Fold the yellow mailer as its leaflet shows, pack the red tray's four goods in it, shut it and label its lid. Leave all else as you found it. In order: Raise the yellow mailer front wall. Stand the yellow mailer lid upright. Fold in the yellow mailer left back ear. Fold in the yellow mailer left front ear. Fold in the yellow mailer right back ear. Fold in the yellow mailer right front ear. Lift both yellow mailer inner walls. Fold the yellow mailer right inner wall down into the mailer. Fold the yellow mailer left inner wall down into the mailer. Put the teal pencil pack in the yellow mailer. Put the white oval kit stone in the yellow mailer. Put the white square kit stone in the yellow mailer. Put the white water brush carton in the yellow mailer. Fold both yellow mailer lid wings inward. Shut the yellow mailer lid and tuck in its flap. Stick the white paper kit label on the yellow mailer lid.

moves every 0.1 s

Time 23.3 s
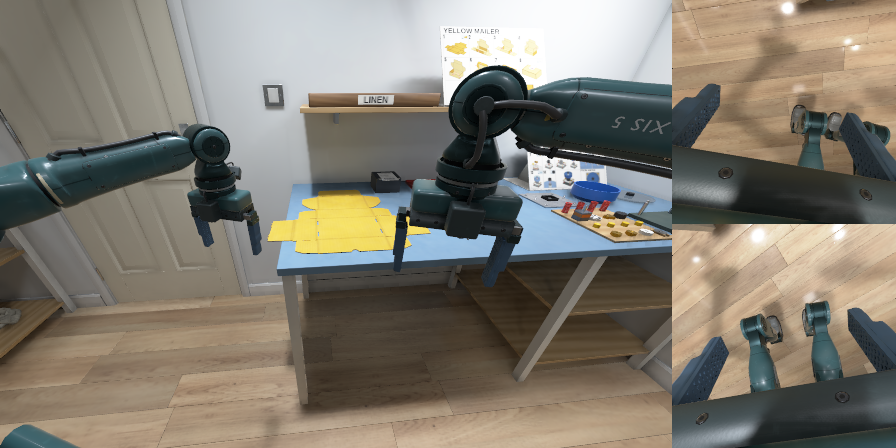C529 R539557313500600500597500475110e600512270 L445575354499600499597500474110e396530299 E515529

hold
L500500501
L501501503502500500500
L503502507504501501500
L504502513507501501500
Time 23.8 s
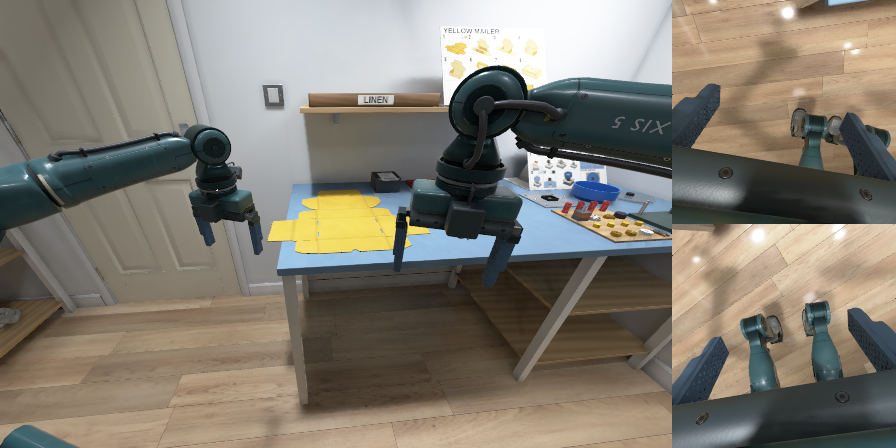C529 R539557313500600500597500475110e600512270 L446575355499600502596502474110e396530300 E515529

L506502519510501501500
L509502523513502501500
L511501527516504502500
L514499532518505502500
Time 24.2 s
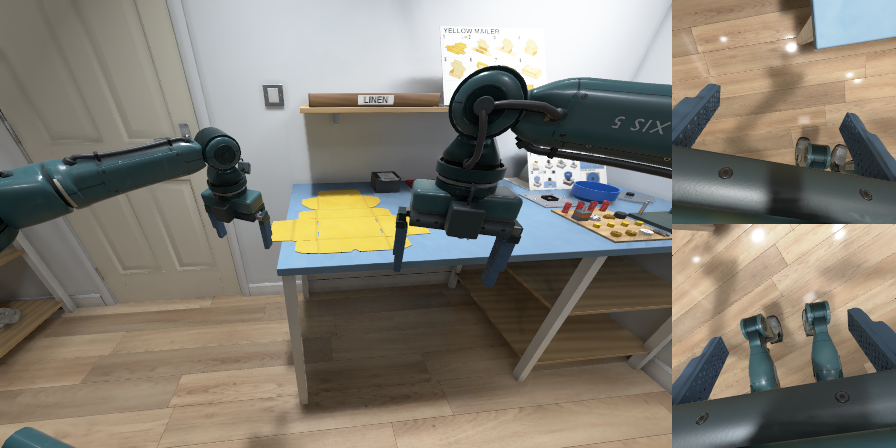C529 R539557313500600500597500475110e600512270 L449576365497598521595509471110e398530301 E515529

L518497535520507501500
L523493538523509501500
L529489538526511501500
L535484537527514501500e510498507
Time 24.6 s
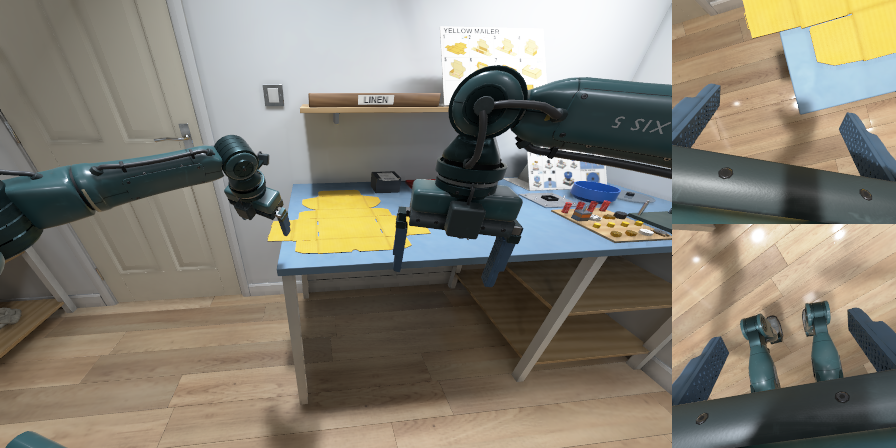C529 R539557313500600500597500475110e600512270 L459573381500586551591521464110e402531305 E515529

L541478534528517501500
L546472530530520501500
L548467525531522501500
L545460520532524502500
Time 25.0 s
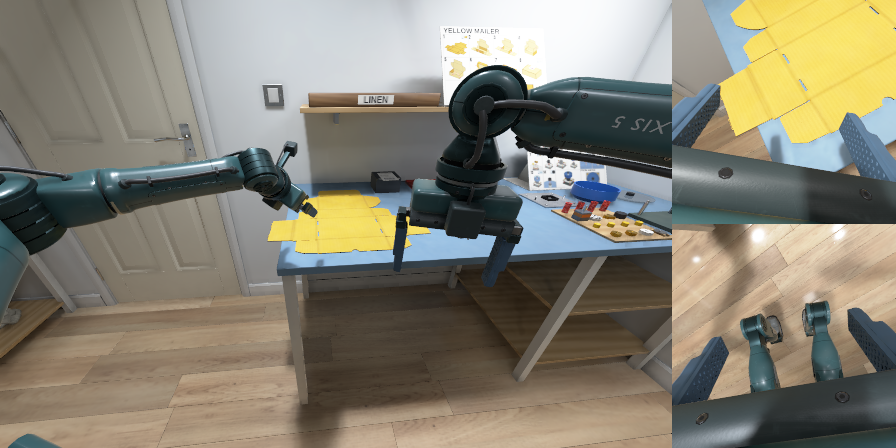C529 R539557313500600500597500475110e600512270 L478562394518557580578541453110e406531308 E515529

L540453514533524505500e503500502
L533448507534524508500e499498499
L526445501535523511500e496498497
L521447494536522514500e493502496
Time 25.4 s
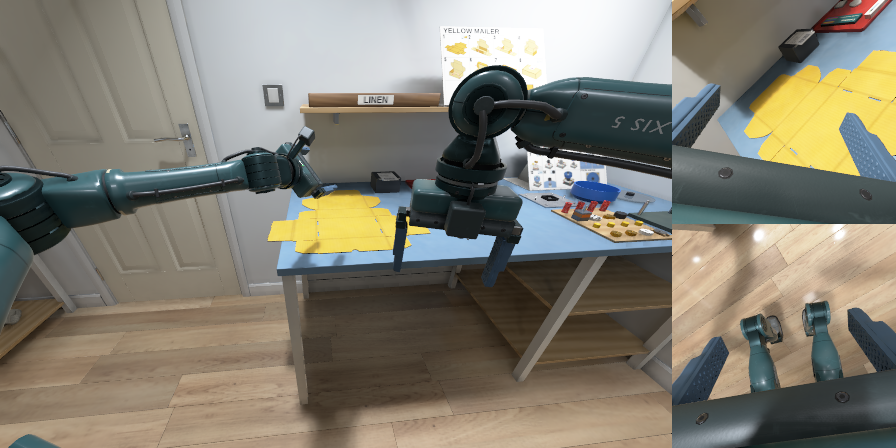C529 R539557313500600500597500475110e600512270 L493541398545518588555572457110e406531308 E515529

L520454487536522518500e493503496
L519464481534522521500e492502495
L517474476533521523500e493500495
L515485473532519525500e493500495
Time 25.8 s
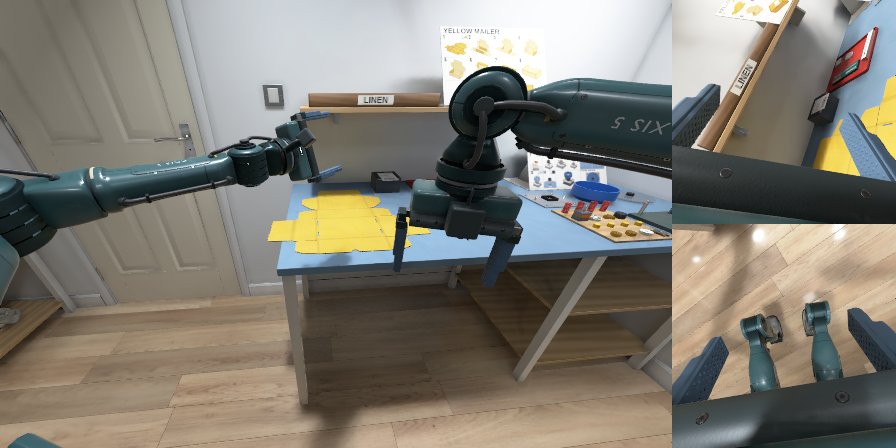C529 R539558313500600500597500475110e600512270 L501525390570494571519598490110e403531306 E515529

L512498473529518527500
L509507475527517529500
L504516478526515530500e494503496
L498523483523514530500e494504496
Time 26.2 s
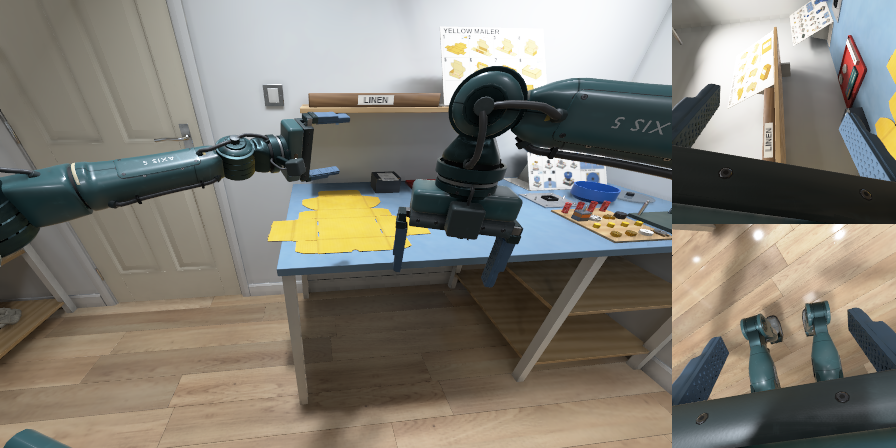C529 R539558313500600500597500475110e600512270 L505527379587503549479593531110e401531304 E515529

L491530488520512531500e494504496
L487531492519510531500e495501496
L481533496517508530500e495500496
L477531500515506529500e495501496
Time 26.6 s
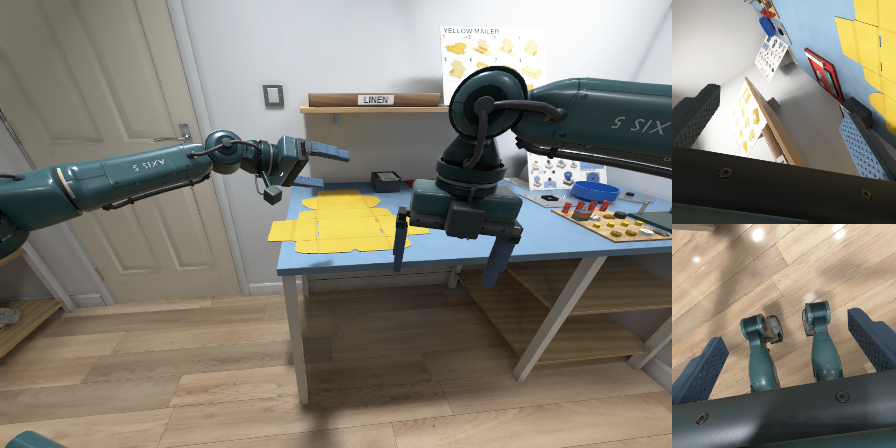C529 R539558313500600500597500475110e600512270 L500540376586530540450563560110e398531302 E515529

L474529503512504528500e497499497
L472526506510503526500e497499497
L471522507509502524500e497499497
L471520507507501522500e498499498
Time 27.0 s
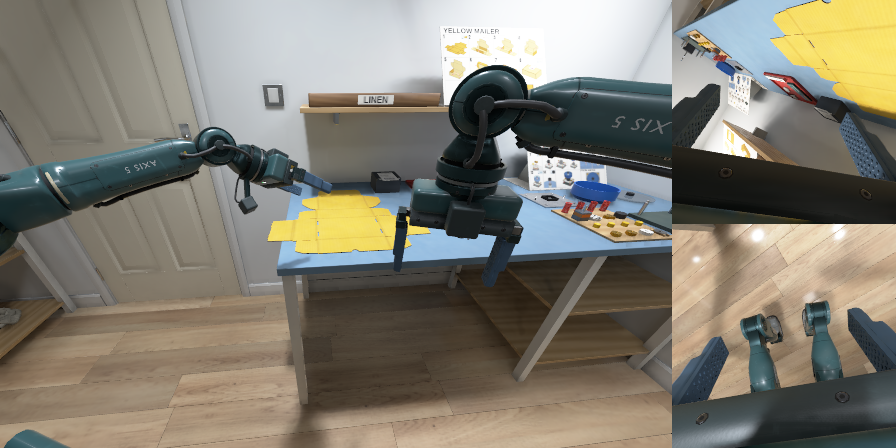C529 R539557313500600500597500475110e600512270 L488551378571555544435528571110e397531300 E515529

L473516507506501519500e498499498
L476512506505500516500e498499498
L480509505503499513500e499500499
L484507504502499510500e499500499
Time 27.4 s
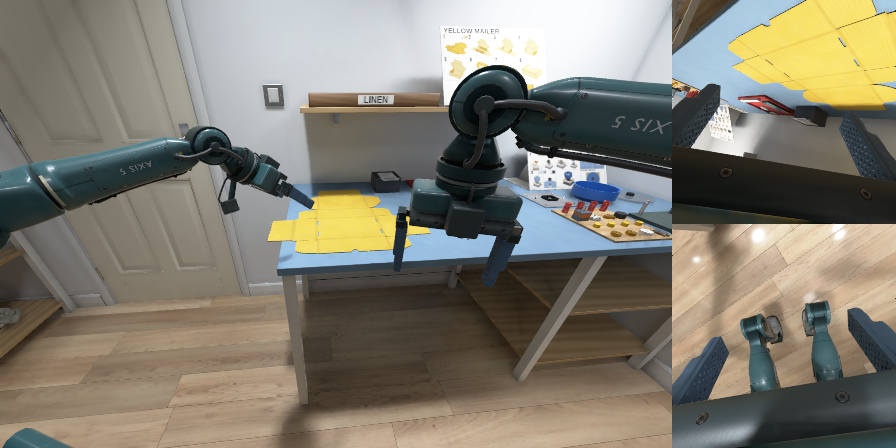C529 R539557313500600500597500475110e600512270 L477557380556567548431506572110e396531300 E515529

L488505503502500507500e499502500
L493502502501500504500e499500499
Le500500500
hold
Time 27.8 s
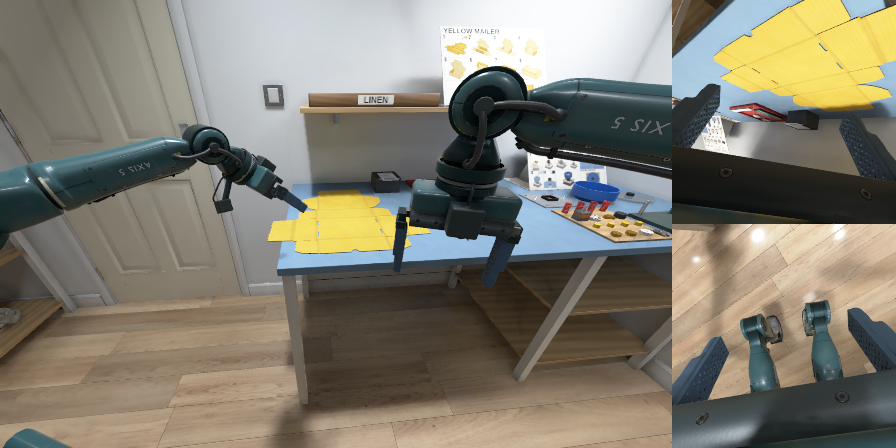C529 R539558312500600500597500475110e600512270 L474559381551570549431500572110e396531300 E515529

hold
hold
B501499501
B505496504
B510492508
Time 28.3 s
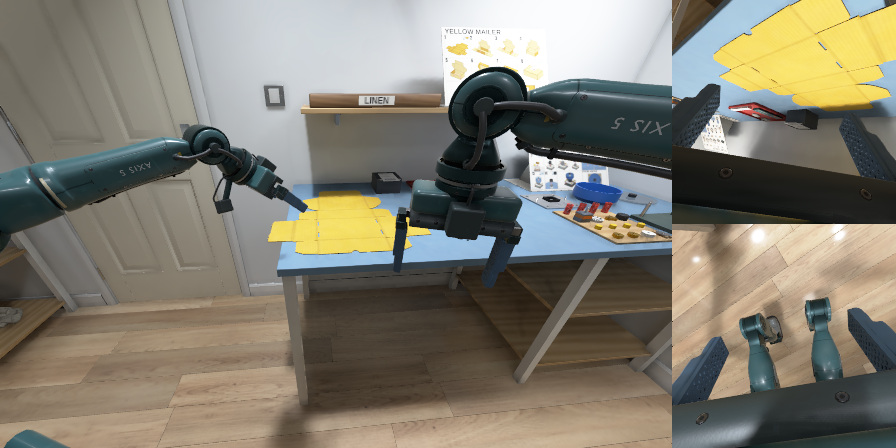C529 R539558313500600500597500475110e600512270 L474559381552570549431500572110e395532300 E515529

B516488513
B521485517
B525481521
B530477525
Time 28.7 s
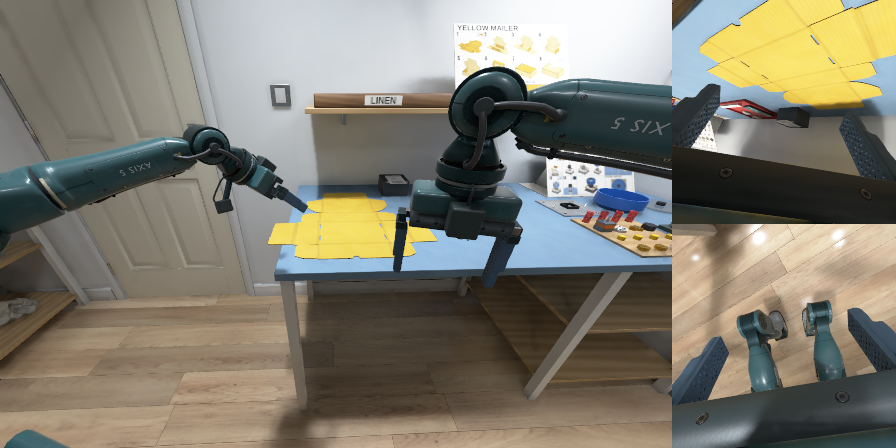C529 R539558313500600500597500475110e599512268 L474559381552570549431500572110e395532299 E515529

B534474529
B538472531
B542470534
B545468537
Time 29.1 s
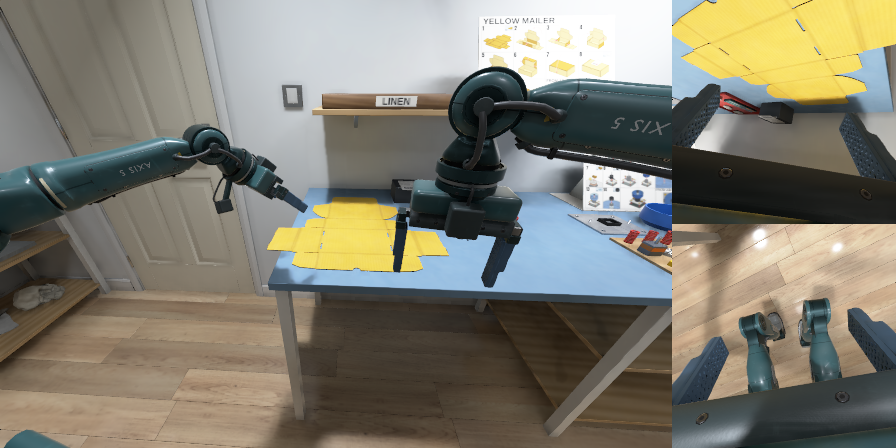C529 R539558313500600500597500475110e599512267 L474559381552570549431500572110e394532299 E515529

B547466539
B549464540
B550464540
B550464541
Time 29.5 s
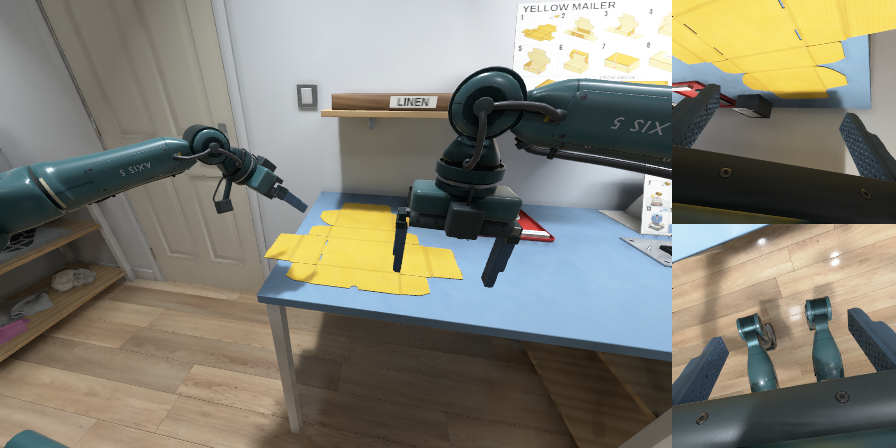C529 R539558313500600500597500475110e598512267 L474559381552570549431500572110e394532299 E515529

B550464541
B550464541
B549464540
B547466539
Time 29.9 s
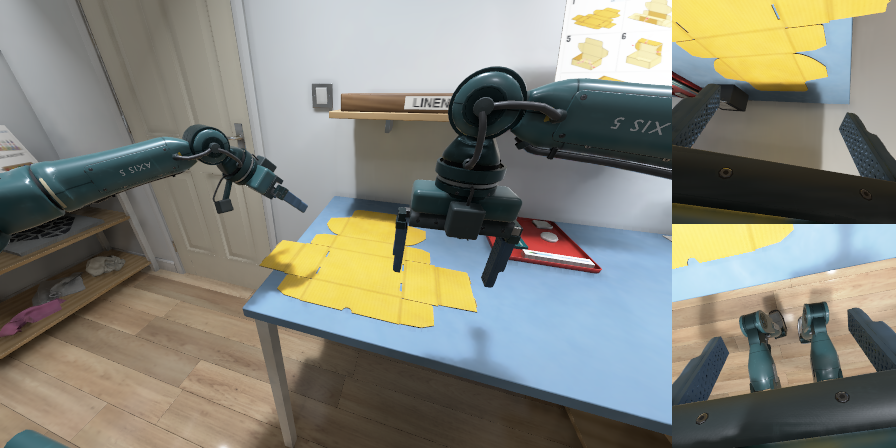C529 R539558313500600500597500475110e598512267 L474559381552570549431500572110e394532299 E515529

B544468537
B541470534
B538472531
B534474528
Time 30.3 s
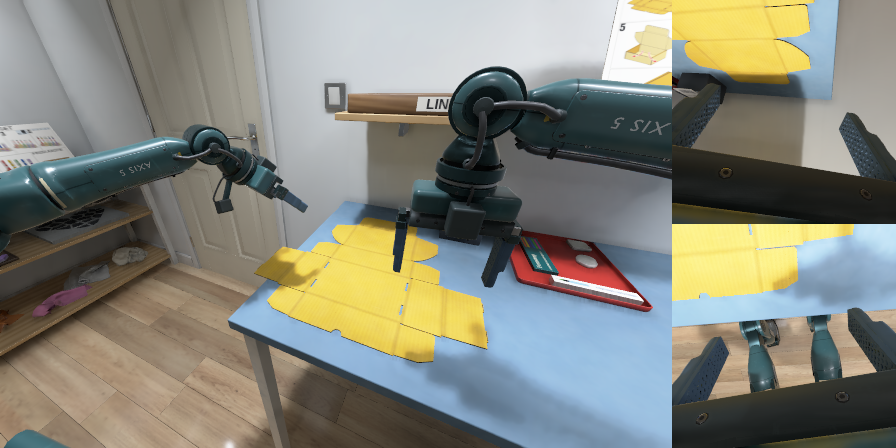C529 R539558313500600500597500475110e599512268 L474559381551570549431500572110e394532299 E515529

B530477525
B526481521
B521485517
B515488513
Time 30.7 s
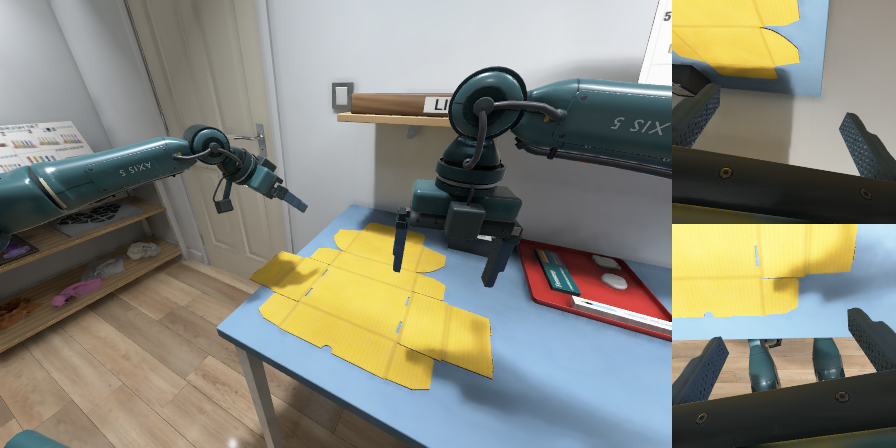C529 R539558312500600500597500475110e600512269 L474559381552570549431500572110e395532299 E515529

B510492509
hold
hold
hold
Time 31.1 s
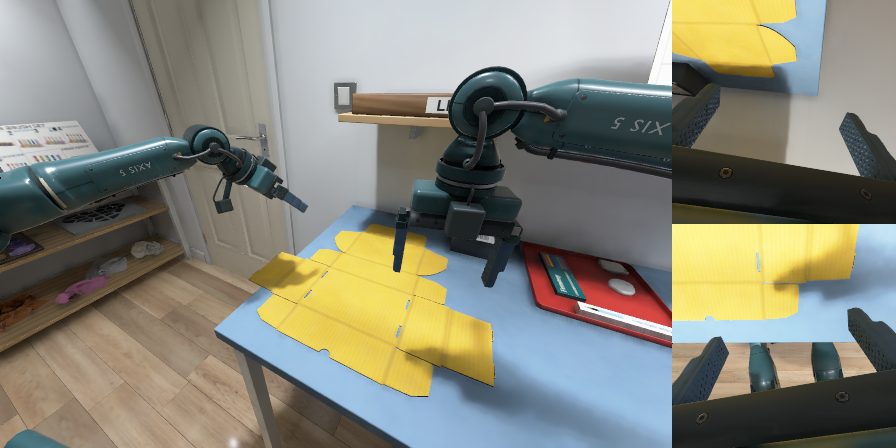C529 R539558313500600500597500475110e601512270 L474559381552570549431500572110e396532300 E515529

hold
hold
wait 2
E488502
E462508
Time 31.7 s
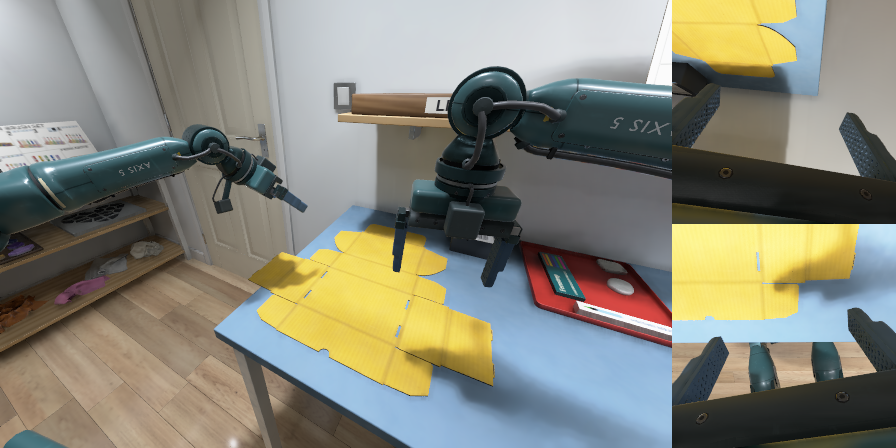C529 R538558313500600500597500476110e600512271 L472559381551570550430500571110e395532299 E514529

E429514
E403520
E394521
E407519
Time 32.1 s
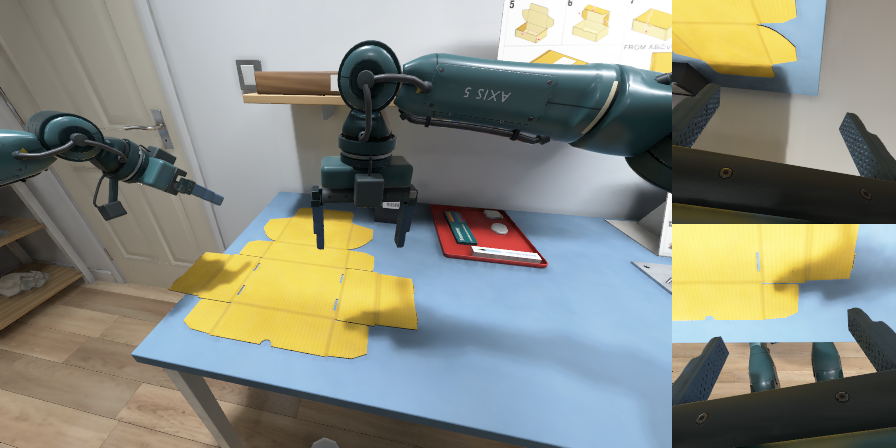C533 R505556320500600500599500510110e578510302 L420557362531570564410500543110e376530258 E494533

E437513
hold
hold
hold
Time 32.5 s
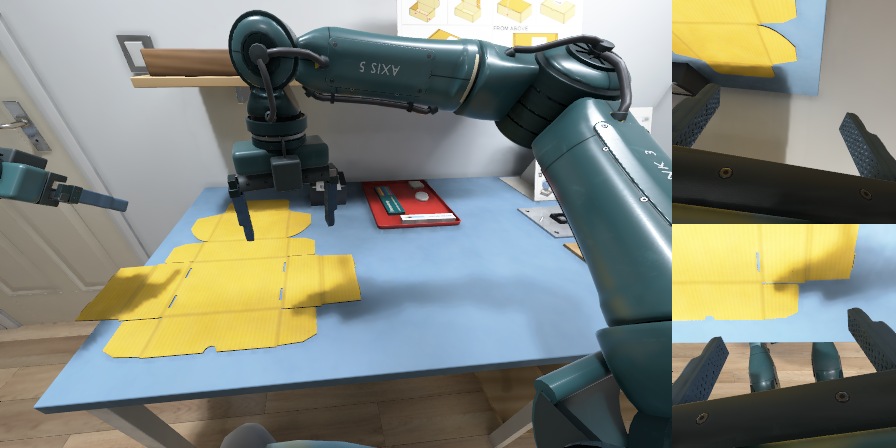C535 R484555319500600500595500531110e559509317 L392556341516570569403500523110e371529230 E482536

hold
hold
hold
R497506504498515501460 L513505493498506504460
R494513508495531503460 L526509486495512507460
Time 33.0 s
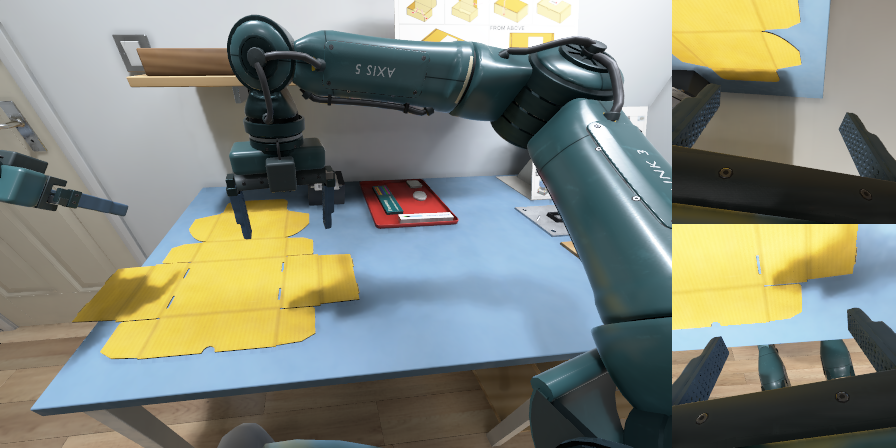C535 R483556320499600498599501517105e559509318 L396557339518572567404497528105e371529230 E482536

R493516510494537504460 L532511483494514508460
R493515510495537504460 L532511483494514508460
R493515510495537503460e503503501 L531511482494514509465
R493515510494537503460e504503501 L531511482493514509500
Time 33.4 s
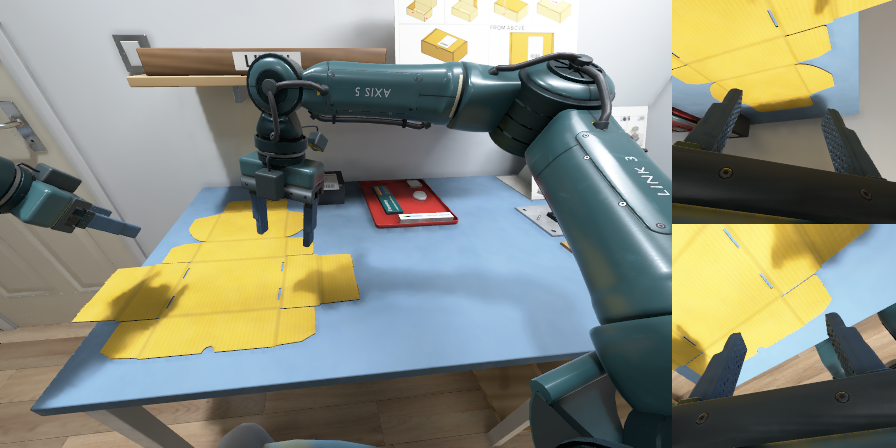C535 R480563324491599493592506462069e560512319 L409562331520580556413489548069e372528231 E482536

R493515510494537504460e505504501 L531511483493514508500
R493516511495537504460 L531511483494514508500
R492515511495537503460 L531511483494514508500
R492515510494537503460 L531510483494514508500
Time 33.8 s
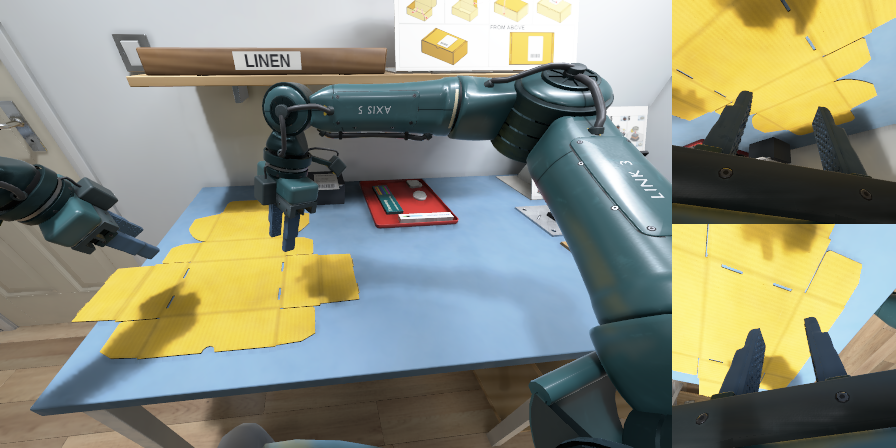C535 R476570329482598492558504419033e561514319 L423566324521587544427484566056e373526235 E482536

R493515510493537503463 L530510483494514508500
R493515510493537502500 L530511483494514509500e508490515
R492515510492537502500 L530511483494514509500
R491515509491536502500 L530510482493514508500
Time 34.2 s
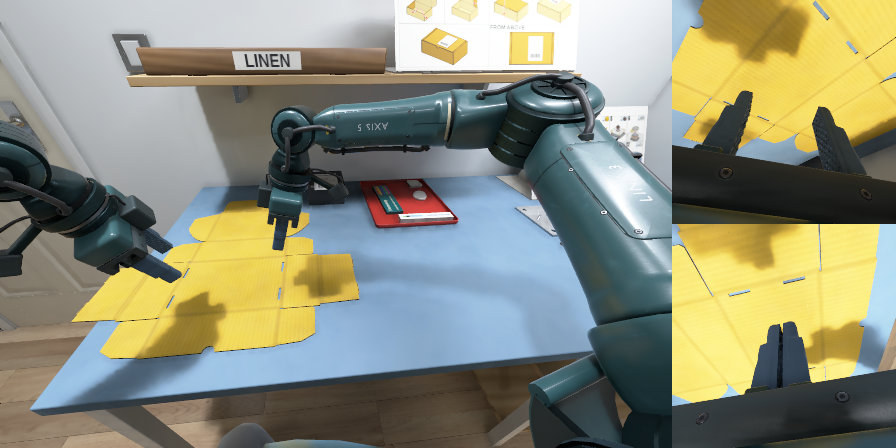C535 R473576333474596493506494400000e561516320 L436571316516593532445482581056e377522241 E482536

R492515509490536501500e495501501 L530510482493514508500
R491514508489536501500e493500501 L530510483494514508500
R491513507488536501500e493502501 L529511483494514508500
R491514507487535501500 L528512484494514508500
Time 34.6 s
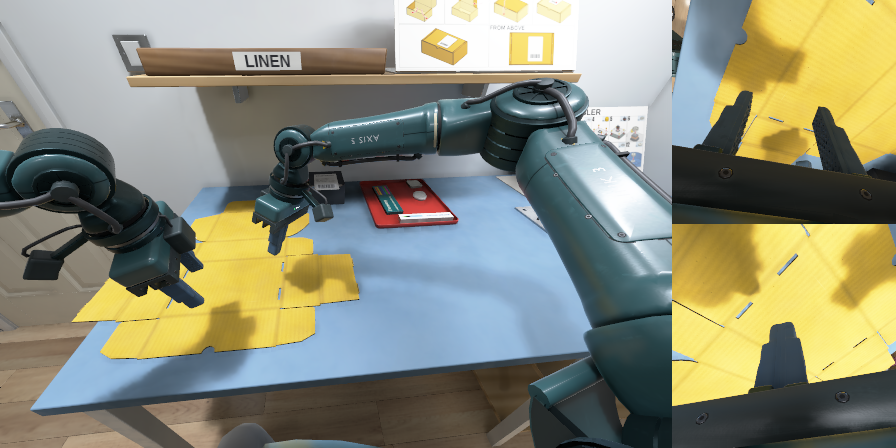C535 R469582336469595491455477414000e558517321 L448575309510597520465484592056e382519251 E482536

R491514507486535501500 L527515486494513508500
R490514507486535500500 L526520487495512507500
R490515507486535500500 L523525490496510506500
R490514507486535501500 L518529493496509505500
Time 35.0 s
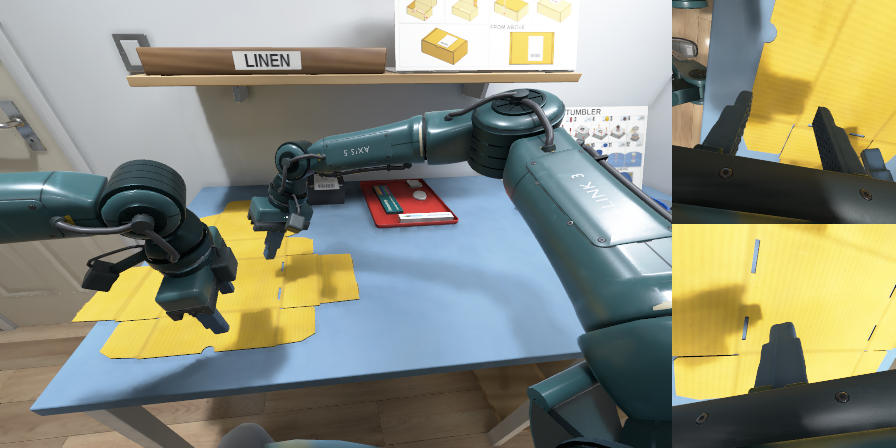C535 R465589339463592489419463454000e555520322 L459585304502599512483489598056e391518261 E482536

R491514507486535501500 L516531496497508504500e518507521
R491513507487532501500 L514529497497506503500
R494508505492520501500 L508518498498503502500
R498503502497507500500
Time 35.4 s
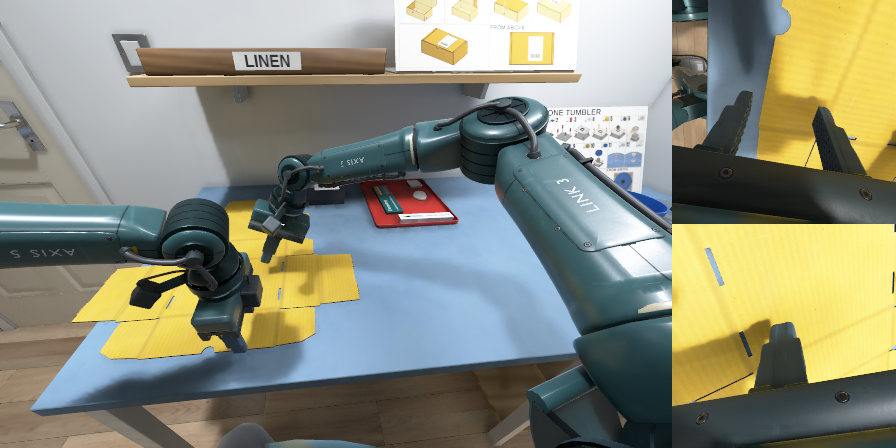C535 R462593342458590490410458493000e553522322 L463595302499600508491492599056e397522269 E482536

hold
hold
hold
R500508500 L501510500
R501516500 L501519500
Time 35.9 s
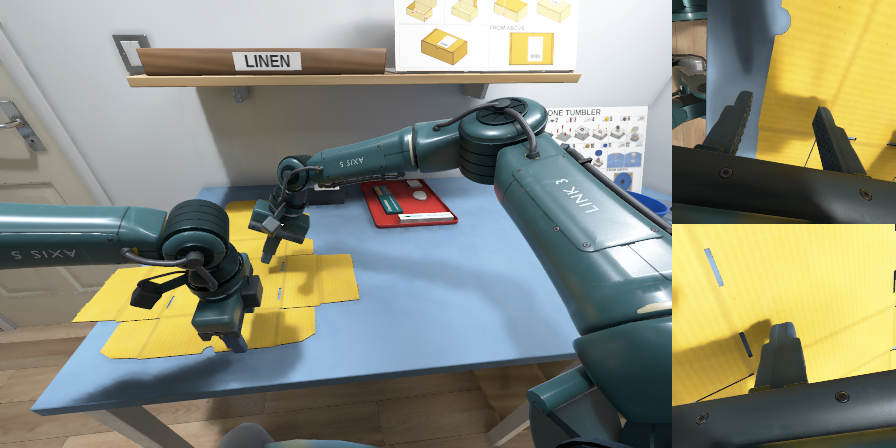C535 R462594342459591490410458493000e552523323 L463596303499600508491491599056e397523269 E482536

R501518500 L500521500
R500514500 L500515501
R500512500 L500508500
R500511500 L500503500
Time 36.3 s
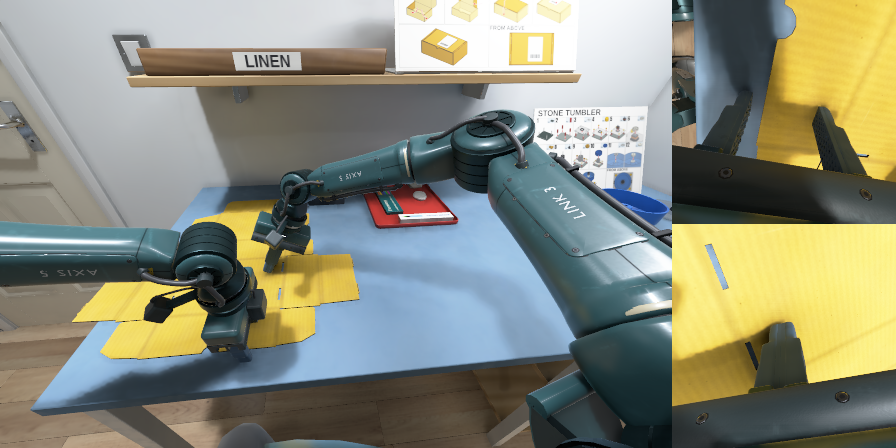C535 R462601342459590489410458493000e552526323 L464603303499600508490492599056e398526271 E482536

R500506500
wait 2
L500505500
L500507500
L500508500
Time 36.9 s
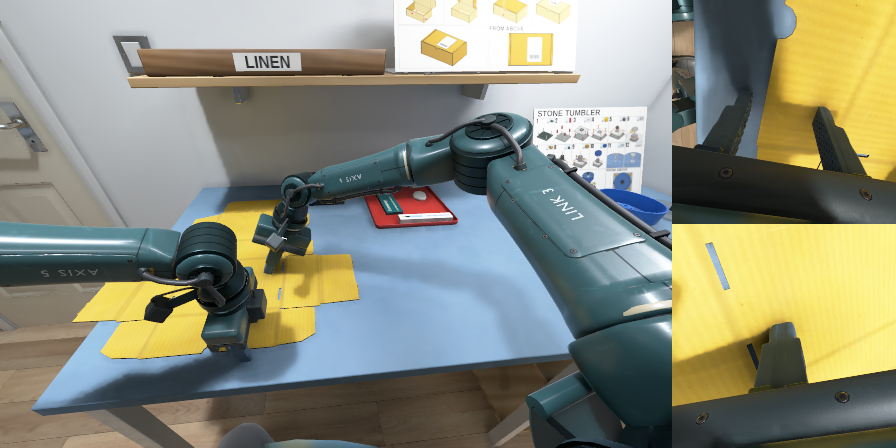C535 R462602342458590490410458493000e552527324 L463603303499600508490492599056e398526271 E482536

hold
hold
R500507500 L500504502
R500509500 L500500504502500500497
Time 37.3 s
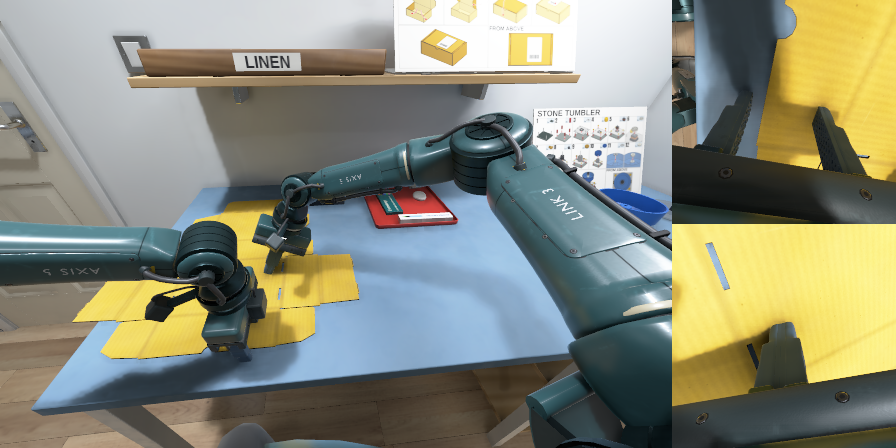C535 R462602342458590490410458493000e552527324 L463603303499600507491493599056e398527271 E482536

R500510500 L499500506
L499500508
L499500505500500500497
hold
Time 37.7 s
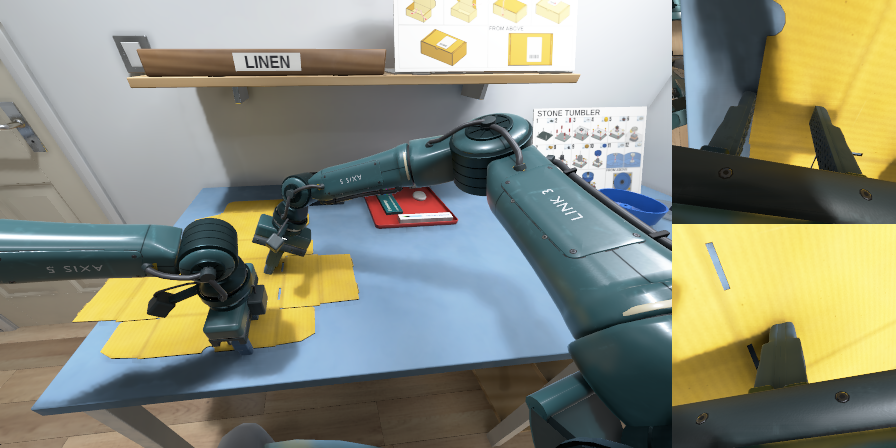C535 R462602342458590490410457493000e552527324 L463603305499600508491492599050e398527272 E482536

L500498502500500500497
L500496502
L500493503501500500497
L499490504
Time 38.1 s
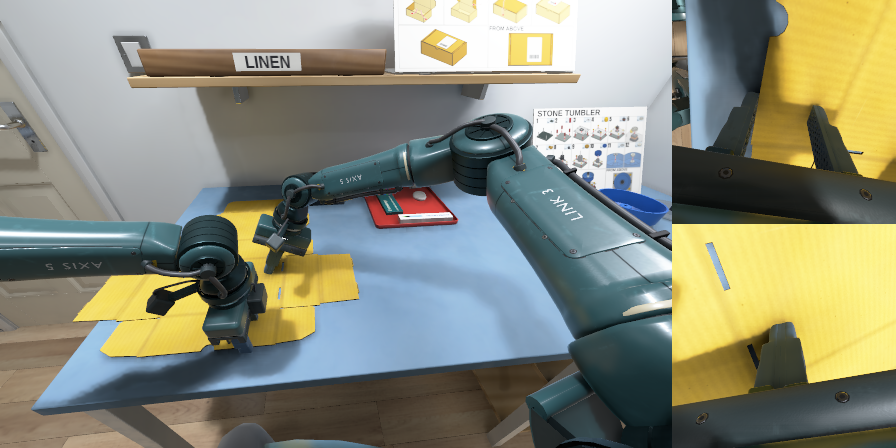C535 R462602342458590490410457493000e552527324 L463601305499600508491492599046e398526271 E482536

L499486505501500500497
L499484507
L500485506500500500497
L499486507
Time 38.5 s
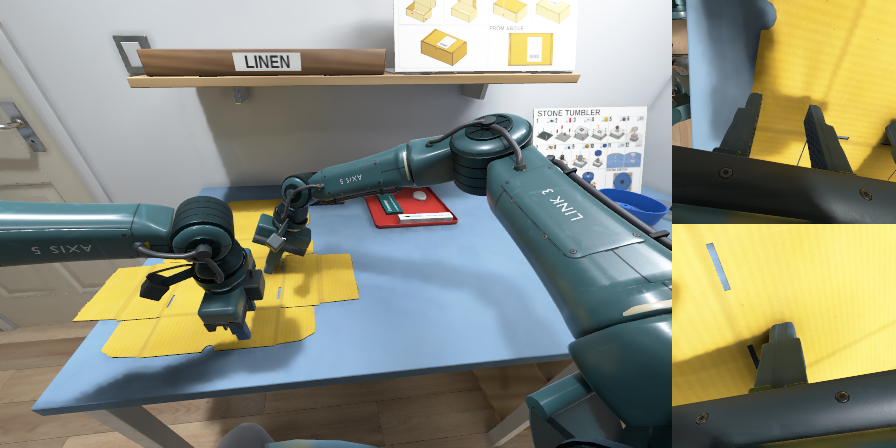C535 R462602342458590490410457493000e552527324 L463595307499600509491491599040e398523270 E482536

L499486509500500500497
L499487510
L499488510500500500497
L499490508500500500513
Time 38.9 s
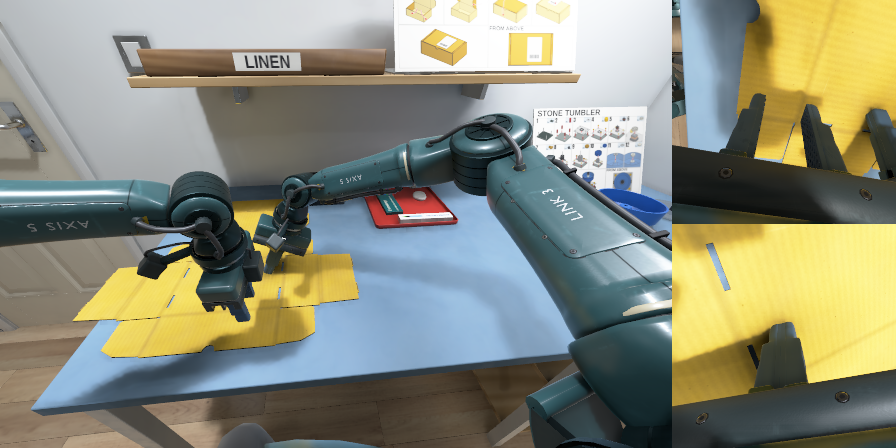C535 R462602342458590490410457493000e552527324 L463589311499600509491491599034e399521270 E482536

L500497495504500500500e498492495
L501503483507500500500
L501503485505500500500
hold
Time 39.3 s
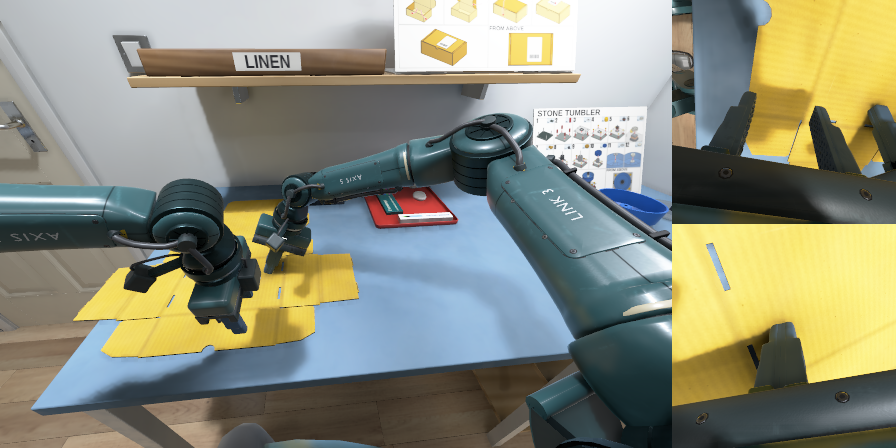C535 R462602342458590490410457493000e552527324 L463588306499599516491484598050e397518268 E482536

L500501500
hold
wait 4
L499501502
hold
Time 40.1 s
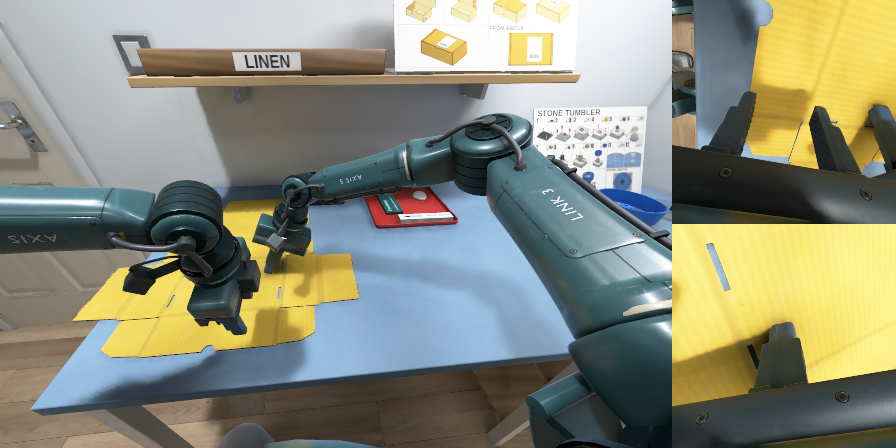C535 R462602342458590490410457493000e552527324 L463589306499599516491484598050e397518268 E482536

hold
L500501501
hold
L500503500499500500506
L500513496497500500500
L500524493495500500500
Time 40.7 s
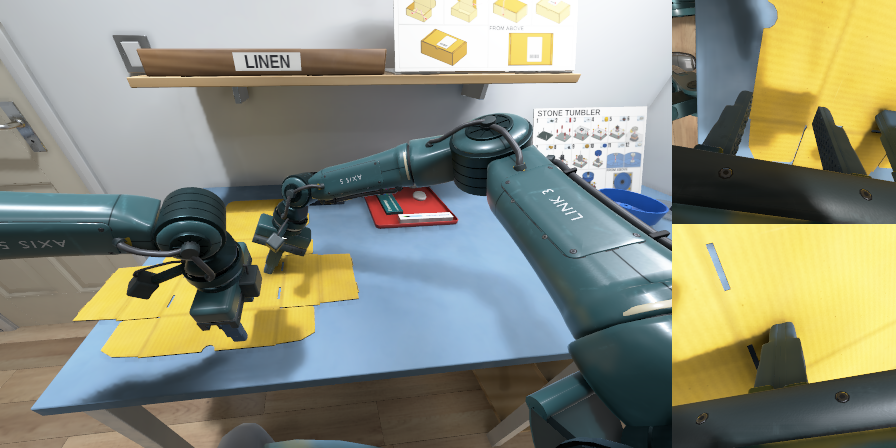C535 R462602342458590490410457493000e552527324 L463592305499599513491487599056e397520269 E482536

L500526494495500500500
L500521498497500499500
L499518500
L499516502500500500497
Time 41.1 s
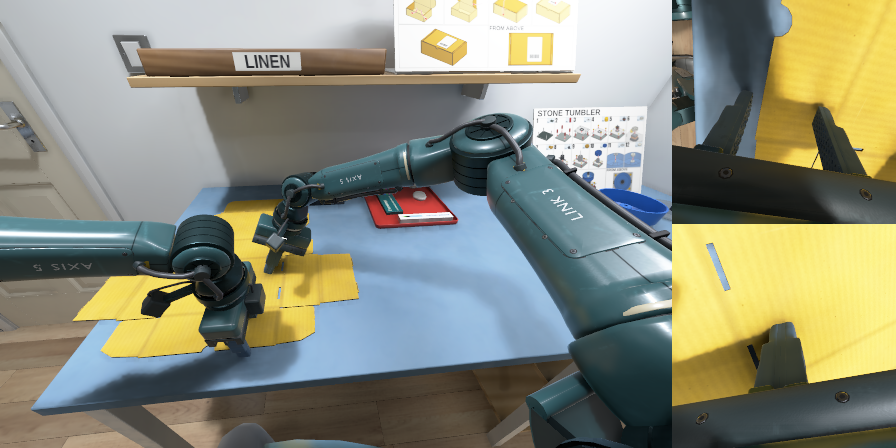C535 R462602342458590490410457493000e552527324 L463601304499600509491491599056e397525271 E482536

L499510505500500500496
L499503507
L499501507500500500497
hold
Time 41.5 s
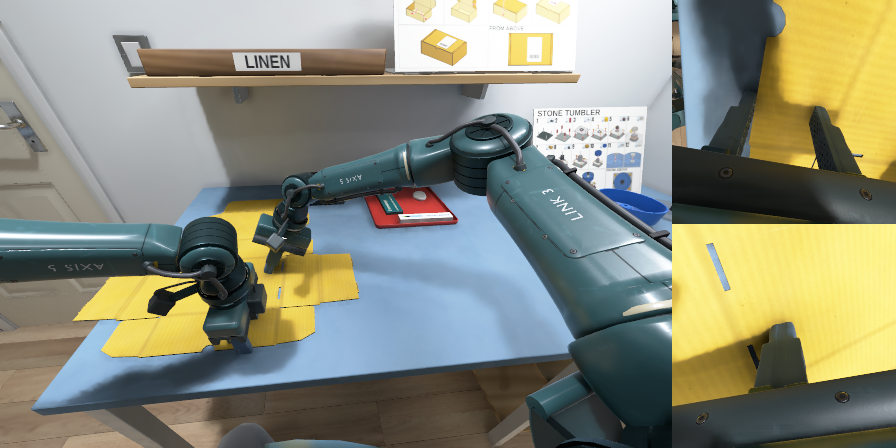C535 R462602342458590490410457493000e552527324 L463603305499600508491492599050e398527271 E482536

L500498503501500500497
L500496503
L500493504501500500497
L500490504
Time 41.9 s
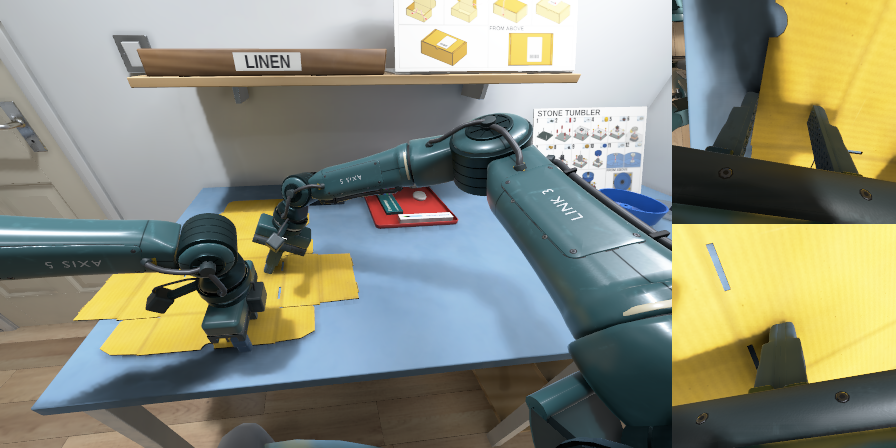C535 R462602342458590490410457493000e552527324 L463601305499600507491493599046e398526271 E482536

R501509498 L499486506
L499484508501500500497
L499483509
L500485508501500500497
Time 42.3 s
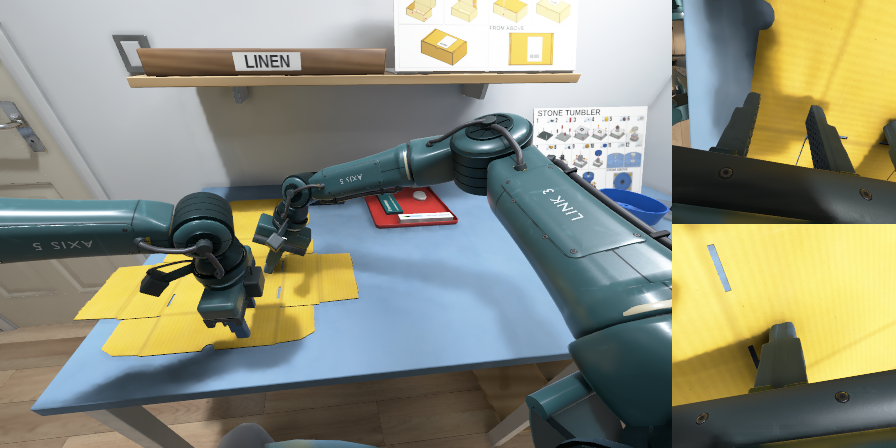C535 R462602342458590490410457493000e552527324 L463594308499600508491492599040e398523270 E482536

L499485509
L499486510500500500497
L499488510
L499491508500500500513e503493500
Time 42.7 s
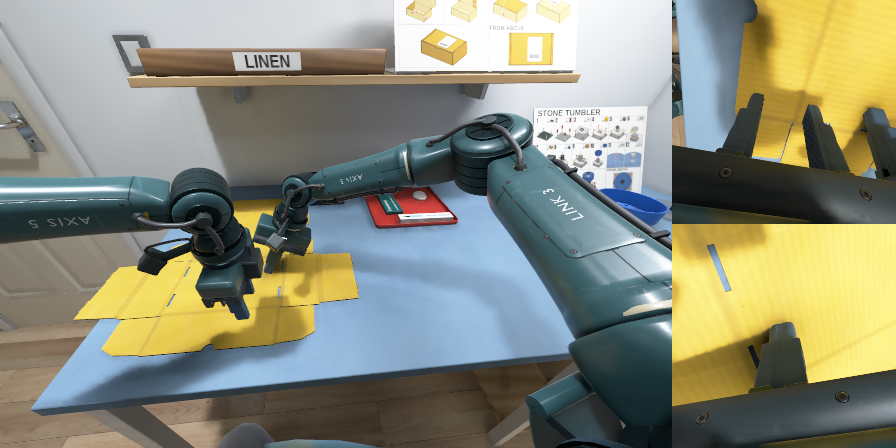C535 R462602342458590490410457493000e552527324 L462589311499600509491491599037e399521270 E482536

L500497495504500500500
L502502482507500500500
L501503485505500500500
L500502495
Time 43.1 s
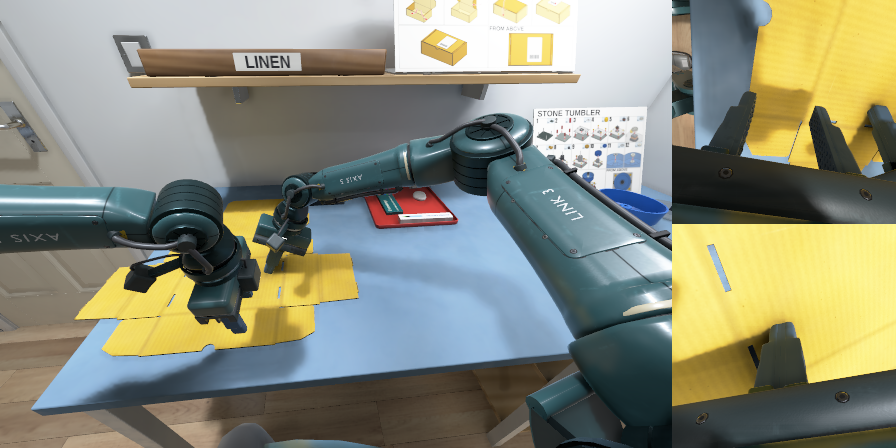C535 R462602342458590491410457493000e552527324 L463589307499599516491484598050e397519268 E482536

hold
hold
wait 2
L500513497497500500506
L499525493494500500500
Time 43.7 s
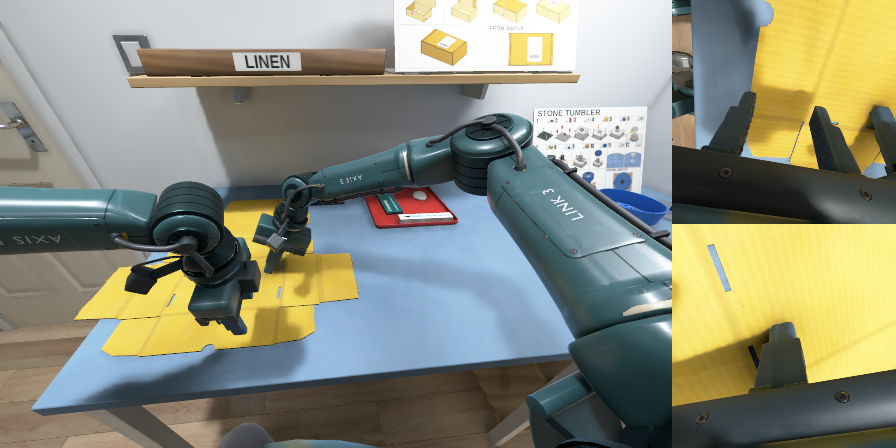C535 R462602342458590491410457493000e552527324 L463591306499599514491486599052e397520268 E482536

L499526494495500500500
L500521497
L500519500499500500500
L500516502499500499497
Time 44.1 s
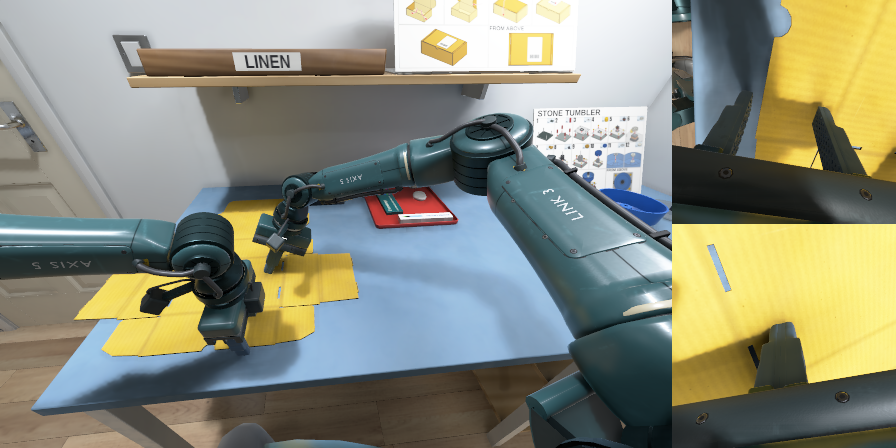C535 R462602342458590491410457493000e552527324 L463601304499600509491491599056e397525271 E482536

L499509505
L499502507500500500497
L499501506
L500500503500500500497
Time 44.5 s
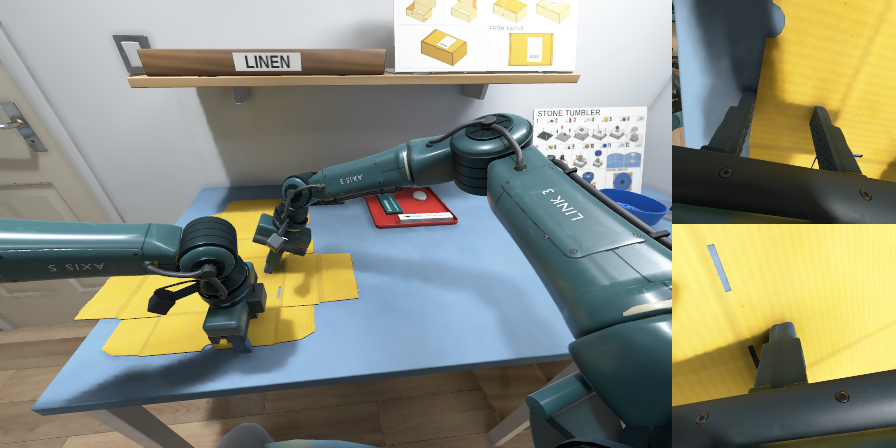C535 R462602342458590491410457493000e552527324 L463603306499600508491492599051e398527271 E482536

L500499503
L499496504501500500497
L499492504
L499489505
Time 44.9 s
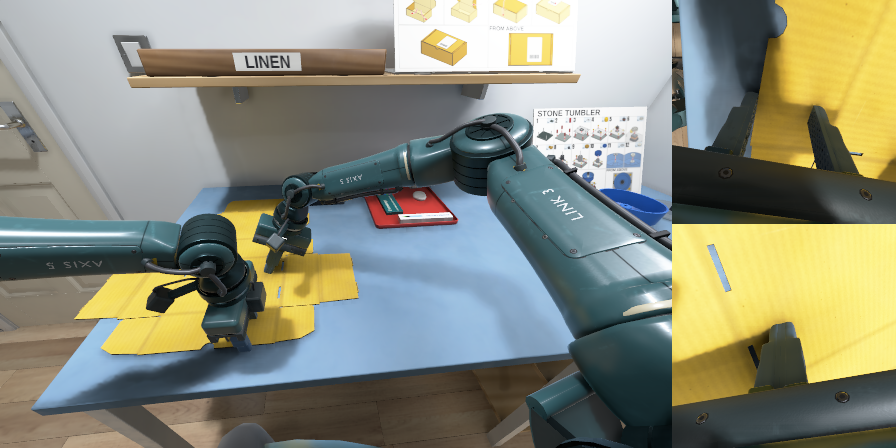C535 R462602343458590491410457493000e552527324 L463601305499600507491493599047e398526271 E482536

L500487506
L499484508502500500497
L499483510e502489498
L499484509500500500497
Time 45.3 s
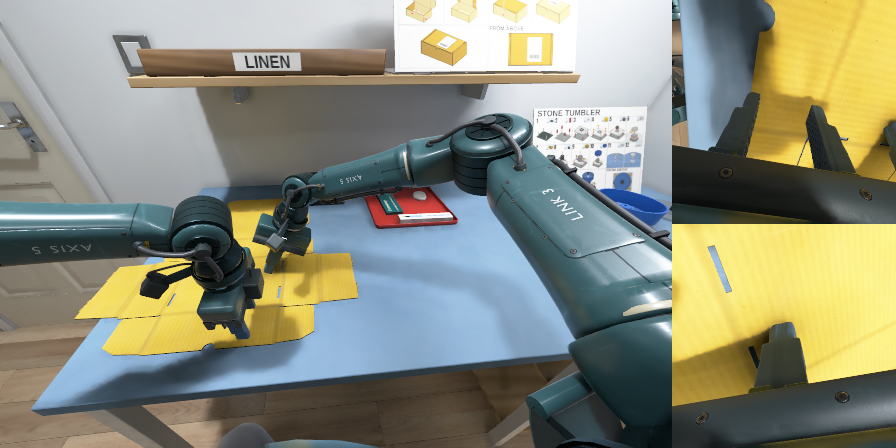C535 R462602342458590491410457493000e552527324 L462595308499600509491491599044e398523270 E482536

L500486508
L499486509500500500497
L499488511
L499491508500500500512
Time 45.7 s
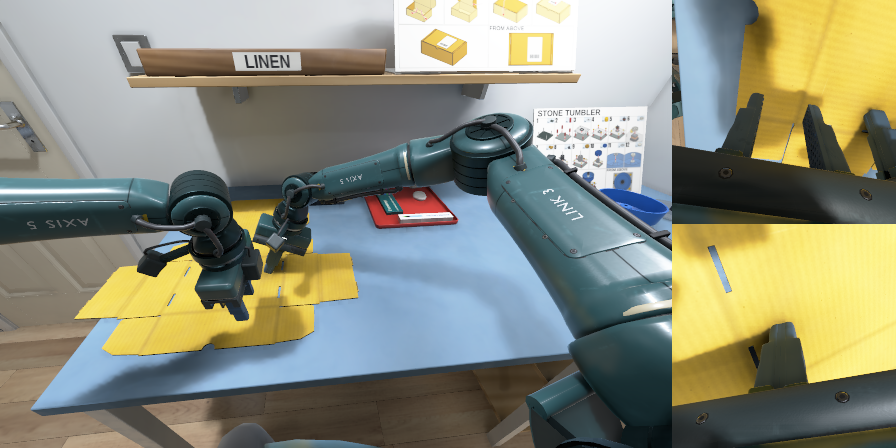C535 R462602342458590491410457493000e552527324 L462589312499600509491491599038e399520270 E482536

L500497495504500500500
L501502482507500500500
L501503485505500500500
L500502495
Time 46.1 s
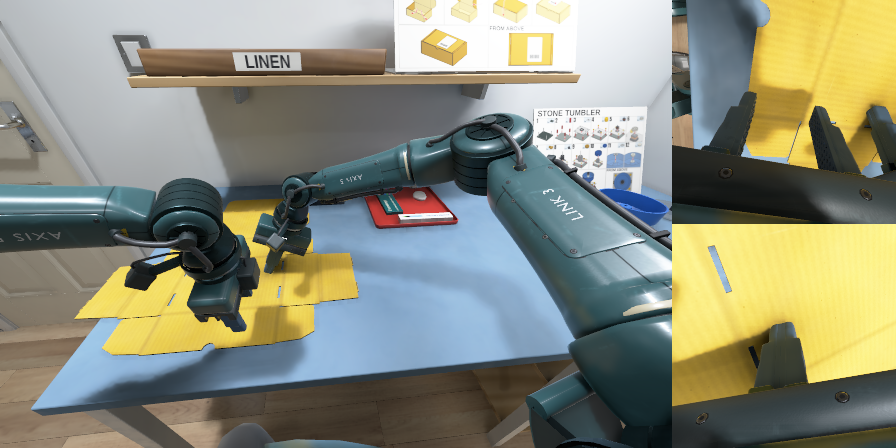C535 R462602343458590491410457493000e552527324 L462589307499599516491484598050e397519268 E482536

L500501500
hold
L500502500499500500506
L501513496497500500500
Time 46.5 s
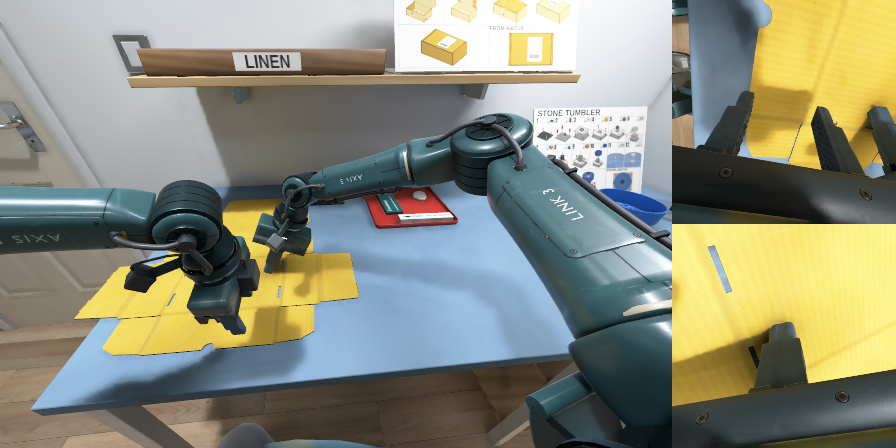C535 R462602342458590491410457493000e552527324 L463590307499599515491485598056e397519268 E482536

L501524493494500500500
L500526494495500500500
L500521497497500500500
L500518500
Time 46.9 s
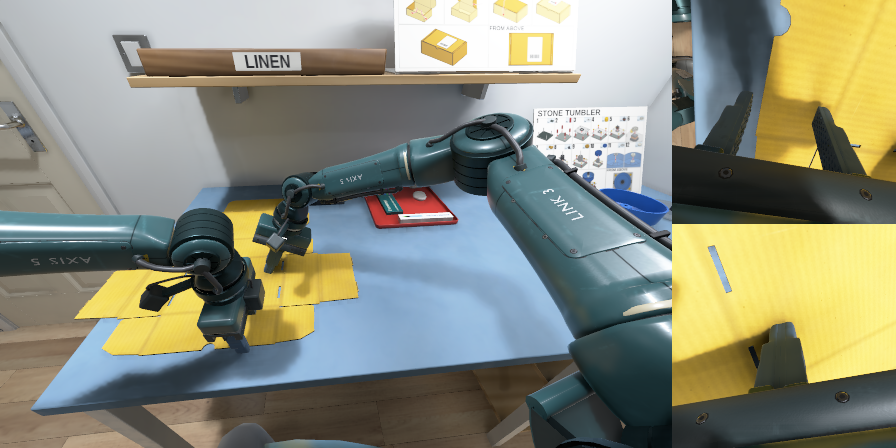C535 R462602342458590491410457493000e552527324 L463600304499600509491491599056e397524270 E482536

L500516502500500499497e502506503
L499509505500500499496
L499502507500500500497
L499501506
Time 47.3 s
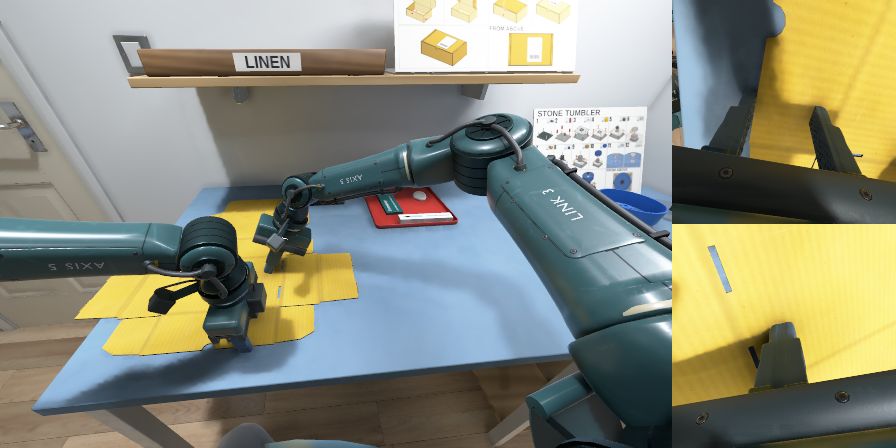C535 R462602343458590491410457493000e552527324 L463603306499600508491492599050e398526271 E482536

L500501503501500500497
L500500503501500500500
L500500504501500500497
hold
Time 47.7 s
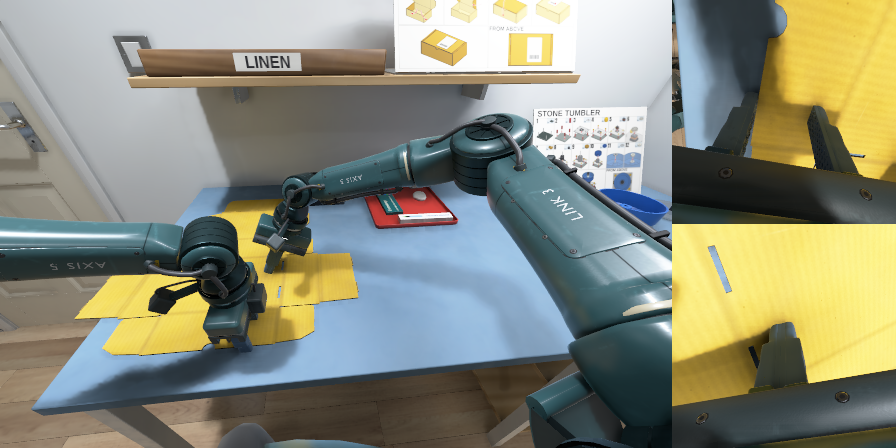C535 R462602343458590491410457493000e552527324 L463603306499600507492493599047e398526272 E482536

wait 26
L500498505
L500497505
L500495505
L500494505
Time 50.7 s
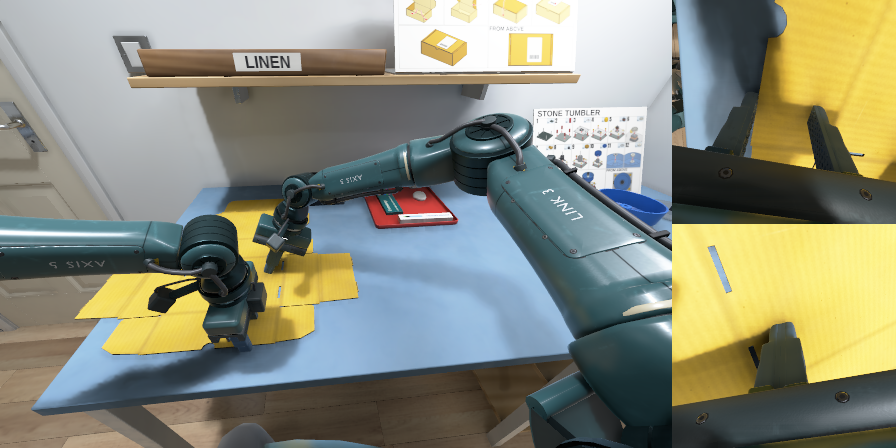C535 R462602343458590491410457493000e552527324 L463602306499600507492493599047e398526271 E482536

L500493505
L499492505
L499491506
hold
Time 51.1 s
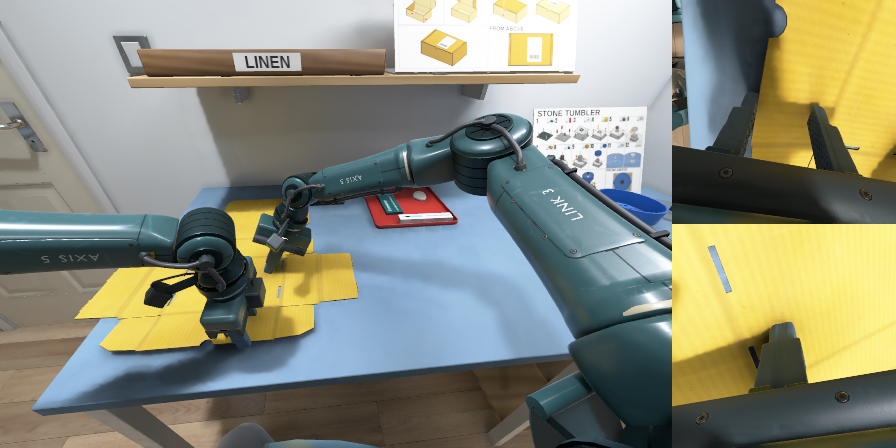C535 R462602343458590491410457493000e552527324 L463599306499600507492493599047e398525271 E482536

L500497505
hold
hold
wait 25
L499495505
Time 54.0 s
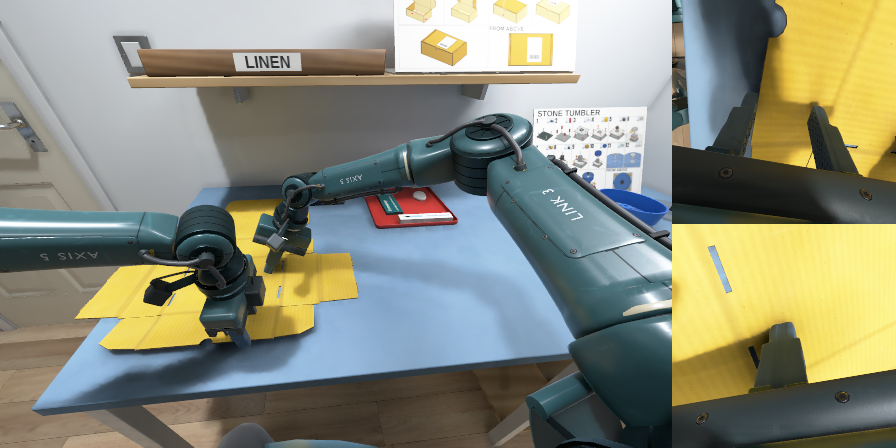C535 R462602343458590491410457493000e552527324 L463599306499600507492492599046e398524271 E482536

L499491507
L498488508
L499489505500500500497
L499488506
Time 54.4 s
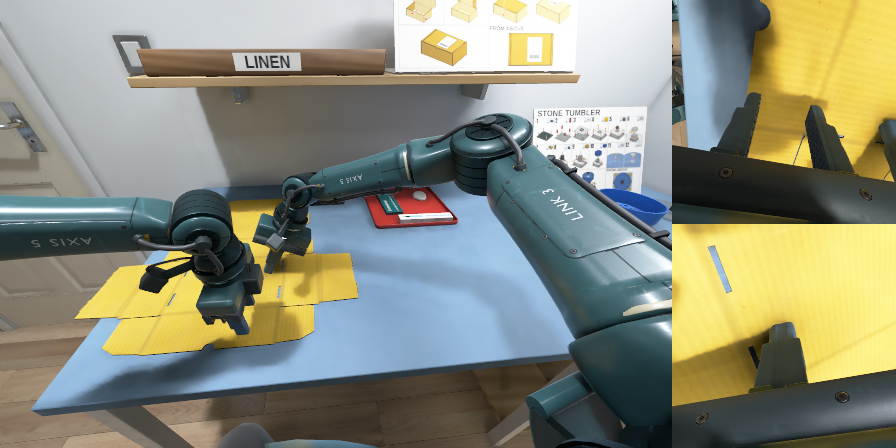C535 R462602342458590491410457493000e552527324 L462594309499600508492492599042e398523270 E482536

L500488507500500500497
L499489508
L499490509500500500497
L499491509
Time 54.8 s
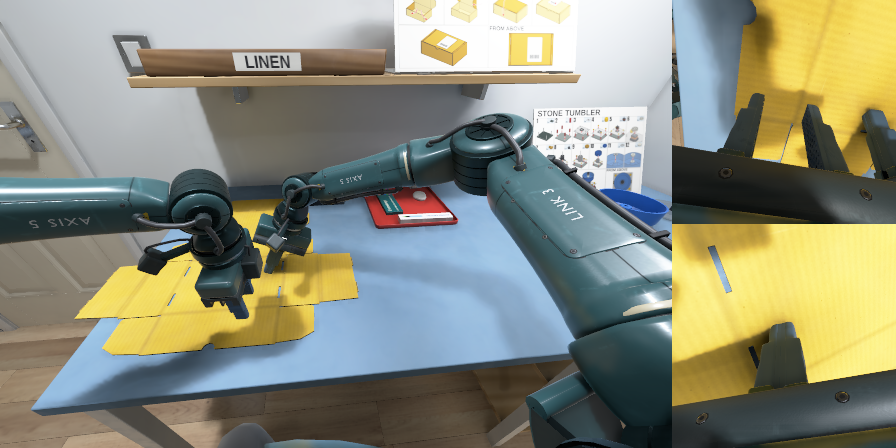C535 R462602343458590491410457493000e552527324 L462589312499600509491491599036e399521270 E482536

L499493507501500500514
L500499494504500500500
L502504481507500500500
L501504483
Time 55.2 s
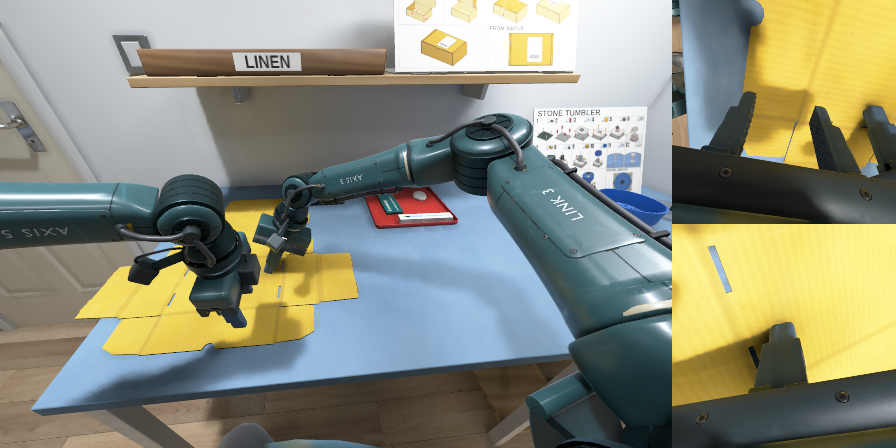C535 R462602343458590491410457493000e552527324 L462589308499599515492485598050e397520268 E482536

hold
hold
L500501501500500500500
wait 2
R501511497 L501513495497500500506e503502503
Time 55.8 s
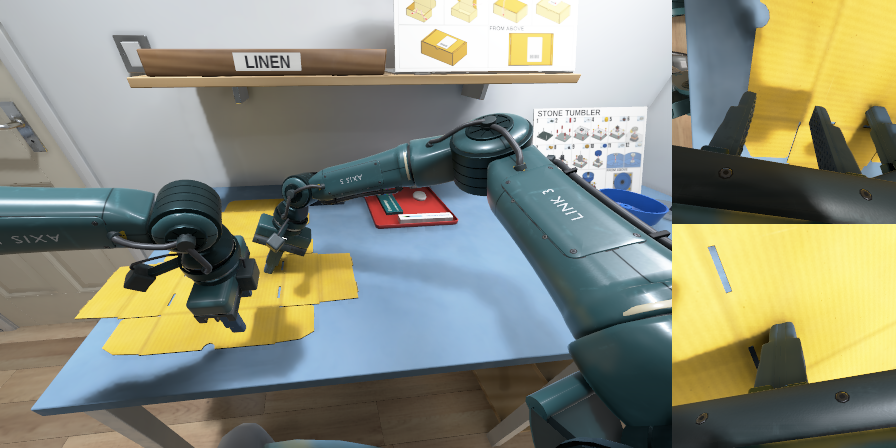C535 R462602342458590491410457493000e552527324 L462589307499599516491484598050e396520268 E482536

R501512497 L501524491494500500500
R501513497 L501526493494500500500
L500522497
R501512497 L500519500
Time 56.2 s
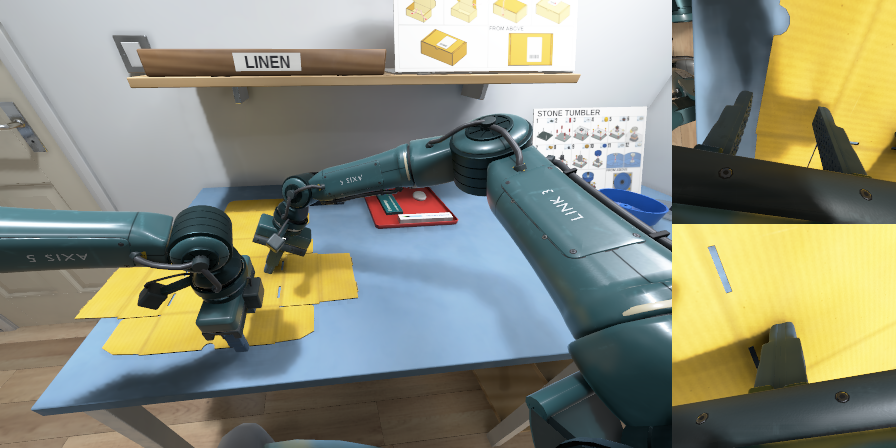C535 R462602343457590491410457493000e552527324 L463599304499600509491491599056e398524270 E482536

L499516502500500499497
L499509505499500499496
L499502508500500500497
L499501507
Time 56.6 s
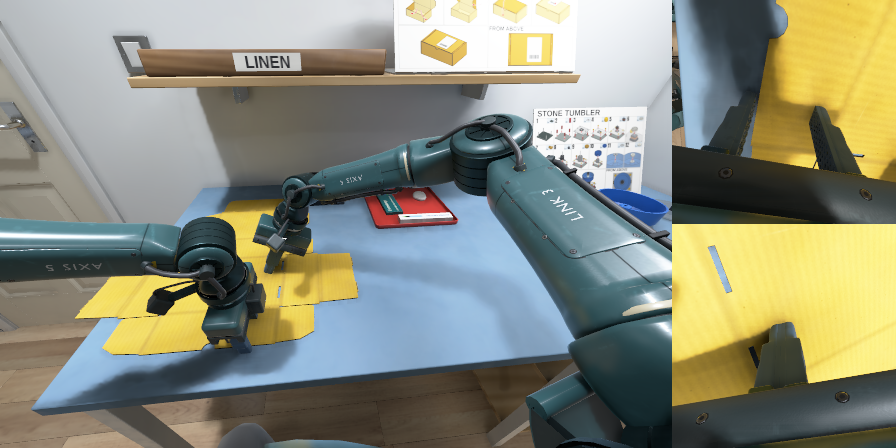C535 R462602343457590491410457493000e552527324 L462603306499600508491492599051e398526271 E482536

L499501504500500500497
hold
L499501504501500500497
hold
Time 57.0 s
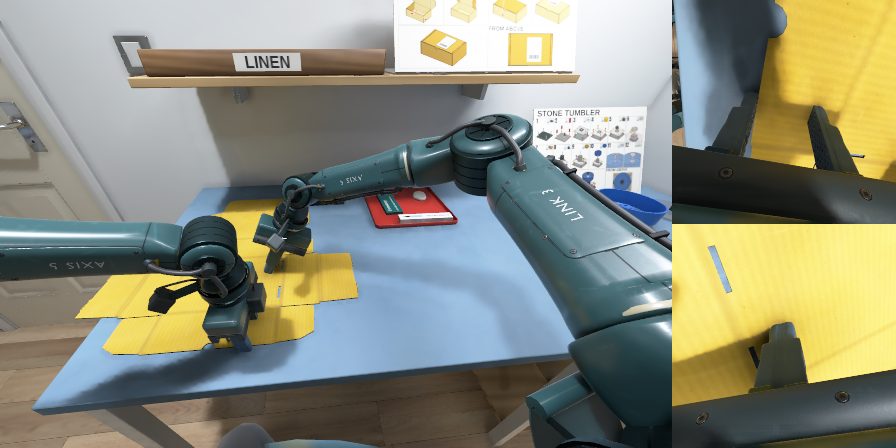C535 R462602343457590491410457493000e552527324 L462603306499600507492493599047e398526272 E482536

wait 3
L499499504
L499496504
L499493505501500500497
L499492505
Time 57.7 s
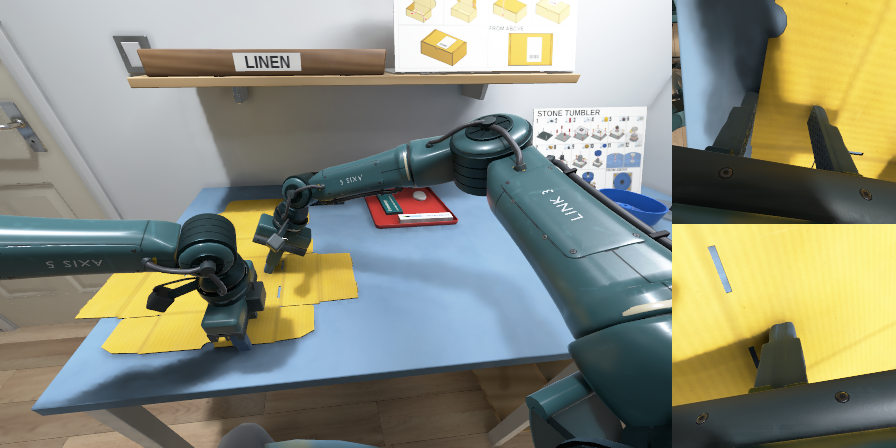C535 R462602343457590491410457493000e552527324 L463601306499600507492493599046e398526271 E482536

L499491506502500500496
L499491507
L499493507
hold
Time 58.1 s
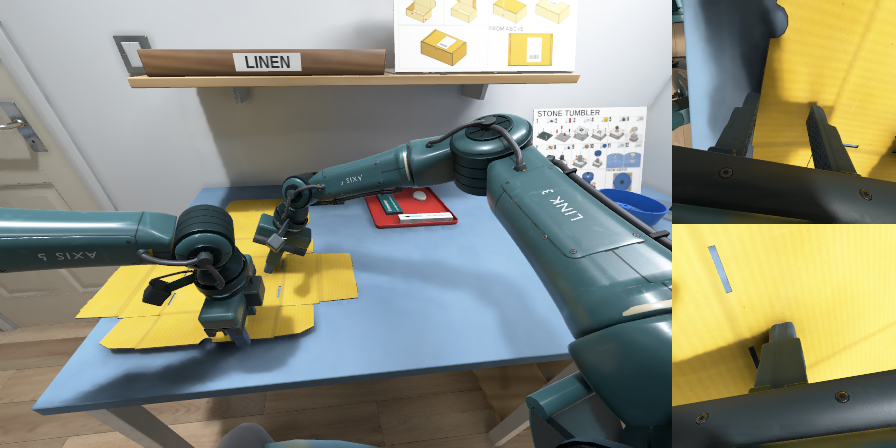C535 R462602343457590491410457493000e552527324 L462599306499600507492493599044e398524271 E482536

hold
hold
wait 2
L499497507501499500497
L499495508
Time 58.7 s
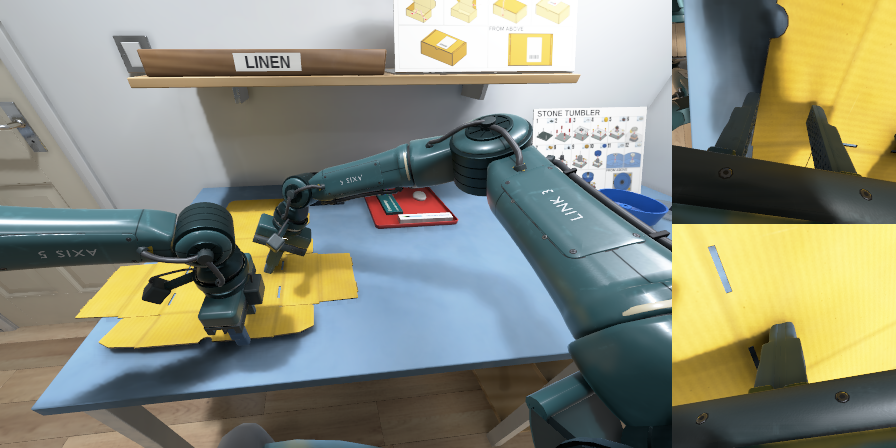C535 R462602343457590491410457493000e552527324 L462598306499600506492493599043e398524271 E482536

L499491509
L500488510503500500497
L500486512
L499487514502500500497
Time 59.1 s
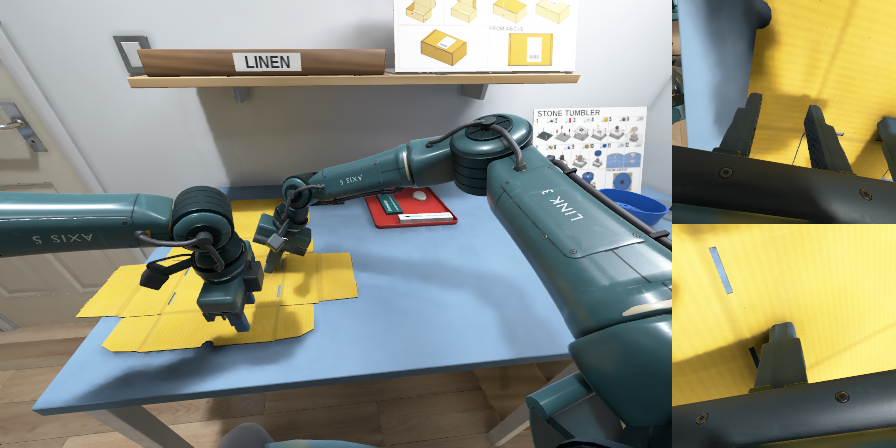C535 R462602343457590491410457493000e552527324 L462593309499600508492492599039e398522270 E482536

L499489510500500500497
L499488510500500500497
L499489511500500500497
L499491511500500500497
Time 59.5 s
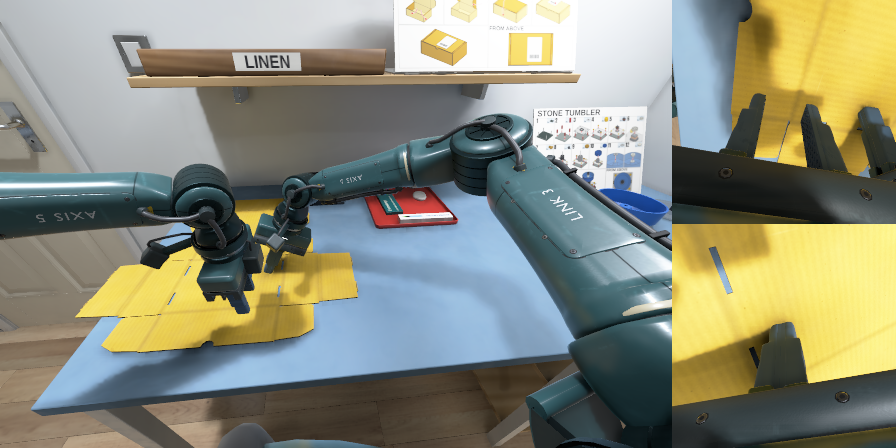C535 R462602343457590491410457493000e552527324 L462588314499600508492492599033e399521271 E482536

L499495507500500500497
L499498503500500499497
L500500501500500499497
L500501500500500500497
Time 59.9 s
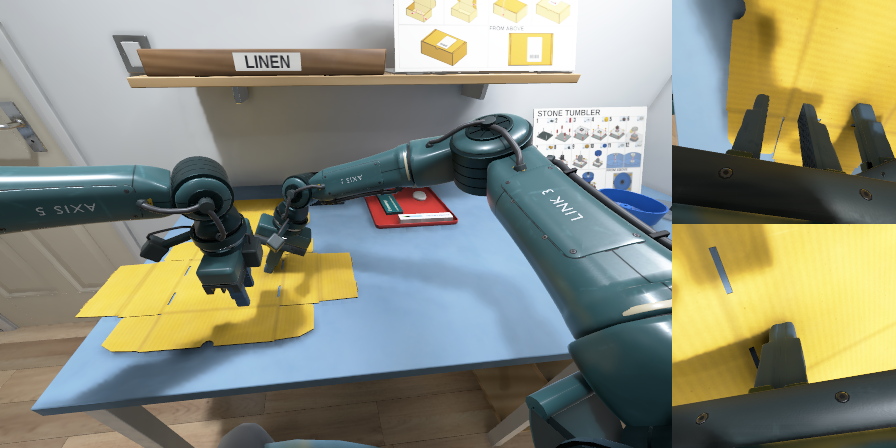C535 R462602343457590491410457493000e552527324 L462587315500600508491492599027e400520271 E482536

L500501500500500500497
L499501501500500500497
L499501501500500500497
L500501501500500500497
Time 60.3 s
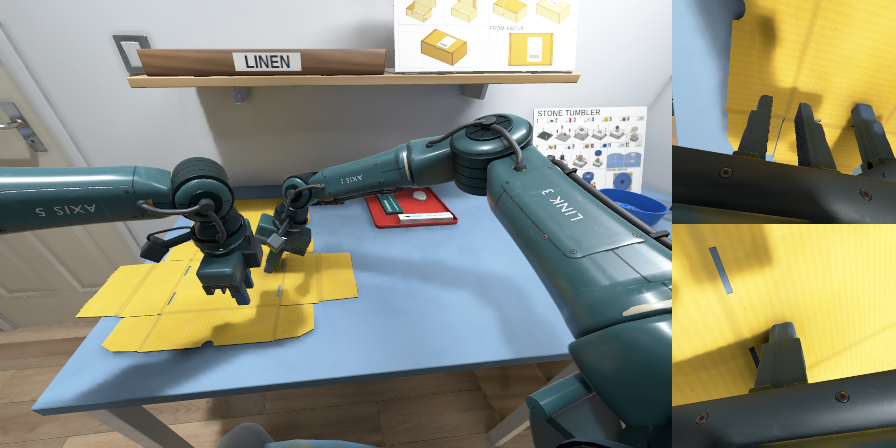C535 R462602343457590491410457493000e552527324 L462587315499600509492491599021e400520271 E482536

L500500500500500500497
L500500501500500500497
L500501498501500500531
L501504485504500500500e494494493
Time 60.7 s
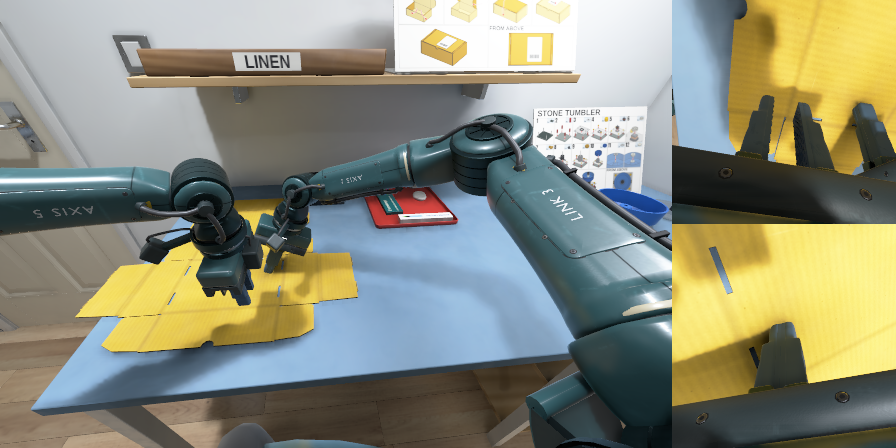C535 R462602343457590491410457493000e552527324 L462588313499599510492490599024e399520271 E482536

L501506476507500501500
L501504483
L500502495
hold
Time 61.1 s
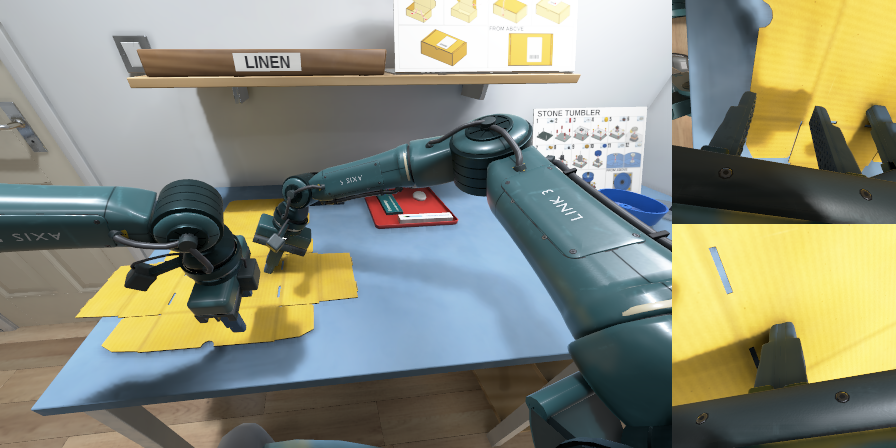C535 R462602343457590491410457493000e552527324 L462589307498599516492484598050e397518268 E482536

hold
hold
hold
L500513496499500500506
L500524492
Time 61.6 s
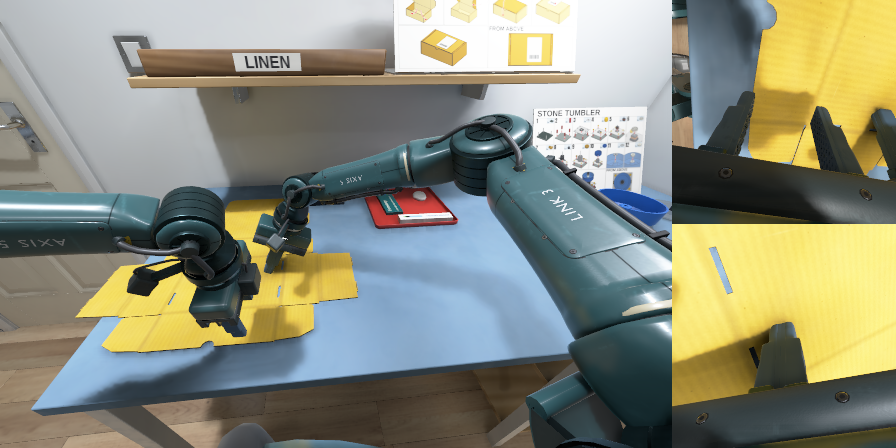C535 R462602343457590491410457493000e552527324 L462592306498599515492485599056e397519268 E482536

L499525493499500499500
L499521498
L500518501
L500516502499500501497
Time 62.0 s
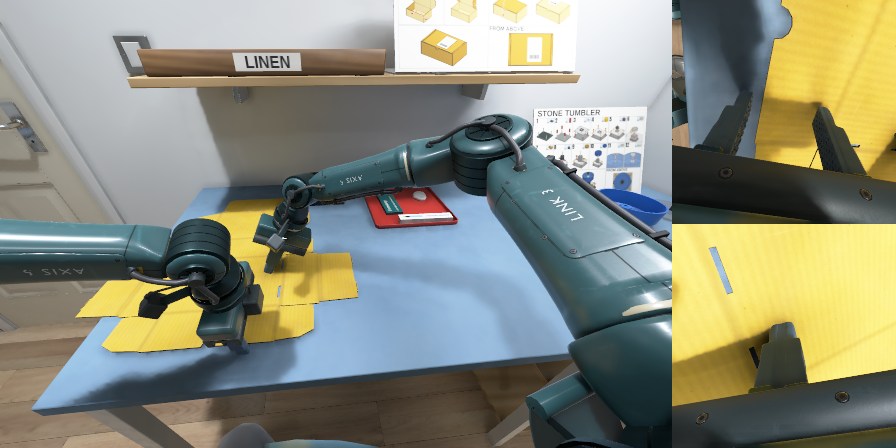C535 R462602343457590491410457493000e552527324 L462601305499599514492486599056e397524270 E482536

L499509505500500500496
L499502508500500500500
L498501508500500500497
hold
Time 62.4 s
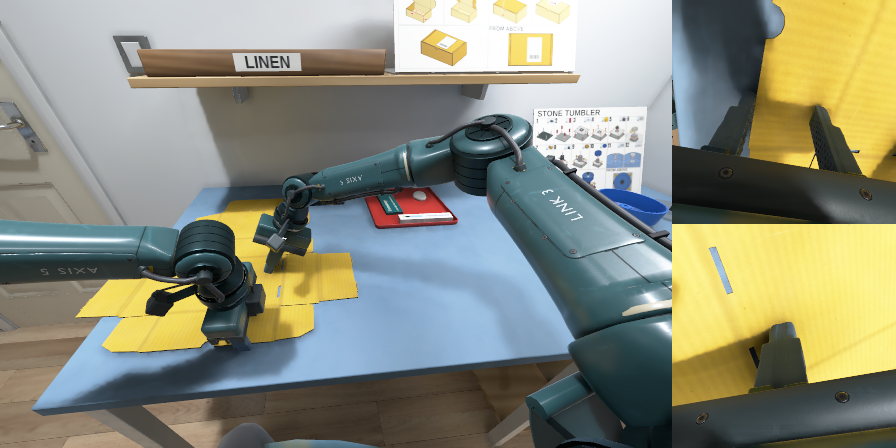C535 R462602343457590491410457493000e552527324 L462602307499599513492487599050e397526271 E482536

L499500503501500500497
hold
L499500503501500500497
hold
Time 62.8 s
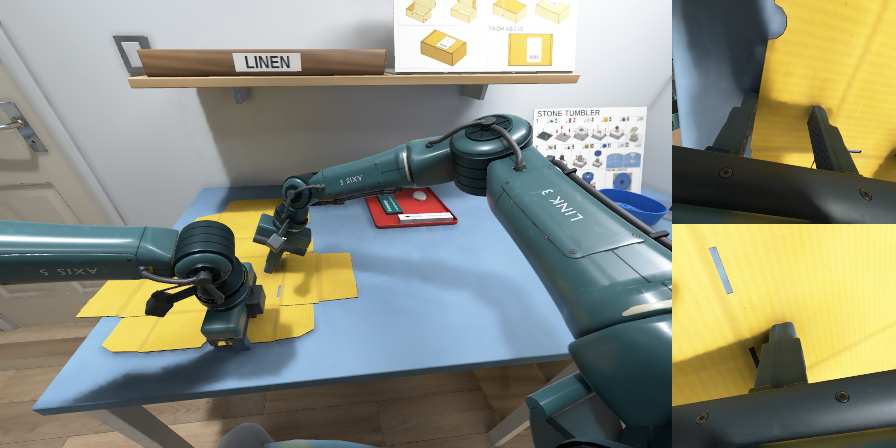C535 R462602343457590491410457493000e552527324 L462602306499599513492487599047e397526271 E482536

L499500504501499500497
hold
L499499505
L499498505
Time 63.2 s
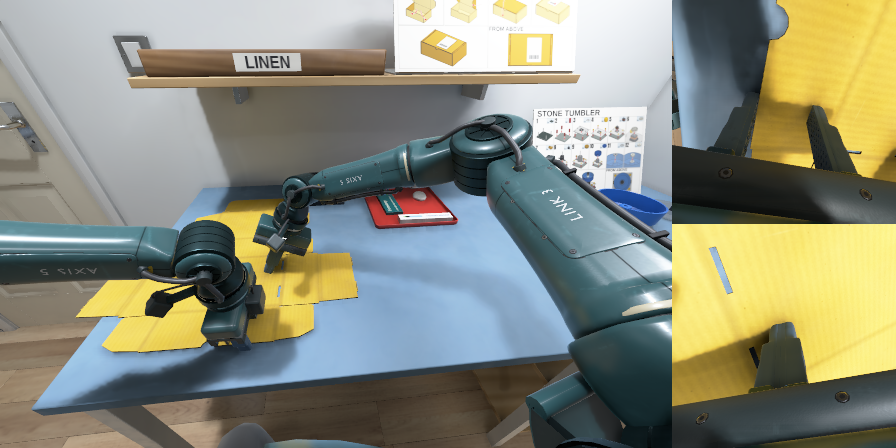C535 R462602343457590491410457493000e552527324 L462602306499599512492488599045e397526271 E482536

L499495505
L499492506
L499490507
L499488508
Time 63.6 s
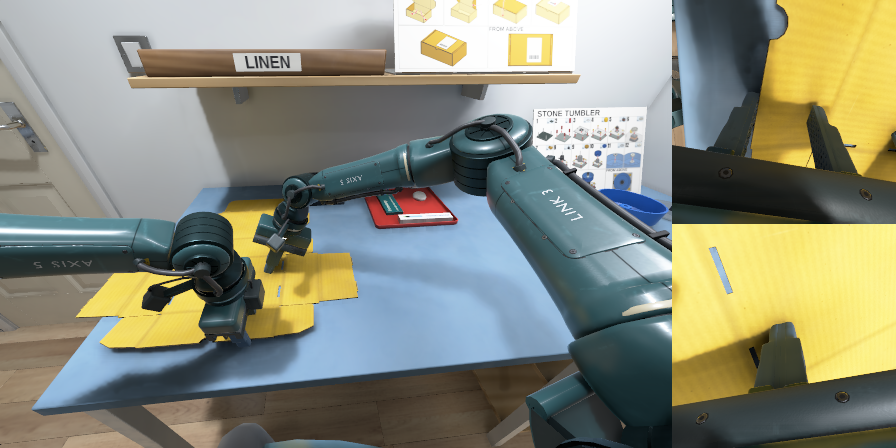C535 R462602343457590491410457493000e552527324 L462599307499599512492488599045e397525271 E482536

L499486509
L499485510
L499485512
L499485513e501491498
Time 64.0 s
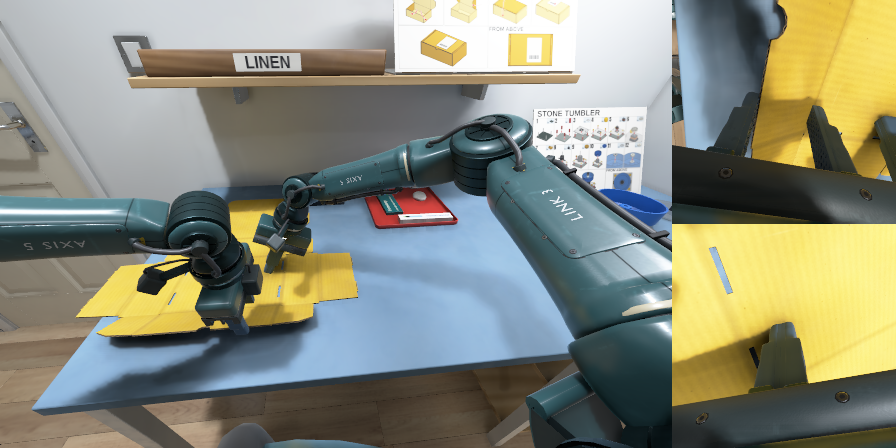C535 R462602343457590491410457493000e552527324 L462593309498599512492488599045e398522270 E482536

L498486515e503491499
L498488516
L499490512502500500505
L500497497503500500500
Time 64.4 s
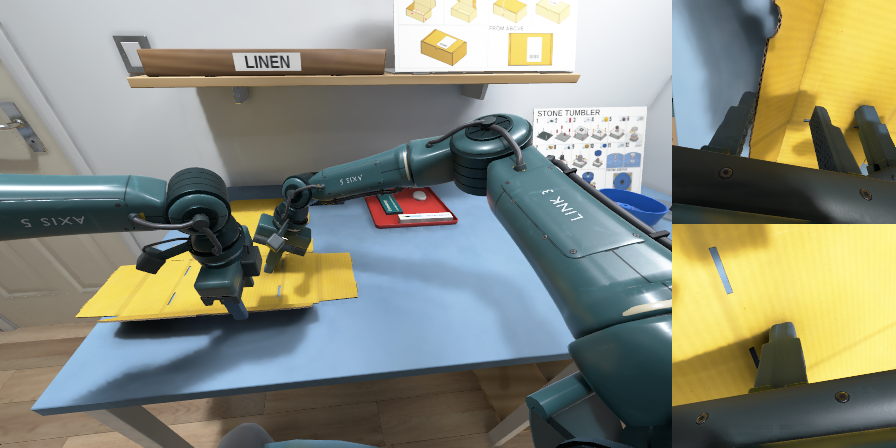C535 R462602343457590491410457493000e552527324 L462589313498599513492487599051e399519270 E482536

L501501483503500500500
L501501486
L500501495
hold
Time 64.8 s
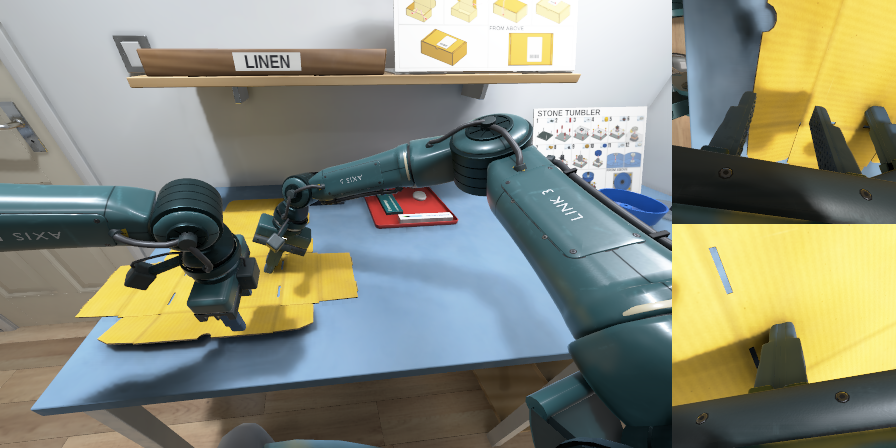C535 R462602343457590491410457493000e552527324 L462589308498599516492484598050e397519268 E482536

hold
L500513493503500500500
L501526487505500500500
L500529494504500500500
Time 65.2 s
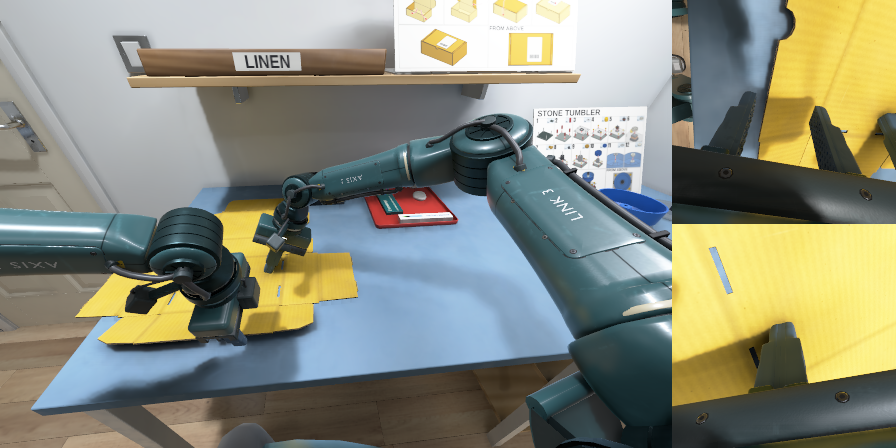C535 R462602343457590491410457493000e552527324 L462596304498598520492480598050e396520268 E482536

L499524506
L499512511501500500500
L499500511
L499492508501500500500
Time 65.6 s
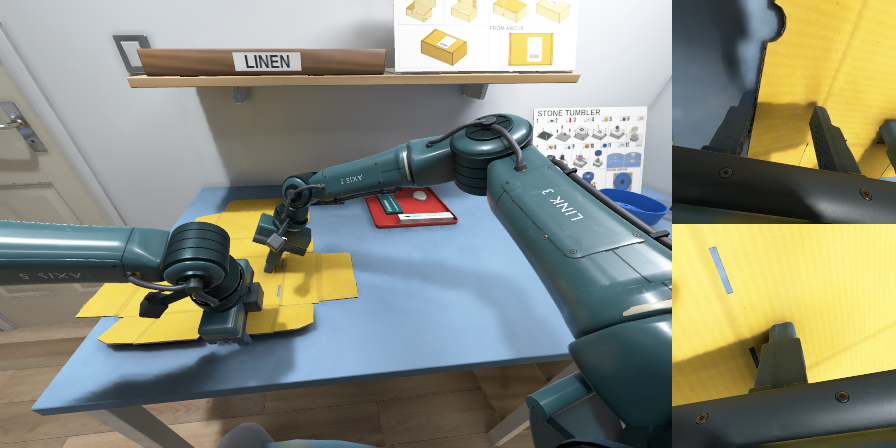C535 R462602343457590491410457493000e552527324 L462599308498598522492478597050e396524269 E482536

L499490506
L499488508
L499487509500500500489e502492499
L499489510e503490499
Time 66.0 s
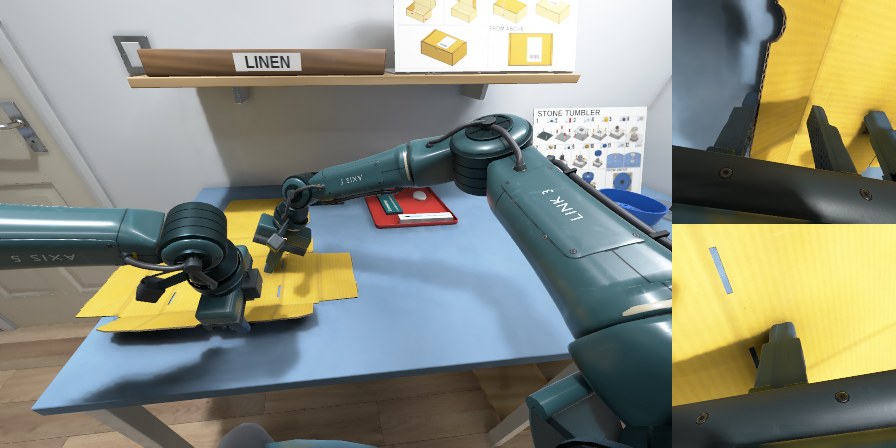C535 R462602343457590491410457493000e552527324 L462594310498598522492478597041e397521269 E482536

L499491512501500500485e502495500
L498494513e502499501
L498497513500500500488
L498500514499500500500
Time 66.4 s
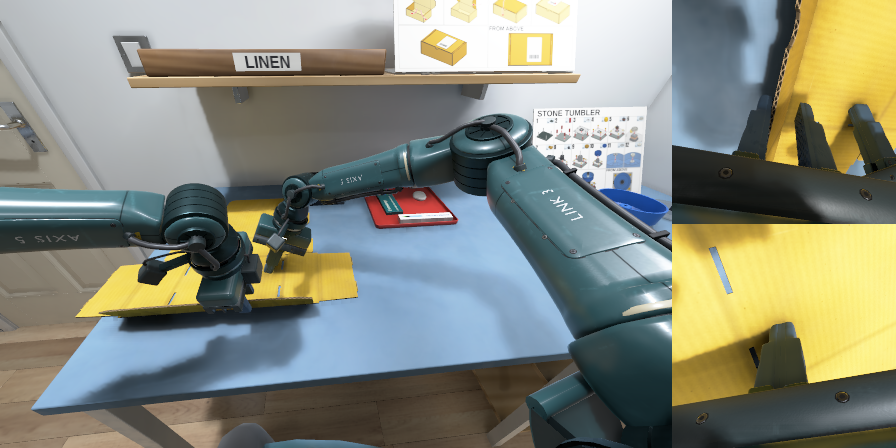C535 R462602343457590491410457493000e552527324 L461591315498598522492478597021e398520269 E482536

L498503513498500500487
L499505510496500500500
L499509507495500499488
L500510504496500499500
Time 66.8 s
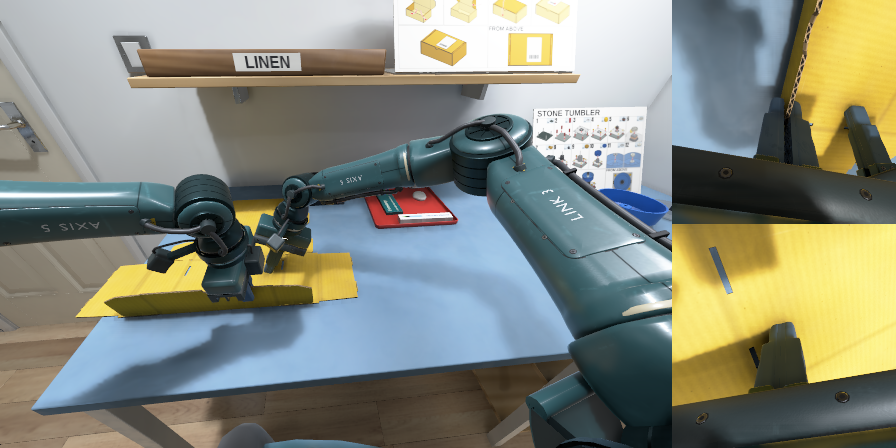C535 R462602343457590491410457493000e552527324 L461592318499599516492484598003e399521271 E482536

L499506502
hold
hold
hold
R502503499
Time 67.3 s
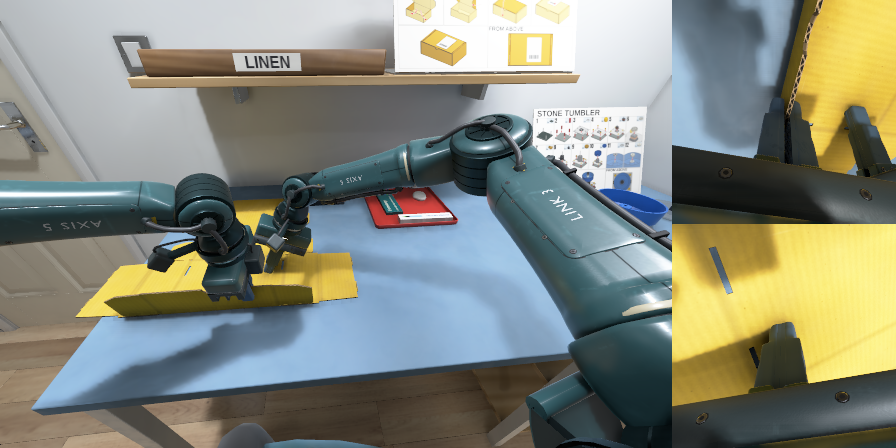C535 R462602343457590491410457493000e552527324 L461592318499599516492484598002e399521271 E482536

R504494503 L501506502
R512493512499497499500 L510505501500498500500
R521495520499496500500 L521505500500495500500
R525499521499495500500e514505501 L528505498499495500500
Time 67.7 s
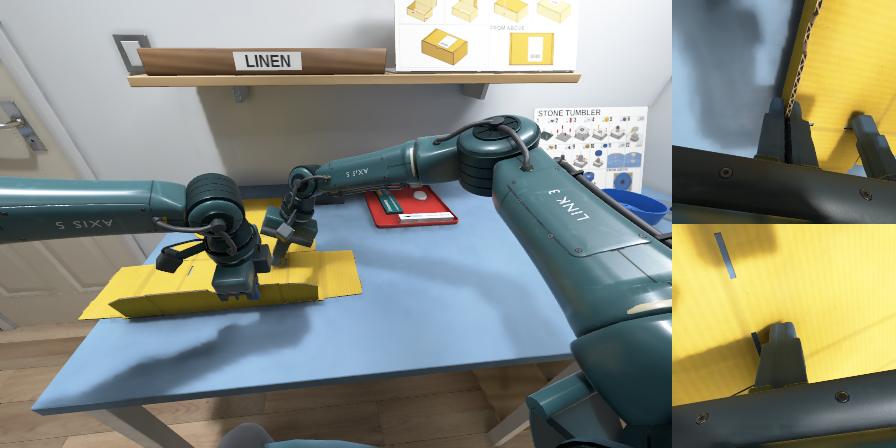C535 R467600347459590488410458490000e555528324 L465591318498598517488483598002e403521273 E482536

R525499521500495501500 L528504498498495500500
R525499522500495501500 L527504497498495500500
R525500522500494500500 L528503497498495500500
R525500522500494500500 L528503498498495500500
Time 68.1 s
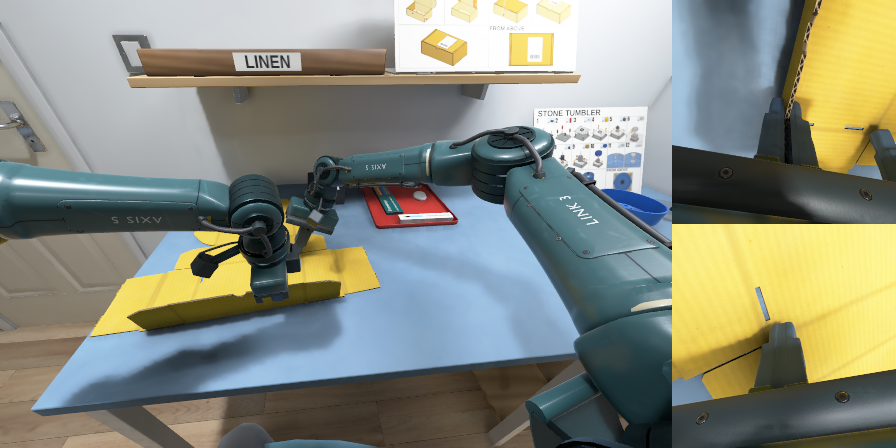C535 R478600356459590485411457483000e561531324 L477592318497599517479483596002e412520278 E482536

R525499522500495500500 L528502498499496500500
R525499522500495500500 L528502497499496500500
R523501520500495500500 L526501497499496500500
R516509515 L516498499499497500500
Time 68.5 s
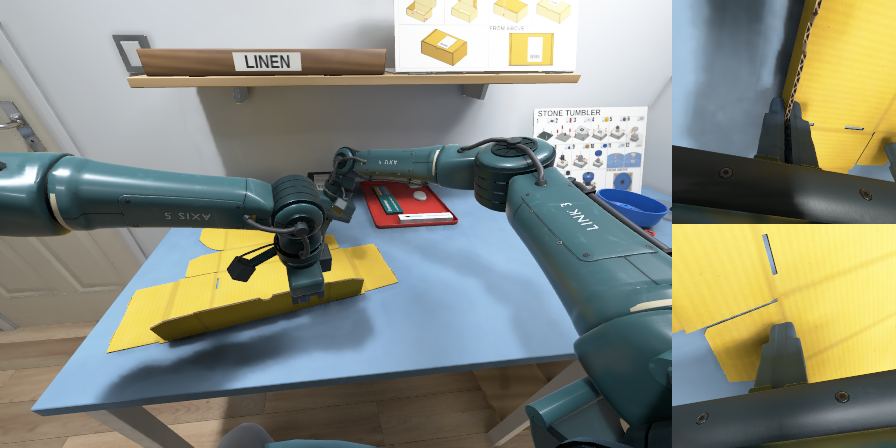C535 R488599366460590482413456476000e563534324 L488592317495599516472483595002e423520283 E482536

R508517509500499500500 L506492500
R502513504 L500481502
R501508502 L498470504
L496460512e500482493
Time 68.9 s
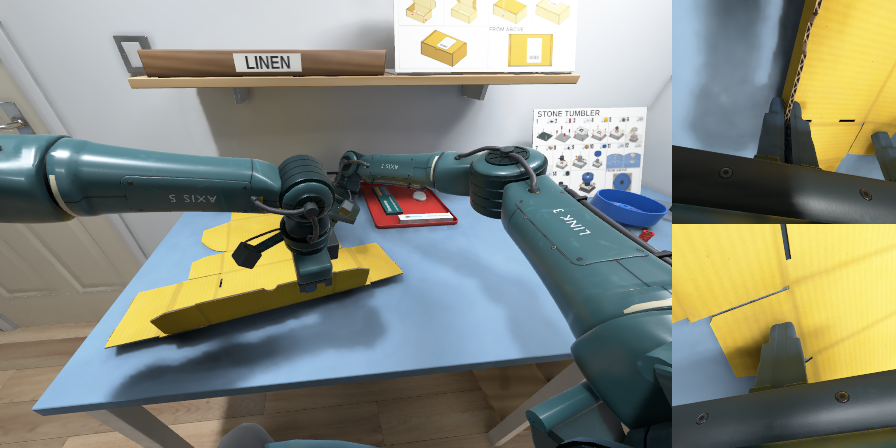C535 R490602368460589481414456475000e562537325 L489584318495599516471483594002e424517282 E482536

L494453519e502480492
L491452529501500500500
L489457537
L487465542502500500500
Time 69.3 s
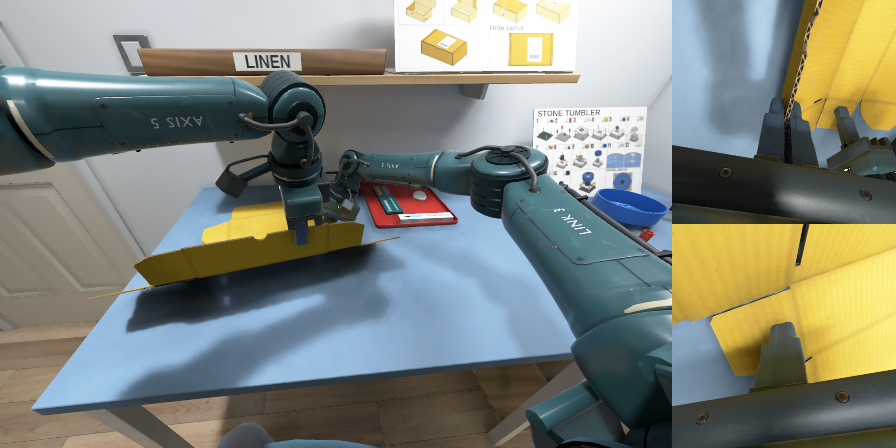C535 R490602368459589481414456475000e562537325 L486564329495599515472484595002e426510280 E482536

L487474543
L489484539
L492491530
L496497515
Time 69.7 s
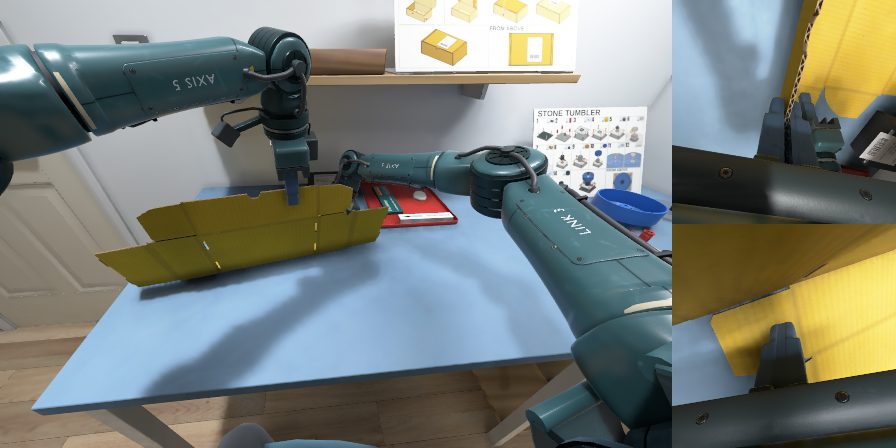C535 R490602368459589481414456475000e562537325 L481555345495599516472484595002e433511282 E482536

L501502500
L506508483
R503504500500501499540 L510513470
R509486500500499499540 L512521464
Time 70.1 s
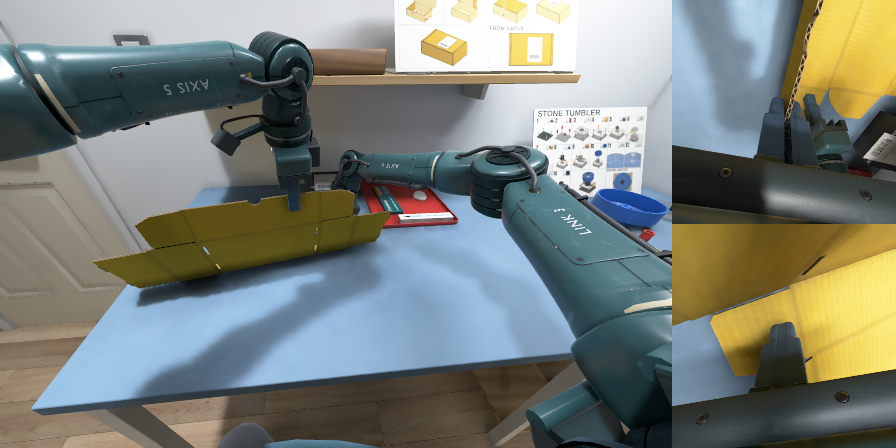C535 R490602368459589481414455475000e563537324 L483558338495598517472482594002e429510281 E482536

R519468499502496500540 L512528462499500500500
R528463495509486504540e534478492 L511534463
R534470490515476506540e542483489 L510537467
R535481488517470507540e543491486 L508541475498500500500
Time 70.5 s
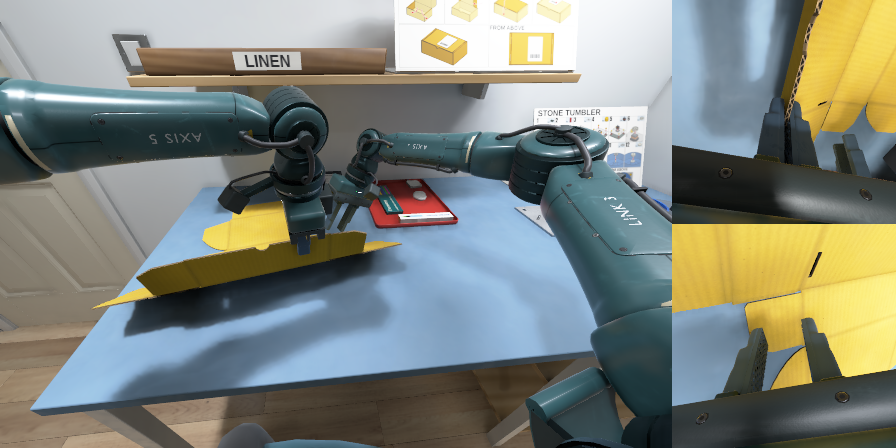C535 R501589366459590484423457453037e576529321 L488572323495598517472482594002e424512280 E482536

R532488487517468507540 L505541482
R526495484517467507540 L503539488
R521500482517466507540 L502533493497500500500e502512505
R517506480517466506536 L500524498492500498500
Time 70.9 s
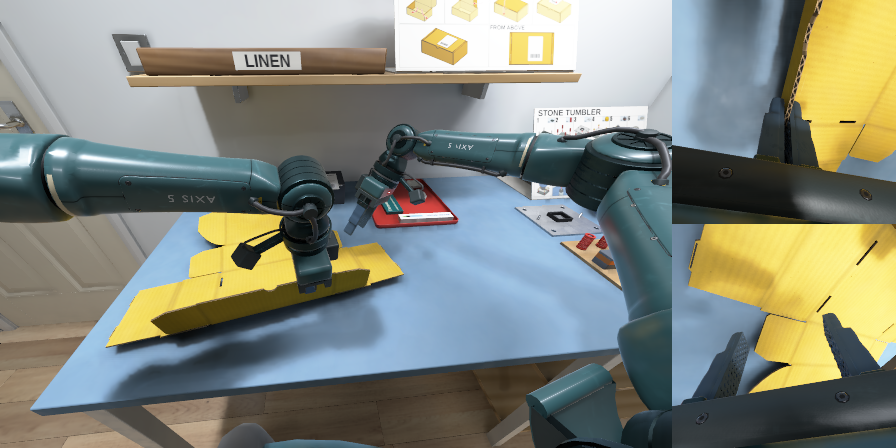C535 R513585359456589487461468414073e592530314 L490588317496599516472484594002e424518282 E482536

R514510479516467505500 L499516503486500496500
R511513479516467505500 L497509507478500494500
R510516479516467506500 L496504510472500492500
R508527483513473505500 L496505511470500492500
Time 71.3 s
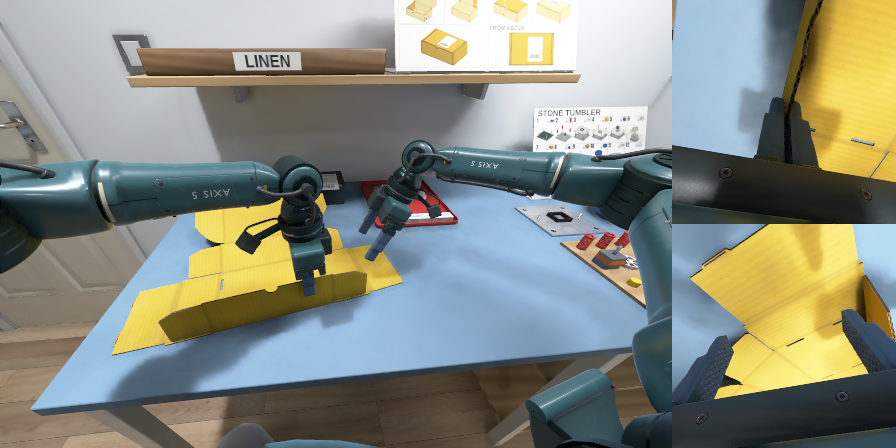C535 R519591350455588487510491401100e601535309 L489591320504599486472515595002e425528285 E482536

R506536487509480503500 L497506510471499492500
R503530493505489501500 L498507508475499493500
R502518498 L498506506481500495500
R500511500e497500502 L499505503489500497500
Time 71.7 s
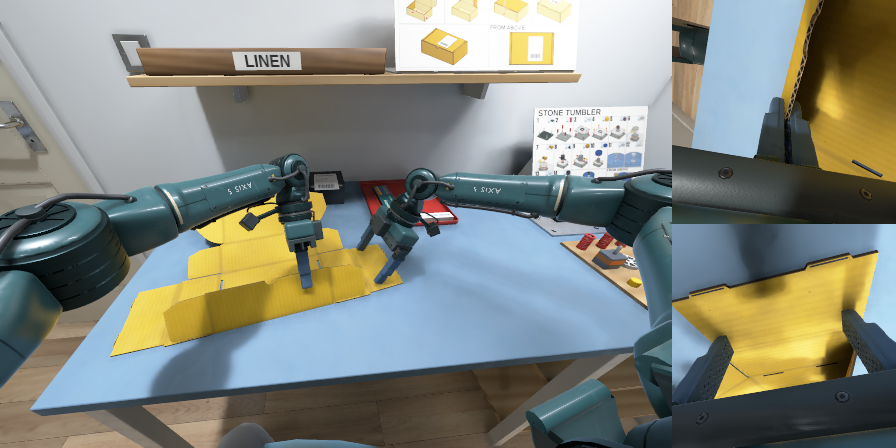C535 R520601347455588487529501404100e603539308 L487593324515586451475551582002e438539289 E482536

R500515500 L500504501496500499525
hold
R501515500 L501503500499500500500
R501515500500500499500
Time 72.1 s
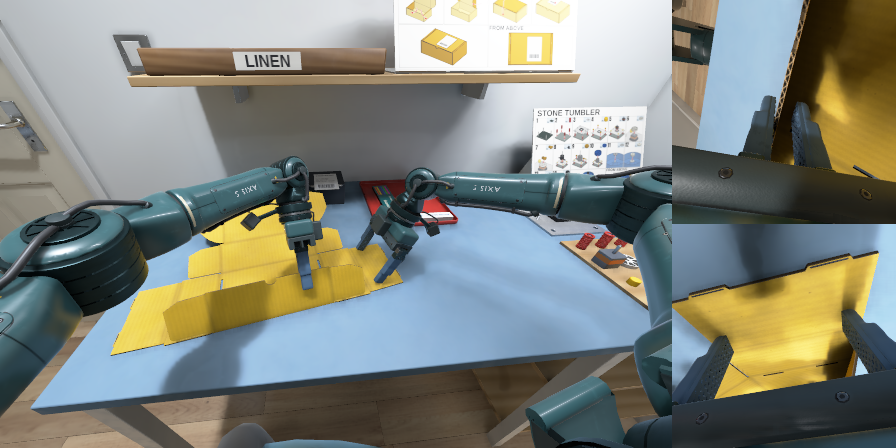C535 R520601347454588486529500404100e603538308 L488593324516584448476554580021e440541290 E482536

hold
hold
L499501503501500500516
L497503510506500502500
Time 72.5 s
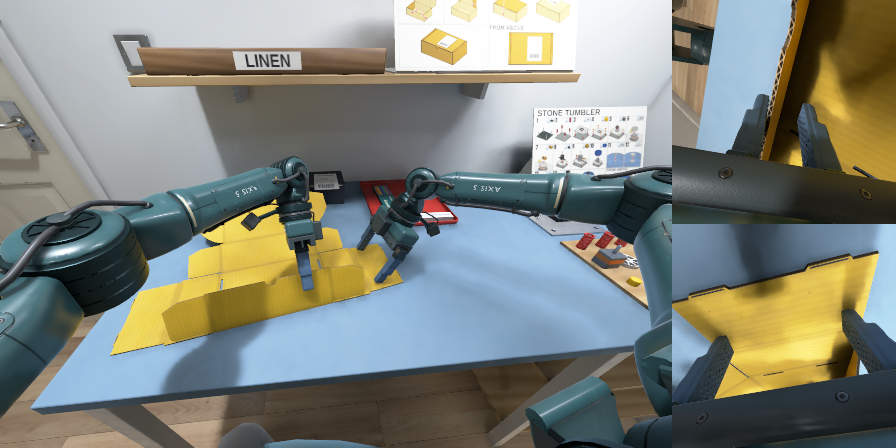C535 R520601347454588486529500404100e603538308 L487593325516584448476554581032e440541290 E482536

L495506516513500504518
L495508518518500505500
L495510517520500506503
L496510514520500506500
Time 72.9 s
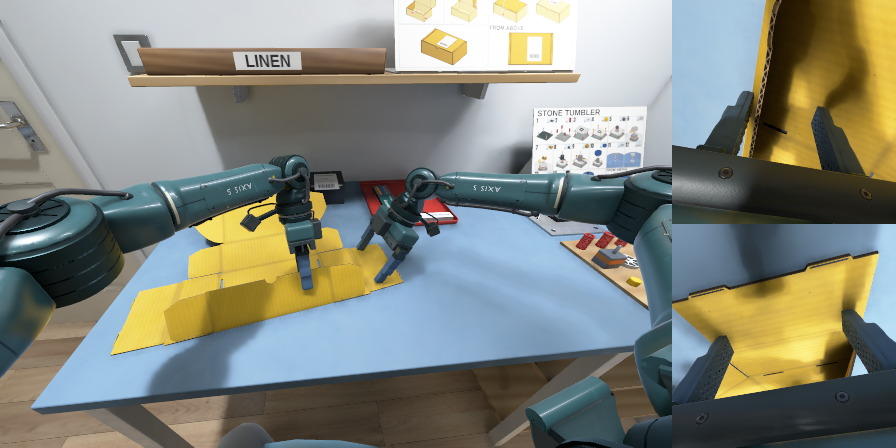C535 R520601347454588486529500404100e603538309 L486596331509595470473531591054e435536289 E482536

L497510512518499506500
L498509508514499505500
L498508506510500503500
L499503505506500502500
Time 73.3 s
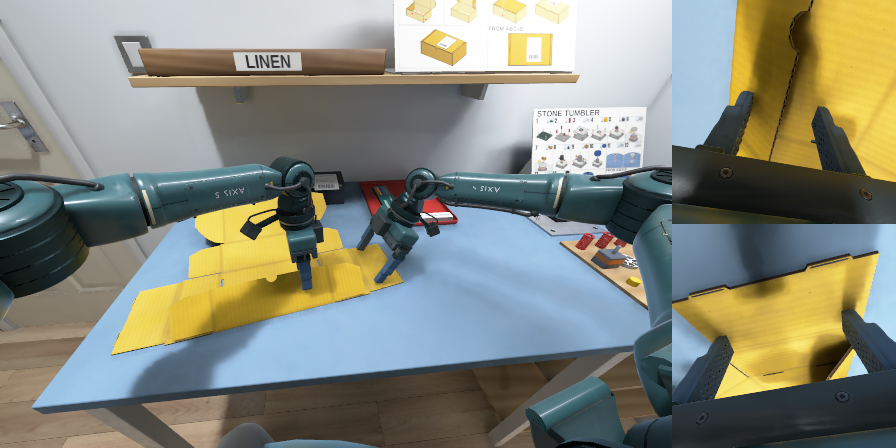C535 R520601348454588486529500404100e603539309 L485596333504599490472511595055e430532288 E482536

L499495503505500502489
L502485495507500502500
L504477485509499503486
L508479476509499503500e489471491
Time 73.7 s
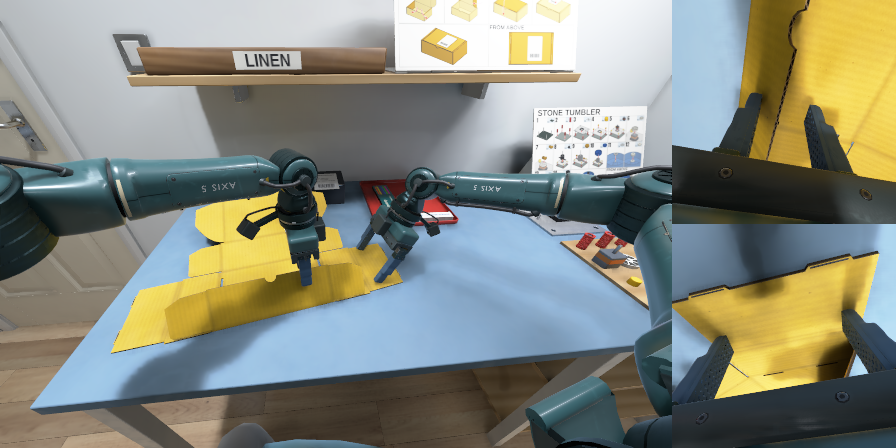C535 R520601347454588487528500404100e603538308 L486590329501600499471501596036e427525286 E482536

L509486473508500503500
L506493482505500502500
hold
L500501500
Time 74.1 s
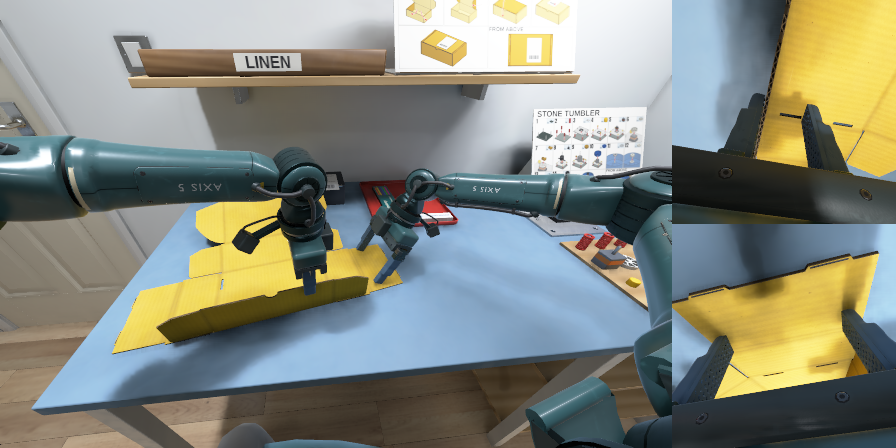C535 R520601347454588487528500404100e603539308 L488587321498600507471493595036e424519283 E482536

L500501501
L498498502500500500464
L491481504
L480465507501500499500
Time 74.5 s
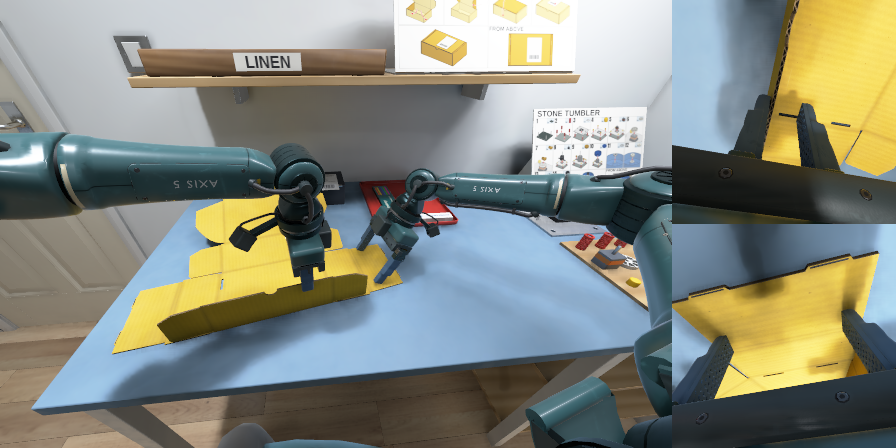C535 R520601347454588487528500404100e603539308 L487583322498600507471492595022e423518282 E482536

L466470512504500497500
L455486515507501495500
L449495517508501494500
L448498518508500494500
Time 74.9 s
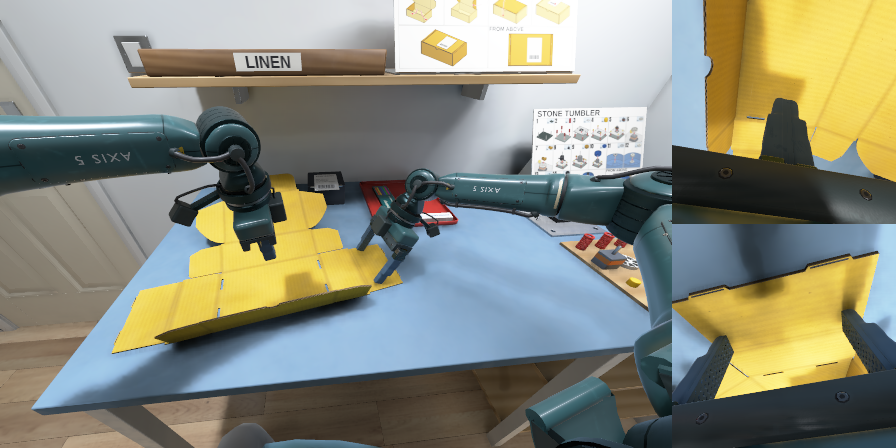C535 R520601347454588487528500404100e603539308 L469574327505598517471485595000e406516274 E482536

L449499518508500494500
L448499518508501495500e464508472
L448498518508501495500
L449498519508500494500
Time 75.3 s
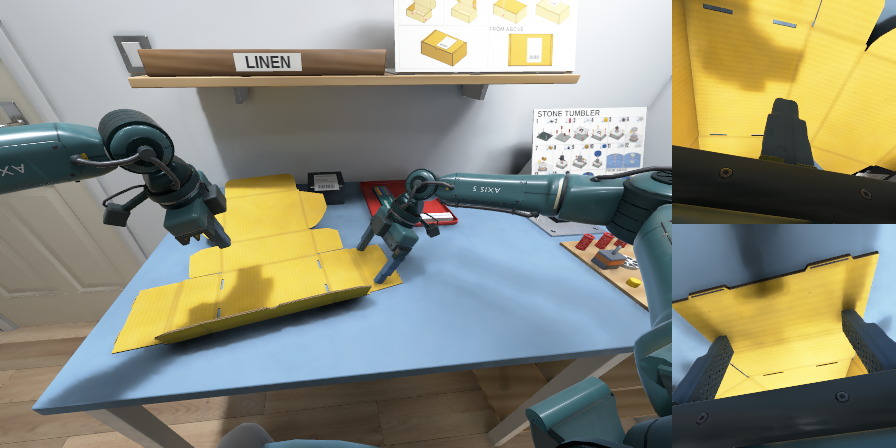C535 R520601347454588487528500404100e603539308 L447573334514595529470476592000e390520262 E482536

L449501520509500493500
L450504523510500493500
L454509527510501492500
L459514531511501491500
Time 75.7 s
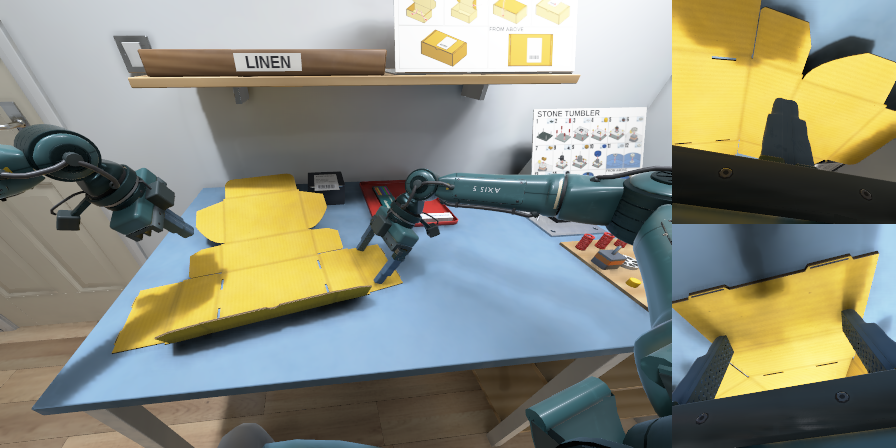C535 R520601347454588487528500404100e603539308 L426574344524587542468467589000e381529253 E482536

L463520535511501491500
L468523538512501490500
L472525540512501489500
L475527541512501489500
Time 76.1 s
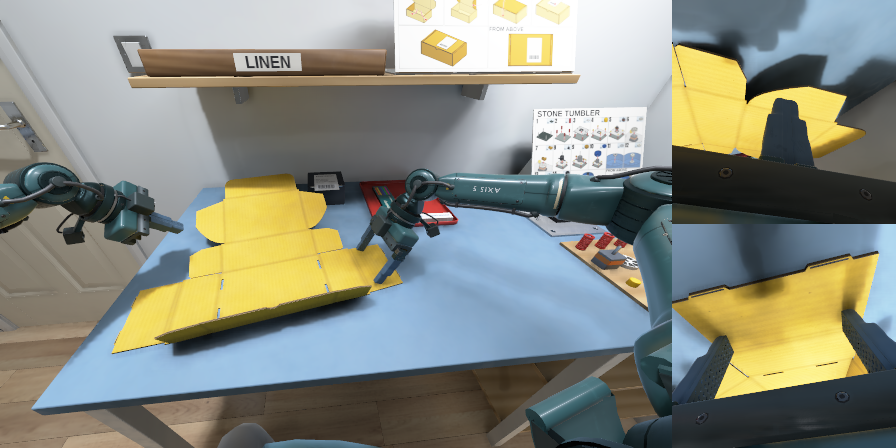C535 R520601347454588487528500404100e603539308 L411583359537574555463457582000e381542255 E482536

L483528542512501490500
L495528541511500491500
L518524533507500494500
L537515524502500497500
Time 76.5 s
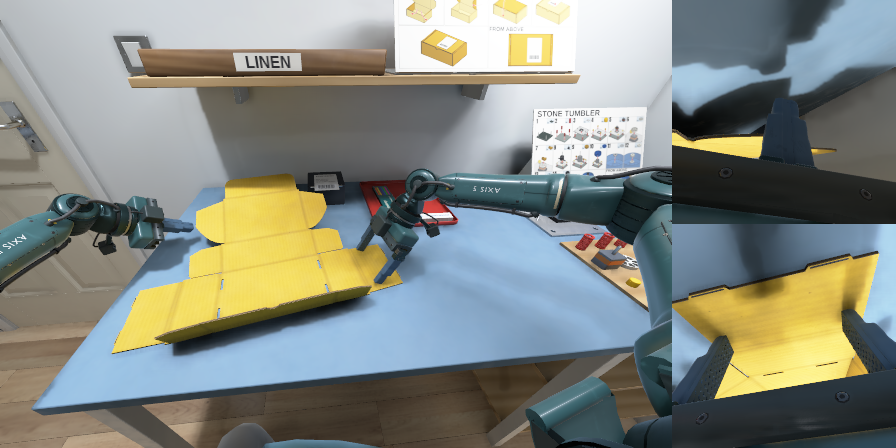C535 R520601347454588487528500404100e603539308 L408594375546560565458450576000e391555265 E482536

L532492511498502496500
L516472498495504494500
L509463488493506491500
L511464481492507489500
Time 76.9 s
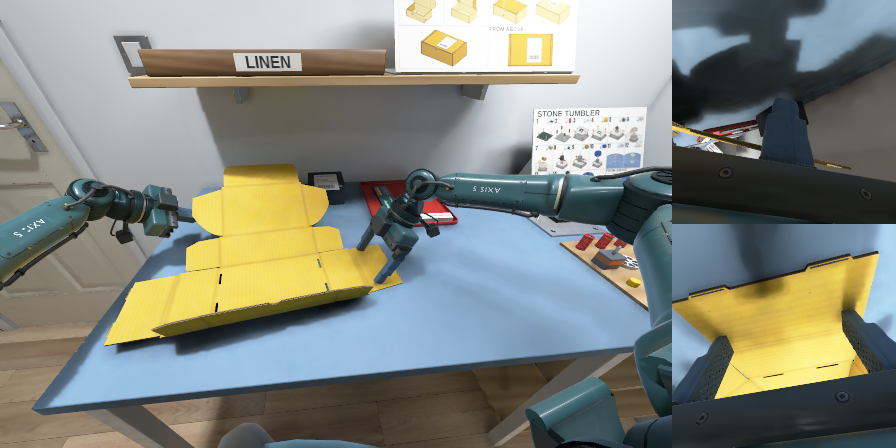C535 R520601347454588487528500404100e603539308 L418585375555559559458459581000e393552268 E482536

L514468476491508486500
L516473471490509484500e491493493
L517478467489511483500e491495490
L519483463488511483500e490501489
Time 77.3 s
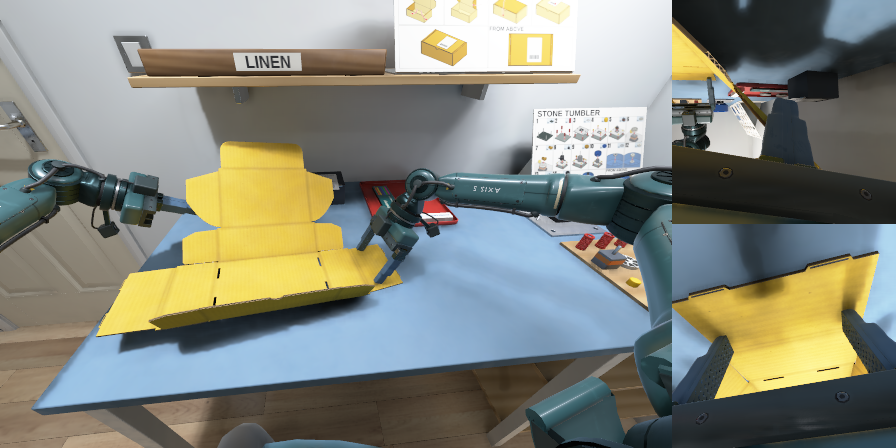C535 R520601347454588487528500404100e603539308 L424572362574552542462480590000e389548265 E482536

L519490461488510485500
L519496461489509488500
L518503463493506493500
L519508464497503499500
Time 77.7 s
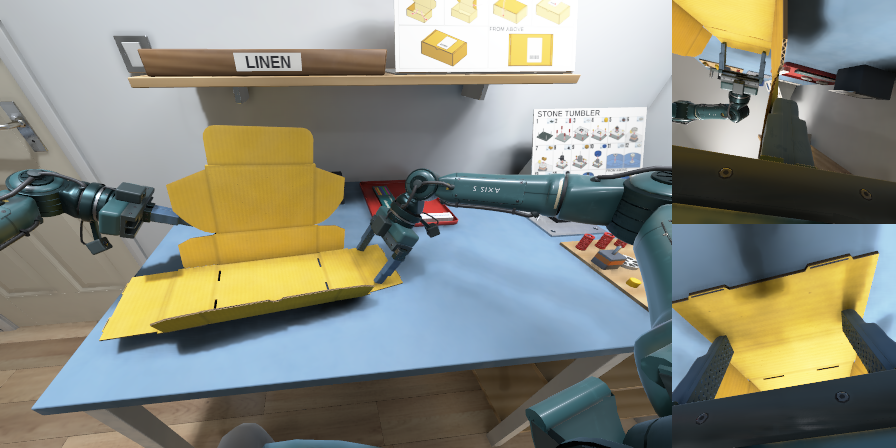C535 R520601347454588487528500404100e603539308 L431570345586543526471499596000e383551257 E482536

L519512465498501505500
L519516467497500509500
L520522471496501512500
L520529477495501514500
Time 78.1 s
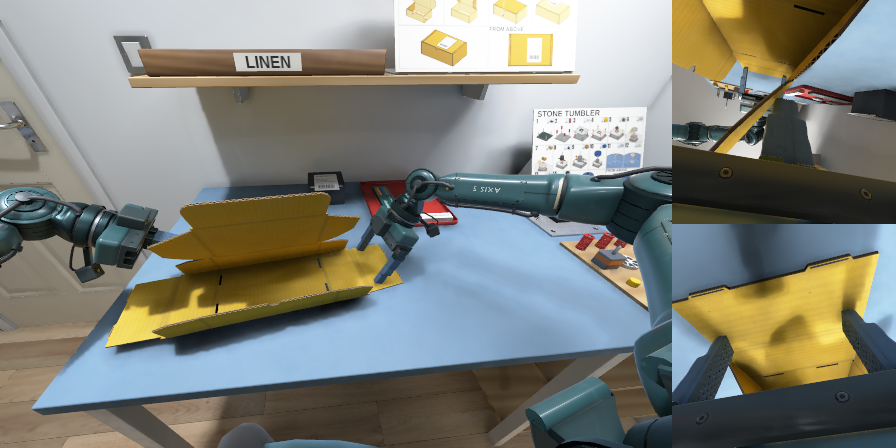C535 R520601347454588487529500404100e603539308 L439576330581554524472500596000e376551245 E482536

L518534486495500515500e499491500
L514537493496500514500
L508525499497501509500
L502511502498501502500
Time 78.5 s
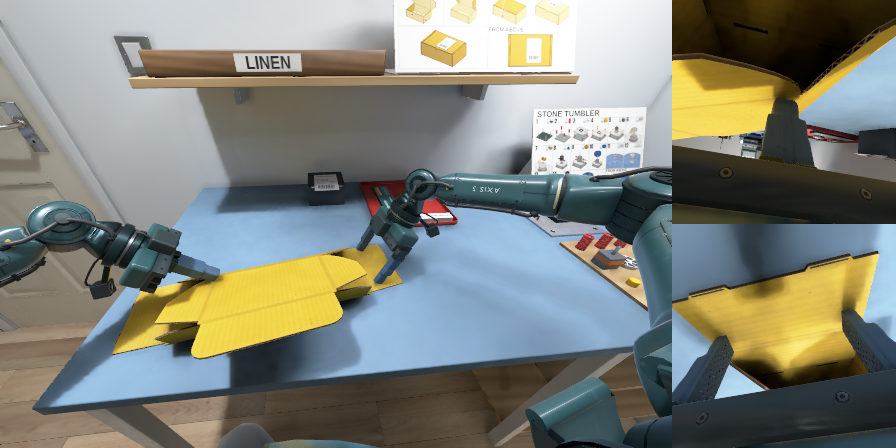C535 R520601348454588487529500404100e603539309 L445587326569569521472499596000e376548247 E482536

L494489507501500493500
L486470512503500486500
L479464523505500484500
L477470533505500484500
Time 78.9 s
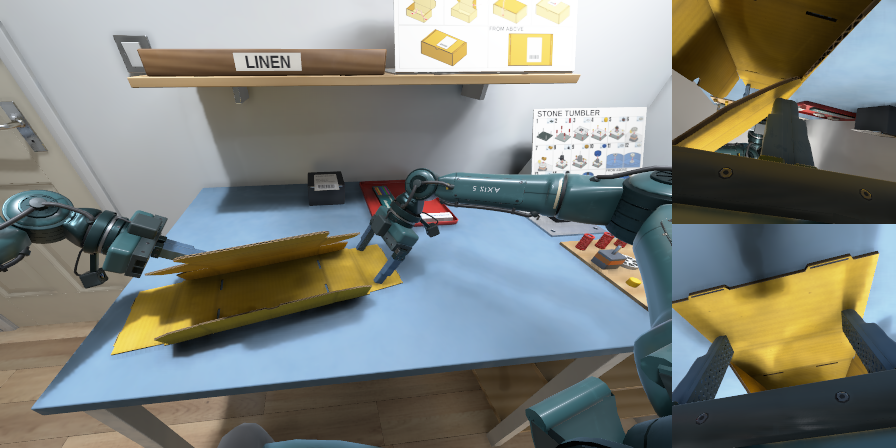C535 R520601347454588486529500404100e603539308 L440577331579556523472500596000e376550246 E482536

L477482541504499488500
L478494545504498494500
L479507545504498502500
L479520541503497507500
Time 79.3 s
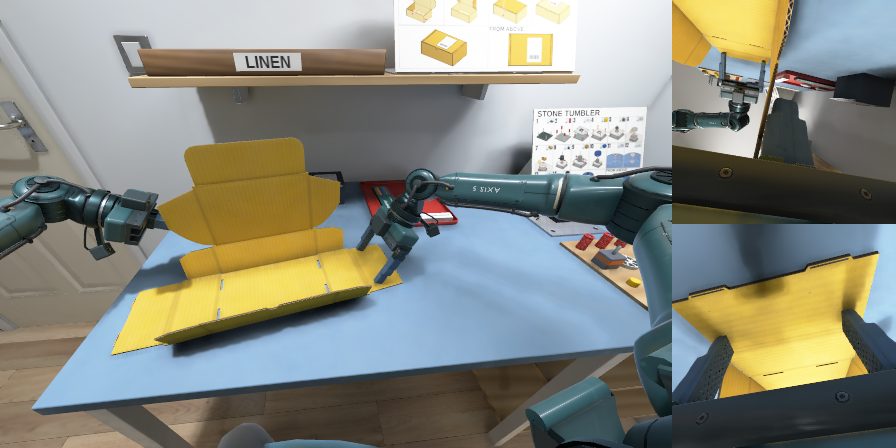C535 R520601347454588486529500404100e603539308 L430574349584547528471497596000e385552259 E482536

L478534526499498510500
L479544509495500512500
L486547493493501511500
L495544483493502508500
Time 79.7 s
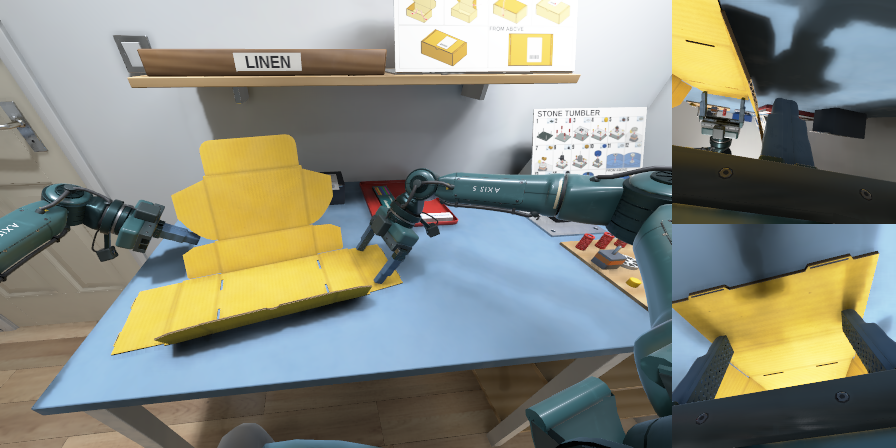C535 R520601347454588486529500404100e603539308 L422590353576560525471497596000e391554266 E482536

L499529487495501505500e494503493
hold
L501504500
hold
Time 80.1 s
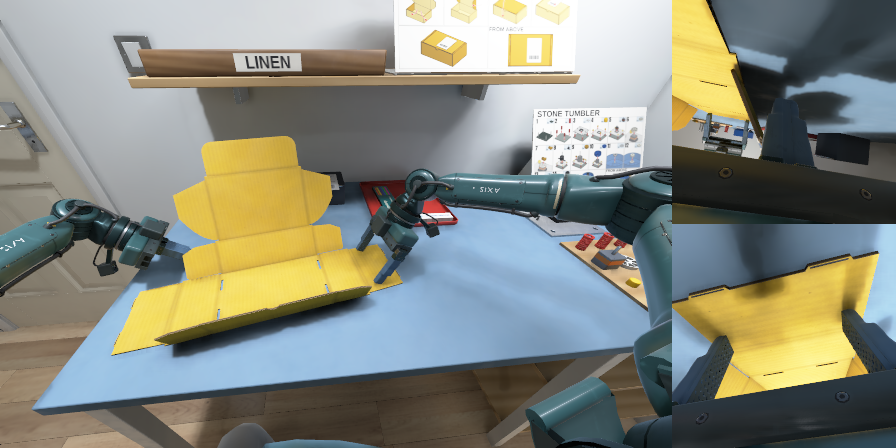C535 R520601347454588486529500404100e603539308 L422597349573564522472500596000e389555264 E482536

hold
L502495493502499500500
L504491484504498501500
L505490479505497503500
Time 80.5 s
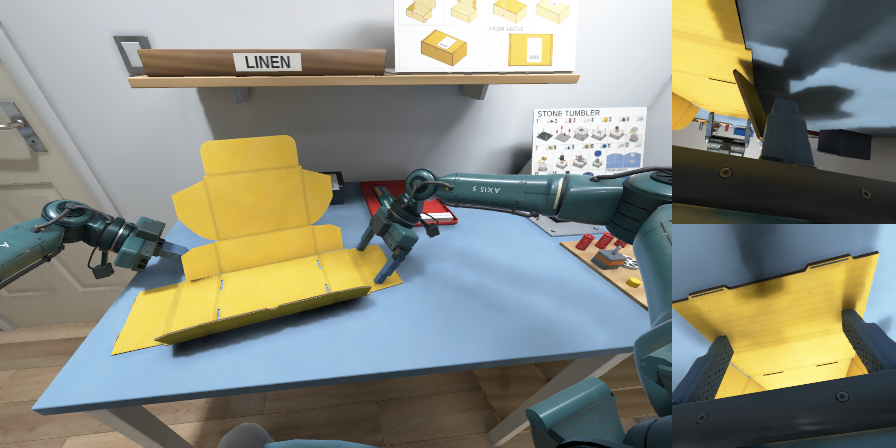C535 R520601347454588486529500404100e603539308 L423595346573564525470496595000e384554258 E482536

L508492479507496504500
L511495481509495507500
L513499482509494510500
L516501485508494515500
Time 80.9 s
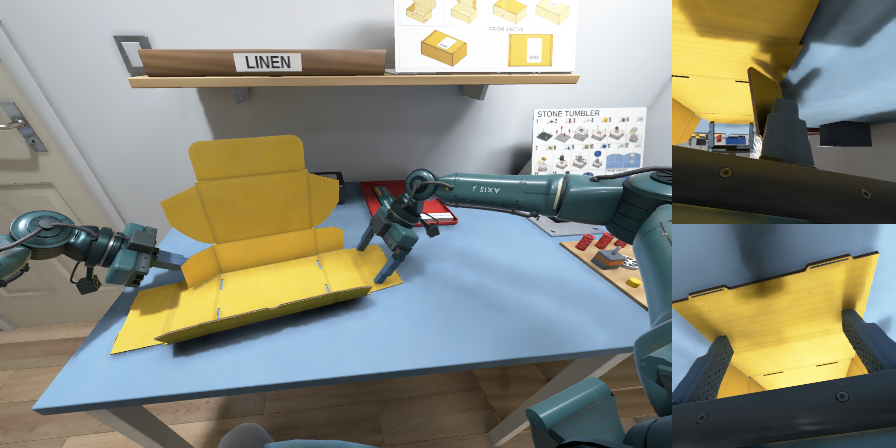C535 R520601347454588486529500404100e603539308 L427593337563567538464481591000e375551244 E482536

L518502488505494519500
L520503491502494521500
L520505494500494522500
L520506499497495522500
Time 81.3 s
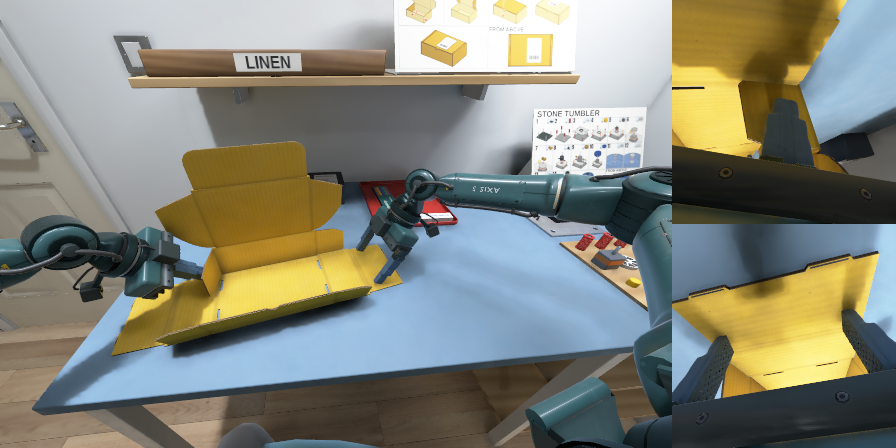C535 R520601347454588486529500404100e603539309 L435593332537580547465465587000e375542244 E482536

L519506504494496522500
L519505510494496519500
L519505514495496516500
L517507517495497513500e531490537
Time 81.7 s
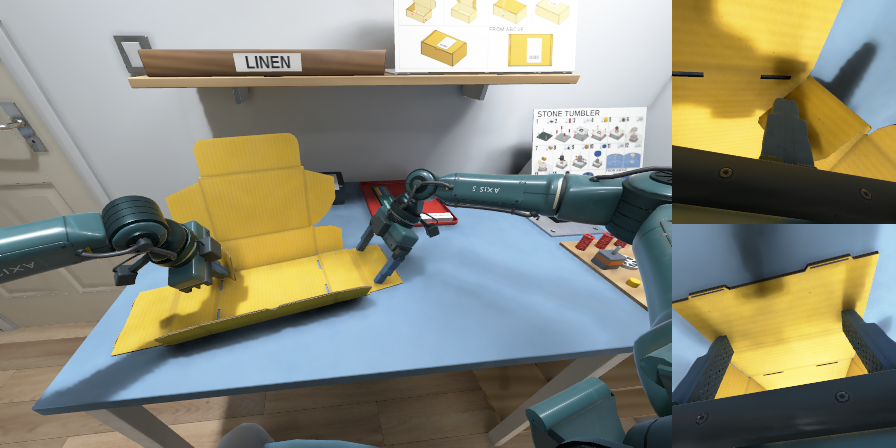C535 R520601347454588486529500404100e603539308 L443595335509590542470462588000e385536260 E482536

L514507519496498511500e529492531
L508505513e518497518
L501502503500500500500e502501502
L487499488502502491500e476504475
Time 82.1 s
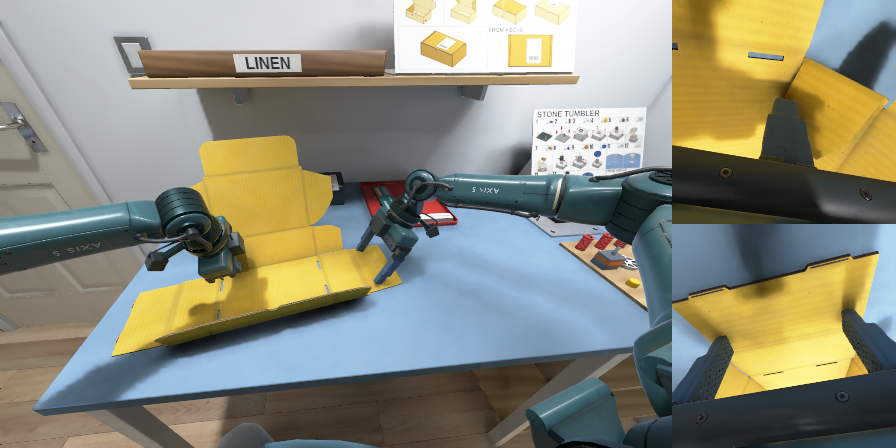C535 R520602347454588486529500404100e603539308 L447597340500592539472462588000e392534268 E482536

L474497478504504482500
L465498480505505475500
L461499485504506474500
L460498480499505485500
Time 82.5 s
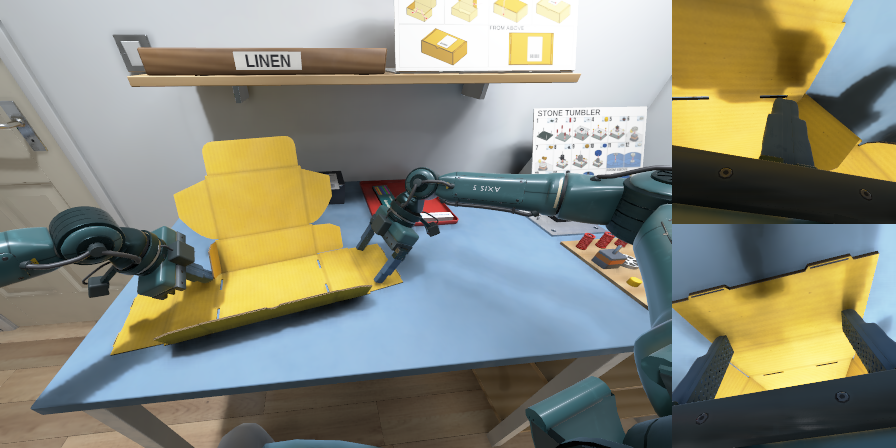C535 R520601347454588486529500404100e603538308 L433595331531584544466467588000e375541245 E482536

L463496470494504499500
L477497460492503508500
L489500454492502512500
L500502452493501514500e496489481
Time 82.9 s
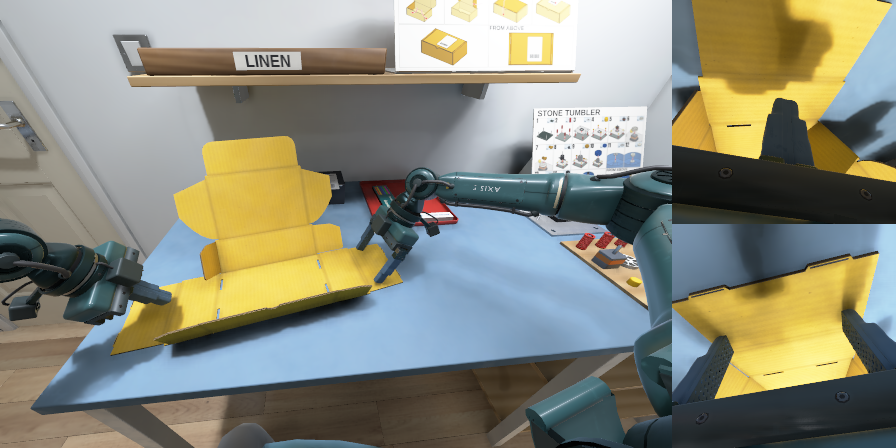C535 R520601347454588486529500404100e603538308 L423594315528590535472473592000e370540231 E482536

L507502451493500515500
L511502451493500515500
L514503455494500514500
L526505474496500510500
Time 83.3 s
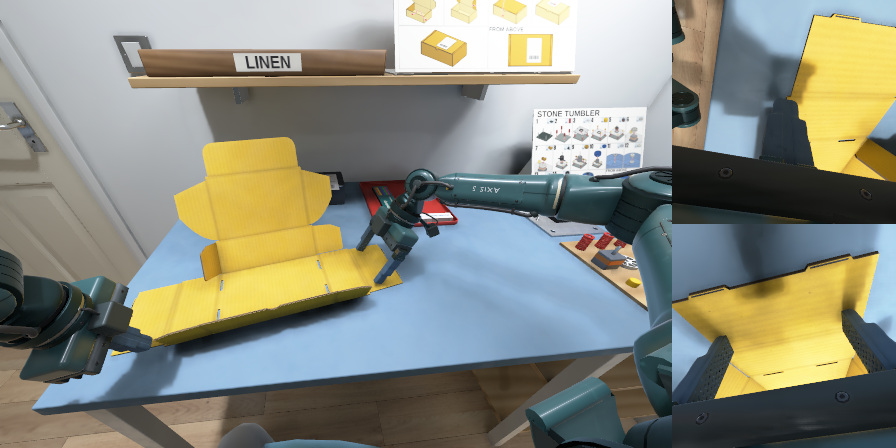C535 R520601347454588486529500404100e603539309 L427595294509596527478476594000e369537226 E482536

L536507497497500506500
L525506518498501503500e512495541
L506503531500504500500e510496525
L497500534502514498500
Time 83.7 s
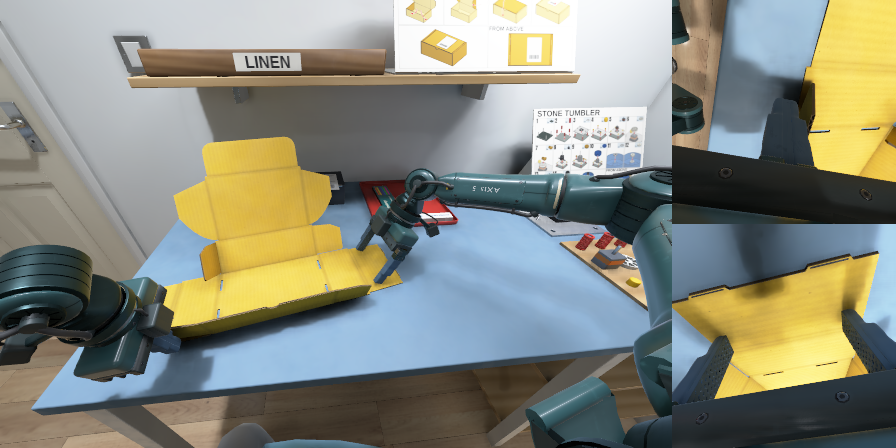C535 R520601347454588486529500404100e603539308 L436596298504597525482476595000e374535241 E482536

L498499530503526496500
L501499526503532496500
L504499523503533497500
L508500521503533498500
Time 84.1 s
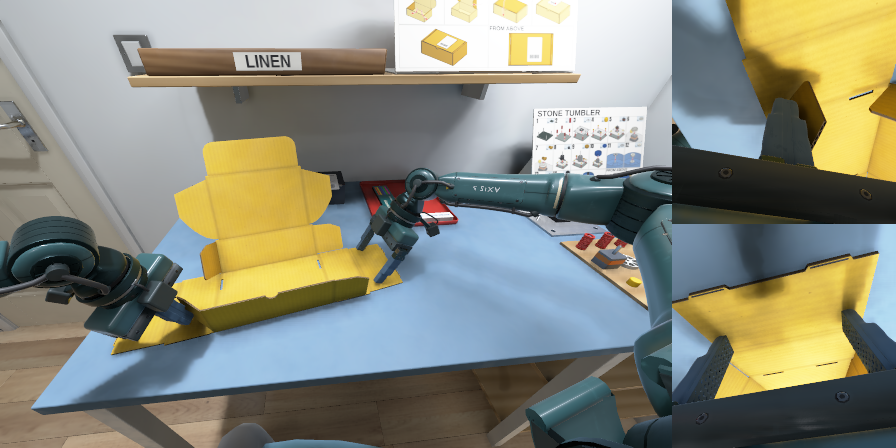C535 R520601347454588486529500404100e603538308 L436596309520595523522472594000e374537242 E482536

L511501519502534499500
L514502516501534501500
L517502513500534502500e514500526
L518502509498534503500e516498527
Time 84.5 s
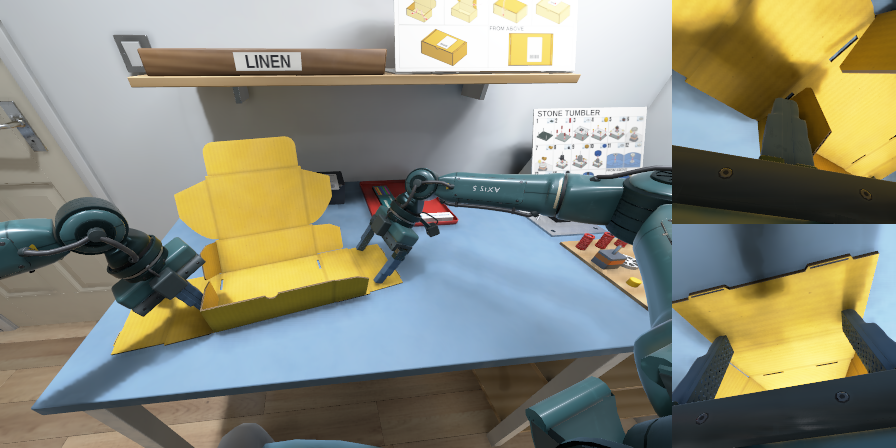C535 R520601347454588486529500404100e603539308 L442596316529595512564471571000e379539252 E482536

L519502506498533505500e519497528
L520502502497533506500
L520502498496533506500
L519502496495532506500
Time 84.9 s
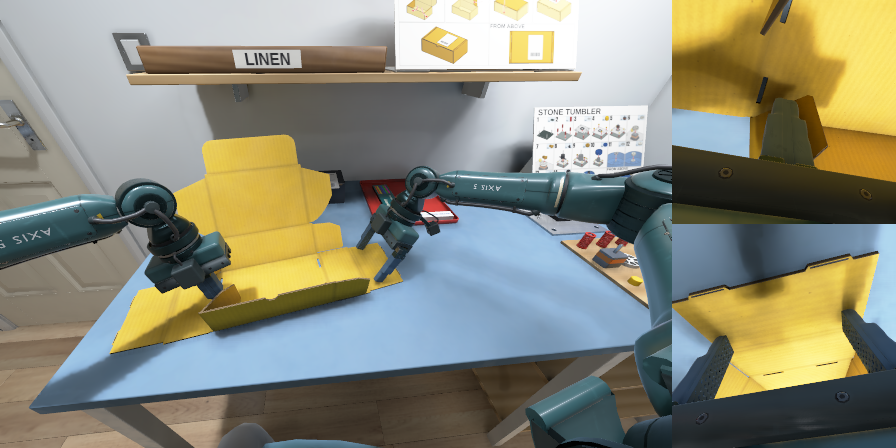C535 R520600347454588486529500404100e603538308 L450595316523597494593480532000e388537264 E482536

L517503494495530507500
L510502496497519505500
L502501500500503501500
L489499504503481496500
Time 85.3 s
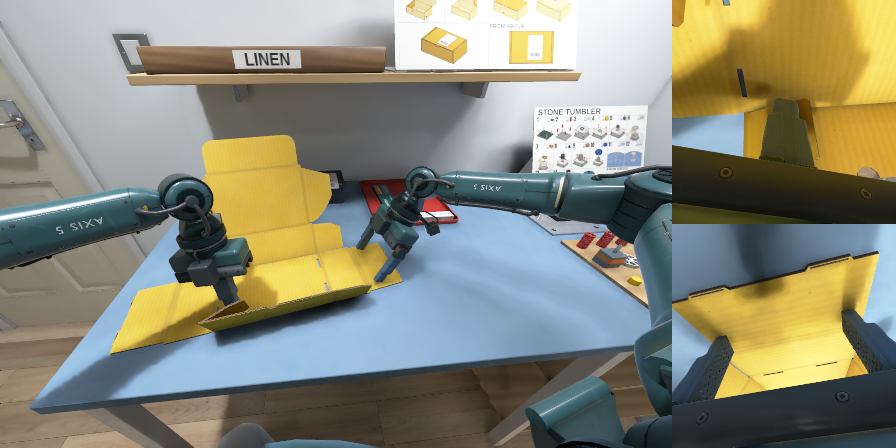C535 R520600347454588486529500404100e603538308 L454596314514598485599487506000e394536270 E482536

L479498507505462492500
L473497504506453491500e465501460
L473496499505452492500e468496457
L473496494503452494500
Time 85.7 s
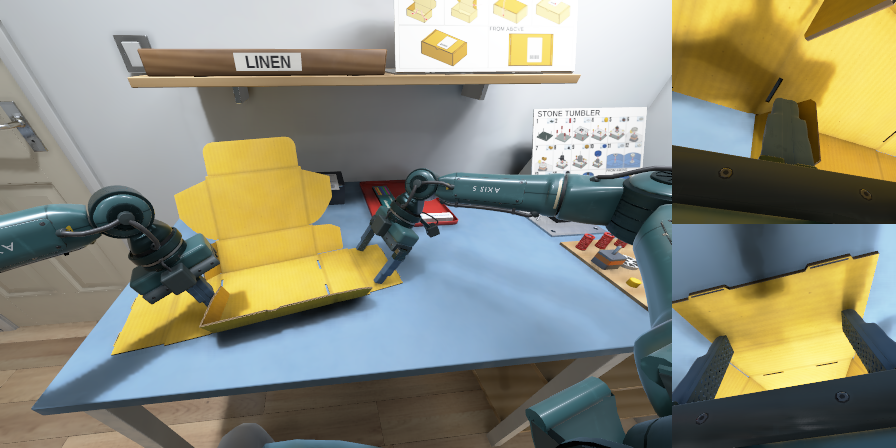C535 R520601347454588486529500404100e603539308 L444595315528596507575474561000e381537255 E482536

L473497491502457496540
L478498494499483503540
L483500499496511510540
L485500503495525514540
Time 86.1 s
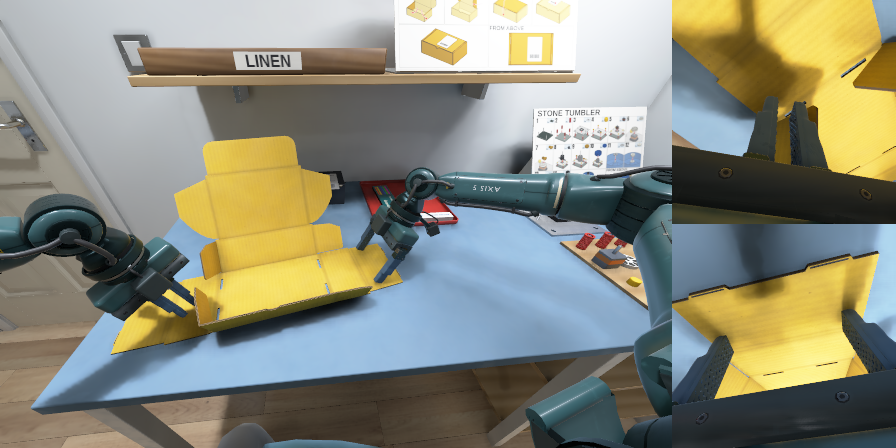C535 R520601347454588486529500404100e603538308 L435593312522597514556476579017e376535247 E482536

L484500503494528515540
L482502504494529514540
L479504505495528513540
L470509509497527509536e503498505
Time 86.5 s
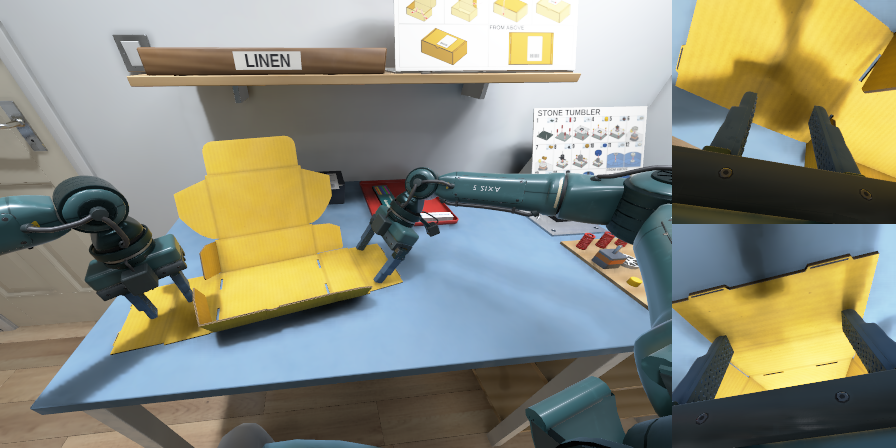C535 R520601347454588486529500404100e603538308 L426594314504600502587495549053e380533253 E482536

L464515512499524505500
L475518509499514502500
L491519504
L500519502
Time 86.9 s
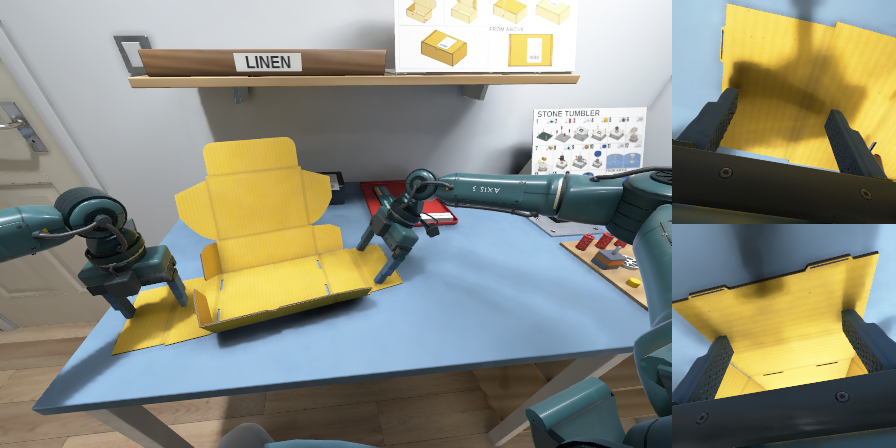C535 R520601347454588486529500404100e603539308 L416601317500600500596500528080e380536253 E482536

L501518501
L500512501
L500512501500500500500
hold
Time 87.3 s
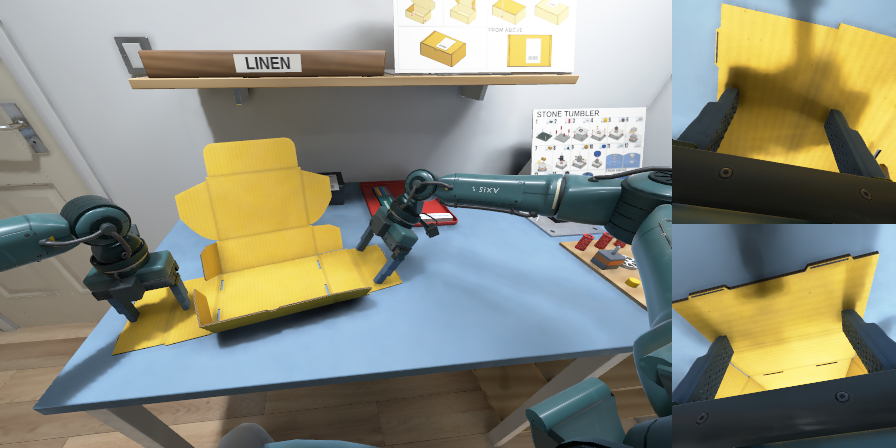C535 R520602348454588486529500404100e602539309 L416603317500600501596500528079e379537253 E482536

hold
R502501506500500500460
R503488514499500502460
R499483527498501506460
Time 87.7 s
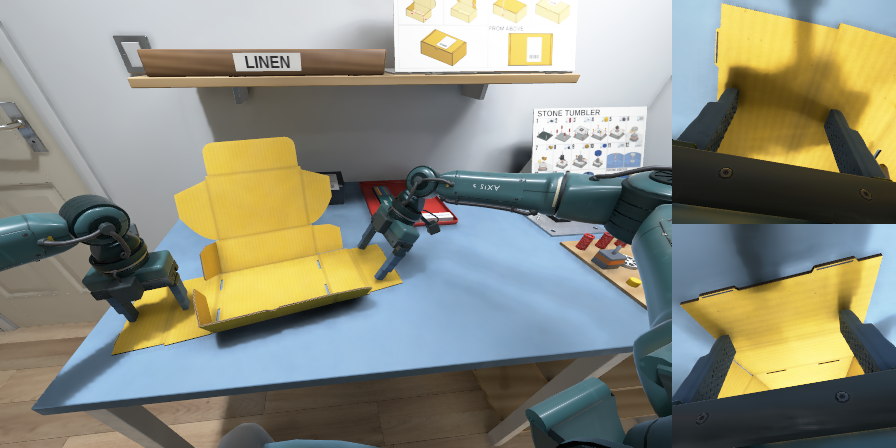C535 R521599350453587486529500404091e602539309 L416603317500600500596500528079e379537253 E482536

R493485535498500510460
R492491540497500511460
R491492540497500511460
R488494539497500511460
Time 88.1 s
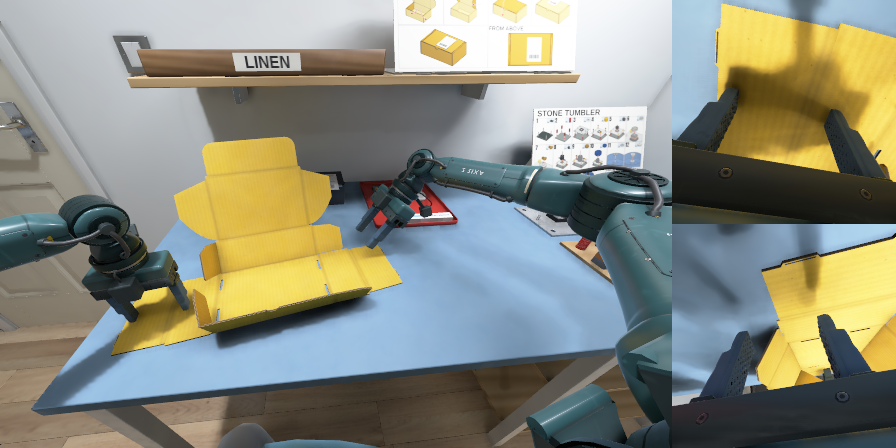C535 R518594365440578482529500404055e594542314 L416603317500600500596500529079e379537253 E482536

R485498537497501511460
R476506525497501511460
R468513511498501509463
R465512496499500506500
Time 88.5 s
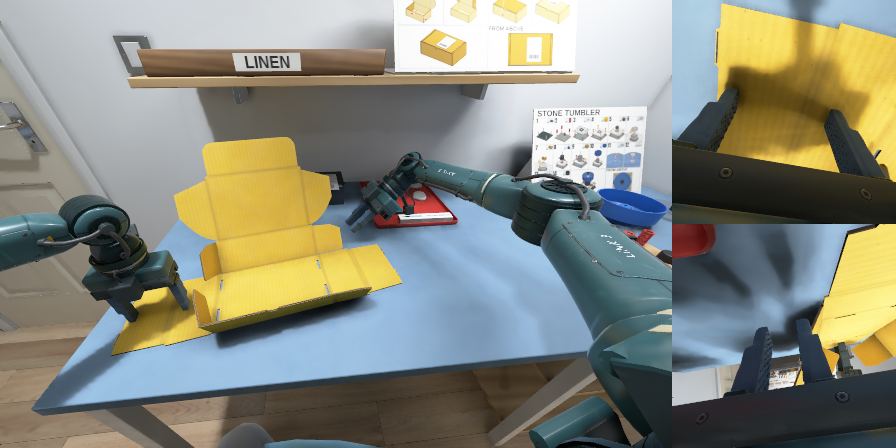C535 R508595376428567479529500404019e580548320 L416603317500600500596500529079e379537253 E482536

R467506486499500503500
R480499481501502501500e514495496
R495494480504503501500
R503491479506503501500
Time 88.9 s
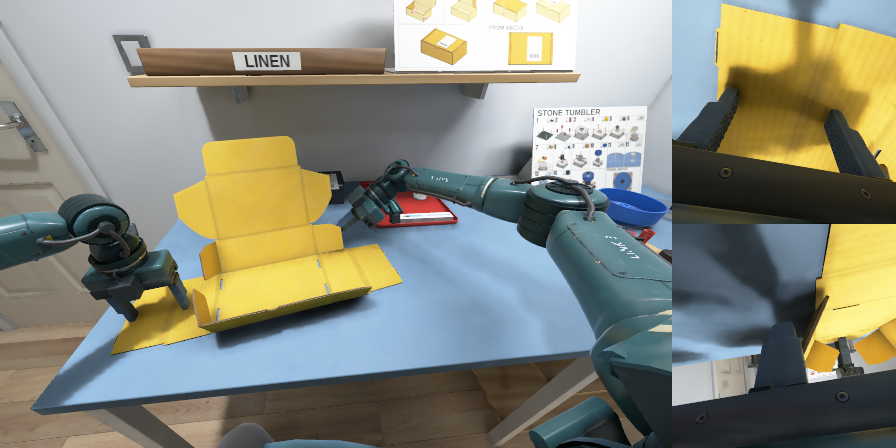C535 R499594368426564482526504404000e585547319 L416602317500600500596500529079e379537253 E482536

R503493478508503500500
R501496478511505499500
R499498478514506496500
R495501479514506492500
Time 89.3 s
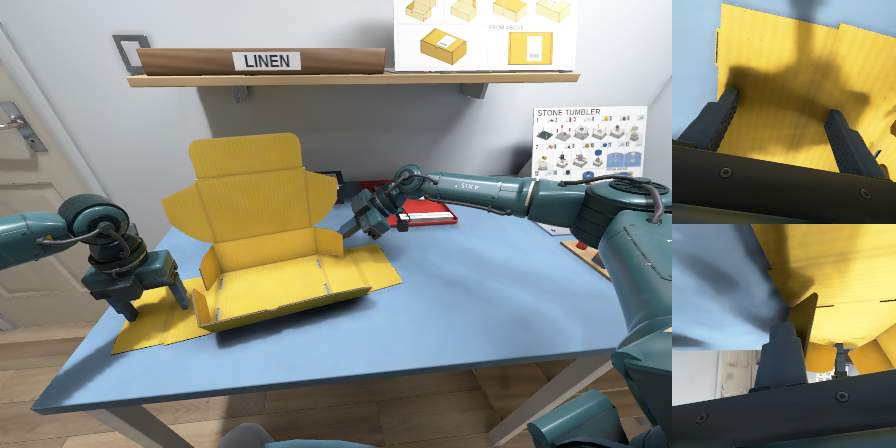C535 R500592358427568499520519404000e598543312 L416602317500600500596500528079e379537253 E482536

R491502480514506487500
R488504482513506483500
R486505484512505481500
R484506489509505479500
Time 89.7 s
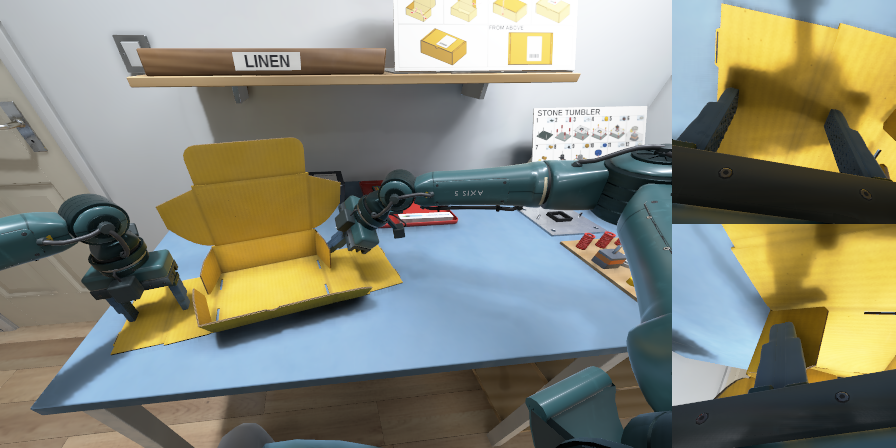C535 R496593350444581520518535408000e595531313 L416602317500600500596500528079e379537253 E482536

R482505493507505479500e454472518
R480505497505504481500
R478505501504503484500
R477508506503503487500
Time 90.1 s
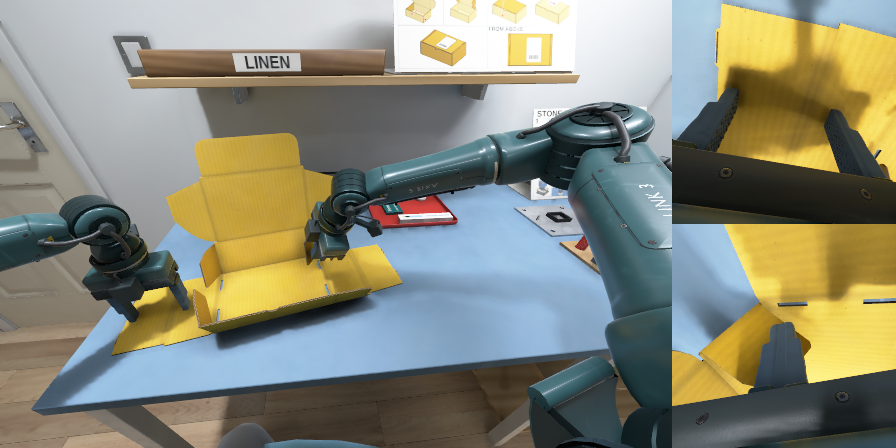C535 R488595348470590530523537410000e575522320 L416603317500600500596500528079e379537253 E482536

R478508509503502489500
R486505506
R498502502500500500500
R518499498497499509500
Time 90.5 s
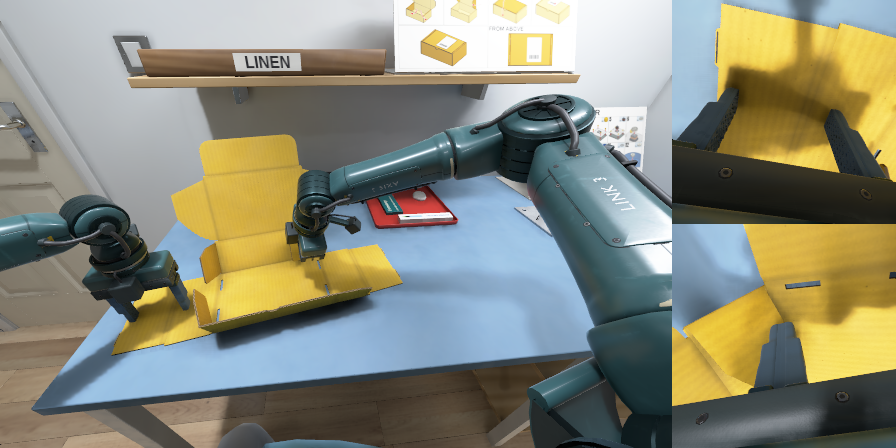C535 R482597350479592533524538411000e564521322 L416603317500600500596500528080e379537253 E482536

R534497496493496518500
R541498501490494524500
R541499508490494524500
R545499504492496512500
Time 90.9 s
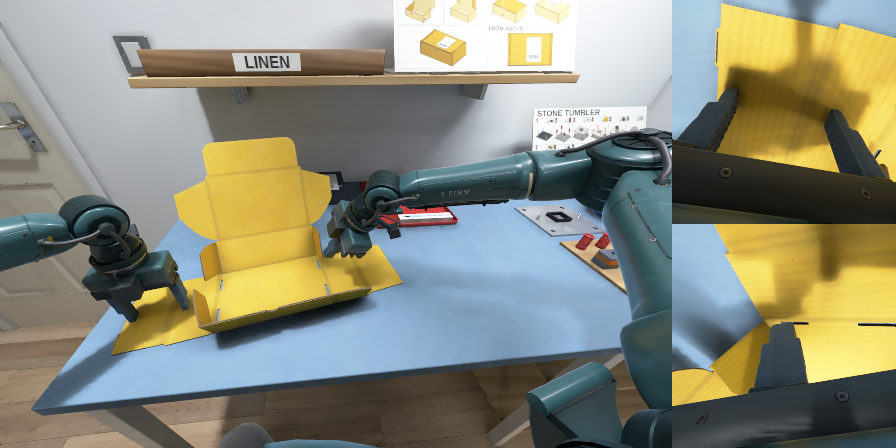C535 R498595350450584520520533408000e594531313 L416603317500600500596500528080e379537253 E482536

R547497494494496498500e535503476
R540497478497497489500e524493480
R533500466500498486500e519493482
R526503457501499484500e514495486
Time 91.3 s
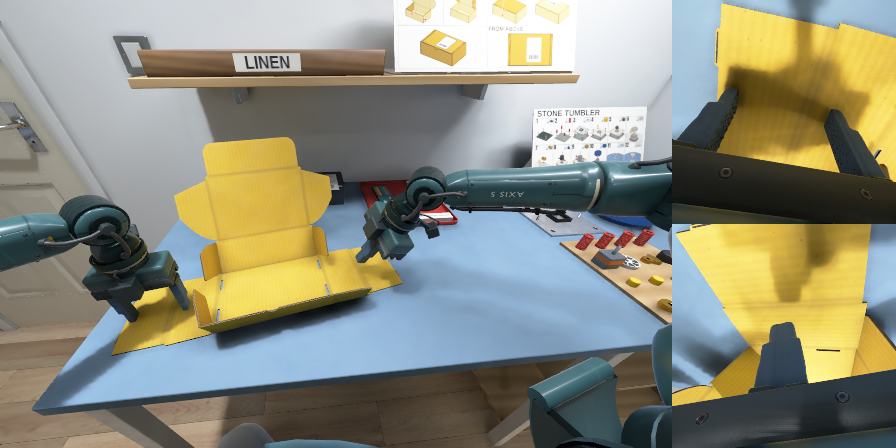C535 R516594342457589514526528408000e607531304 L416603317500600500596500528080e379537253 E482536

R521503454502499484500e508494490
R518502453503499484500
R513503454502500485500
R492505463502500489500
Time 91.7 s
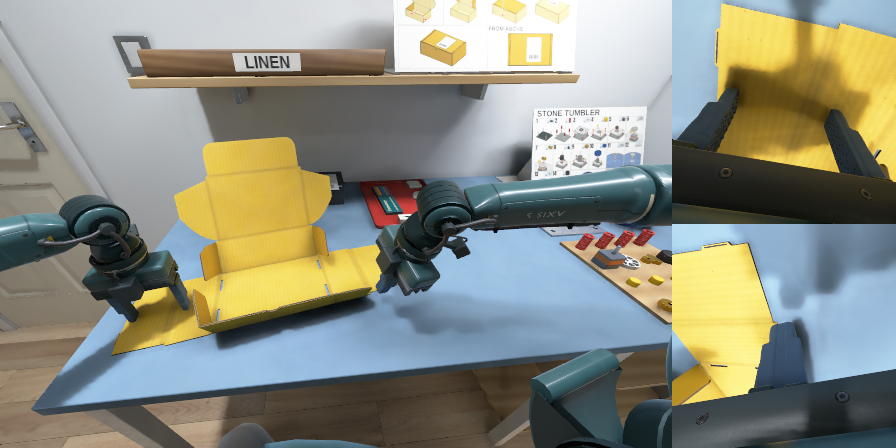C535 R524595322477596518533525409000e610529300 L416603317500600500596500528080e379537253 E482536

R472507477501500493500
R470506502e462486527
R479503524500497499500
R485500530500486502500
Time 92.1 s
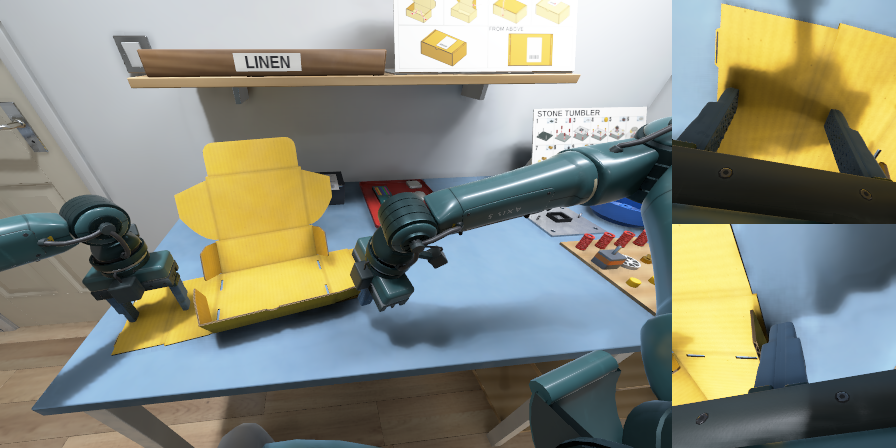C535 R514597320483597519536524410000e596524311 L416603317500600500596500528080e379537253 E482536

R486499527501475505500
R485498523501469506500
R484498518501467505500
R482499514501466504500e492503506 L500512500
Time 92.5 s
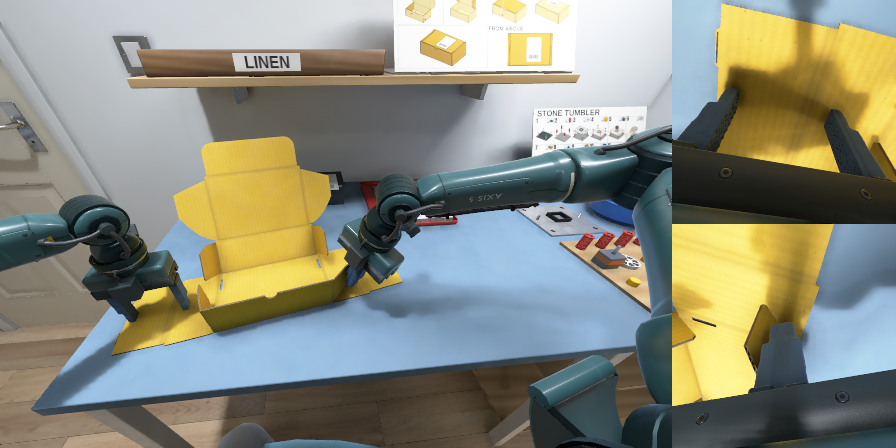C535 R508596330470595509568528432000e596527311 L416603317500600500596500529080e379537253 E482536

R481500511502466502500
R480501507502466500500
R479502502501466498500
R480502498501466496500
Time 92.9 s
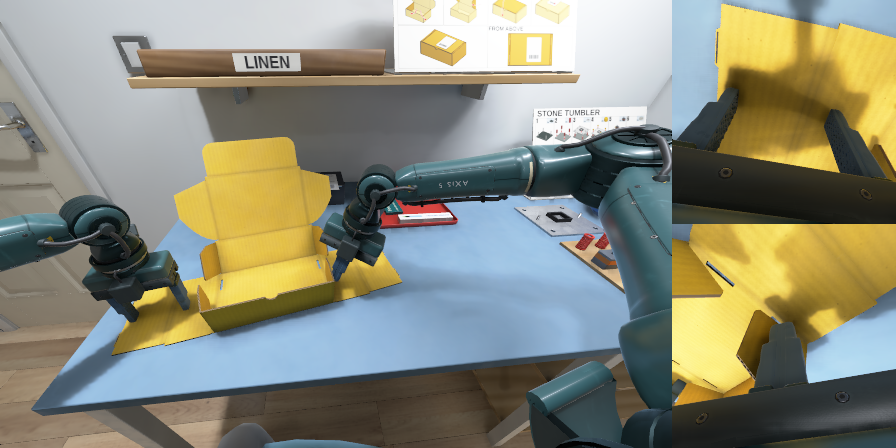C535 R499596332469595494592529475000e588529316 L416603317500600501596500529080e379537253 E482536

R481502494501466495500
R483502490500467494500e465498512
R484502488500467493500e464496510
R486503486500467492500e465496508
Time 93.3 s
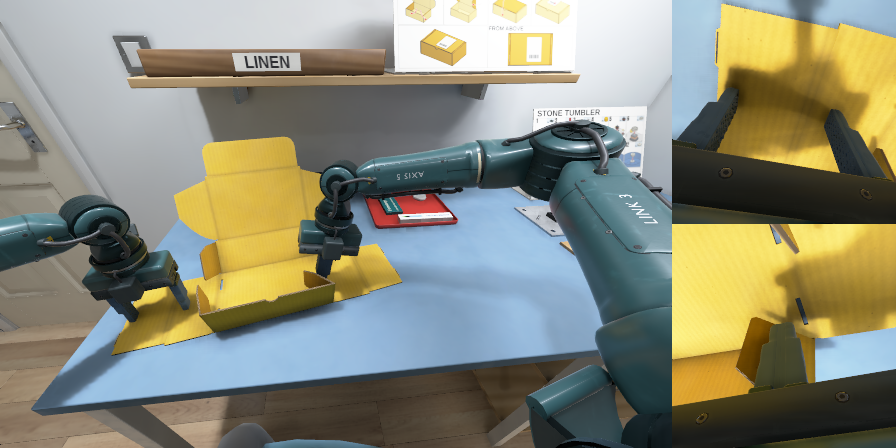C535 R492596328484597483595520523000e573528322 L416603317500600501596500529080e379537253 E482536

R489503486500470492500
R494502491500481495500
R499501499500496499500
R507499509500519505500
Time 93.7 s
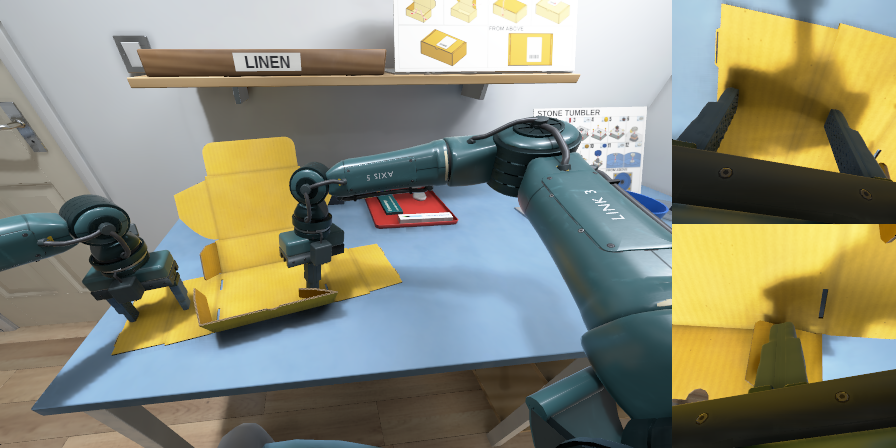C535 R490596324496598480586514549000e565527323 L416603317500600501596500529080e379537253 E482536

R514497517500538509500
R520496518500547510500
R523496514500548509500e549497482
R526496509499548507500e546495479
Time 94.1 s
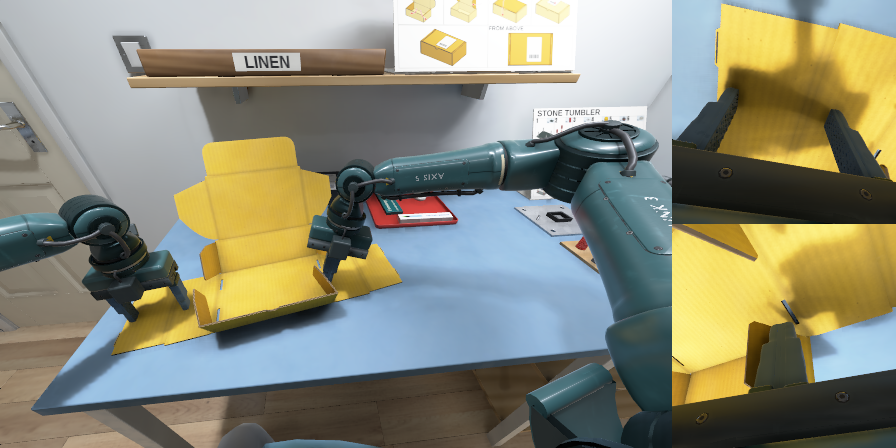C535 R498595330473596491596526489000e584527318 L416603317500600501596500529080e379537253 E482536

R527496506499545505500e539496479
R517498504499529503500
hold
hold
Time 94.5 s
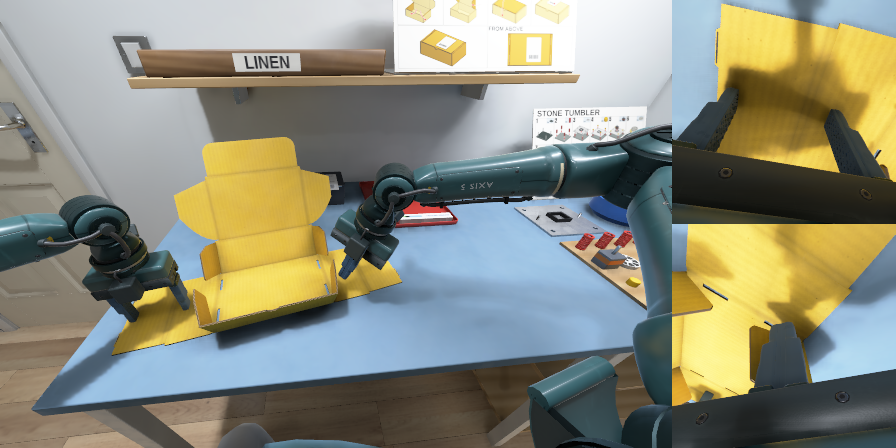C535 R505593332466594504581531450000e595527312 L416603317500600501596500529080e379537253 E482536

hold
hold
hold
R499502501
hold
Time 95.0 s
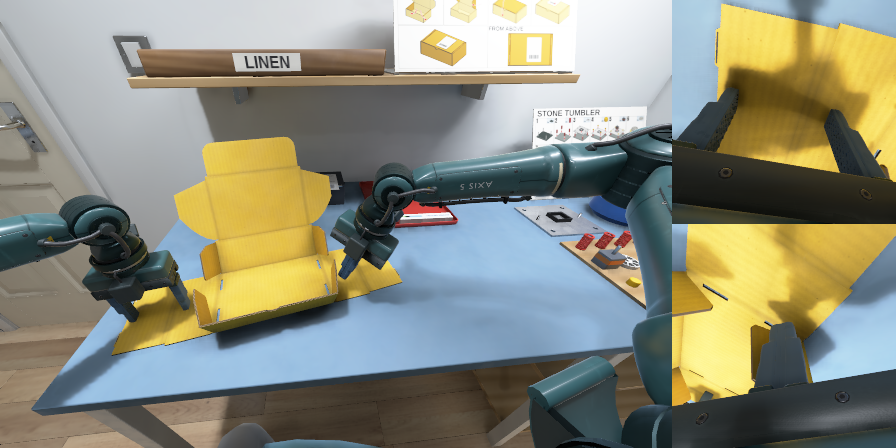C535 R505593332466594503581531450000e595527312 L416603317500600501596500529080e379537253 E482536

hold
hold
R506501506501490494540
R512501510502480489540
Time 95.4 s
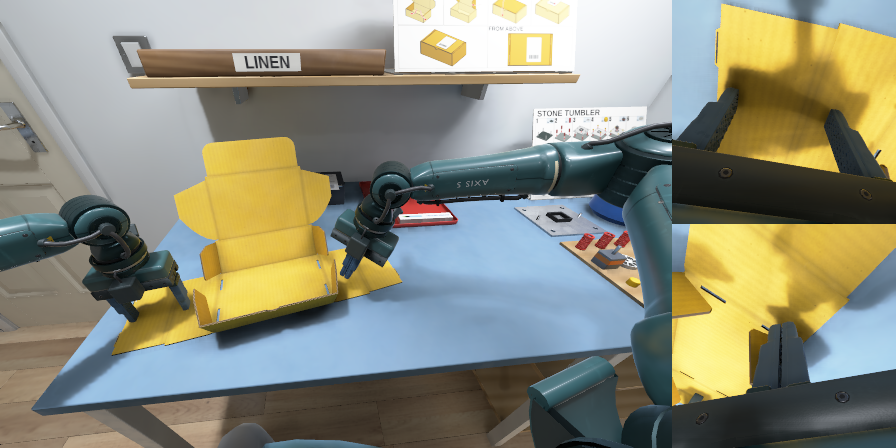C535 R507594333472596502587526459005e594527312 L416603317500600501596500529080e379537253 E482536

R514501511503475487540
R515501511503475487540 L500510500
R516501513503475487538 L499501500
R519502515503475488500e491494503 L497492499500501499476
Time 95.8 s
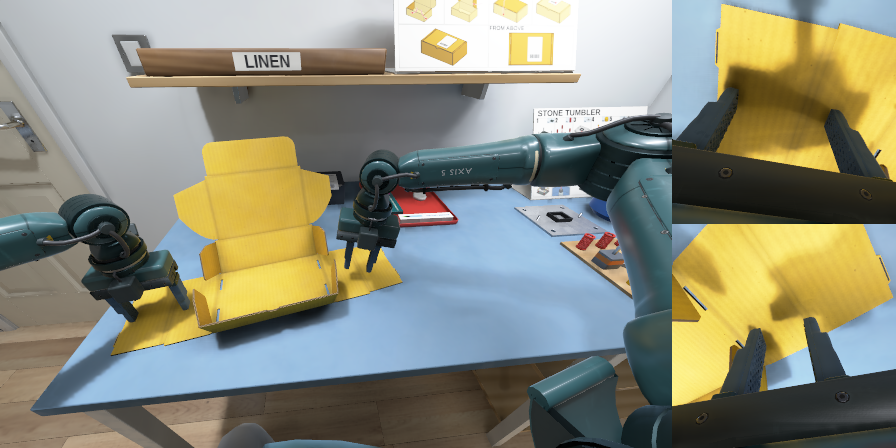C535 R514594338490600499599510495041e590525314 L416602316500600500596500528080e380537252 E482536

R524504518502477492500e501498499 L489489497501500498500
R530507522501479497500e512505495 L482491494501500496500
R533511525500483501500 L479496493501500495500
R531513524500487504500 L480499494502500495500
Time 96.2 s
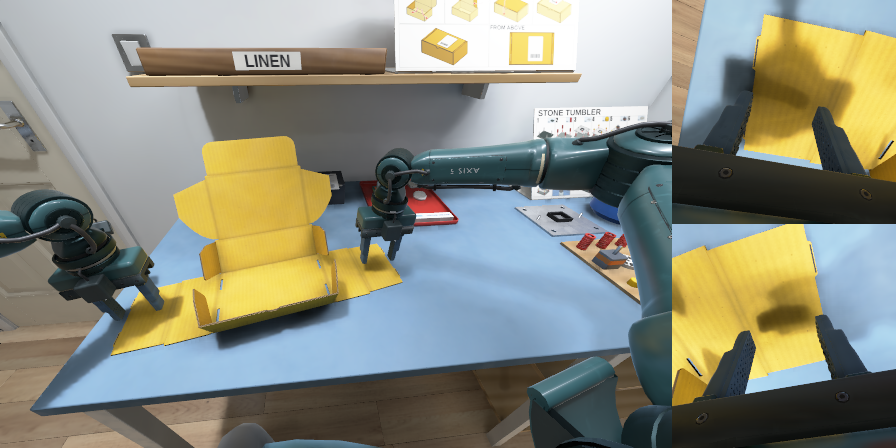C535 R527597348494600498597507524056e593527313 L409599314506600502596494528056e376536246 E482536

R519513515500492503500 L488504496
R506514505 L496509499500500499500
R499514501 L500513500
R499513500 L501512500
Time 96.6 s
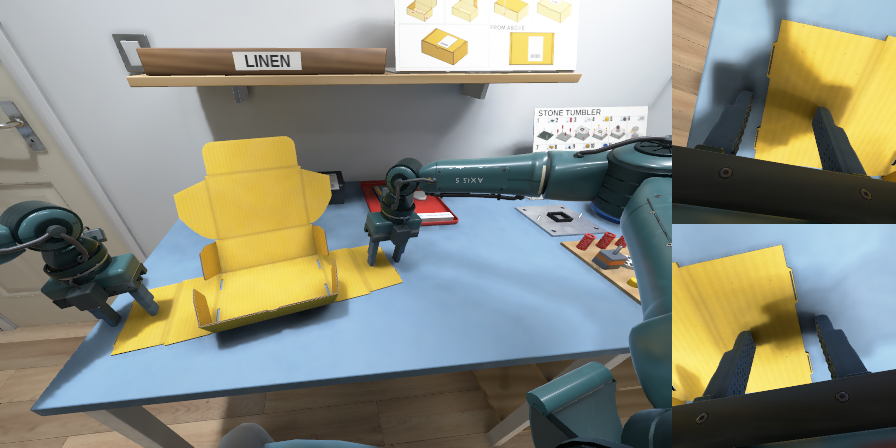C535 R530602350492600497595508529056e596530312 L407603313508600502596492528056e375538243 E482536

R500508499 L501507500
hold
R500507499499500501500
hold
R499507499
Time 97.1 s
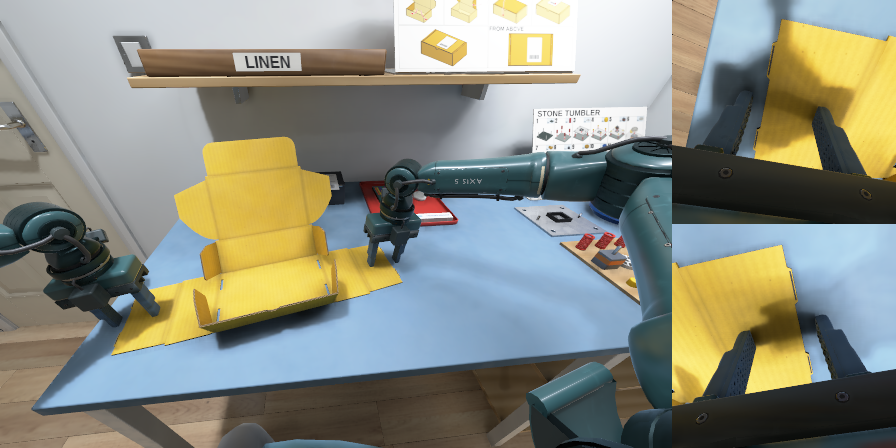C535 R530603351493600498596508529056e596530312 L407603314507600503596492528056e375539244 E482536

R497504499 L502503501
R495501498 L505501502
R491501497 L508500503
R489501496 L510500503
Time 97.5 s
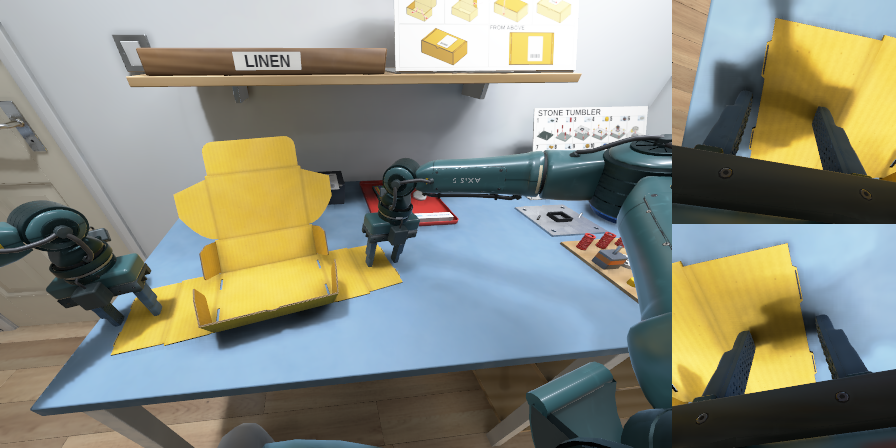C535 R528602350493600498596508528057e595530312 L408603314507600502596492528056e375538245 E482536

R492501497 L507500502
hold
hold
R497499499 L501499500
R497498499 L501497500
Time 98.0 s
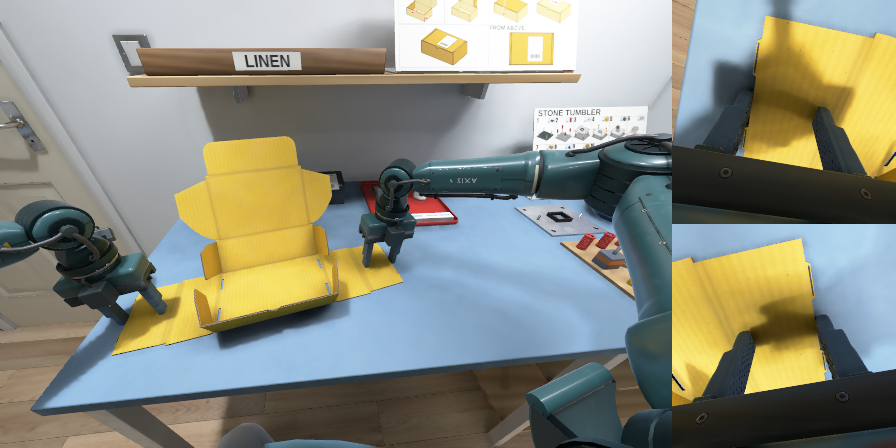C535 R527602349493600498596508528057e594530313 L410603314508600502596492528056e376539245 E482536

R497495499 L502494501
R497492499 L503492501
R497490499 L503491501
R496491499 L504491501
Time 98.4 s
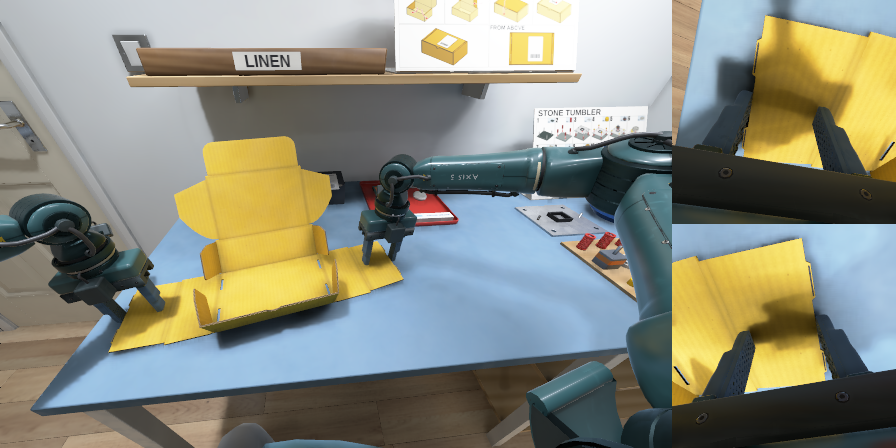C535 R527600349492600498596508528057e594529313 L410600314507600502596492529057e376538245 E482536

R496494499
L503498501
hold
hold
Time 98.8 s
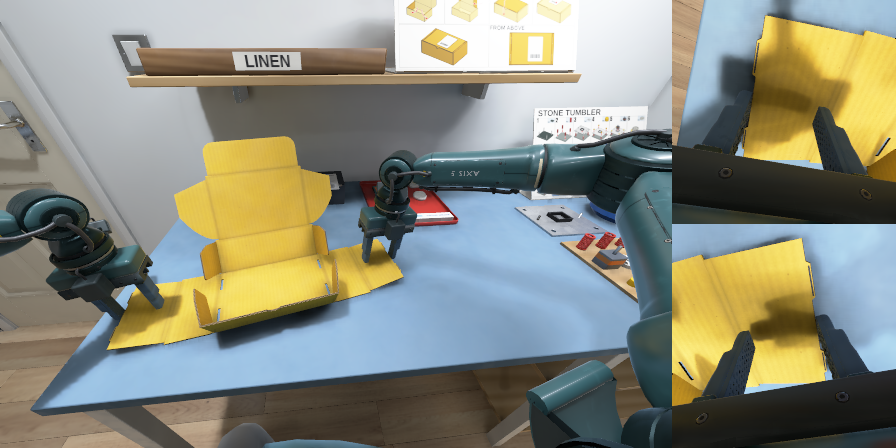C535 R526598349493600498596508528057e594529313 L410598315507600502596493529057e376537245 E482536

R496495498 L504495501
R495491498e498493500 L505491501e501493500
R493488498 L507489502
R492488497 L508489502
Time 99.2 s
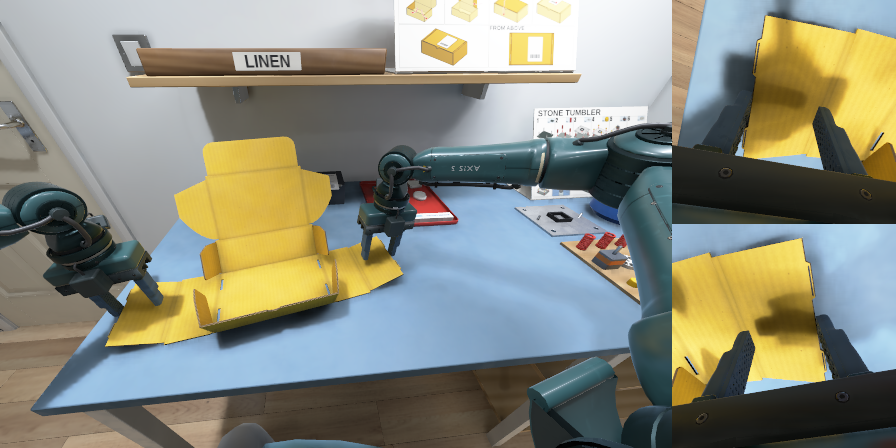C535 R526595349493600498596508528057e593527313 L411595315507600502596493529057e376535246 E482536

R491489497 L509489502
R491490497 L509489502
R493493498
L504498501
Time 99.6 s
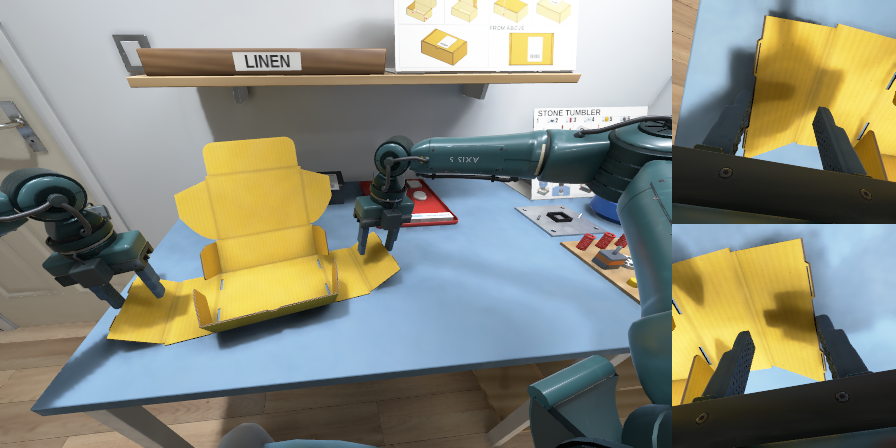C535 R523591348493600498596508528057e592525313 L413591315507600502596493529057e377533247 E482536

hold
hold
R494496498 L506496502
R490491497 L509492503
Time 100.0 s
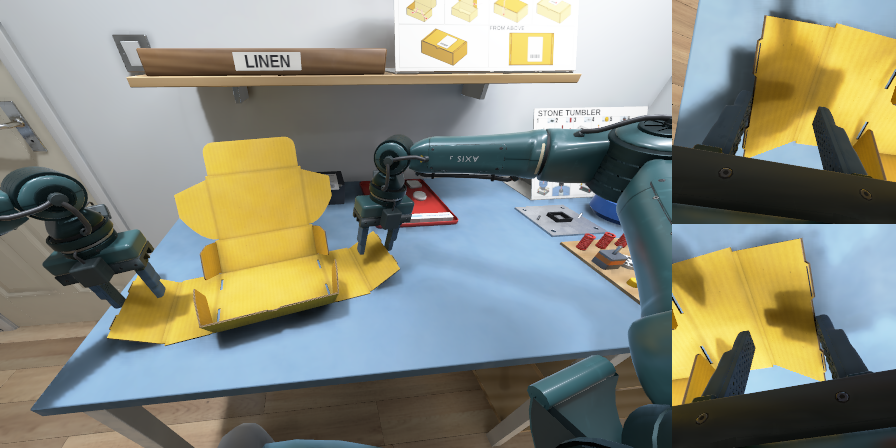C535 R523590348493600498596508528057e592525313 L413591316507600502596493529057e377533247 E482536

R488490496 L511490503
R488492496 L511492503
R489493497 L511493503
R490495497 L511495503
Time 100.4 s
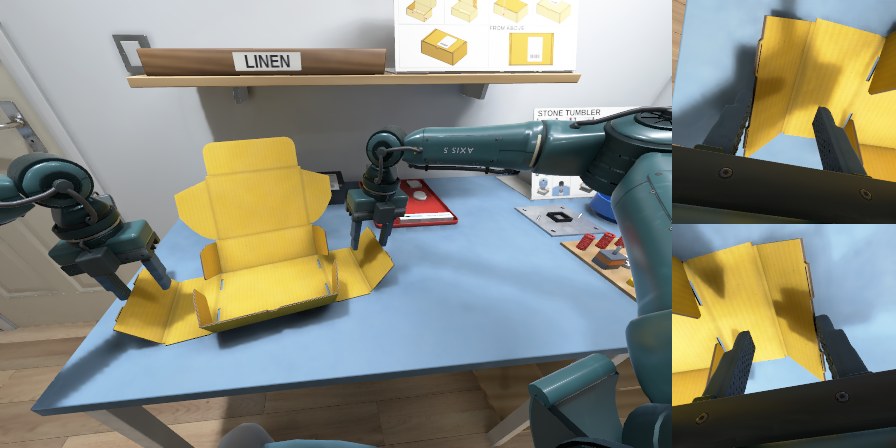C535 R519586347493600498596508528057e590523314 L417587317507600502596492528056e378531249 E482536

R493497498 L507497502
hold
hold
hold
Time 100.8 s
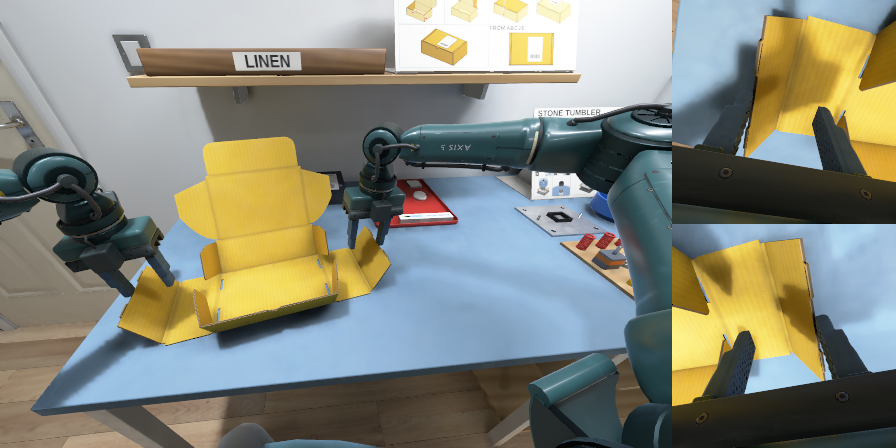C535 R518585347492600498596508529057e589523314 L419586317507600502596492528056e379531250 E482536

R512502504499500504493 L488502496501500496494
R525504507498500507500 L474505492502500493500
R529514508498500509500 L470514491503500491500
R524522507497500510500 L476521493503500490500
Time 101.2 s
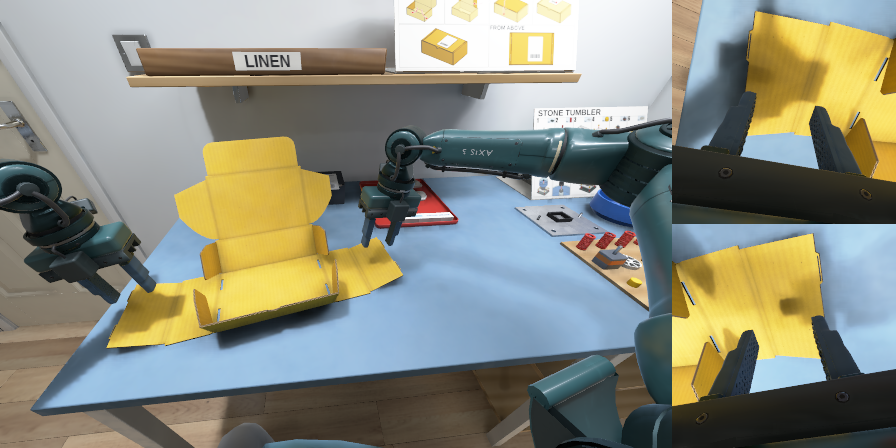C535 R526588349484599496594517528050e597527310 L411588315516599505595483528050e375535242 E482536

R515518505 L485517496
L495506499501500498500
hold
hold
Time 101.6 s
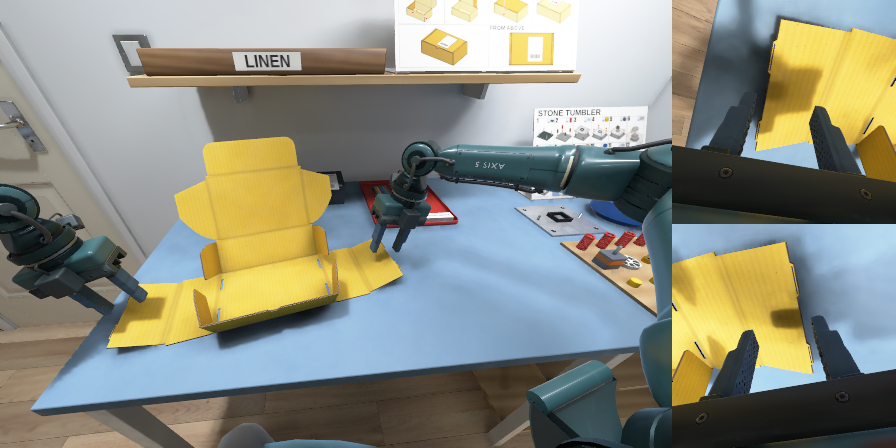C535 R529592350479598494593522528050e601530308 L407593314522597507593477528050e373538238 E482536

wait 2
R500499499 L500500499
hold
R500499499 L500499500
hold
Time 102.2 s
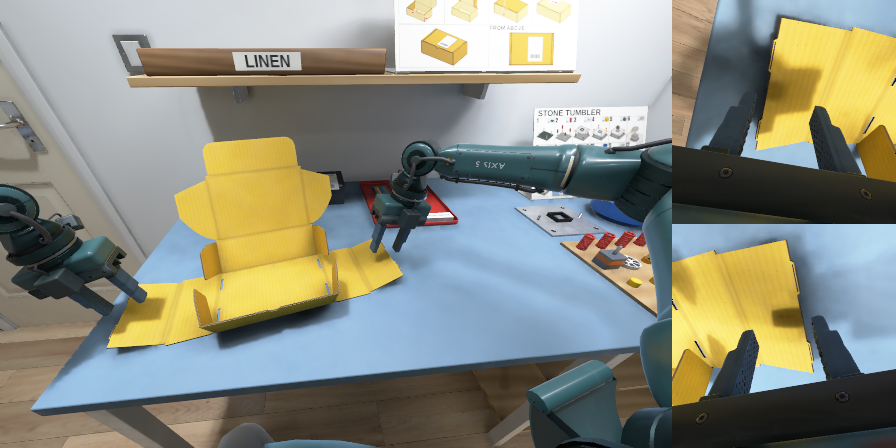C535 R529592350479598494593522528050e601530308 L407593313521597507593478528050e373537238 E482536

hold
hold
R500507500500500501500 L501507500
R499514500e499502501 L502514500500500499500
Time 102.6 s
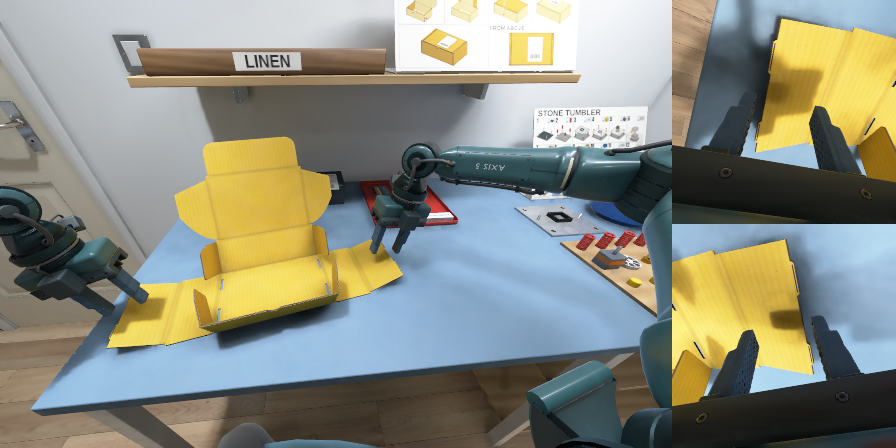C535 R529594350478597494593523528050e601531308 L407594313522597507593477528050e373538239 E482536

R498517500500500501500e499502501 L503517500
R497513500500500502500 L503514501500500499500
R495507498499500502500 L506506502500500498500e501498502
R492498498499500503492 L508498503501500497492e500497500
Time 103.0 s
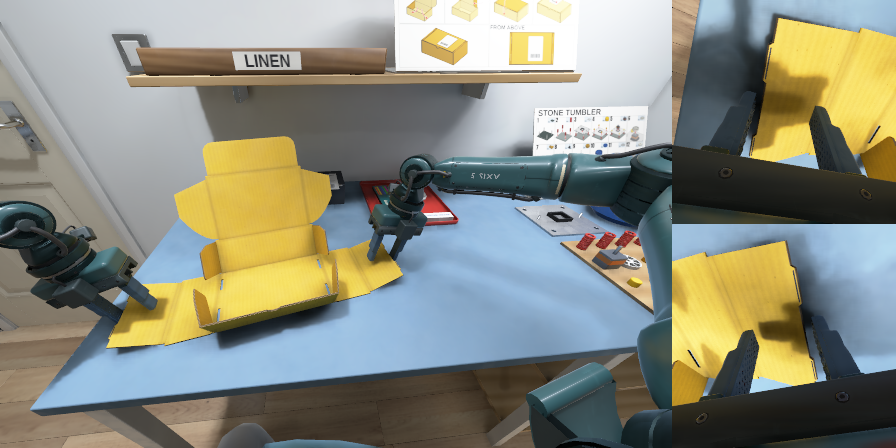C535 R527598349476597493593525528050e601532309 L409598314524597507593475528050e373539239 E482536

R492490498499500505500 L507490502502500494500
R495487499498500508485 L504488501503500491486
R494488498497500510500 L506488502503500490500
R495489499497500510490 L506489502503500491490
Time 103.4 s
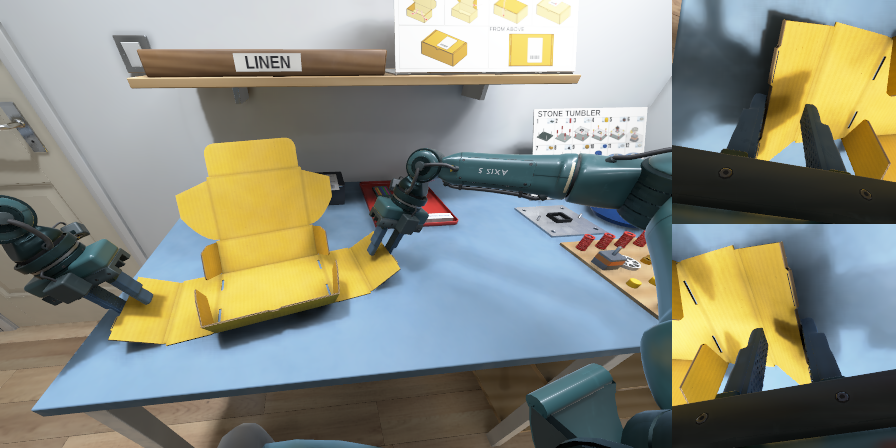C535 R525594349465593490589537527028e602532307 L411594315535593511589463527029e372540237 E482536

R494491498498500507500 L507491502502500493500
R493493498499500504491 L507494502501500496491
R493496498499500502500 L507495502
R493497498499500501494 L507497502500500499493
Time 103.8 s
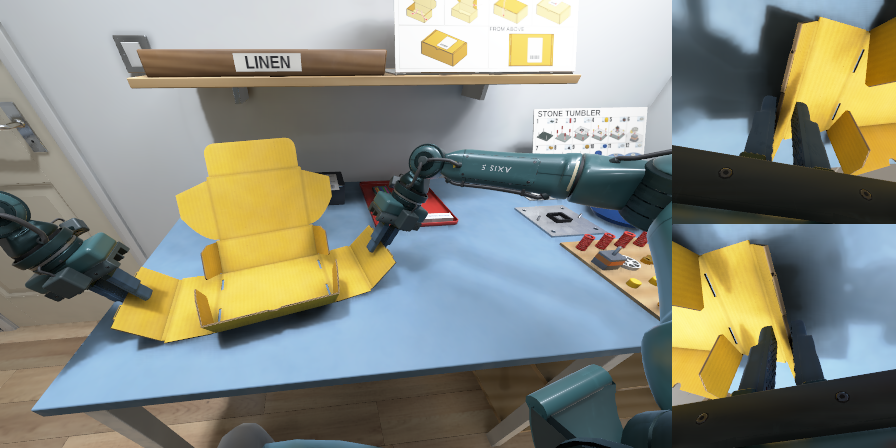C535 R523591348460591488587542526011e603533307 L414591316540591512587458526011e372540237 E482536

R493497498 L507498502
R493498498500500500491 L506498502500500500492
hold
R501501500 L499501500
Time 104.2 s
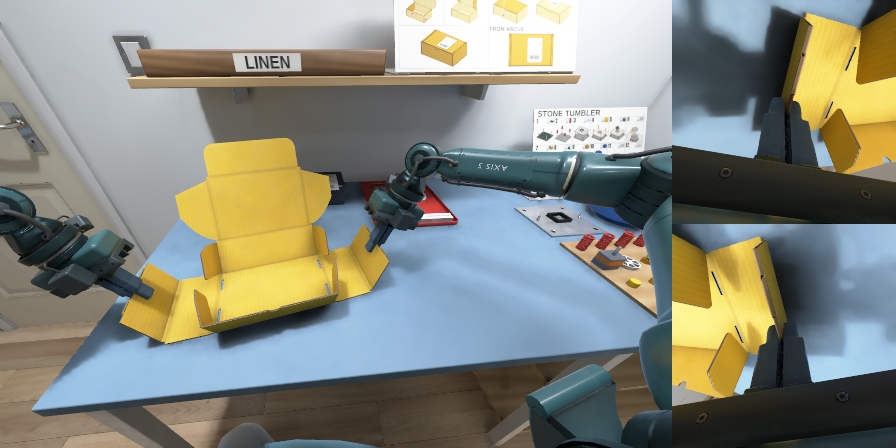C535 R521590347460591488587542526002e602533308 L416590316540591512587458526002e372540238 E482536

hold
hold
hold
R499497500501500497500 L501497500499500503500
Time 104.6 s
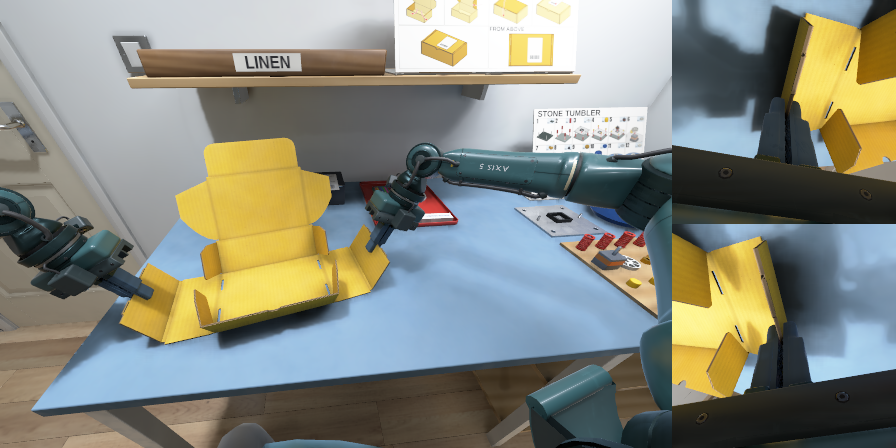C535 R521590347459590488587543526002e602533308 L416590316541590512587457526002e372540238 E482536

R497492500502500495500 L503492501499500505500
R494485499502500492500 L506485501498500508500
R491479497503501491500 L509479503497500509500
R486475496503501490500 L514475504497500510500
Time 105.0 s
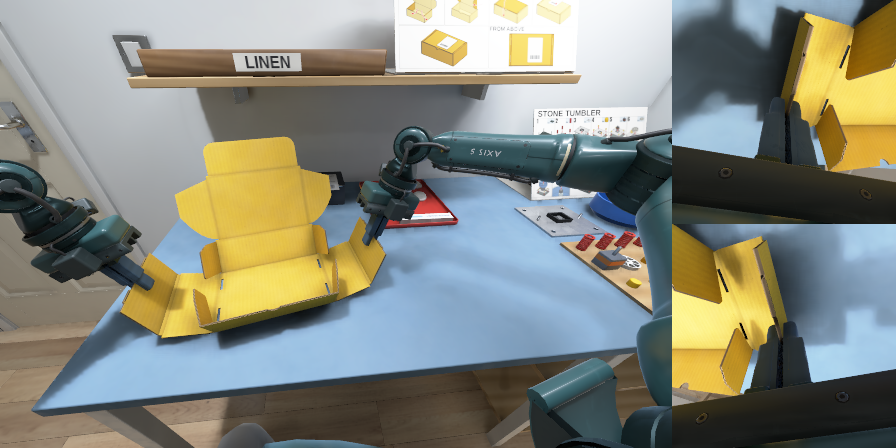C535 R518583346471595492591530527002e599528310 L419583317529595509591470528002e374536242 E482536

R481474495503500489500 L519474506497500511500
R475475493503500488500e467474511 L525475507497500512500e519475528
R471477491504500487500e461472510 L529477509496501513500
R468482490504500487500e456475510 L532482510496501512500
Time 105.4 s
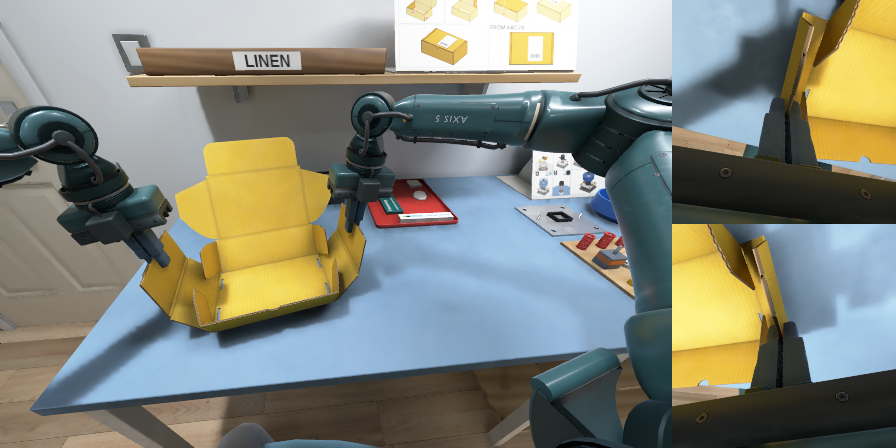C535 R507572343490599497595511529002e585517314 L429573320510599503595489529002e382525254 E482536

R467487490503500488500e455479508 L533487510497500512500
R469493491503500490500 L531493509497500510500
R474497492502501492500 L527497508498501508500
R483499495501501496500 L517500505499501505500
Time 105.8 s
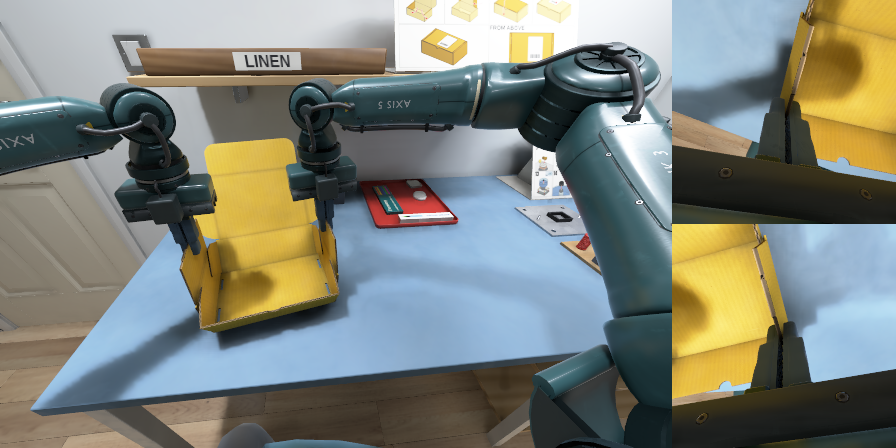C535 R496569340505600502596494529002e566510317 L441570324495600498596506529002e395519266 E482536

R496501499 L504501501500500500500
R513502504498500506500 L487502496502500494500
R526504508496500511500 L474504492503500489500
R533510510496501513500 L468509490504500487500
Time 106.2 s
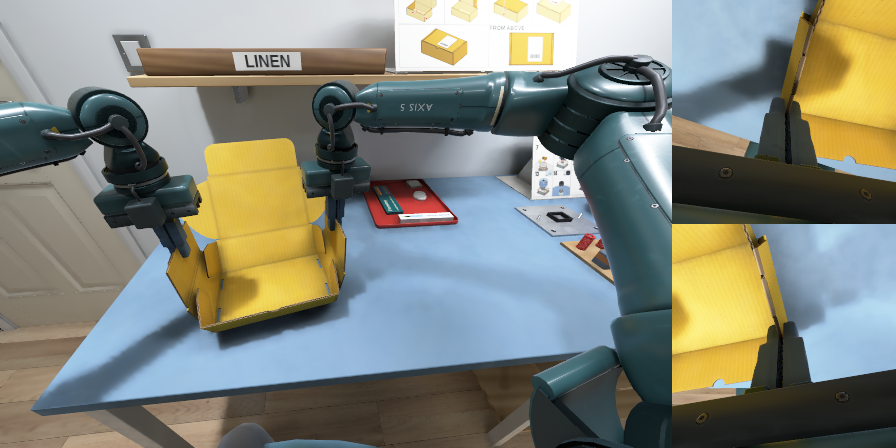C535 R502570342495600499595505529002e573512317 L434571322504600501596495529002e390521262 E482536

R533514510496501513500 L467514490504500487500
R528517509496501512500 L471517492504500488500
R521516507497501510500e529516491 L478516494503500490514
R511510504 L487510496502500494500
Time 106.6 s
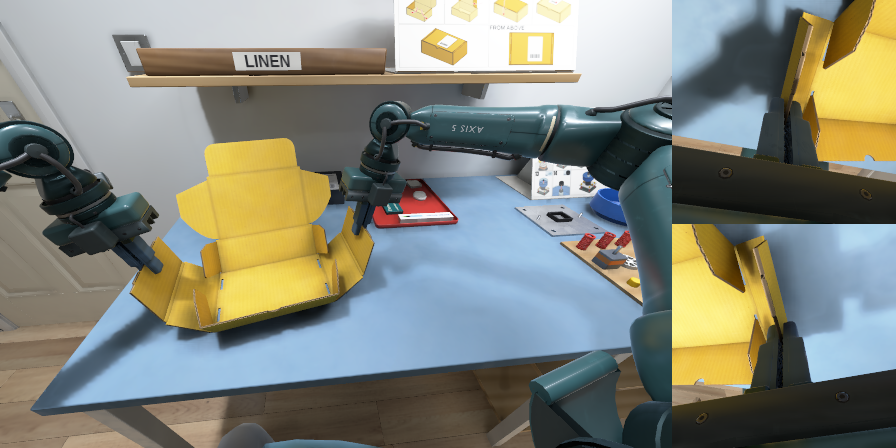C535 R513576345479598494593522528002e591521313 L423577318521598506593478528008e379529249 E482536

R504504501 L493500498501499497540
R501501500500500500500 L496482500499493499540
L498469500497485500540e503483500
L506474502494475501540e507480505
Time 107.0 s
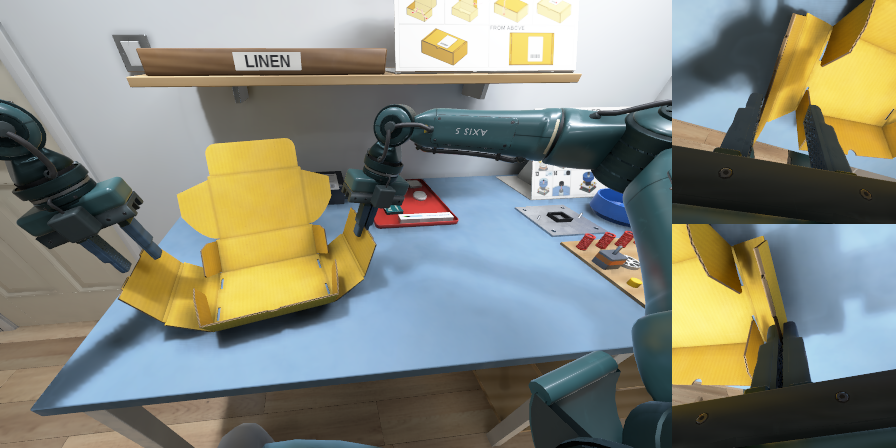C535 R514577345478597494593523528002e592522312 L422569318522597508588477543044e378527247 E482536

L512488504492467501540
L515497505491463501540
L515500505492462501540
L515505506493462501540
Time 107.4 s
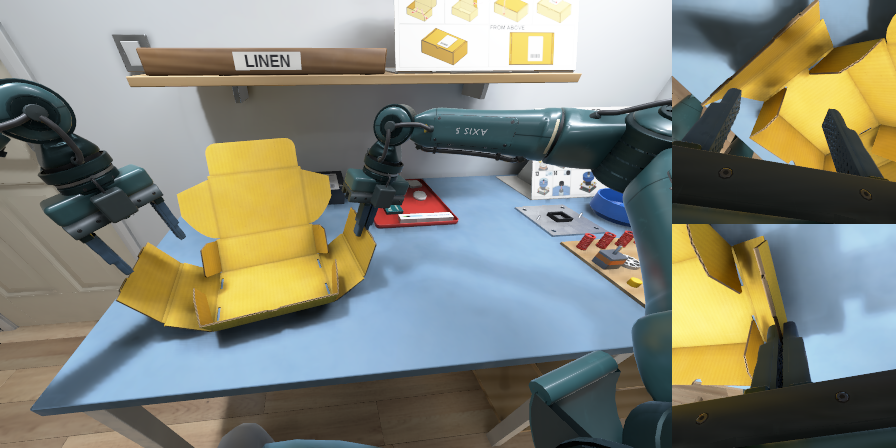C535 R514577345478597494593522528002e592522312 L429567320517598505552487584080e382522252 E482536

L515509507493462501535
L514512507494462500500e510493511
L514514507494462500500
L514514507494462500500
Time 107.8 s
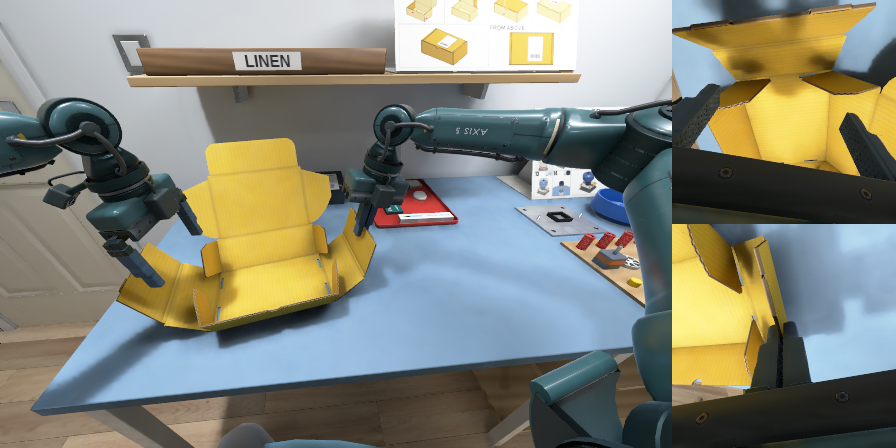C535 R514577345478597494593522528002e592522312 L435573323513599504498496600110e387520257 E482536

L513514507495464500500
L507509504497478500500
L502503501499492500500
hold
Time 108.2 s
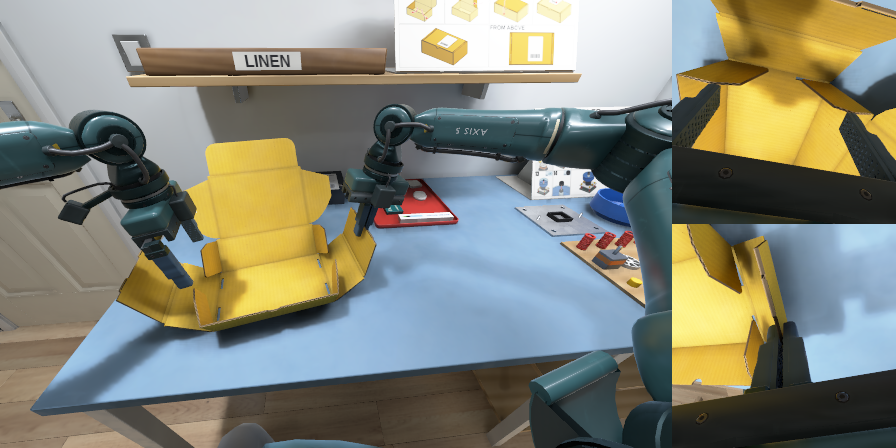C535 R514577345478597494593522528002e592522312 L438576325512599503471500596110e389520260 E482536

L500500500
L500502500
R500500501 L500508502500501500500
R499499501500501499500 L499515503
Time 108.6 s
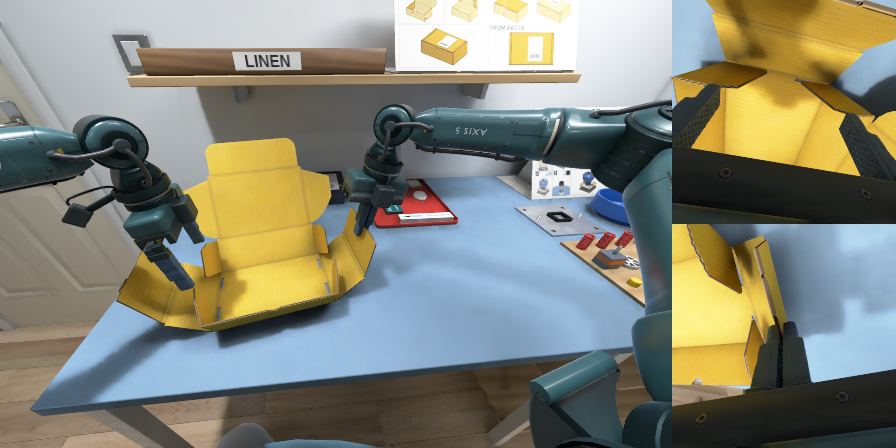C535 R514577345478597494593522528002e592522312 L437578325512599503472500596110e389520261 E482536

R495496500500501497500 L500516503
R491492498501501495500 L500514501500500500486
R486490496502500494500 L501509498500500501500
R483489495503500493500 L501508495499500502478
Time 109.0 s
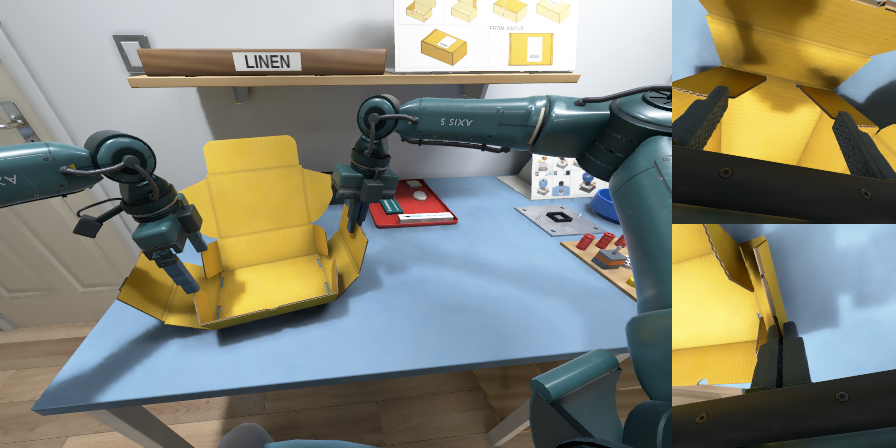C535 R509573344486599496595515528002e587519314 L438582325511599504471499596091e389522262 E482536

R481490495502500492500 L501507495
R482493496502500493500 L501506496498501501481
R487495496501500495500 L502506497498501502500
R491497498 L502507499499500503481
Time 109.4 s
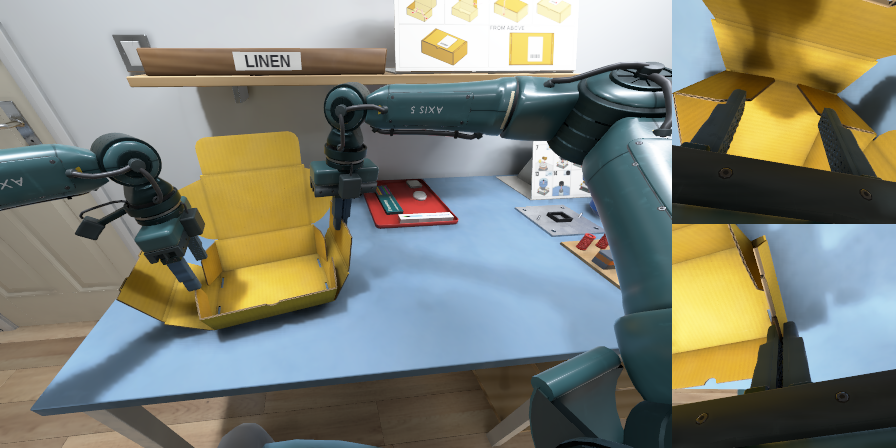C535 R503570342496600499596505528002e577514316 L438583324508600502472500596063e390522262 E482536

R495499499 L502507499
R498500500499500500500 L502508499499500502482
L502509499499500502500
L502509500499500503482
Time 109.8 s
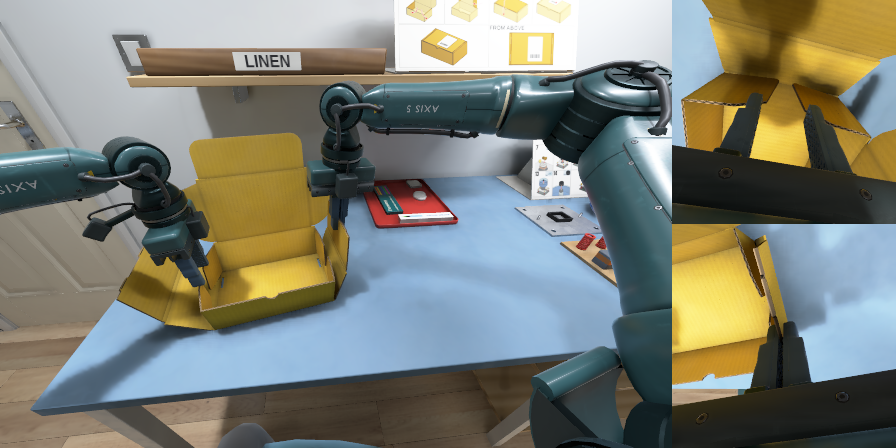C535 R502570342496600499596504528002e575513317 L438585324505600502472500596035e391522263 E482536

L503509499
L503508499499500502486
R501501500 L503509499499500502500
R504502501499501502500 L502508500499500502500
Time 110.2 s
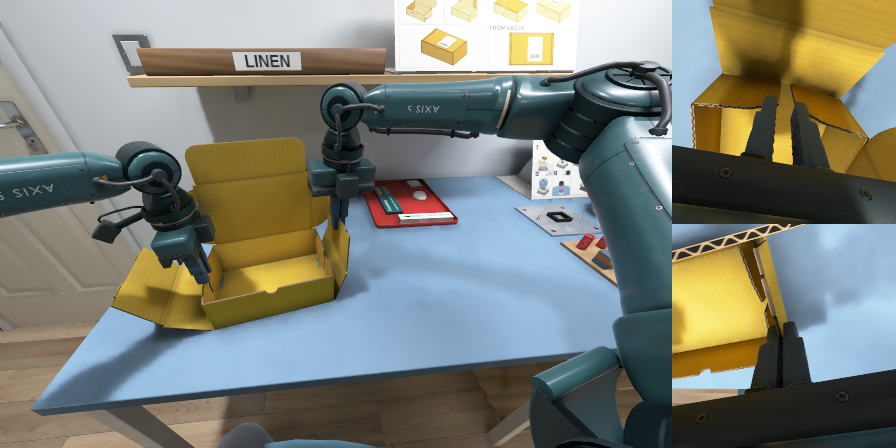C535 R503570342495600499596505528002e576514317 L440586324502600501472499596015e393522265 E482536

R512505503498501505500
R520509506497500508500e527510494 L501507499
R523513507497500509500
R521514506497500509514
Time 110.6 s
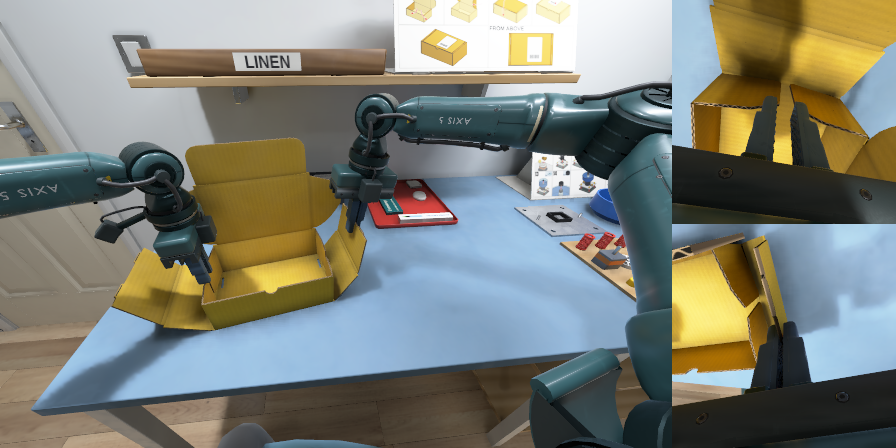C535 R511574345483598496594517528002e586518314 L440587325502600501472499596014e393522266 E482536

R515511505498500507500
R511504504499501505526
R513487507503502505500
R520474512508503506500
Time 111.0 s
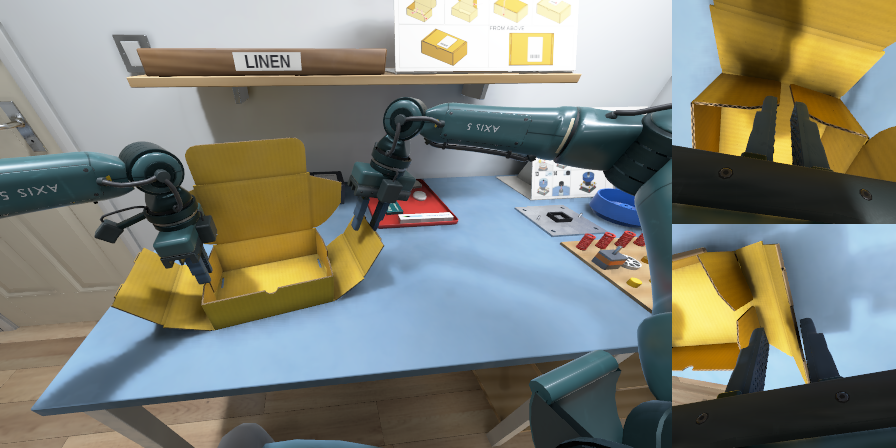C535 R517572347474597498593525527030e595522311 L440587325502600501472499596014e393522266 E482536

R527482518518506509500
R530500522525508513504
R526520519521507512500
R518532513513505508500
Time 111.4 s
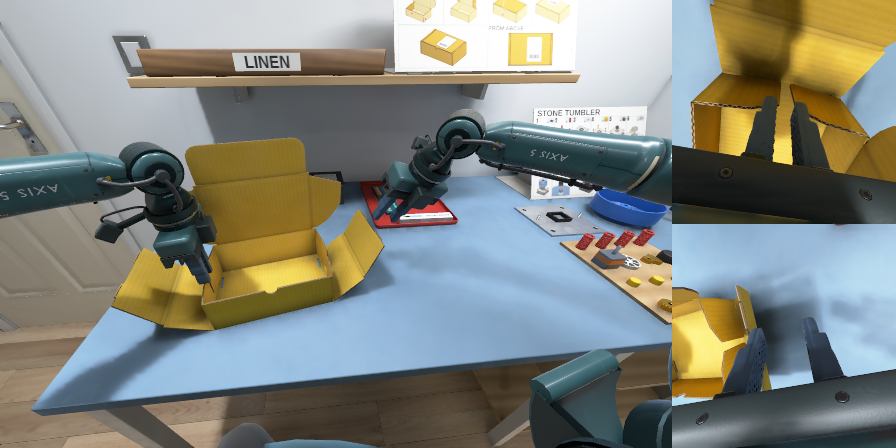C535 R527573355461588527591532527034e611529298 L440587325502600501472499596015e393522266 E482536

R509524506506502504500
R503509502
hold
hold
hold
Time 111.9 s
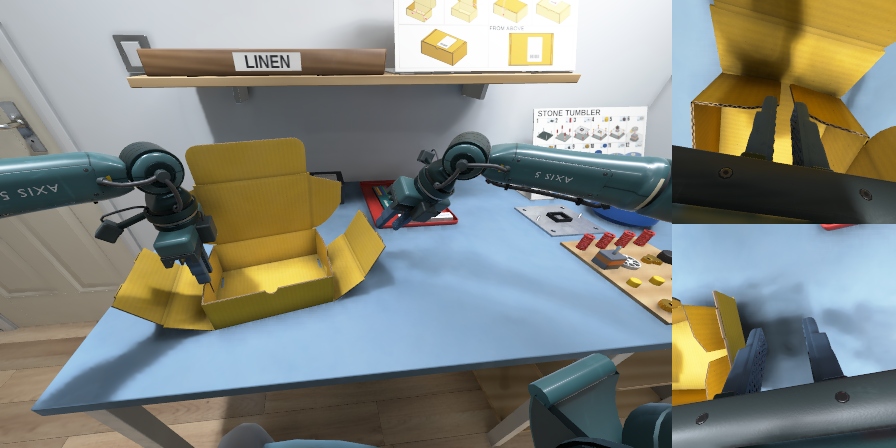C535 R530579356458585532590534527034e615533295 L440587325502600501472499596015e393522266 E482536

hold
R499500501
hold
hold
R500501501
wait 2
R494512500
R487522499500501500520e493499508
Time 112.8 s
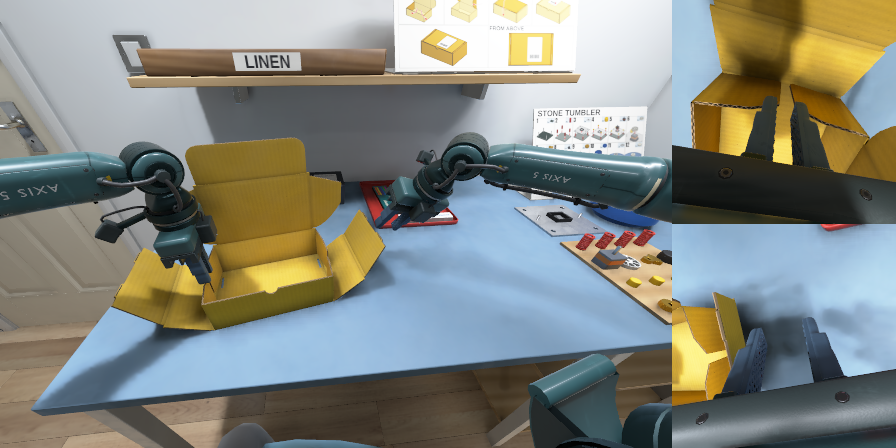C535 R529579356458585532590534527034e614533296 L440587325502600501472499596015e393522266 E482536

R481520497e490496511
R476509495500500500525
R475496493
R475487493500500500509 L500507499
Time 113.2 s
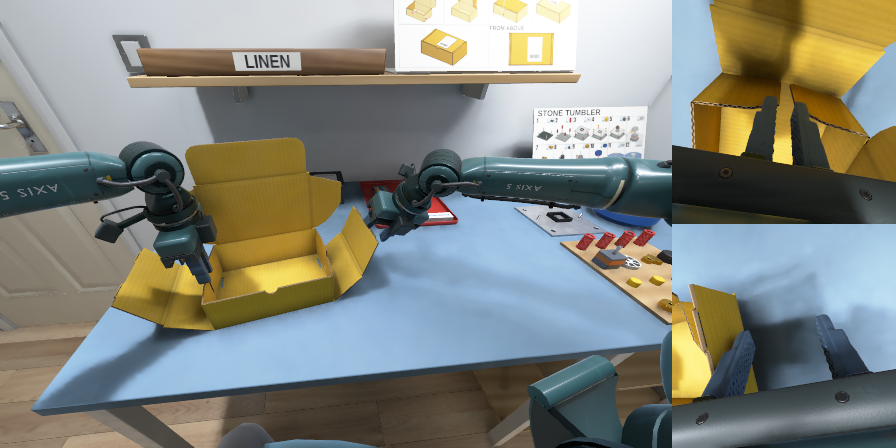C535 R519585354459585532590534526060e609531302 L440587325502600501472499596015e393522266 E482536

R474486493
R472490493
R471497492
R470502492500500500494
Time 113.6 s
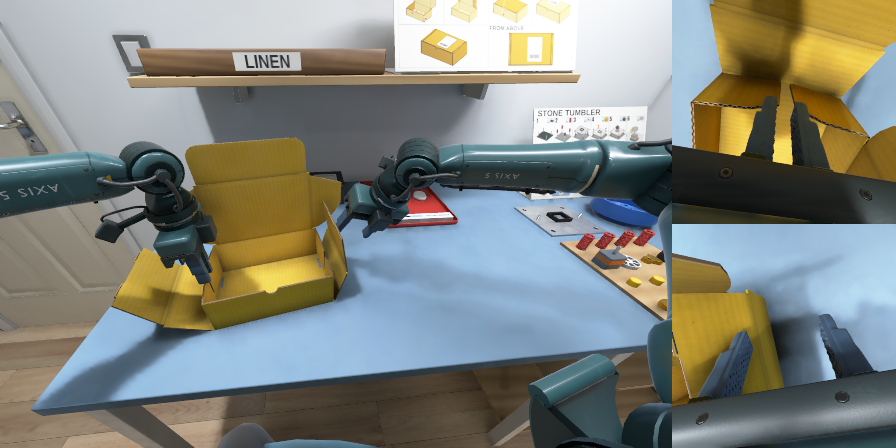C535 R508580351459585533590534526062e601527308 L440587325502600501472499596015e393522266 E482536

R470507492500500499500e476491515
R471509493500500498483
R472507493500500497500
R473505493500500498497
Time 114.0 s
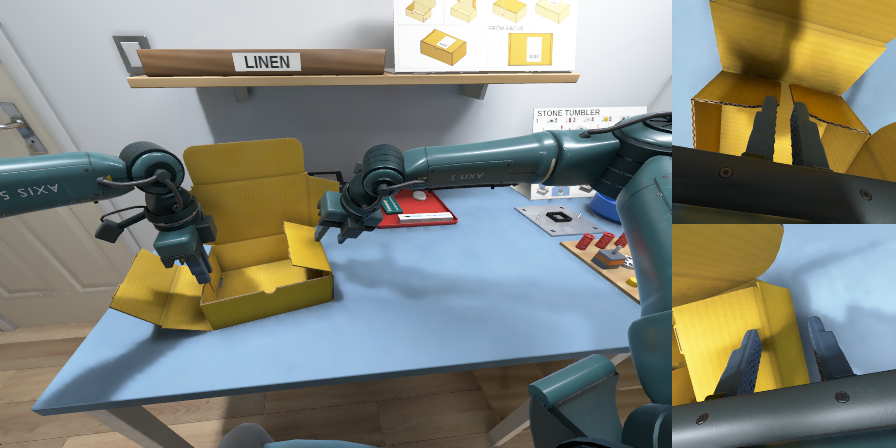C535 R496582347461586533591532526043e590524314 L440587325502600501472499596014e393522266 E482536

R479505494500499498500
R488507496500499496500
R495512498502499491500
R497518499503499486500
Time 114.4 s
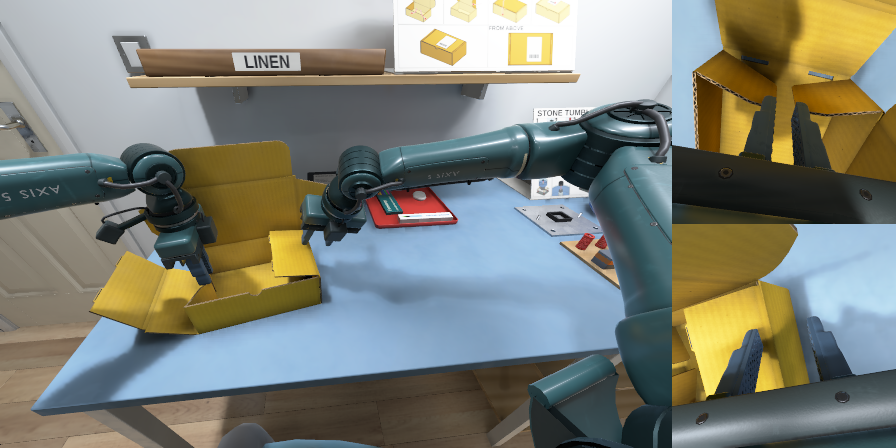C535 R490583346466587535593526527042e582522317 L440587325501600501472499596016e393522266 E482536

R498524499503500484500
R500526500503500483500
R503526502503500486500
R504524502502500490495
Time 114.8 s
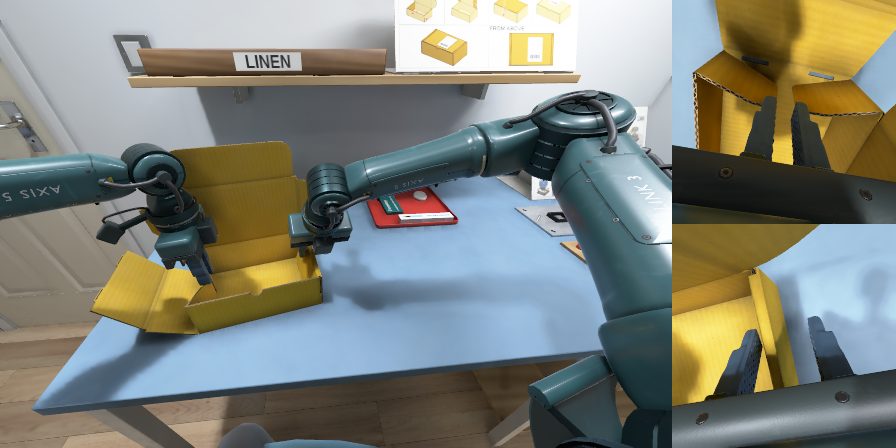C535 R489590345483590540596506528044e571520320 L440587324502600501472500596015e393522266 E482536

R506522502
R509523503500501495488
R511518504
R512512505499501497484e502502500
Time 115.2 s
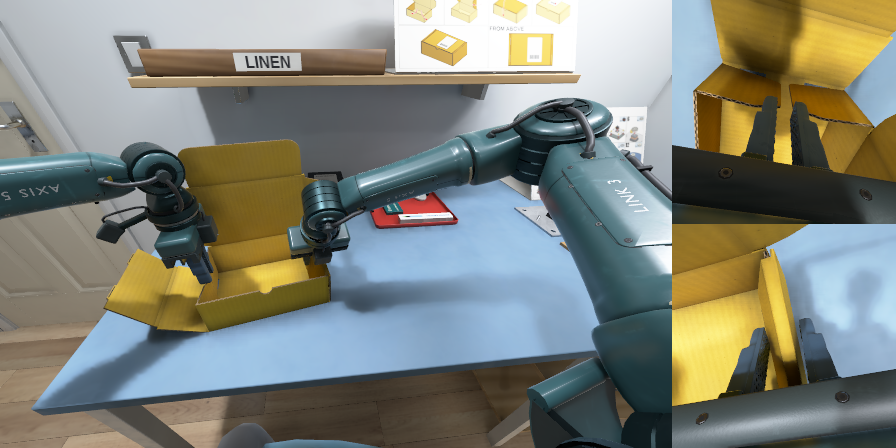C535 R489596345486590541596502529029e569522321 L440587325502600501472499596014e393522266 E482536

R512508505e505499499
R513508505500501498490
R512508504500501497490
R510508504500501496490
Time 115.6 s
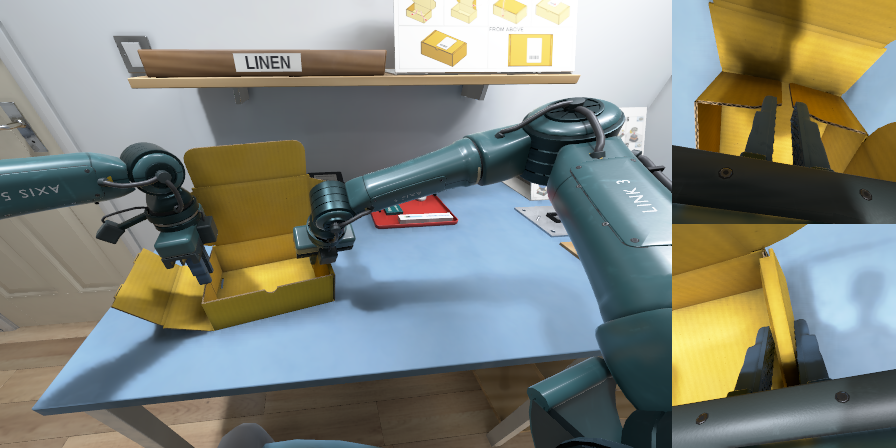C535 R491596346485590541596503529019e571522321 L440587325502600501472499596015e393522266 E482536

R510508504500501496490
R509508504500501496491
R508508504499501496491
R507508504499501496492
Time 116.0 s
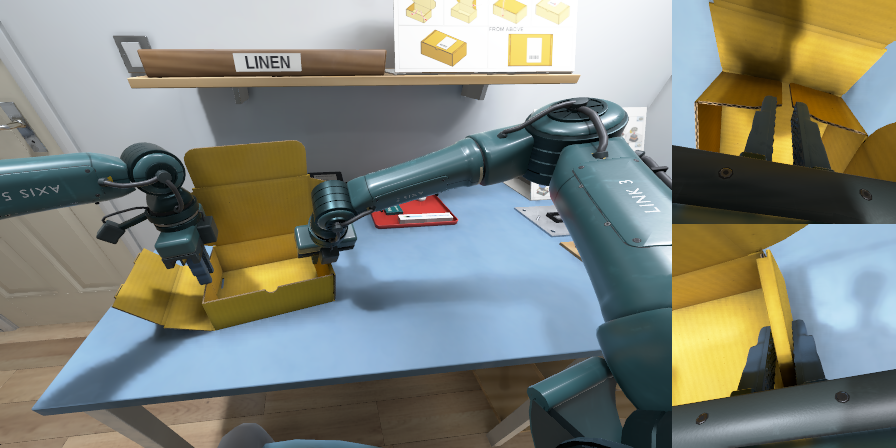C535 R492596346485590541596503529016e572522321 L440587325502600501472500596015e393522266 E482536

R507508504500501496492
R507508503500501496492
R507508503500501496493
R504508503500501497495
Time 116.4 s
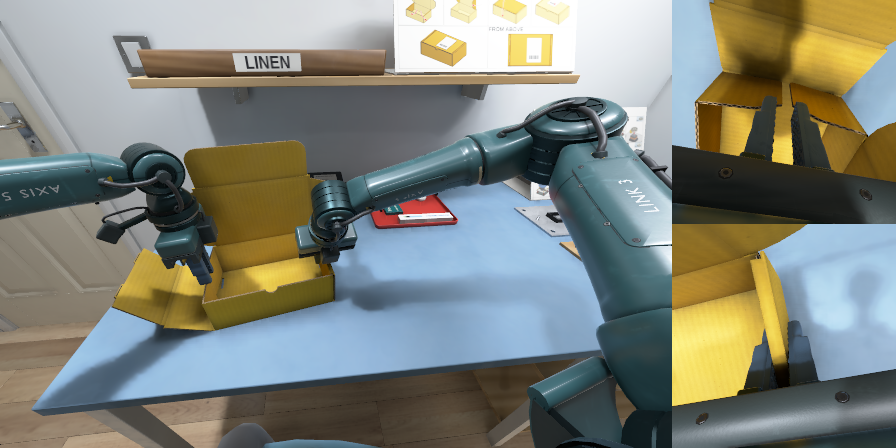C535 R493596346487590541596501528009e571522321 L440587325502600501472500596016e393522266 E482536

R504508503499501499495
R504507503499501499495
hold
hold
R504511502
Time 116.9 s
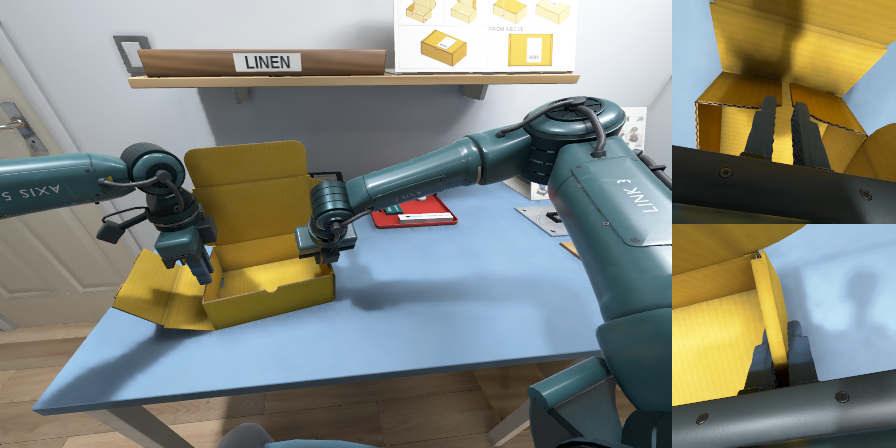C535 R493596346487590541596501528009e571522321 L440587325502600501472500596016e393522266 E482536

R504516502499501499510
R504518503499501499506
R501509503
R501507502
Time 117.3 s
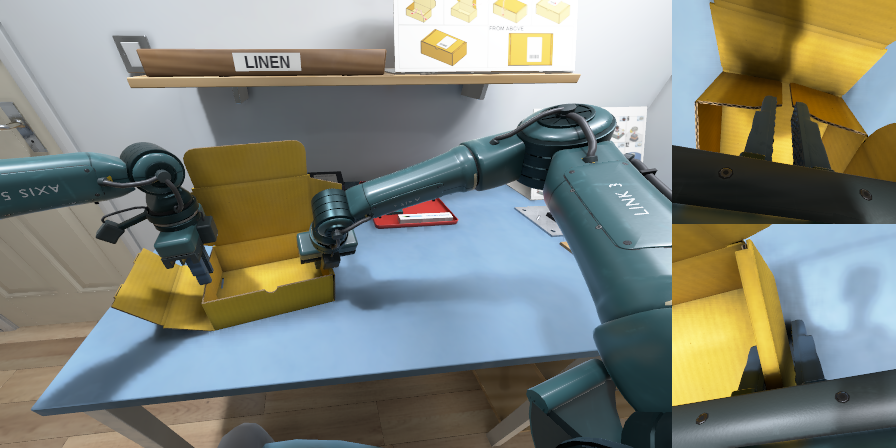C535 R493600346488591540596500528015e571524321 L440587325502600501472500596016e393522266 E482536

R501509502
R502509502
hold
hold
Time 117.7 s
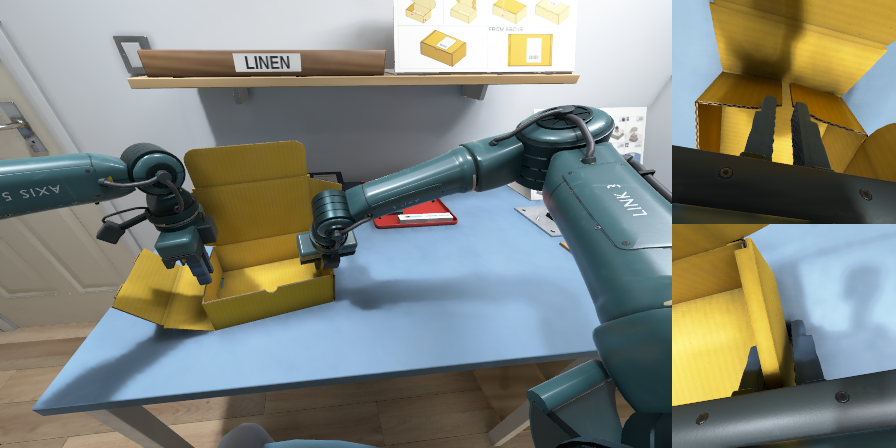C535 R493601346488591540596501528015e570524321 L440587325502600501472500596016e393522266 E482536

L496484499500501501500
L493464498501504501504e499481491
L485460498506515503500
L476472498510526505500
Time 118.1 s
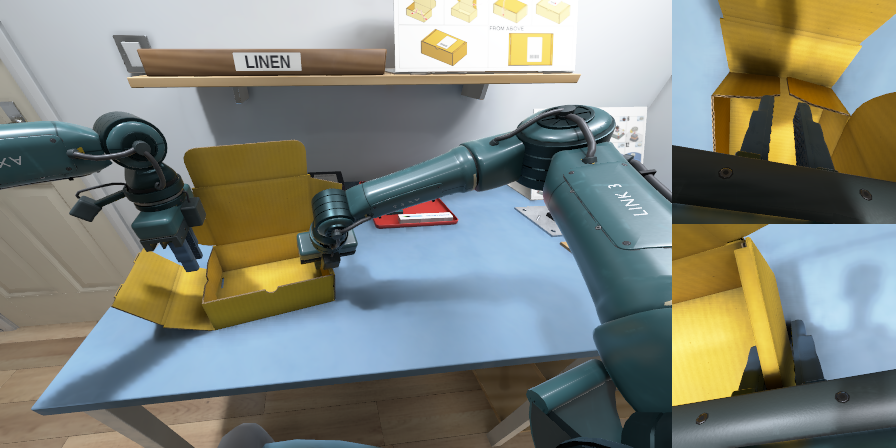C535 R493600346488591539596501528015e571524321 L437575324500600505481495598020e391517262 E482536

L471483498512532506500
L471489498513534506510
L471492498513535506500
L469495497513535506500
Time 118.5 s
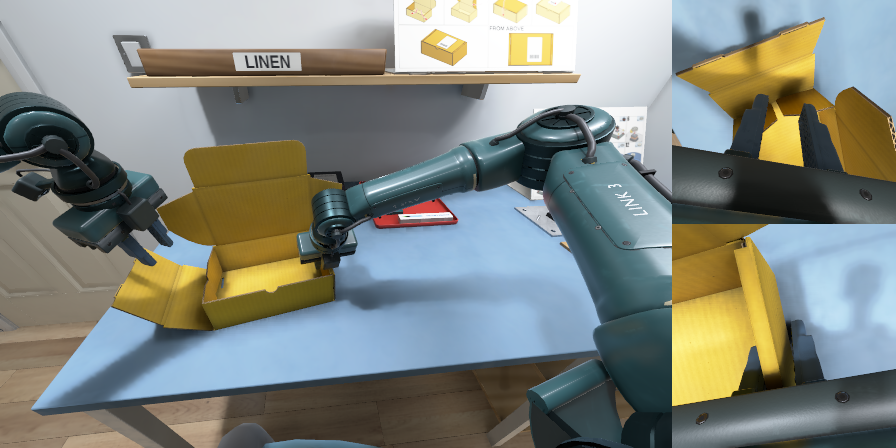C535 R493600346488591539596501528015e571524321 L425569322499597525532477592030e381518248 E482536

L466499497513535506500e477514460
L463502496513535506500
L461505496513535507500
L461510496512534507504
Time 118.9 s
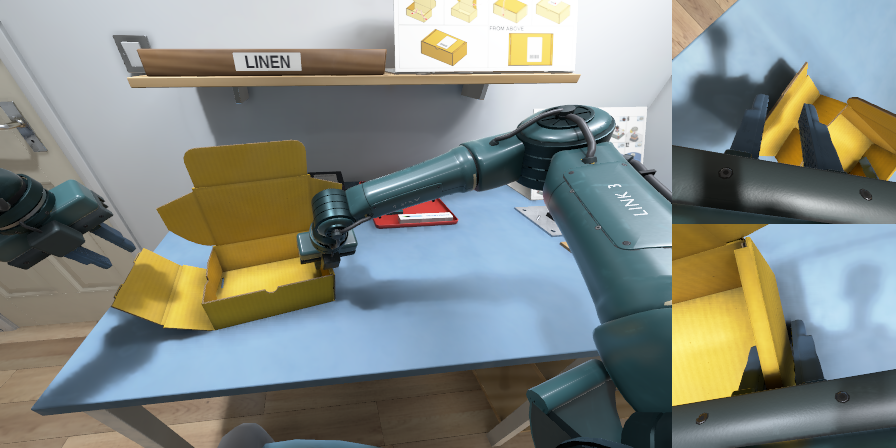C535 R493600346488591539596501528015e571524321 L409569320508590543574466558030e372526230 E482536

L471521498510528505500
L485534500508521504500
L501544504505512502500
L512545505
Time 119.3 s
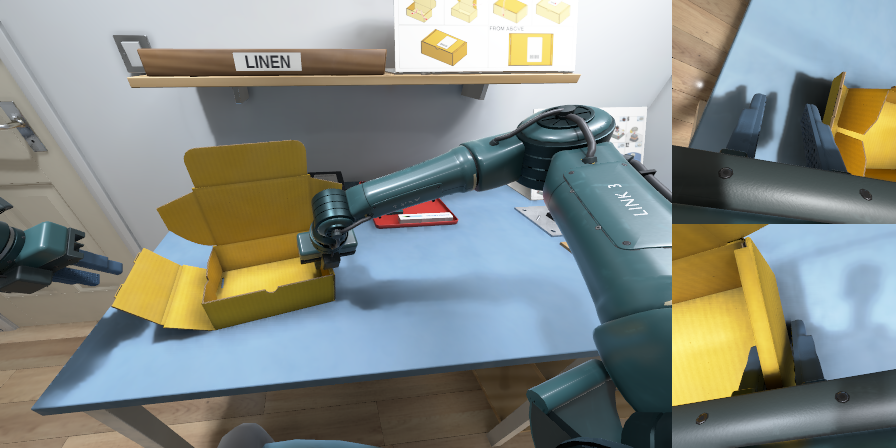C535 R493600346488591539596501528015e571524321 L402582320518585549590465527034e369535222 E482536

L511529504e501503508
hold
L501501501
hold
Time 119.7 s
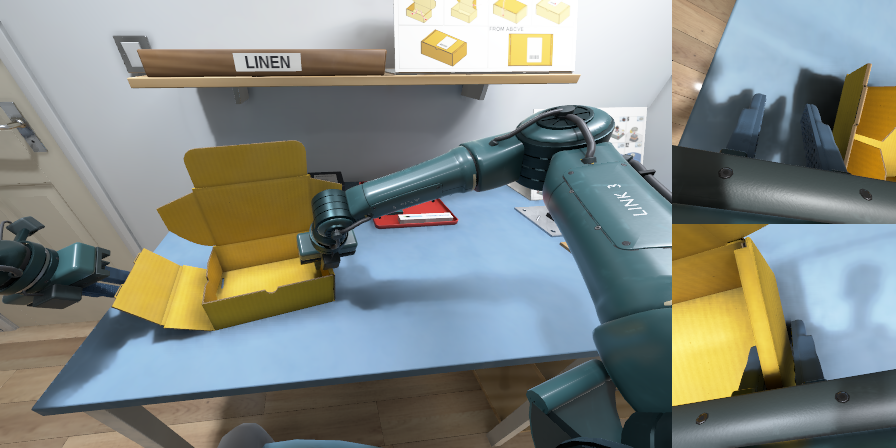C535 R493601346488591539596501528015e571524321 L405590321518585550590465526034e369536224 E482536

L502501501500500500514
L512498504
L523494507499500500526
L526486508
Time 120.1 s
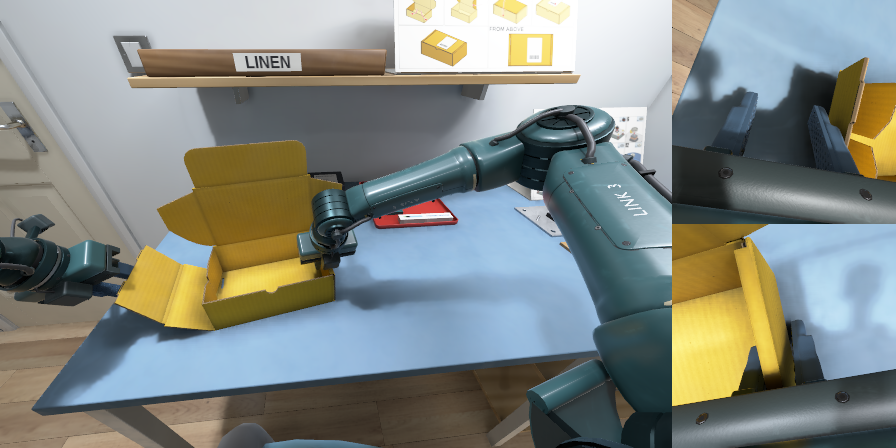C535 R493601346488591539596501528015e571524321 L410588322518585549590465526052e370535227 E482536

L525481508500500501510
L527483508
L529488509500500500500
R501508502 L533495510
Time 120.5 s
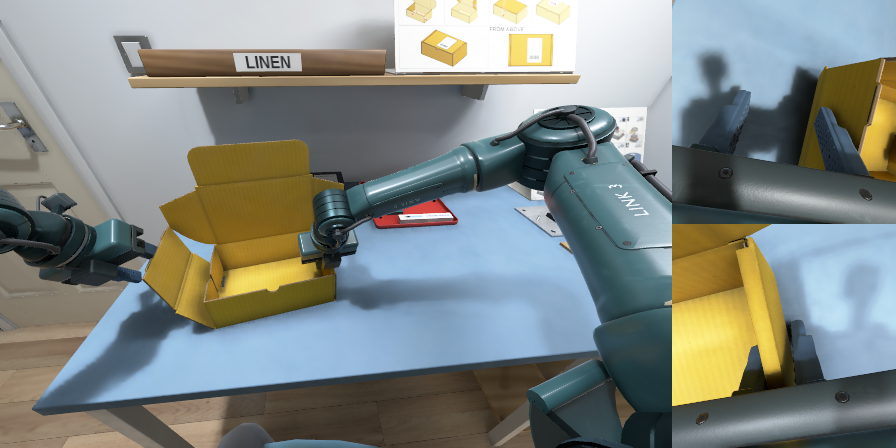C535 R494600347488591540596501528015e572524321 L420581325517585550590466527059e372532234 E482536

L539502511500501500497e512492529
L543509511e514494532
L540513511499501503488e516494534
L529509509499500503500
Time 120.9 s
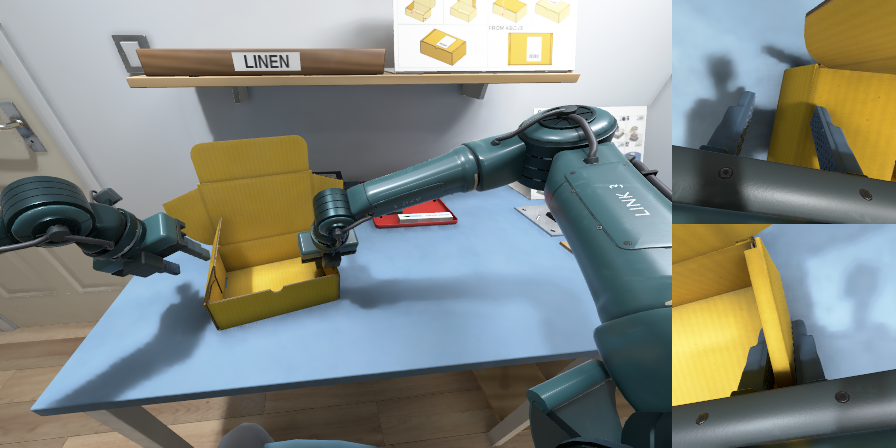C535 R494600347488591540596501528016e571524321 L435582329517585550590467527047e377529246 E482536

L526505508498500503496
L522504507498501502500
L513507504499501503500
L503511502498500508500
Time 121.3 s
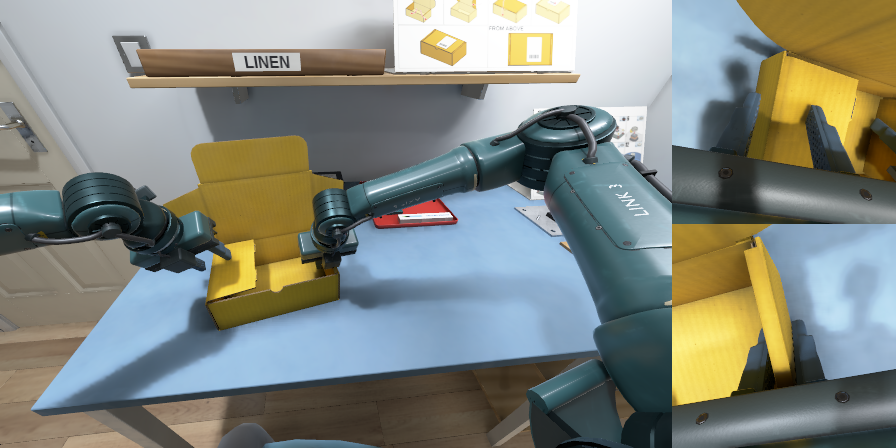C535 R494601347488591539596500528016e571524321 L443583332513586549592471527043e382527254 E482536

L500516501496500512500
L500518501495500515500
L499519500494500515500
L498519500495500512500
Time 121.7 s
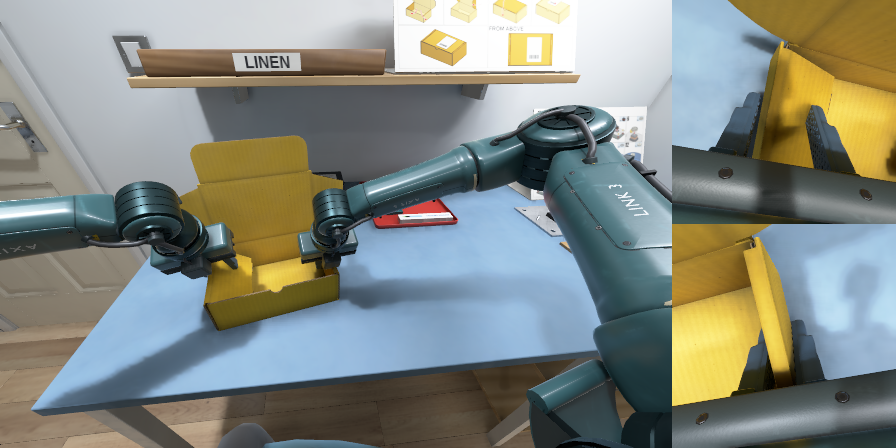C535 R494601347488591540596501528016e571524321 L444590332496590543596491528043e389525263 E482536

L497520500497500509495
L497519500
L496517500499500502485
L494511500
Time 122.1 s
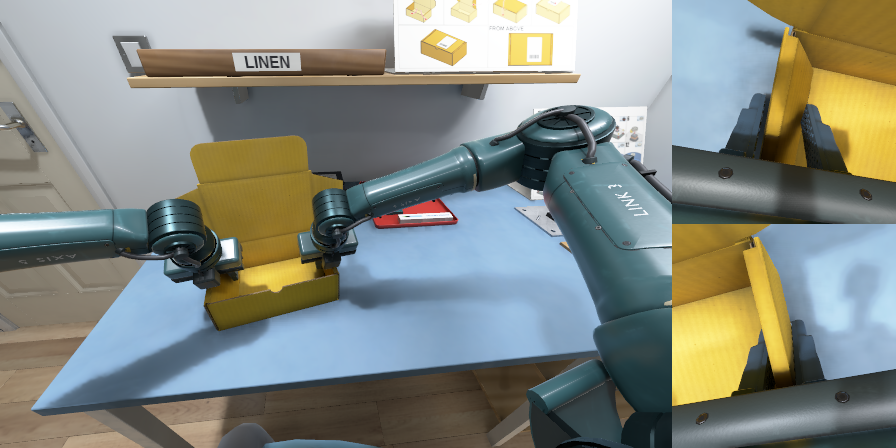C535 R494601347488591539596501528015e571524321 L443597332488591541596500528030e392527266 E482536

L493505499500500500486
L490504498
L489504498499499501490
L490505498498500502490
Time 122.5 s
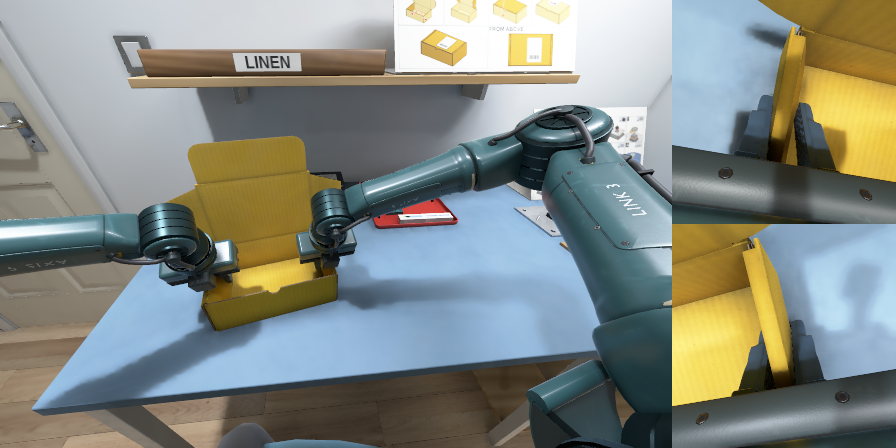C535 R493601347488591539596501528015e570524321 L442597331490590542596497528020e390528264 E482536

L491505499499500503490
L492505499499500503491
L493505499499499503492
L494505499499499502493
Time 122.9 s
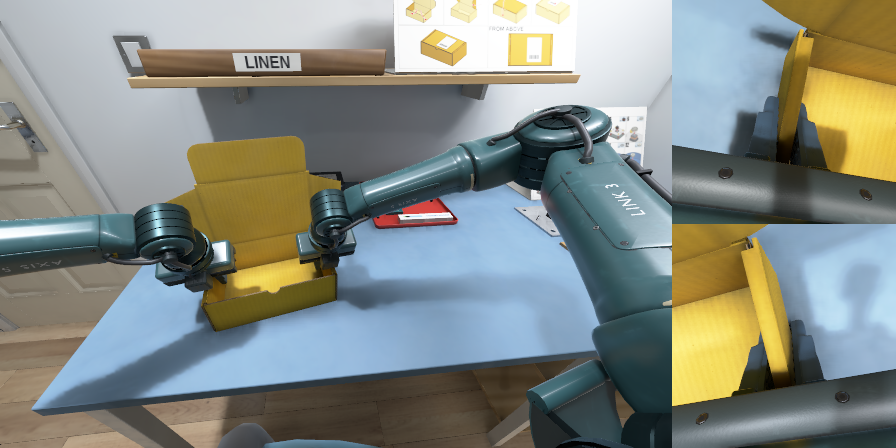C535 R493601346488591539596500528015e570524322 L440597331489590542596499528010e389528264 E482536

L496505500499500501495
L496505500499500501495
L496505500499500501495
hold
hold
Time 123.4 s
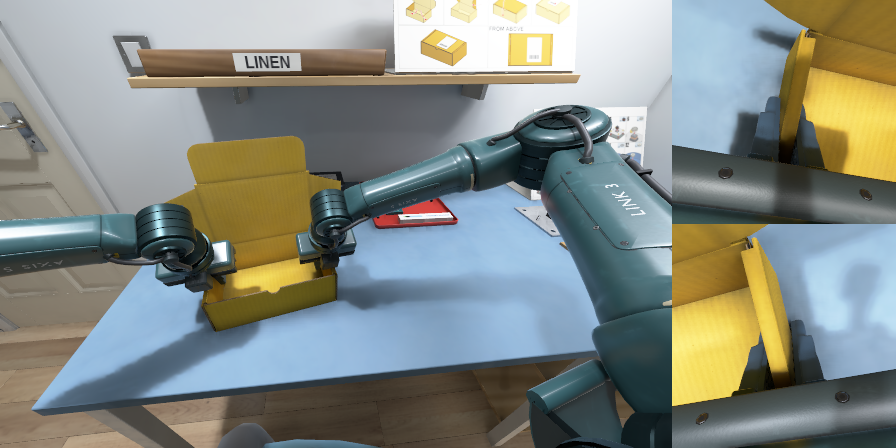C535 R493601346488591539596500527015e570524321 L440597331488590541596500529009e390527264 E482536

L496509500
L496514500499501500510
L496516500499501500506
L497515501
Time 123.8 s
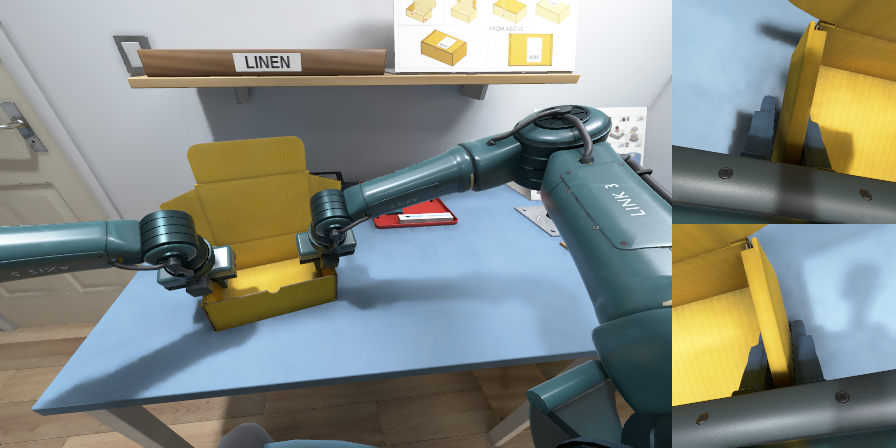C535 R493601346489591539596500527015e570524321 L440600330488591540596500528015e390529264 E482536

L499507501
L499509501
Le501500501
hold
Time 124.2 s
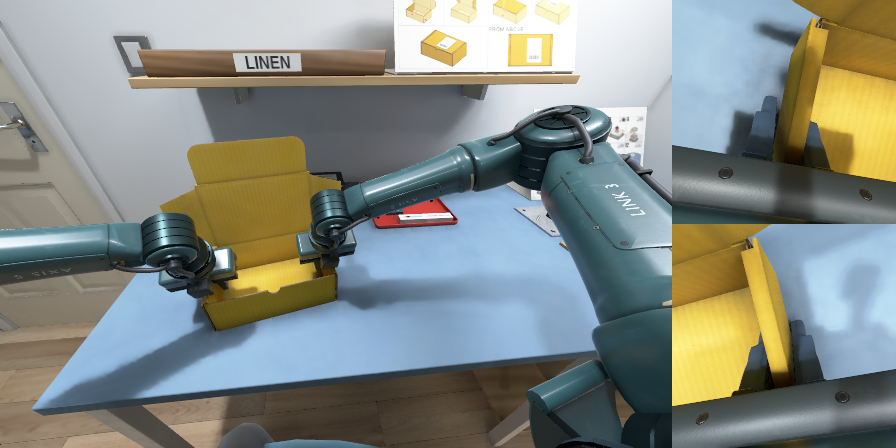C535 R493601347488591540596500527015e570524322 L440601331489591540596500528015e390529265 E482536

hold
R502501501502499500513 L498500501501499501513
R502491501502499500519 L498491501501499501519
R501472501 L499470502
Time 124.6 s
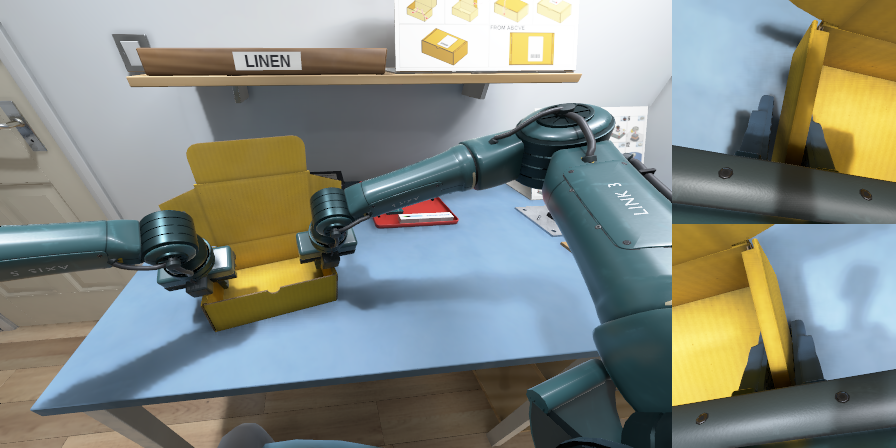C535 R494599346489591540596499528015e571523321 L439599330488591540596500529025e390528264 E482536

R500454501501500501500 L500451500501500500535
R503448499499502501500 L497445497500497499500
R507451498497506501500e510476489 L492450494500493497500
R519462493493516502500 L481464485499482492500
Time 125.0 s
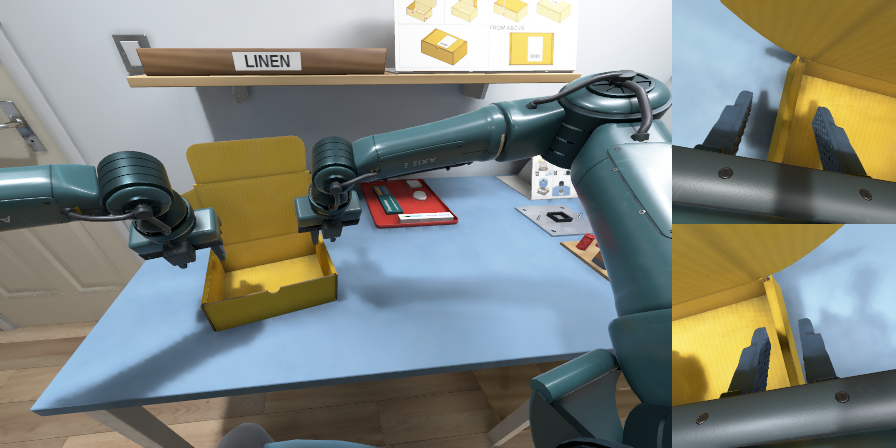C535 R495579346489591539597501524032e575514317 L438578329488591540594498533060e388518259 E482536

R531475488489526503500 L470478476498471487500
R538485485486532503500 L465487472498466485500e478499465
R539489484485533503500 L464490472498465485500
R539491484485534503500 L465492471498464485500
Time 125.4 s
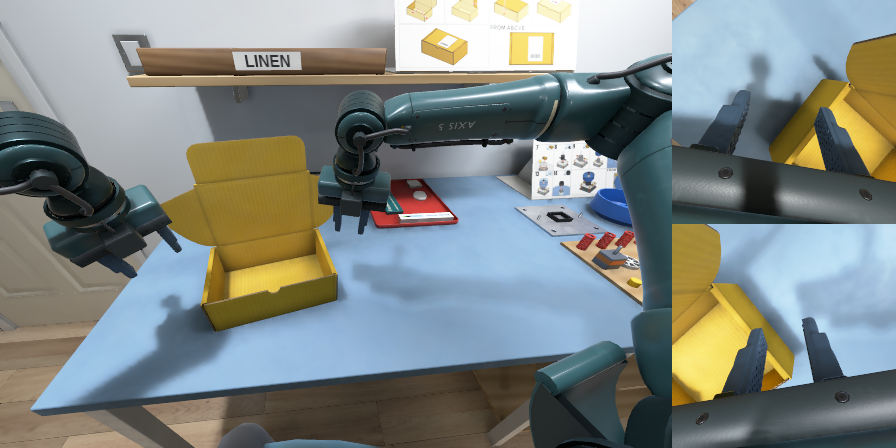C535 R510570340499597524598506480034e585511312 L424570318491594532567482572060e379518244 E482536

R539491484485534503500e527501486 L465492471498464485500
R539491484485534503500 L465491472498465485500
R535491485486531503500 L465491472498465485500
R522495491491519502500 L466491472498465485500
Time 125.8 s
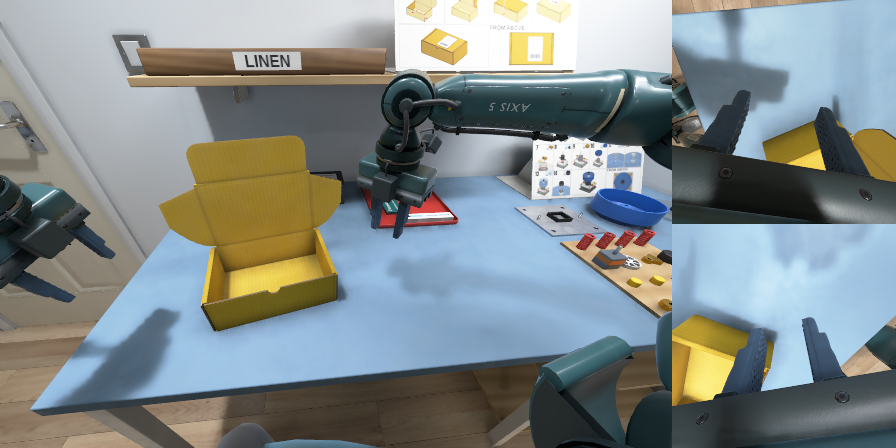C535 R526566333500600503577502436034e597513306 L409566306497597526515475596060e372522228 E482536

R508499497497507500500 L466491472498465485500
L465491472498465485500e494512463
L467492475498468486500e496511465
L480495484498480491500
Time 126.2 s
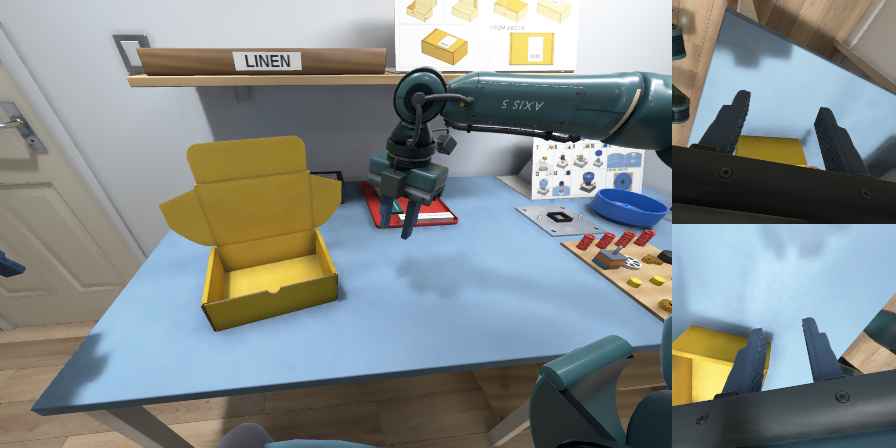C535 R528566333500600500572500431034e599514305 L394562294506597524461480590060e369528212 E482536

hold
hold
hold
hold
hold
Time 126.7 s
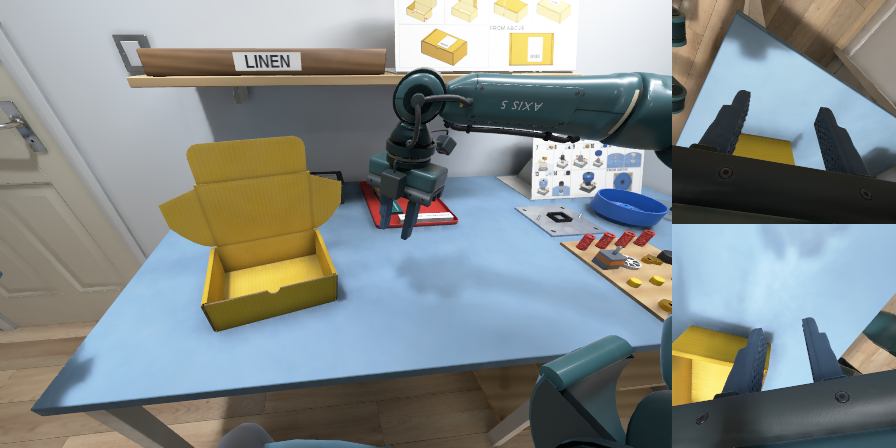C535 R528566333500600500573500431034e598514305 L392562293508597524455482588060e369528210 E482536

B500499501
B499496503
B499492507
B499487512
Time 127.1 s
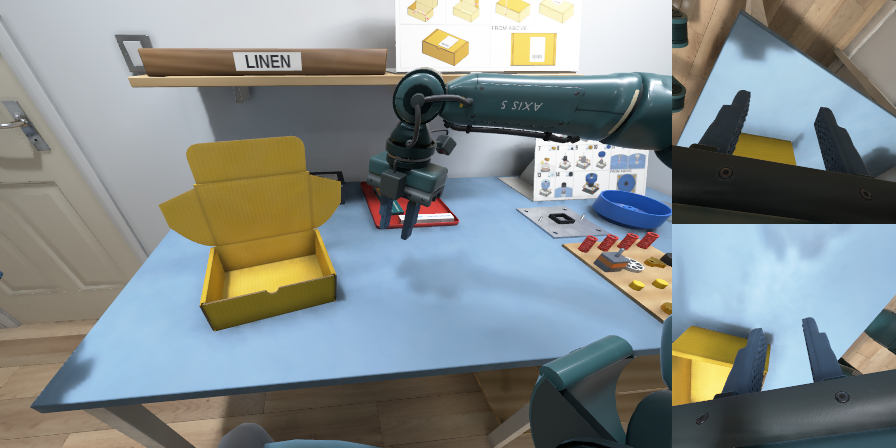C535 R528566333500600500573500431034e598514304 L393562293508597523455482588060e368528211 E482536

B499482516
B498477519
B497474521
B497471524
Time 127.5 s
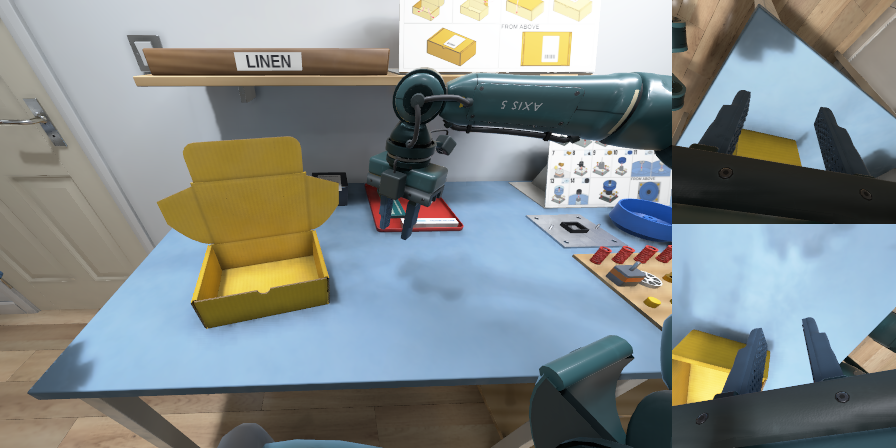C535 R528566333500600500573500431034e598514304 L393562293508597524455482588060e367528211 E482536

B498468527
B498466529
B498464530
B497463531
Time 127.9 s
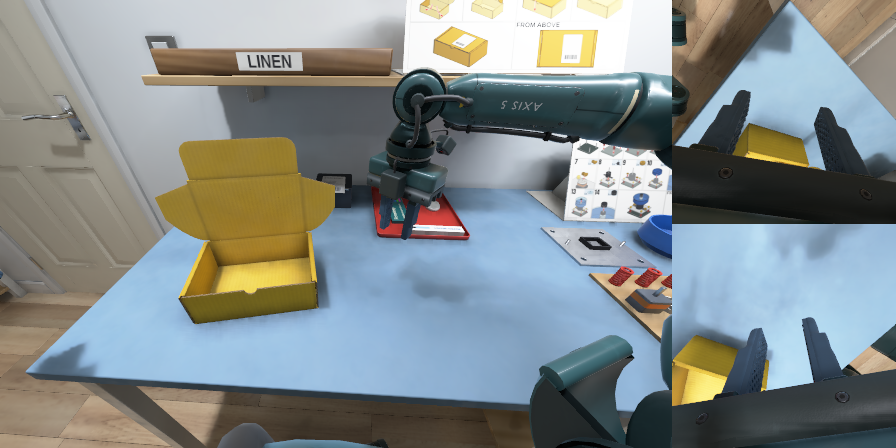C535 R528566333500600500573500431034e597514303 L393562293508597524455482588060e367528211 E482536

B497463532
B497463532
B498463532
B498464531
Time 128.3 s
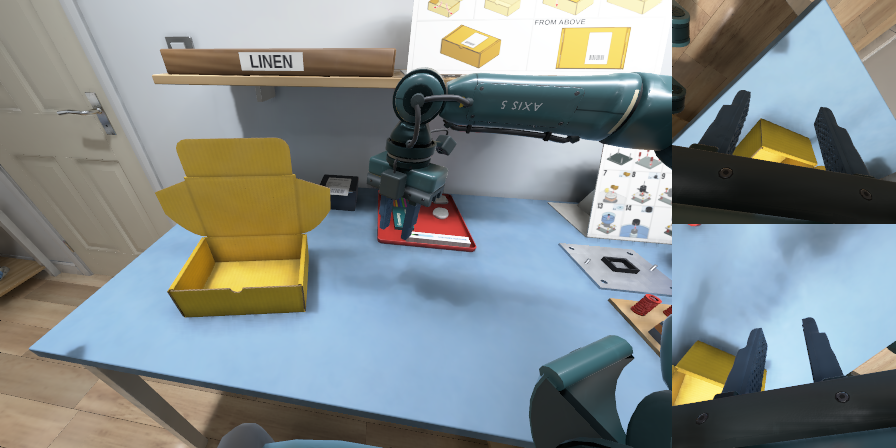C535 R528566333500600500573500431034e597514303 L393562293508597524455482588060e367528211 E482536

B497465529
B497468527
B498471525
B498474522
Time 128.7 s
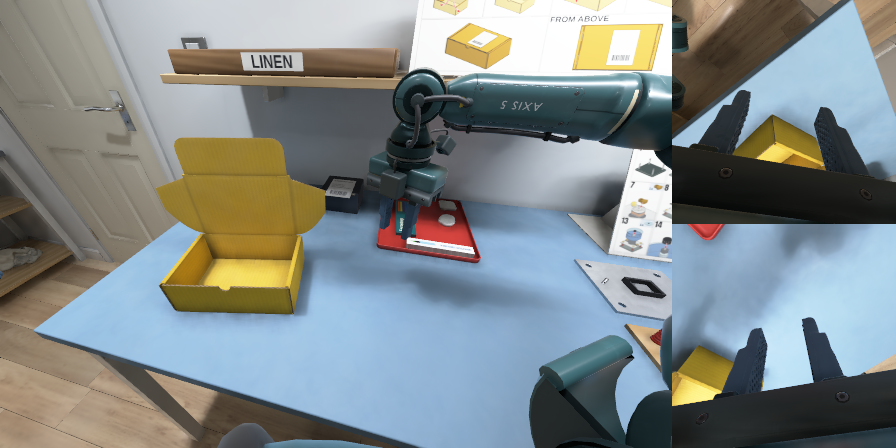C535 R528566333500600500573500431034e598514304 L393562293508597524455482588060e368528211 E482536

B498478519
B498482516
B499486512
B499491508
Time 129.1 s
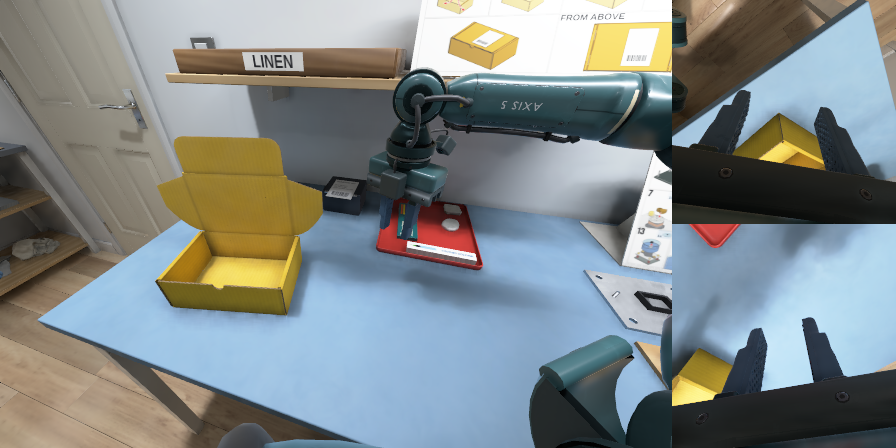C535 R528566333500600500573500431034e598514304 L392562293508597524455482588060e368528210 E482536

B500495504
hold
hold
hold
hold
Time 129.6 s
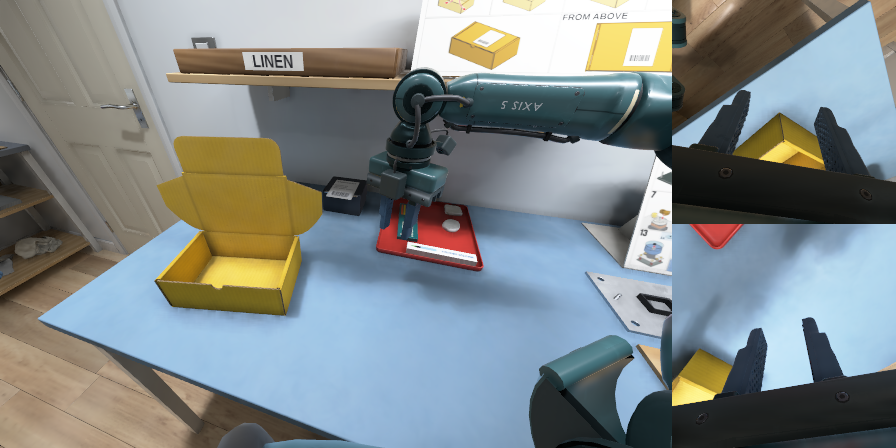C535 R528566333500600500573500431034e598514305 L393562293508597523455482588060e369528210 E482536

hold
R508515516500494500539
R516529531500489500500
R520536537500487500500
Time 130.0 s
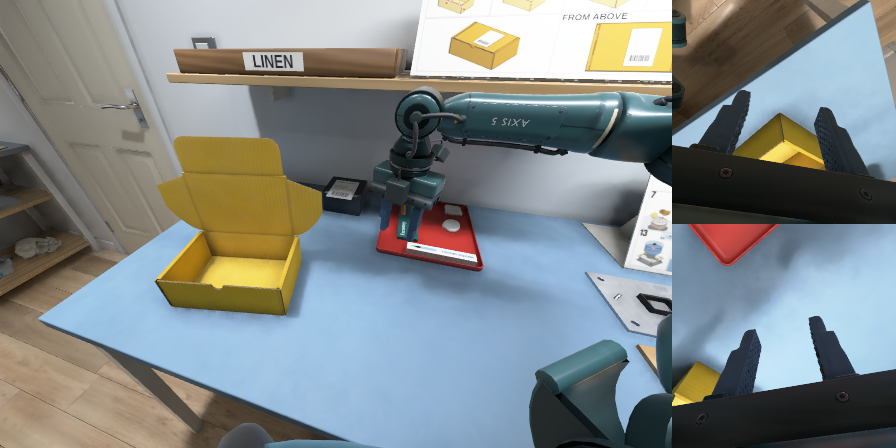C535 R533574341500600500579500439050e599517306 L393562293508597523455482588060e369528210 E482536

R519535537500486500500
R519534538500486500500
R519532539501486500500
R521525541501485500500e492509508
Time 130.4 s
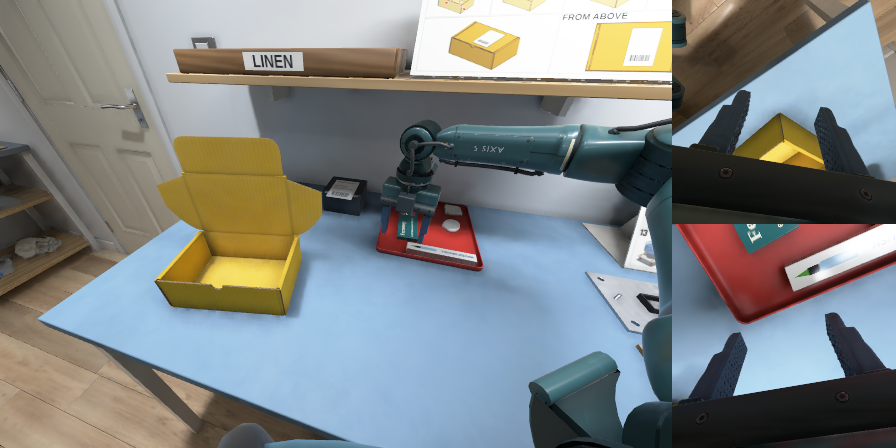C535 R541588358500600500590500457073e598525309 L393562293508597523455482588060e369528210 E482536

R523516544501485500500e488506510
R523507547501487500500
R522501545501490500500
R514499528
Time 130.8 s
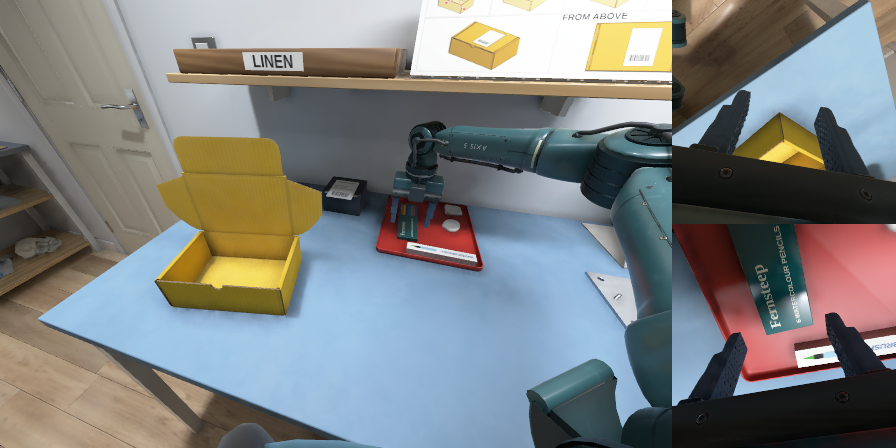C535 R550591376500600499596500473073e592528313 L393562293508597523455482588060e369528210 E482536

R505499510
hold
hold
R504502516500499500500
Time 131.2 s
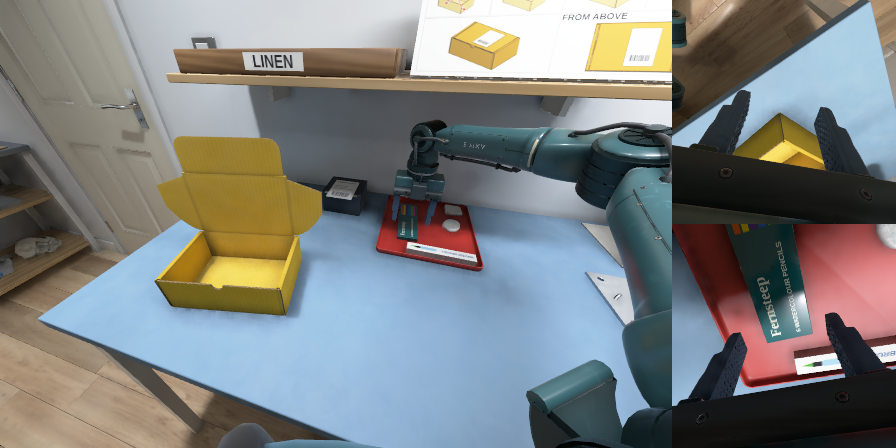C535 R551591378500600500597500474073e591528314 L393562293508597524455482588060e369528210 E482536

R510507532
R510514534
R509519528
R505520517
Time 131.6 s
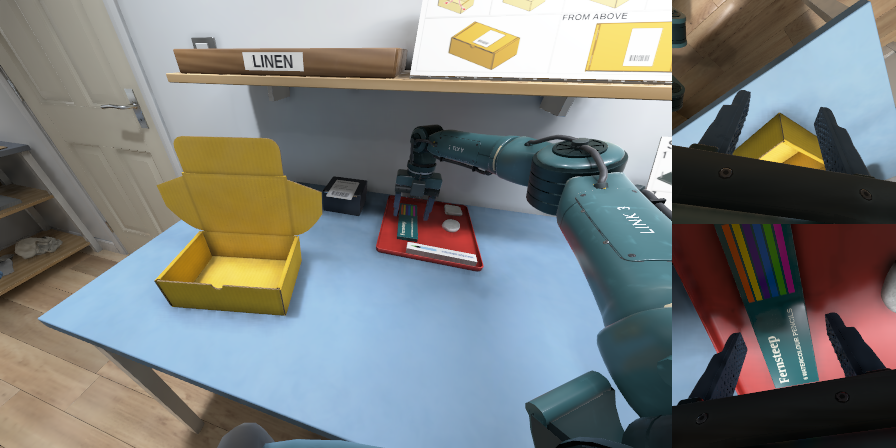C535 R555597391500600499597500475073e580533320 L393562293508597523455482588060e369528210 E482536

R501519507
R500512501
hold
hold
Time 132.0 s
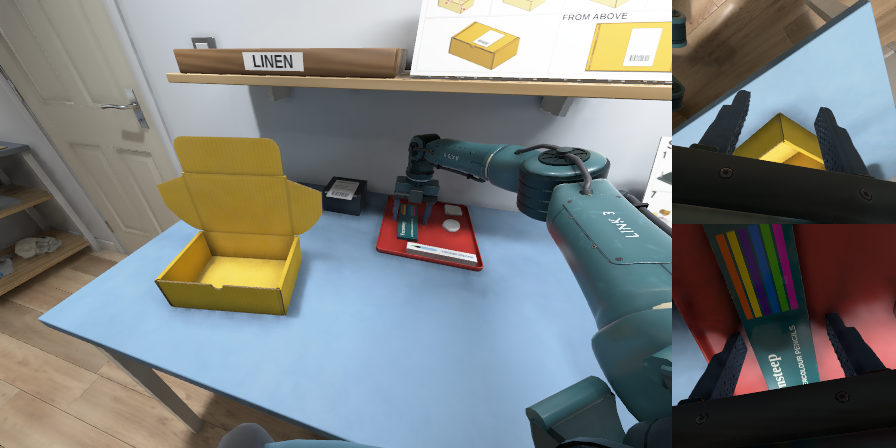C535 R555602392500600499597500475073e578536321 L393562293508597523455482588060e369528210 E482536

R500500500501500500460
R500500500501500500460
R500499500500499500460
R499500500500499500460
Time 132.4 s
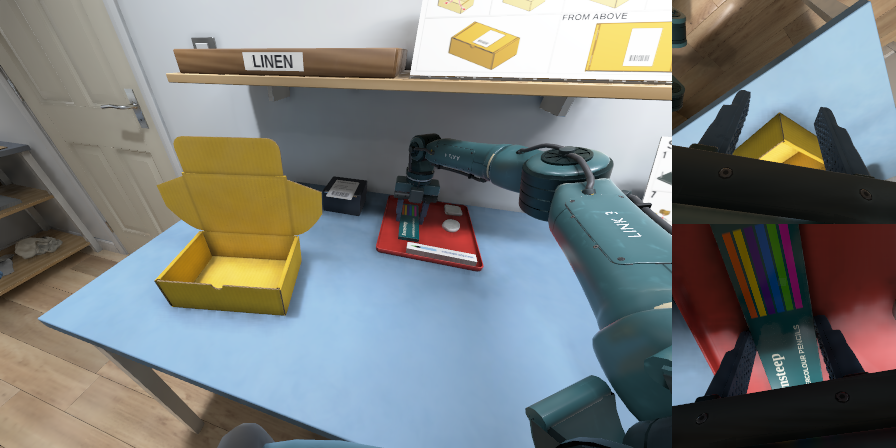C535 R555602392500600500597500475053e579536321 L393562293508597523455482588060e369528210 E482536

R499500500500500500460
R500500500500501500490
R500499500500500500490
R500490499500500500490
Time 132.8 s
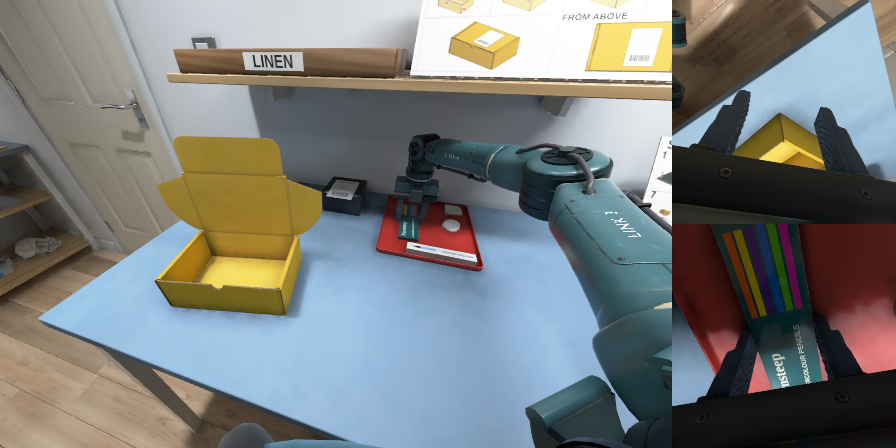C535 R555601392500600500597500475052e579536321 L393562293508597523455482588060e369528210 E482536

R499480497
R495475486
R493476476
R495485482
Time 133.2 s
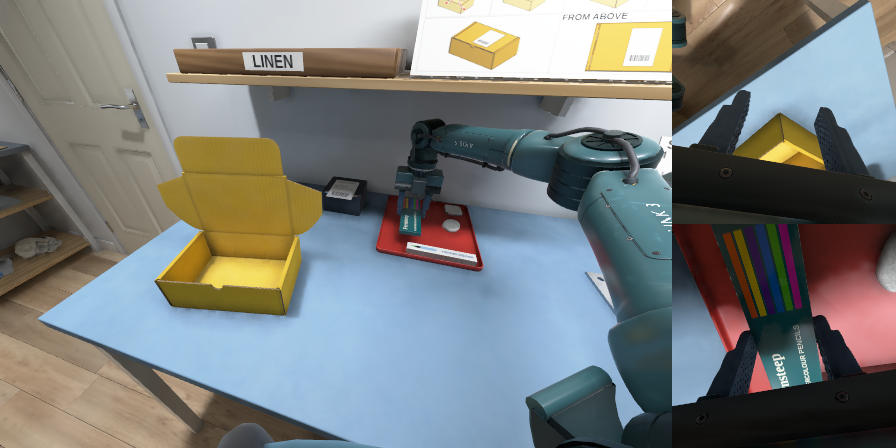C535 R553591385500600501597500475052e585530318 L393562293508597524455482588060e369528210 E482536

R498495493499500500500
hold
hold
R483500481500513500500e507492495
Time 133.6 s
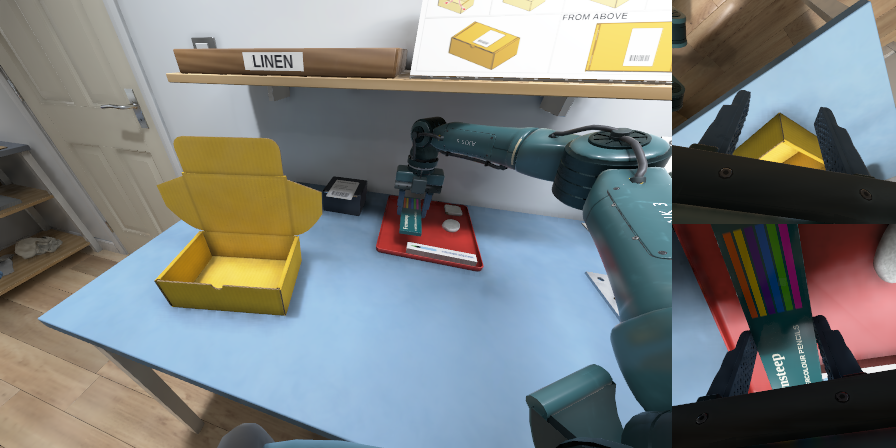C535 R552591384500600500596500473052e586530317 L392562293508597523455482588060e369528210 E482536

R466500461500525500500e513486491
R459497452500530500500e513489491
R460495453499530501500e507490494
R461488454499530501500
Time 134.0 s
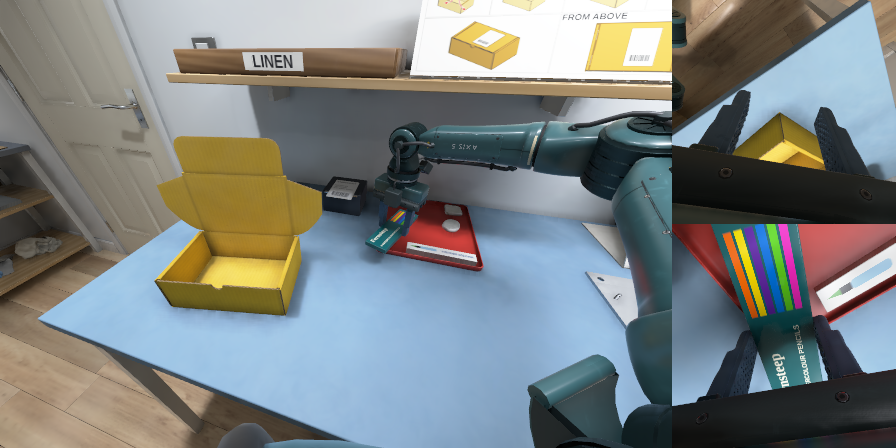C535 R535589364500600500575500434052e591524314 L392562293508597523455482588060e369528210 E482536

R461479455499529500500
R462473457499528500500
R463471458499527500500
R463473457499528500500e484477499
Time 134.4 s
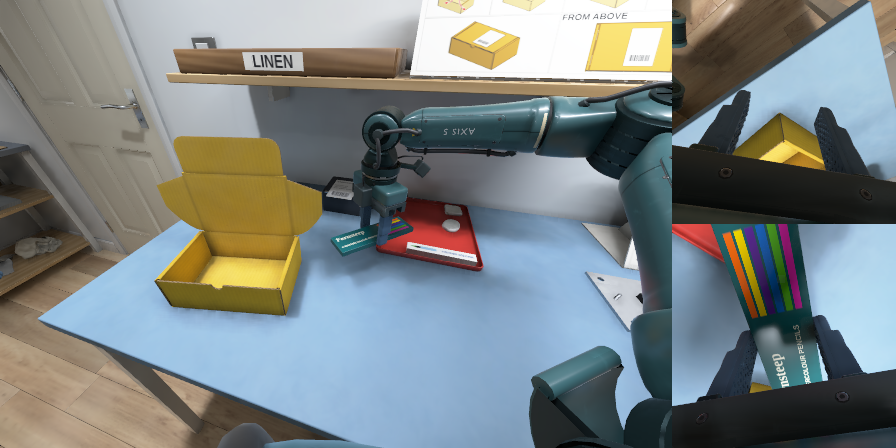C535 R519578345500600500542500409052e588517313 L393562293508597523455482588060e369528210 E482536

R461476456500529500500e480475499
R458482456500529500500e474476500
R455487459500527500500e467478502
R450491470500522500500e457482504
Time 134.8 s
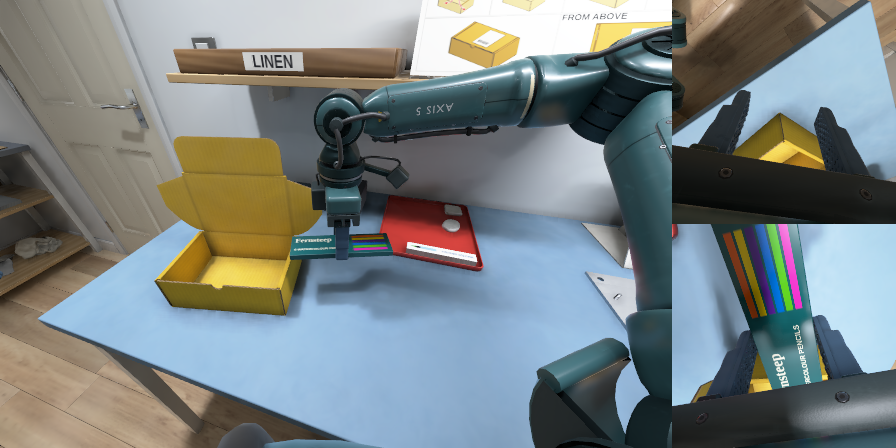C535 R501571327501600500503500400052e576507313 L393562293508597523455482588060e369528210 E482536

R443494483500516501500e448487505
R439498497499509501500e442495505
R439501507500504501500
R439502512
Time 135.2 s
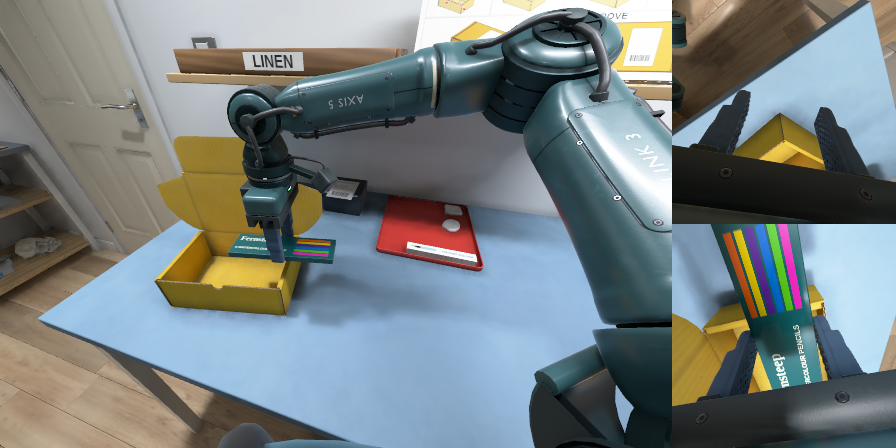C535 R475570326501600500490500400052e552504315 L393562293507597523455482588060e369528210 E482536

R439503513
R442510512
R448520512
R467538509
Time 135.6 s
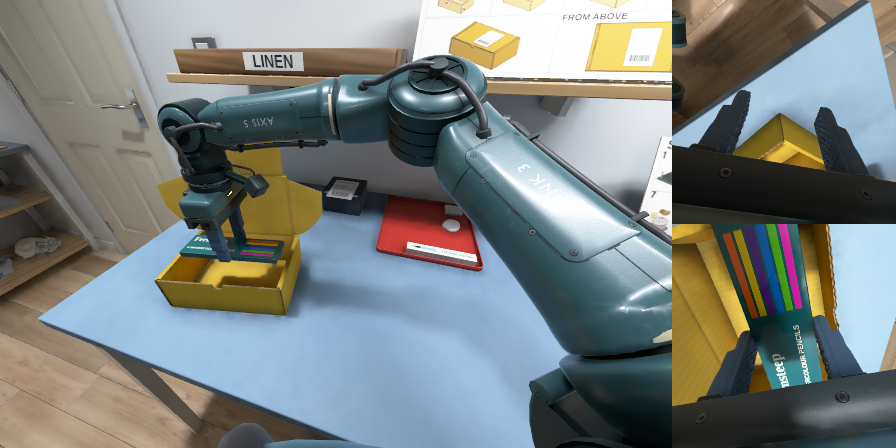C535 R451577331500600499490499400052e526512313 L393562293507597523455482588060e369528210 E482536

R486553505
R498554503
R501545502
R501532501
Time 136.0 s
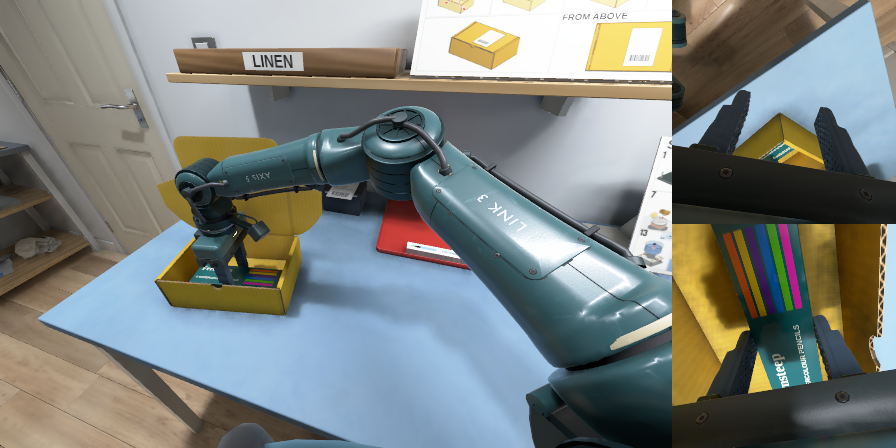C535 R450598331500600500491500400052e522524315 L393562293508597523455482588060e369528210 E482536

R501521500500500500511e496506500
R500510501e497502499
R500503501
hold
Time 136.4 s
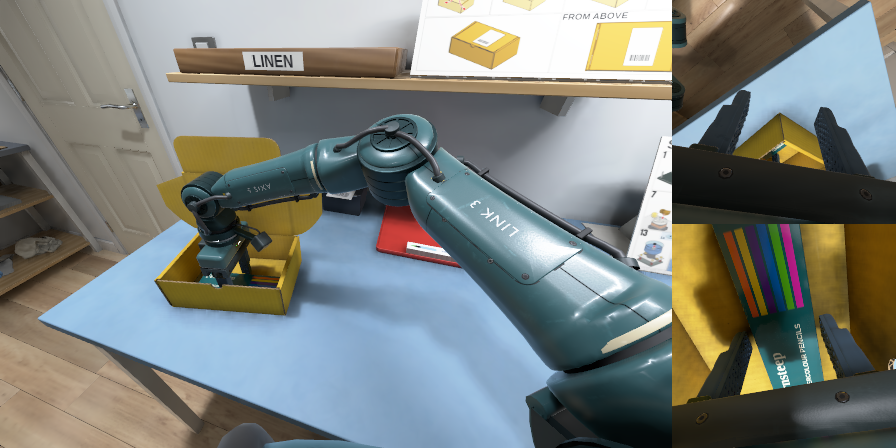C535 R450602331500600500491500400063e521526315 L392562293508597523455482588060e369528210 E482536

hold
hold
R500474500
R500448500
R503437499
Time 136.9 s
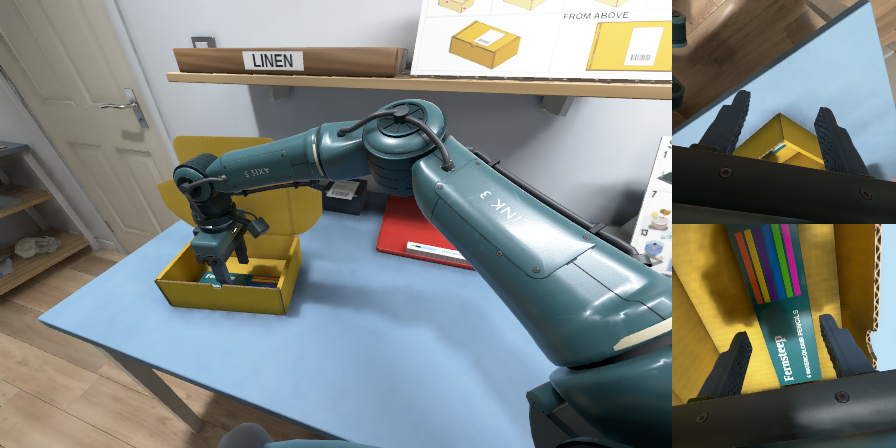C535 R450591331500600500491500400063e522520314 L393562293508597523455482588060e369528210 E482536

R508443498500500500503
R526459496
R546477493
R557489491
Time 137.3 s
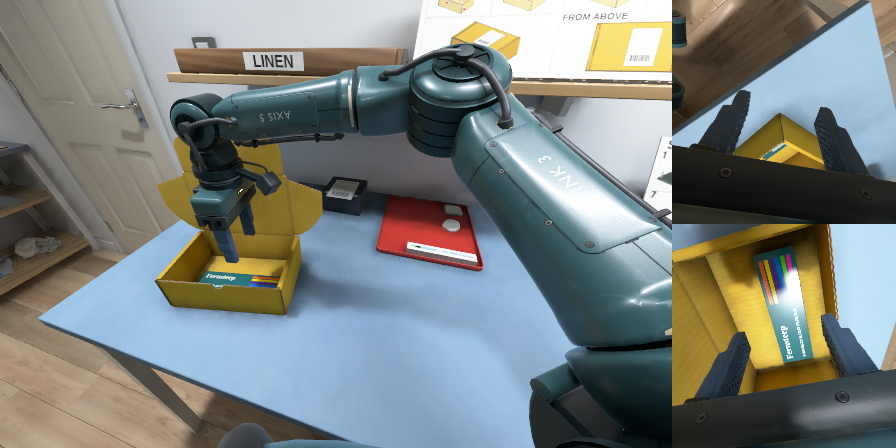C535 R461573330499600500491500400066e535509315 L393562293508597523455482588060e369528210 E482536

R560495491e559484503
R561499493499498499500
R561501496499496498500
R560504505499492497500
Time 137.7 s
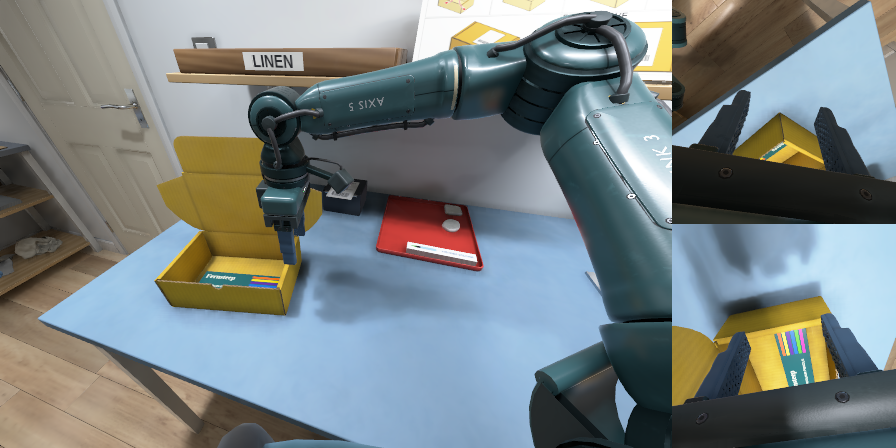C535 R486571327500600501494501400066e560505315 L392562293508597524455482588060e369528210 E482536

R559508514500487496500
R557512522500483495500e543511495
R555514527500480495500e536512495
R553515530501478494500e533513494
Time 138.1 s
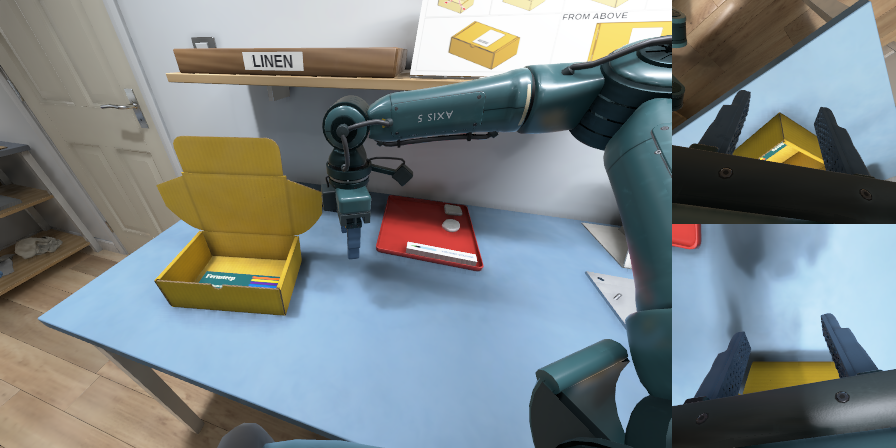C535 R511575336505600502518501402066e580509313 L393562293508597524455482588060e369528210 E482536

R552515531501478494500
R551515532502478495500
R552515532503478495500
R552515531503478495500
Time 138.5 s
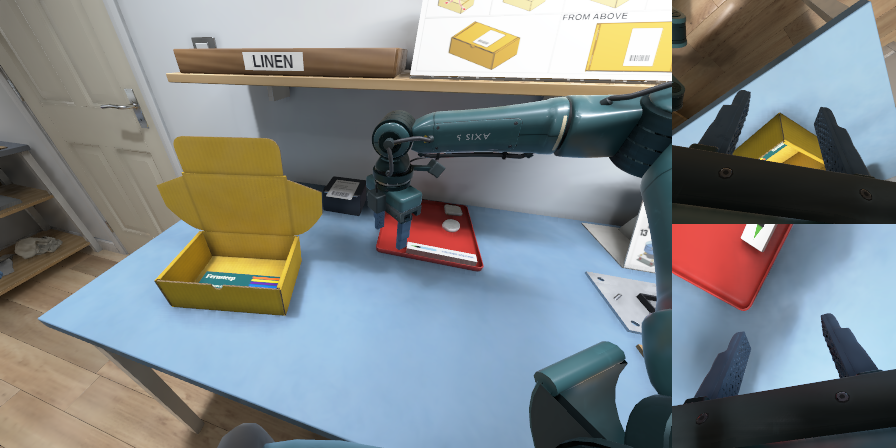C535 R533581349511599507549501413066e593517310 L393562293508597523455482588060e369528210 E482536

R552515531503478495500e525513488
R551514532503478496500e523511487
R551513532504478496500e522513487
R552510531504479496500
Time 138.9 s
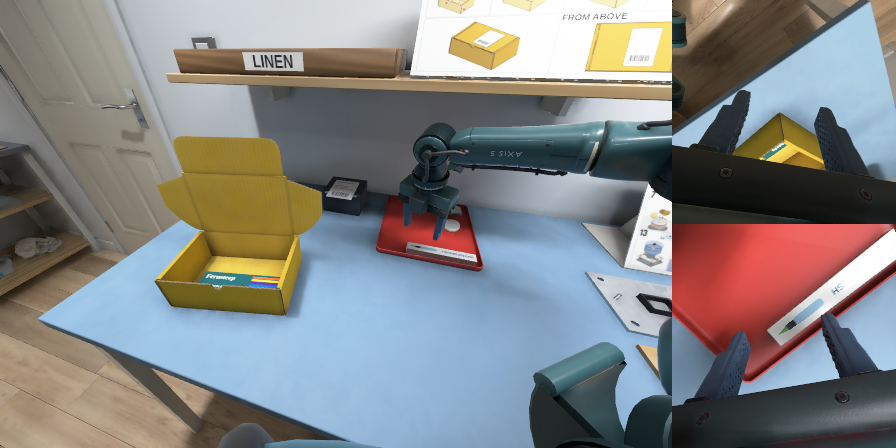C535 R556588363514598516574501433066e604523304 L393562293508597524455482588060e369528210 E482536

R552506531504481497500
R552502532502487498500e514514490
R548500530501493499500
R530499518
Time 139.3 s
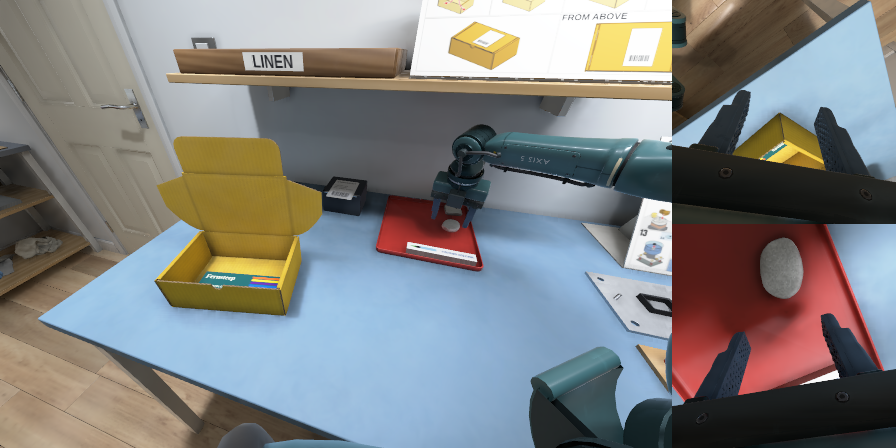C535 R578589377513597521586500449066e609528300 L392562293508597523455482588060e369528210 E482536

R510499506
R500499500501500499500
R498500500
R499500500
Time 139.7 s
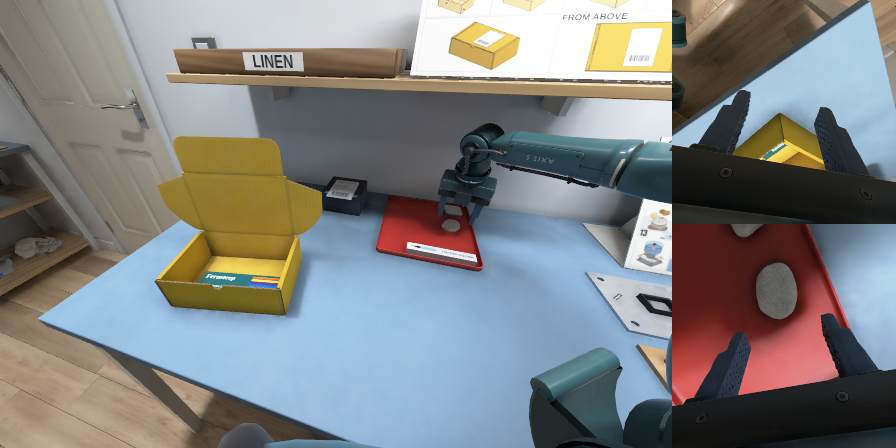C535 R580589378513597523586500450066e610528300 L393562293508597523455482588060e369528210 E482536

R501501502500500500496
R506507511
R511514519
R511522518
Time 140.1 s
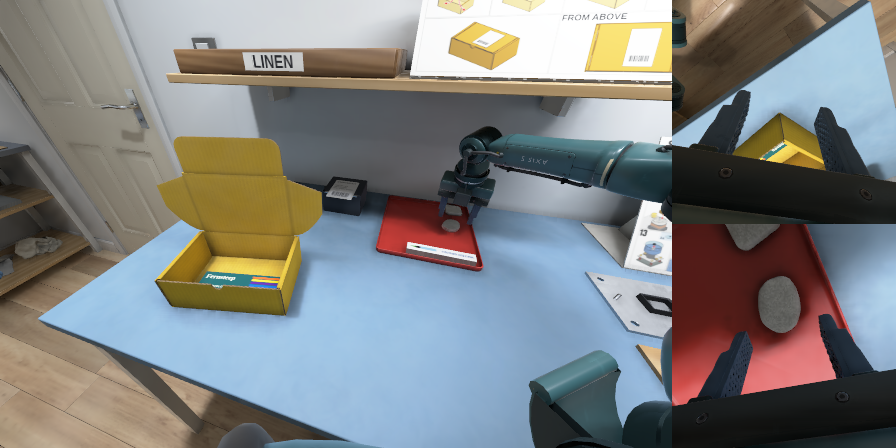C535 R583592382513597522586500450062e608529302 L393562293508597523455482588060e369528210 E482536

R508525513
R504522507
R501515502
R500508499
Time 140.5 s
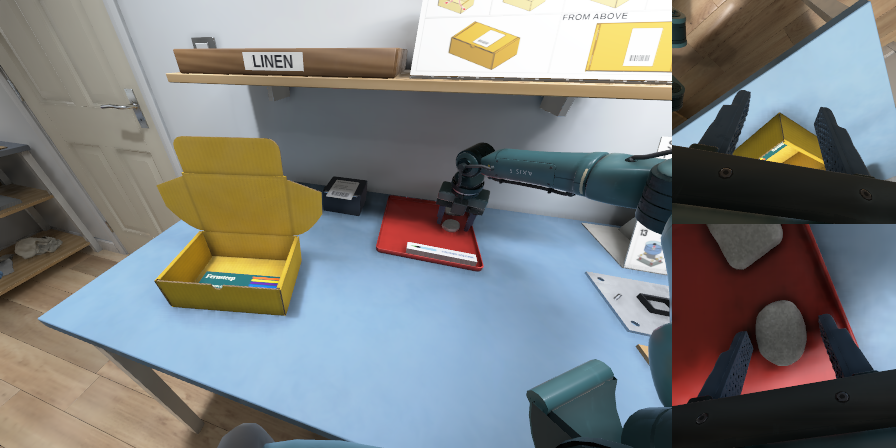C535 R585601386513597522587500450062e605532305 L393562293508597523455482588060e369528210 E482536

hold
hold
R500501500500500500460
R500501500500500500460
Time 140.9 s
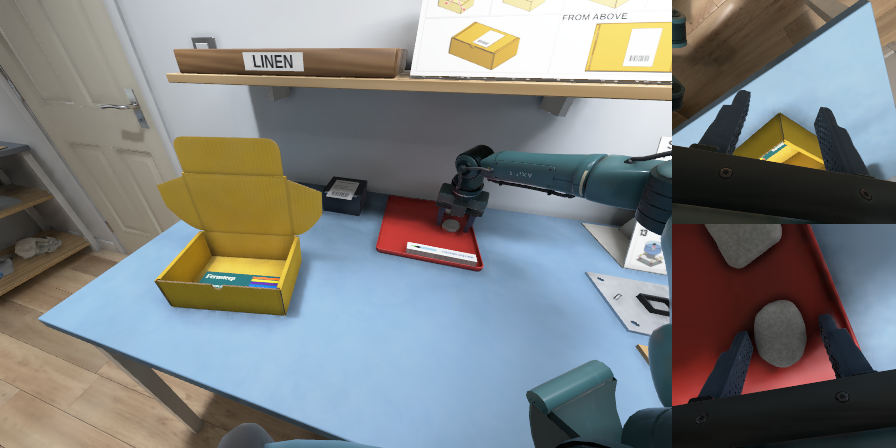C535 R585602386513597522587500450057e605533305 L393562293508597524455482588060e369528210 E482536

R500501500500500500460
R500501500500500500460
R500501500500500500460
R500501500500500500490
R500499500500500500490
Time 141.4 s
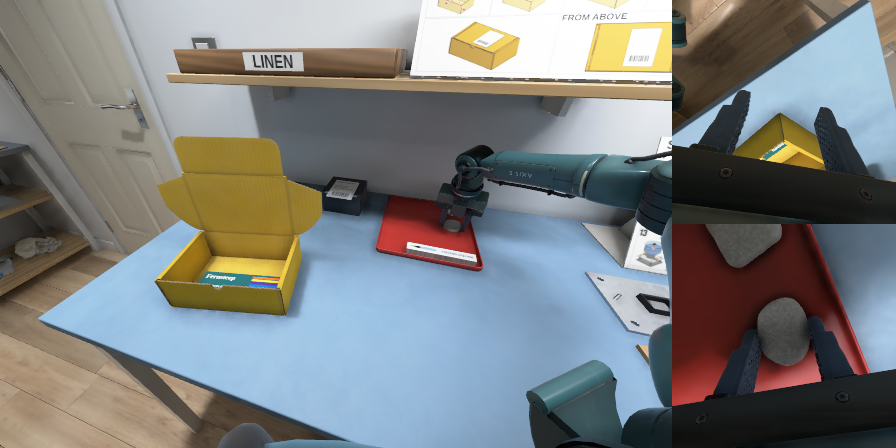C535 R585602386513597523587500450044e605533305 L393562293508597523455482588060e369528210 E482536

R500490500500500500490
R499479497
R495472486
R492473477
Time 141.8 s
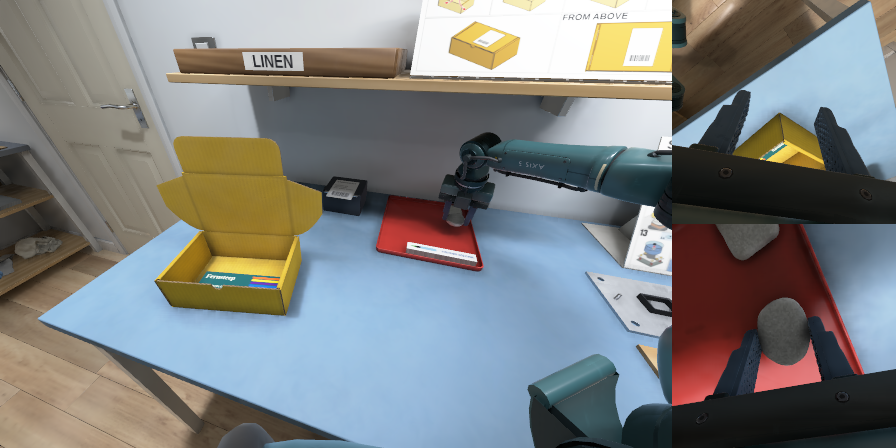C535 R584593382513596523587500450044e608531302 L393562293508597523455482588060e369528210 E482536

R494482483
R498493493
hold
hold
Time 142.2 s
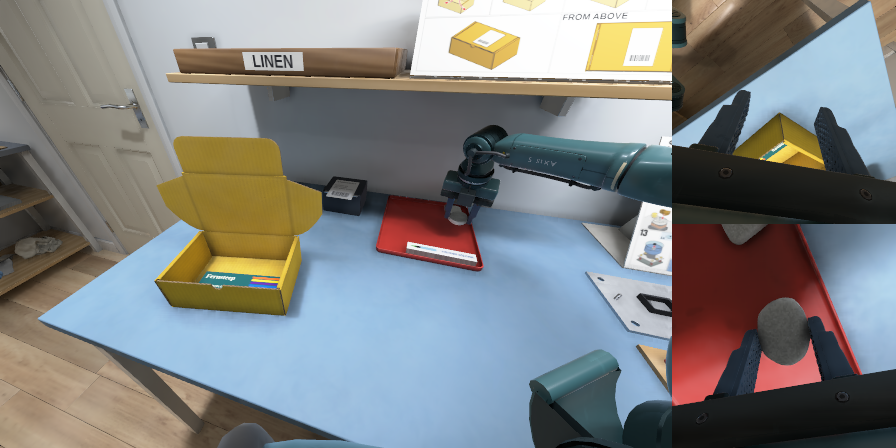C535 R583590379513596523587500450044e610530299 L393562293508597523455482588060e369528210 E482536

R478500486499497500500
R457499471499494500500e501496498
R448494465500492500500e500492498
R449490465500492501500e497491501
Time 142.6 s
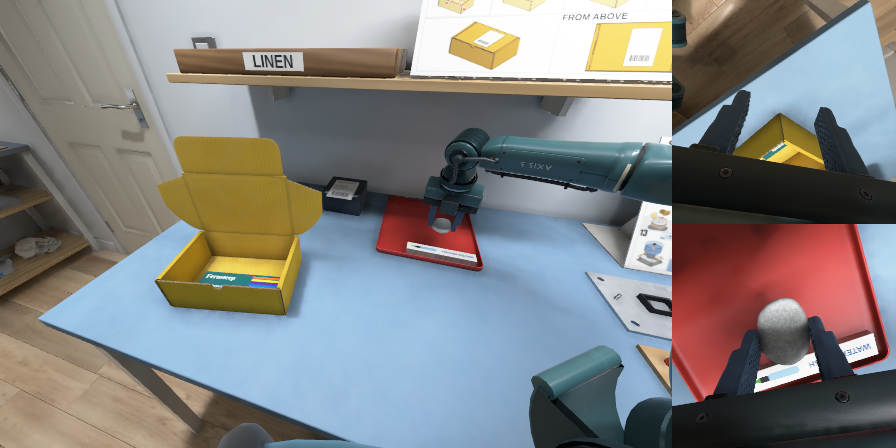C535 R565588367511596524591500458044e611528299 L393562293508597523455482588060e369528210 E482536

R450485466500493500500
R450480467500493500500
R450478467499493500500
R451478467499492500500
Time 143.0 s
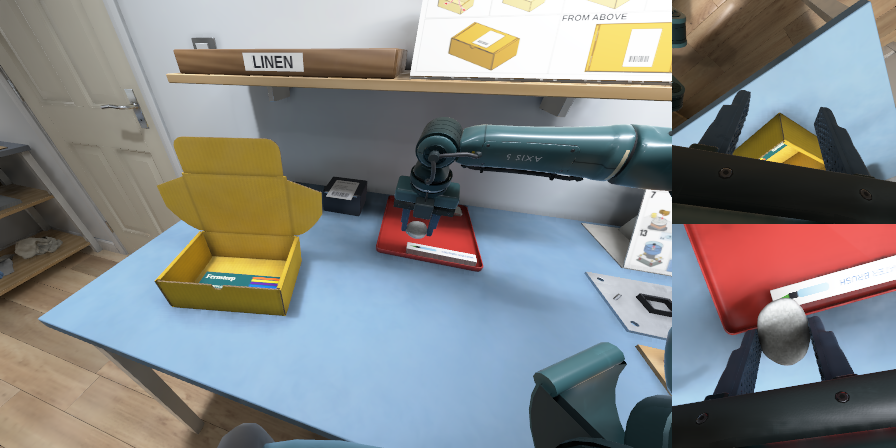C535 R544580353509597525595499468044e606523302 L393562293508597523455482588060e369528210 E482536

R450480467500492500500e478480512
R450483466500493501500e474478512
R449486465499493501500e469480514
R448489466499492500500e464481515
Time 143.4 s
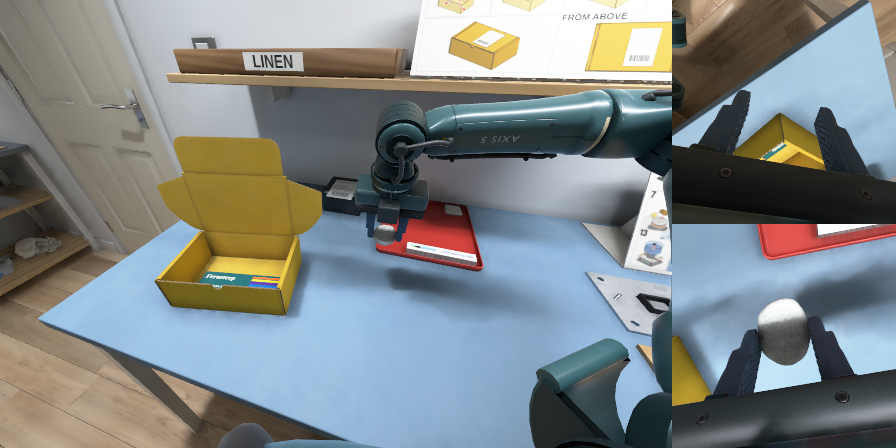C535 R523573338506597525598500478044e595515307 L392562293508597523455482588060e369528210 E482536

R448492466500492500500e459481514
R447493468500493501500e455482513
R444493476500494501500e449485512
R441495487500495500500e443489511
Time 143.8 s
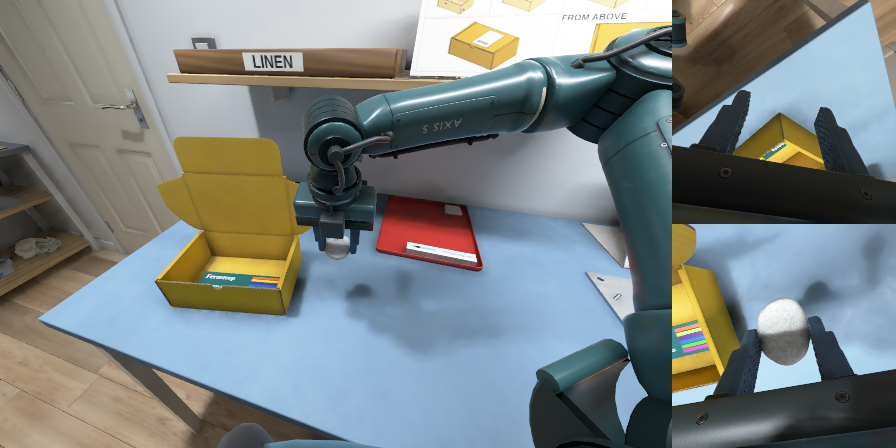C535 R499570326504597526599500488044e575507313 L392562293507597523455482588060e369528210 E482536

R440498500500496500500e441495509
R440500511e442500506
R440501518
R440502521
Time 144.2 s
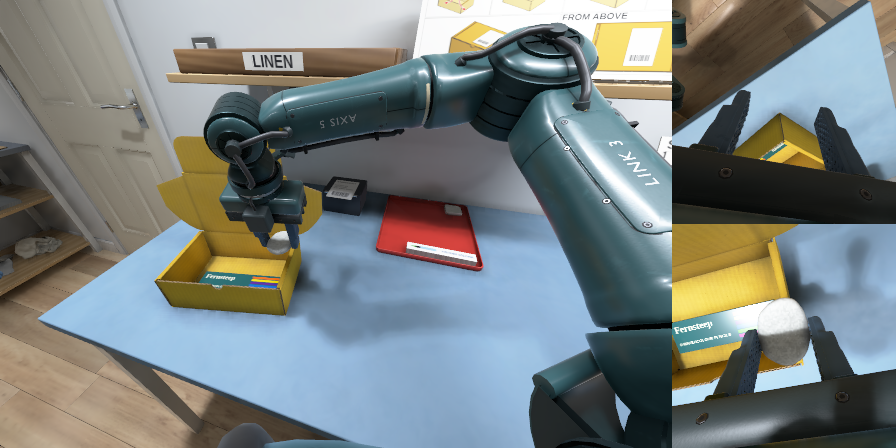C535 R473570330503597525600499491044e549506316 L393562293507597523455482588060e369528210 E482536

R441502521
R443503522
R447510523
R454522524
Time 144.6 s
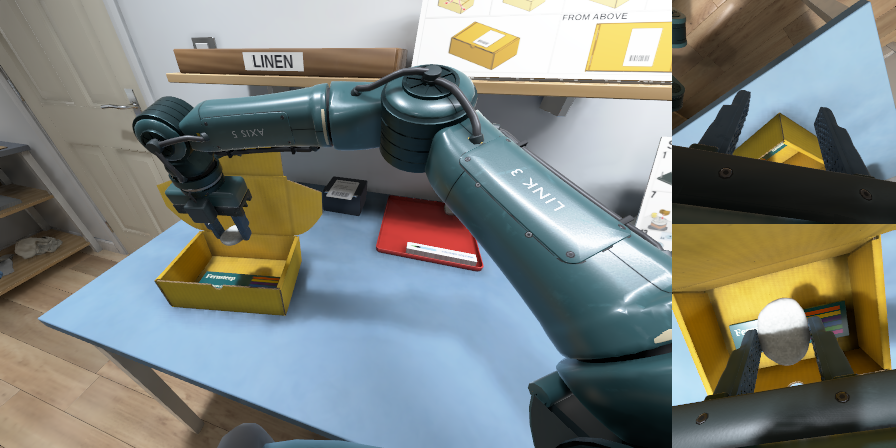C535 R449574339503597525600499491044e524514313 L393562293507597523455482588060e369528210 E482536

R473539523
R491551520
R501551517
R502544512
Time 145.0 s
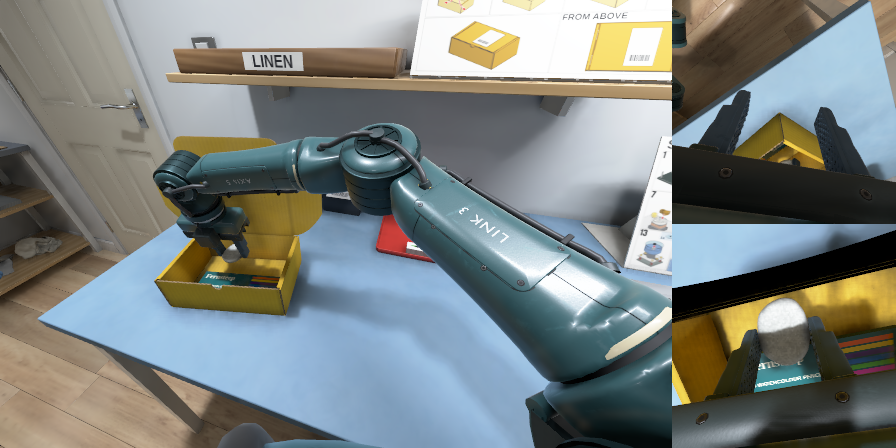C535 R444594346503597525600500491044e515527312 L393562293508597523455482588060e369528210 E482536

R502532507
R501521503501500500513
R501510501
hold
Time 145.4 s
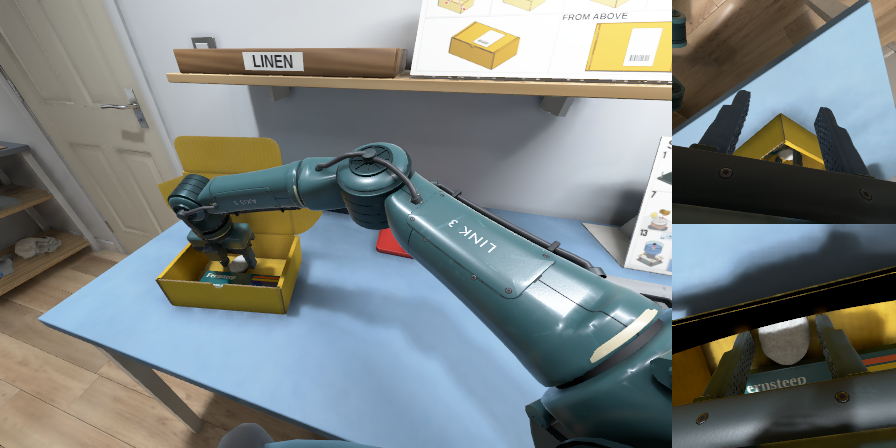C535 R445602347503597526600500491057e514533313 L393562293508597523455482588060e369528210 E482536

hold
hold
hold
R499475494
R499450488
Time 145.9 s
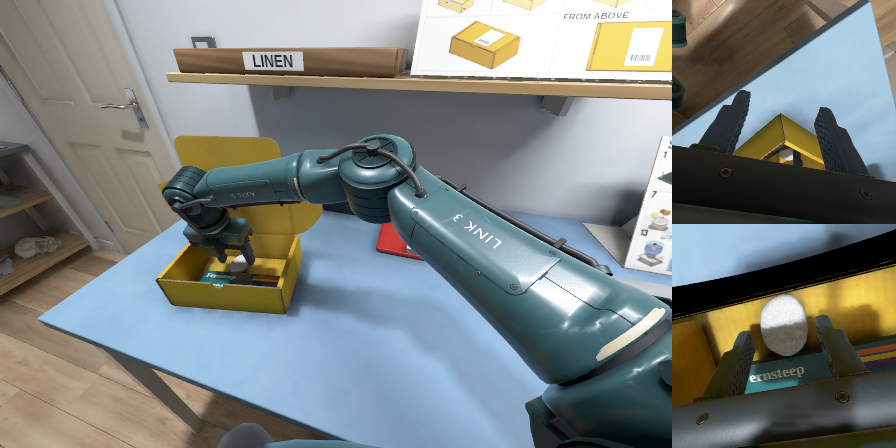C535 R444594345502597526600500491057e515531313 L393562293508597523455482588060e369528210 E482536

R500439484e507461494
R505444483499500500507e510464495
R523459482
R543476481
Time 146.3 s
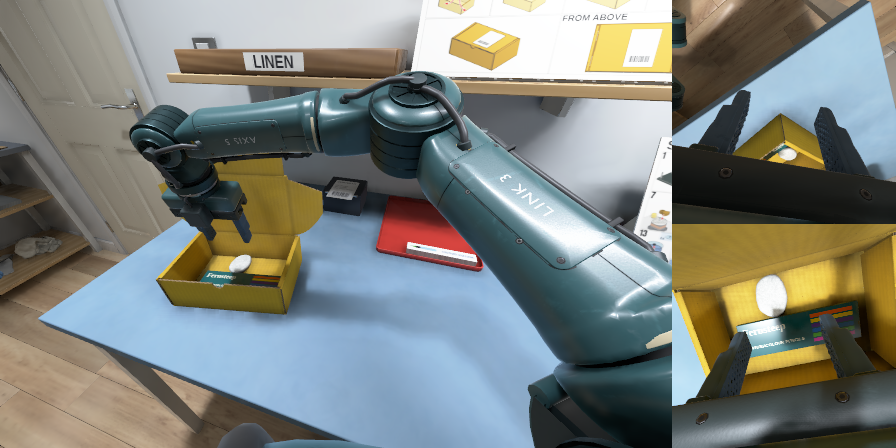C535 R451574338502597526600500491064e522515312 L393562293508597523455482588060e369528210 E482536

R555489482
R558495482
R559498482
R560499483
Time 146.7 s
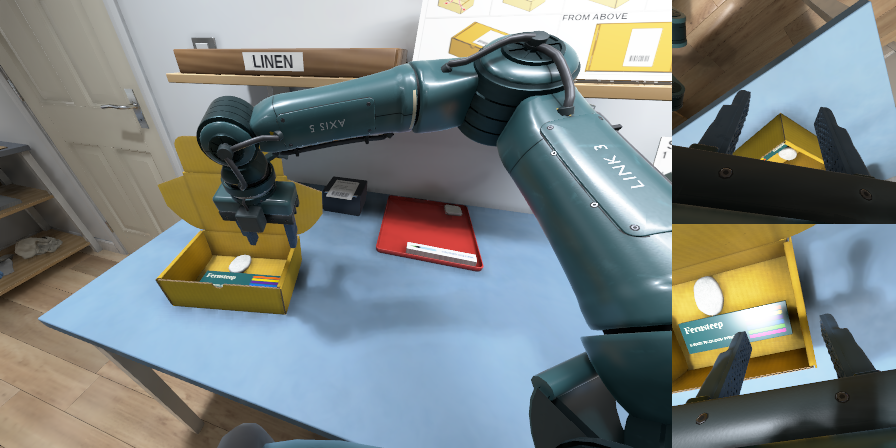C535 R476571330502596526600501491064e547508317 L393562293508597523455482588060e369528210 E482536

R561501490498501499500
R561503499497501499500e559502496
R558508511495501500500e557509494
R555511522494502500500e553517494
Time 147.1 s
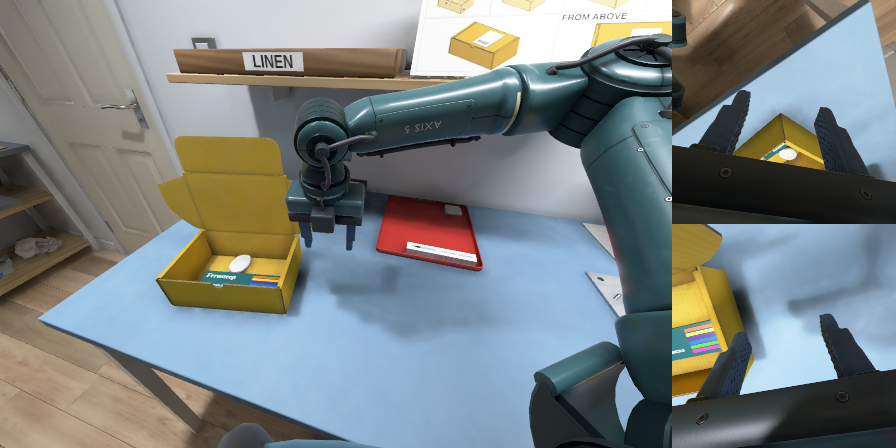C535 R501572332502598522599501490064e572508315 L392562293508597524455482588060e369528210 E482536

R552514530494502500500e546520493
R550514534494502500500e540518491
R549514535496503500500
R548515535498503500500
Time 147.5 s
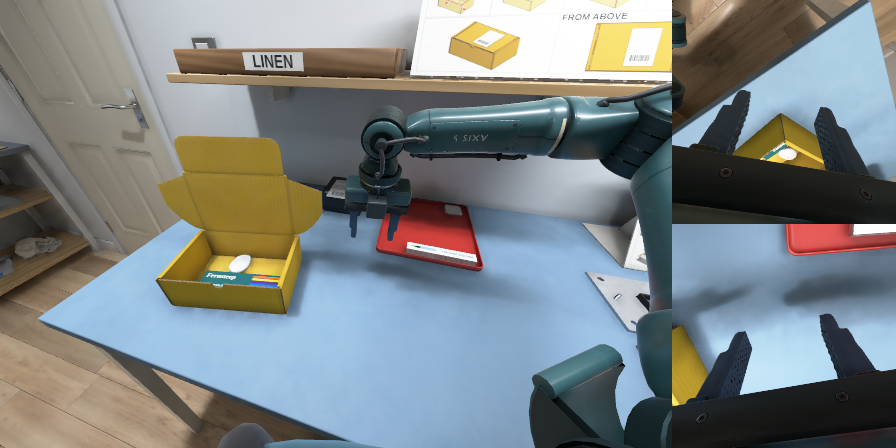C535 R523578346502599515599500486064e590517311 L393562293508597524455482588060e369528210 E482536

R549516536501502499500
R549516536504502499500
R549516535505503499500e522512488
R549515536506503499500e518510489
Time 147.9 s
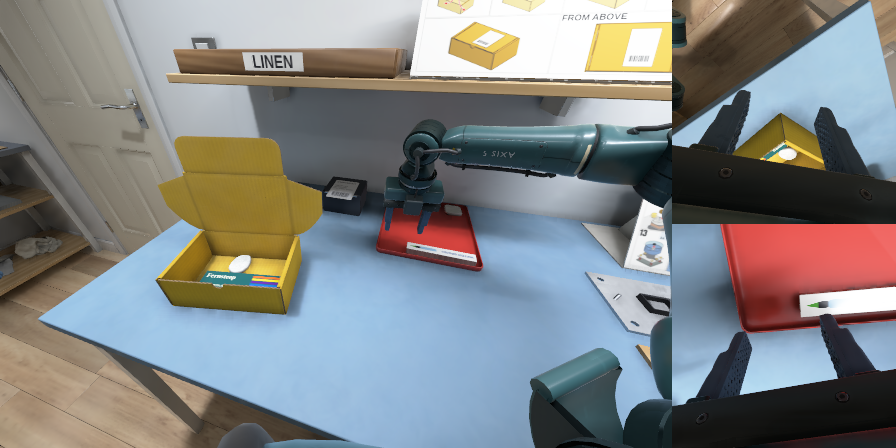C535 R544586362503598519598500482064e601524307 L393562293508597524455482588060e369529210 E482536

R549512537506502498500e516509489
R550509536506502498500
R550504536506502499500
R550499537506502499500
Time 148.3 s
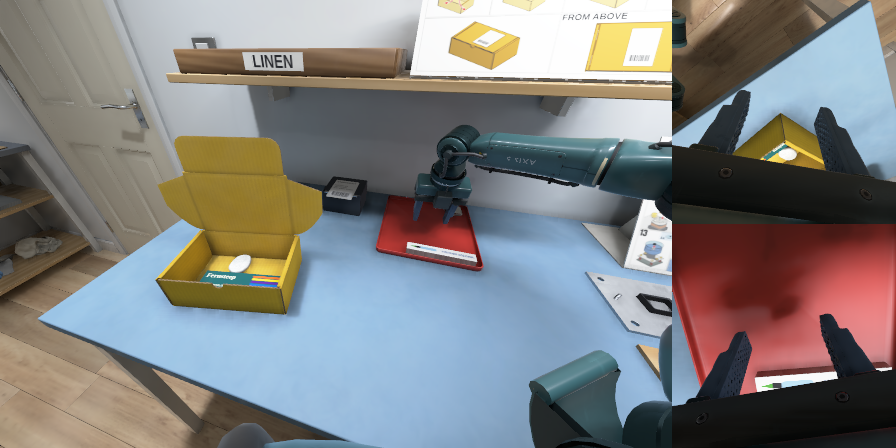C535 R565588378506596527598500480064e607528303 L393562293508597523455482588060e369528210 E482536

R550498537506502499500
R550497537505502499500
R550497537503502499500
R546497535503501499500e488499511
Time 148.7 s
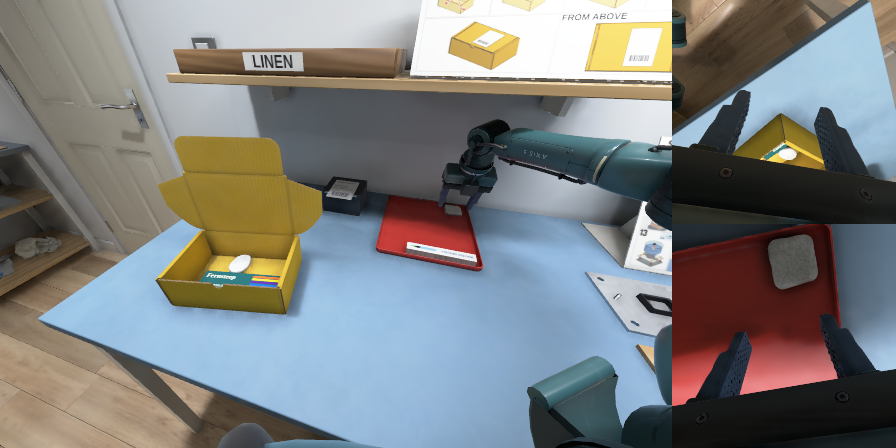C535 R587588394507594532597500477064e607531304 L393562293508597524455482588060e369528210 E482536

R528499521e492499507
R509498508
hold
hold
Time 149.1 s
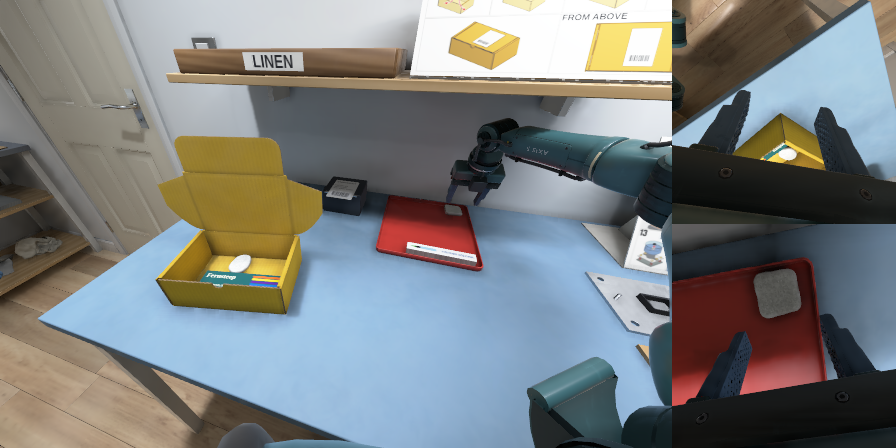C535 R592587397508594533597500477064e604530305 L393562293508597523455482588060e369528210 E482536

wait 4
R499500500
hold
hold
hold
R491504514501498506500
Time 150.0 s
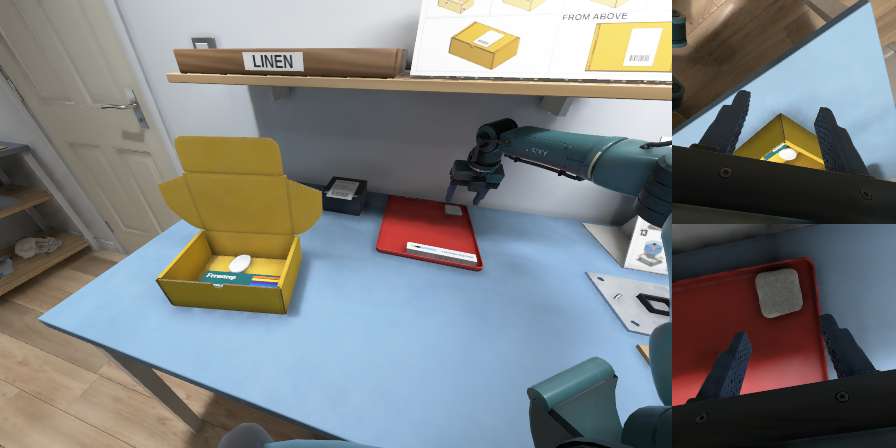C535 R592587397508594534597500477064e604530305 L393562293508597523455482588060e369528210 E482536

R483509528503495512500
R482515530503495513500
R486518524503496511500
R492517514
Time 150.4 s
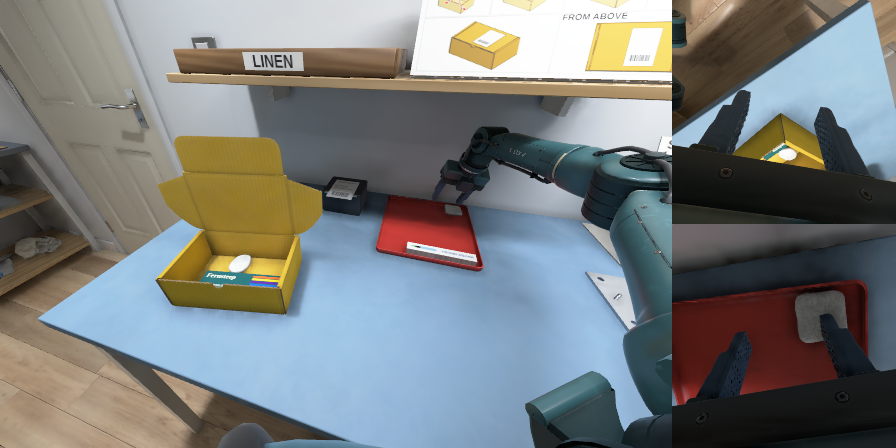C535 R585593408489593536597518484064e595536313 L393562293508597523455482588060e369528210 E482536

R497514504501499502500
R495507499
R491503496
R488501496
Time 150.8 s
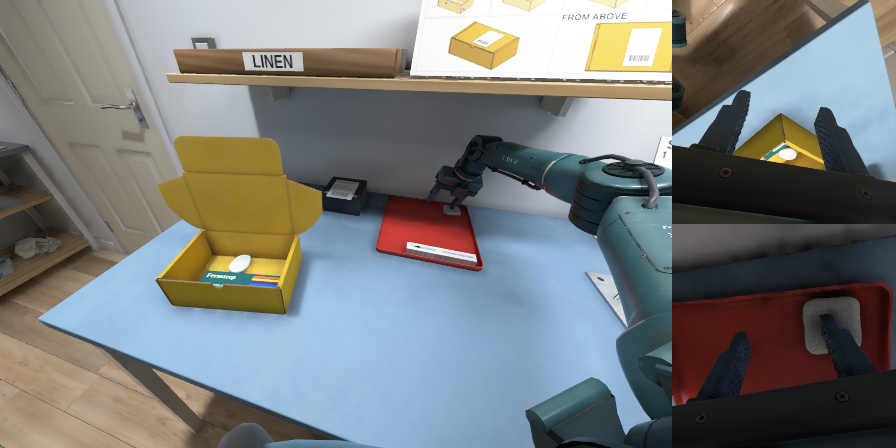C535 R582597409487592537597519485064e594538314 L393562293508597524455482588060e369528210 E482536

R490499495
R498491490499502497500
R508484484498503493500
R517488476497504488500
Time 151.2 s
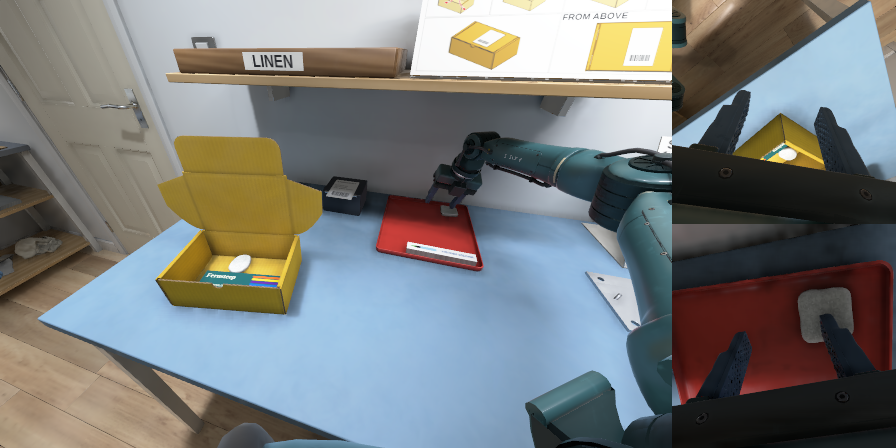C535 R581593404493593536597514482064e599535311 L393562293508597523455482588060e369528210 E482536

R520497471497505486500
R514501480498504491500
hold
R500501500499500499500
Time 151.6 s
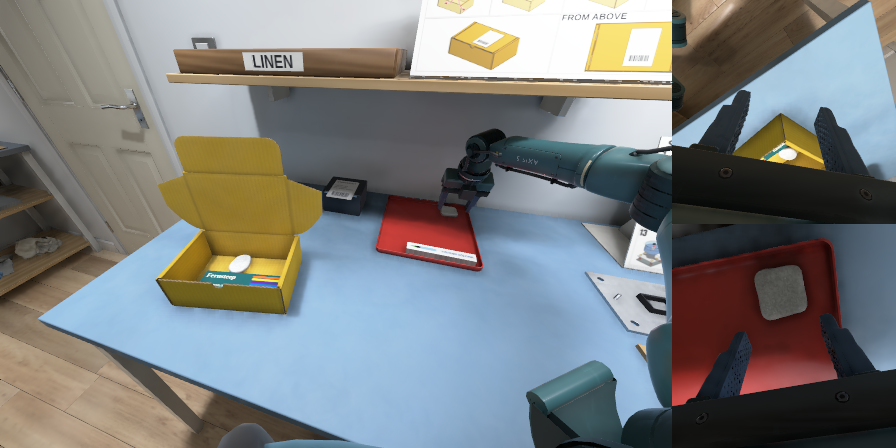C535 R587592396508594534597500477064e604532306 L393562293508597523455482588060e369528210 E482536

hold
R501500502500500500503
R505501512500501500500
R508504522500502500500
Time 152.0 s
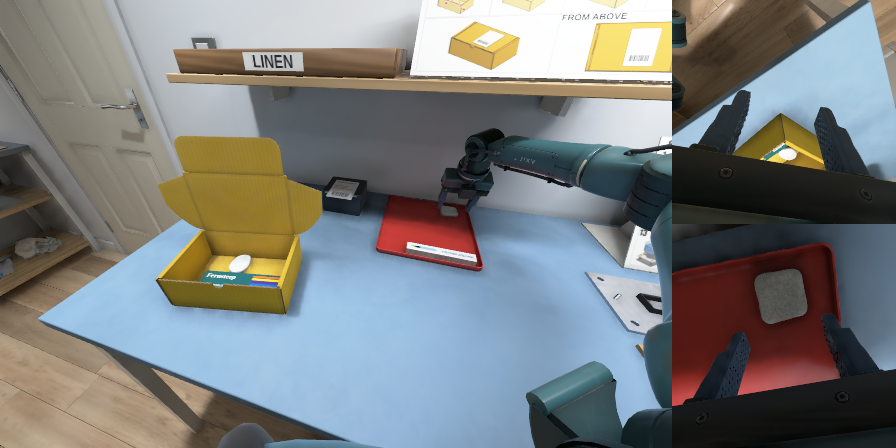C535 R588593399508594534597500477067e602532308 L393562293508597524455482588060e369528210 E482536

R507512520
R505519512
R503518506
R501513502
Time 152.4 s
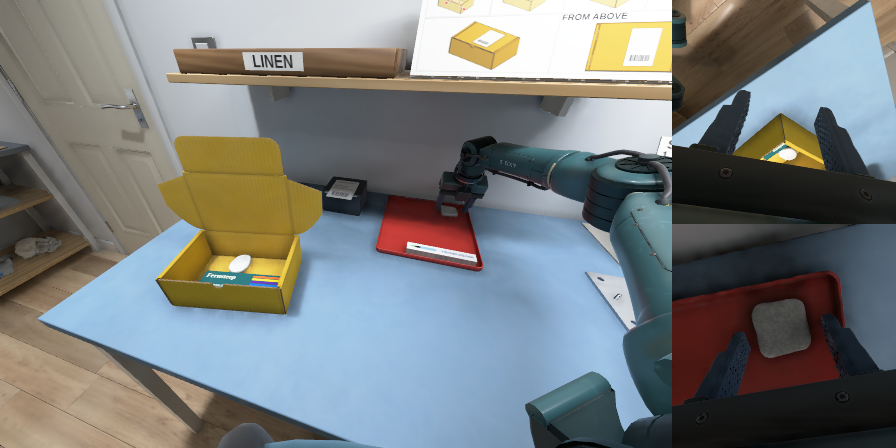C535 R590600405508594533597500475067e596536313 L393562293508597523455482588060e369528210 E482536

R500507500
hold
hold
R500500500500500500460
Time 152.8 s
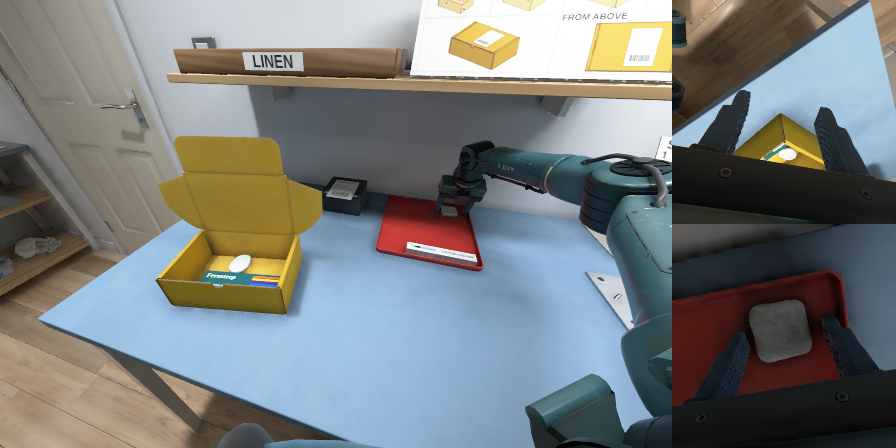C535 R590601405508594533597500475067e596537313 L393562293508597523455482588060e369528210 E482536

R500500500500500500460
R500500500500500500460
R499500500500500500460
R500500500500500500460
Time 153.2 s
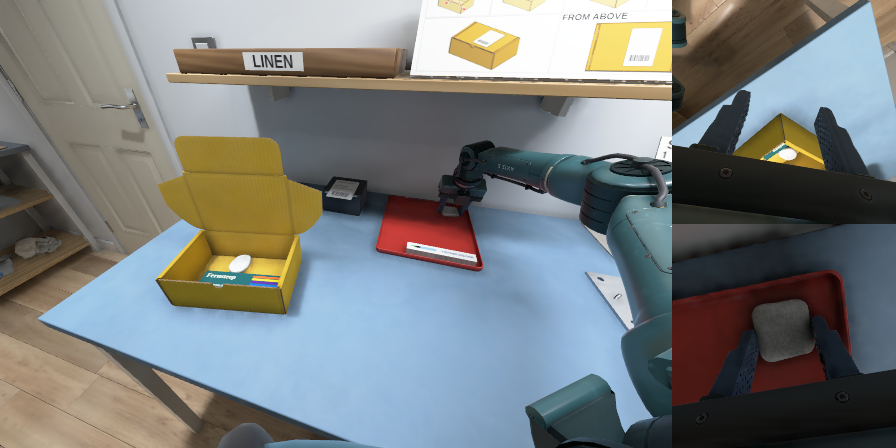C535 R590601405508594533597500475049e596537313 L393562293508597523455482588060e369528210 E482536

R500500500500500500490
R500498500500500500490
R500490499500500500490
R499479497e504487496
R495472486
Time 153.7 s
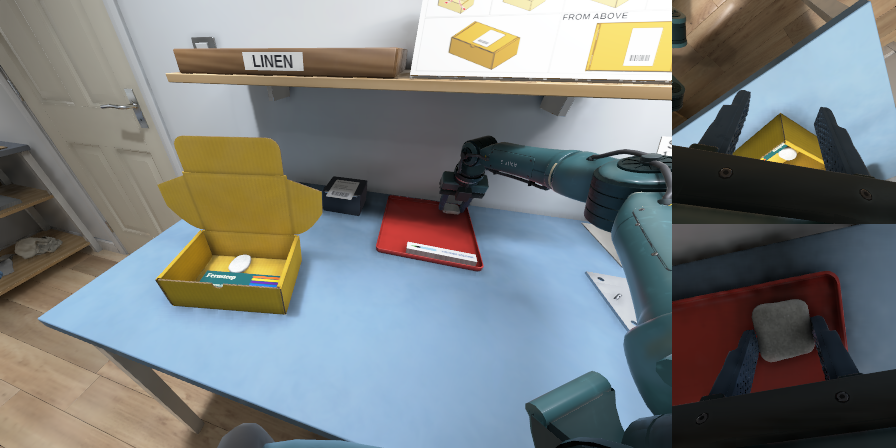C535 R590597404508594533597500475048e597535312 L393562293508597523455482588060e369528210 E482536

R492473476
R495483482
hold
R499500499
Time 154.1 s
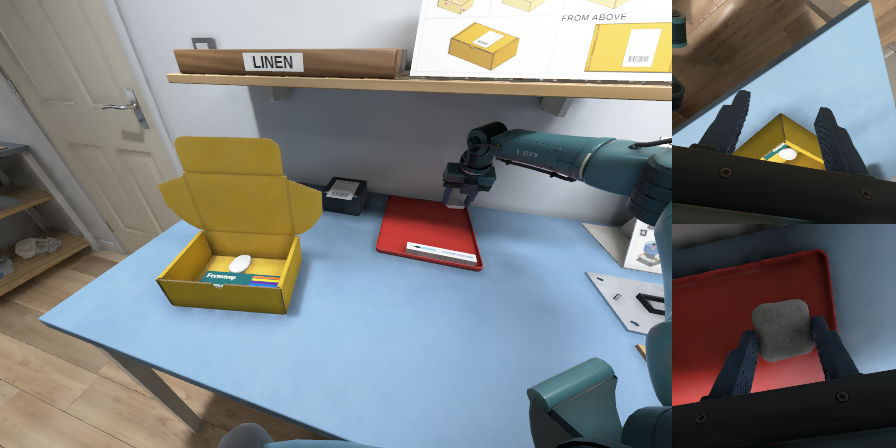C535 R588589398509594534597500475048e603530307 L393562293508597523455482588060e369528210 E482536

hold
hold
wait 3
R501500500
hold
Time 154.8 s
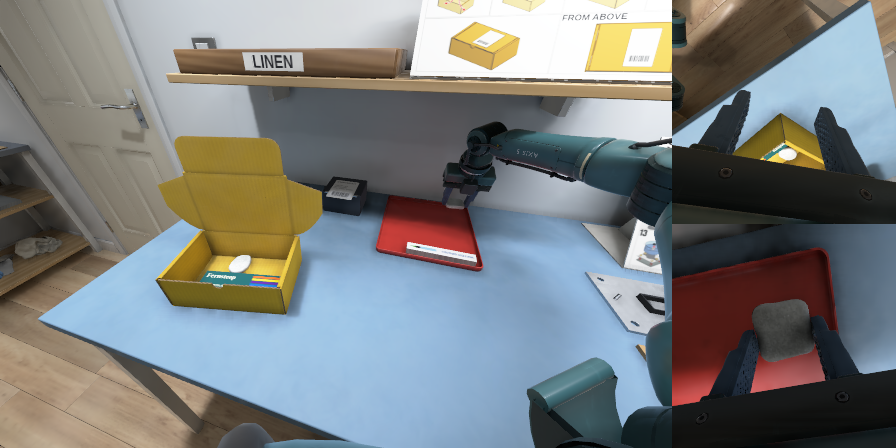C535 R588589397509594533597500475048e603530307 L393562293508597523455482588060e369528210 E482536

R501500500
hold
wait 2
R479500483499499500500
R458500465499498500500
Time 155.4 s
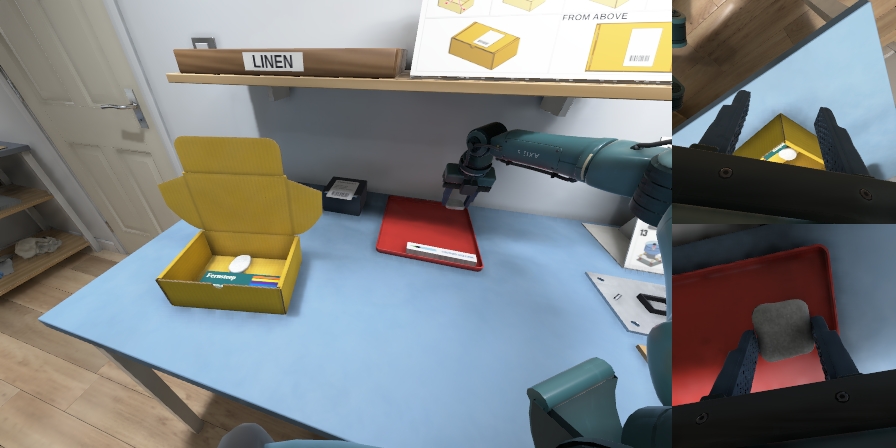C535 R585590395508594533597500476048e604530305 L392562293508597523455482588060e369528210 E482536

R449499457500498500500
R449499457500498500500
R450497458500497500500e503492495
R450492458499497501500
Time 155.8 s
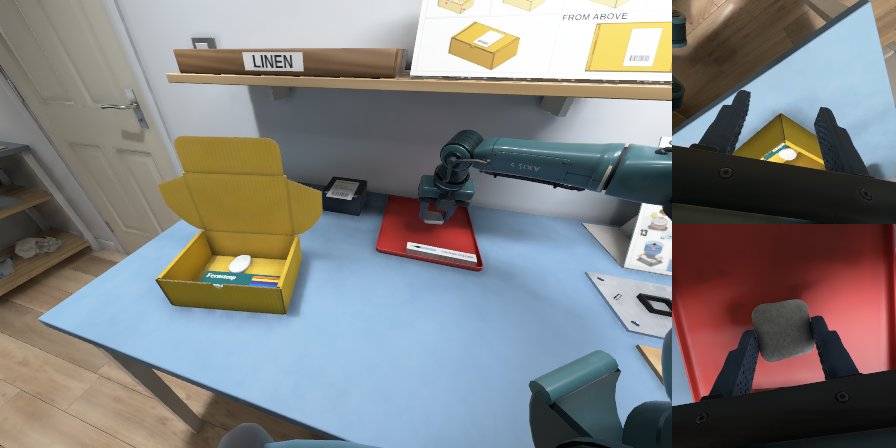C535 R563589376507594534598500479048e608528301 L393562293508597523455482588060e369528210 E482536

R451485458499497501500
R451480460
R452477460500498500500
R452477460499497500500e481480510
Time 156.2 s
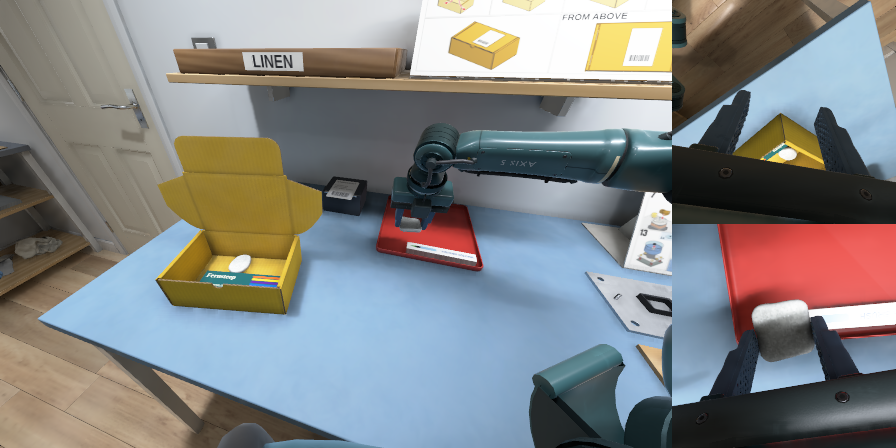C535 R543581359506594534599500483048e605523303 L393562293508597523455482588060e369528210 E482536

R452479460499497500500
R451481459500498500500
R450486458500498500500
R450489459500497500500e460478514
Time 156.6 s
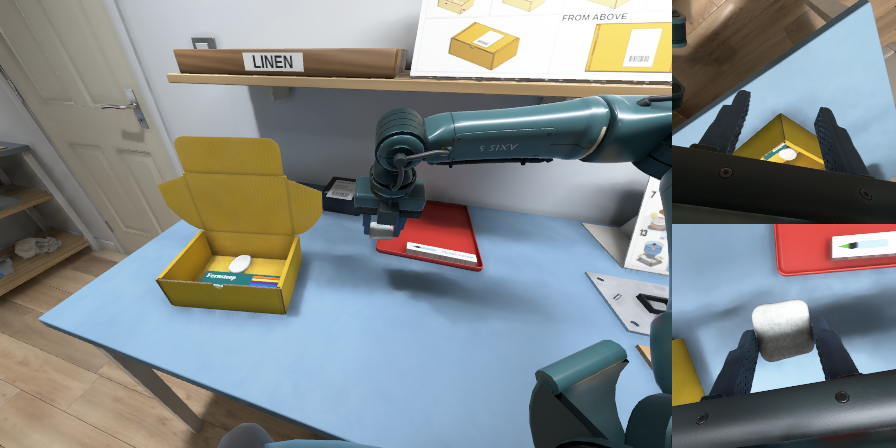C535 R522574341505594534599500486048e593515309 L393562293508597523455482588060e369528210 E482536

R448491461499497500500e454477513
R446492465499497500500e448479512
R442495479500498500500e441485511
R438497496e438492510
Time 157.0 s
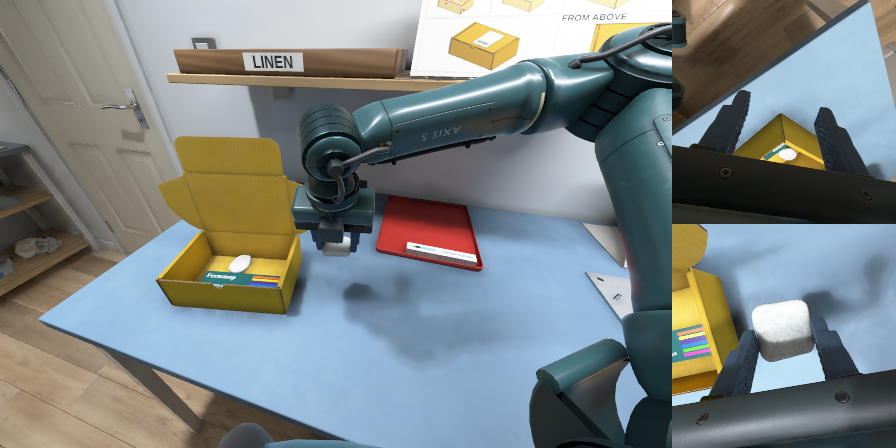C535 R499570327504594534600499490048e571506314 L393562293507597523455482588060e369528210 E482536

R438500512e440501508
R440502523500499501500e443507505
R443509529e446513503
R449517530
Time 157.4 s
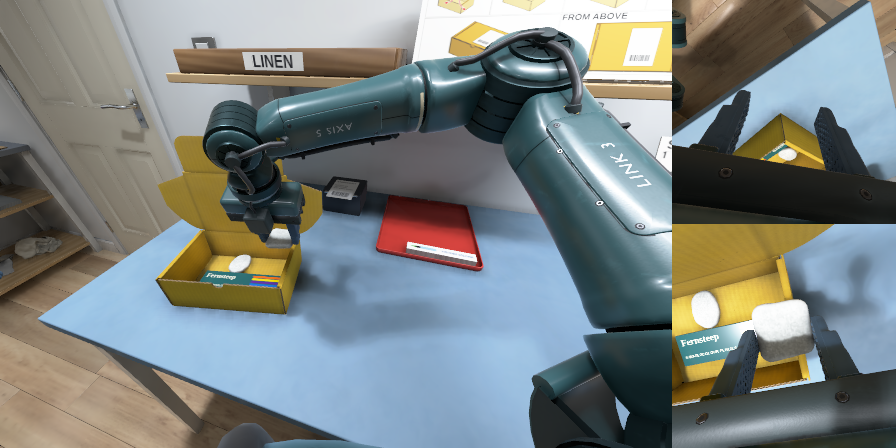C535 R473572335504594533600499491048e545508317 L393562293507597523455482588060e369528210 E482536

R468535528
R487551525
R498554520
R501548514501500500500
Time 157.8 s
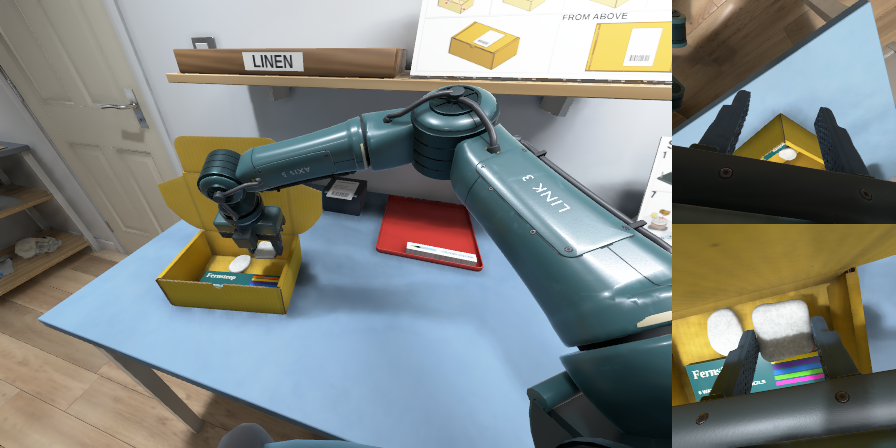C535 R463590344503594533600500491048e535520319 L393562293508597523455482588060e369528210 E482536

R502535509
R502523504501500500512
R501511501
hold
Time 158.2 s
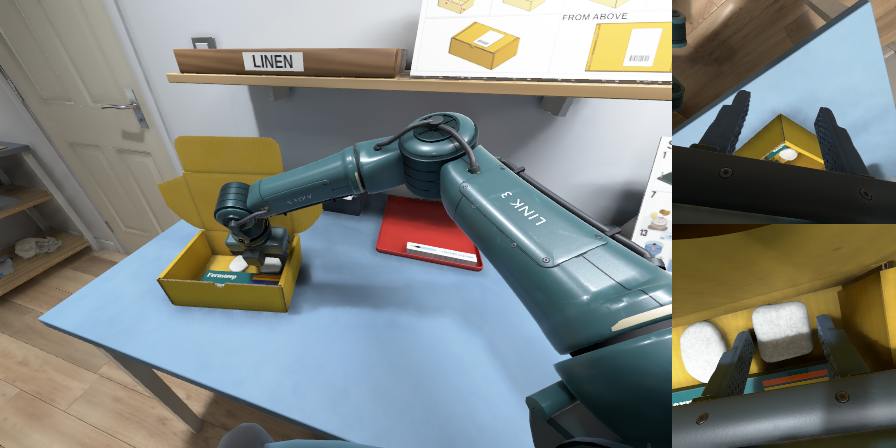C535 R464601346503594534600500491060e534526320 L393562293508597523455482588060e369528210 E482536

hold
hold
hold
R499474493
R499449486
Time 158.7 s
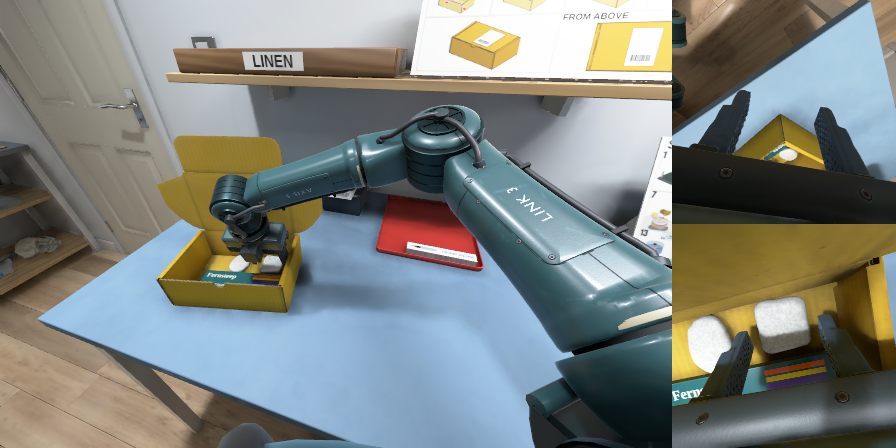C535 R464594344503594534600500491060e534524320 L393562293508597523455482588060e369528210 E482536

R500438482
R506443481499500500473e512466491
R524458478
R543476475
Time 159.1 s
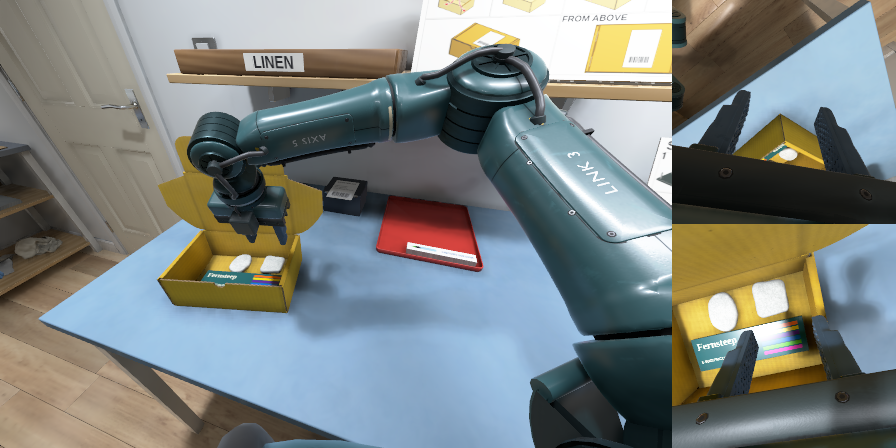C535 R471573335503594534600500491046e541510317 L393563293508597523455482588060e369528210 E482536

R555490476499503500500
R560498481497508501500
R561505492493518504500
R561511503489529506500
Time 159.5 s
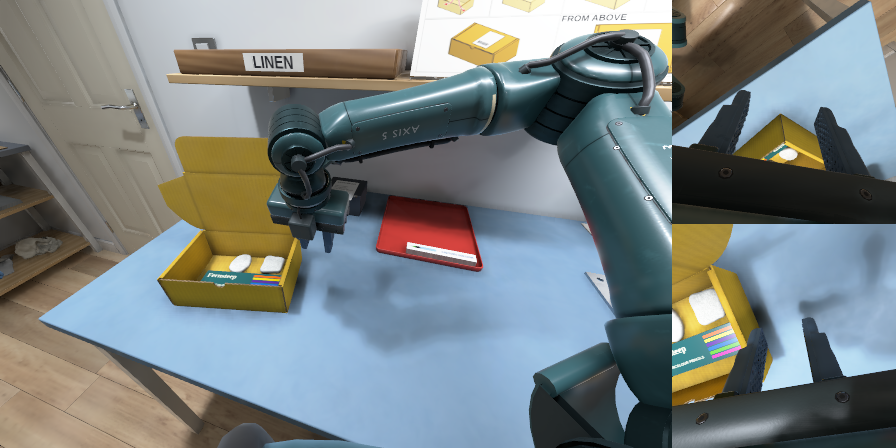C535 R496573330504596528596504472033e565508316 L393563293508597524455482588060e369529210 E482536

R556516514486537507500e551517495
R549518521485542508500e544519493
R545519525487544508500e538519492
R545519526489544507500
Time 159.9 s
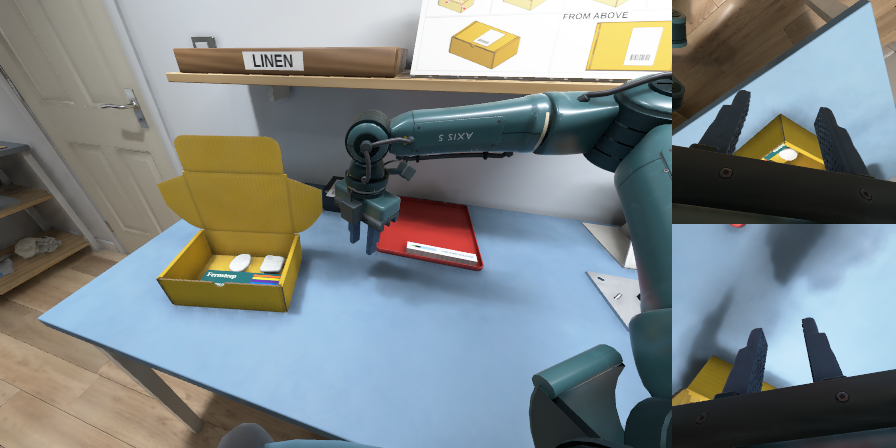C535 R517580339502600505561503421033e585515313 L393562293508597523455482588060e369528210 E482536

R546518526494545504500
R547518526497546502500
R547519527499546501500
R548518528500544500500
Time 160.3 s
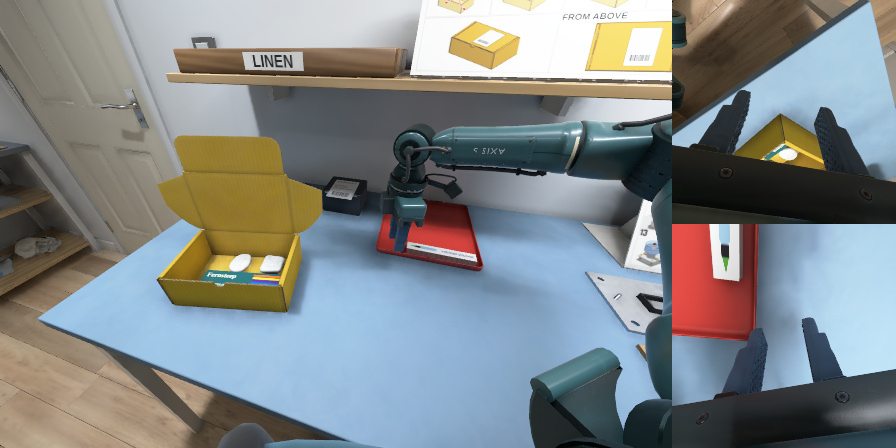C535 R538588350499600500497500400033e598523308 L392562293508597524455482588060e369528210 E482536

R551513529500534499500e518508489
R550508528500523499500e515504489
R531503518501512500500
R510501506
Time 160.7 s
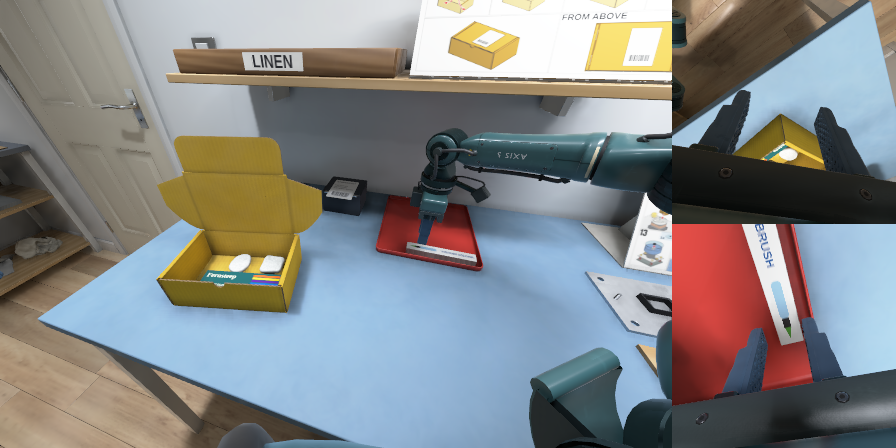C535 R554591360499600500467500406033e604526304 L392562293508597523455482588060e369528210 E482536

hold
hold
hold
hold
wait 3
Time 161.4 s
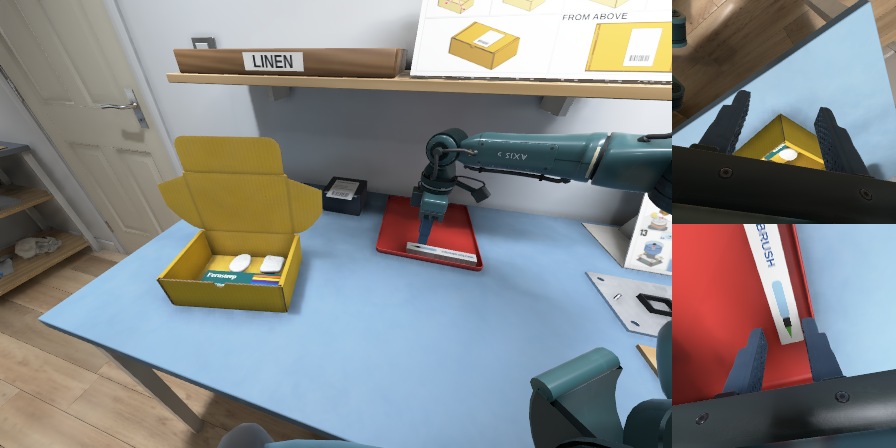C535 R554591360500600500468500405033e604526304 L393562293508597523455482588060e369528210 E482536

R509501488494500502500
R518504476488500504500
R521508473486500505500
R518512477488500504500
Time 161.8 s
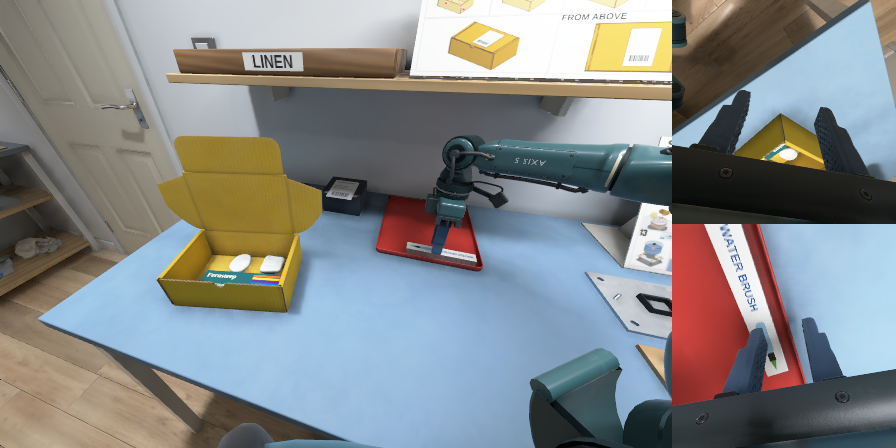C535 R561593351494599484468483407033e609529301 L393562293508597524455482588060e369528210 E482536

R511513487493500502500
R504512496
R502507503
R502502508
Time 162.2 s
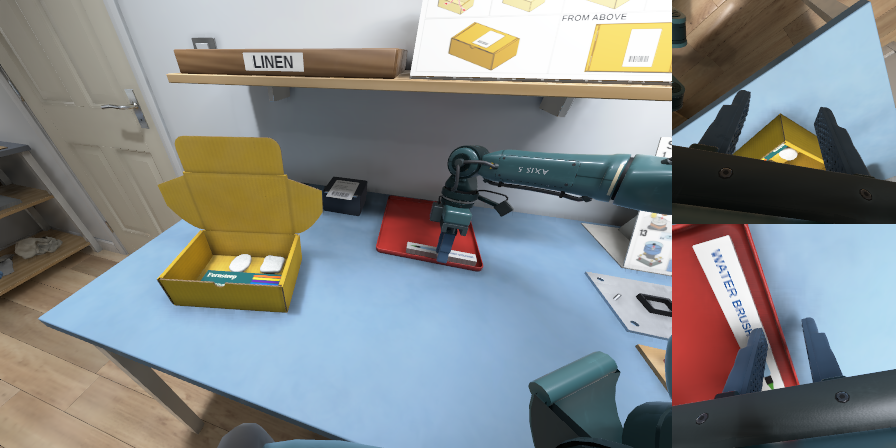C535 R563597349493598481468479407033e611531300 L393562293508597524455482588060e369528210 E482536

R503502510
R503501510500500500509
R503495511504500499500
R503489512508500497500
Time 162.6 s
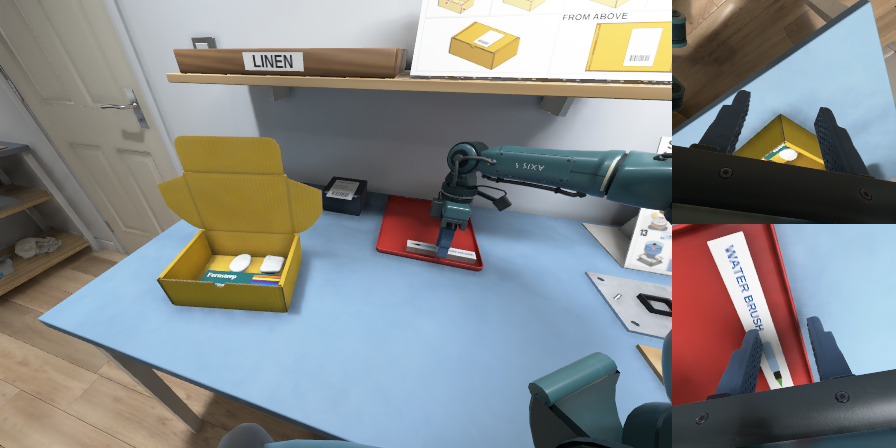C535 R564595354495599484468483407042e609530301 L393562293508597523455482588060e369528210 E482536

R503490515513500495500
R503495516514500495500
R502499511509500497500
R500499505504500499500
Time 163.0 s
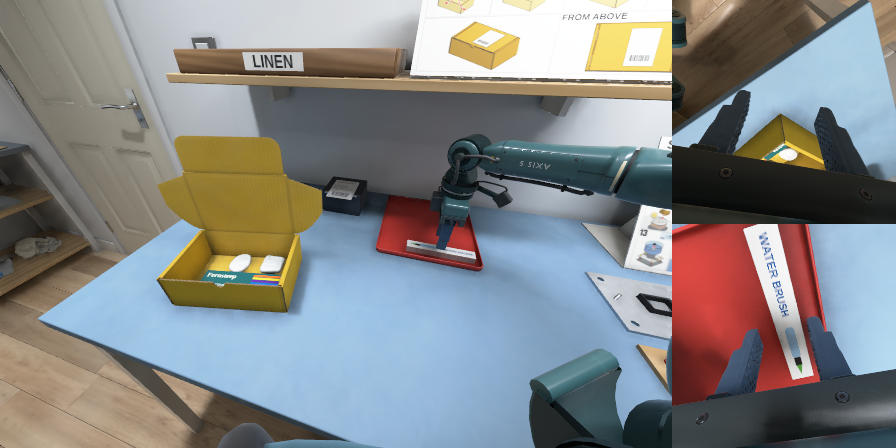C535 R565593359500600500468500405042e610529300 L392562293508597523455482588060e369528210 E482536

hold
hold
R501510497500498500496
R502519495500497500500
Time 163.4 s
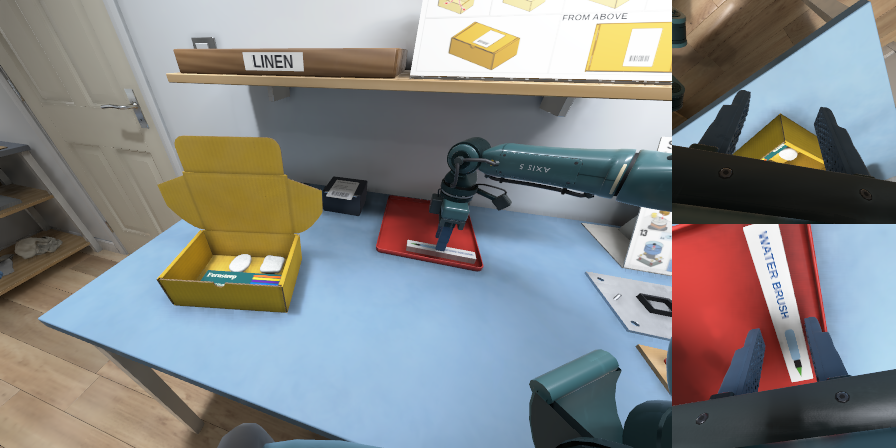C535 R565596358500600500469500405038e611530299 L393562293508597523455482588060e369528210 E482536

R502520496e501501499
R501514498500499500500e499500501
R499506500
hold
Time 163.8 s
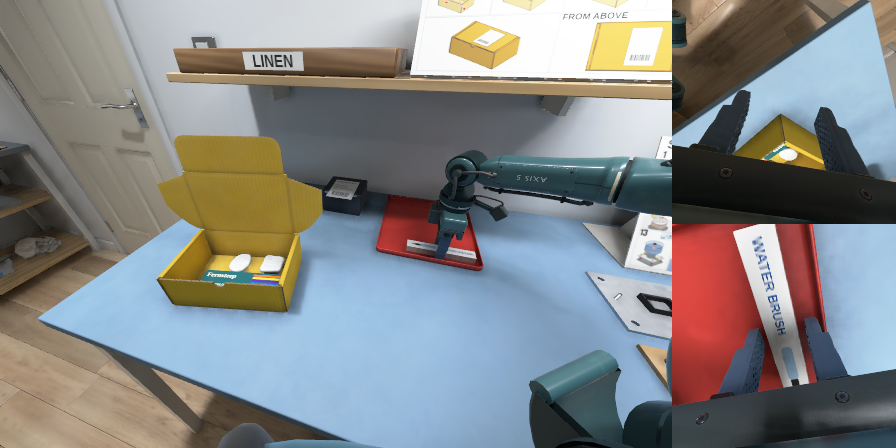C535 R565601358500600500471500404038e611530299 L393562293508597523455482588060e369528210 E482536

R500500500
R500500500500500500462
hold
hold
hold
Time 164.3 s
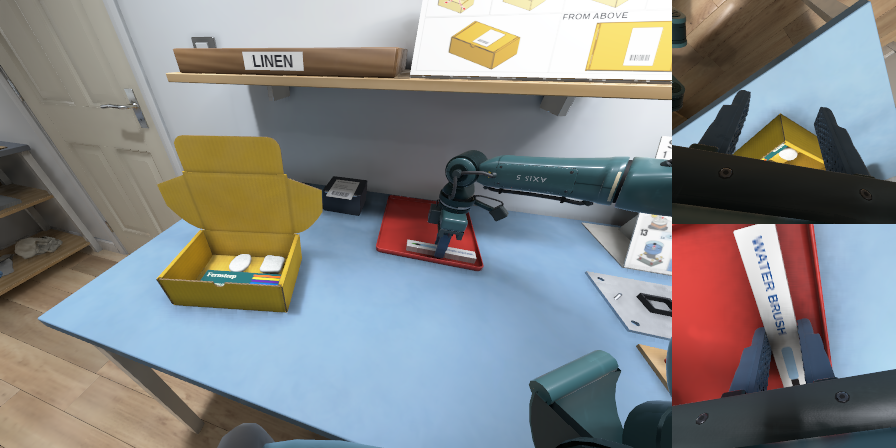C535 R565601358500600500471500404025e611530299 L393562293508597523455482588060e369528210 E482536

hold
hold
R500499499
R500490499
R499479497
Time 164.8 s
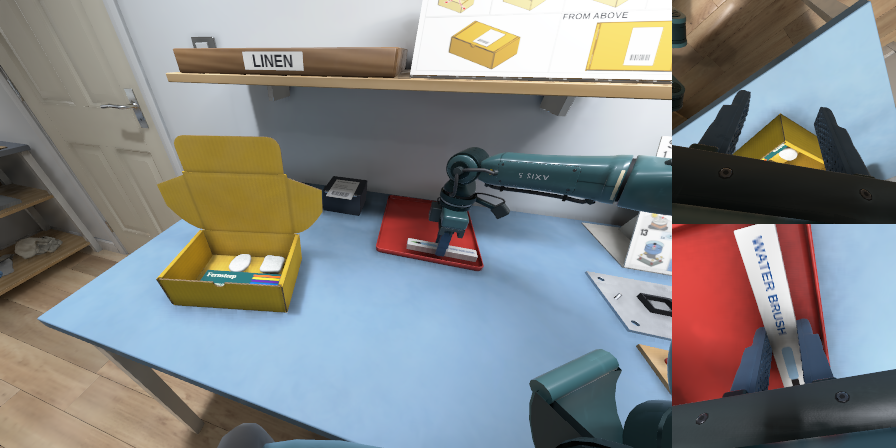C535 R565598357500600500471500404024e611530299 L393562293508597523455482588060e369528210 E482536

R495473486
R492473477
R494483482499500500500
R498494493
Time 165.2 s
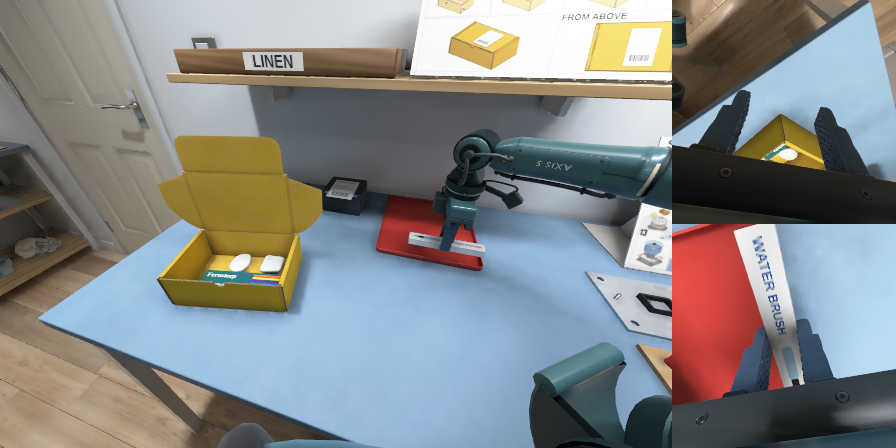C535 R563589351500600500471500404024e614529295 L393562293508597524455482588060e369528210 E482536

hold
hold
R477494490500498500500
R454488481500495500500
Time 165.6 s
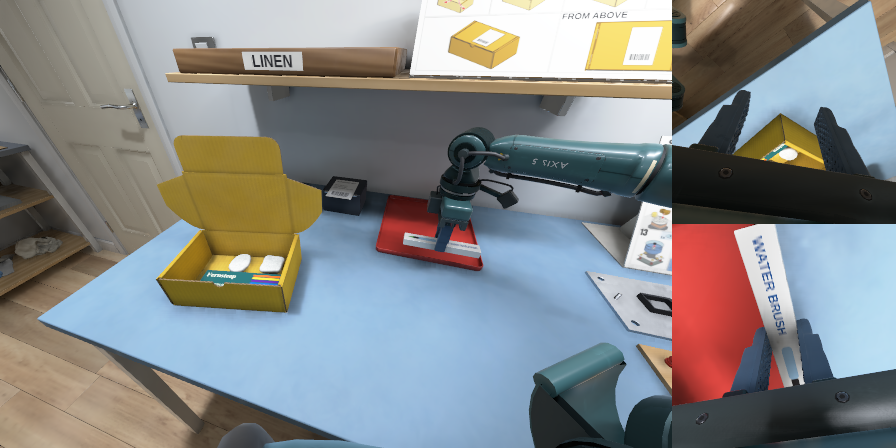C535 R556587348500600500473500404024e613528296 L392562293507597523455482588060e369528210 E482536

R446481478500494499500e480482517
R448477478500495500500e476478517
R448475478500495501500e473477517
R447476478500495501500e470478517
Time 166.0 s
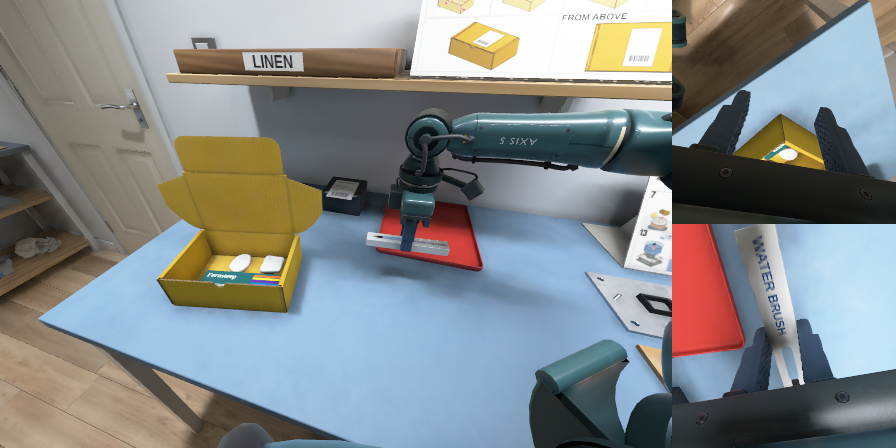C535 R534578338500600500481500402024e603520304 L393562293508597523455482588060e369529210 E482536

R446480478500495500500e464479518
R445485477500495500500e460480517
R444488478500495501500e457482516
R443490480500495501500e453485515
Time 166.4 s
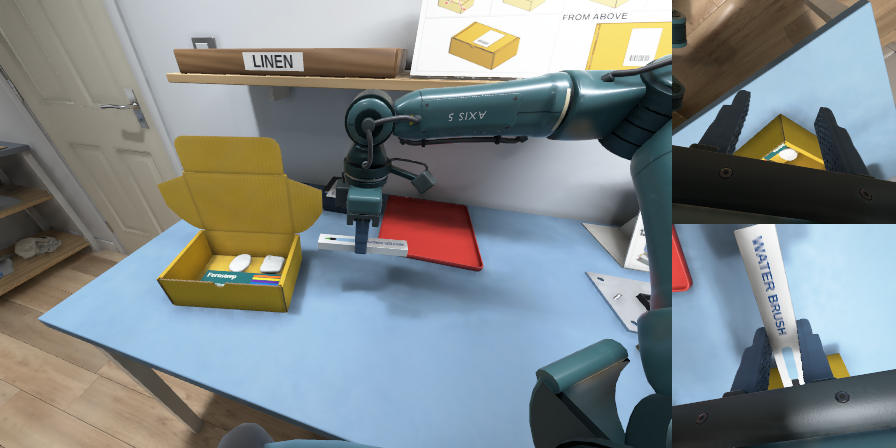C535 R510571328500600500488501401024e586511311 L393562293508597523455482588060e369528210 E482536

R442494486499496500500e447488514
R440497494500497500500e444491511
R439498502500498501500e442497509
R439500507e441502506
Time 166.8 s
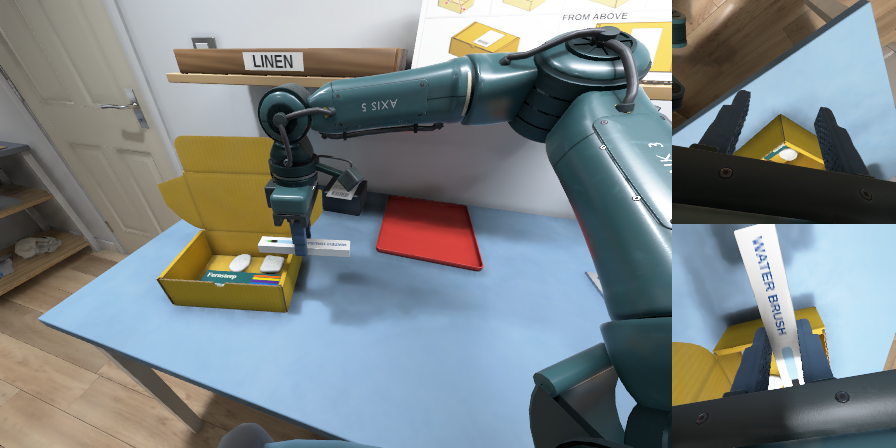C535 R484570326501600499492499400024e561507316 L393562293507597523455482588060e369528210 E482536

R439502511e440505502
R440503512
R441506512
R445513512
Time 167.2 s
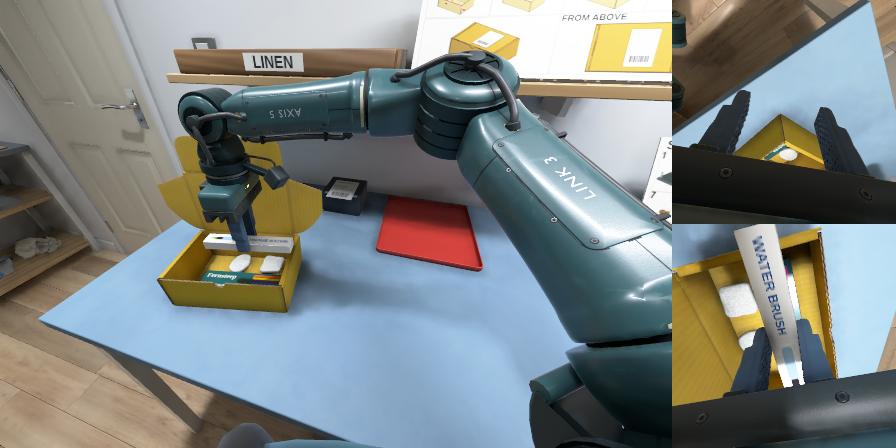C535 R458572330501600499492499400024e535511316 L393562293507597523455482588060e369528210 E482536

R462531509
R481548506
R494551505
R499543503501500500500
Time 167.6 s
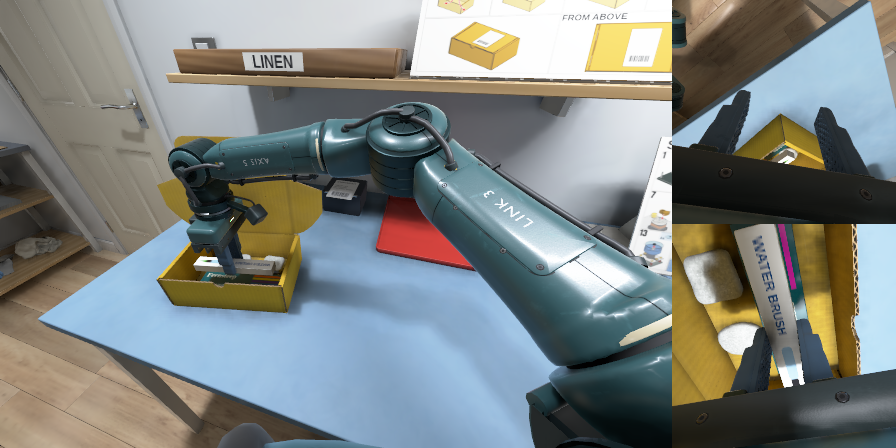C535 R450591332500600499492499400024e522523315 L393562293508597523455482588060e369528210 E482536

R501531501
R501521501501500500511
R501511501
hold
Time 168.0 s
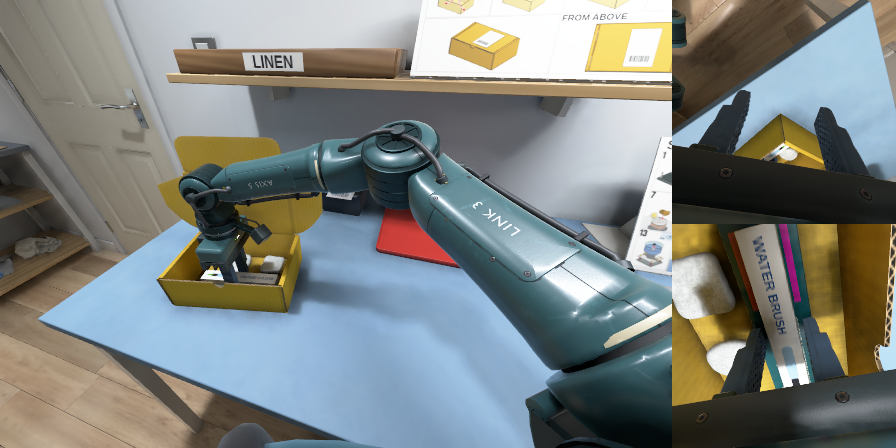C535 R450599332500600500492500400035e522527316 L393562293508597523455482588060e369528210 E482536

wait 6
R501500501
hold
R500500500
hold
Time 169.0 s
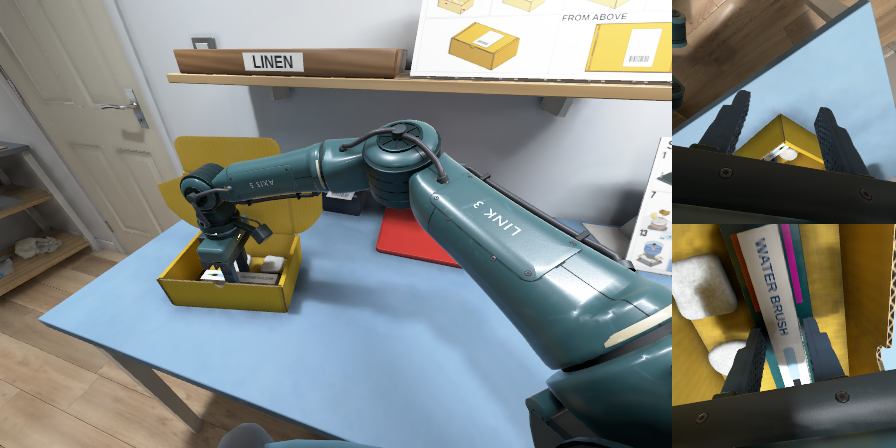C535 R450599333500600500492500400035e522527316 L393562293508597523455482588060e369528210 E482536

R500496500
R500479500
R500459500
R501450499
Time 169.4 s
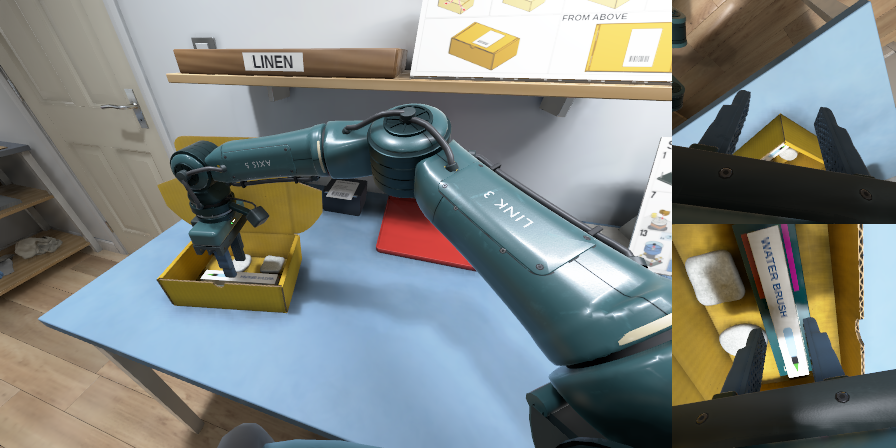C535 R450587333500600500492500400035e523523316 L393562293508597523455482588060e369528210 E482536

R504451499500501501525
R516460496501503502500e522472499
R530470493503506503500 L501499504
R540481491504508504500 L506496522500498496500
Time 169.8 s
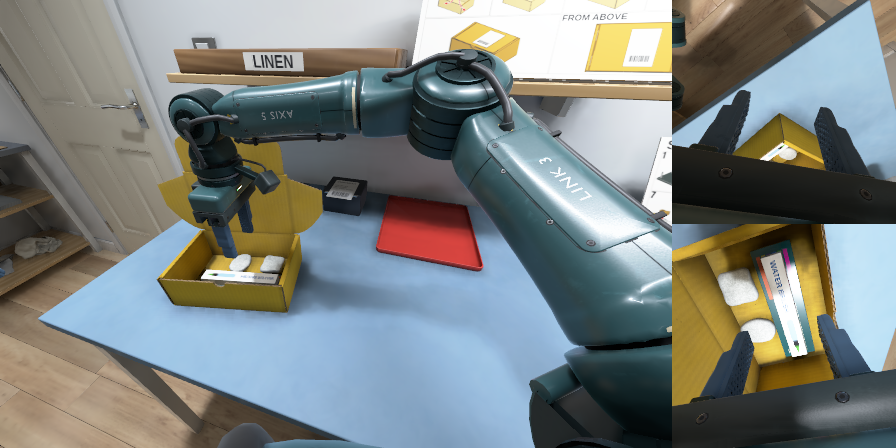C535 R459571331497600504486503401060e532511315 L393562295508597524455483587060e369528211 E482536

R545489490504509505500 L511494542500496492500
R548493491504510505500 L512493552500495491500
R548492492505511506500 L512492552501495491500
R545489498506515510500 L513491552501494490500
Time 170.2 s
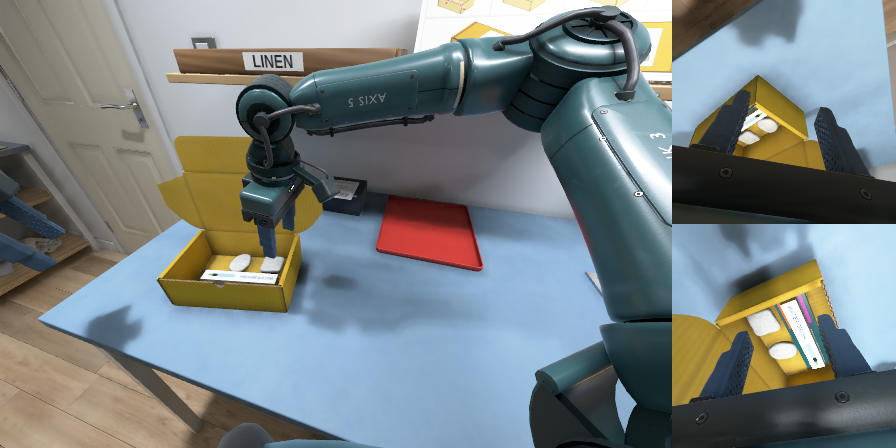C535 R479567327488598513470509405060e557504315 L398559316520595524447490584060e372523228 E482536

R540487506508519515500 L513491552501494490500e516491543
R532485515510522520500 L513491553501495491500e520492544
R523483522510524522500 L513491553502495491500e523494546
R517484528510524523500 L513493553501495490500
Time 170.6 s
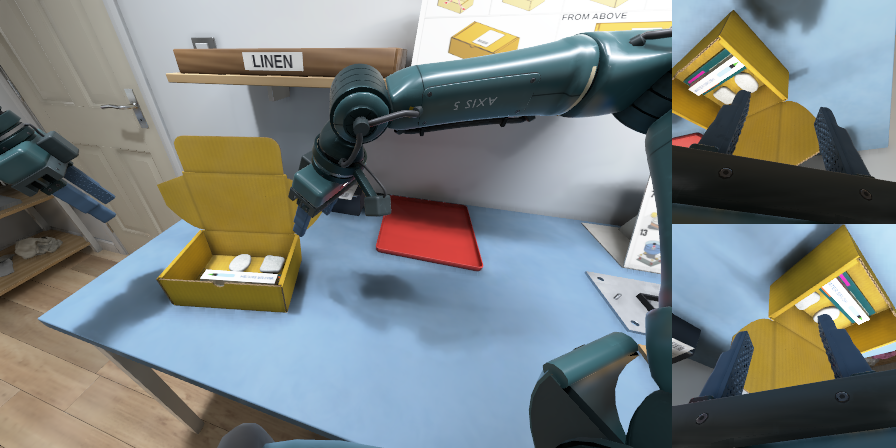C535 R492560334467588534438507422060e582503309 L404555339531591527439497579060e381520248 E482536

R512488530510523522500 L513497551501495491500
R504501532509519518500e513508497 L516512544501496494500
R496512532506513512500e498508505 L517524533501497496500
R495512520503507506500 L510519518
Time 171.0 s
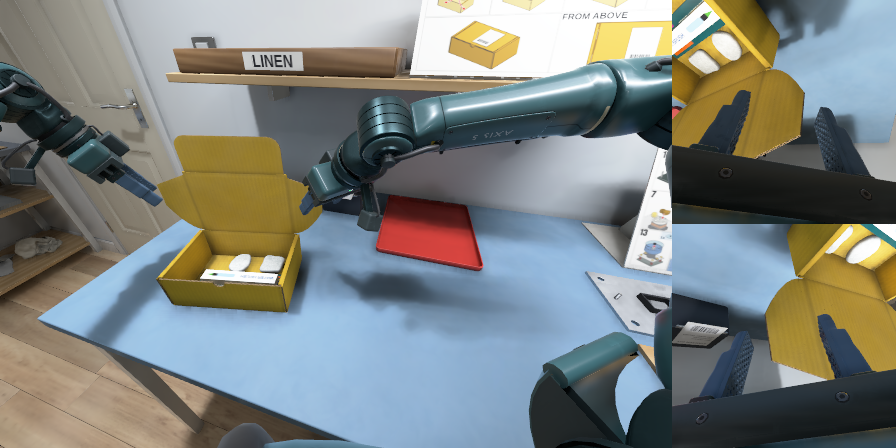C535 R493561347459574552420498440060e590507307 L410561355538588528435503576060e392523265 E482536

R498505507 L503507506
L500499500
hold
hold
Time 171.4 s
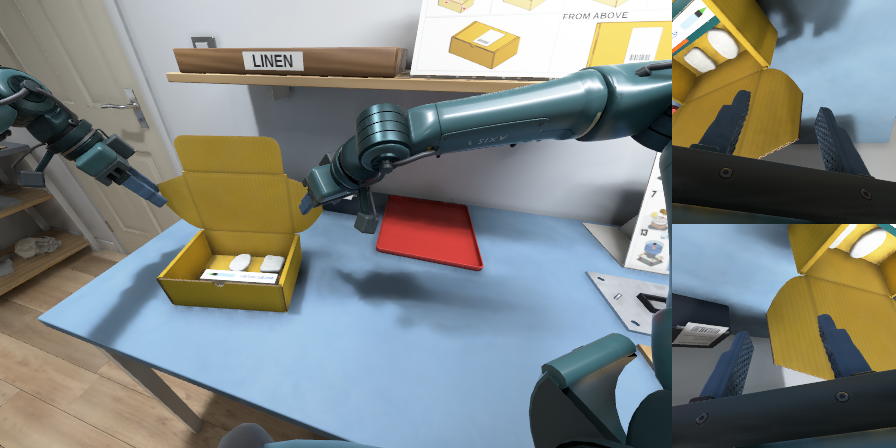C535 R492561348458574553420498441060e589508308 L410561356538588529435503576060e393524266 E482536

hold
R496506504500500500497 L504507503500500500497
R493512509500499500496 L507515506
R492514511499499500500 L508520507499500500500
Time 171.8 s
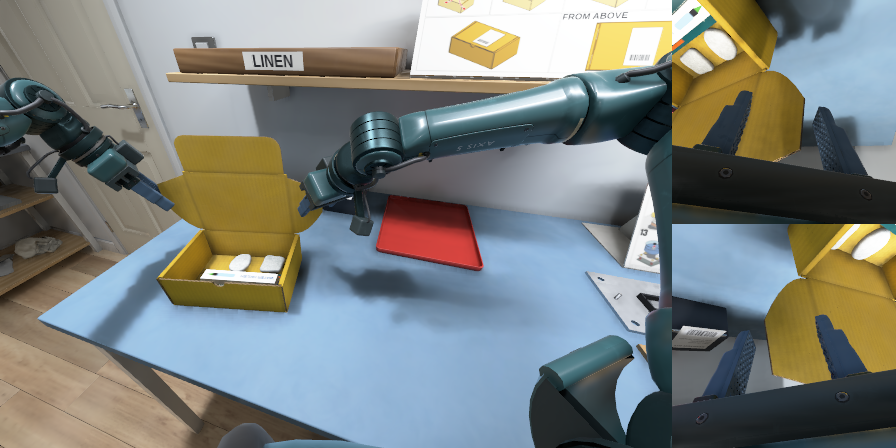C535 R490564350458574553420498440056e587509309 L412565357538588529435503576057e394525267 E482536

R493512509499500500494 L508517505499500500493
R493507502500501500500 L507510500500498500500
R494503496500503500494 L505504494500496500494
R495499491501508500500 L501499490501491500500
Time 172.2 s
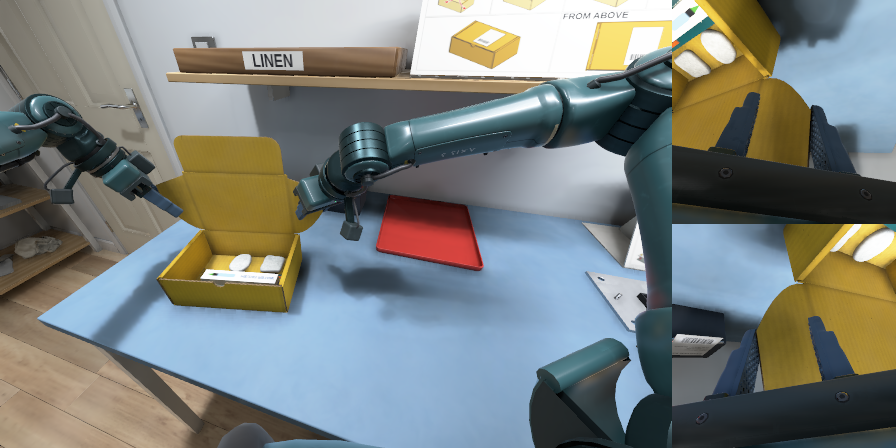C535 R488567351460574554418497443044e583510312 L415569357536588530432503573044e392527266 E482536

R496498489501513499492 L501499488501487501492
R495498487501516499500e475486502 L502499486501483501500
R493499486501518500491e468484502 L506499485501480500492
R490499486502519500500 L508499484501479500500
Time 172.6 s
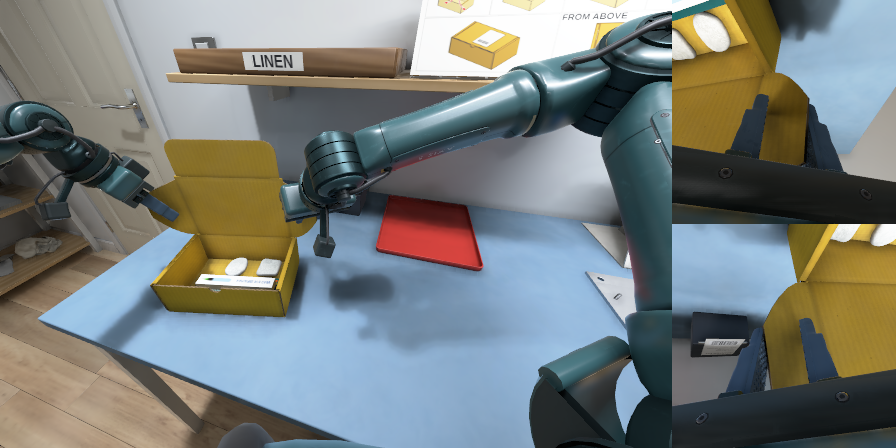C535 R486567345476574563406499465029e574505313 L416569351525588540415501552029e385523257 E482536

R486499487502519500493 L512500485501480500493
R485500490501519500500 L513501488501480500500
R484500492501519500495 L514501490501480500495
R484500494501518500500 L515501492501480500500e506483499
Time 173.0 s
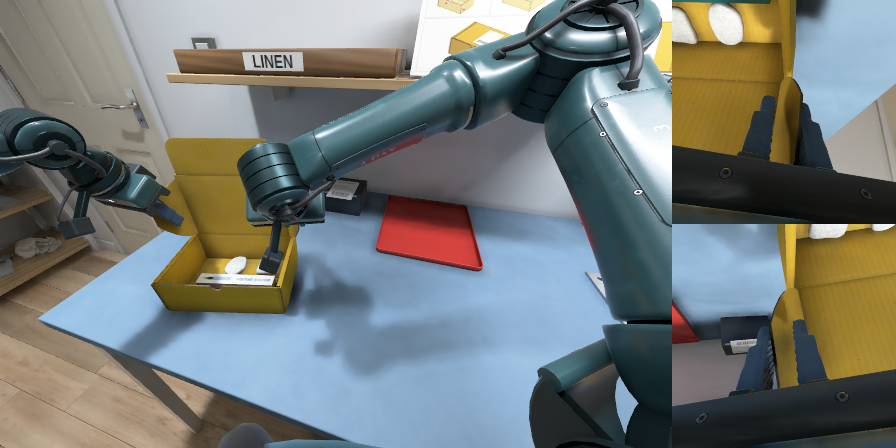C535 R480567341495573568400500493018e555501313 L421569345512587548403500525018e383518251 E482536

R484500496501517500500 L515500494501482500500e509482502
R486500498501514500500 L514500497501484500500
R489500499501511500482 L511500499501487500482
R497500500500507500500 L505500499500493500500
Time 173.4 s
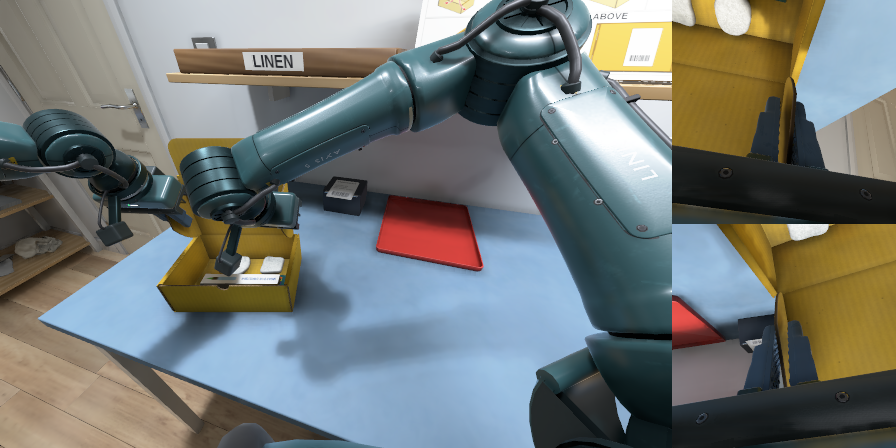C535 R475567340509572569401500512005e541501312 L426569344501586550400500503005e387511253 E482536

R503500500 L498500500
R503500500 L496500500
R502500499501500500500 L497500500501500500500
R501502497505500499500 L497502498505499500500
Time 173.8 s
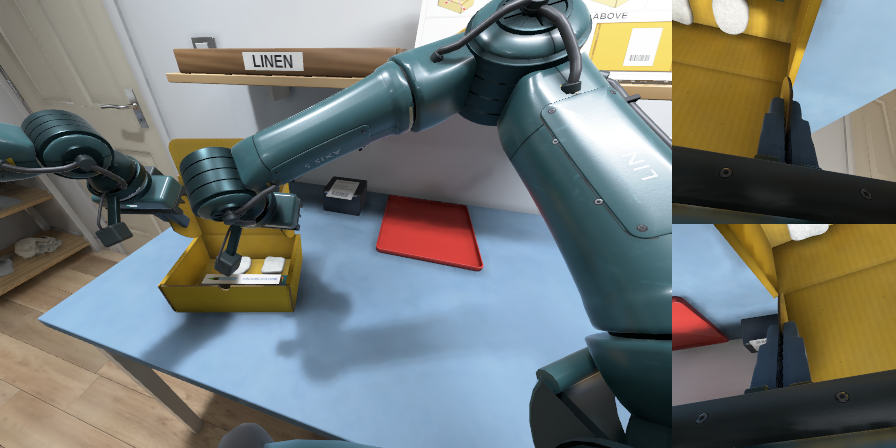C535 R476567340509571570401500513002e541501312 L426569344502586551400500503002e387512252 E482536

R501504495510500499500 L497505496510499500500
R500507493514501498500 L496508494514499500500
R500508492517501498500e472498490 L496510493517499499500
R500510491518501497500 L496512493518499499500
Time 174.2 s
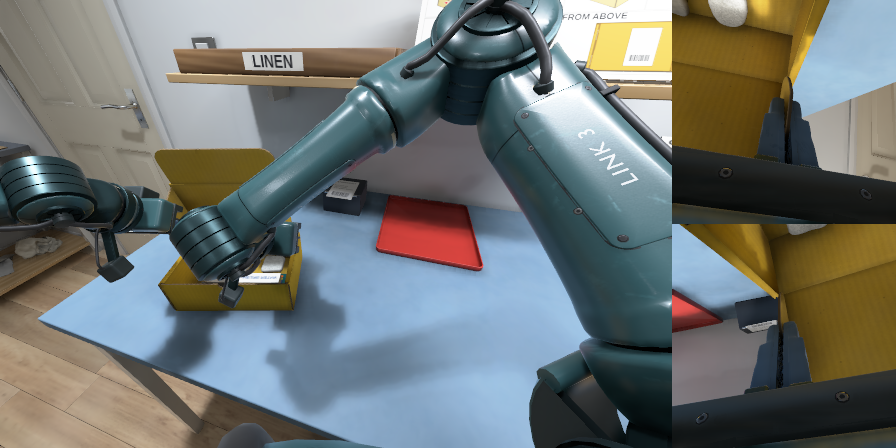C535 R476570337509553584401498512002e534500310 L425572341503572570400501504002e381515245 E482536

R501510492518501497500 L497513493517499499500
R501511494517502497500 L497513494516499498500
R501510495515502497500 L497513495514499498500
R501508496511502498500 L497512496510499499500
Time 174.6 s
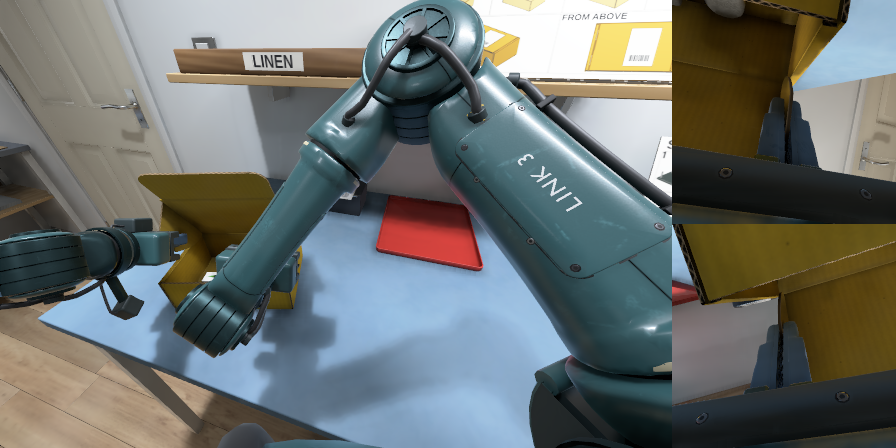C535 R475574334509530595401497511002e520504306 L425576339505551586400502504002e375526239 E482536

R501506498507502498500 L498510497505499499500
R501504500 L498507498501499499500
L498506499499499499500
hold
hold
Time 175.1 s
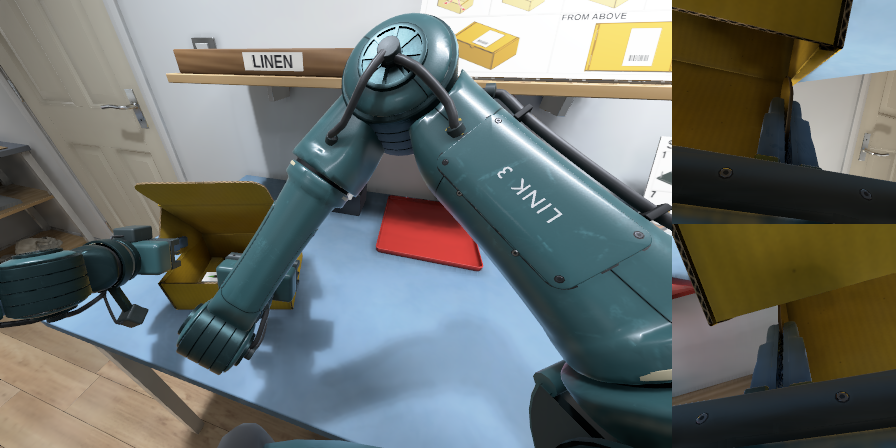C535 R475575334510525596401496511002e516507305 L425576339505547588400502504002e373531238 E482536

R501501501499501499500 L497505499498499499520
hold
hold
R500499500
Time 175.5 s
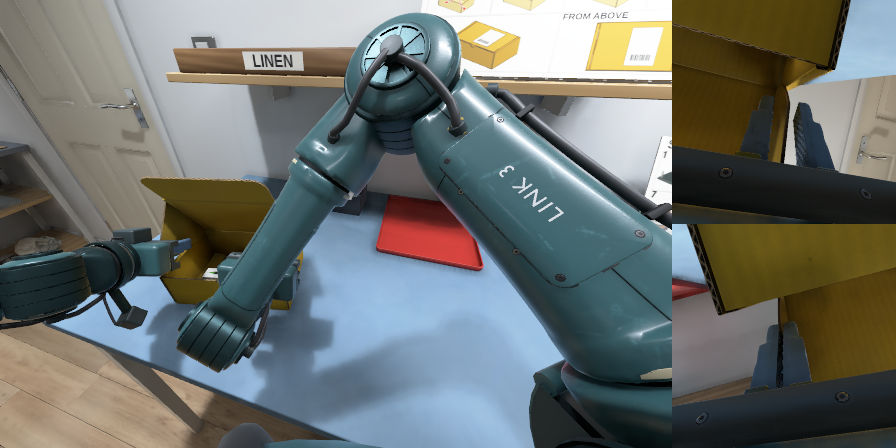C535 R476576334511527596401497512002e516506305 L425578338504548587400503503022e373531237 E482536

L500500499
L500499488e497497491
L499498476
L499497470
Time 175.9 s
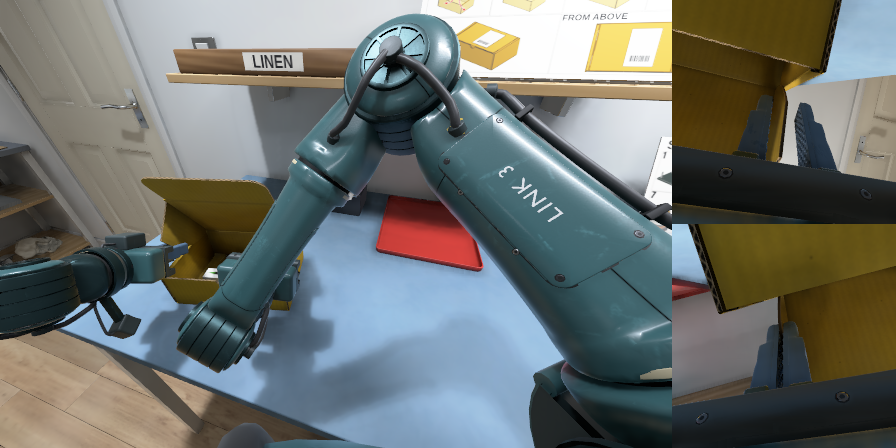C535 R476576334510527596401497512002e516507305 L424577333504548587400503503022e372531233 E482536

L498497471499501502534
L490490480496508509500
L482481490493516515500
L480475496491519518500e503472478
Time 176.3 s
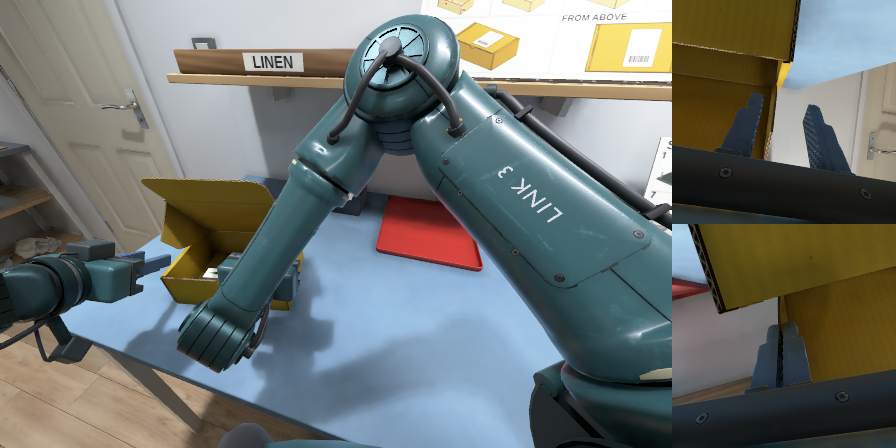C535 R476576334511527596401497512002e516507305 L420573324508554584402491515043e370528221 E482536

L482473499491520519500e506469486
L484473502491521520500e507472494
L486471507491522521500e507480506
L490469512490523523500e508482518
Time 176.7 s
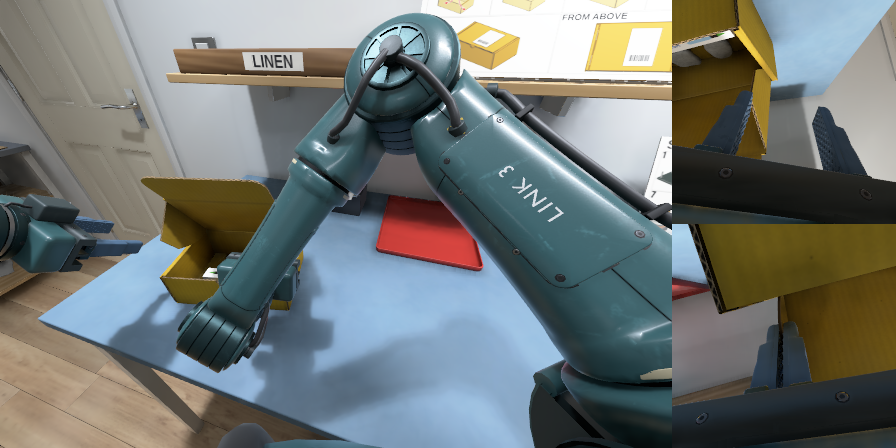C535 R476576334511527596401497512002e516506305 L413561325514567573417468546056e372517218 E482536

L495467518489525524500
L499464524489526525500
L505463526489527526500
L513464526489526525500
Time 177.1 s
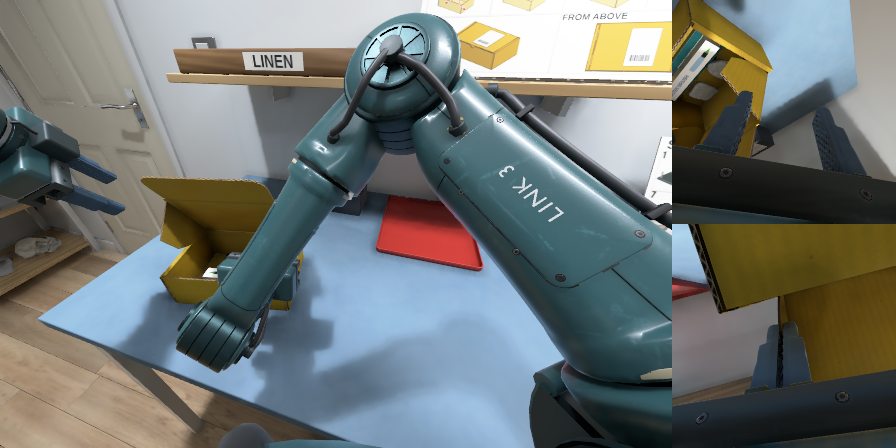C535 R476576334511527596401497512002e516506305 L412545335511582556456454577056e380506234 E482536

L526472523491522521500
L541483517494516516500
L549492510496511511500e534481527
L552498506497507507500e532483521
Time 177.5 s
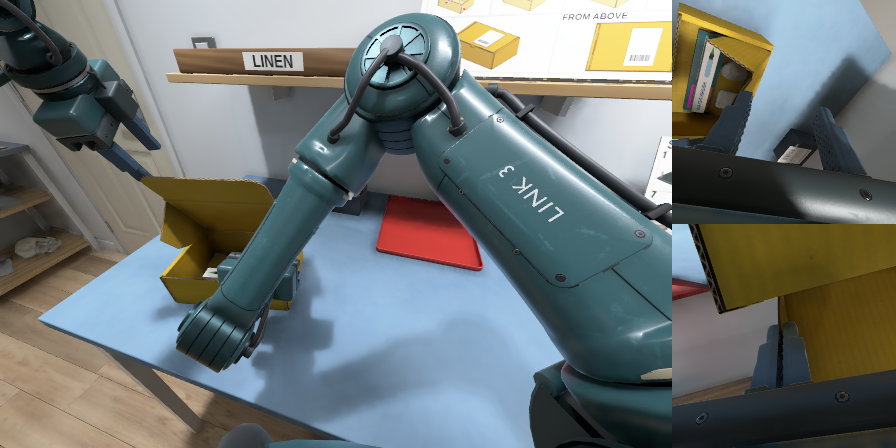C535 R476576334511527596401497512002e516506305 L428537342503590545490456589056e396496250 E482536

L553501504498505505500
L554501503499504504500
L542504498499503503500
L520510490
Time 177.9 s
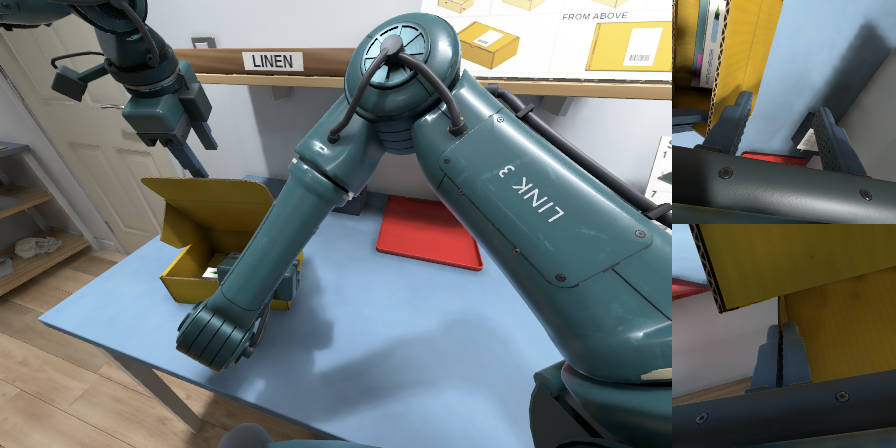C535 R476576334510527596401497512002e516506305 L449538343499591542498458591056e408492258 E482536

L504514485
L499515482499500499500
L500518483496500500500
L500522487493500500500
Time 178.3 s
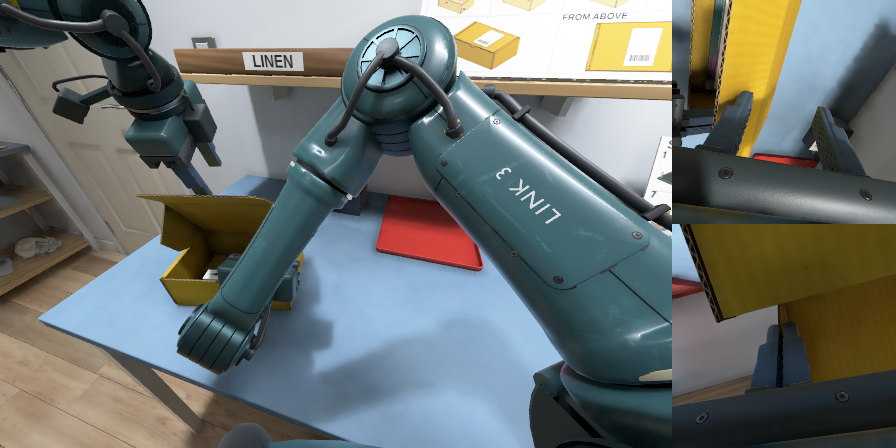C535 R476576334510525596401497512002e516507305 L450543336499591541498459591055e405492255 E482536

L500526491490500500500e501506508
L500528495488500499500e505508513
L500527499487500499500
L500524502487500500500
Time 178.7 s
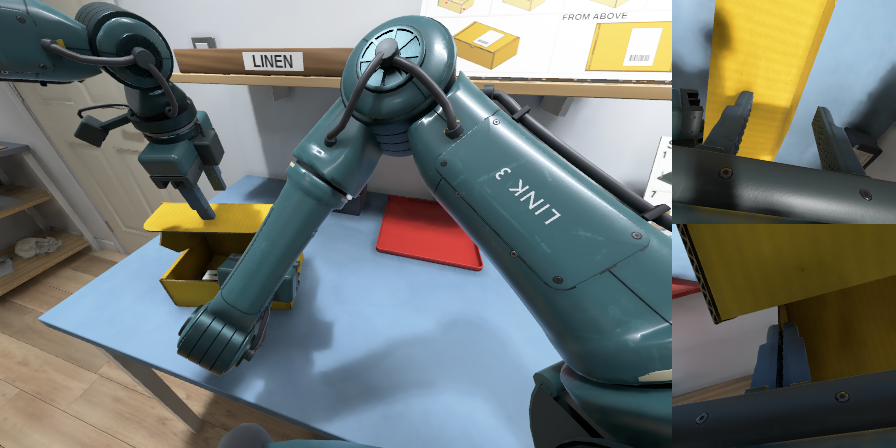C535 R476576334510525596401497512002e516507305 L450553334500597526498474597055e406495260 E482536

L499521503488500500492
L499520504489500500500
L499517505492500500500
L499514506495500500500
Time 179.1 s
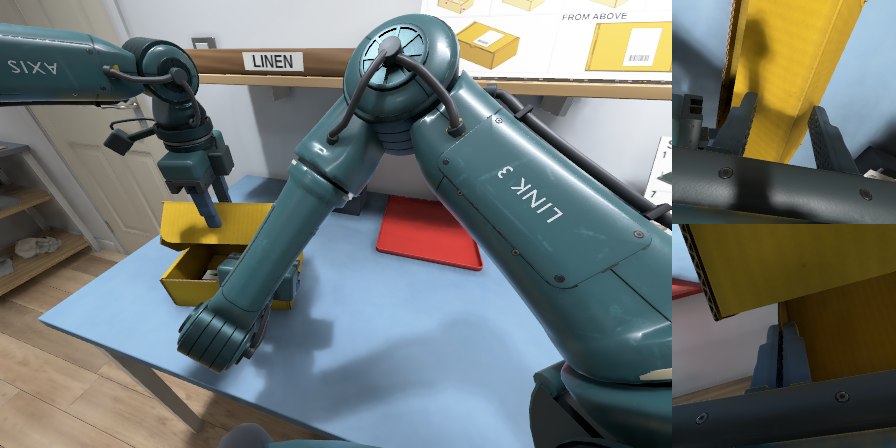C535 R476576334510526596401497512002e516506305 L450559336500599511498489599047e410500267 E482536

L499510505498500500494
L499507503
L500507500
L499506499499500500497
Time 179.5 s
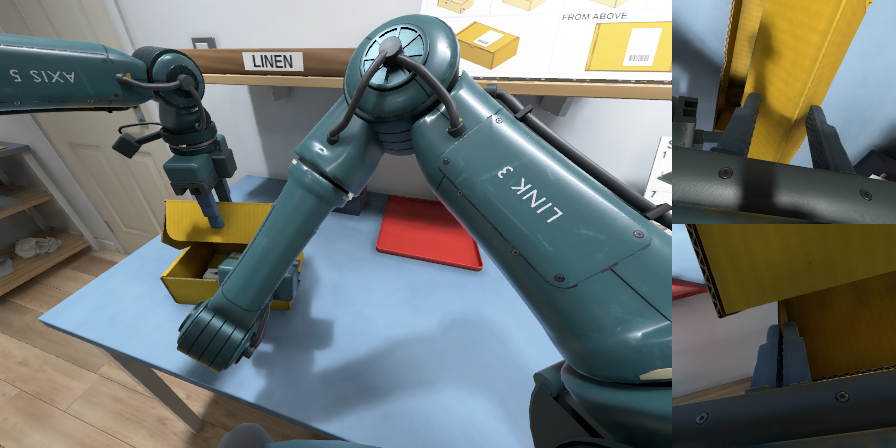C535 R476576334511527596401497512002e516507305 L450561337500600510498490600042e411501268 E482536

hold
L499506499499500500496
L500506499499500500509
L500506499
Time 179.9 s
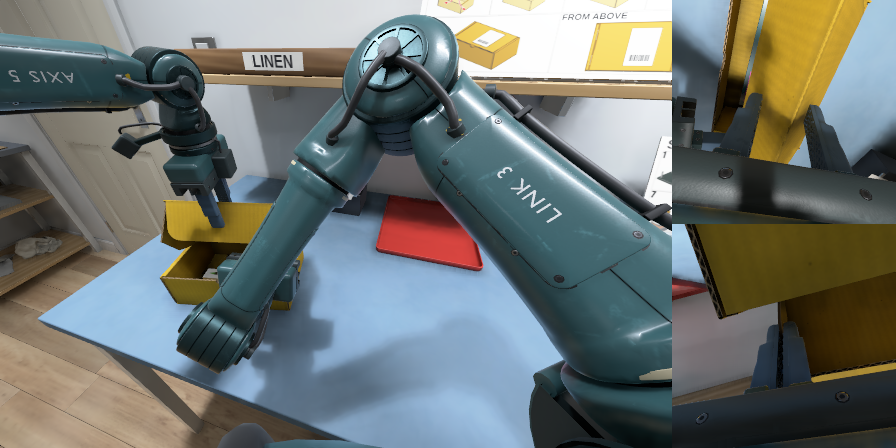C535 R476576334511526596401497512002e516507305 L450561337500599510499490599042e411501268 E482536

R500498500500500500520
hold
R500500500500500499500
hold
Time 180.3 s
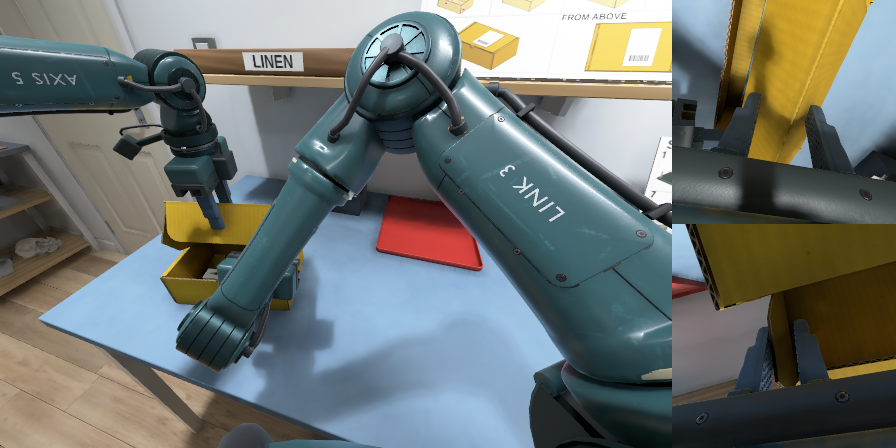C535 R476575334511526596401497512022e516506305 L450561337500600510499490600042e411501269 E482536

R500502500
hold
R500500491
R501498474
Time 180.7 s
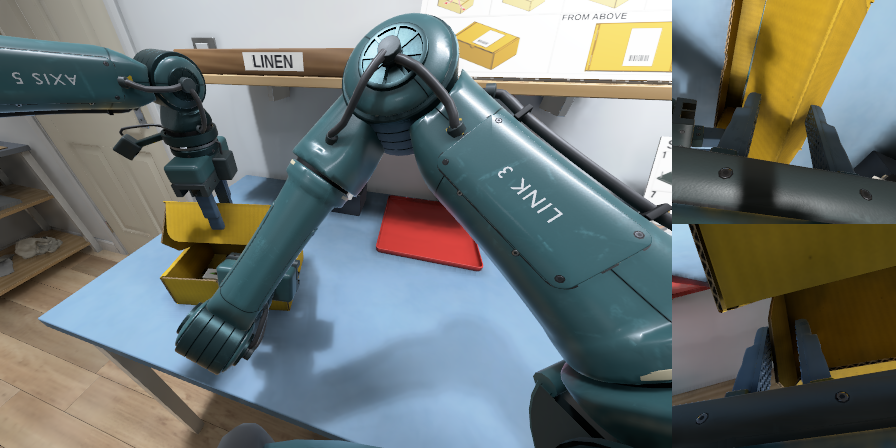C535 R476576332511526596401498512022e516506305 L450561337500600509499491600042e411501268 E482536

R513496472493499500510
R535495487482496500500
R549494502474495501500e584471520
R553491508471495501500e603476514
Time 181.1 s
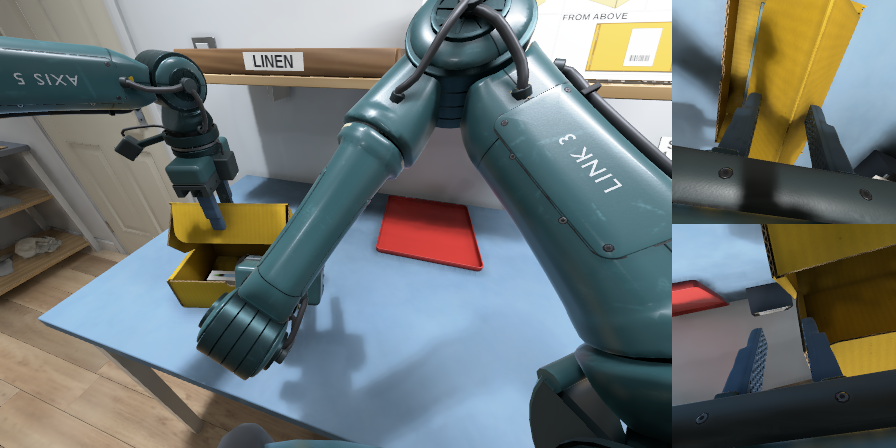C535 R488573326506547588400499507033e533499309 L451562337500600509499491600041e411501269 E482536

R552487511472495500500 L497502501
R548484514473494500500
R535487512480495501500
R516494506491497501500
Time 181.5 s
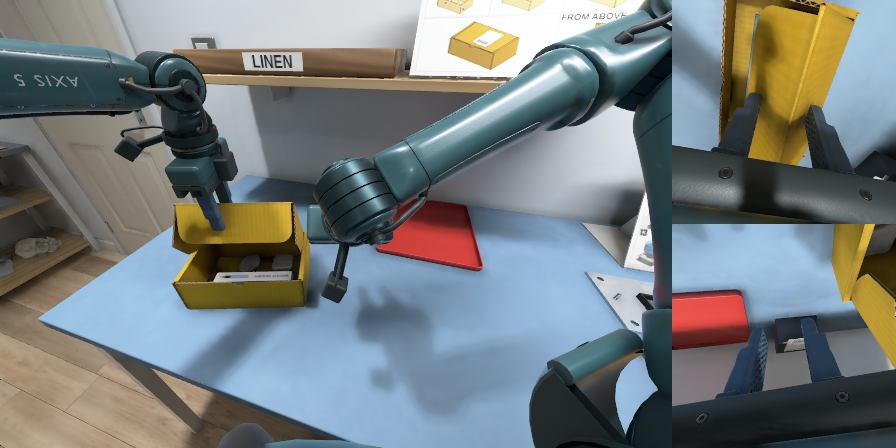C535 R507567331499575566400500499032e576498308 L450562337500600509499491600041e411502269 E482536

hold
hold
R500500500500501500500
hold
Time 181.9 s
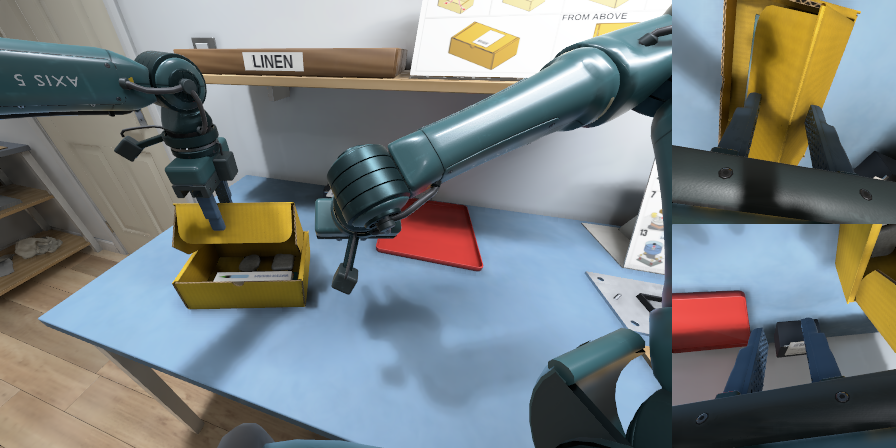C535 R508567331499577564400500498032e579499307 L451562337500600509498491600041e411502269 E482536

hold
R496496522500491487500e491495500 L498504499503500500500
R493491544500482475500e481493502 L498506496506500501500
R491492552500479470500e476496505 L498509494509500501500
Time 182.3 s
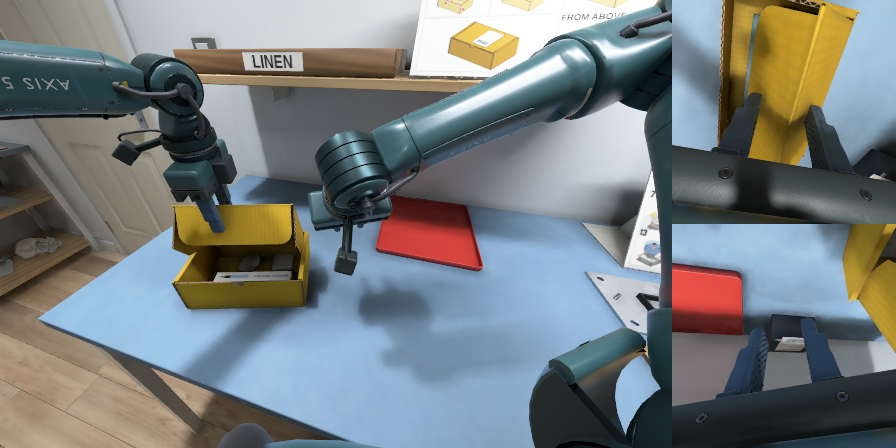C535 R507565340505576565403518486032e575497308 L451563336500599513499487599041e409501267 E482536

R492496552501479470500e473499507 L498511492512500501500
R492502553501478470500e470503508 L499513492513500500500
R492507553501478469500 L499513493513500500500
R492510553501478469500e470516514 L499513493513500501500
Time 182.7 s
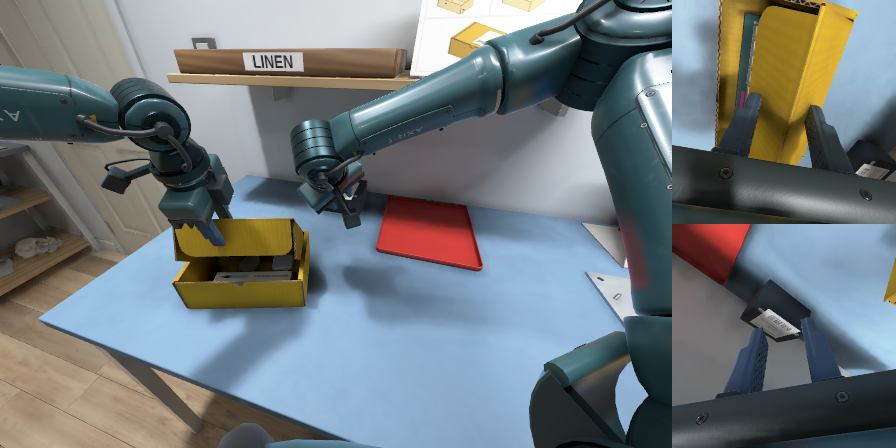C535 R503565363517571569429557459032e562498311 L451567333499595532499468595041e403498260 E482536

R492512552501478470500e474523516 L498513494513500501500
R492513552501479470500e478529517 L498514494513500501500
R492512549501480471500e480530515 L499514495513500500500
R495507531501487482500e488518508 L499514495512500500500
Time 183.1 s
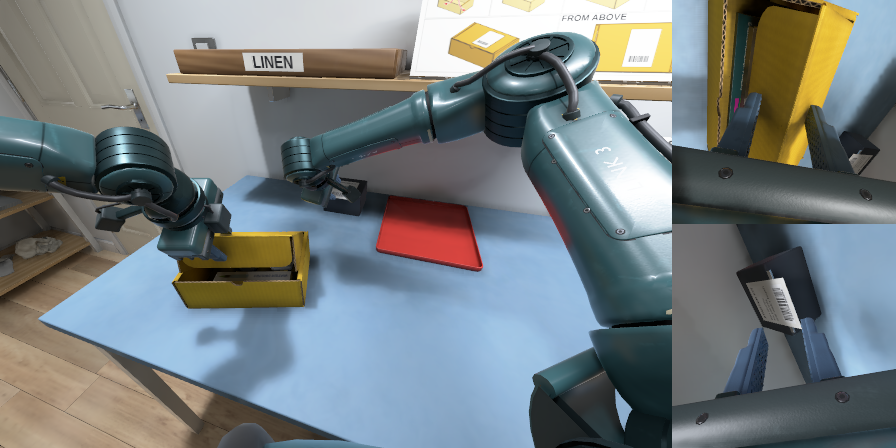C535 R500571385524561576476579444032e552510318 L450572330499587550499450587041e400496255 E482536

Re497507503 L499514496512500501500
R499500501 L499512496511500501500e493509501
L500510497508500500508e490514503
L501508496
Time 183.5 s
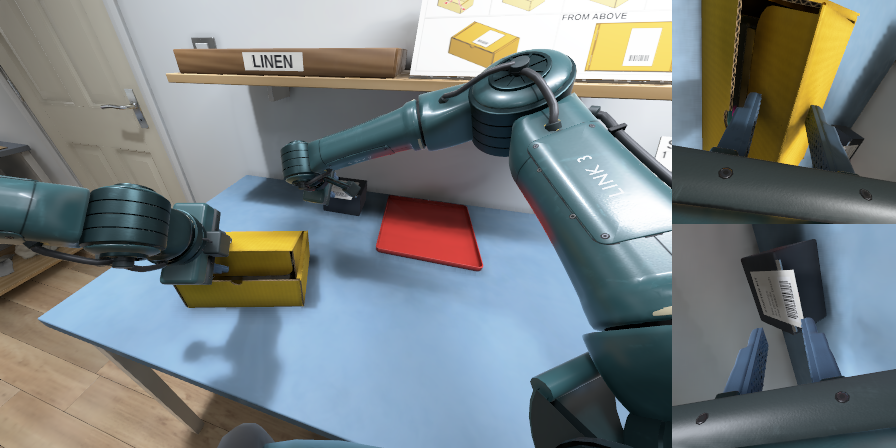C535 R499571387524559577482581444032e551511319 L450577328498577563499437577044e398499255 E482536

L501506495497499499516
L500505494489499499500
L500504493484500500507
L500505492484500500500
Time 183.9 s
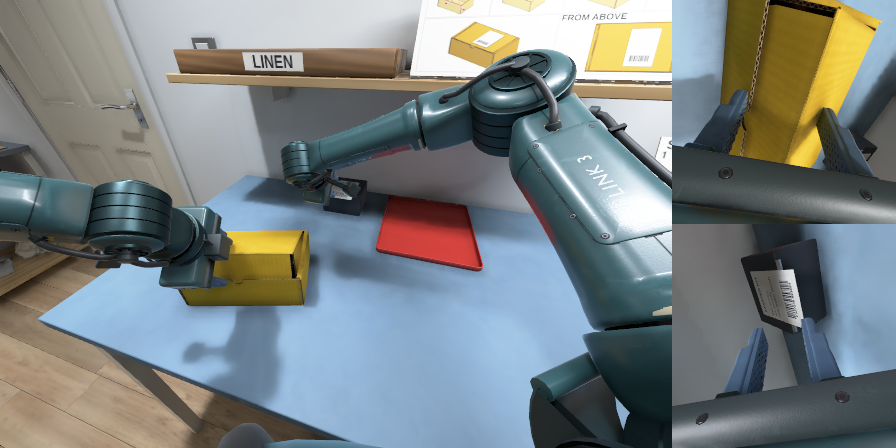C535 R499571387524559577482581444032e551511319 L450579325498585553498447585067e398498256 E482536

L501507493487500499500
L500512494492500499500
L500515496e503503505
L500516497
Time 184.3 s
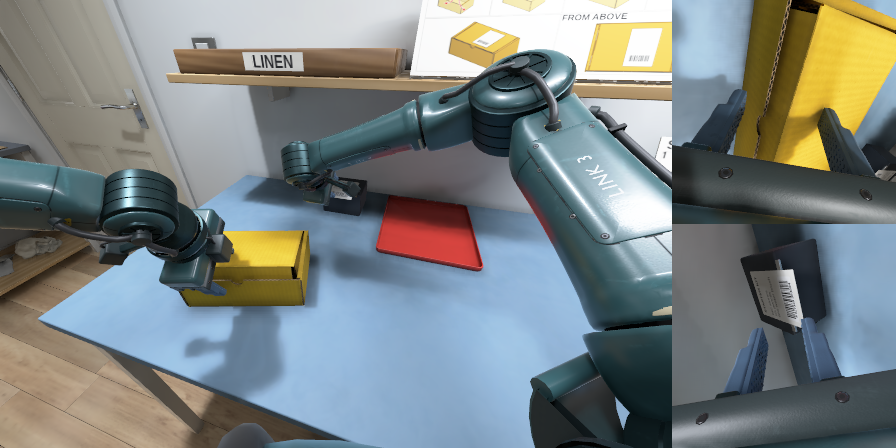C535 R499571387524559577482581444032e551511319 L451583323499590543498457590066e399499257 E482536

L500515498
L500514499
L500512499
L500507500
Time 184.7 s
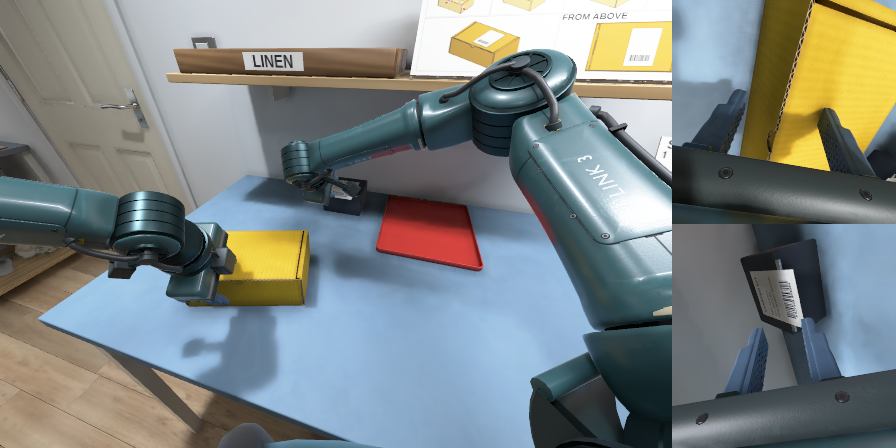C535 R499571387524559577482581444032e551511319 L451588323499590543497457590067e399501259 E482536

hold
hold
L500504499
hold
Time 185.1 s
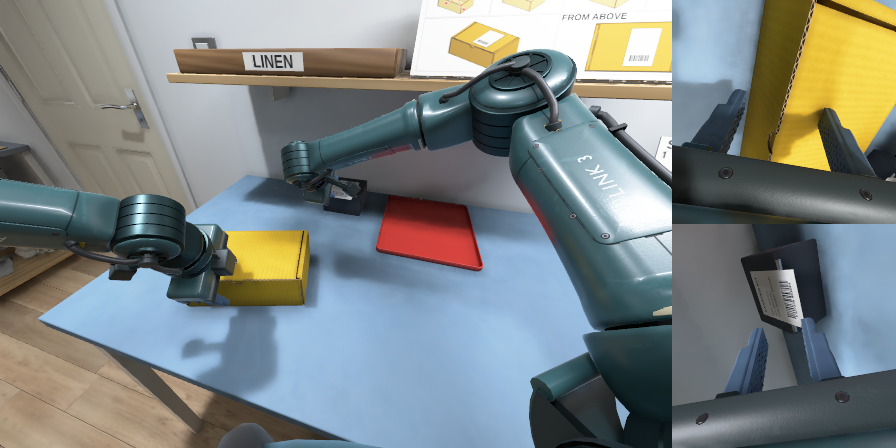C535 R499571387524559577482581444032e551511319 L451588323499590544497456590067e399501259 E482536

hold
R500501501
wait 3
R502516510505499498500e500518507 L496485498496500499460
R504531520509498496500e496530511 L490469499494501497460
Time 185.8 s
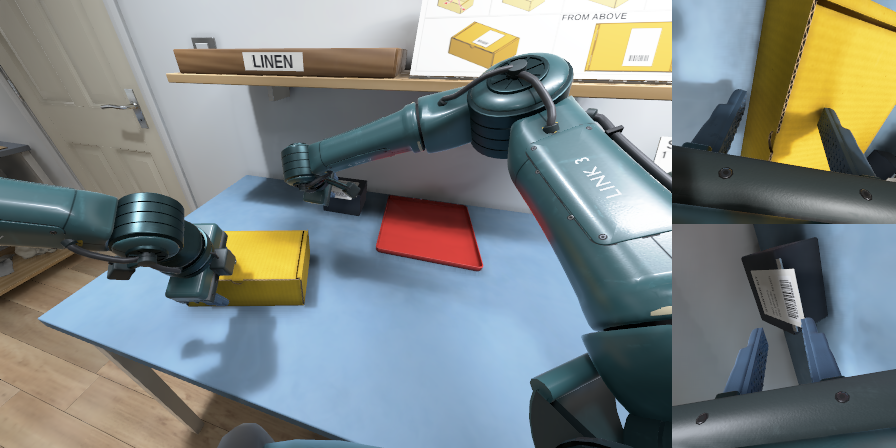C535 R499573389524556579483583446032e551514320 L450586322499591542497458591062e399501258 E482536

R506533524509498497500 L480468509492502494464
R505523524507499498500e496524506 L471478517488503491500
R506514523504499499500e501524506 L466484521486503489500
R506507520502499500482 L465485522486503489500
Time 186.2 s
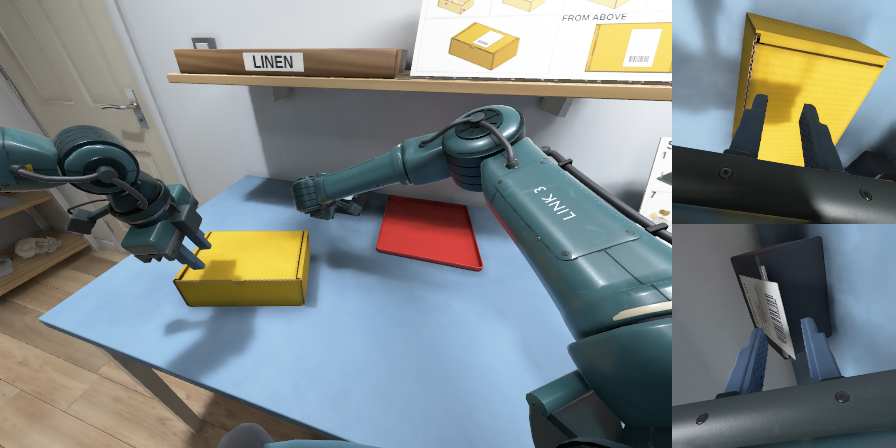C535 R502584399525547585487588454032e550526323 L439575328512596527496473596026e391505253 E482536

R504496510501500500500 L466484522487503489500
R500490500500500500468 L466485522487503489500
R498492497 L468486520488503490500
L470486519489503491500
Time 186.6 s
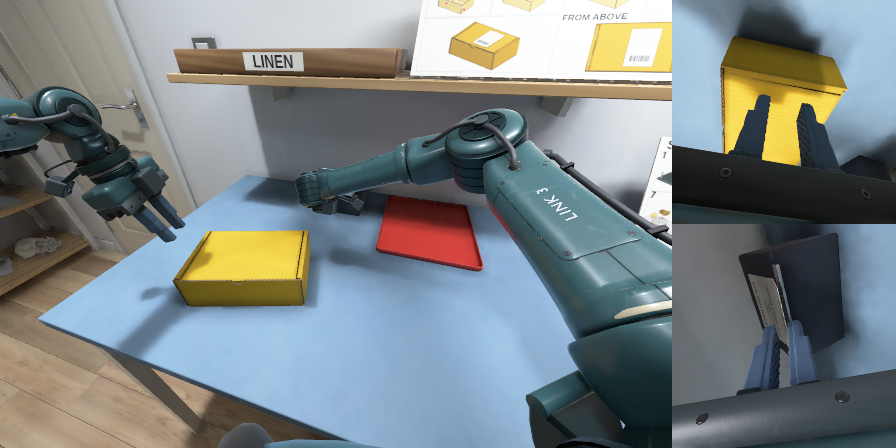C535 R502582401524547585487588455005e551526323 L424569337528596507498493600026e392514261 E482536

R499495498 L479490514493502493500
R498488495 L491496507
R497478490
R497468488
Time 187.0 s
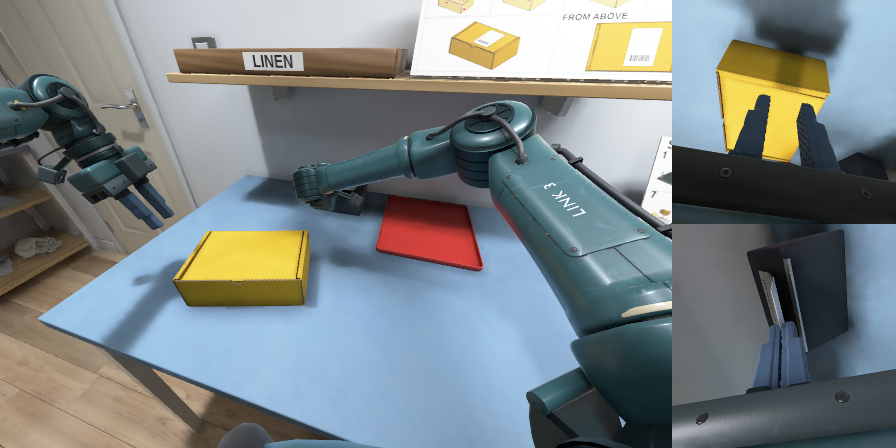C535 R502577399524547585487588455000e552522322 L419566341535594500500500600026e396517266 E482536

R497462488 L499500500
R497460487
R497469490
R498486495
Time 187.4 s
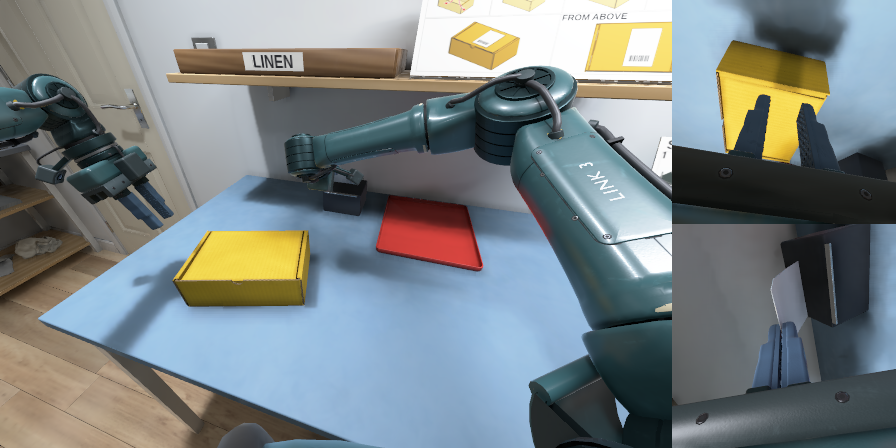C535 R500561394524547585487588455000e554514320 L419566341534594501499499600026e396517266 E482536

L500500500499500500500
hold
hold
R500500497
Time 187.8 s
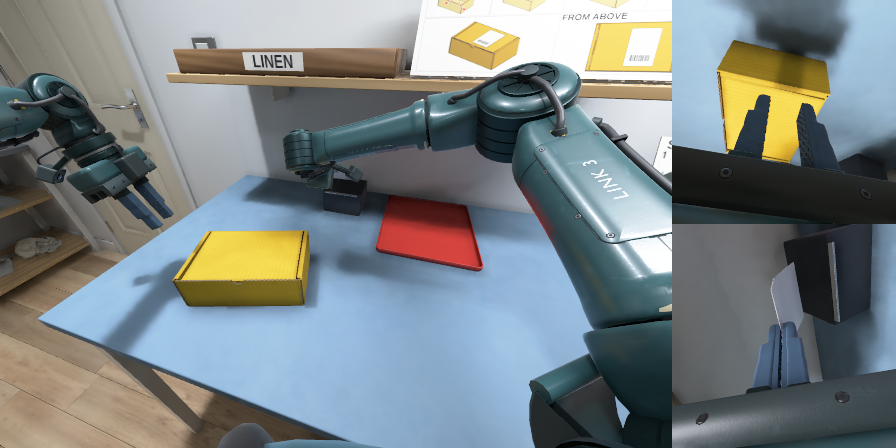C535 R500561394524547585487588455000e554514320 L419566341534594500499500600026e396517266 E482536

R497499479500497500500
R495497460499494500500
R494496450499493500500e514483492 L500500500
R492497449499493500500
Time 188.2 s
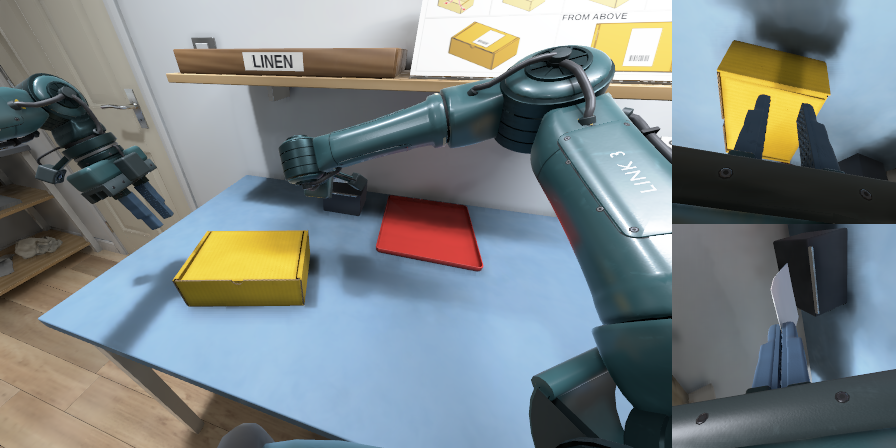C535 R498559379518547586490588454000e559509318 L419566341534594500499500600026e396517266 E482536

R488498450499493500500
R483499451499494500500
R476499454499495500500
R470500457499495500500
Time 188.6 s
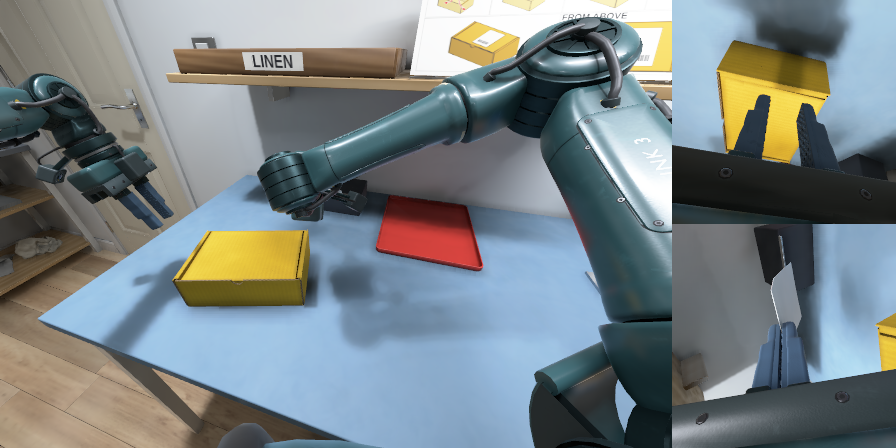C535 R491559358510548587495588452000e556505316 L419566341534594500499500600026e396517266 E482536

R466502460499495500500
R464503462499496500500e463496495
R462503464499496500500e460497493
R460503466499496500500e459500491 L504501500
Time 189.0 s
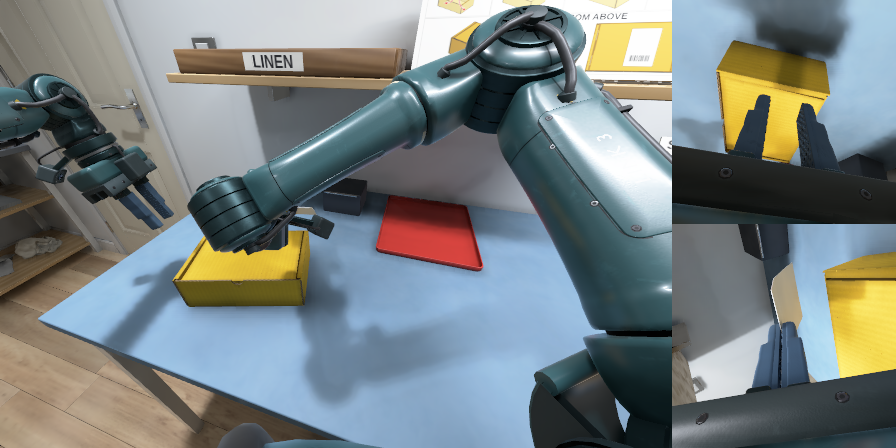C535 R476560341504549587498587451000e541504314 L419566341534594500499500600026e396517266 E482536

R462508468499496500500 L523505503
R467514472500497500500 L543508505
R480524482500498500500 L554510506
R492532493 L555511506e519497513
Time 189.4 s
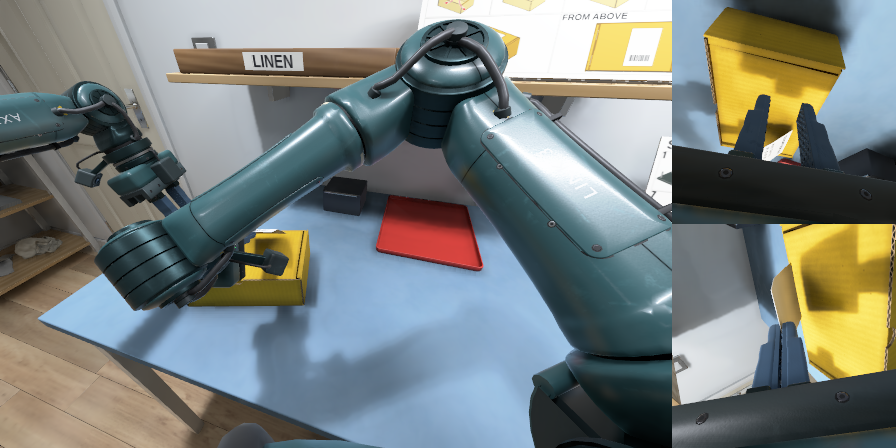C535 R463566330500550587501587450000e526507311 L434569343534594500499500600026e400517270 E482536

R498530499 L555512507e522497514
R500524500 L553512506
R500520500 L546519503
R500518500 L536527500
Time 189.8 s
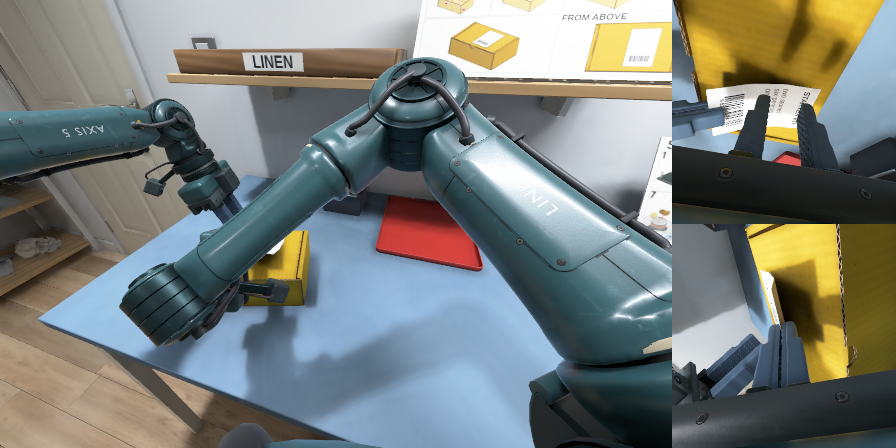C535 R462577329500550587501587450000e521513312 L456576345534594500499501600026e409518276 E482536

R500512500 L521526499
R500504500 L507519499
L500510499
L499505499
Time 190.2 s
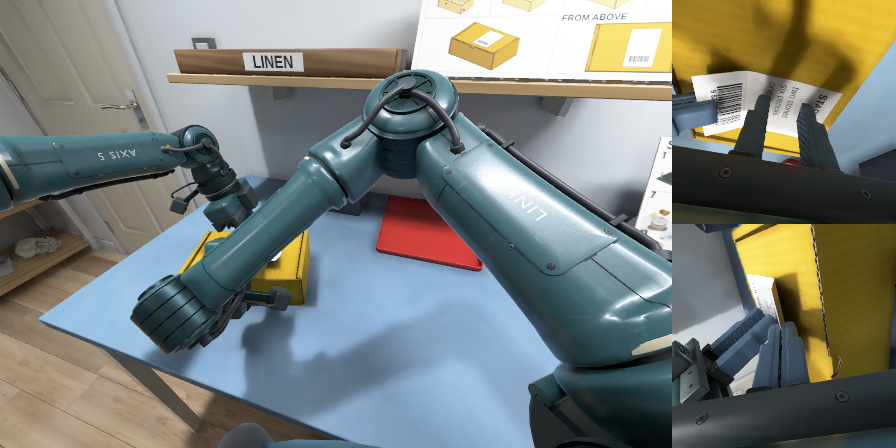C535 R462580329500550586500586450000e521515312 L462583345535594500499500600026e411521278 E482536

hold
hold
R500498500501500500513
hold
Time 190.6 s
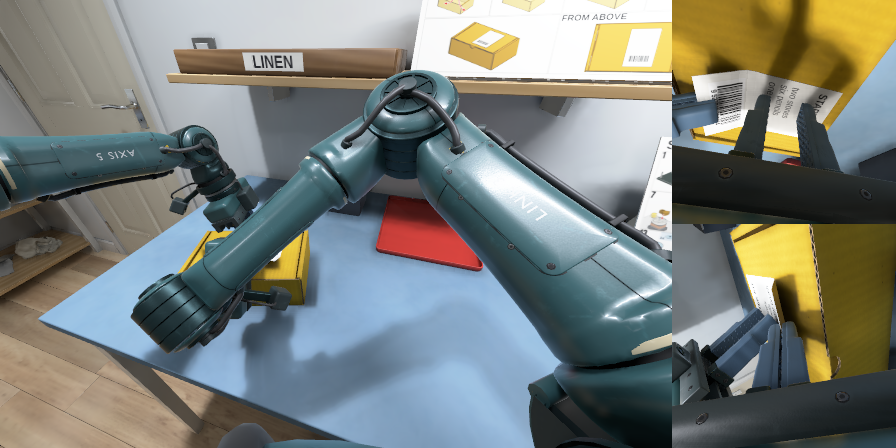C535 R462580329500551586500586449001e521515312 L462583345535594501499500600026e410521278 E482536

hold
hold
R500499494500500500527
R502497485
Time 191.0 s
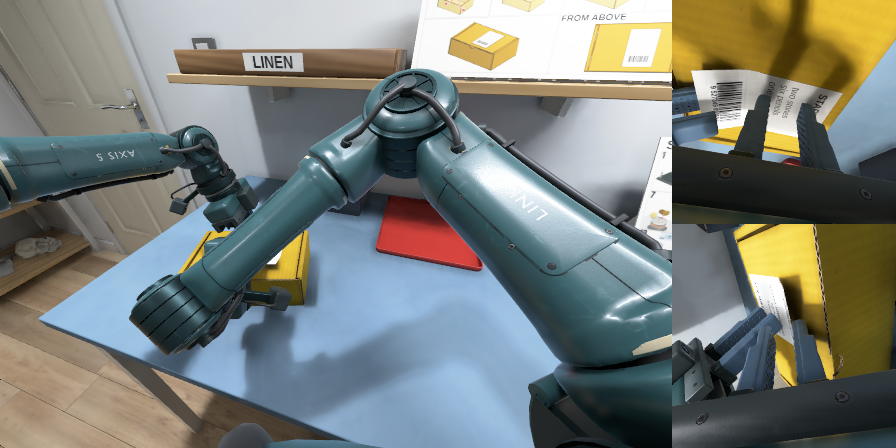C535 R462580329499550587500587450022e521515312 L462583345535594501499500600026e410521278 E482536

R511491481
R527482484e515472494
R541478490498500500500e530465496 L499500498
R546479495496500500500 L499492494
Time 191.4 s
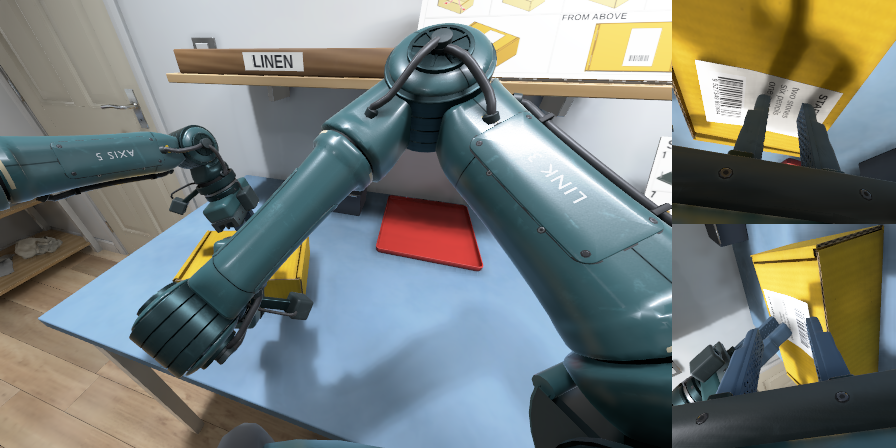C535 R473573322499550586500586450040e527506310 L462583344535594500499500600026e410520278 E482536

R548483501493500499500 L500488489
R549486505490501499500 L500491482
R549489507489501500500 L500499479
R549491508488500500500 L499504481e489491489
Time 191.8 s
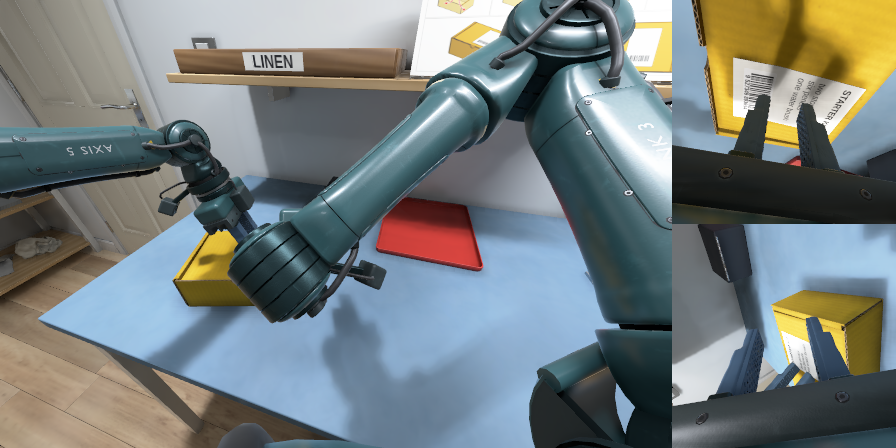C535 R493566323499561579501579439040e553500313 L462580337534594500499500600026e406517273 E482536

R550491509488500500500 L500508486e493495493
R550490508488500500500 L500510493
R538492506491500500500 L500510498
R517496503495501500500
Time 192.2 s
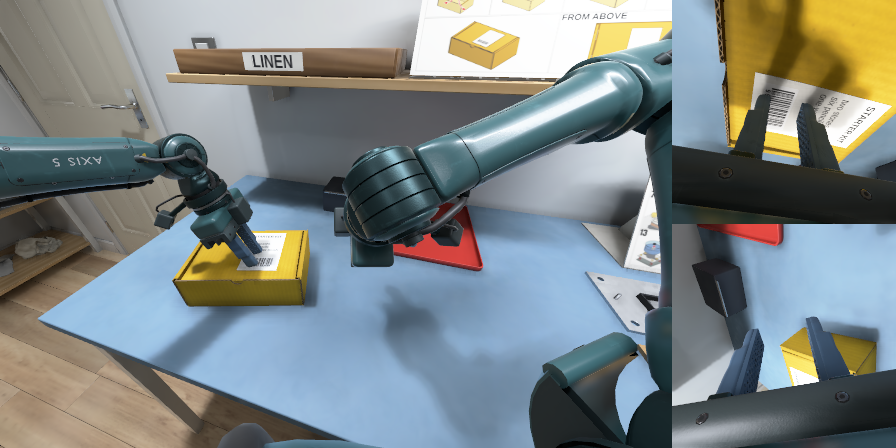C535 R513562327499573568501568427040e584504308 L462583334534594500499500600026e403516272 E482536

R503499501 L496493500500500500514
L490475499501500500500
L478466497503500500500
R500500500 L463475495504500500500
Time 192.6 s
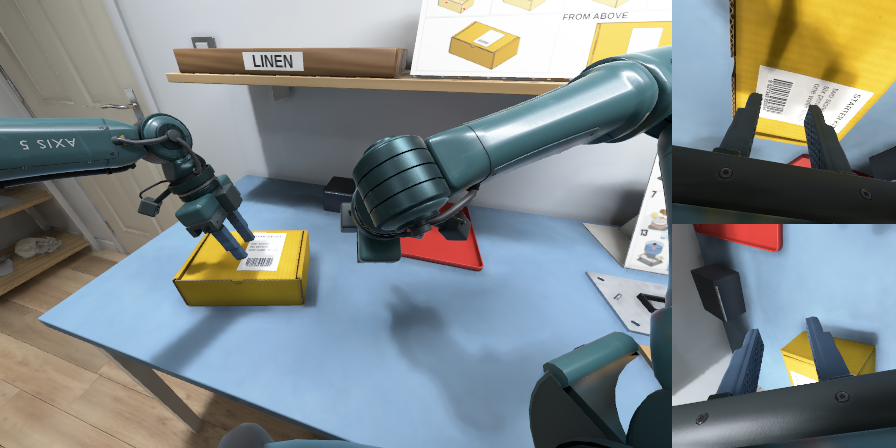C535 R514562327499574567500567426040e586504308 L457575333534594502499498600040e400513268 E482536

L452486494504500500500
L449489493505500500500e473499472
L449489493505500500500e476499472
L450489493505500501500
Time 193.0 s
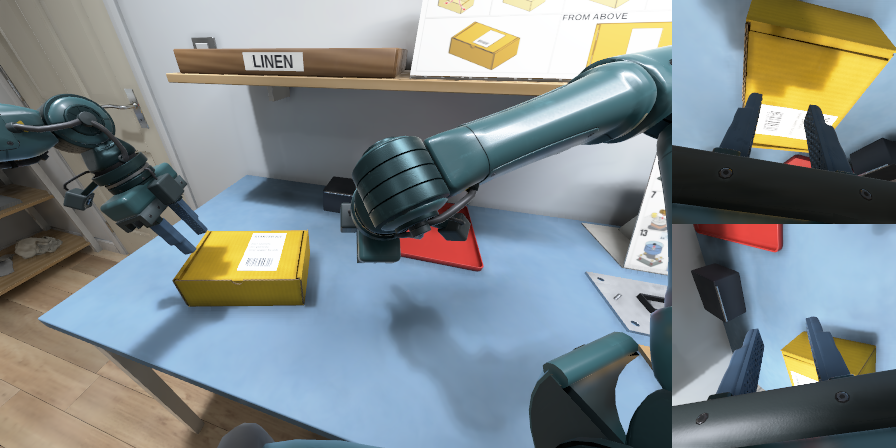C535 R514562327499574567500567426040e586504308 L436569330535593509499491600040e389512256 E482536

L449490493505500501500
L450489493505500500500
L450489494505500500500
L450489494505500500500
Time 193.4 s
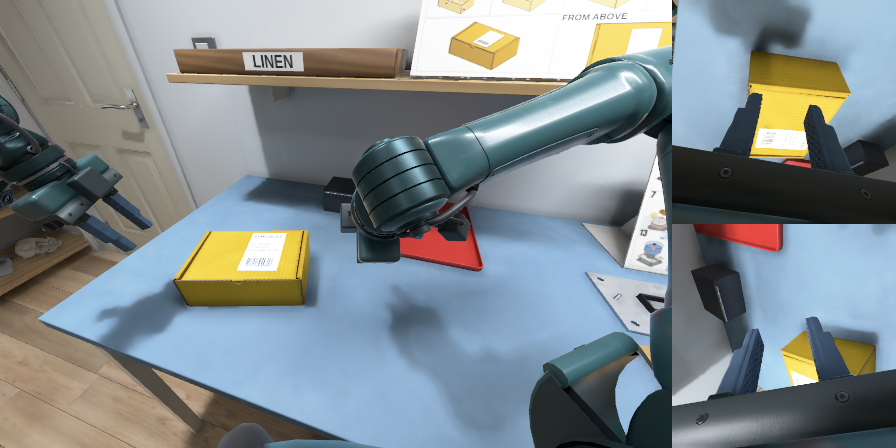C535 R514562327499574567500567426040e586504308 L414564327534592517499483598040e381515245 E482536

L461492494504500500500e491503484
L481497497
L496500500500500501500
hold
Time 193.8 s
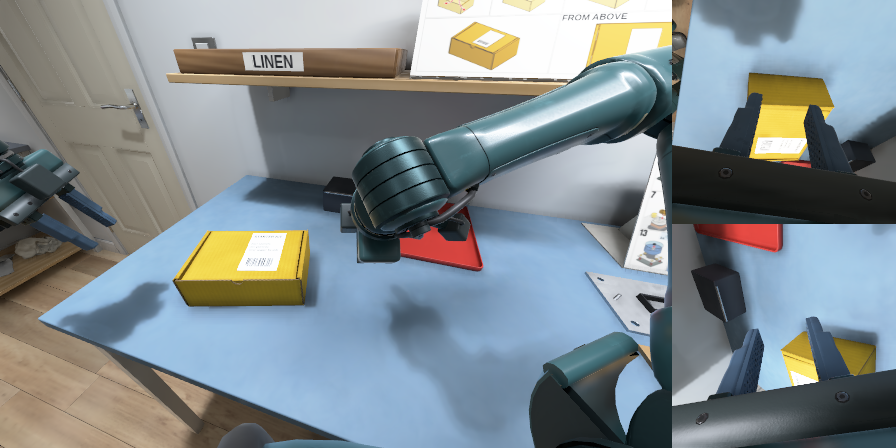C535 R514562327499574567500567426040e586504308 L404562326534592520499479598040e378516240 E482536

L501500500
hold
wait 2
R500499500
hold
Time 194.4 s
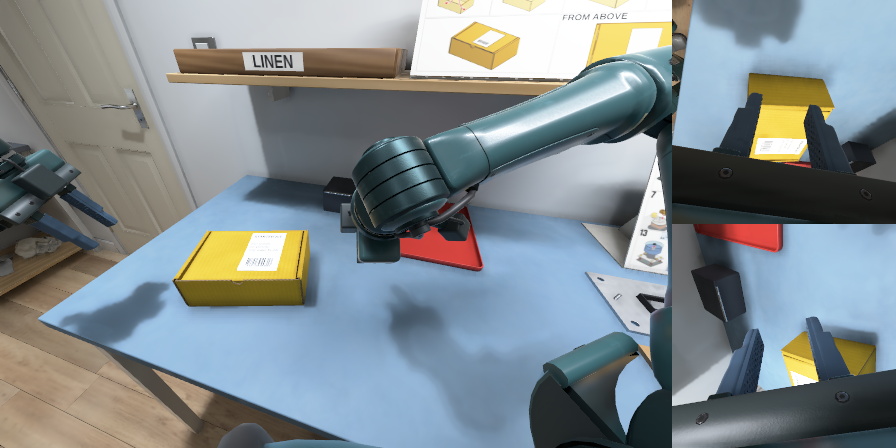C535 R514562327500574567500567426040e586504308 L404562326534592520499479598040e378516241 E482536

hold
hold
hold
hold
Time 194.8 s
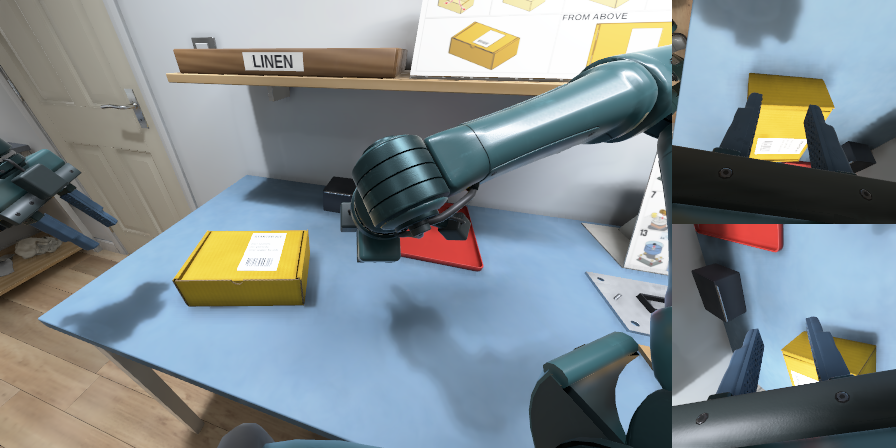C535 R514562327500574567500567426040e586504308 L404562326534592520499479598040e378516241 E482536

hold
hold
hold
hold
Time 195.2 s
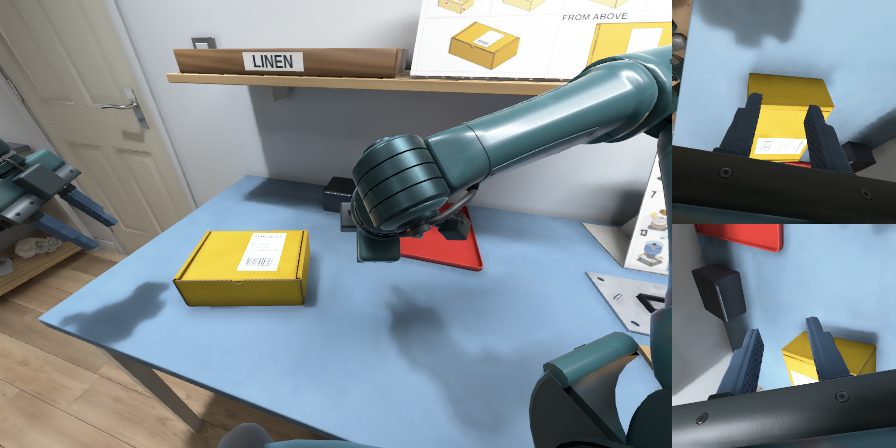C535 R514562327500574567500567426040e586504308 L404562326534592520499479598040e378516241 E482536

done
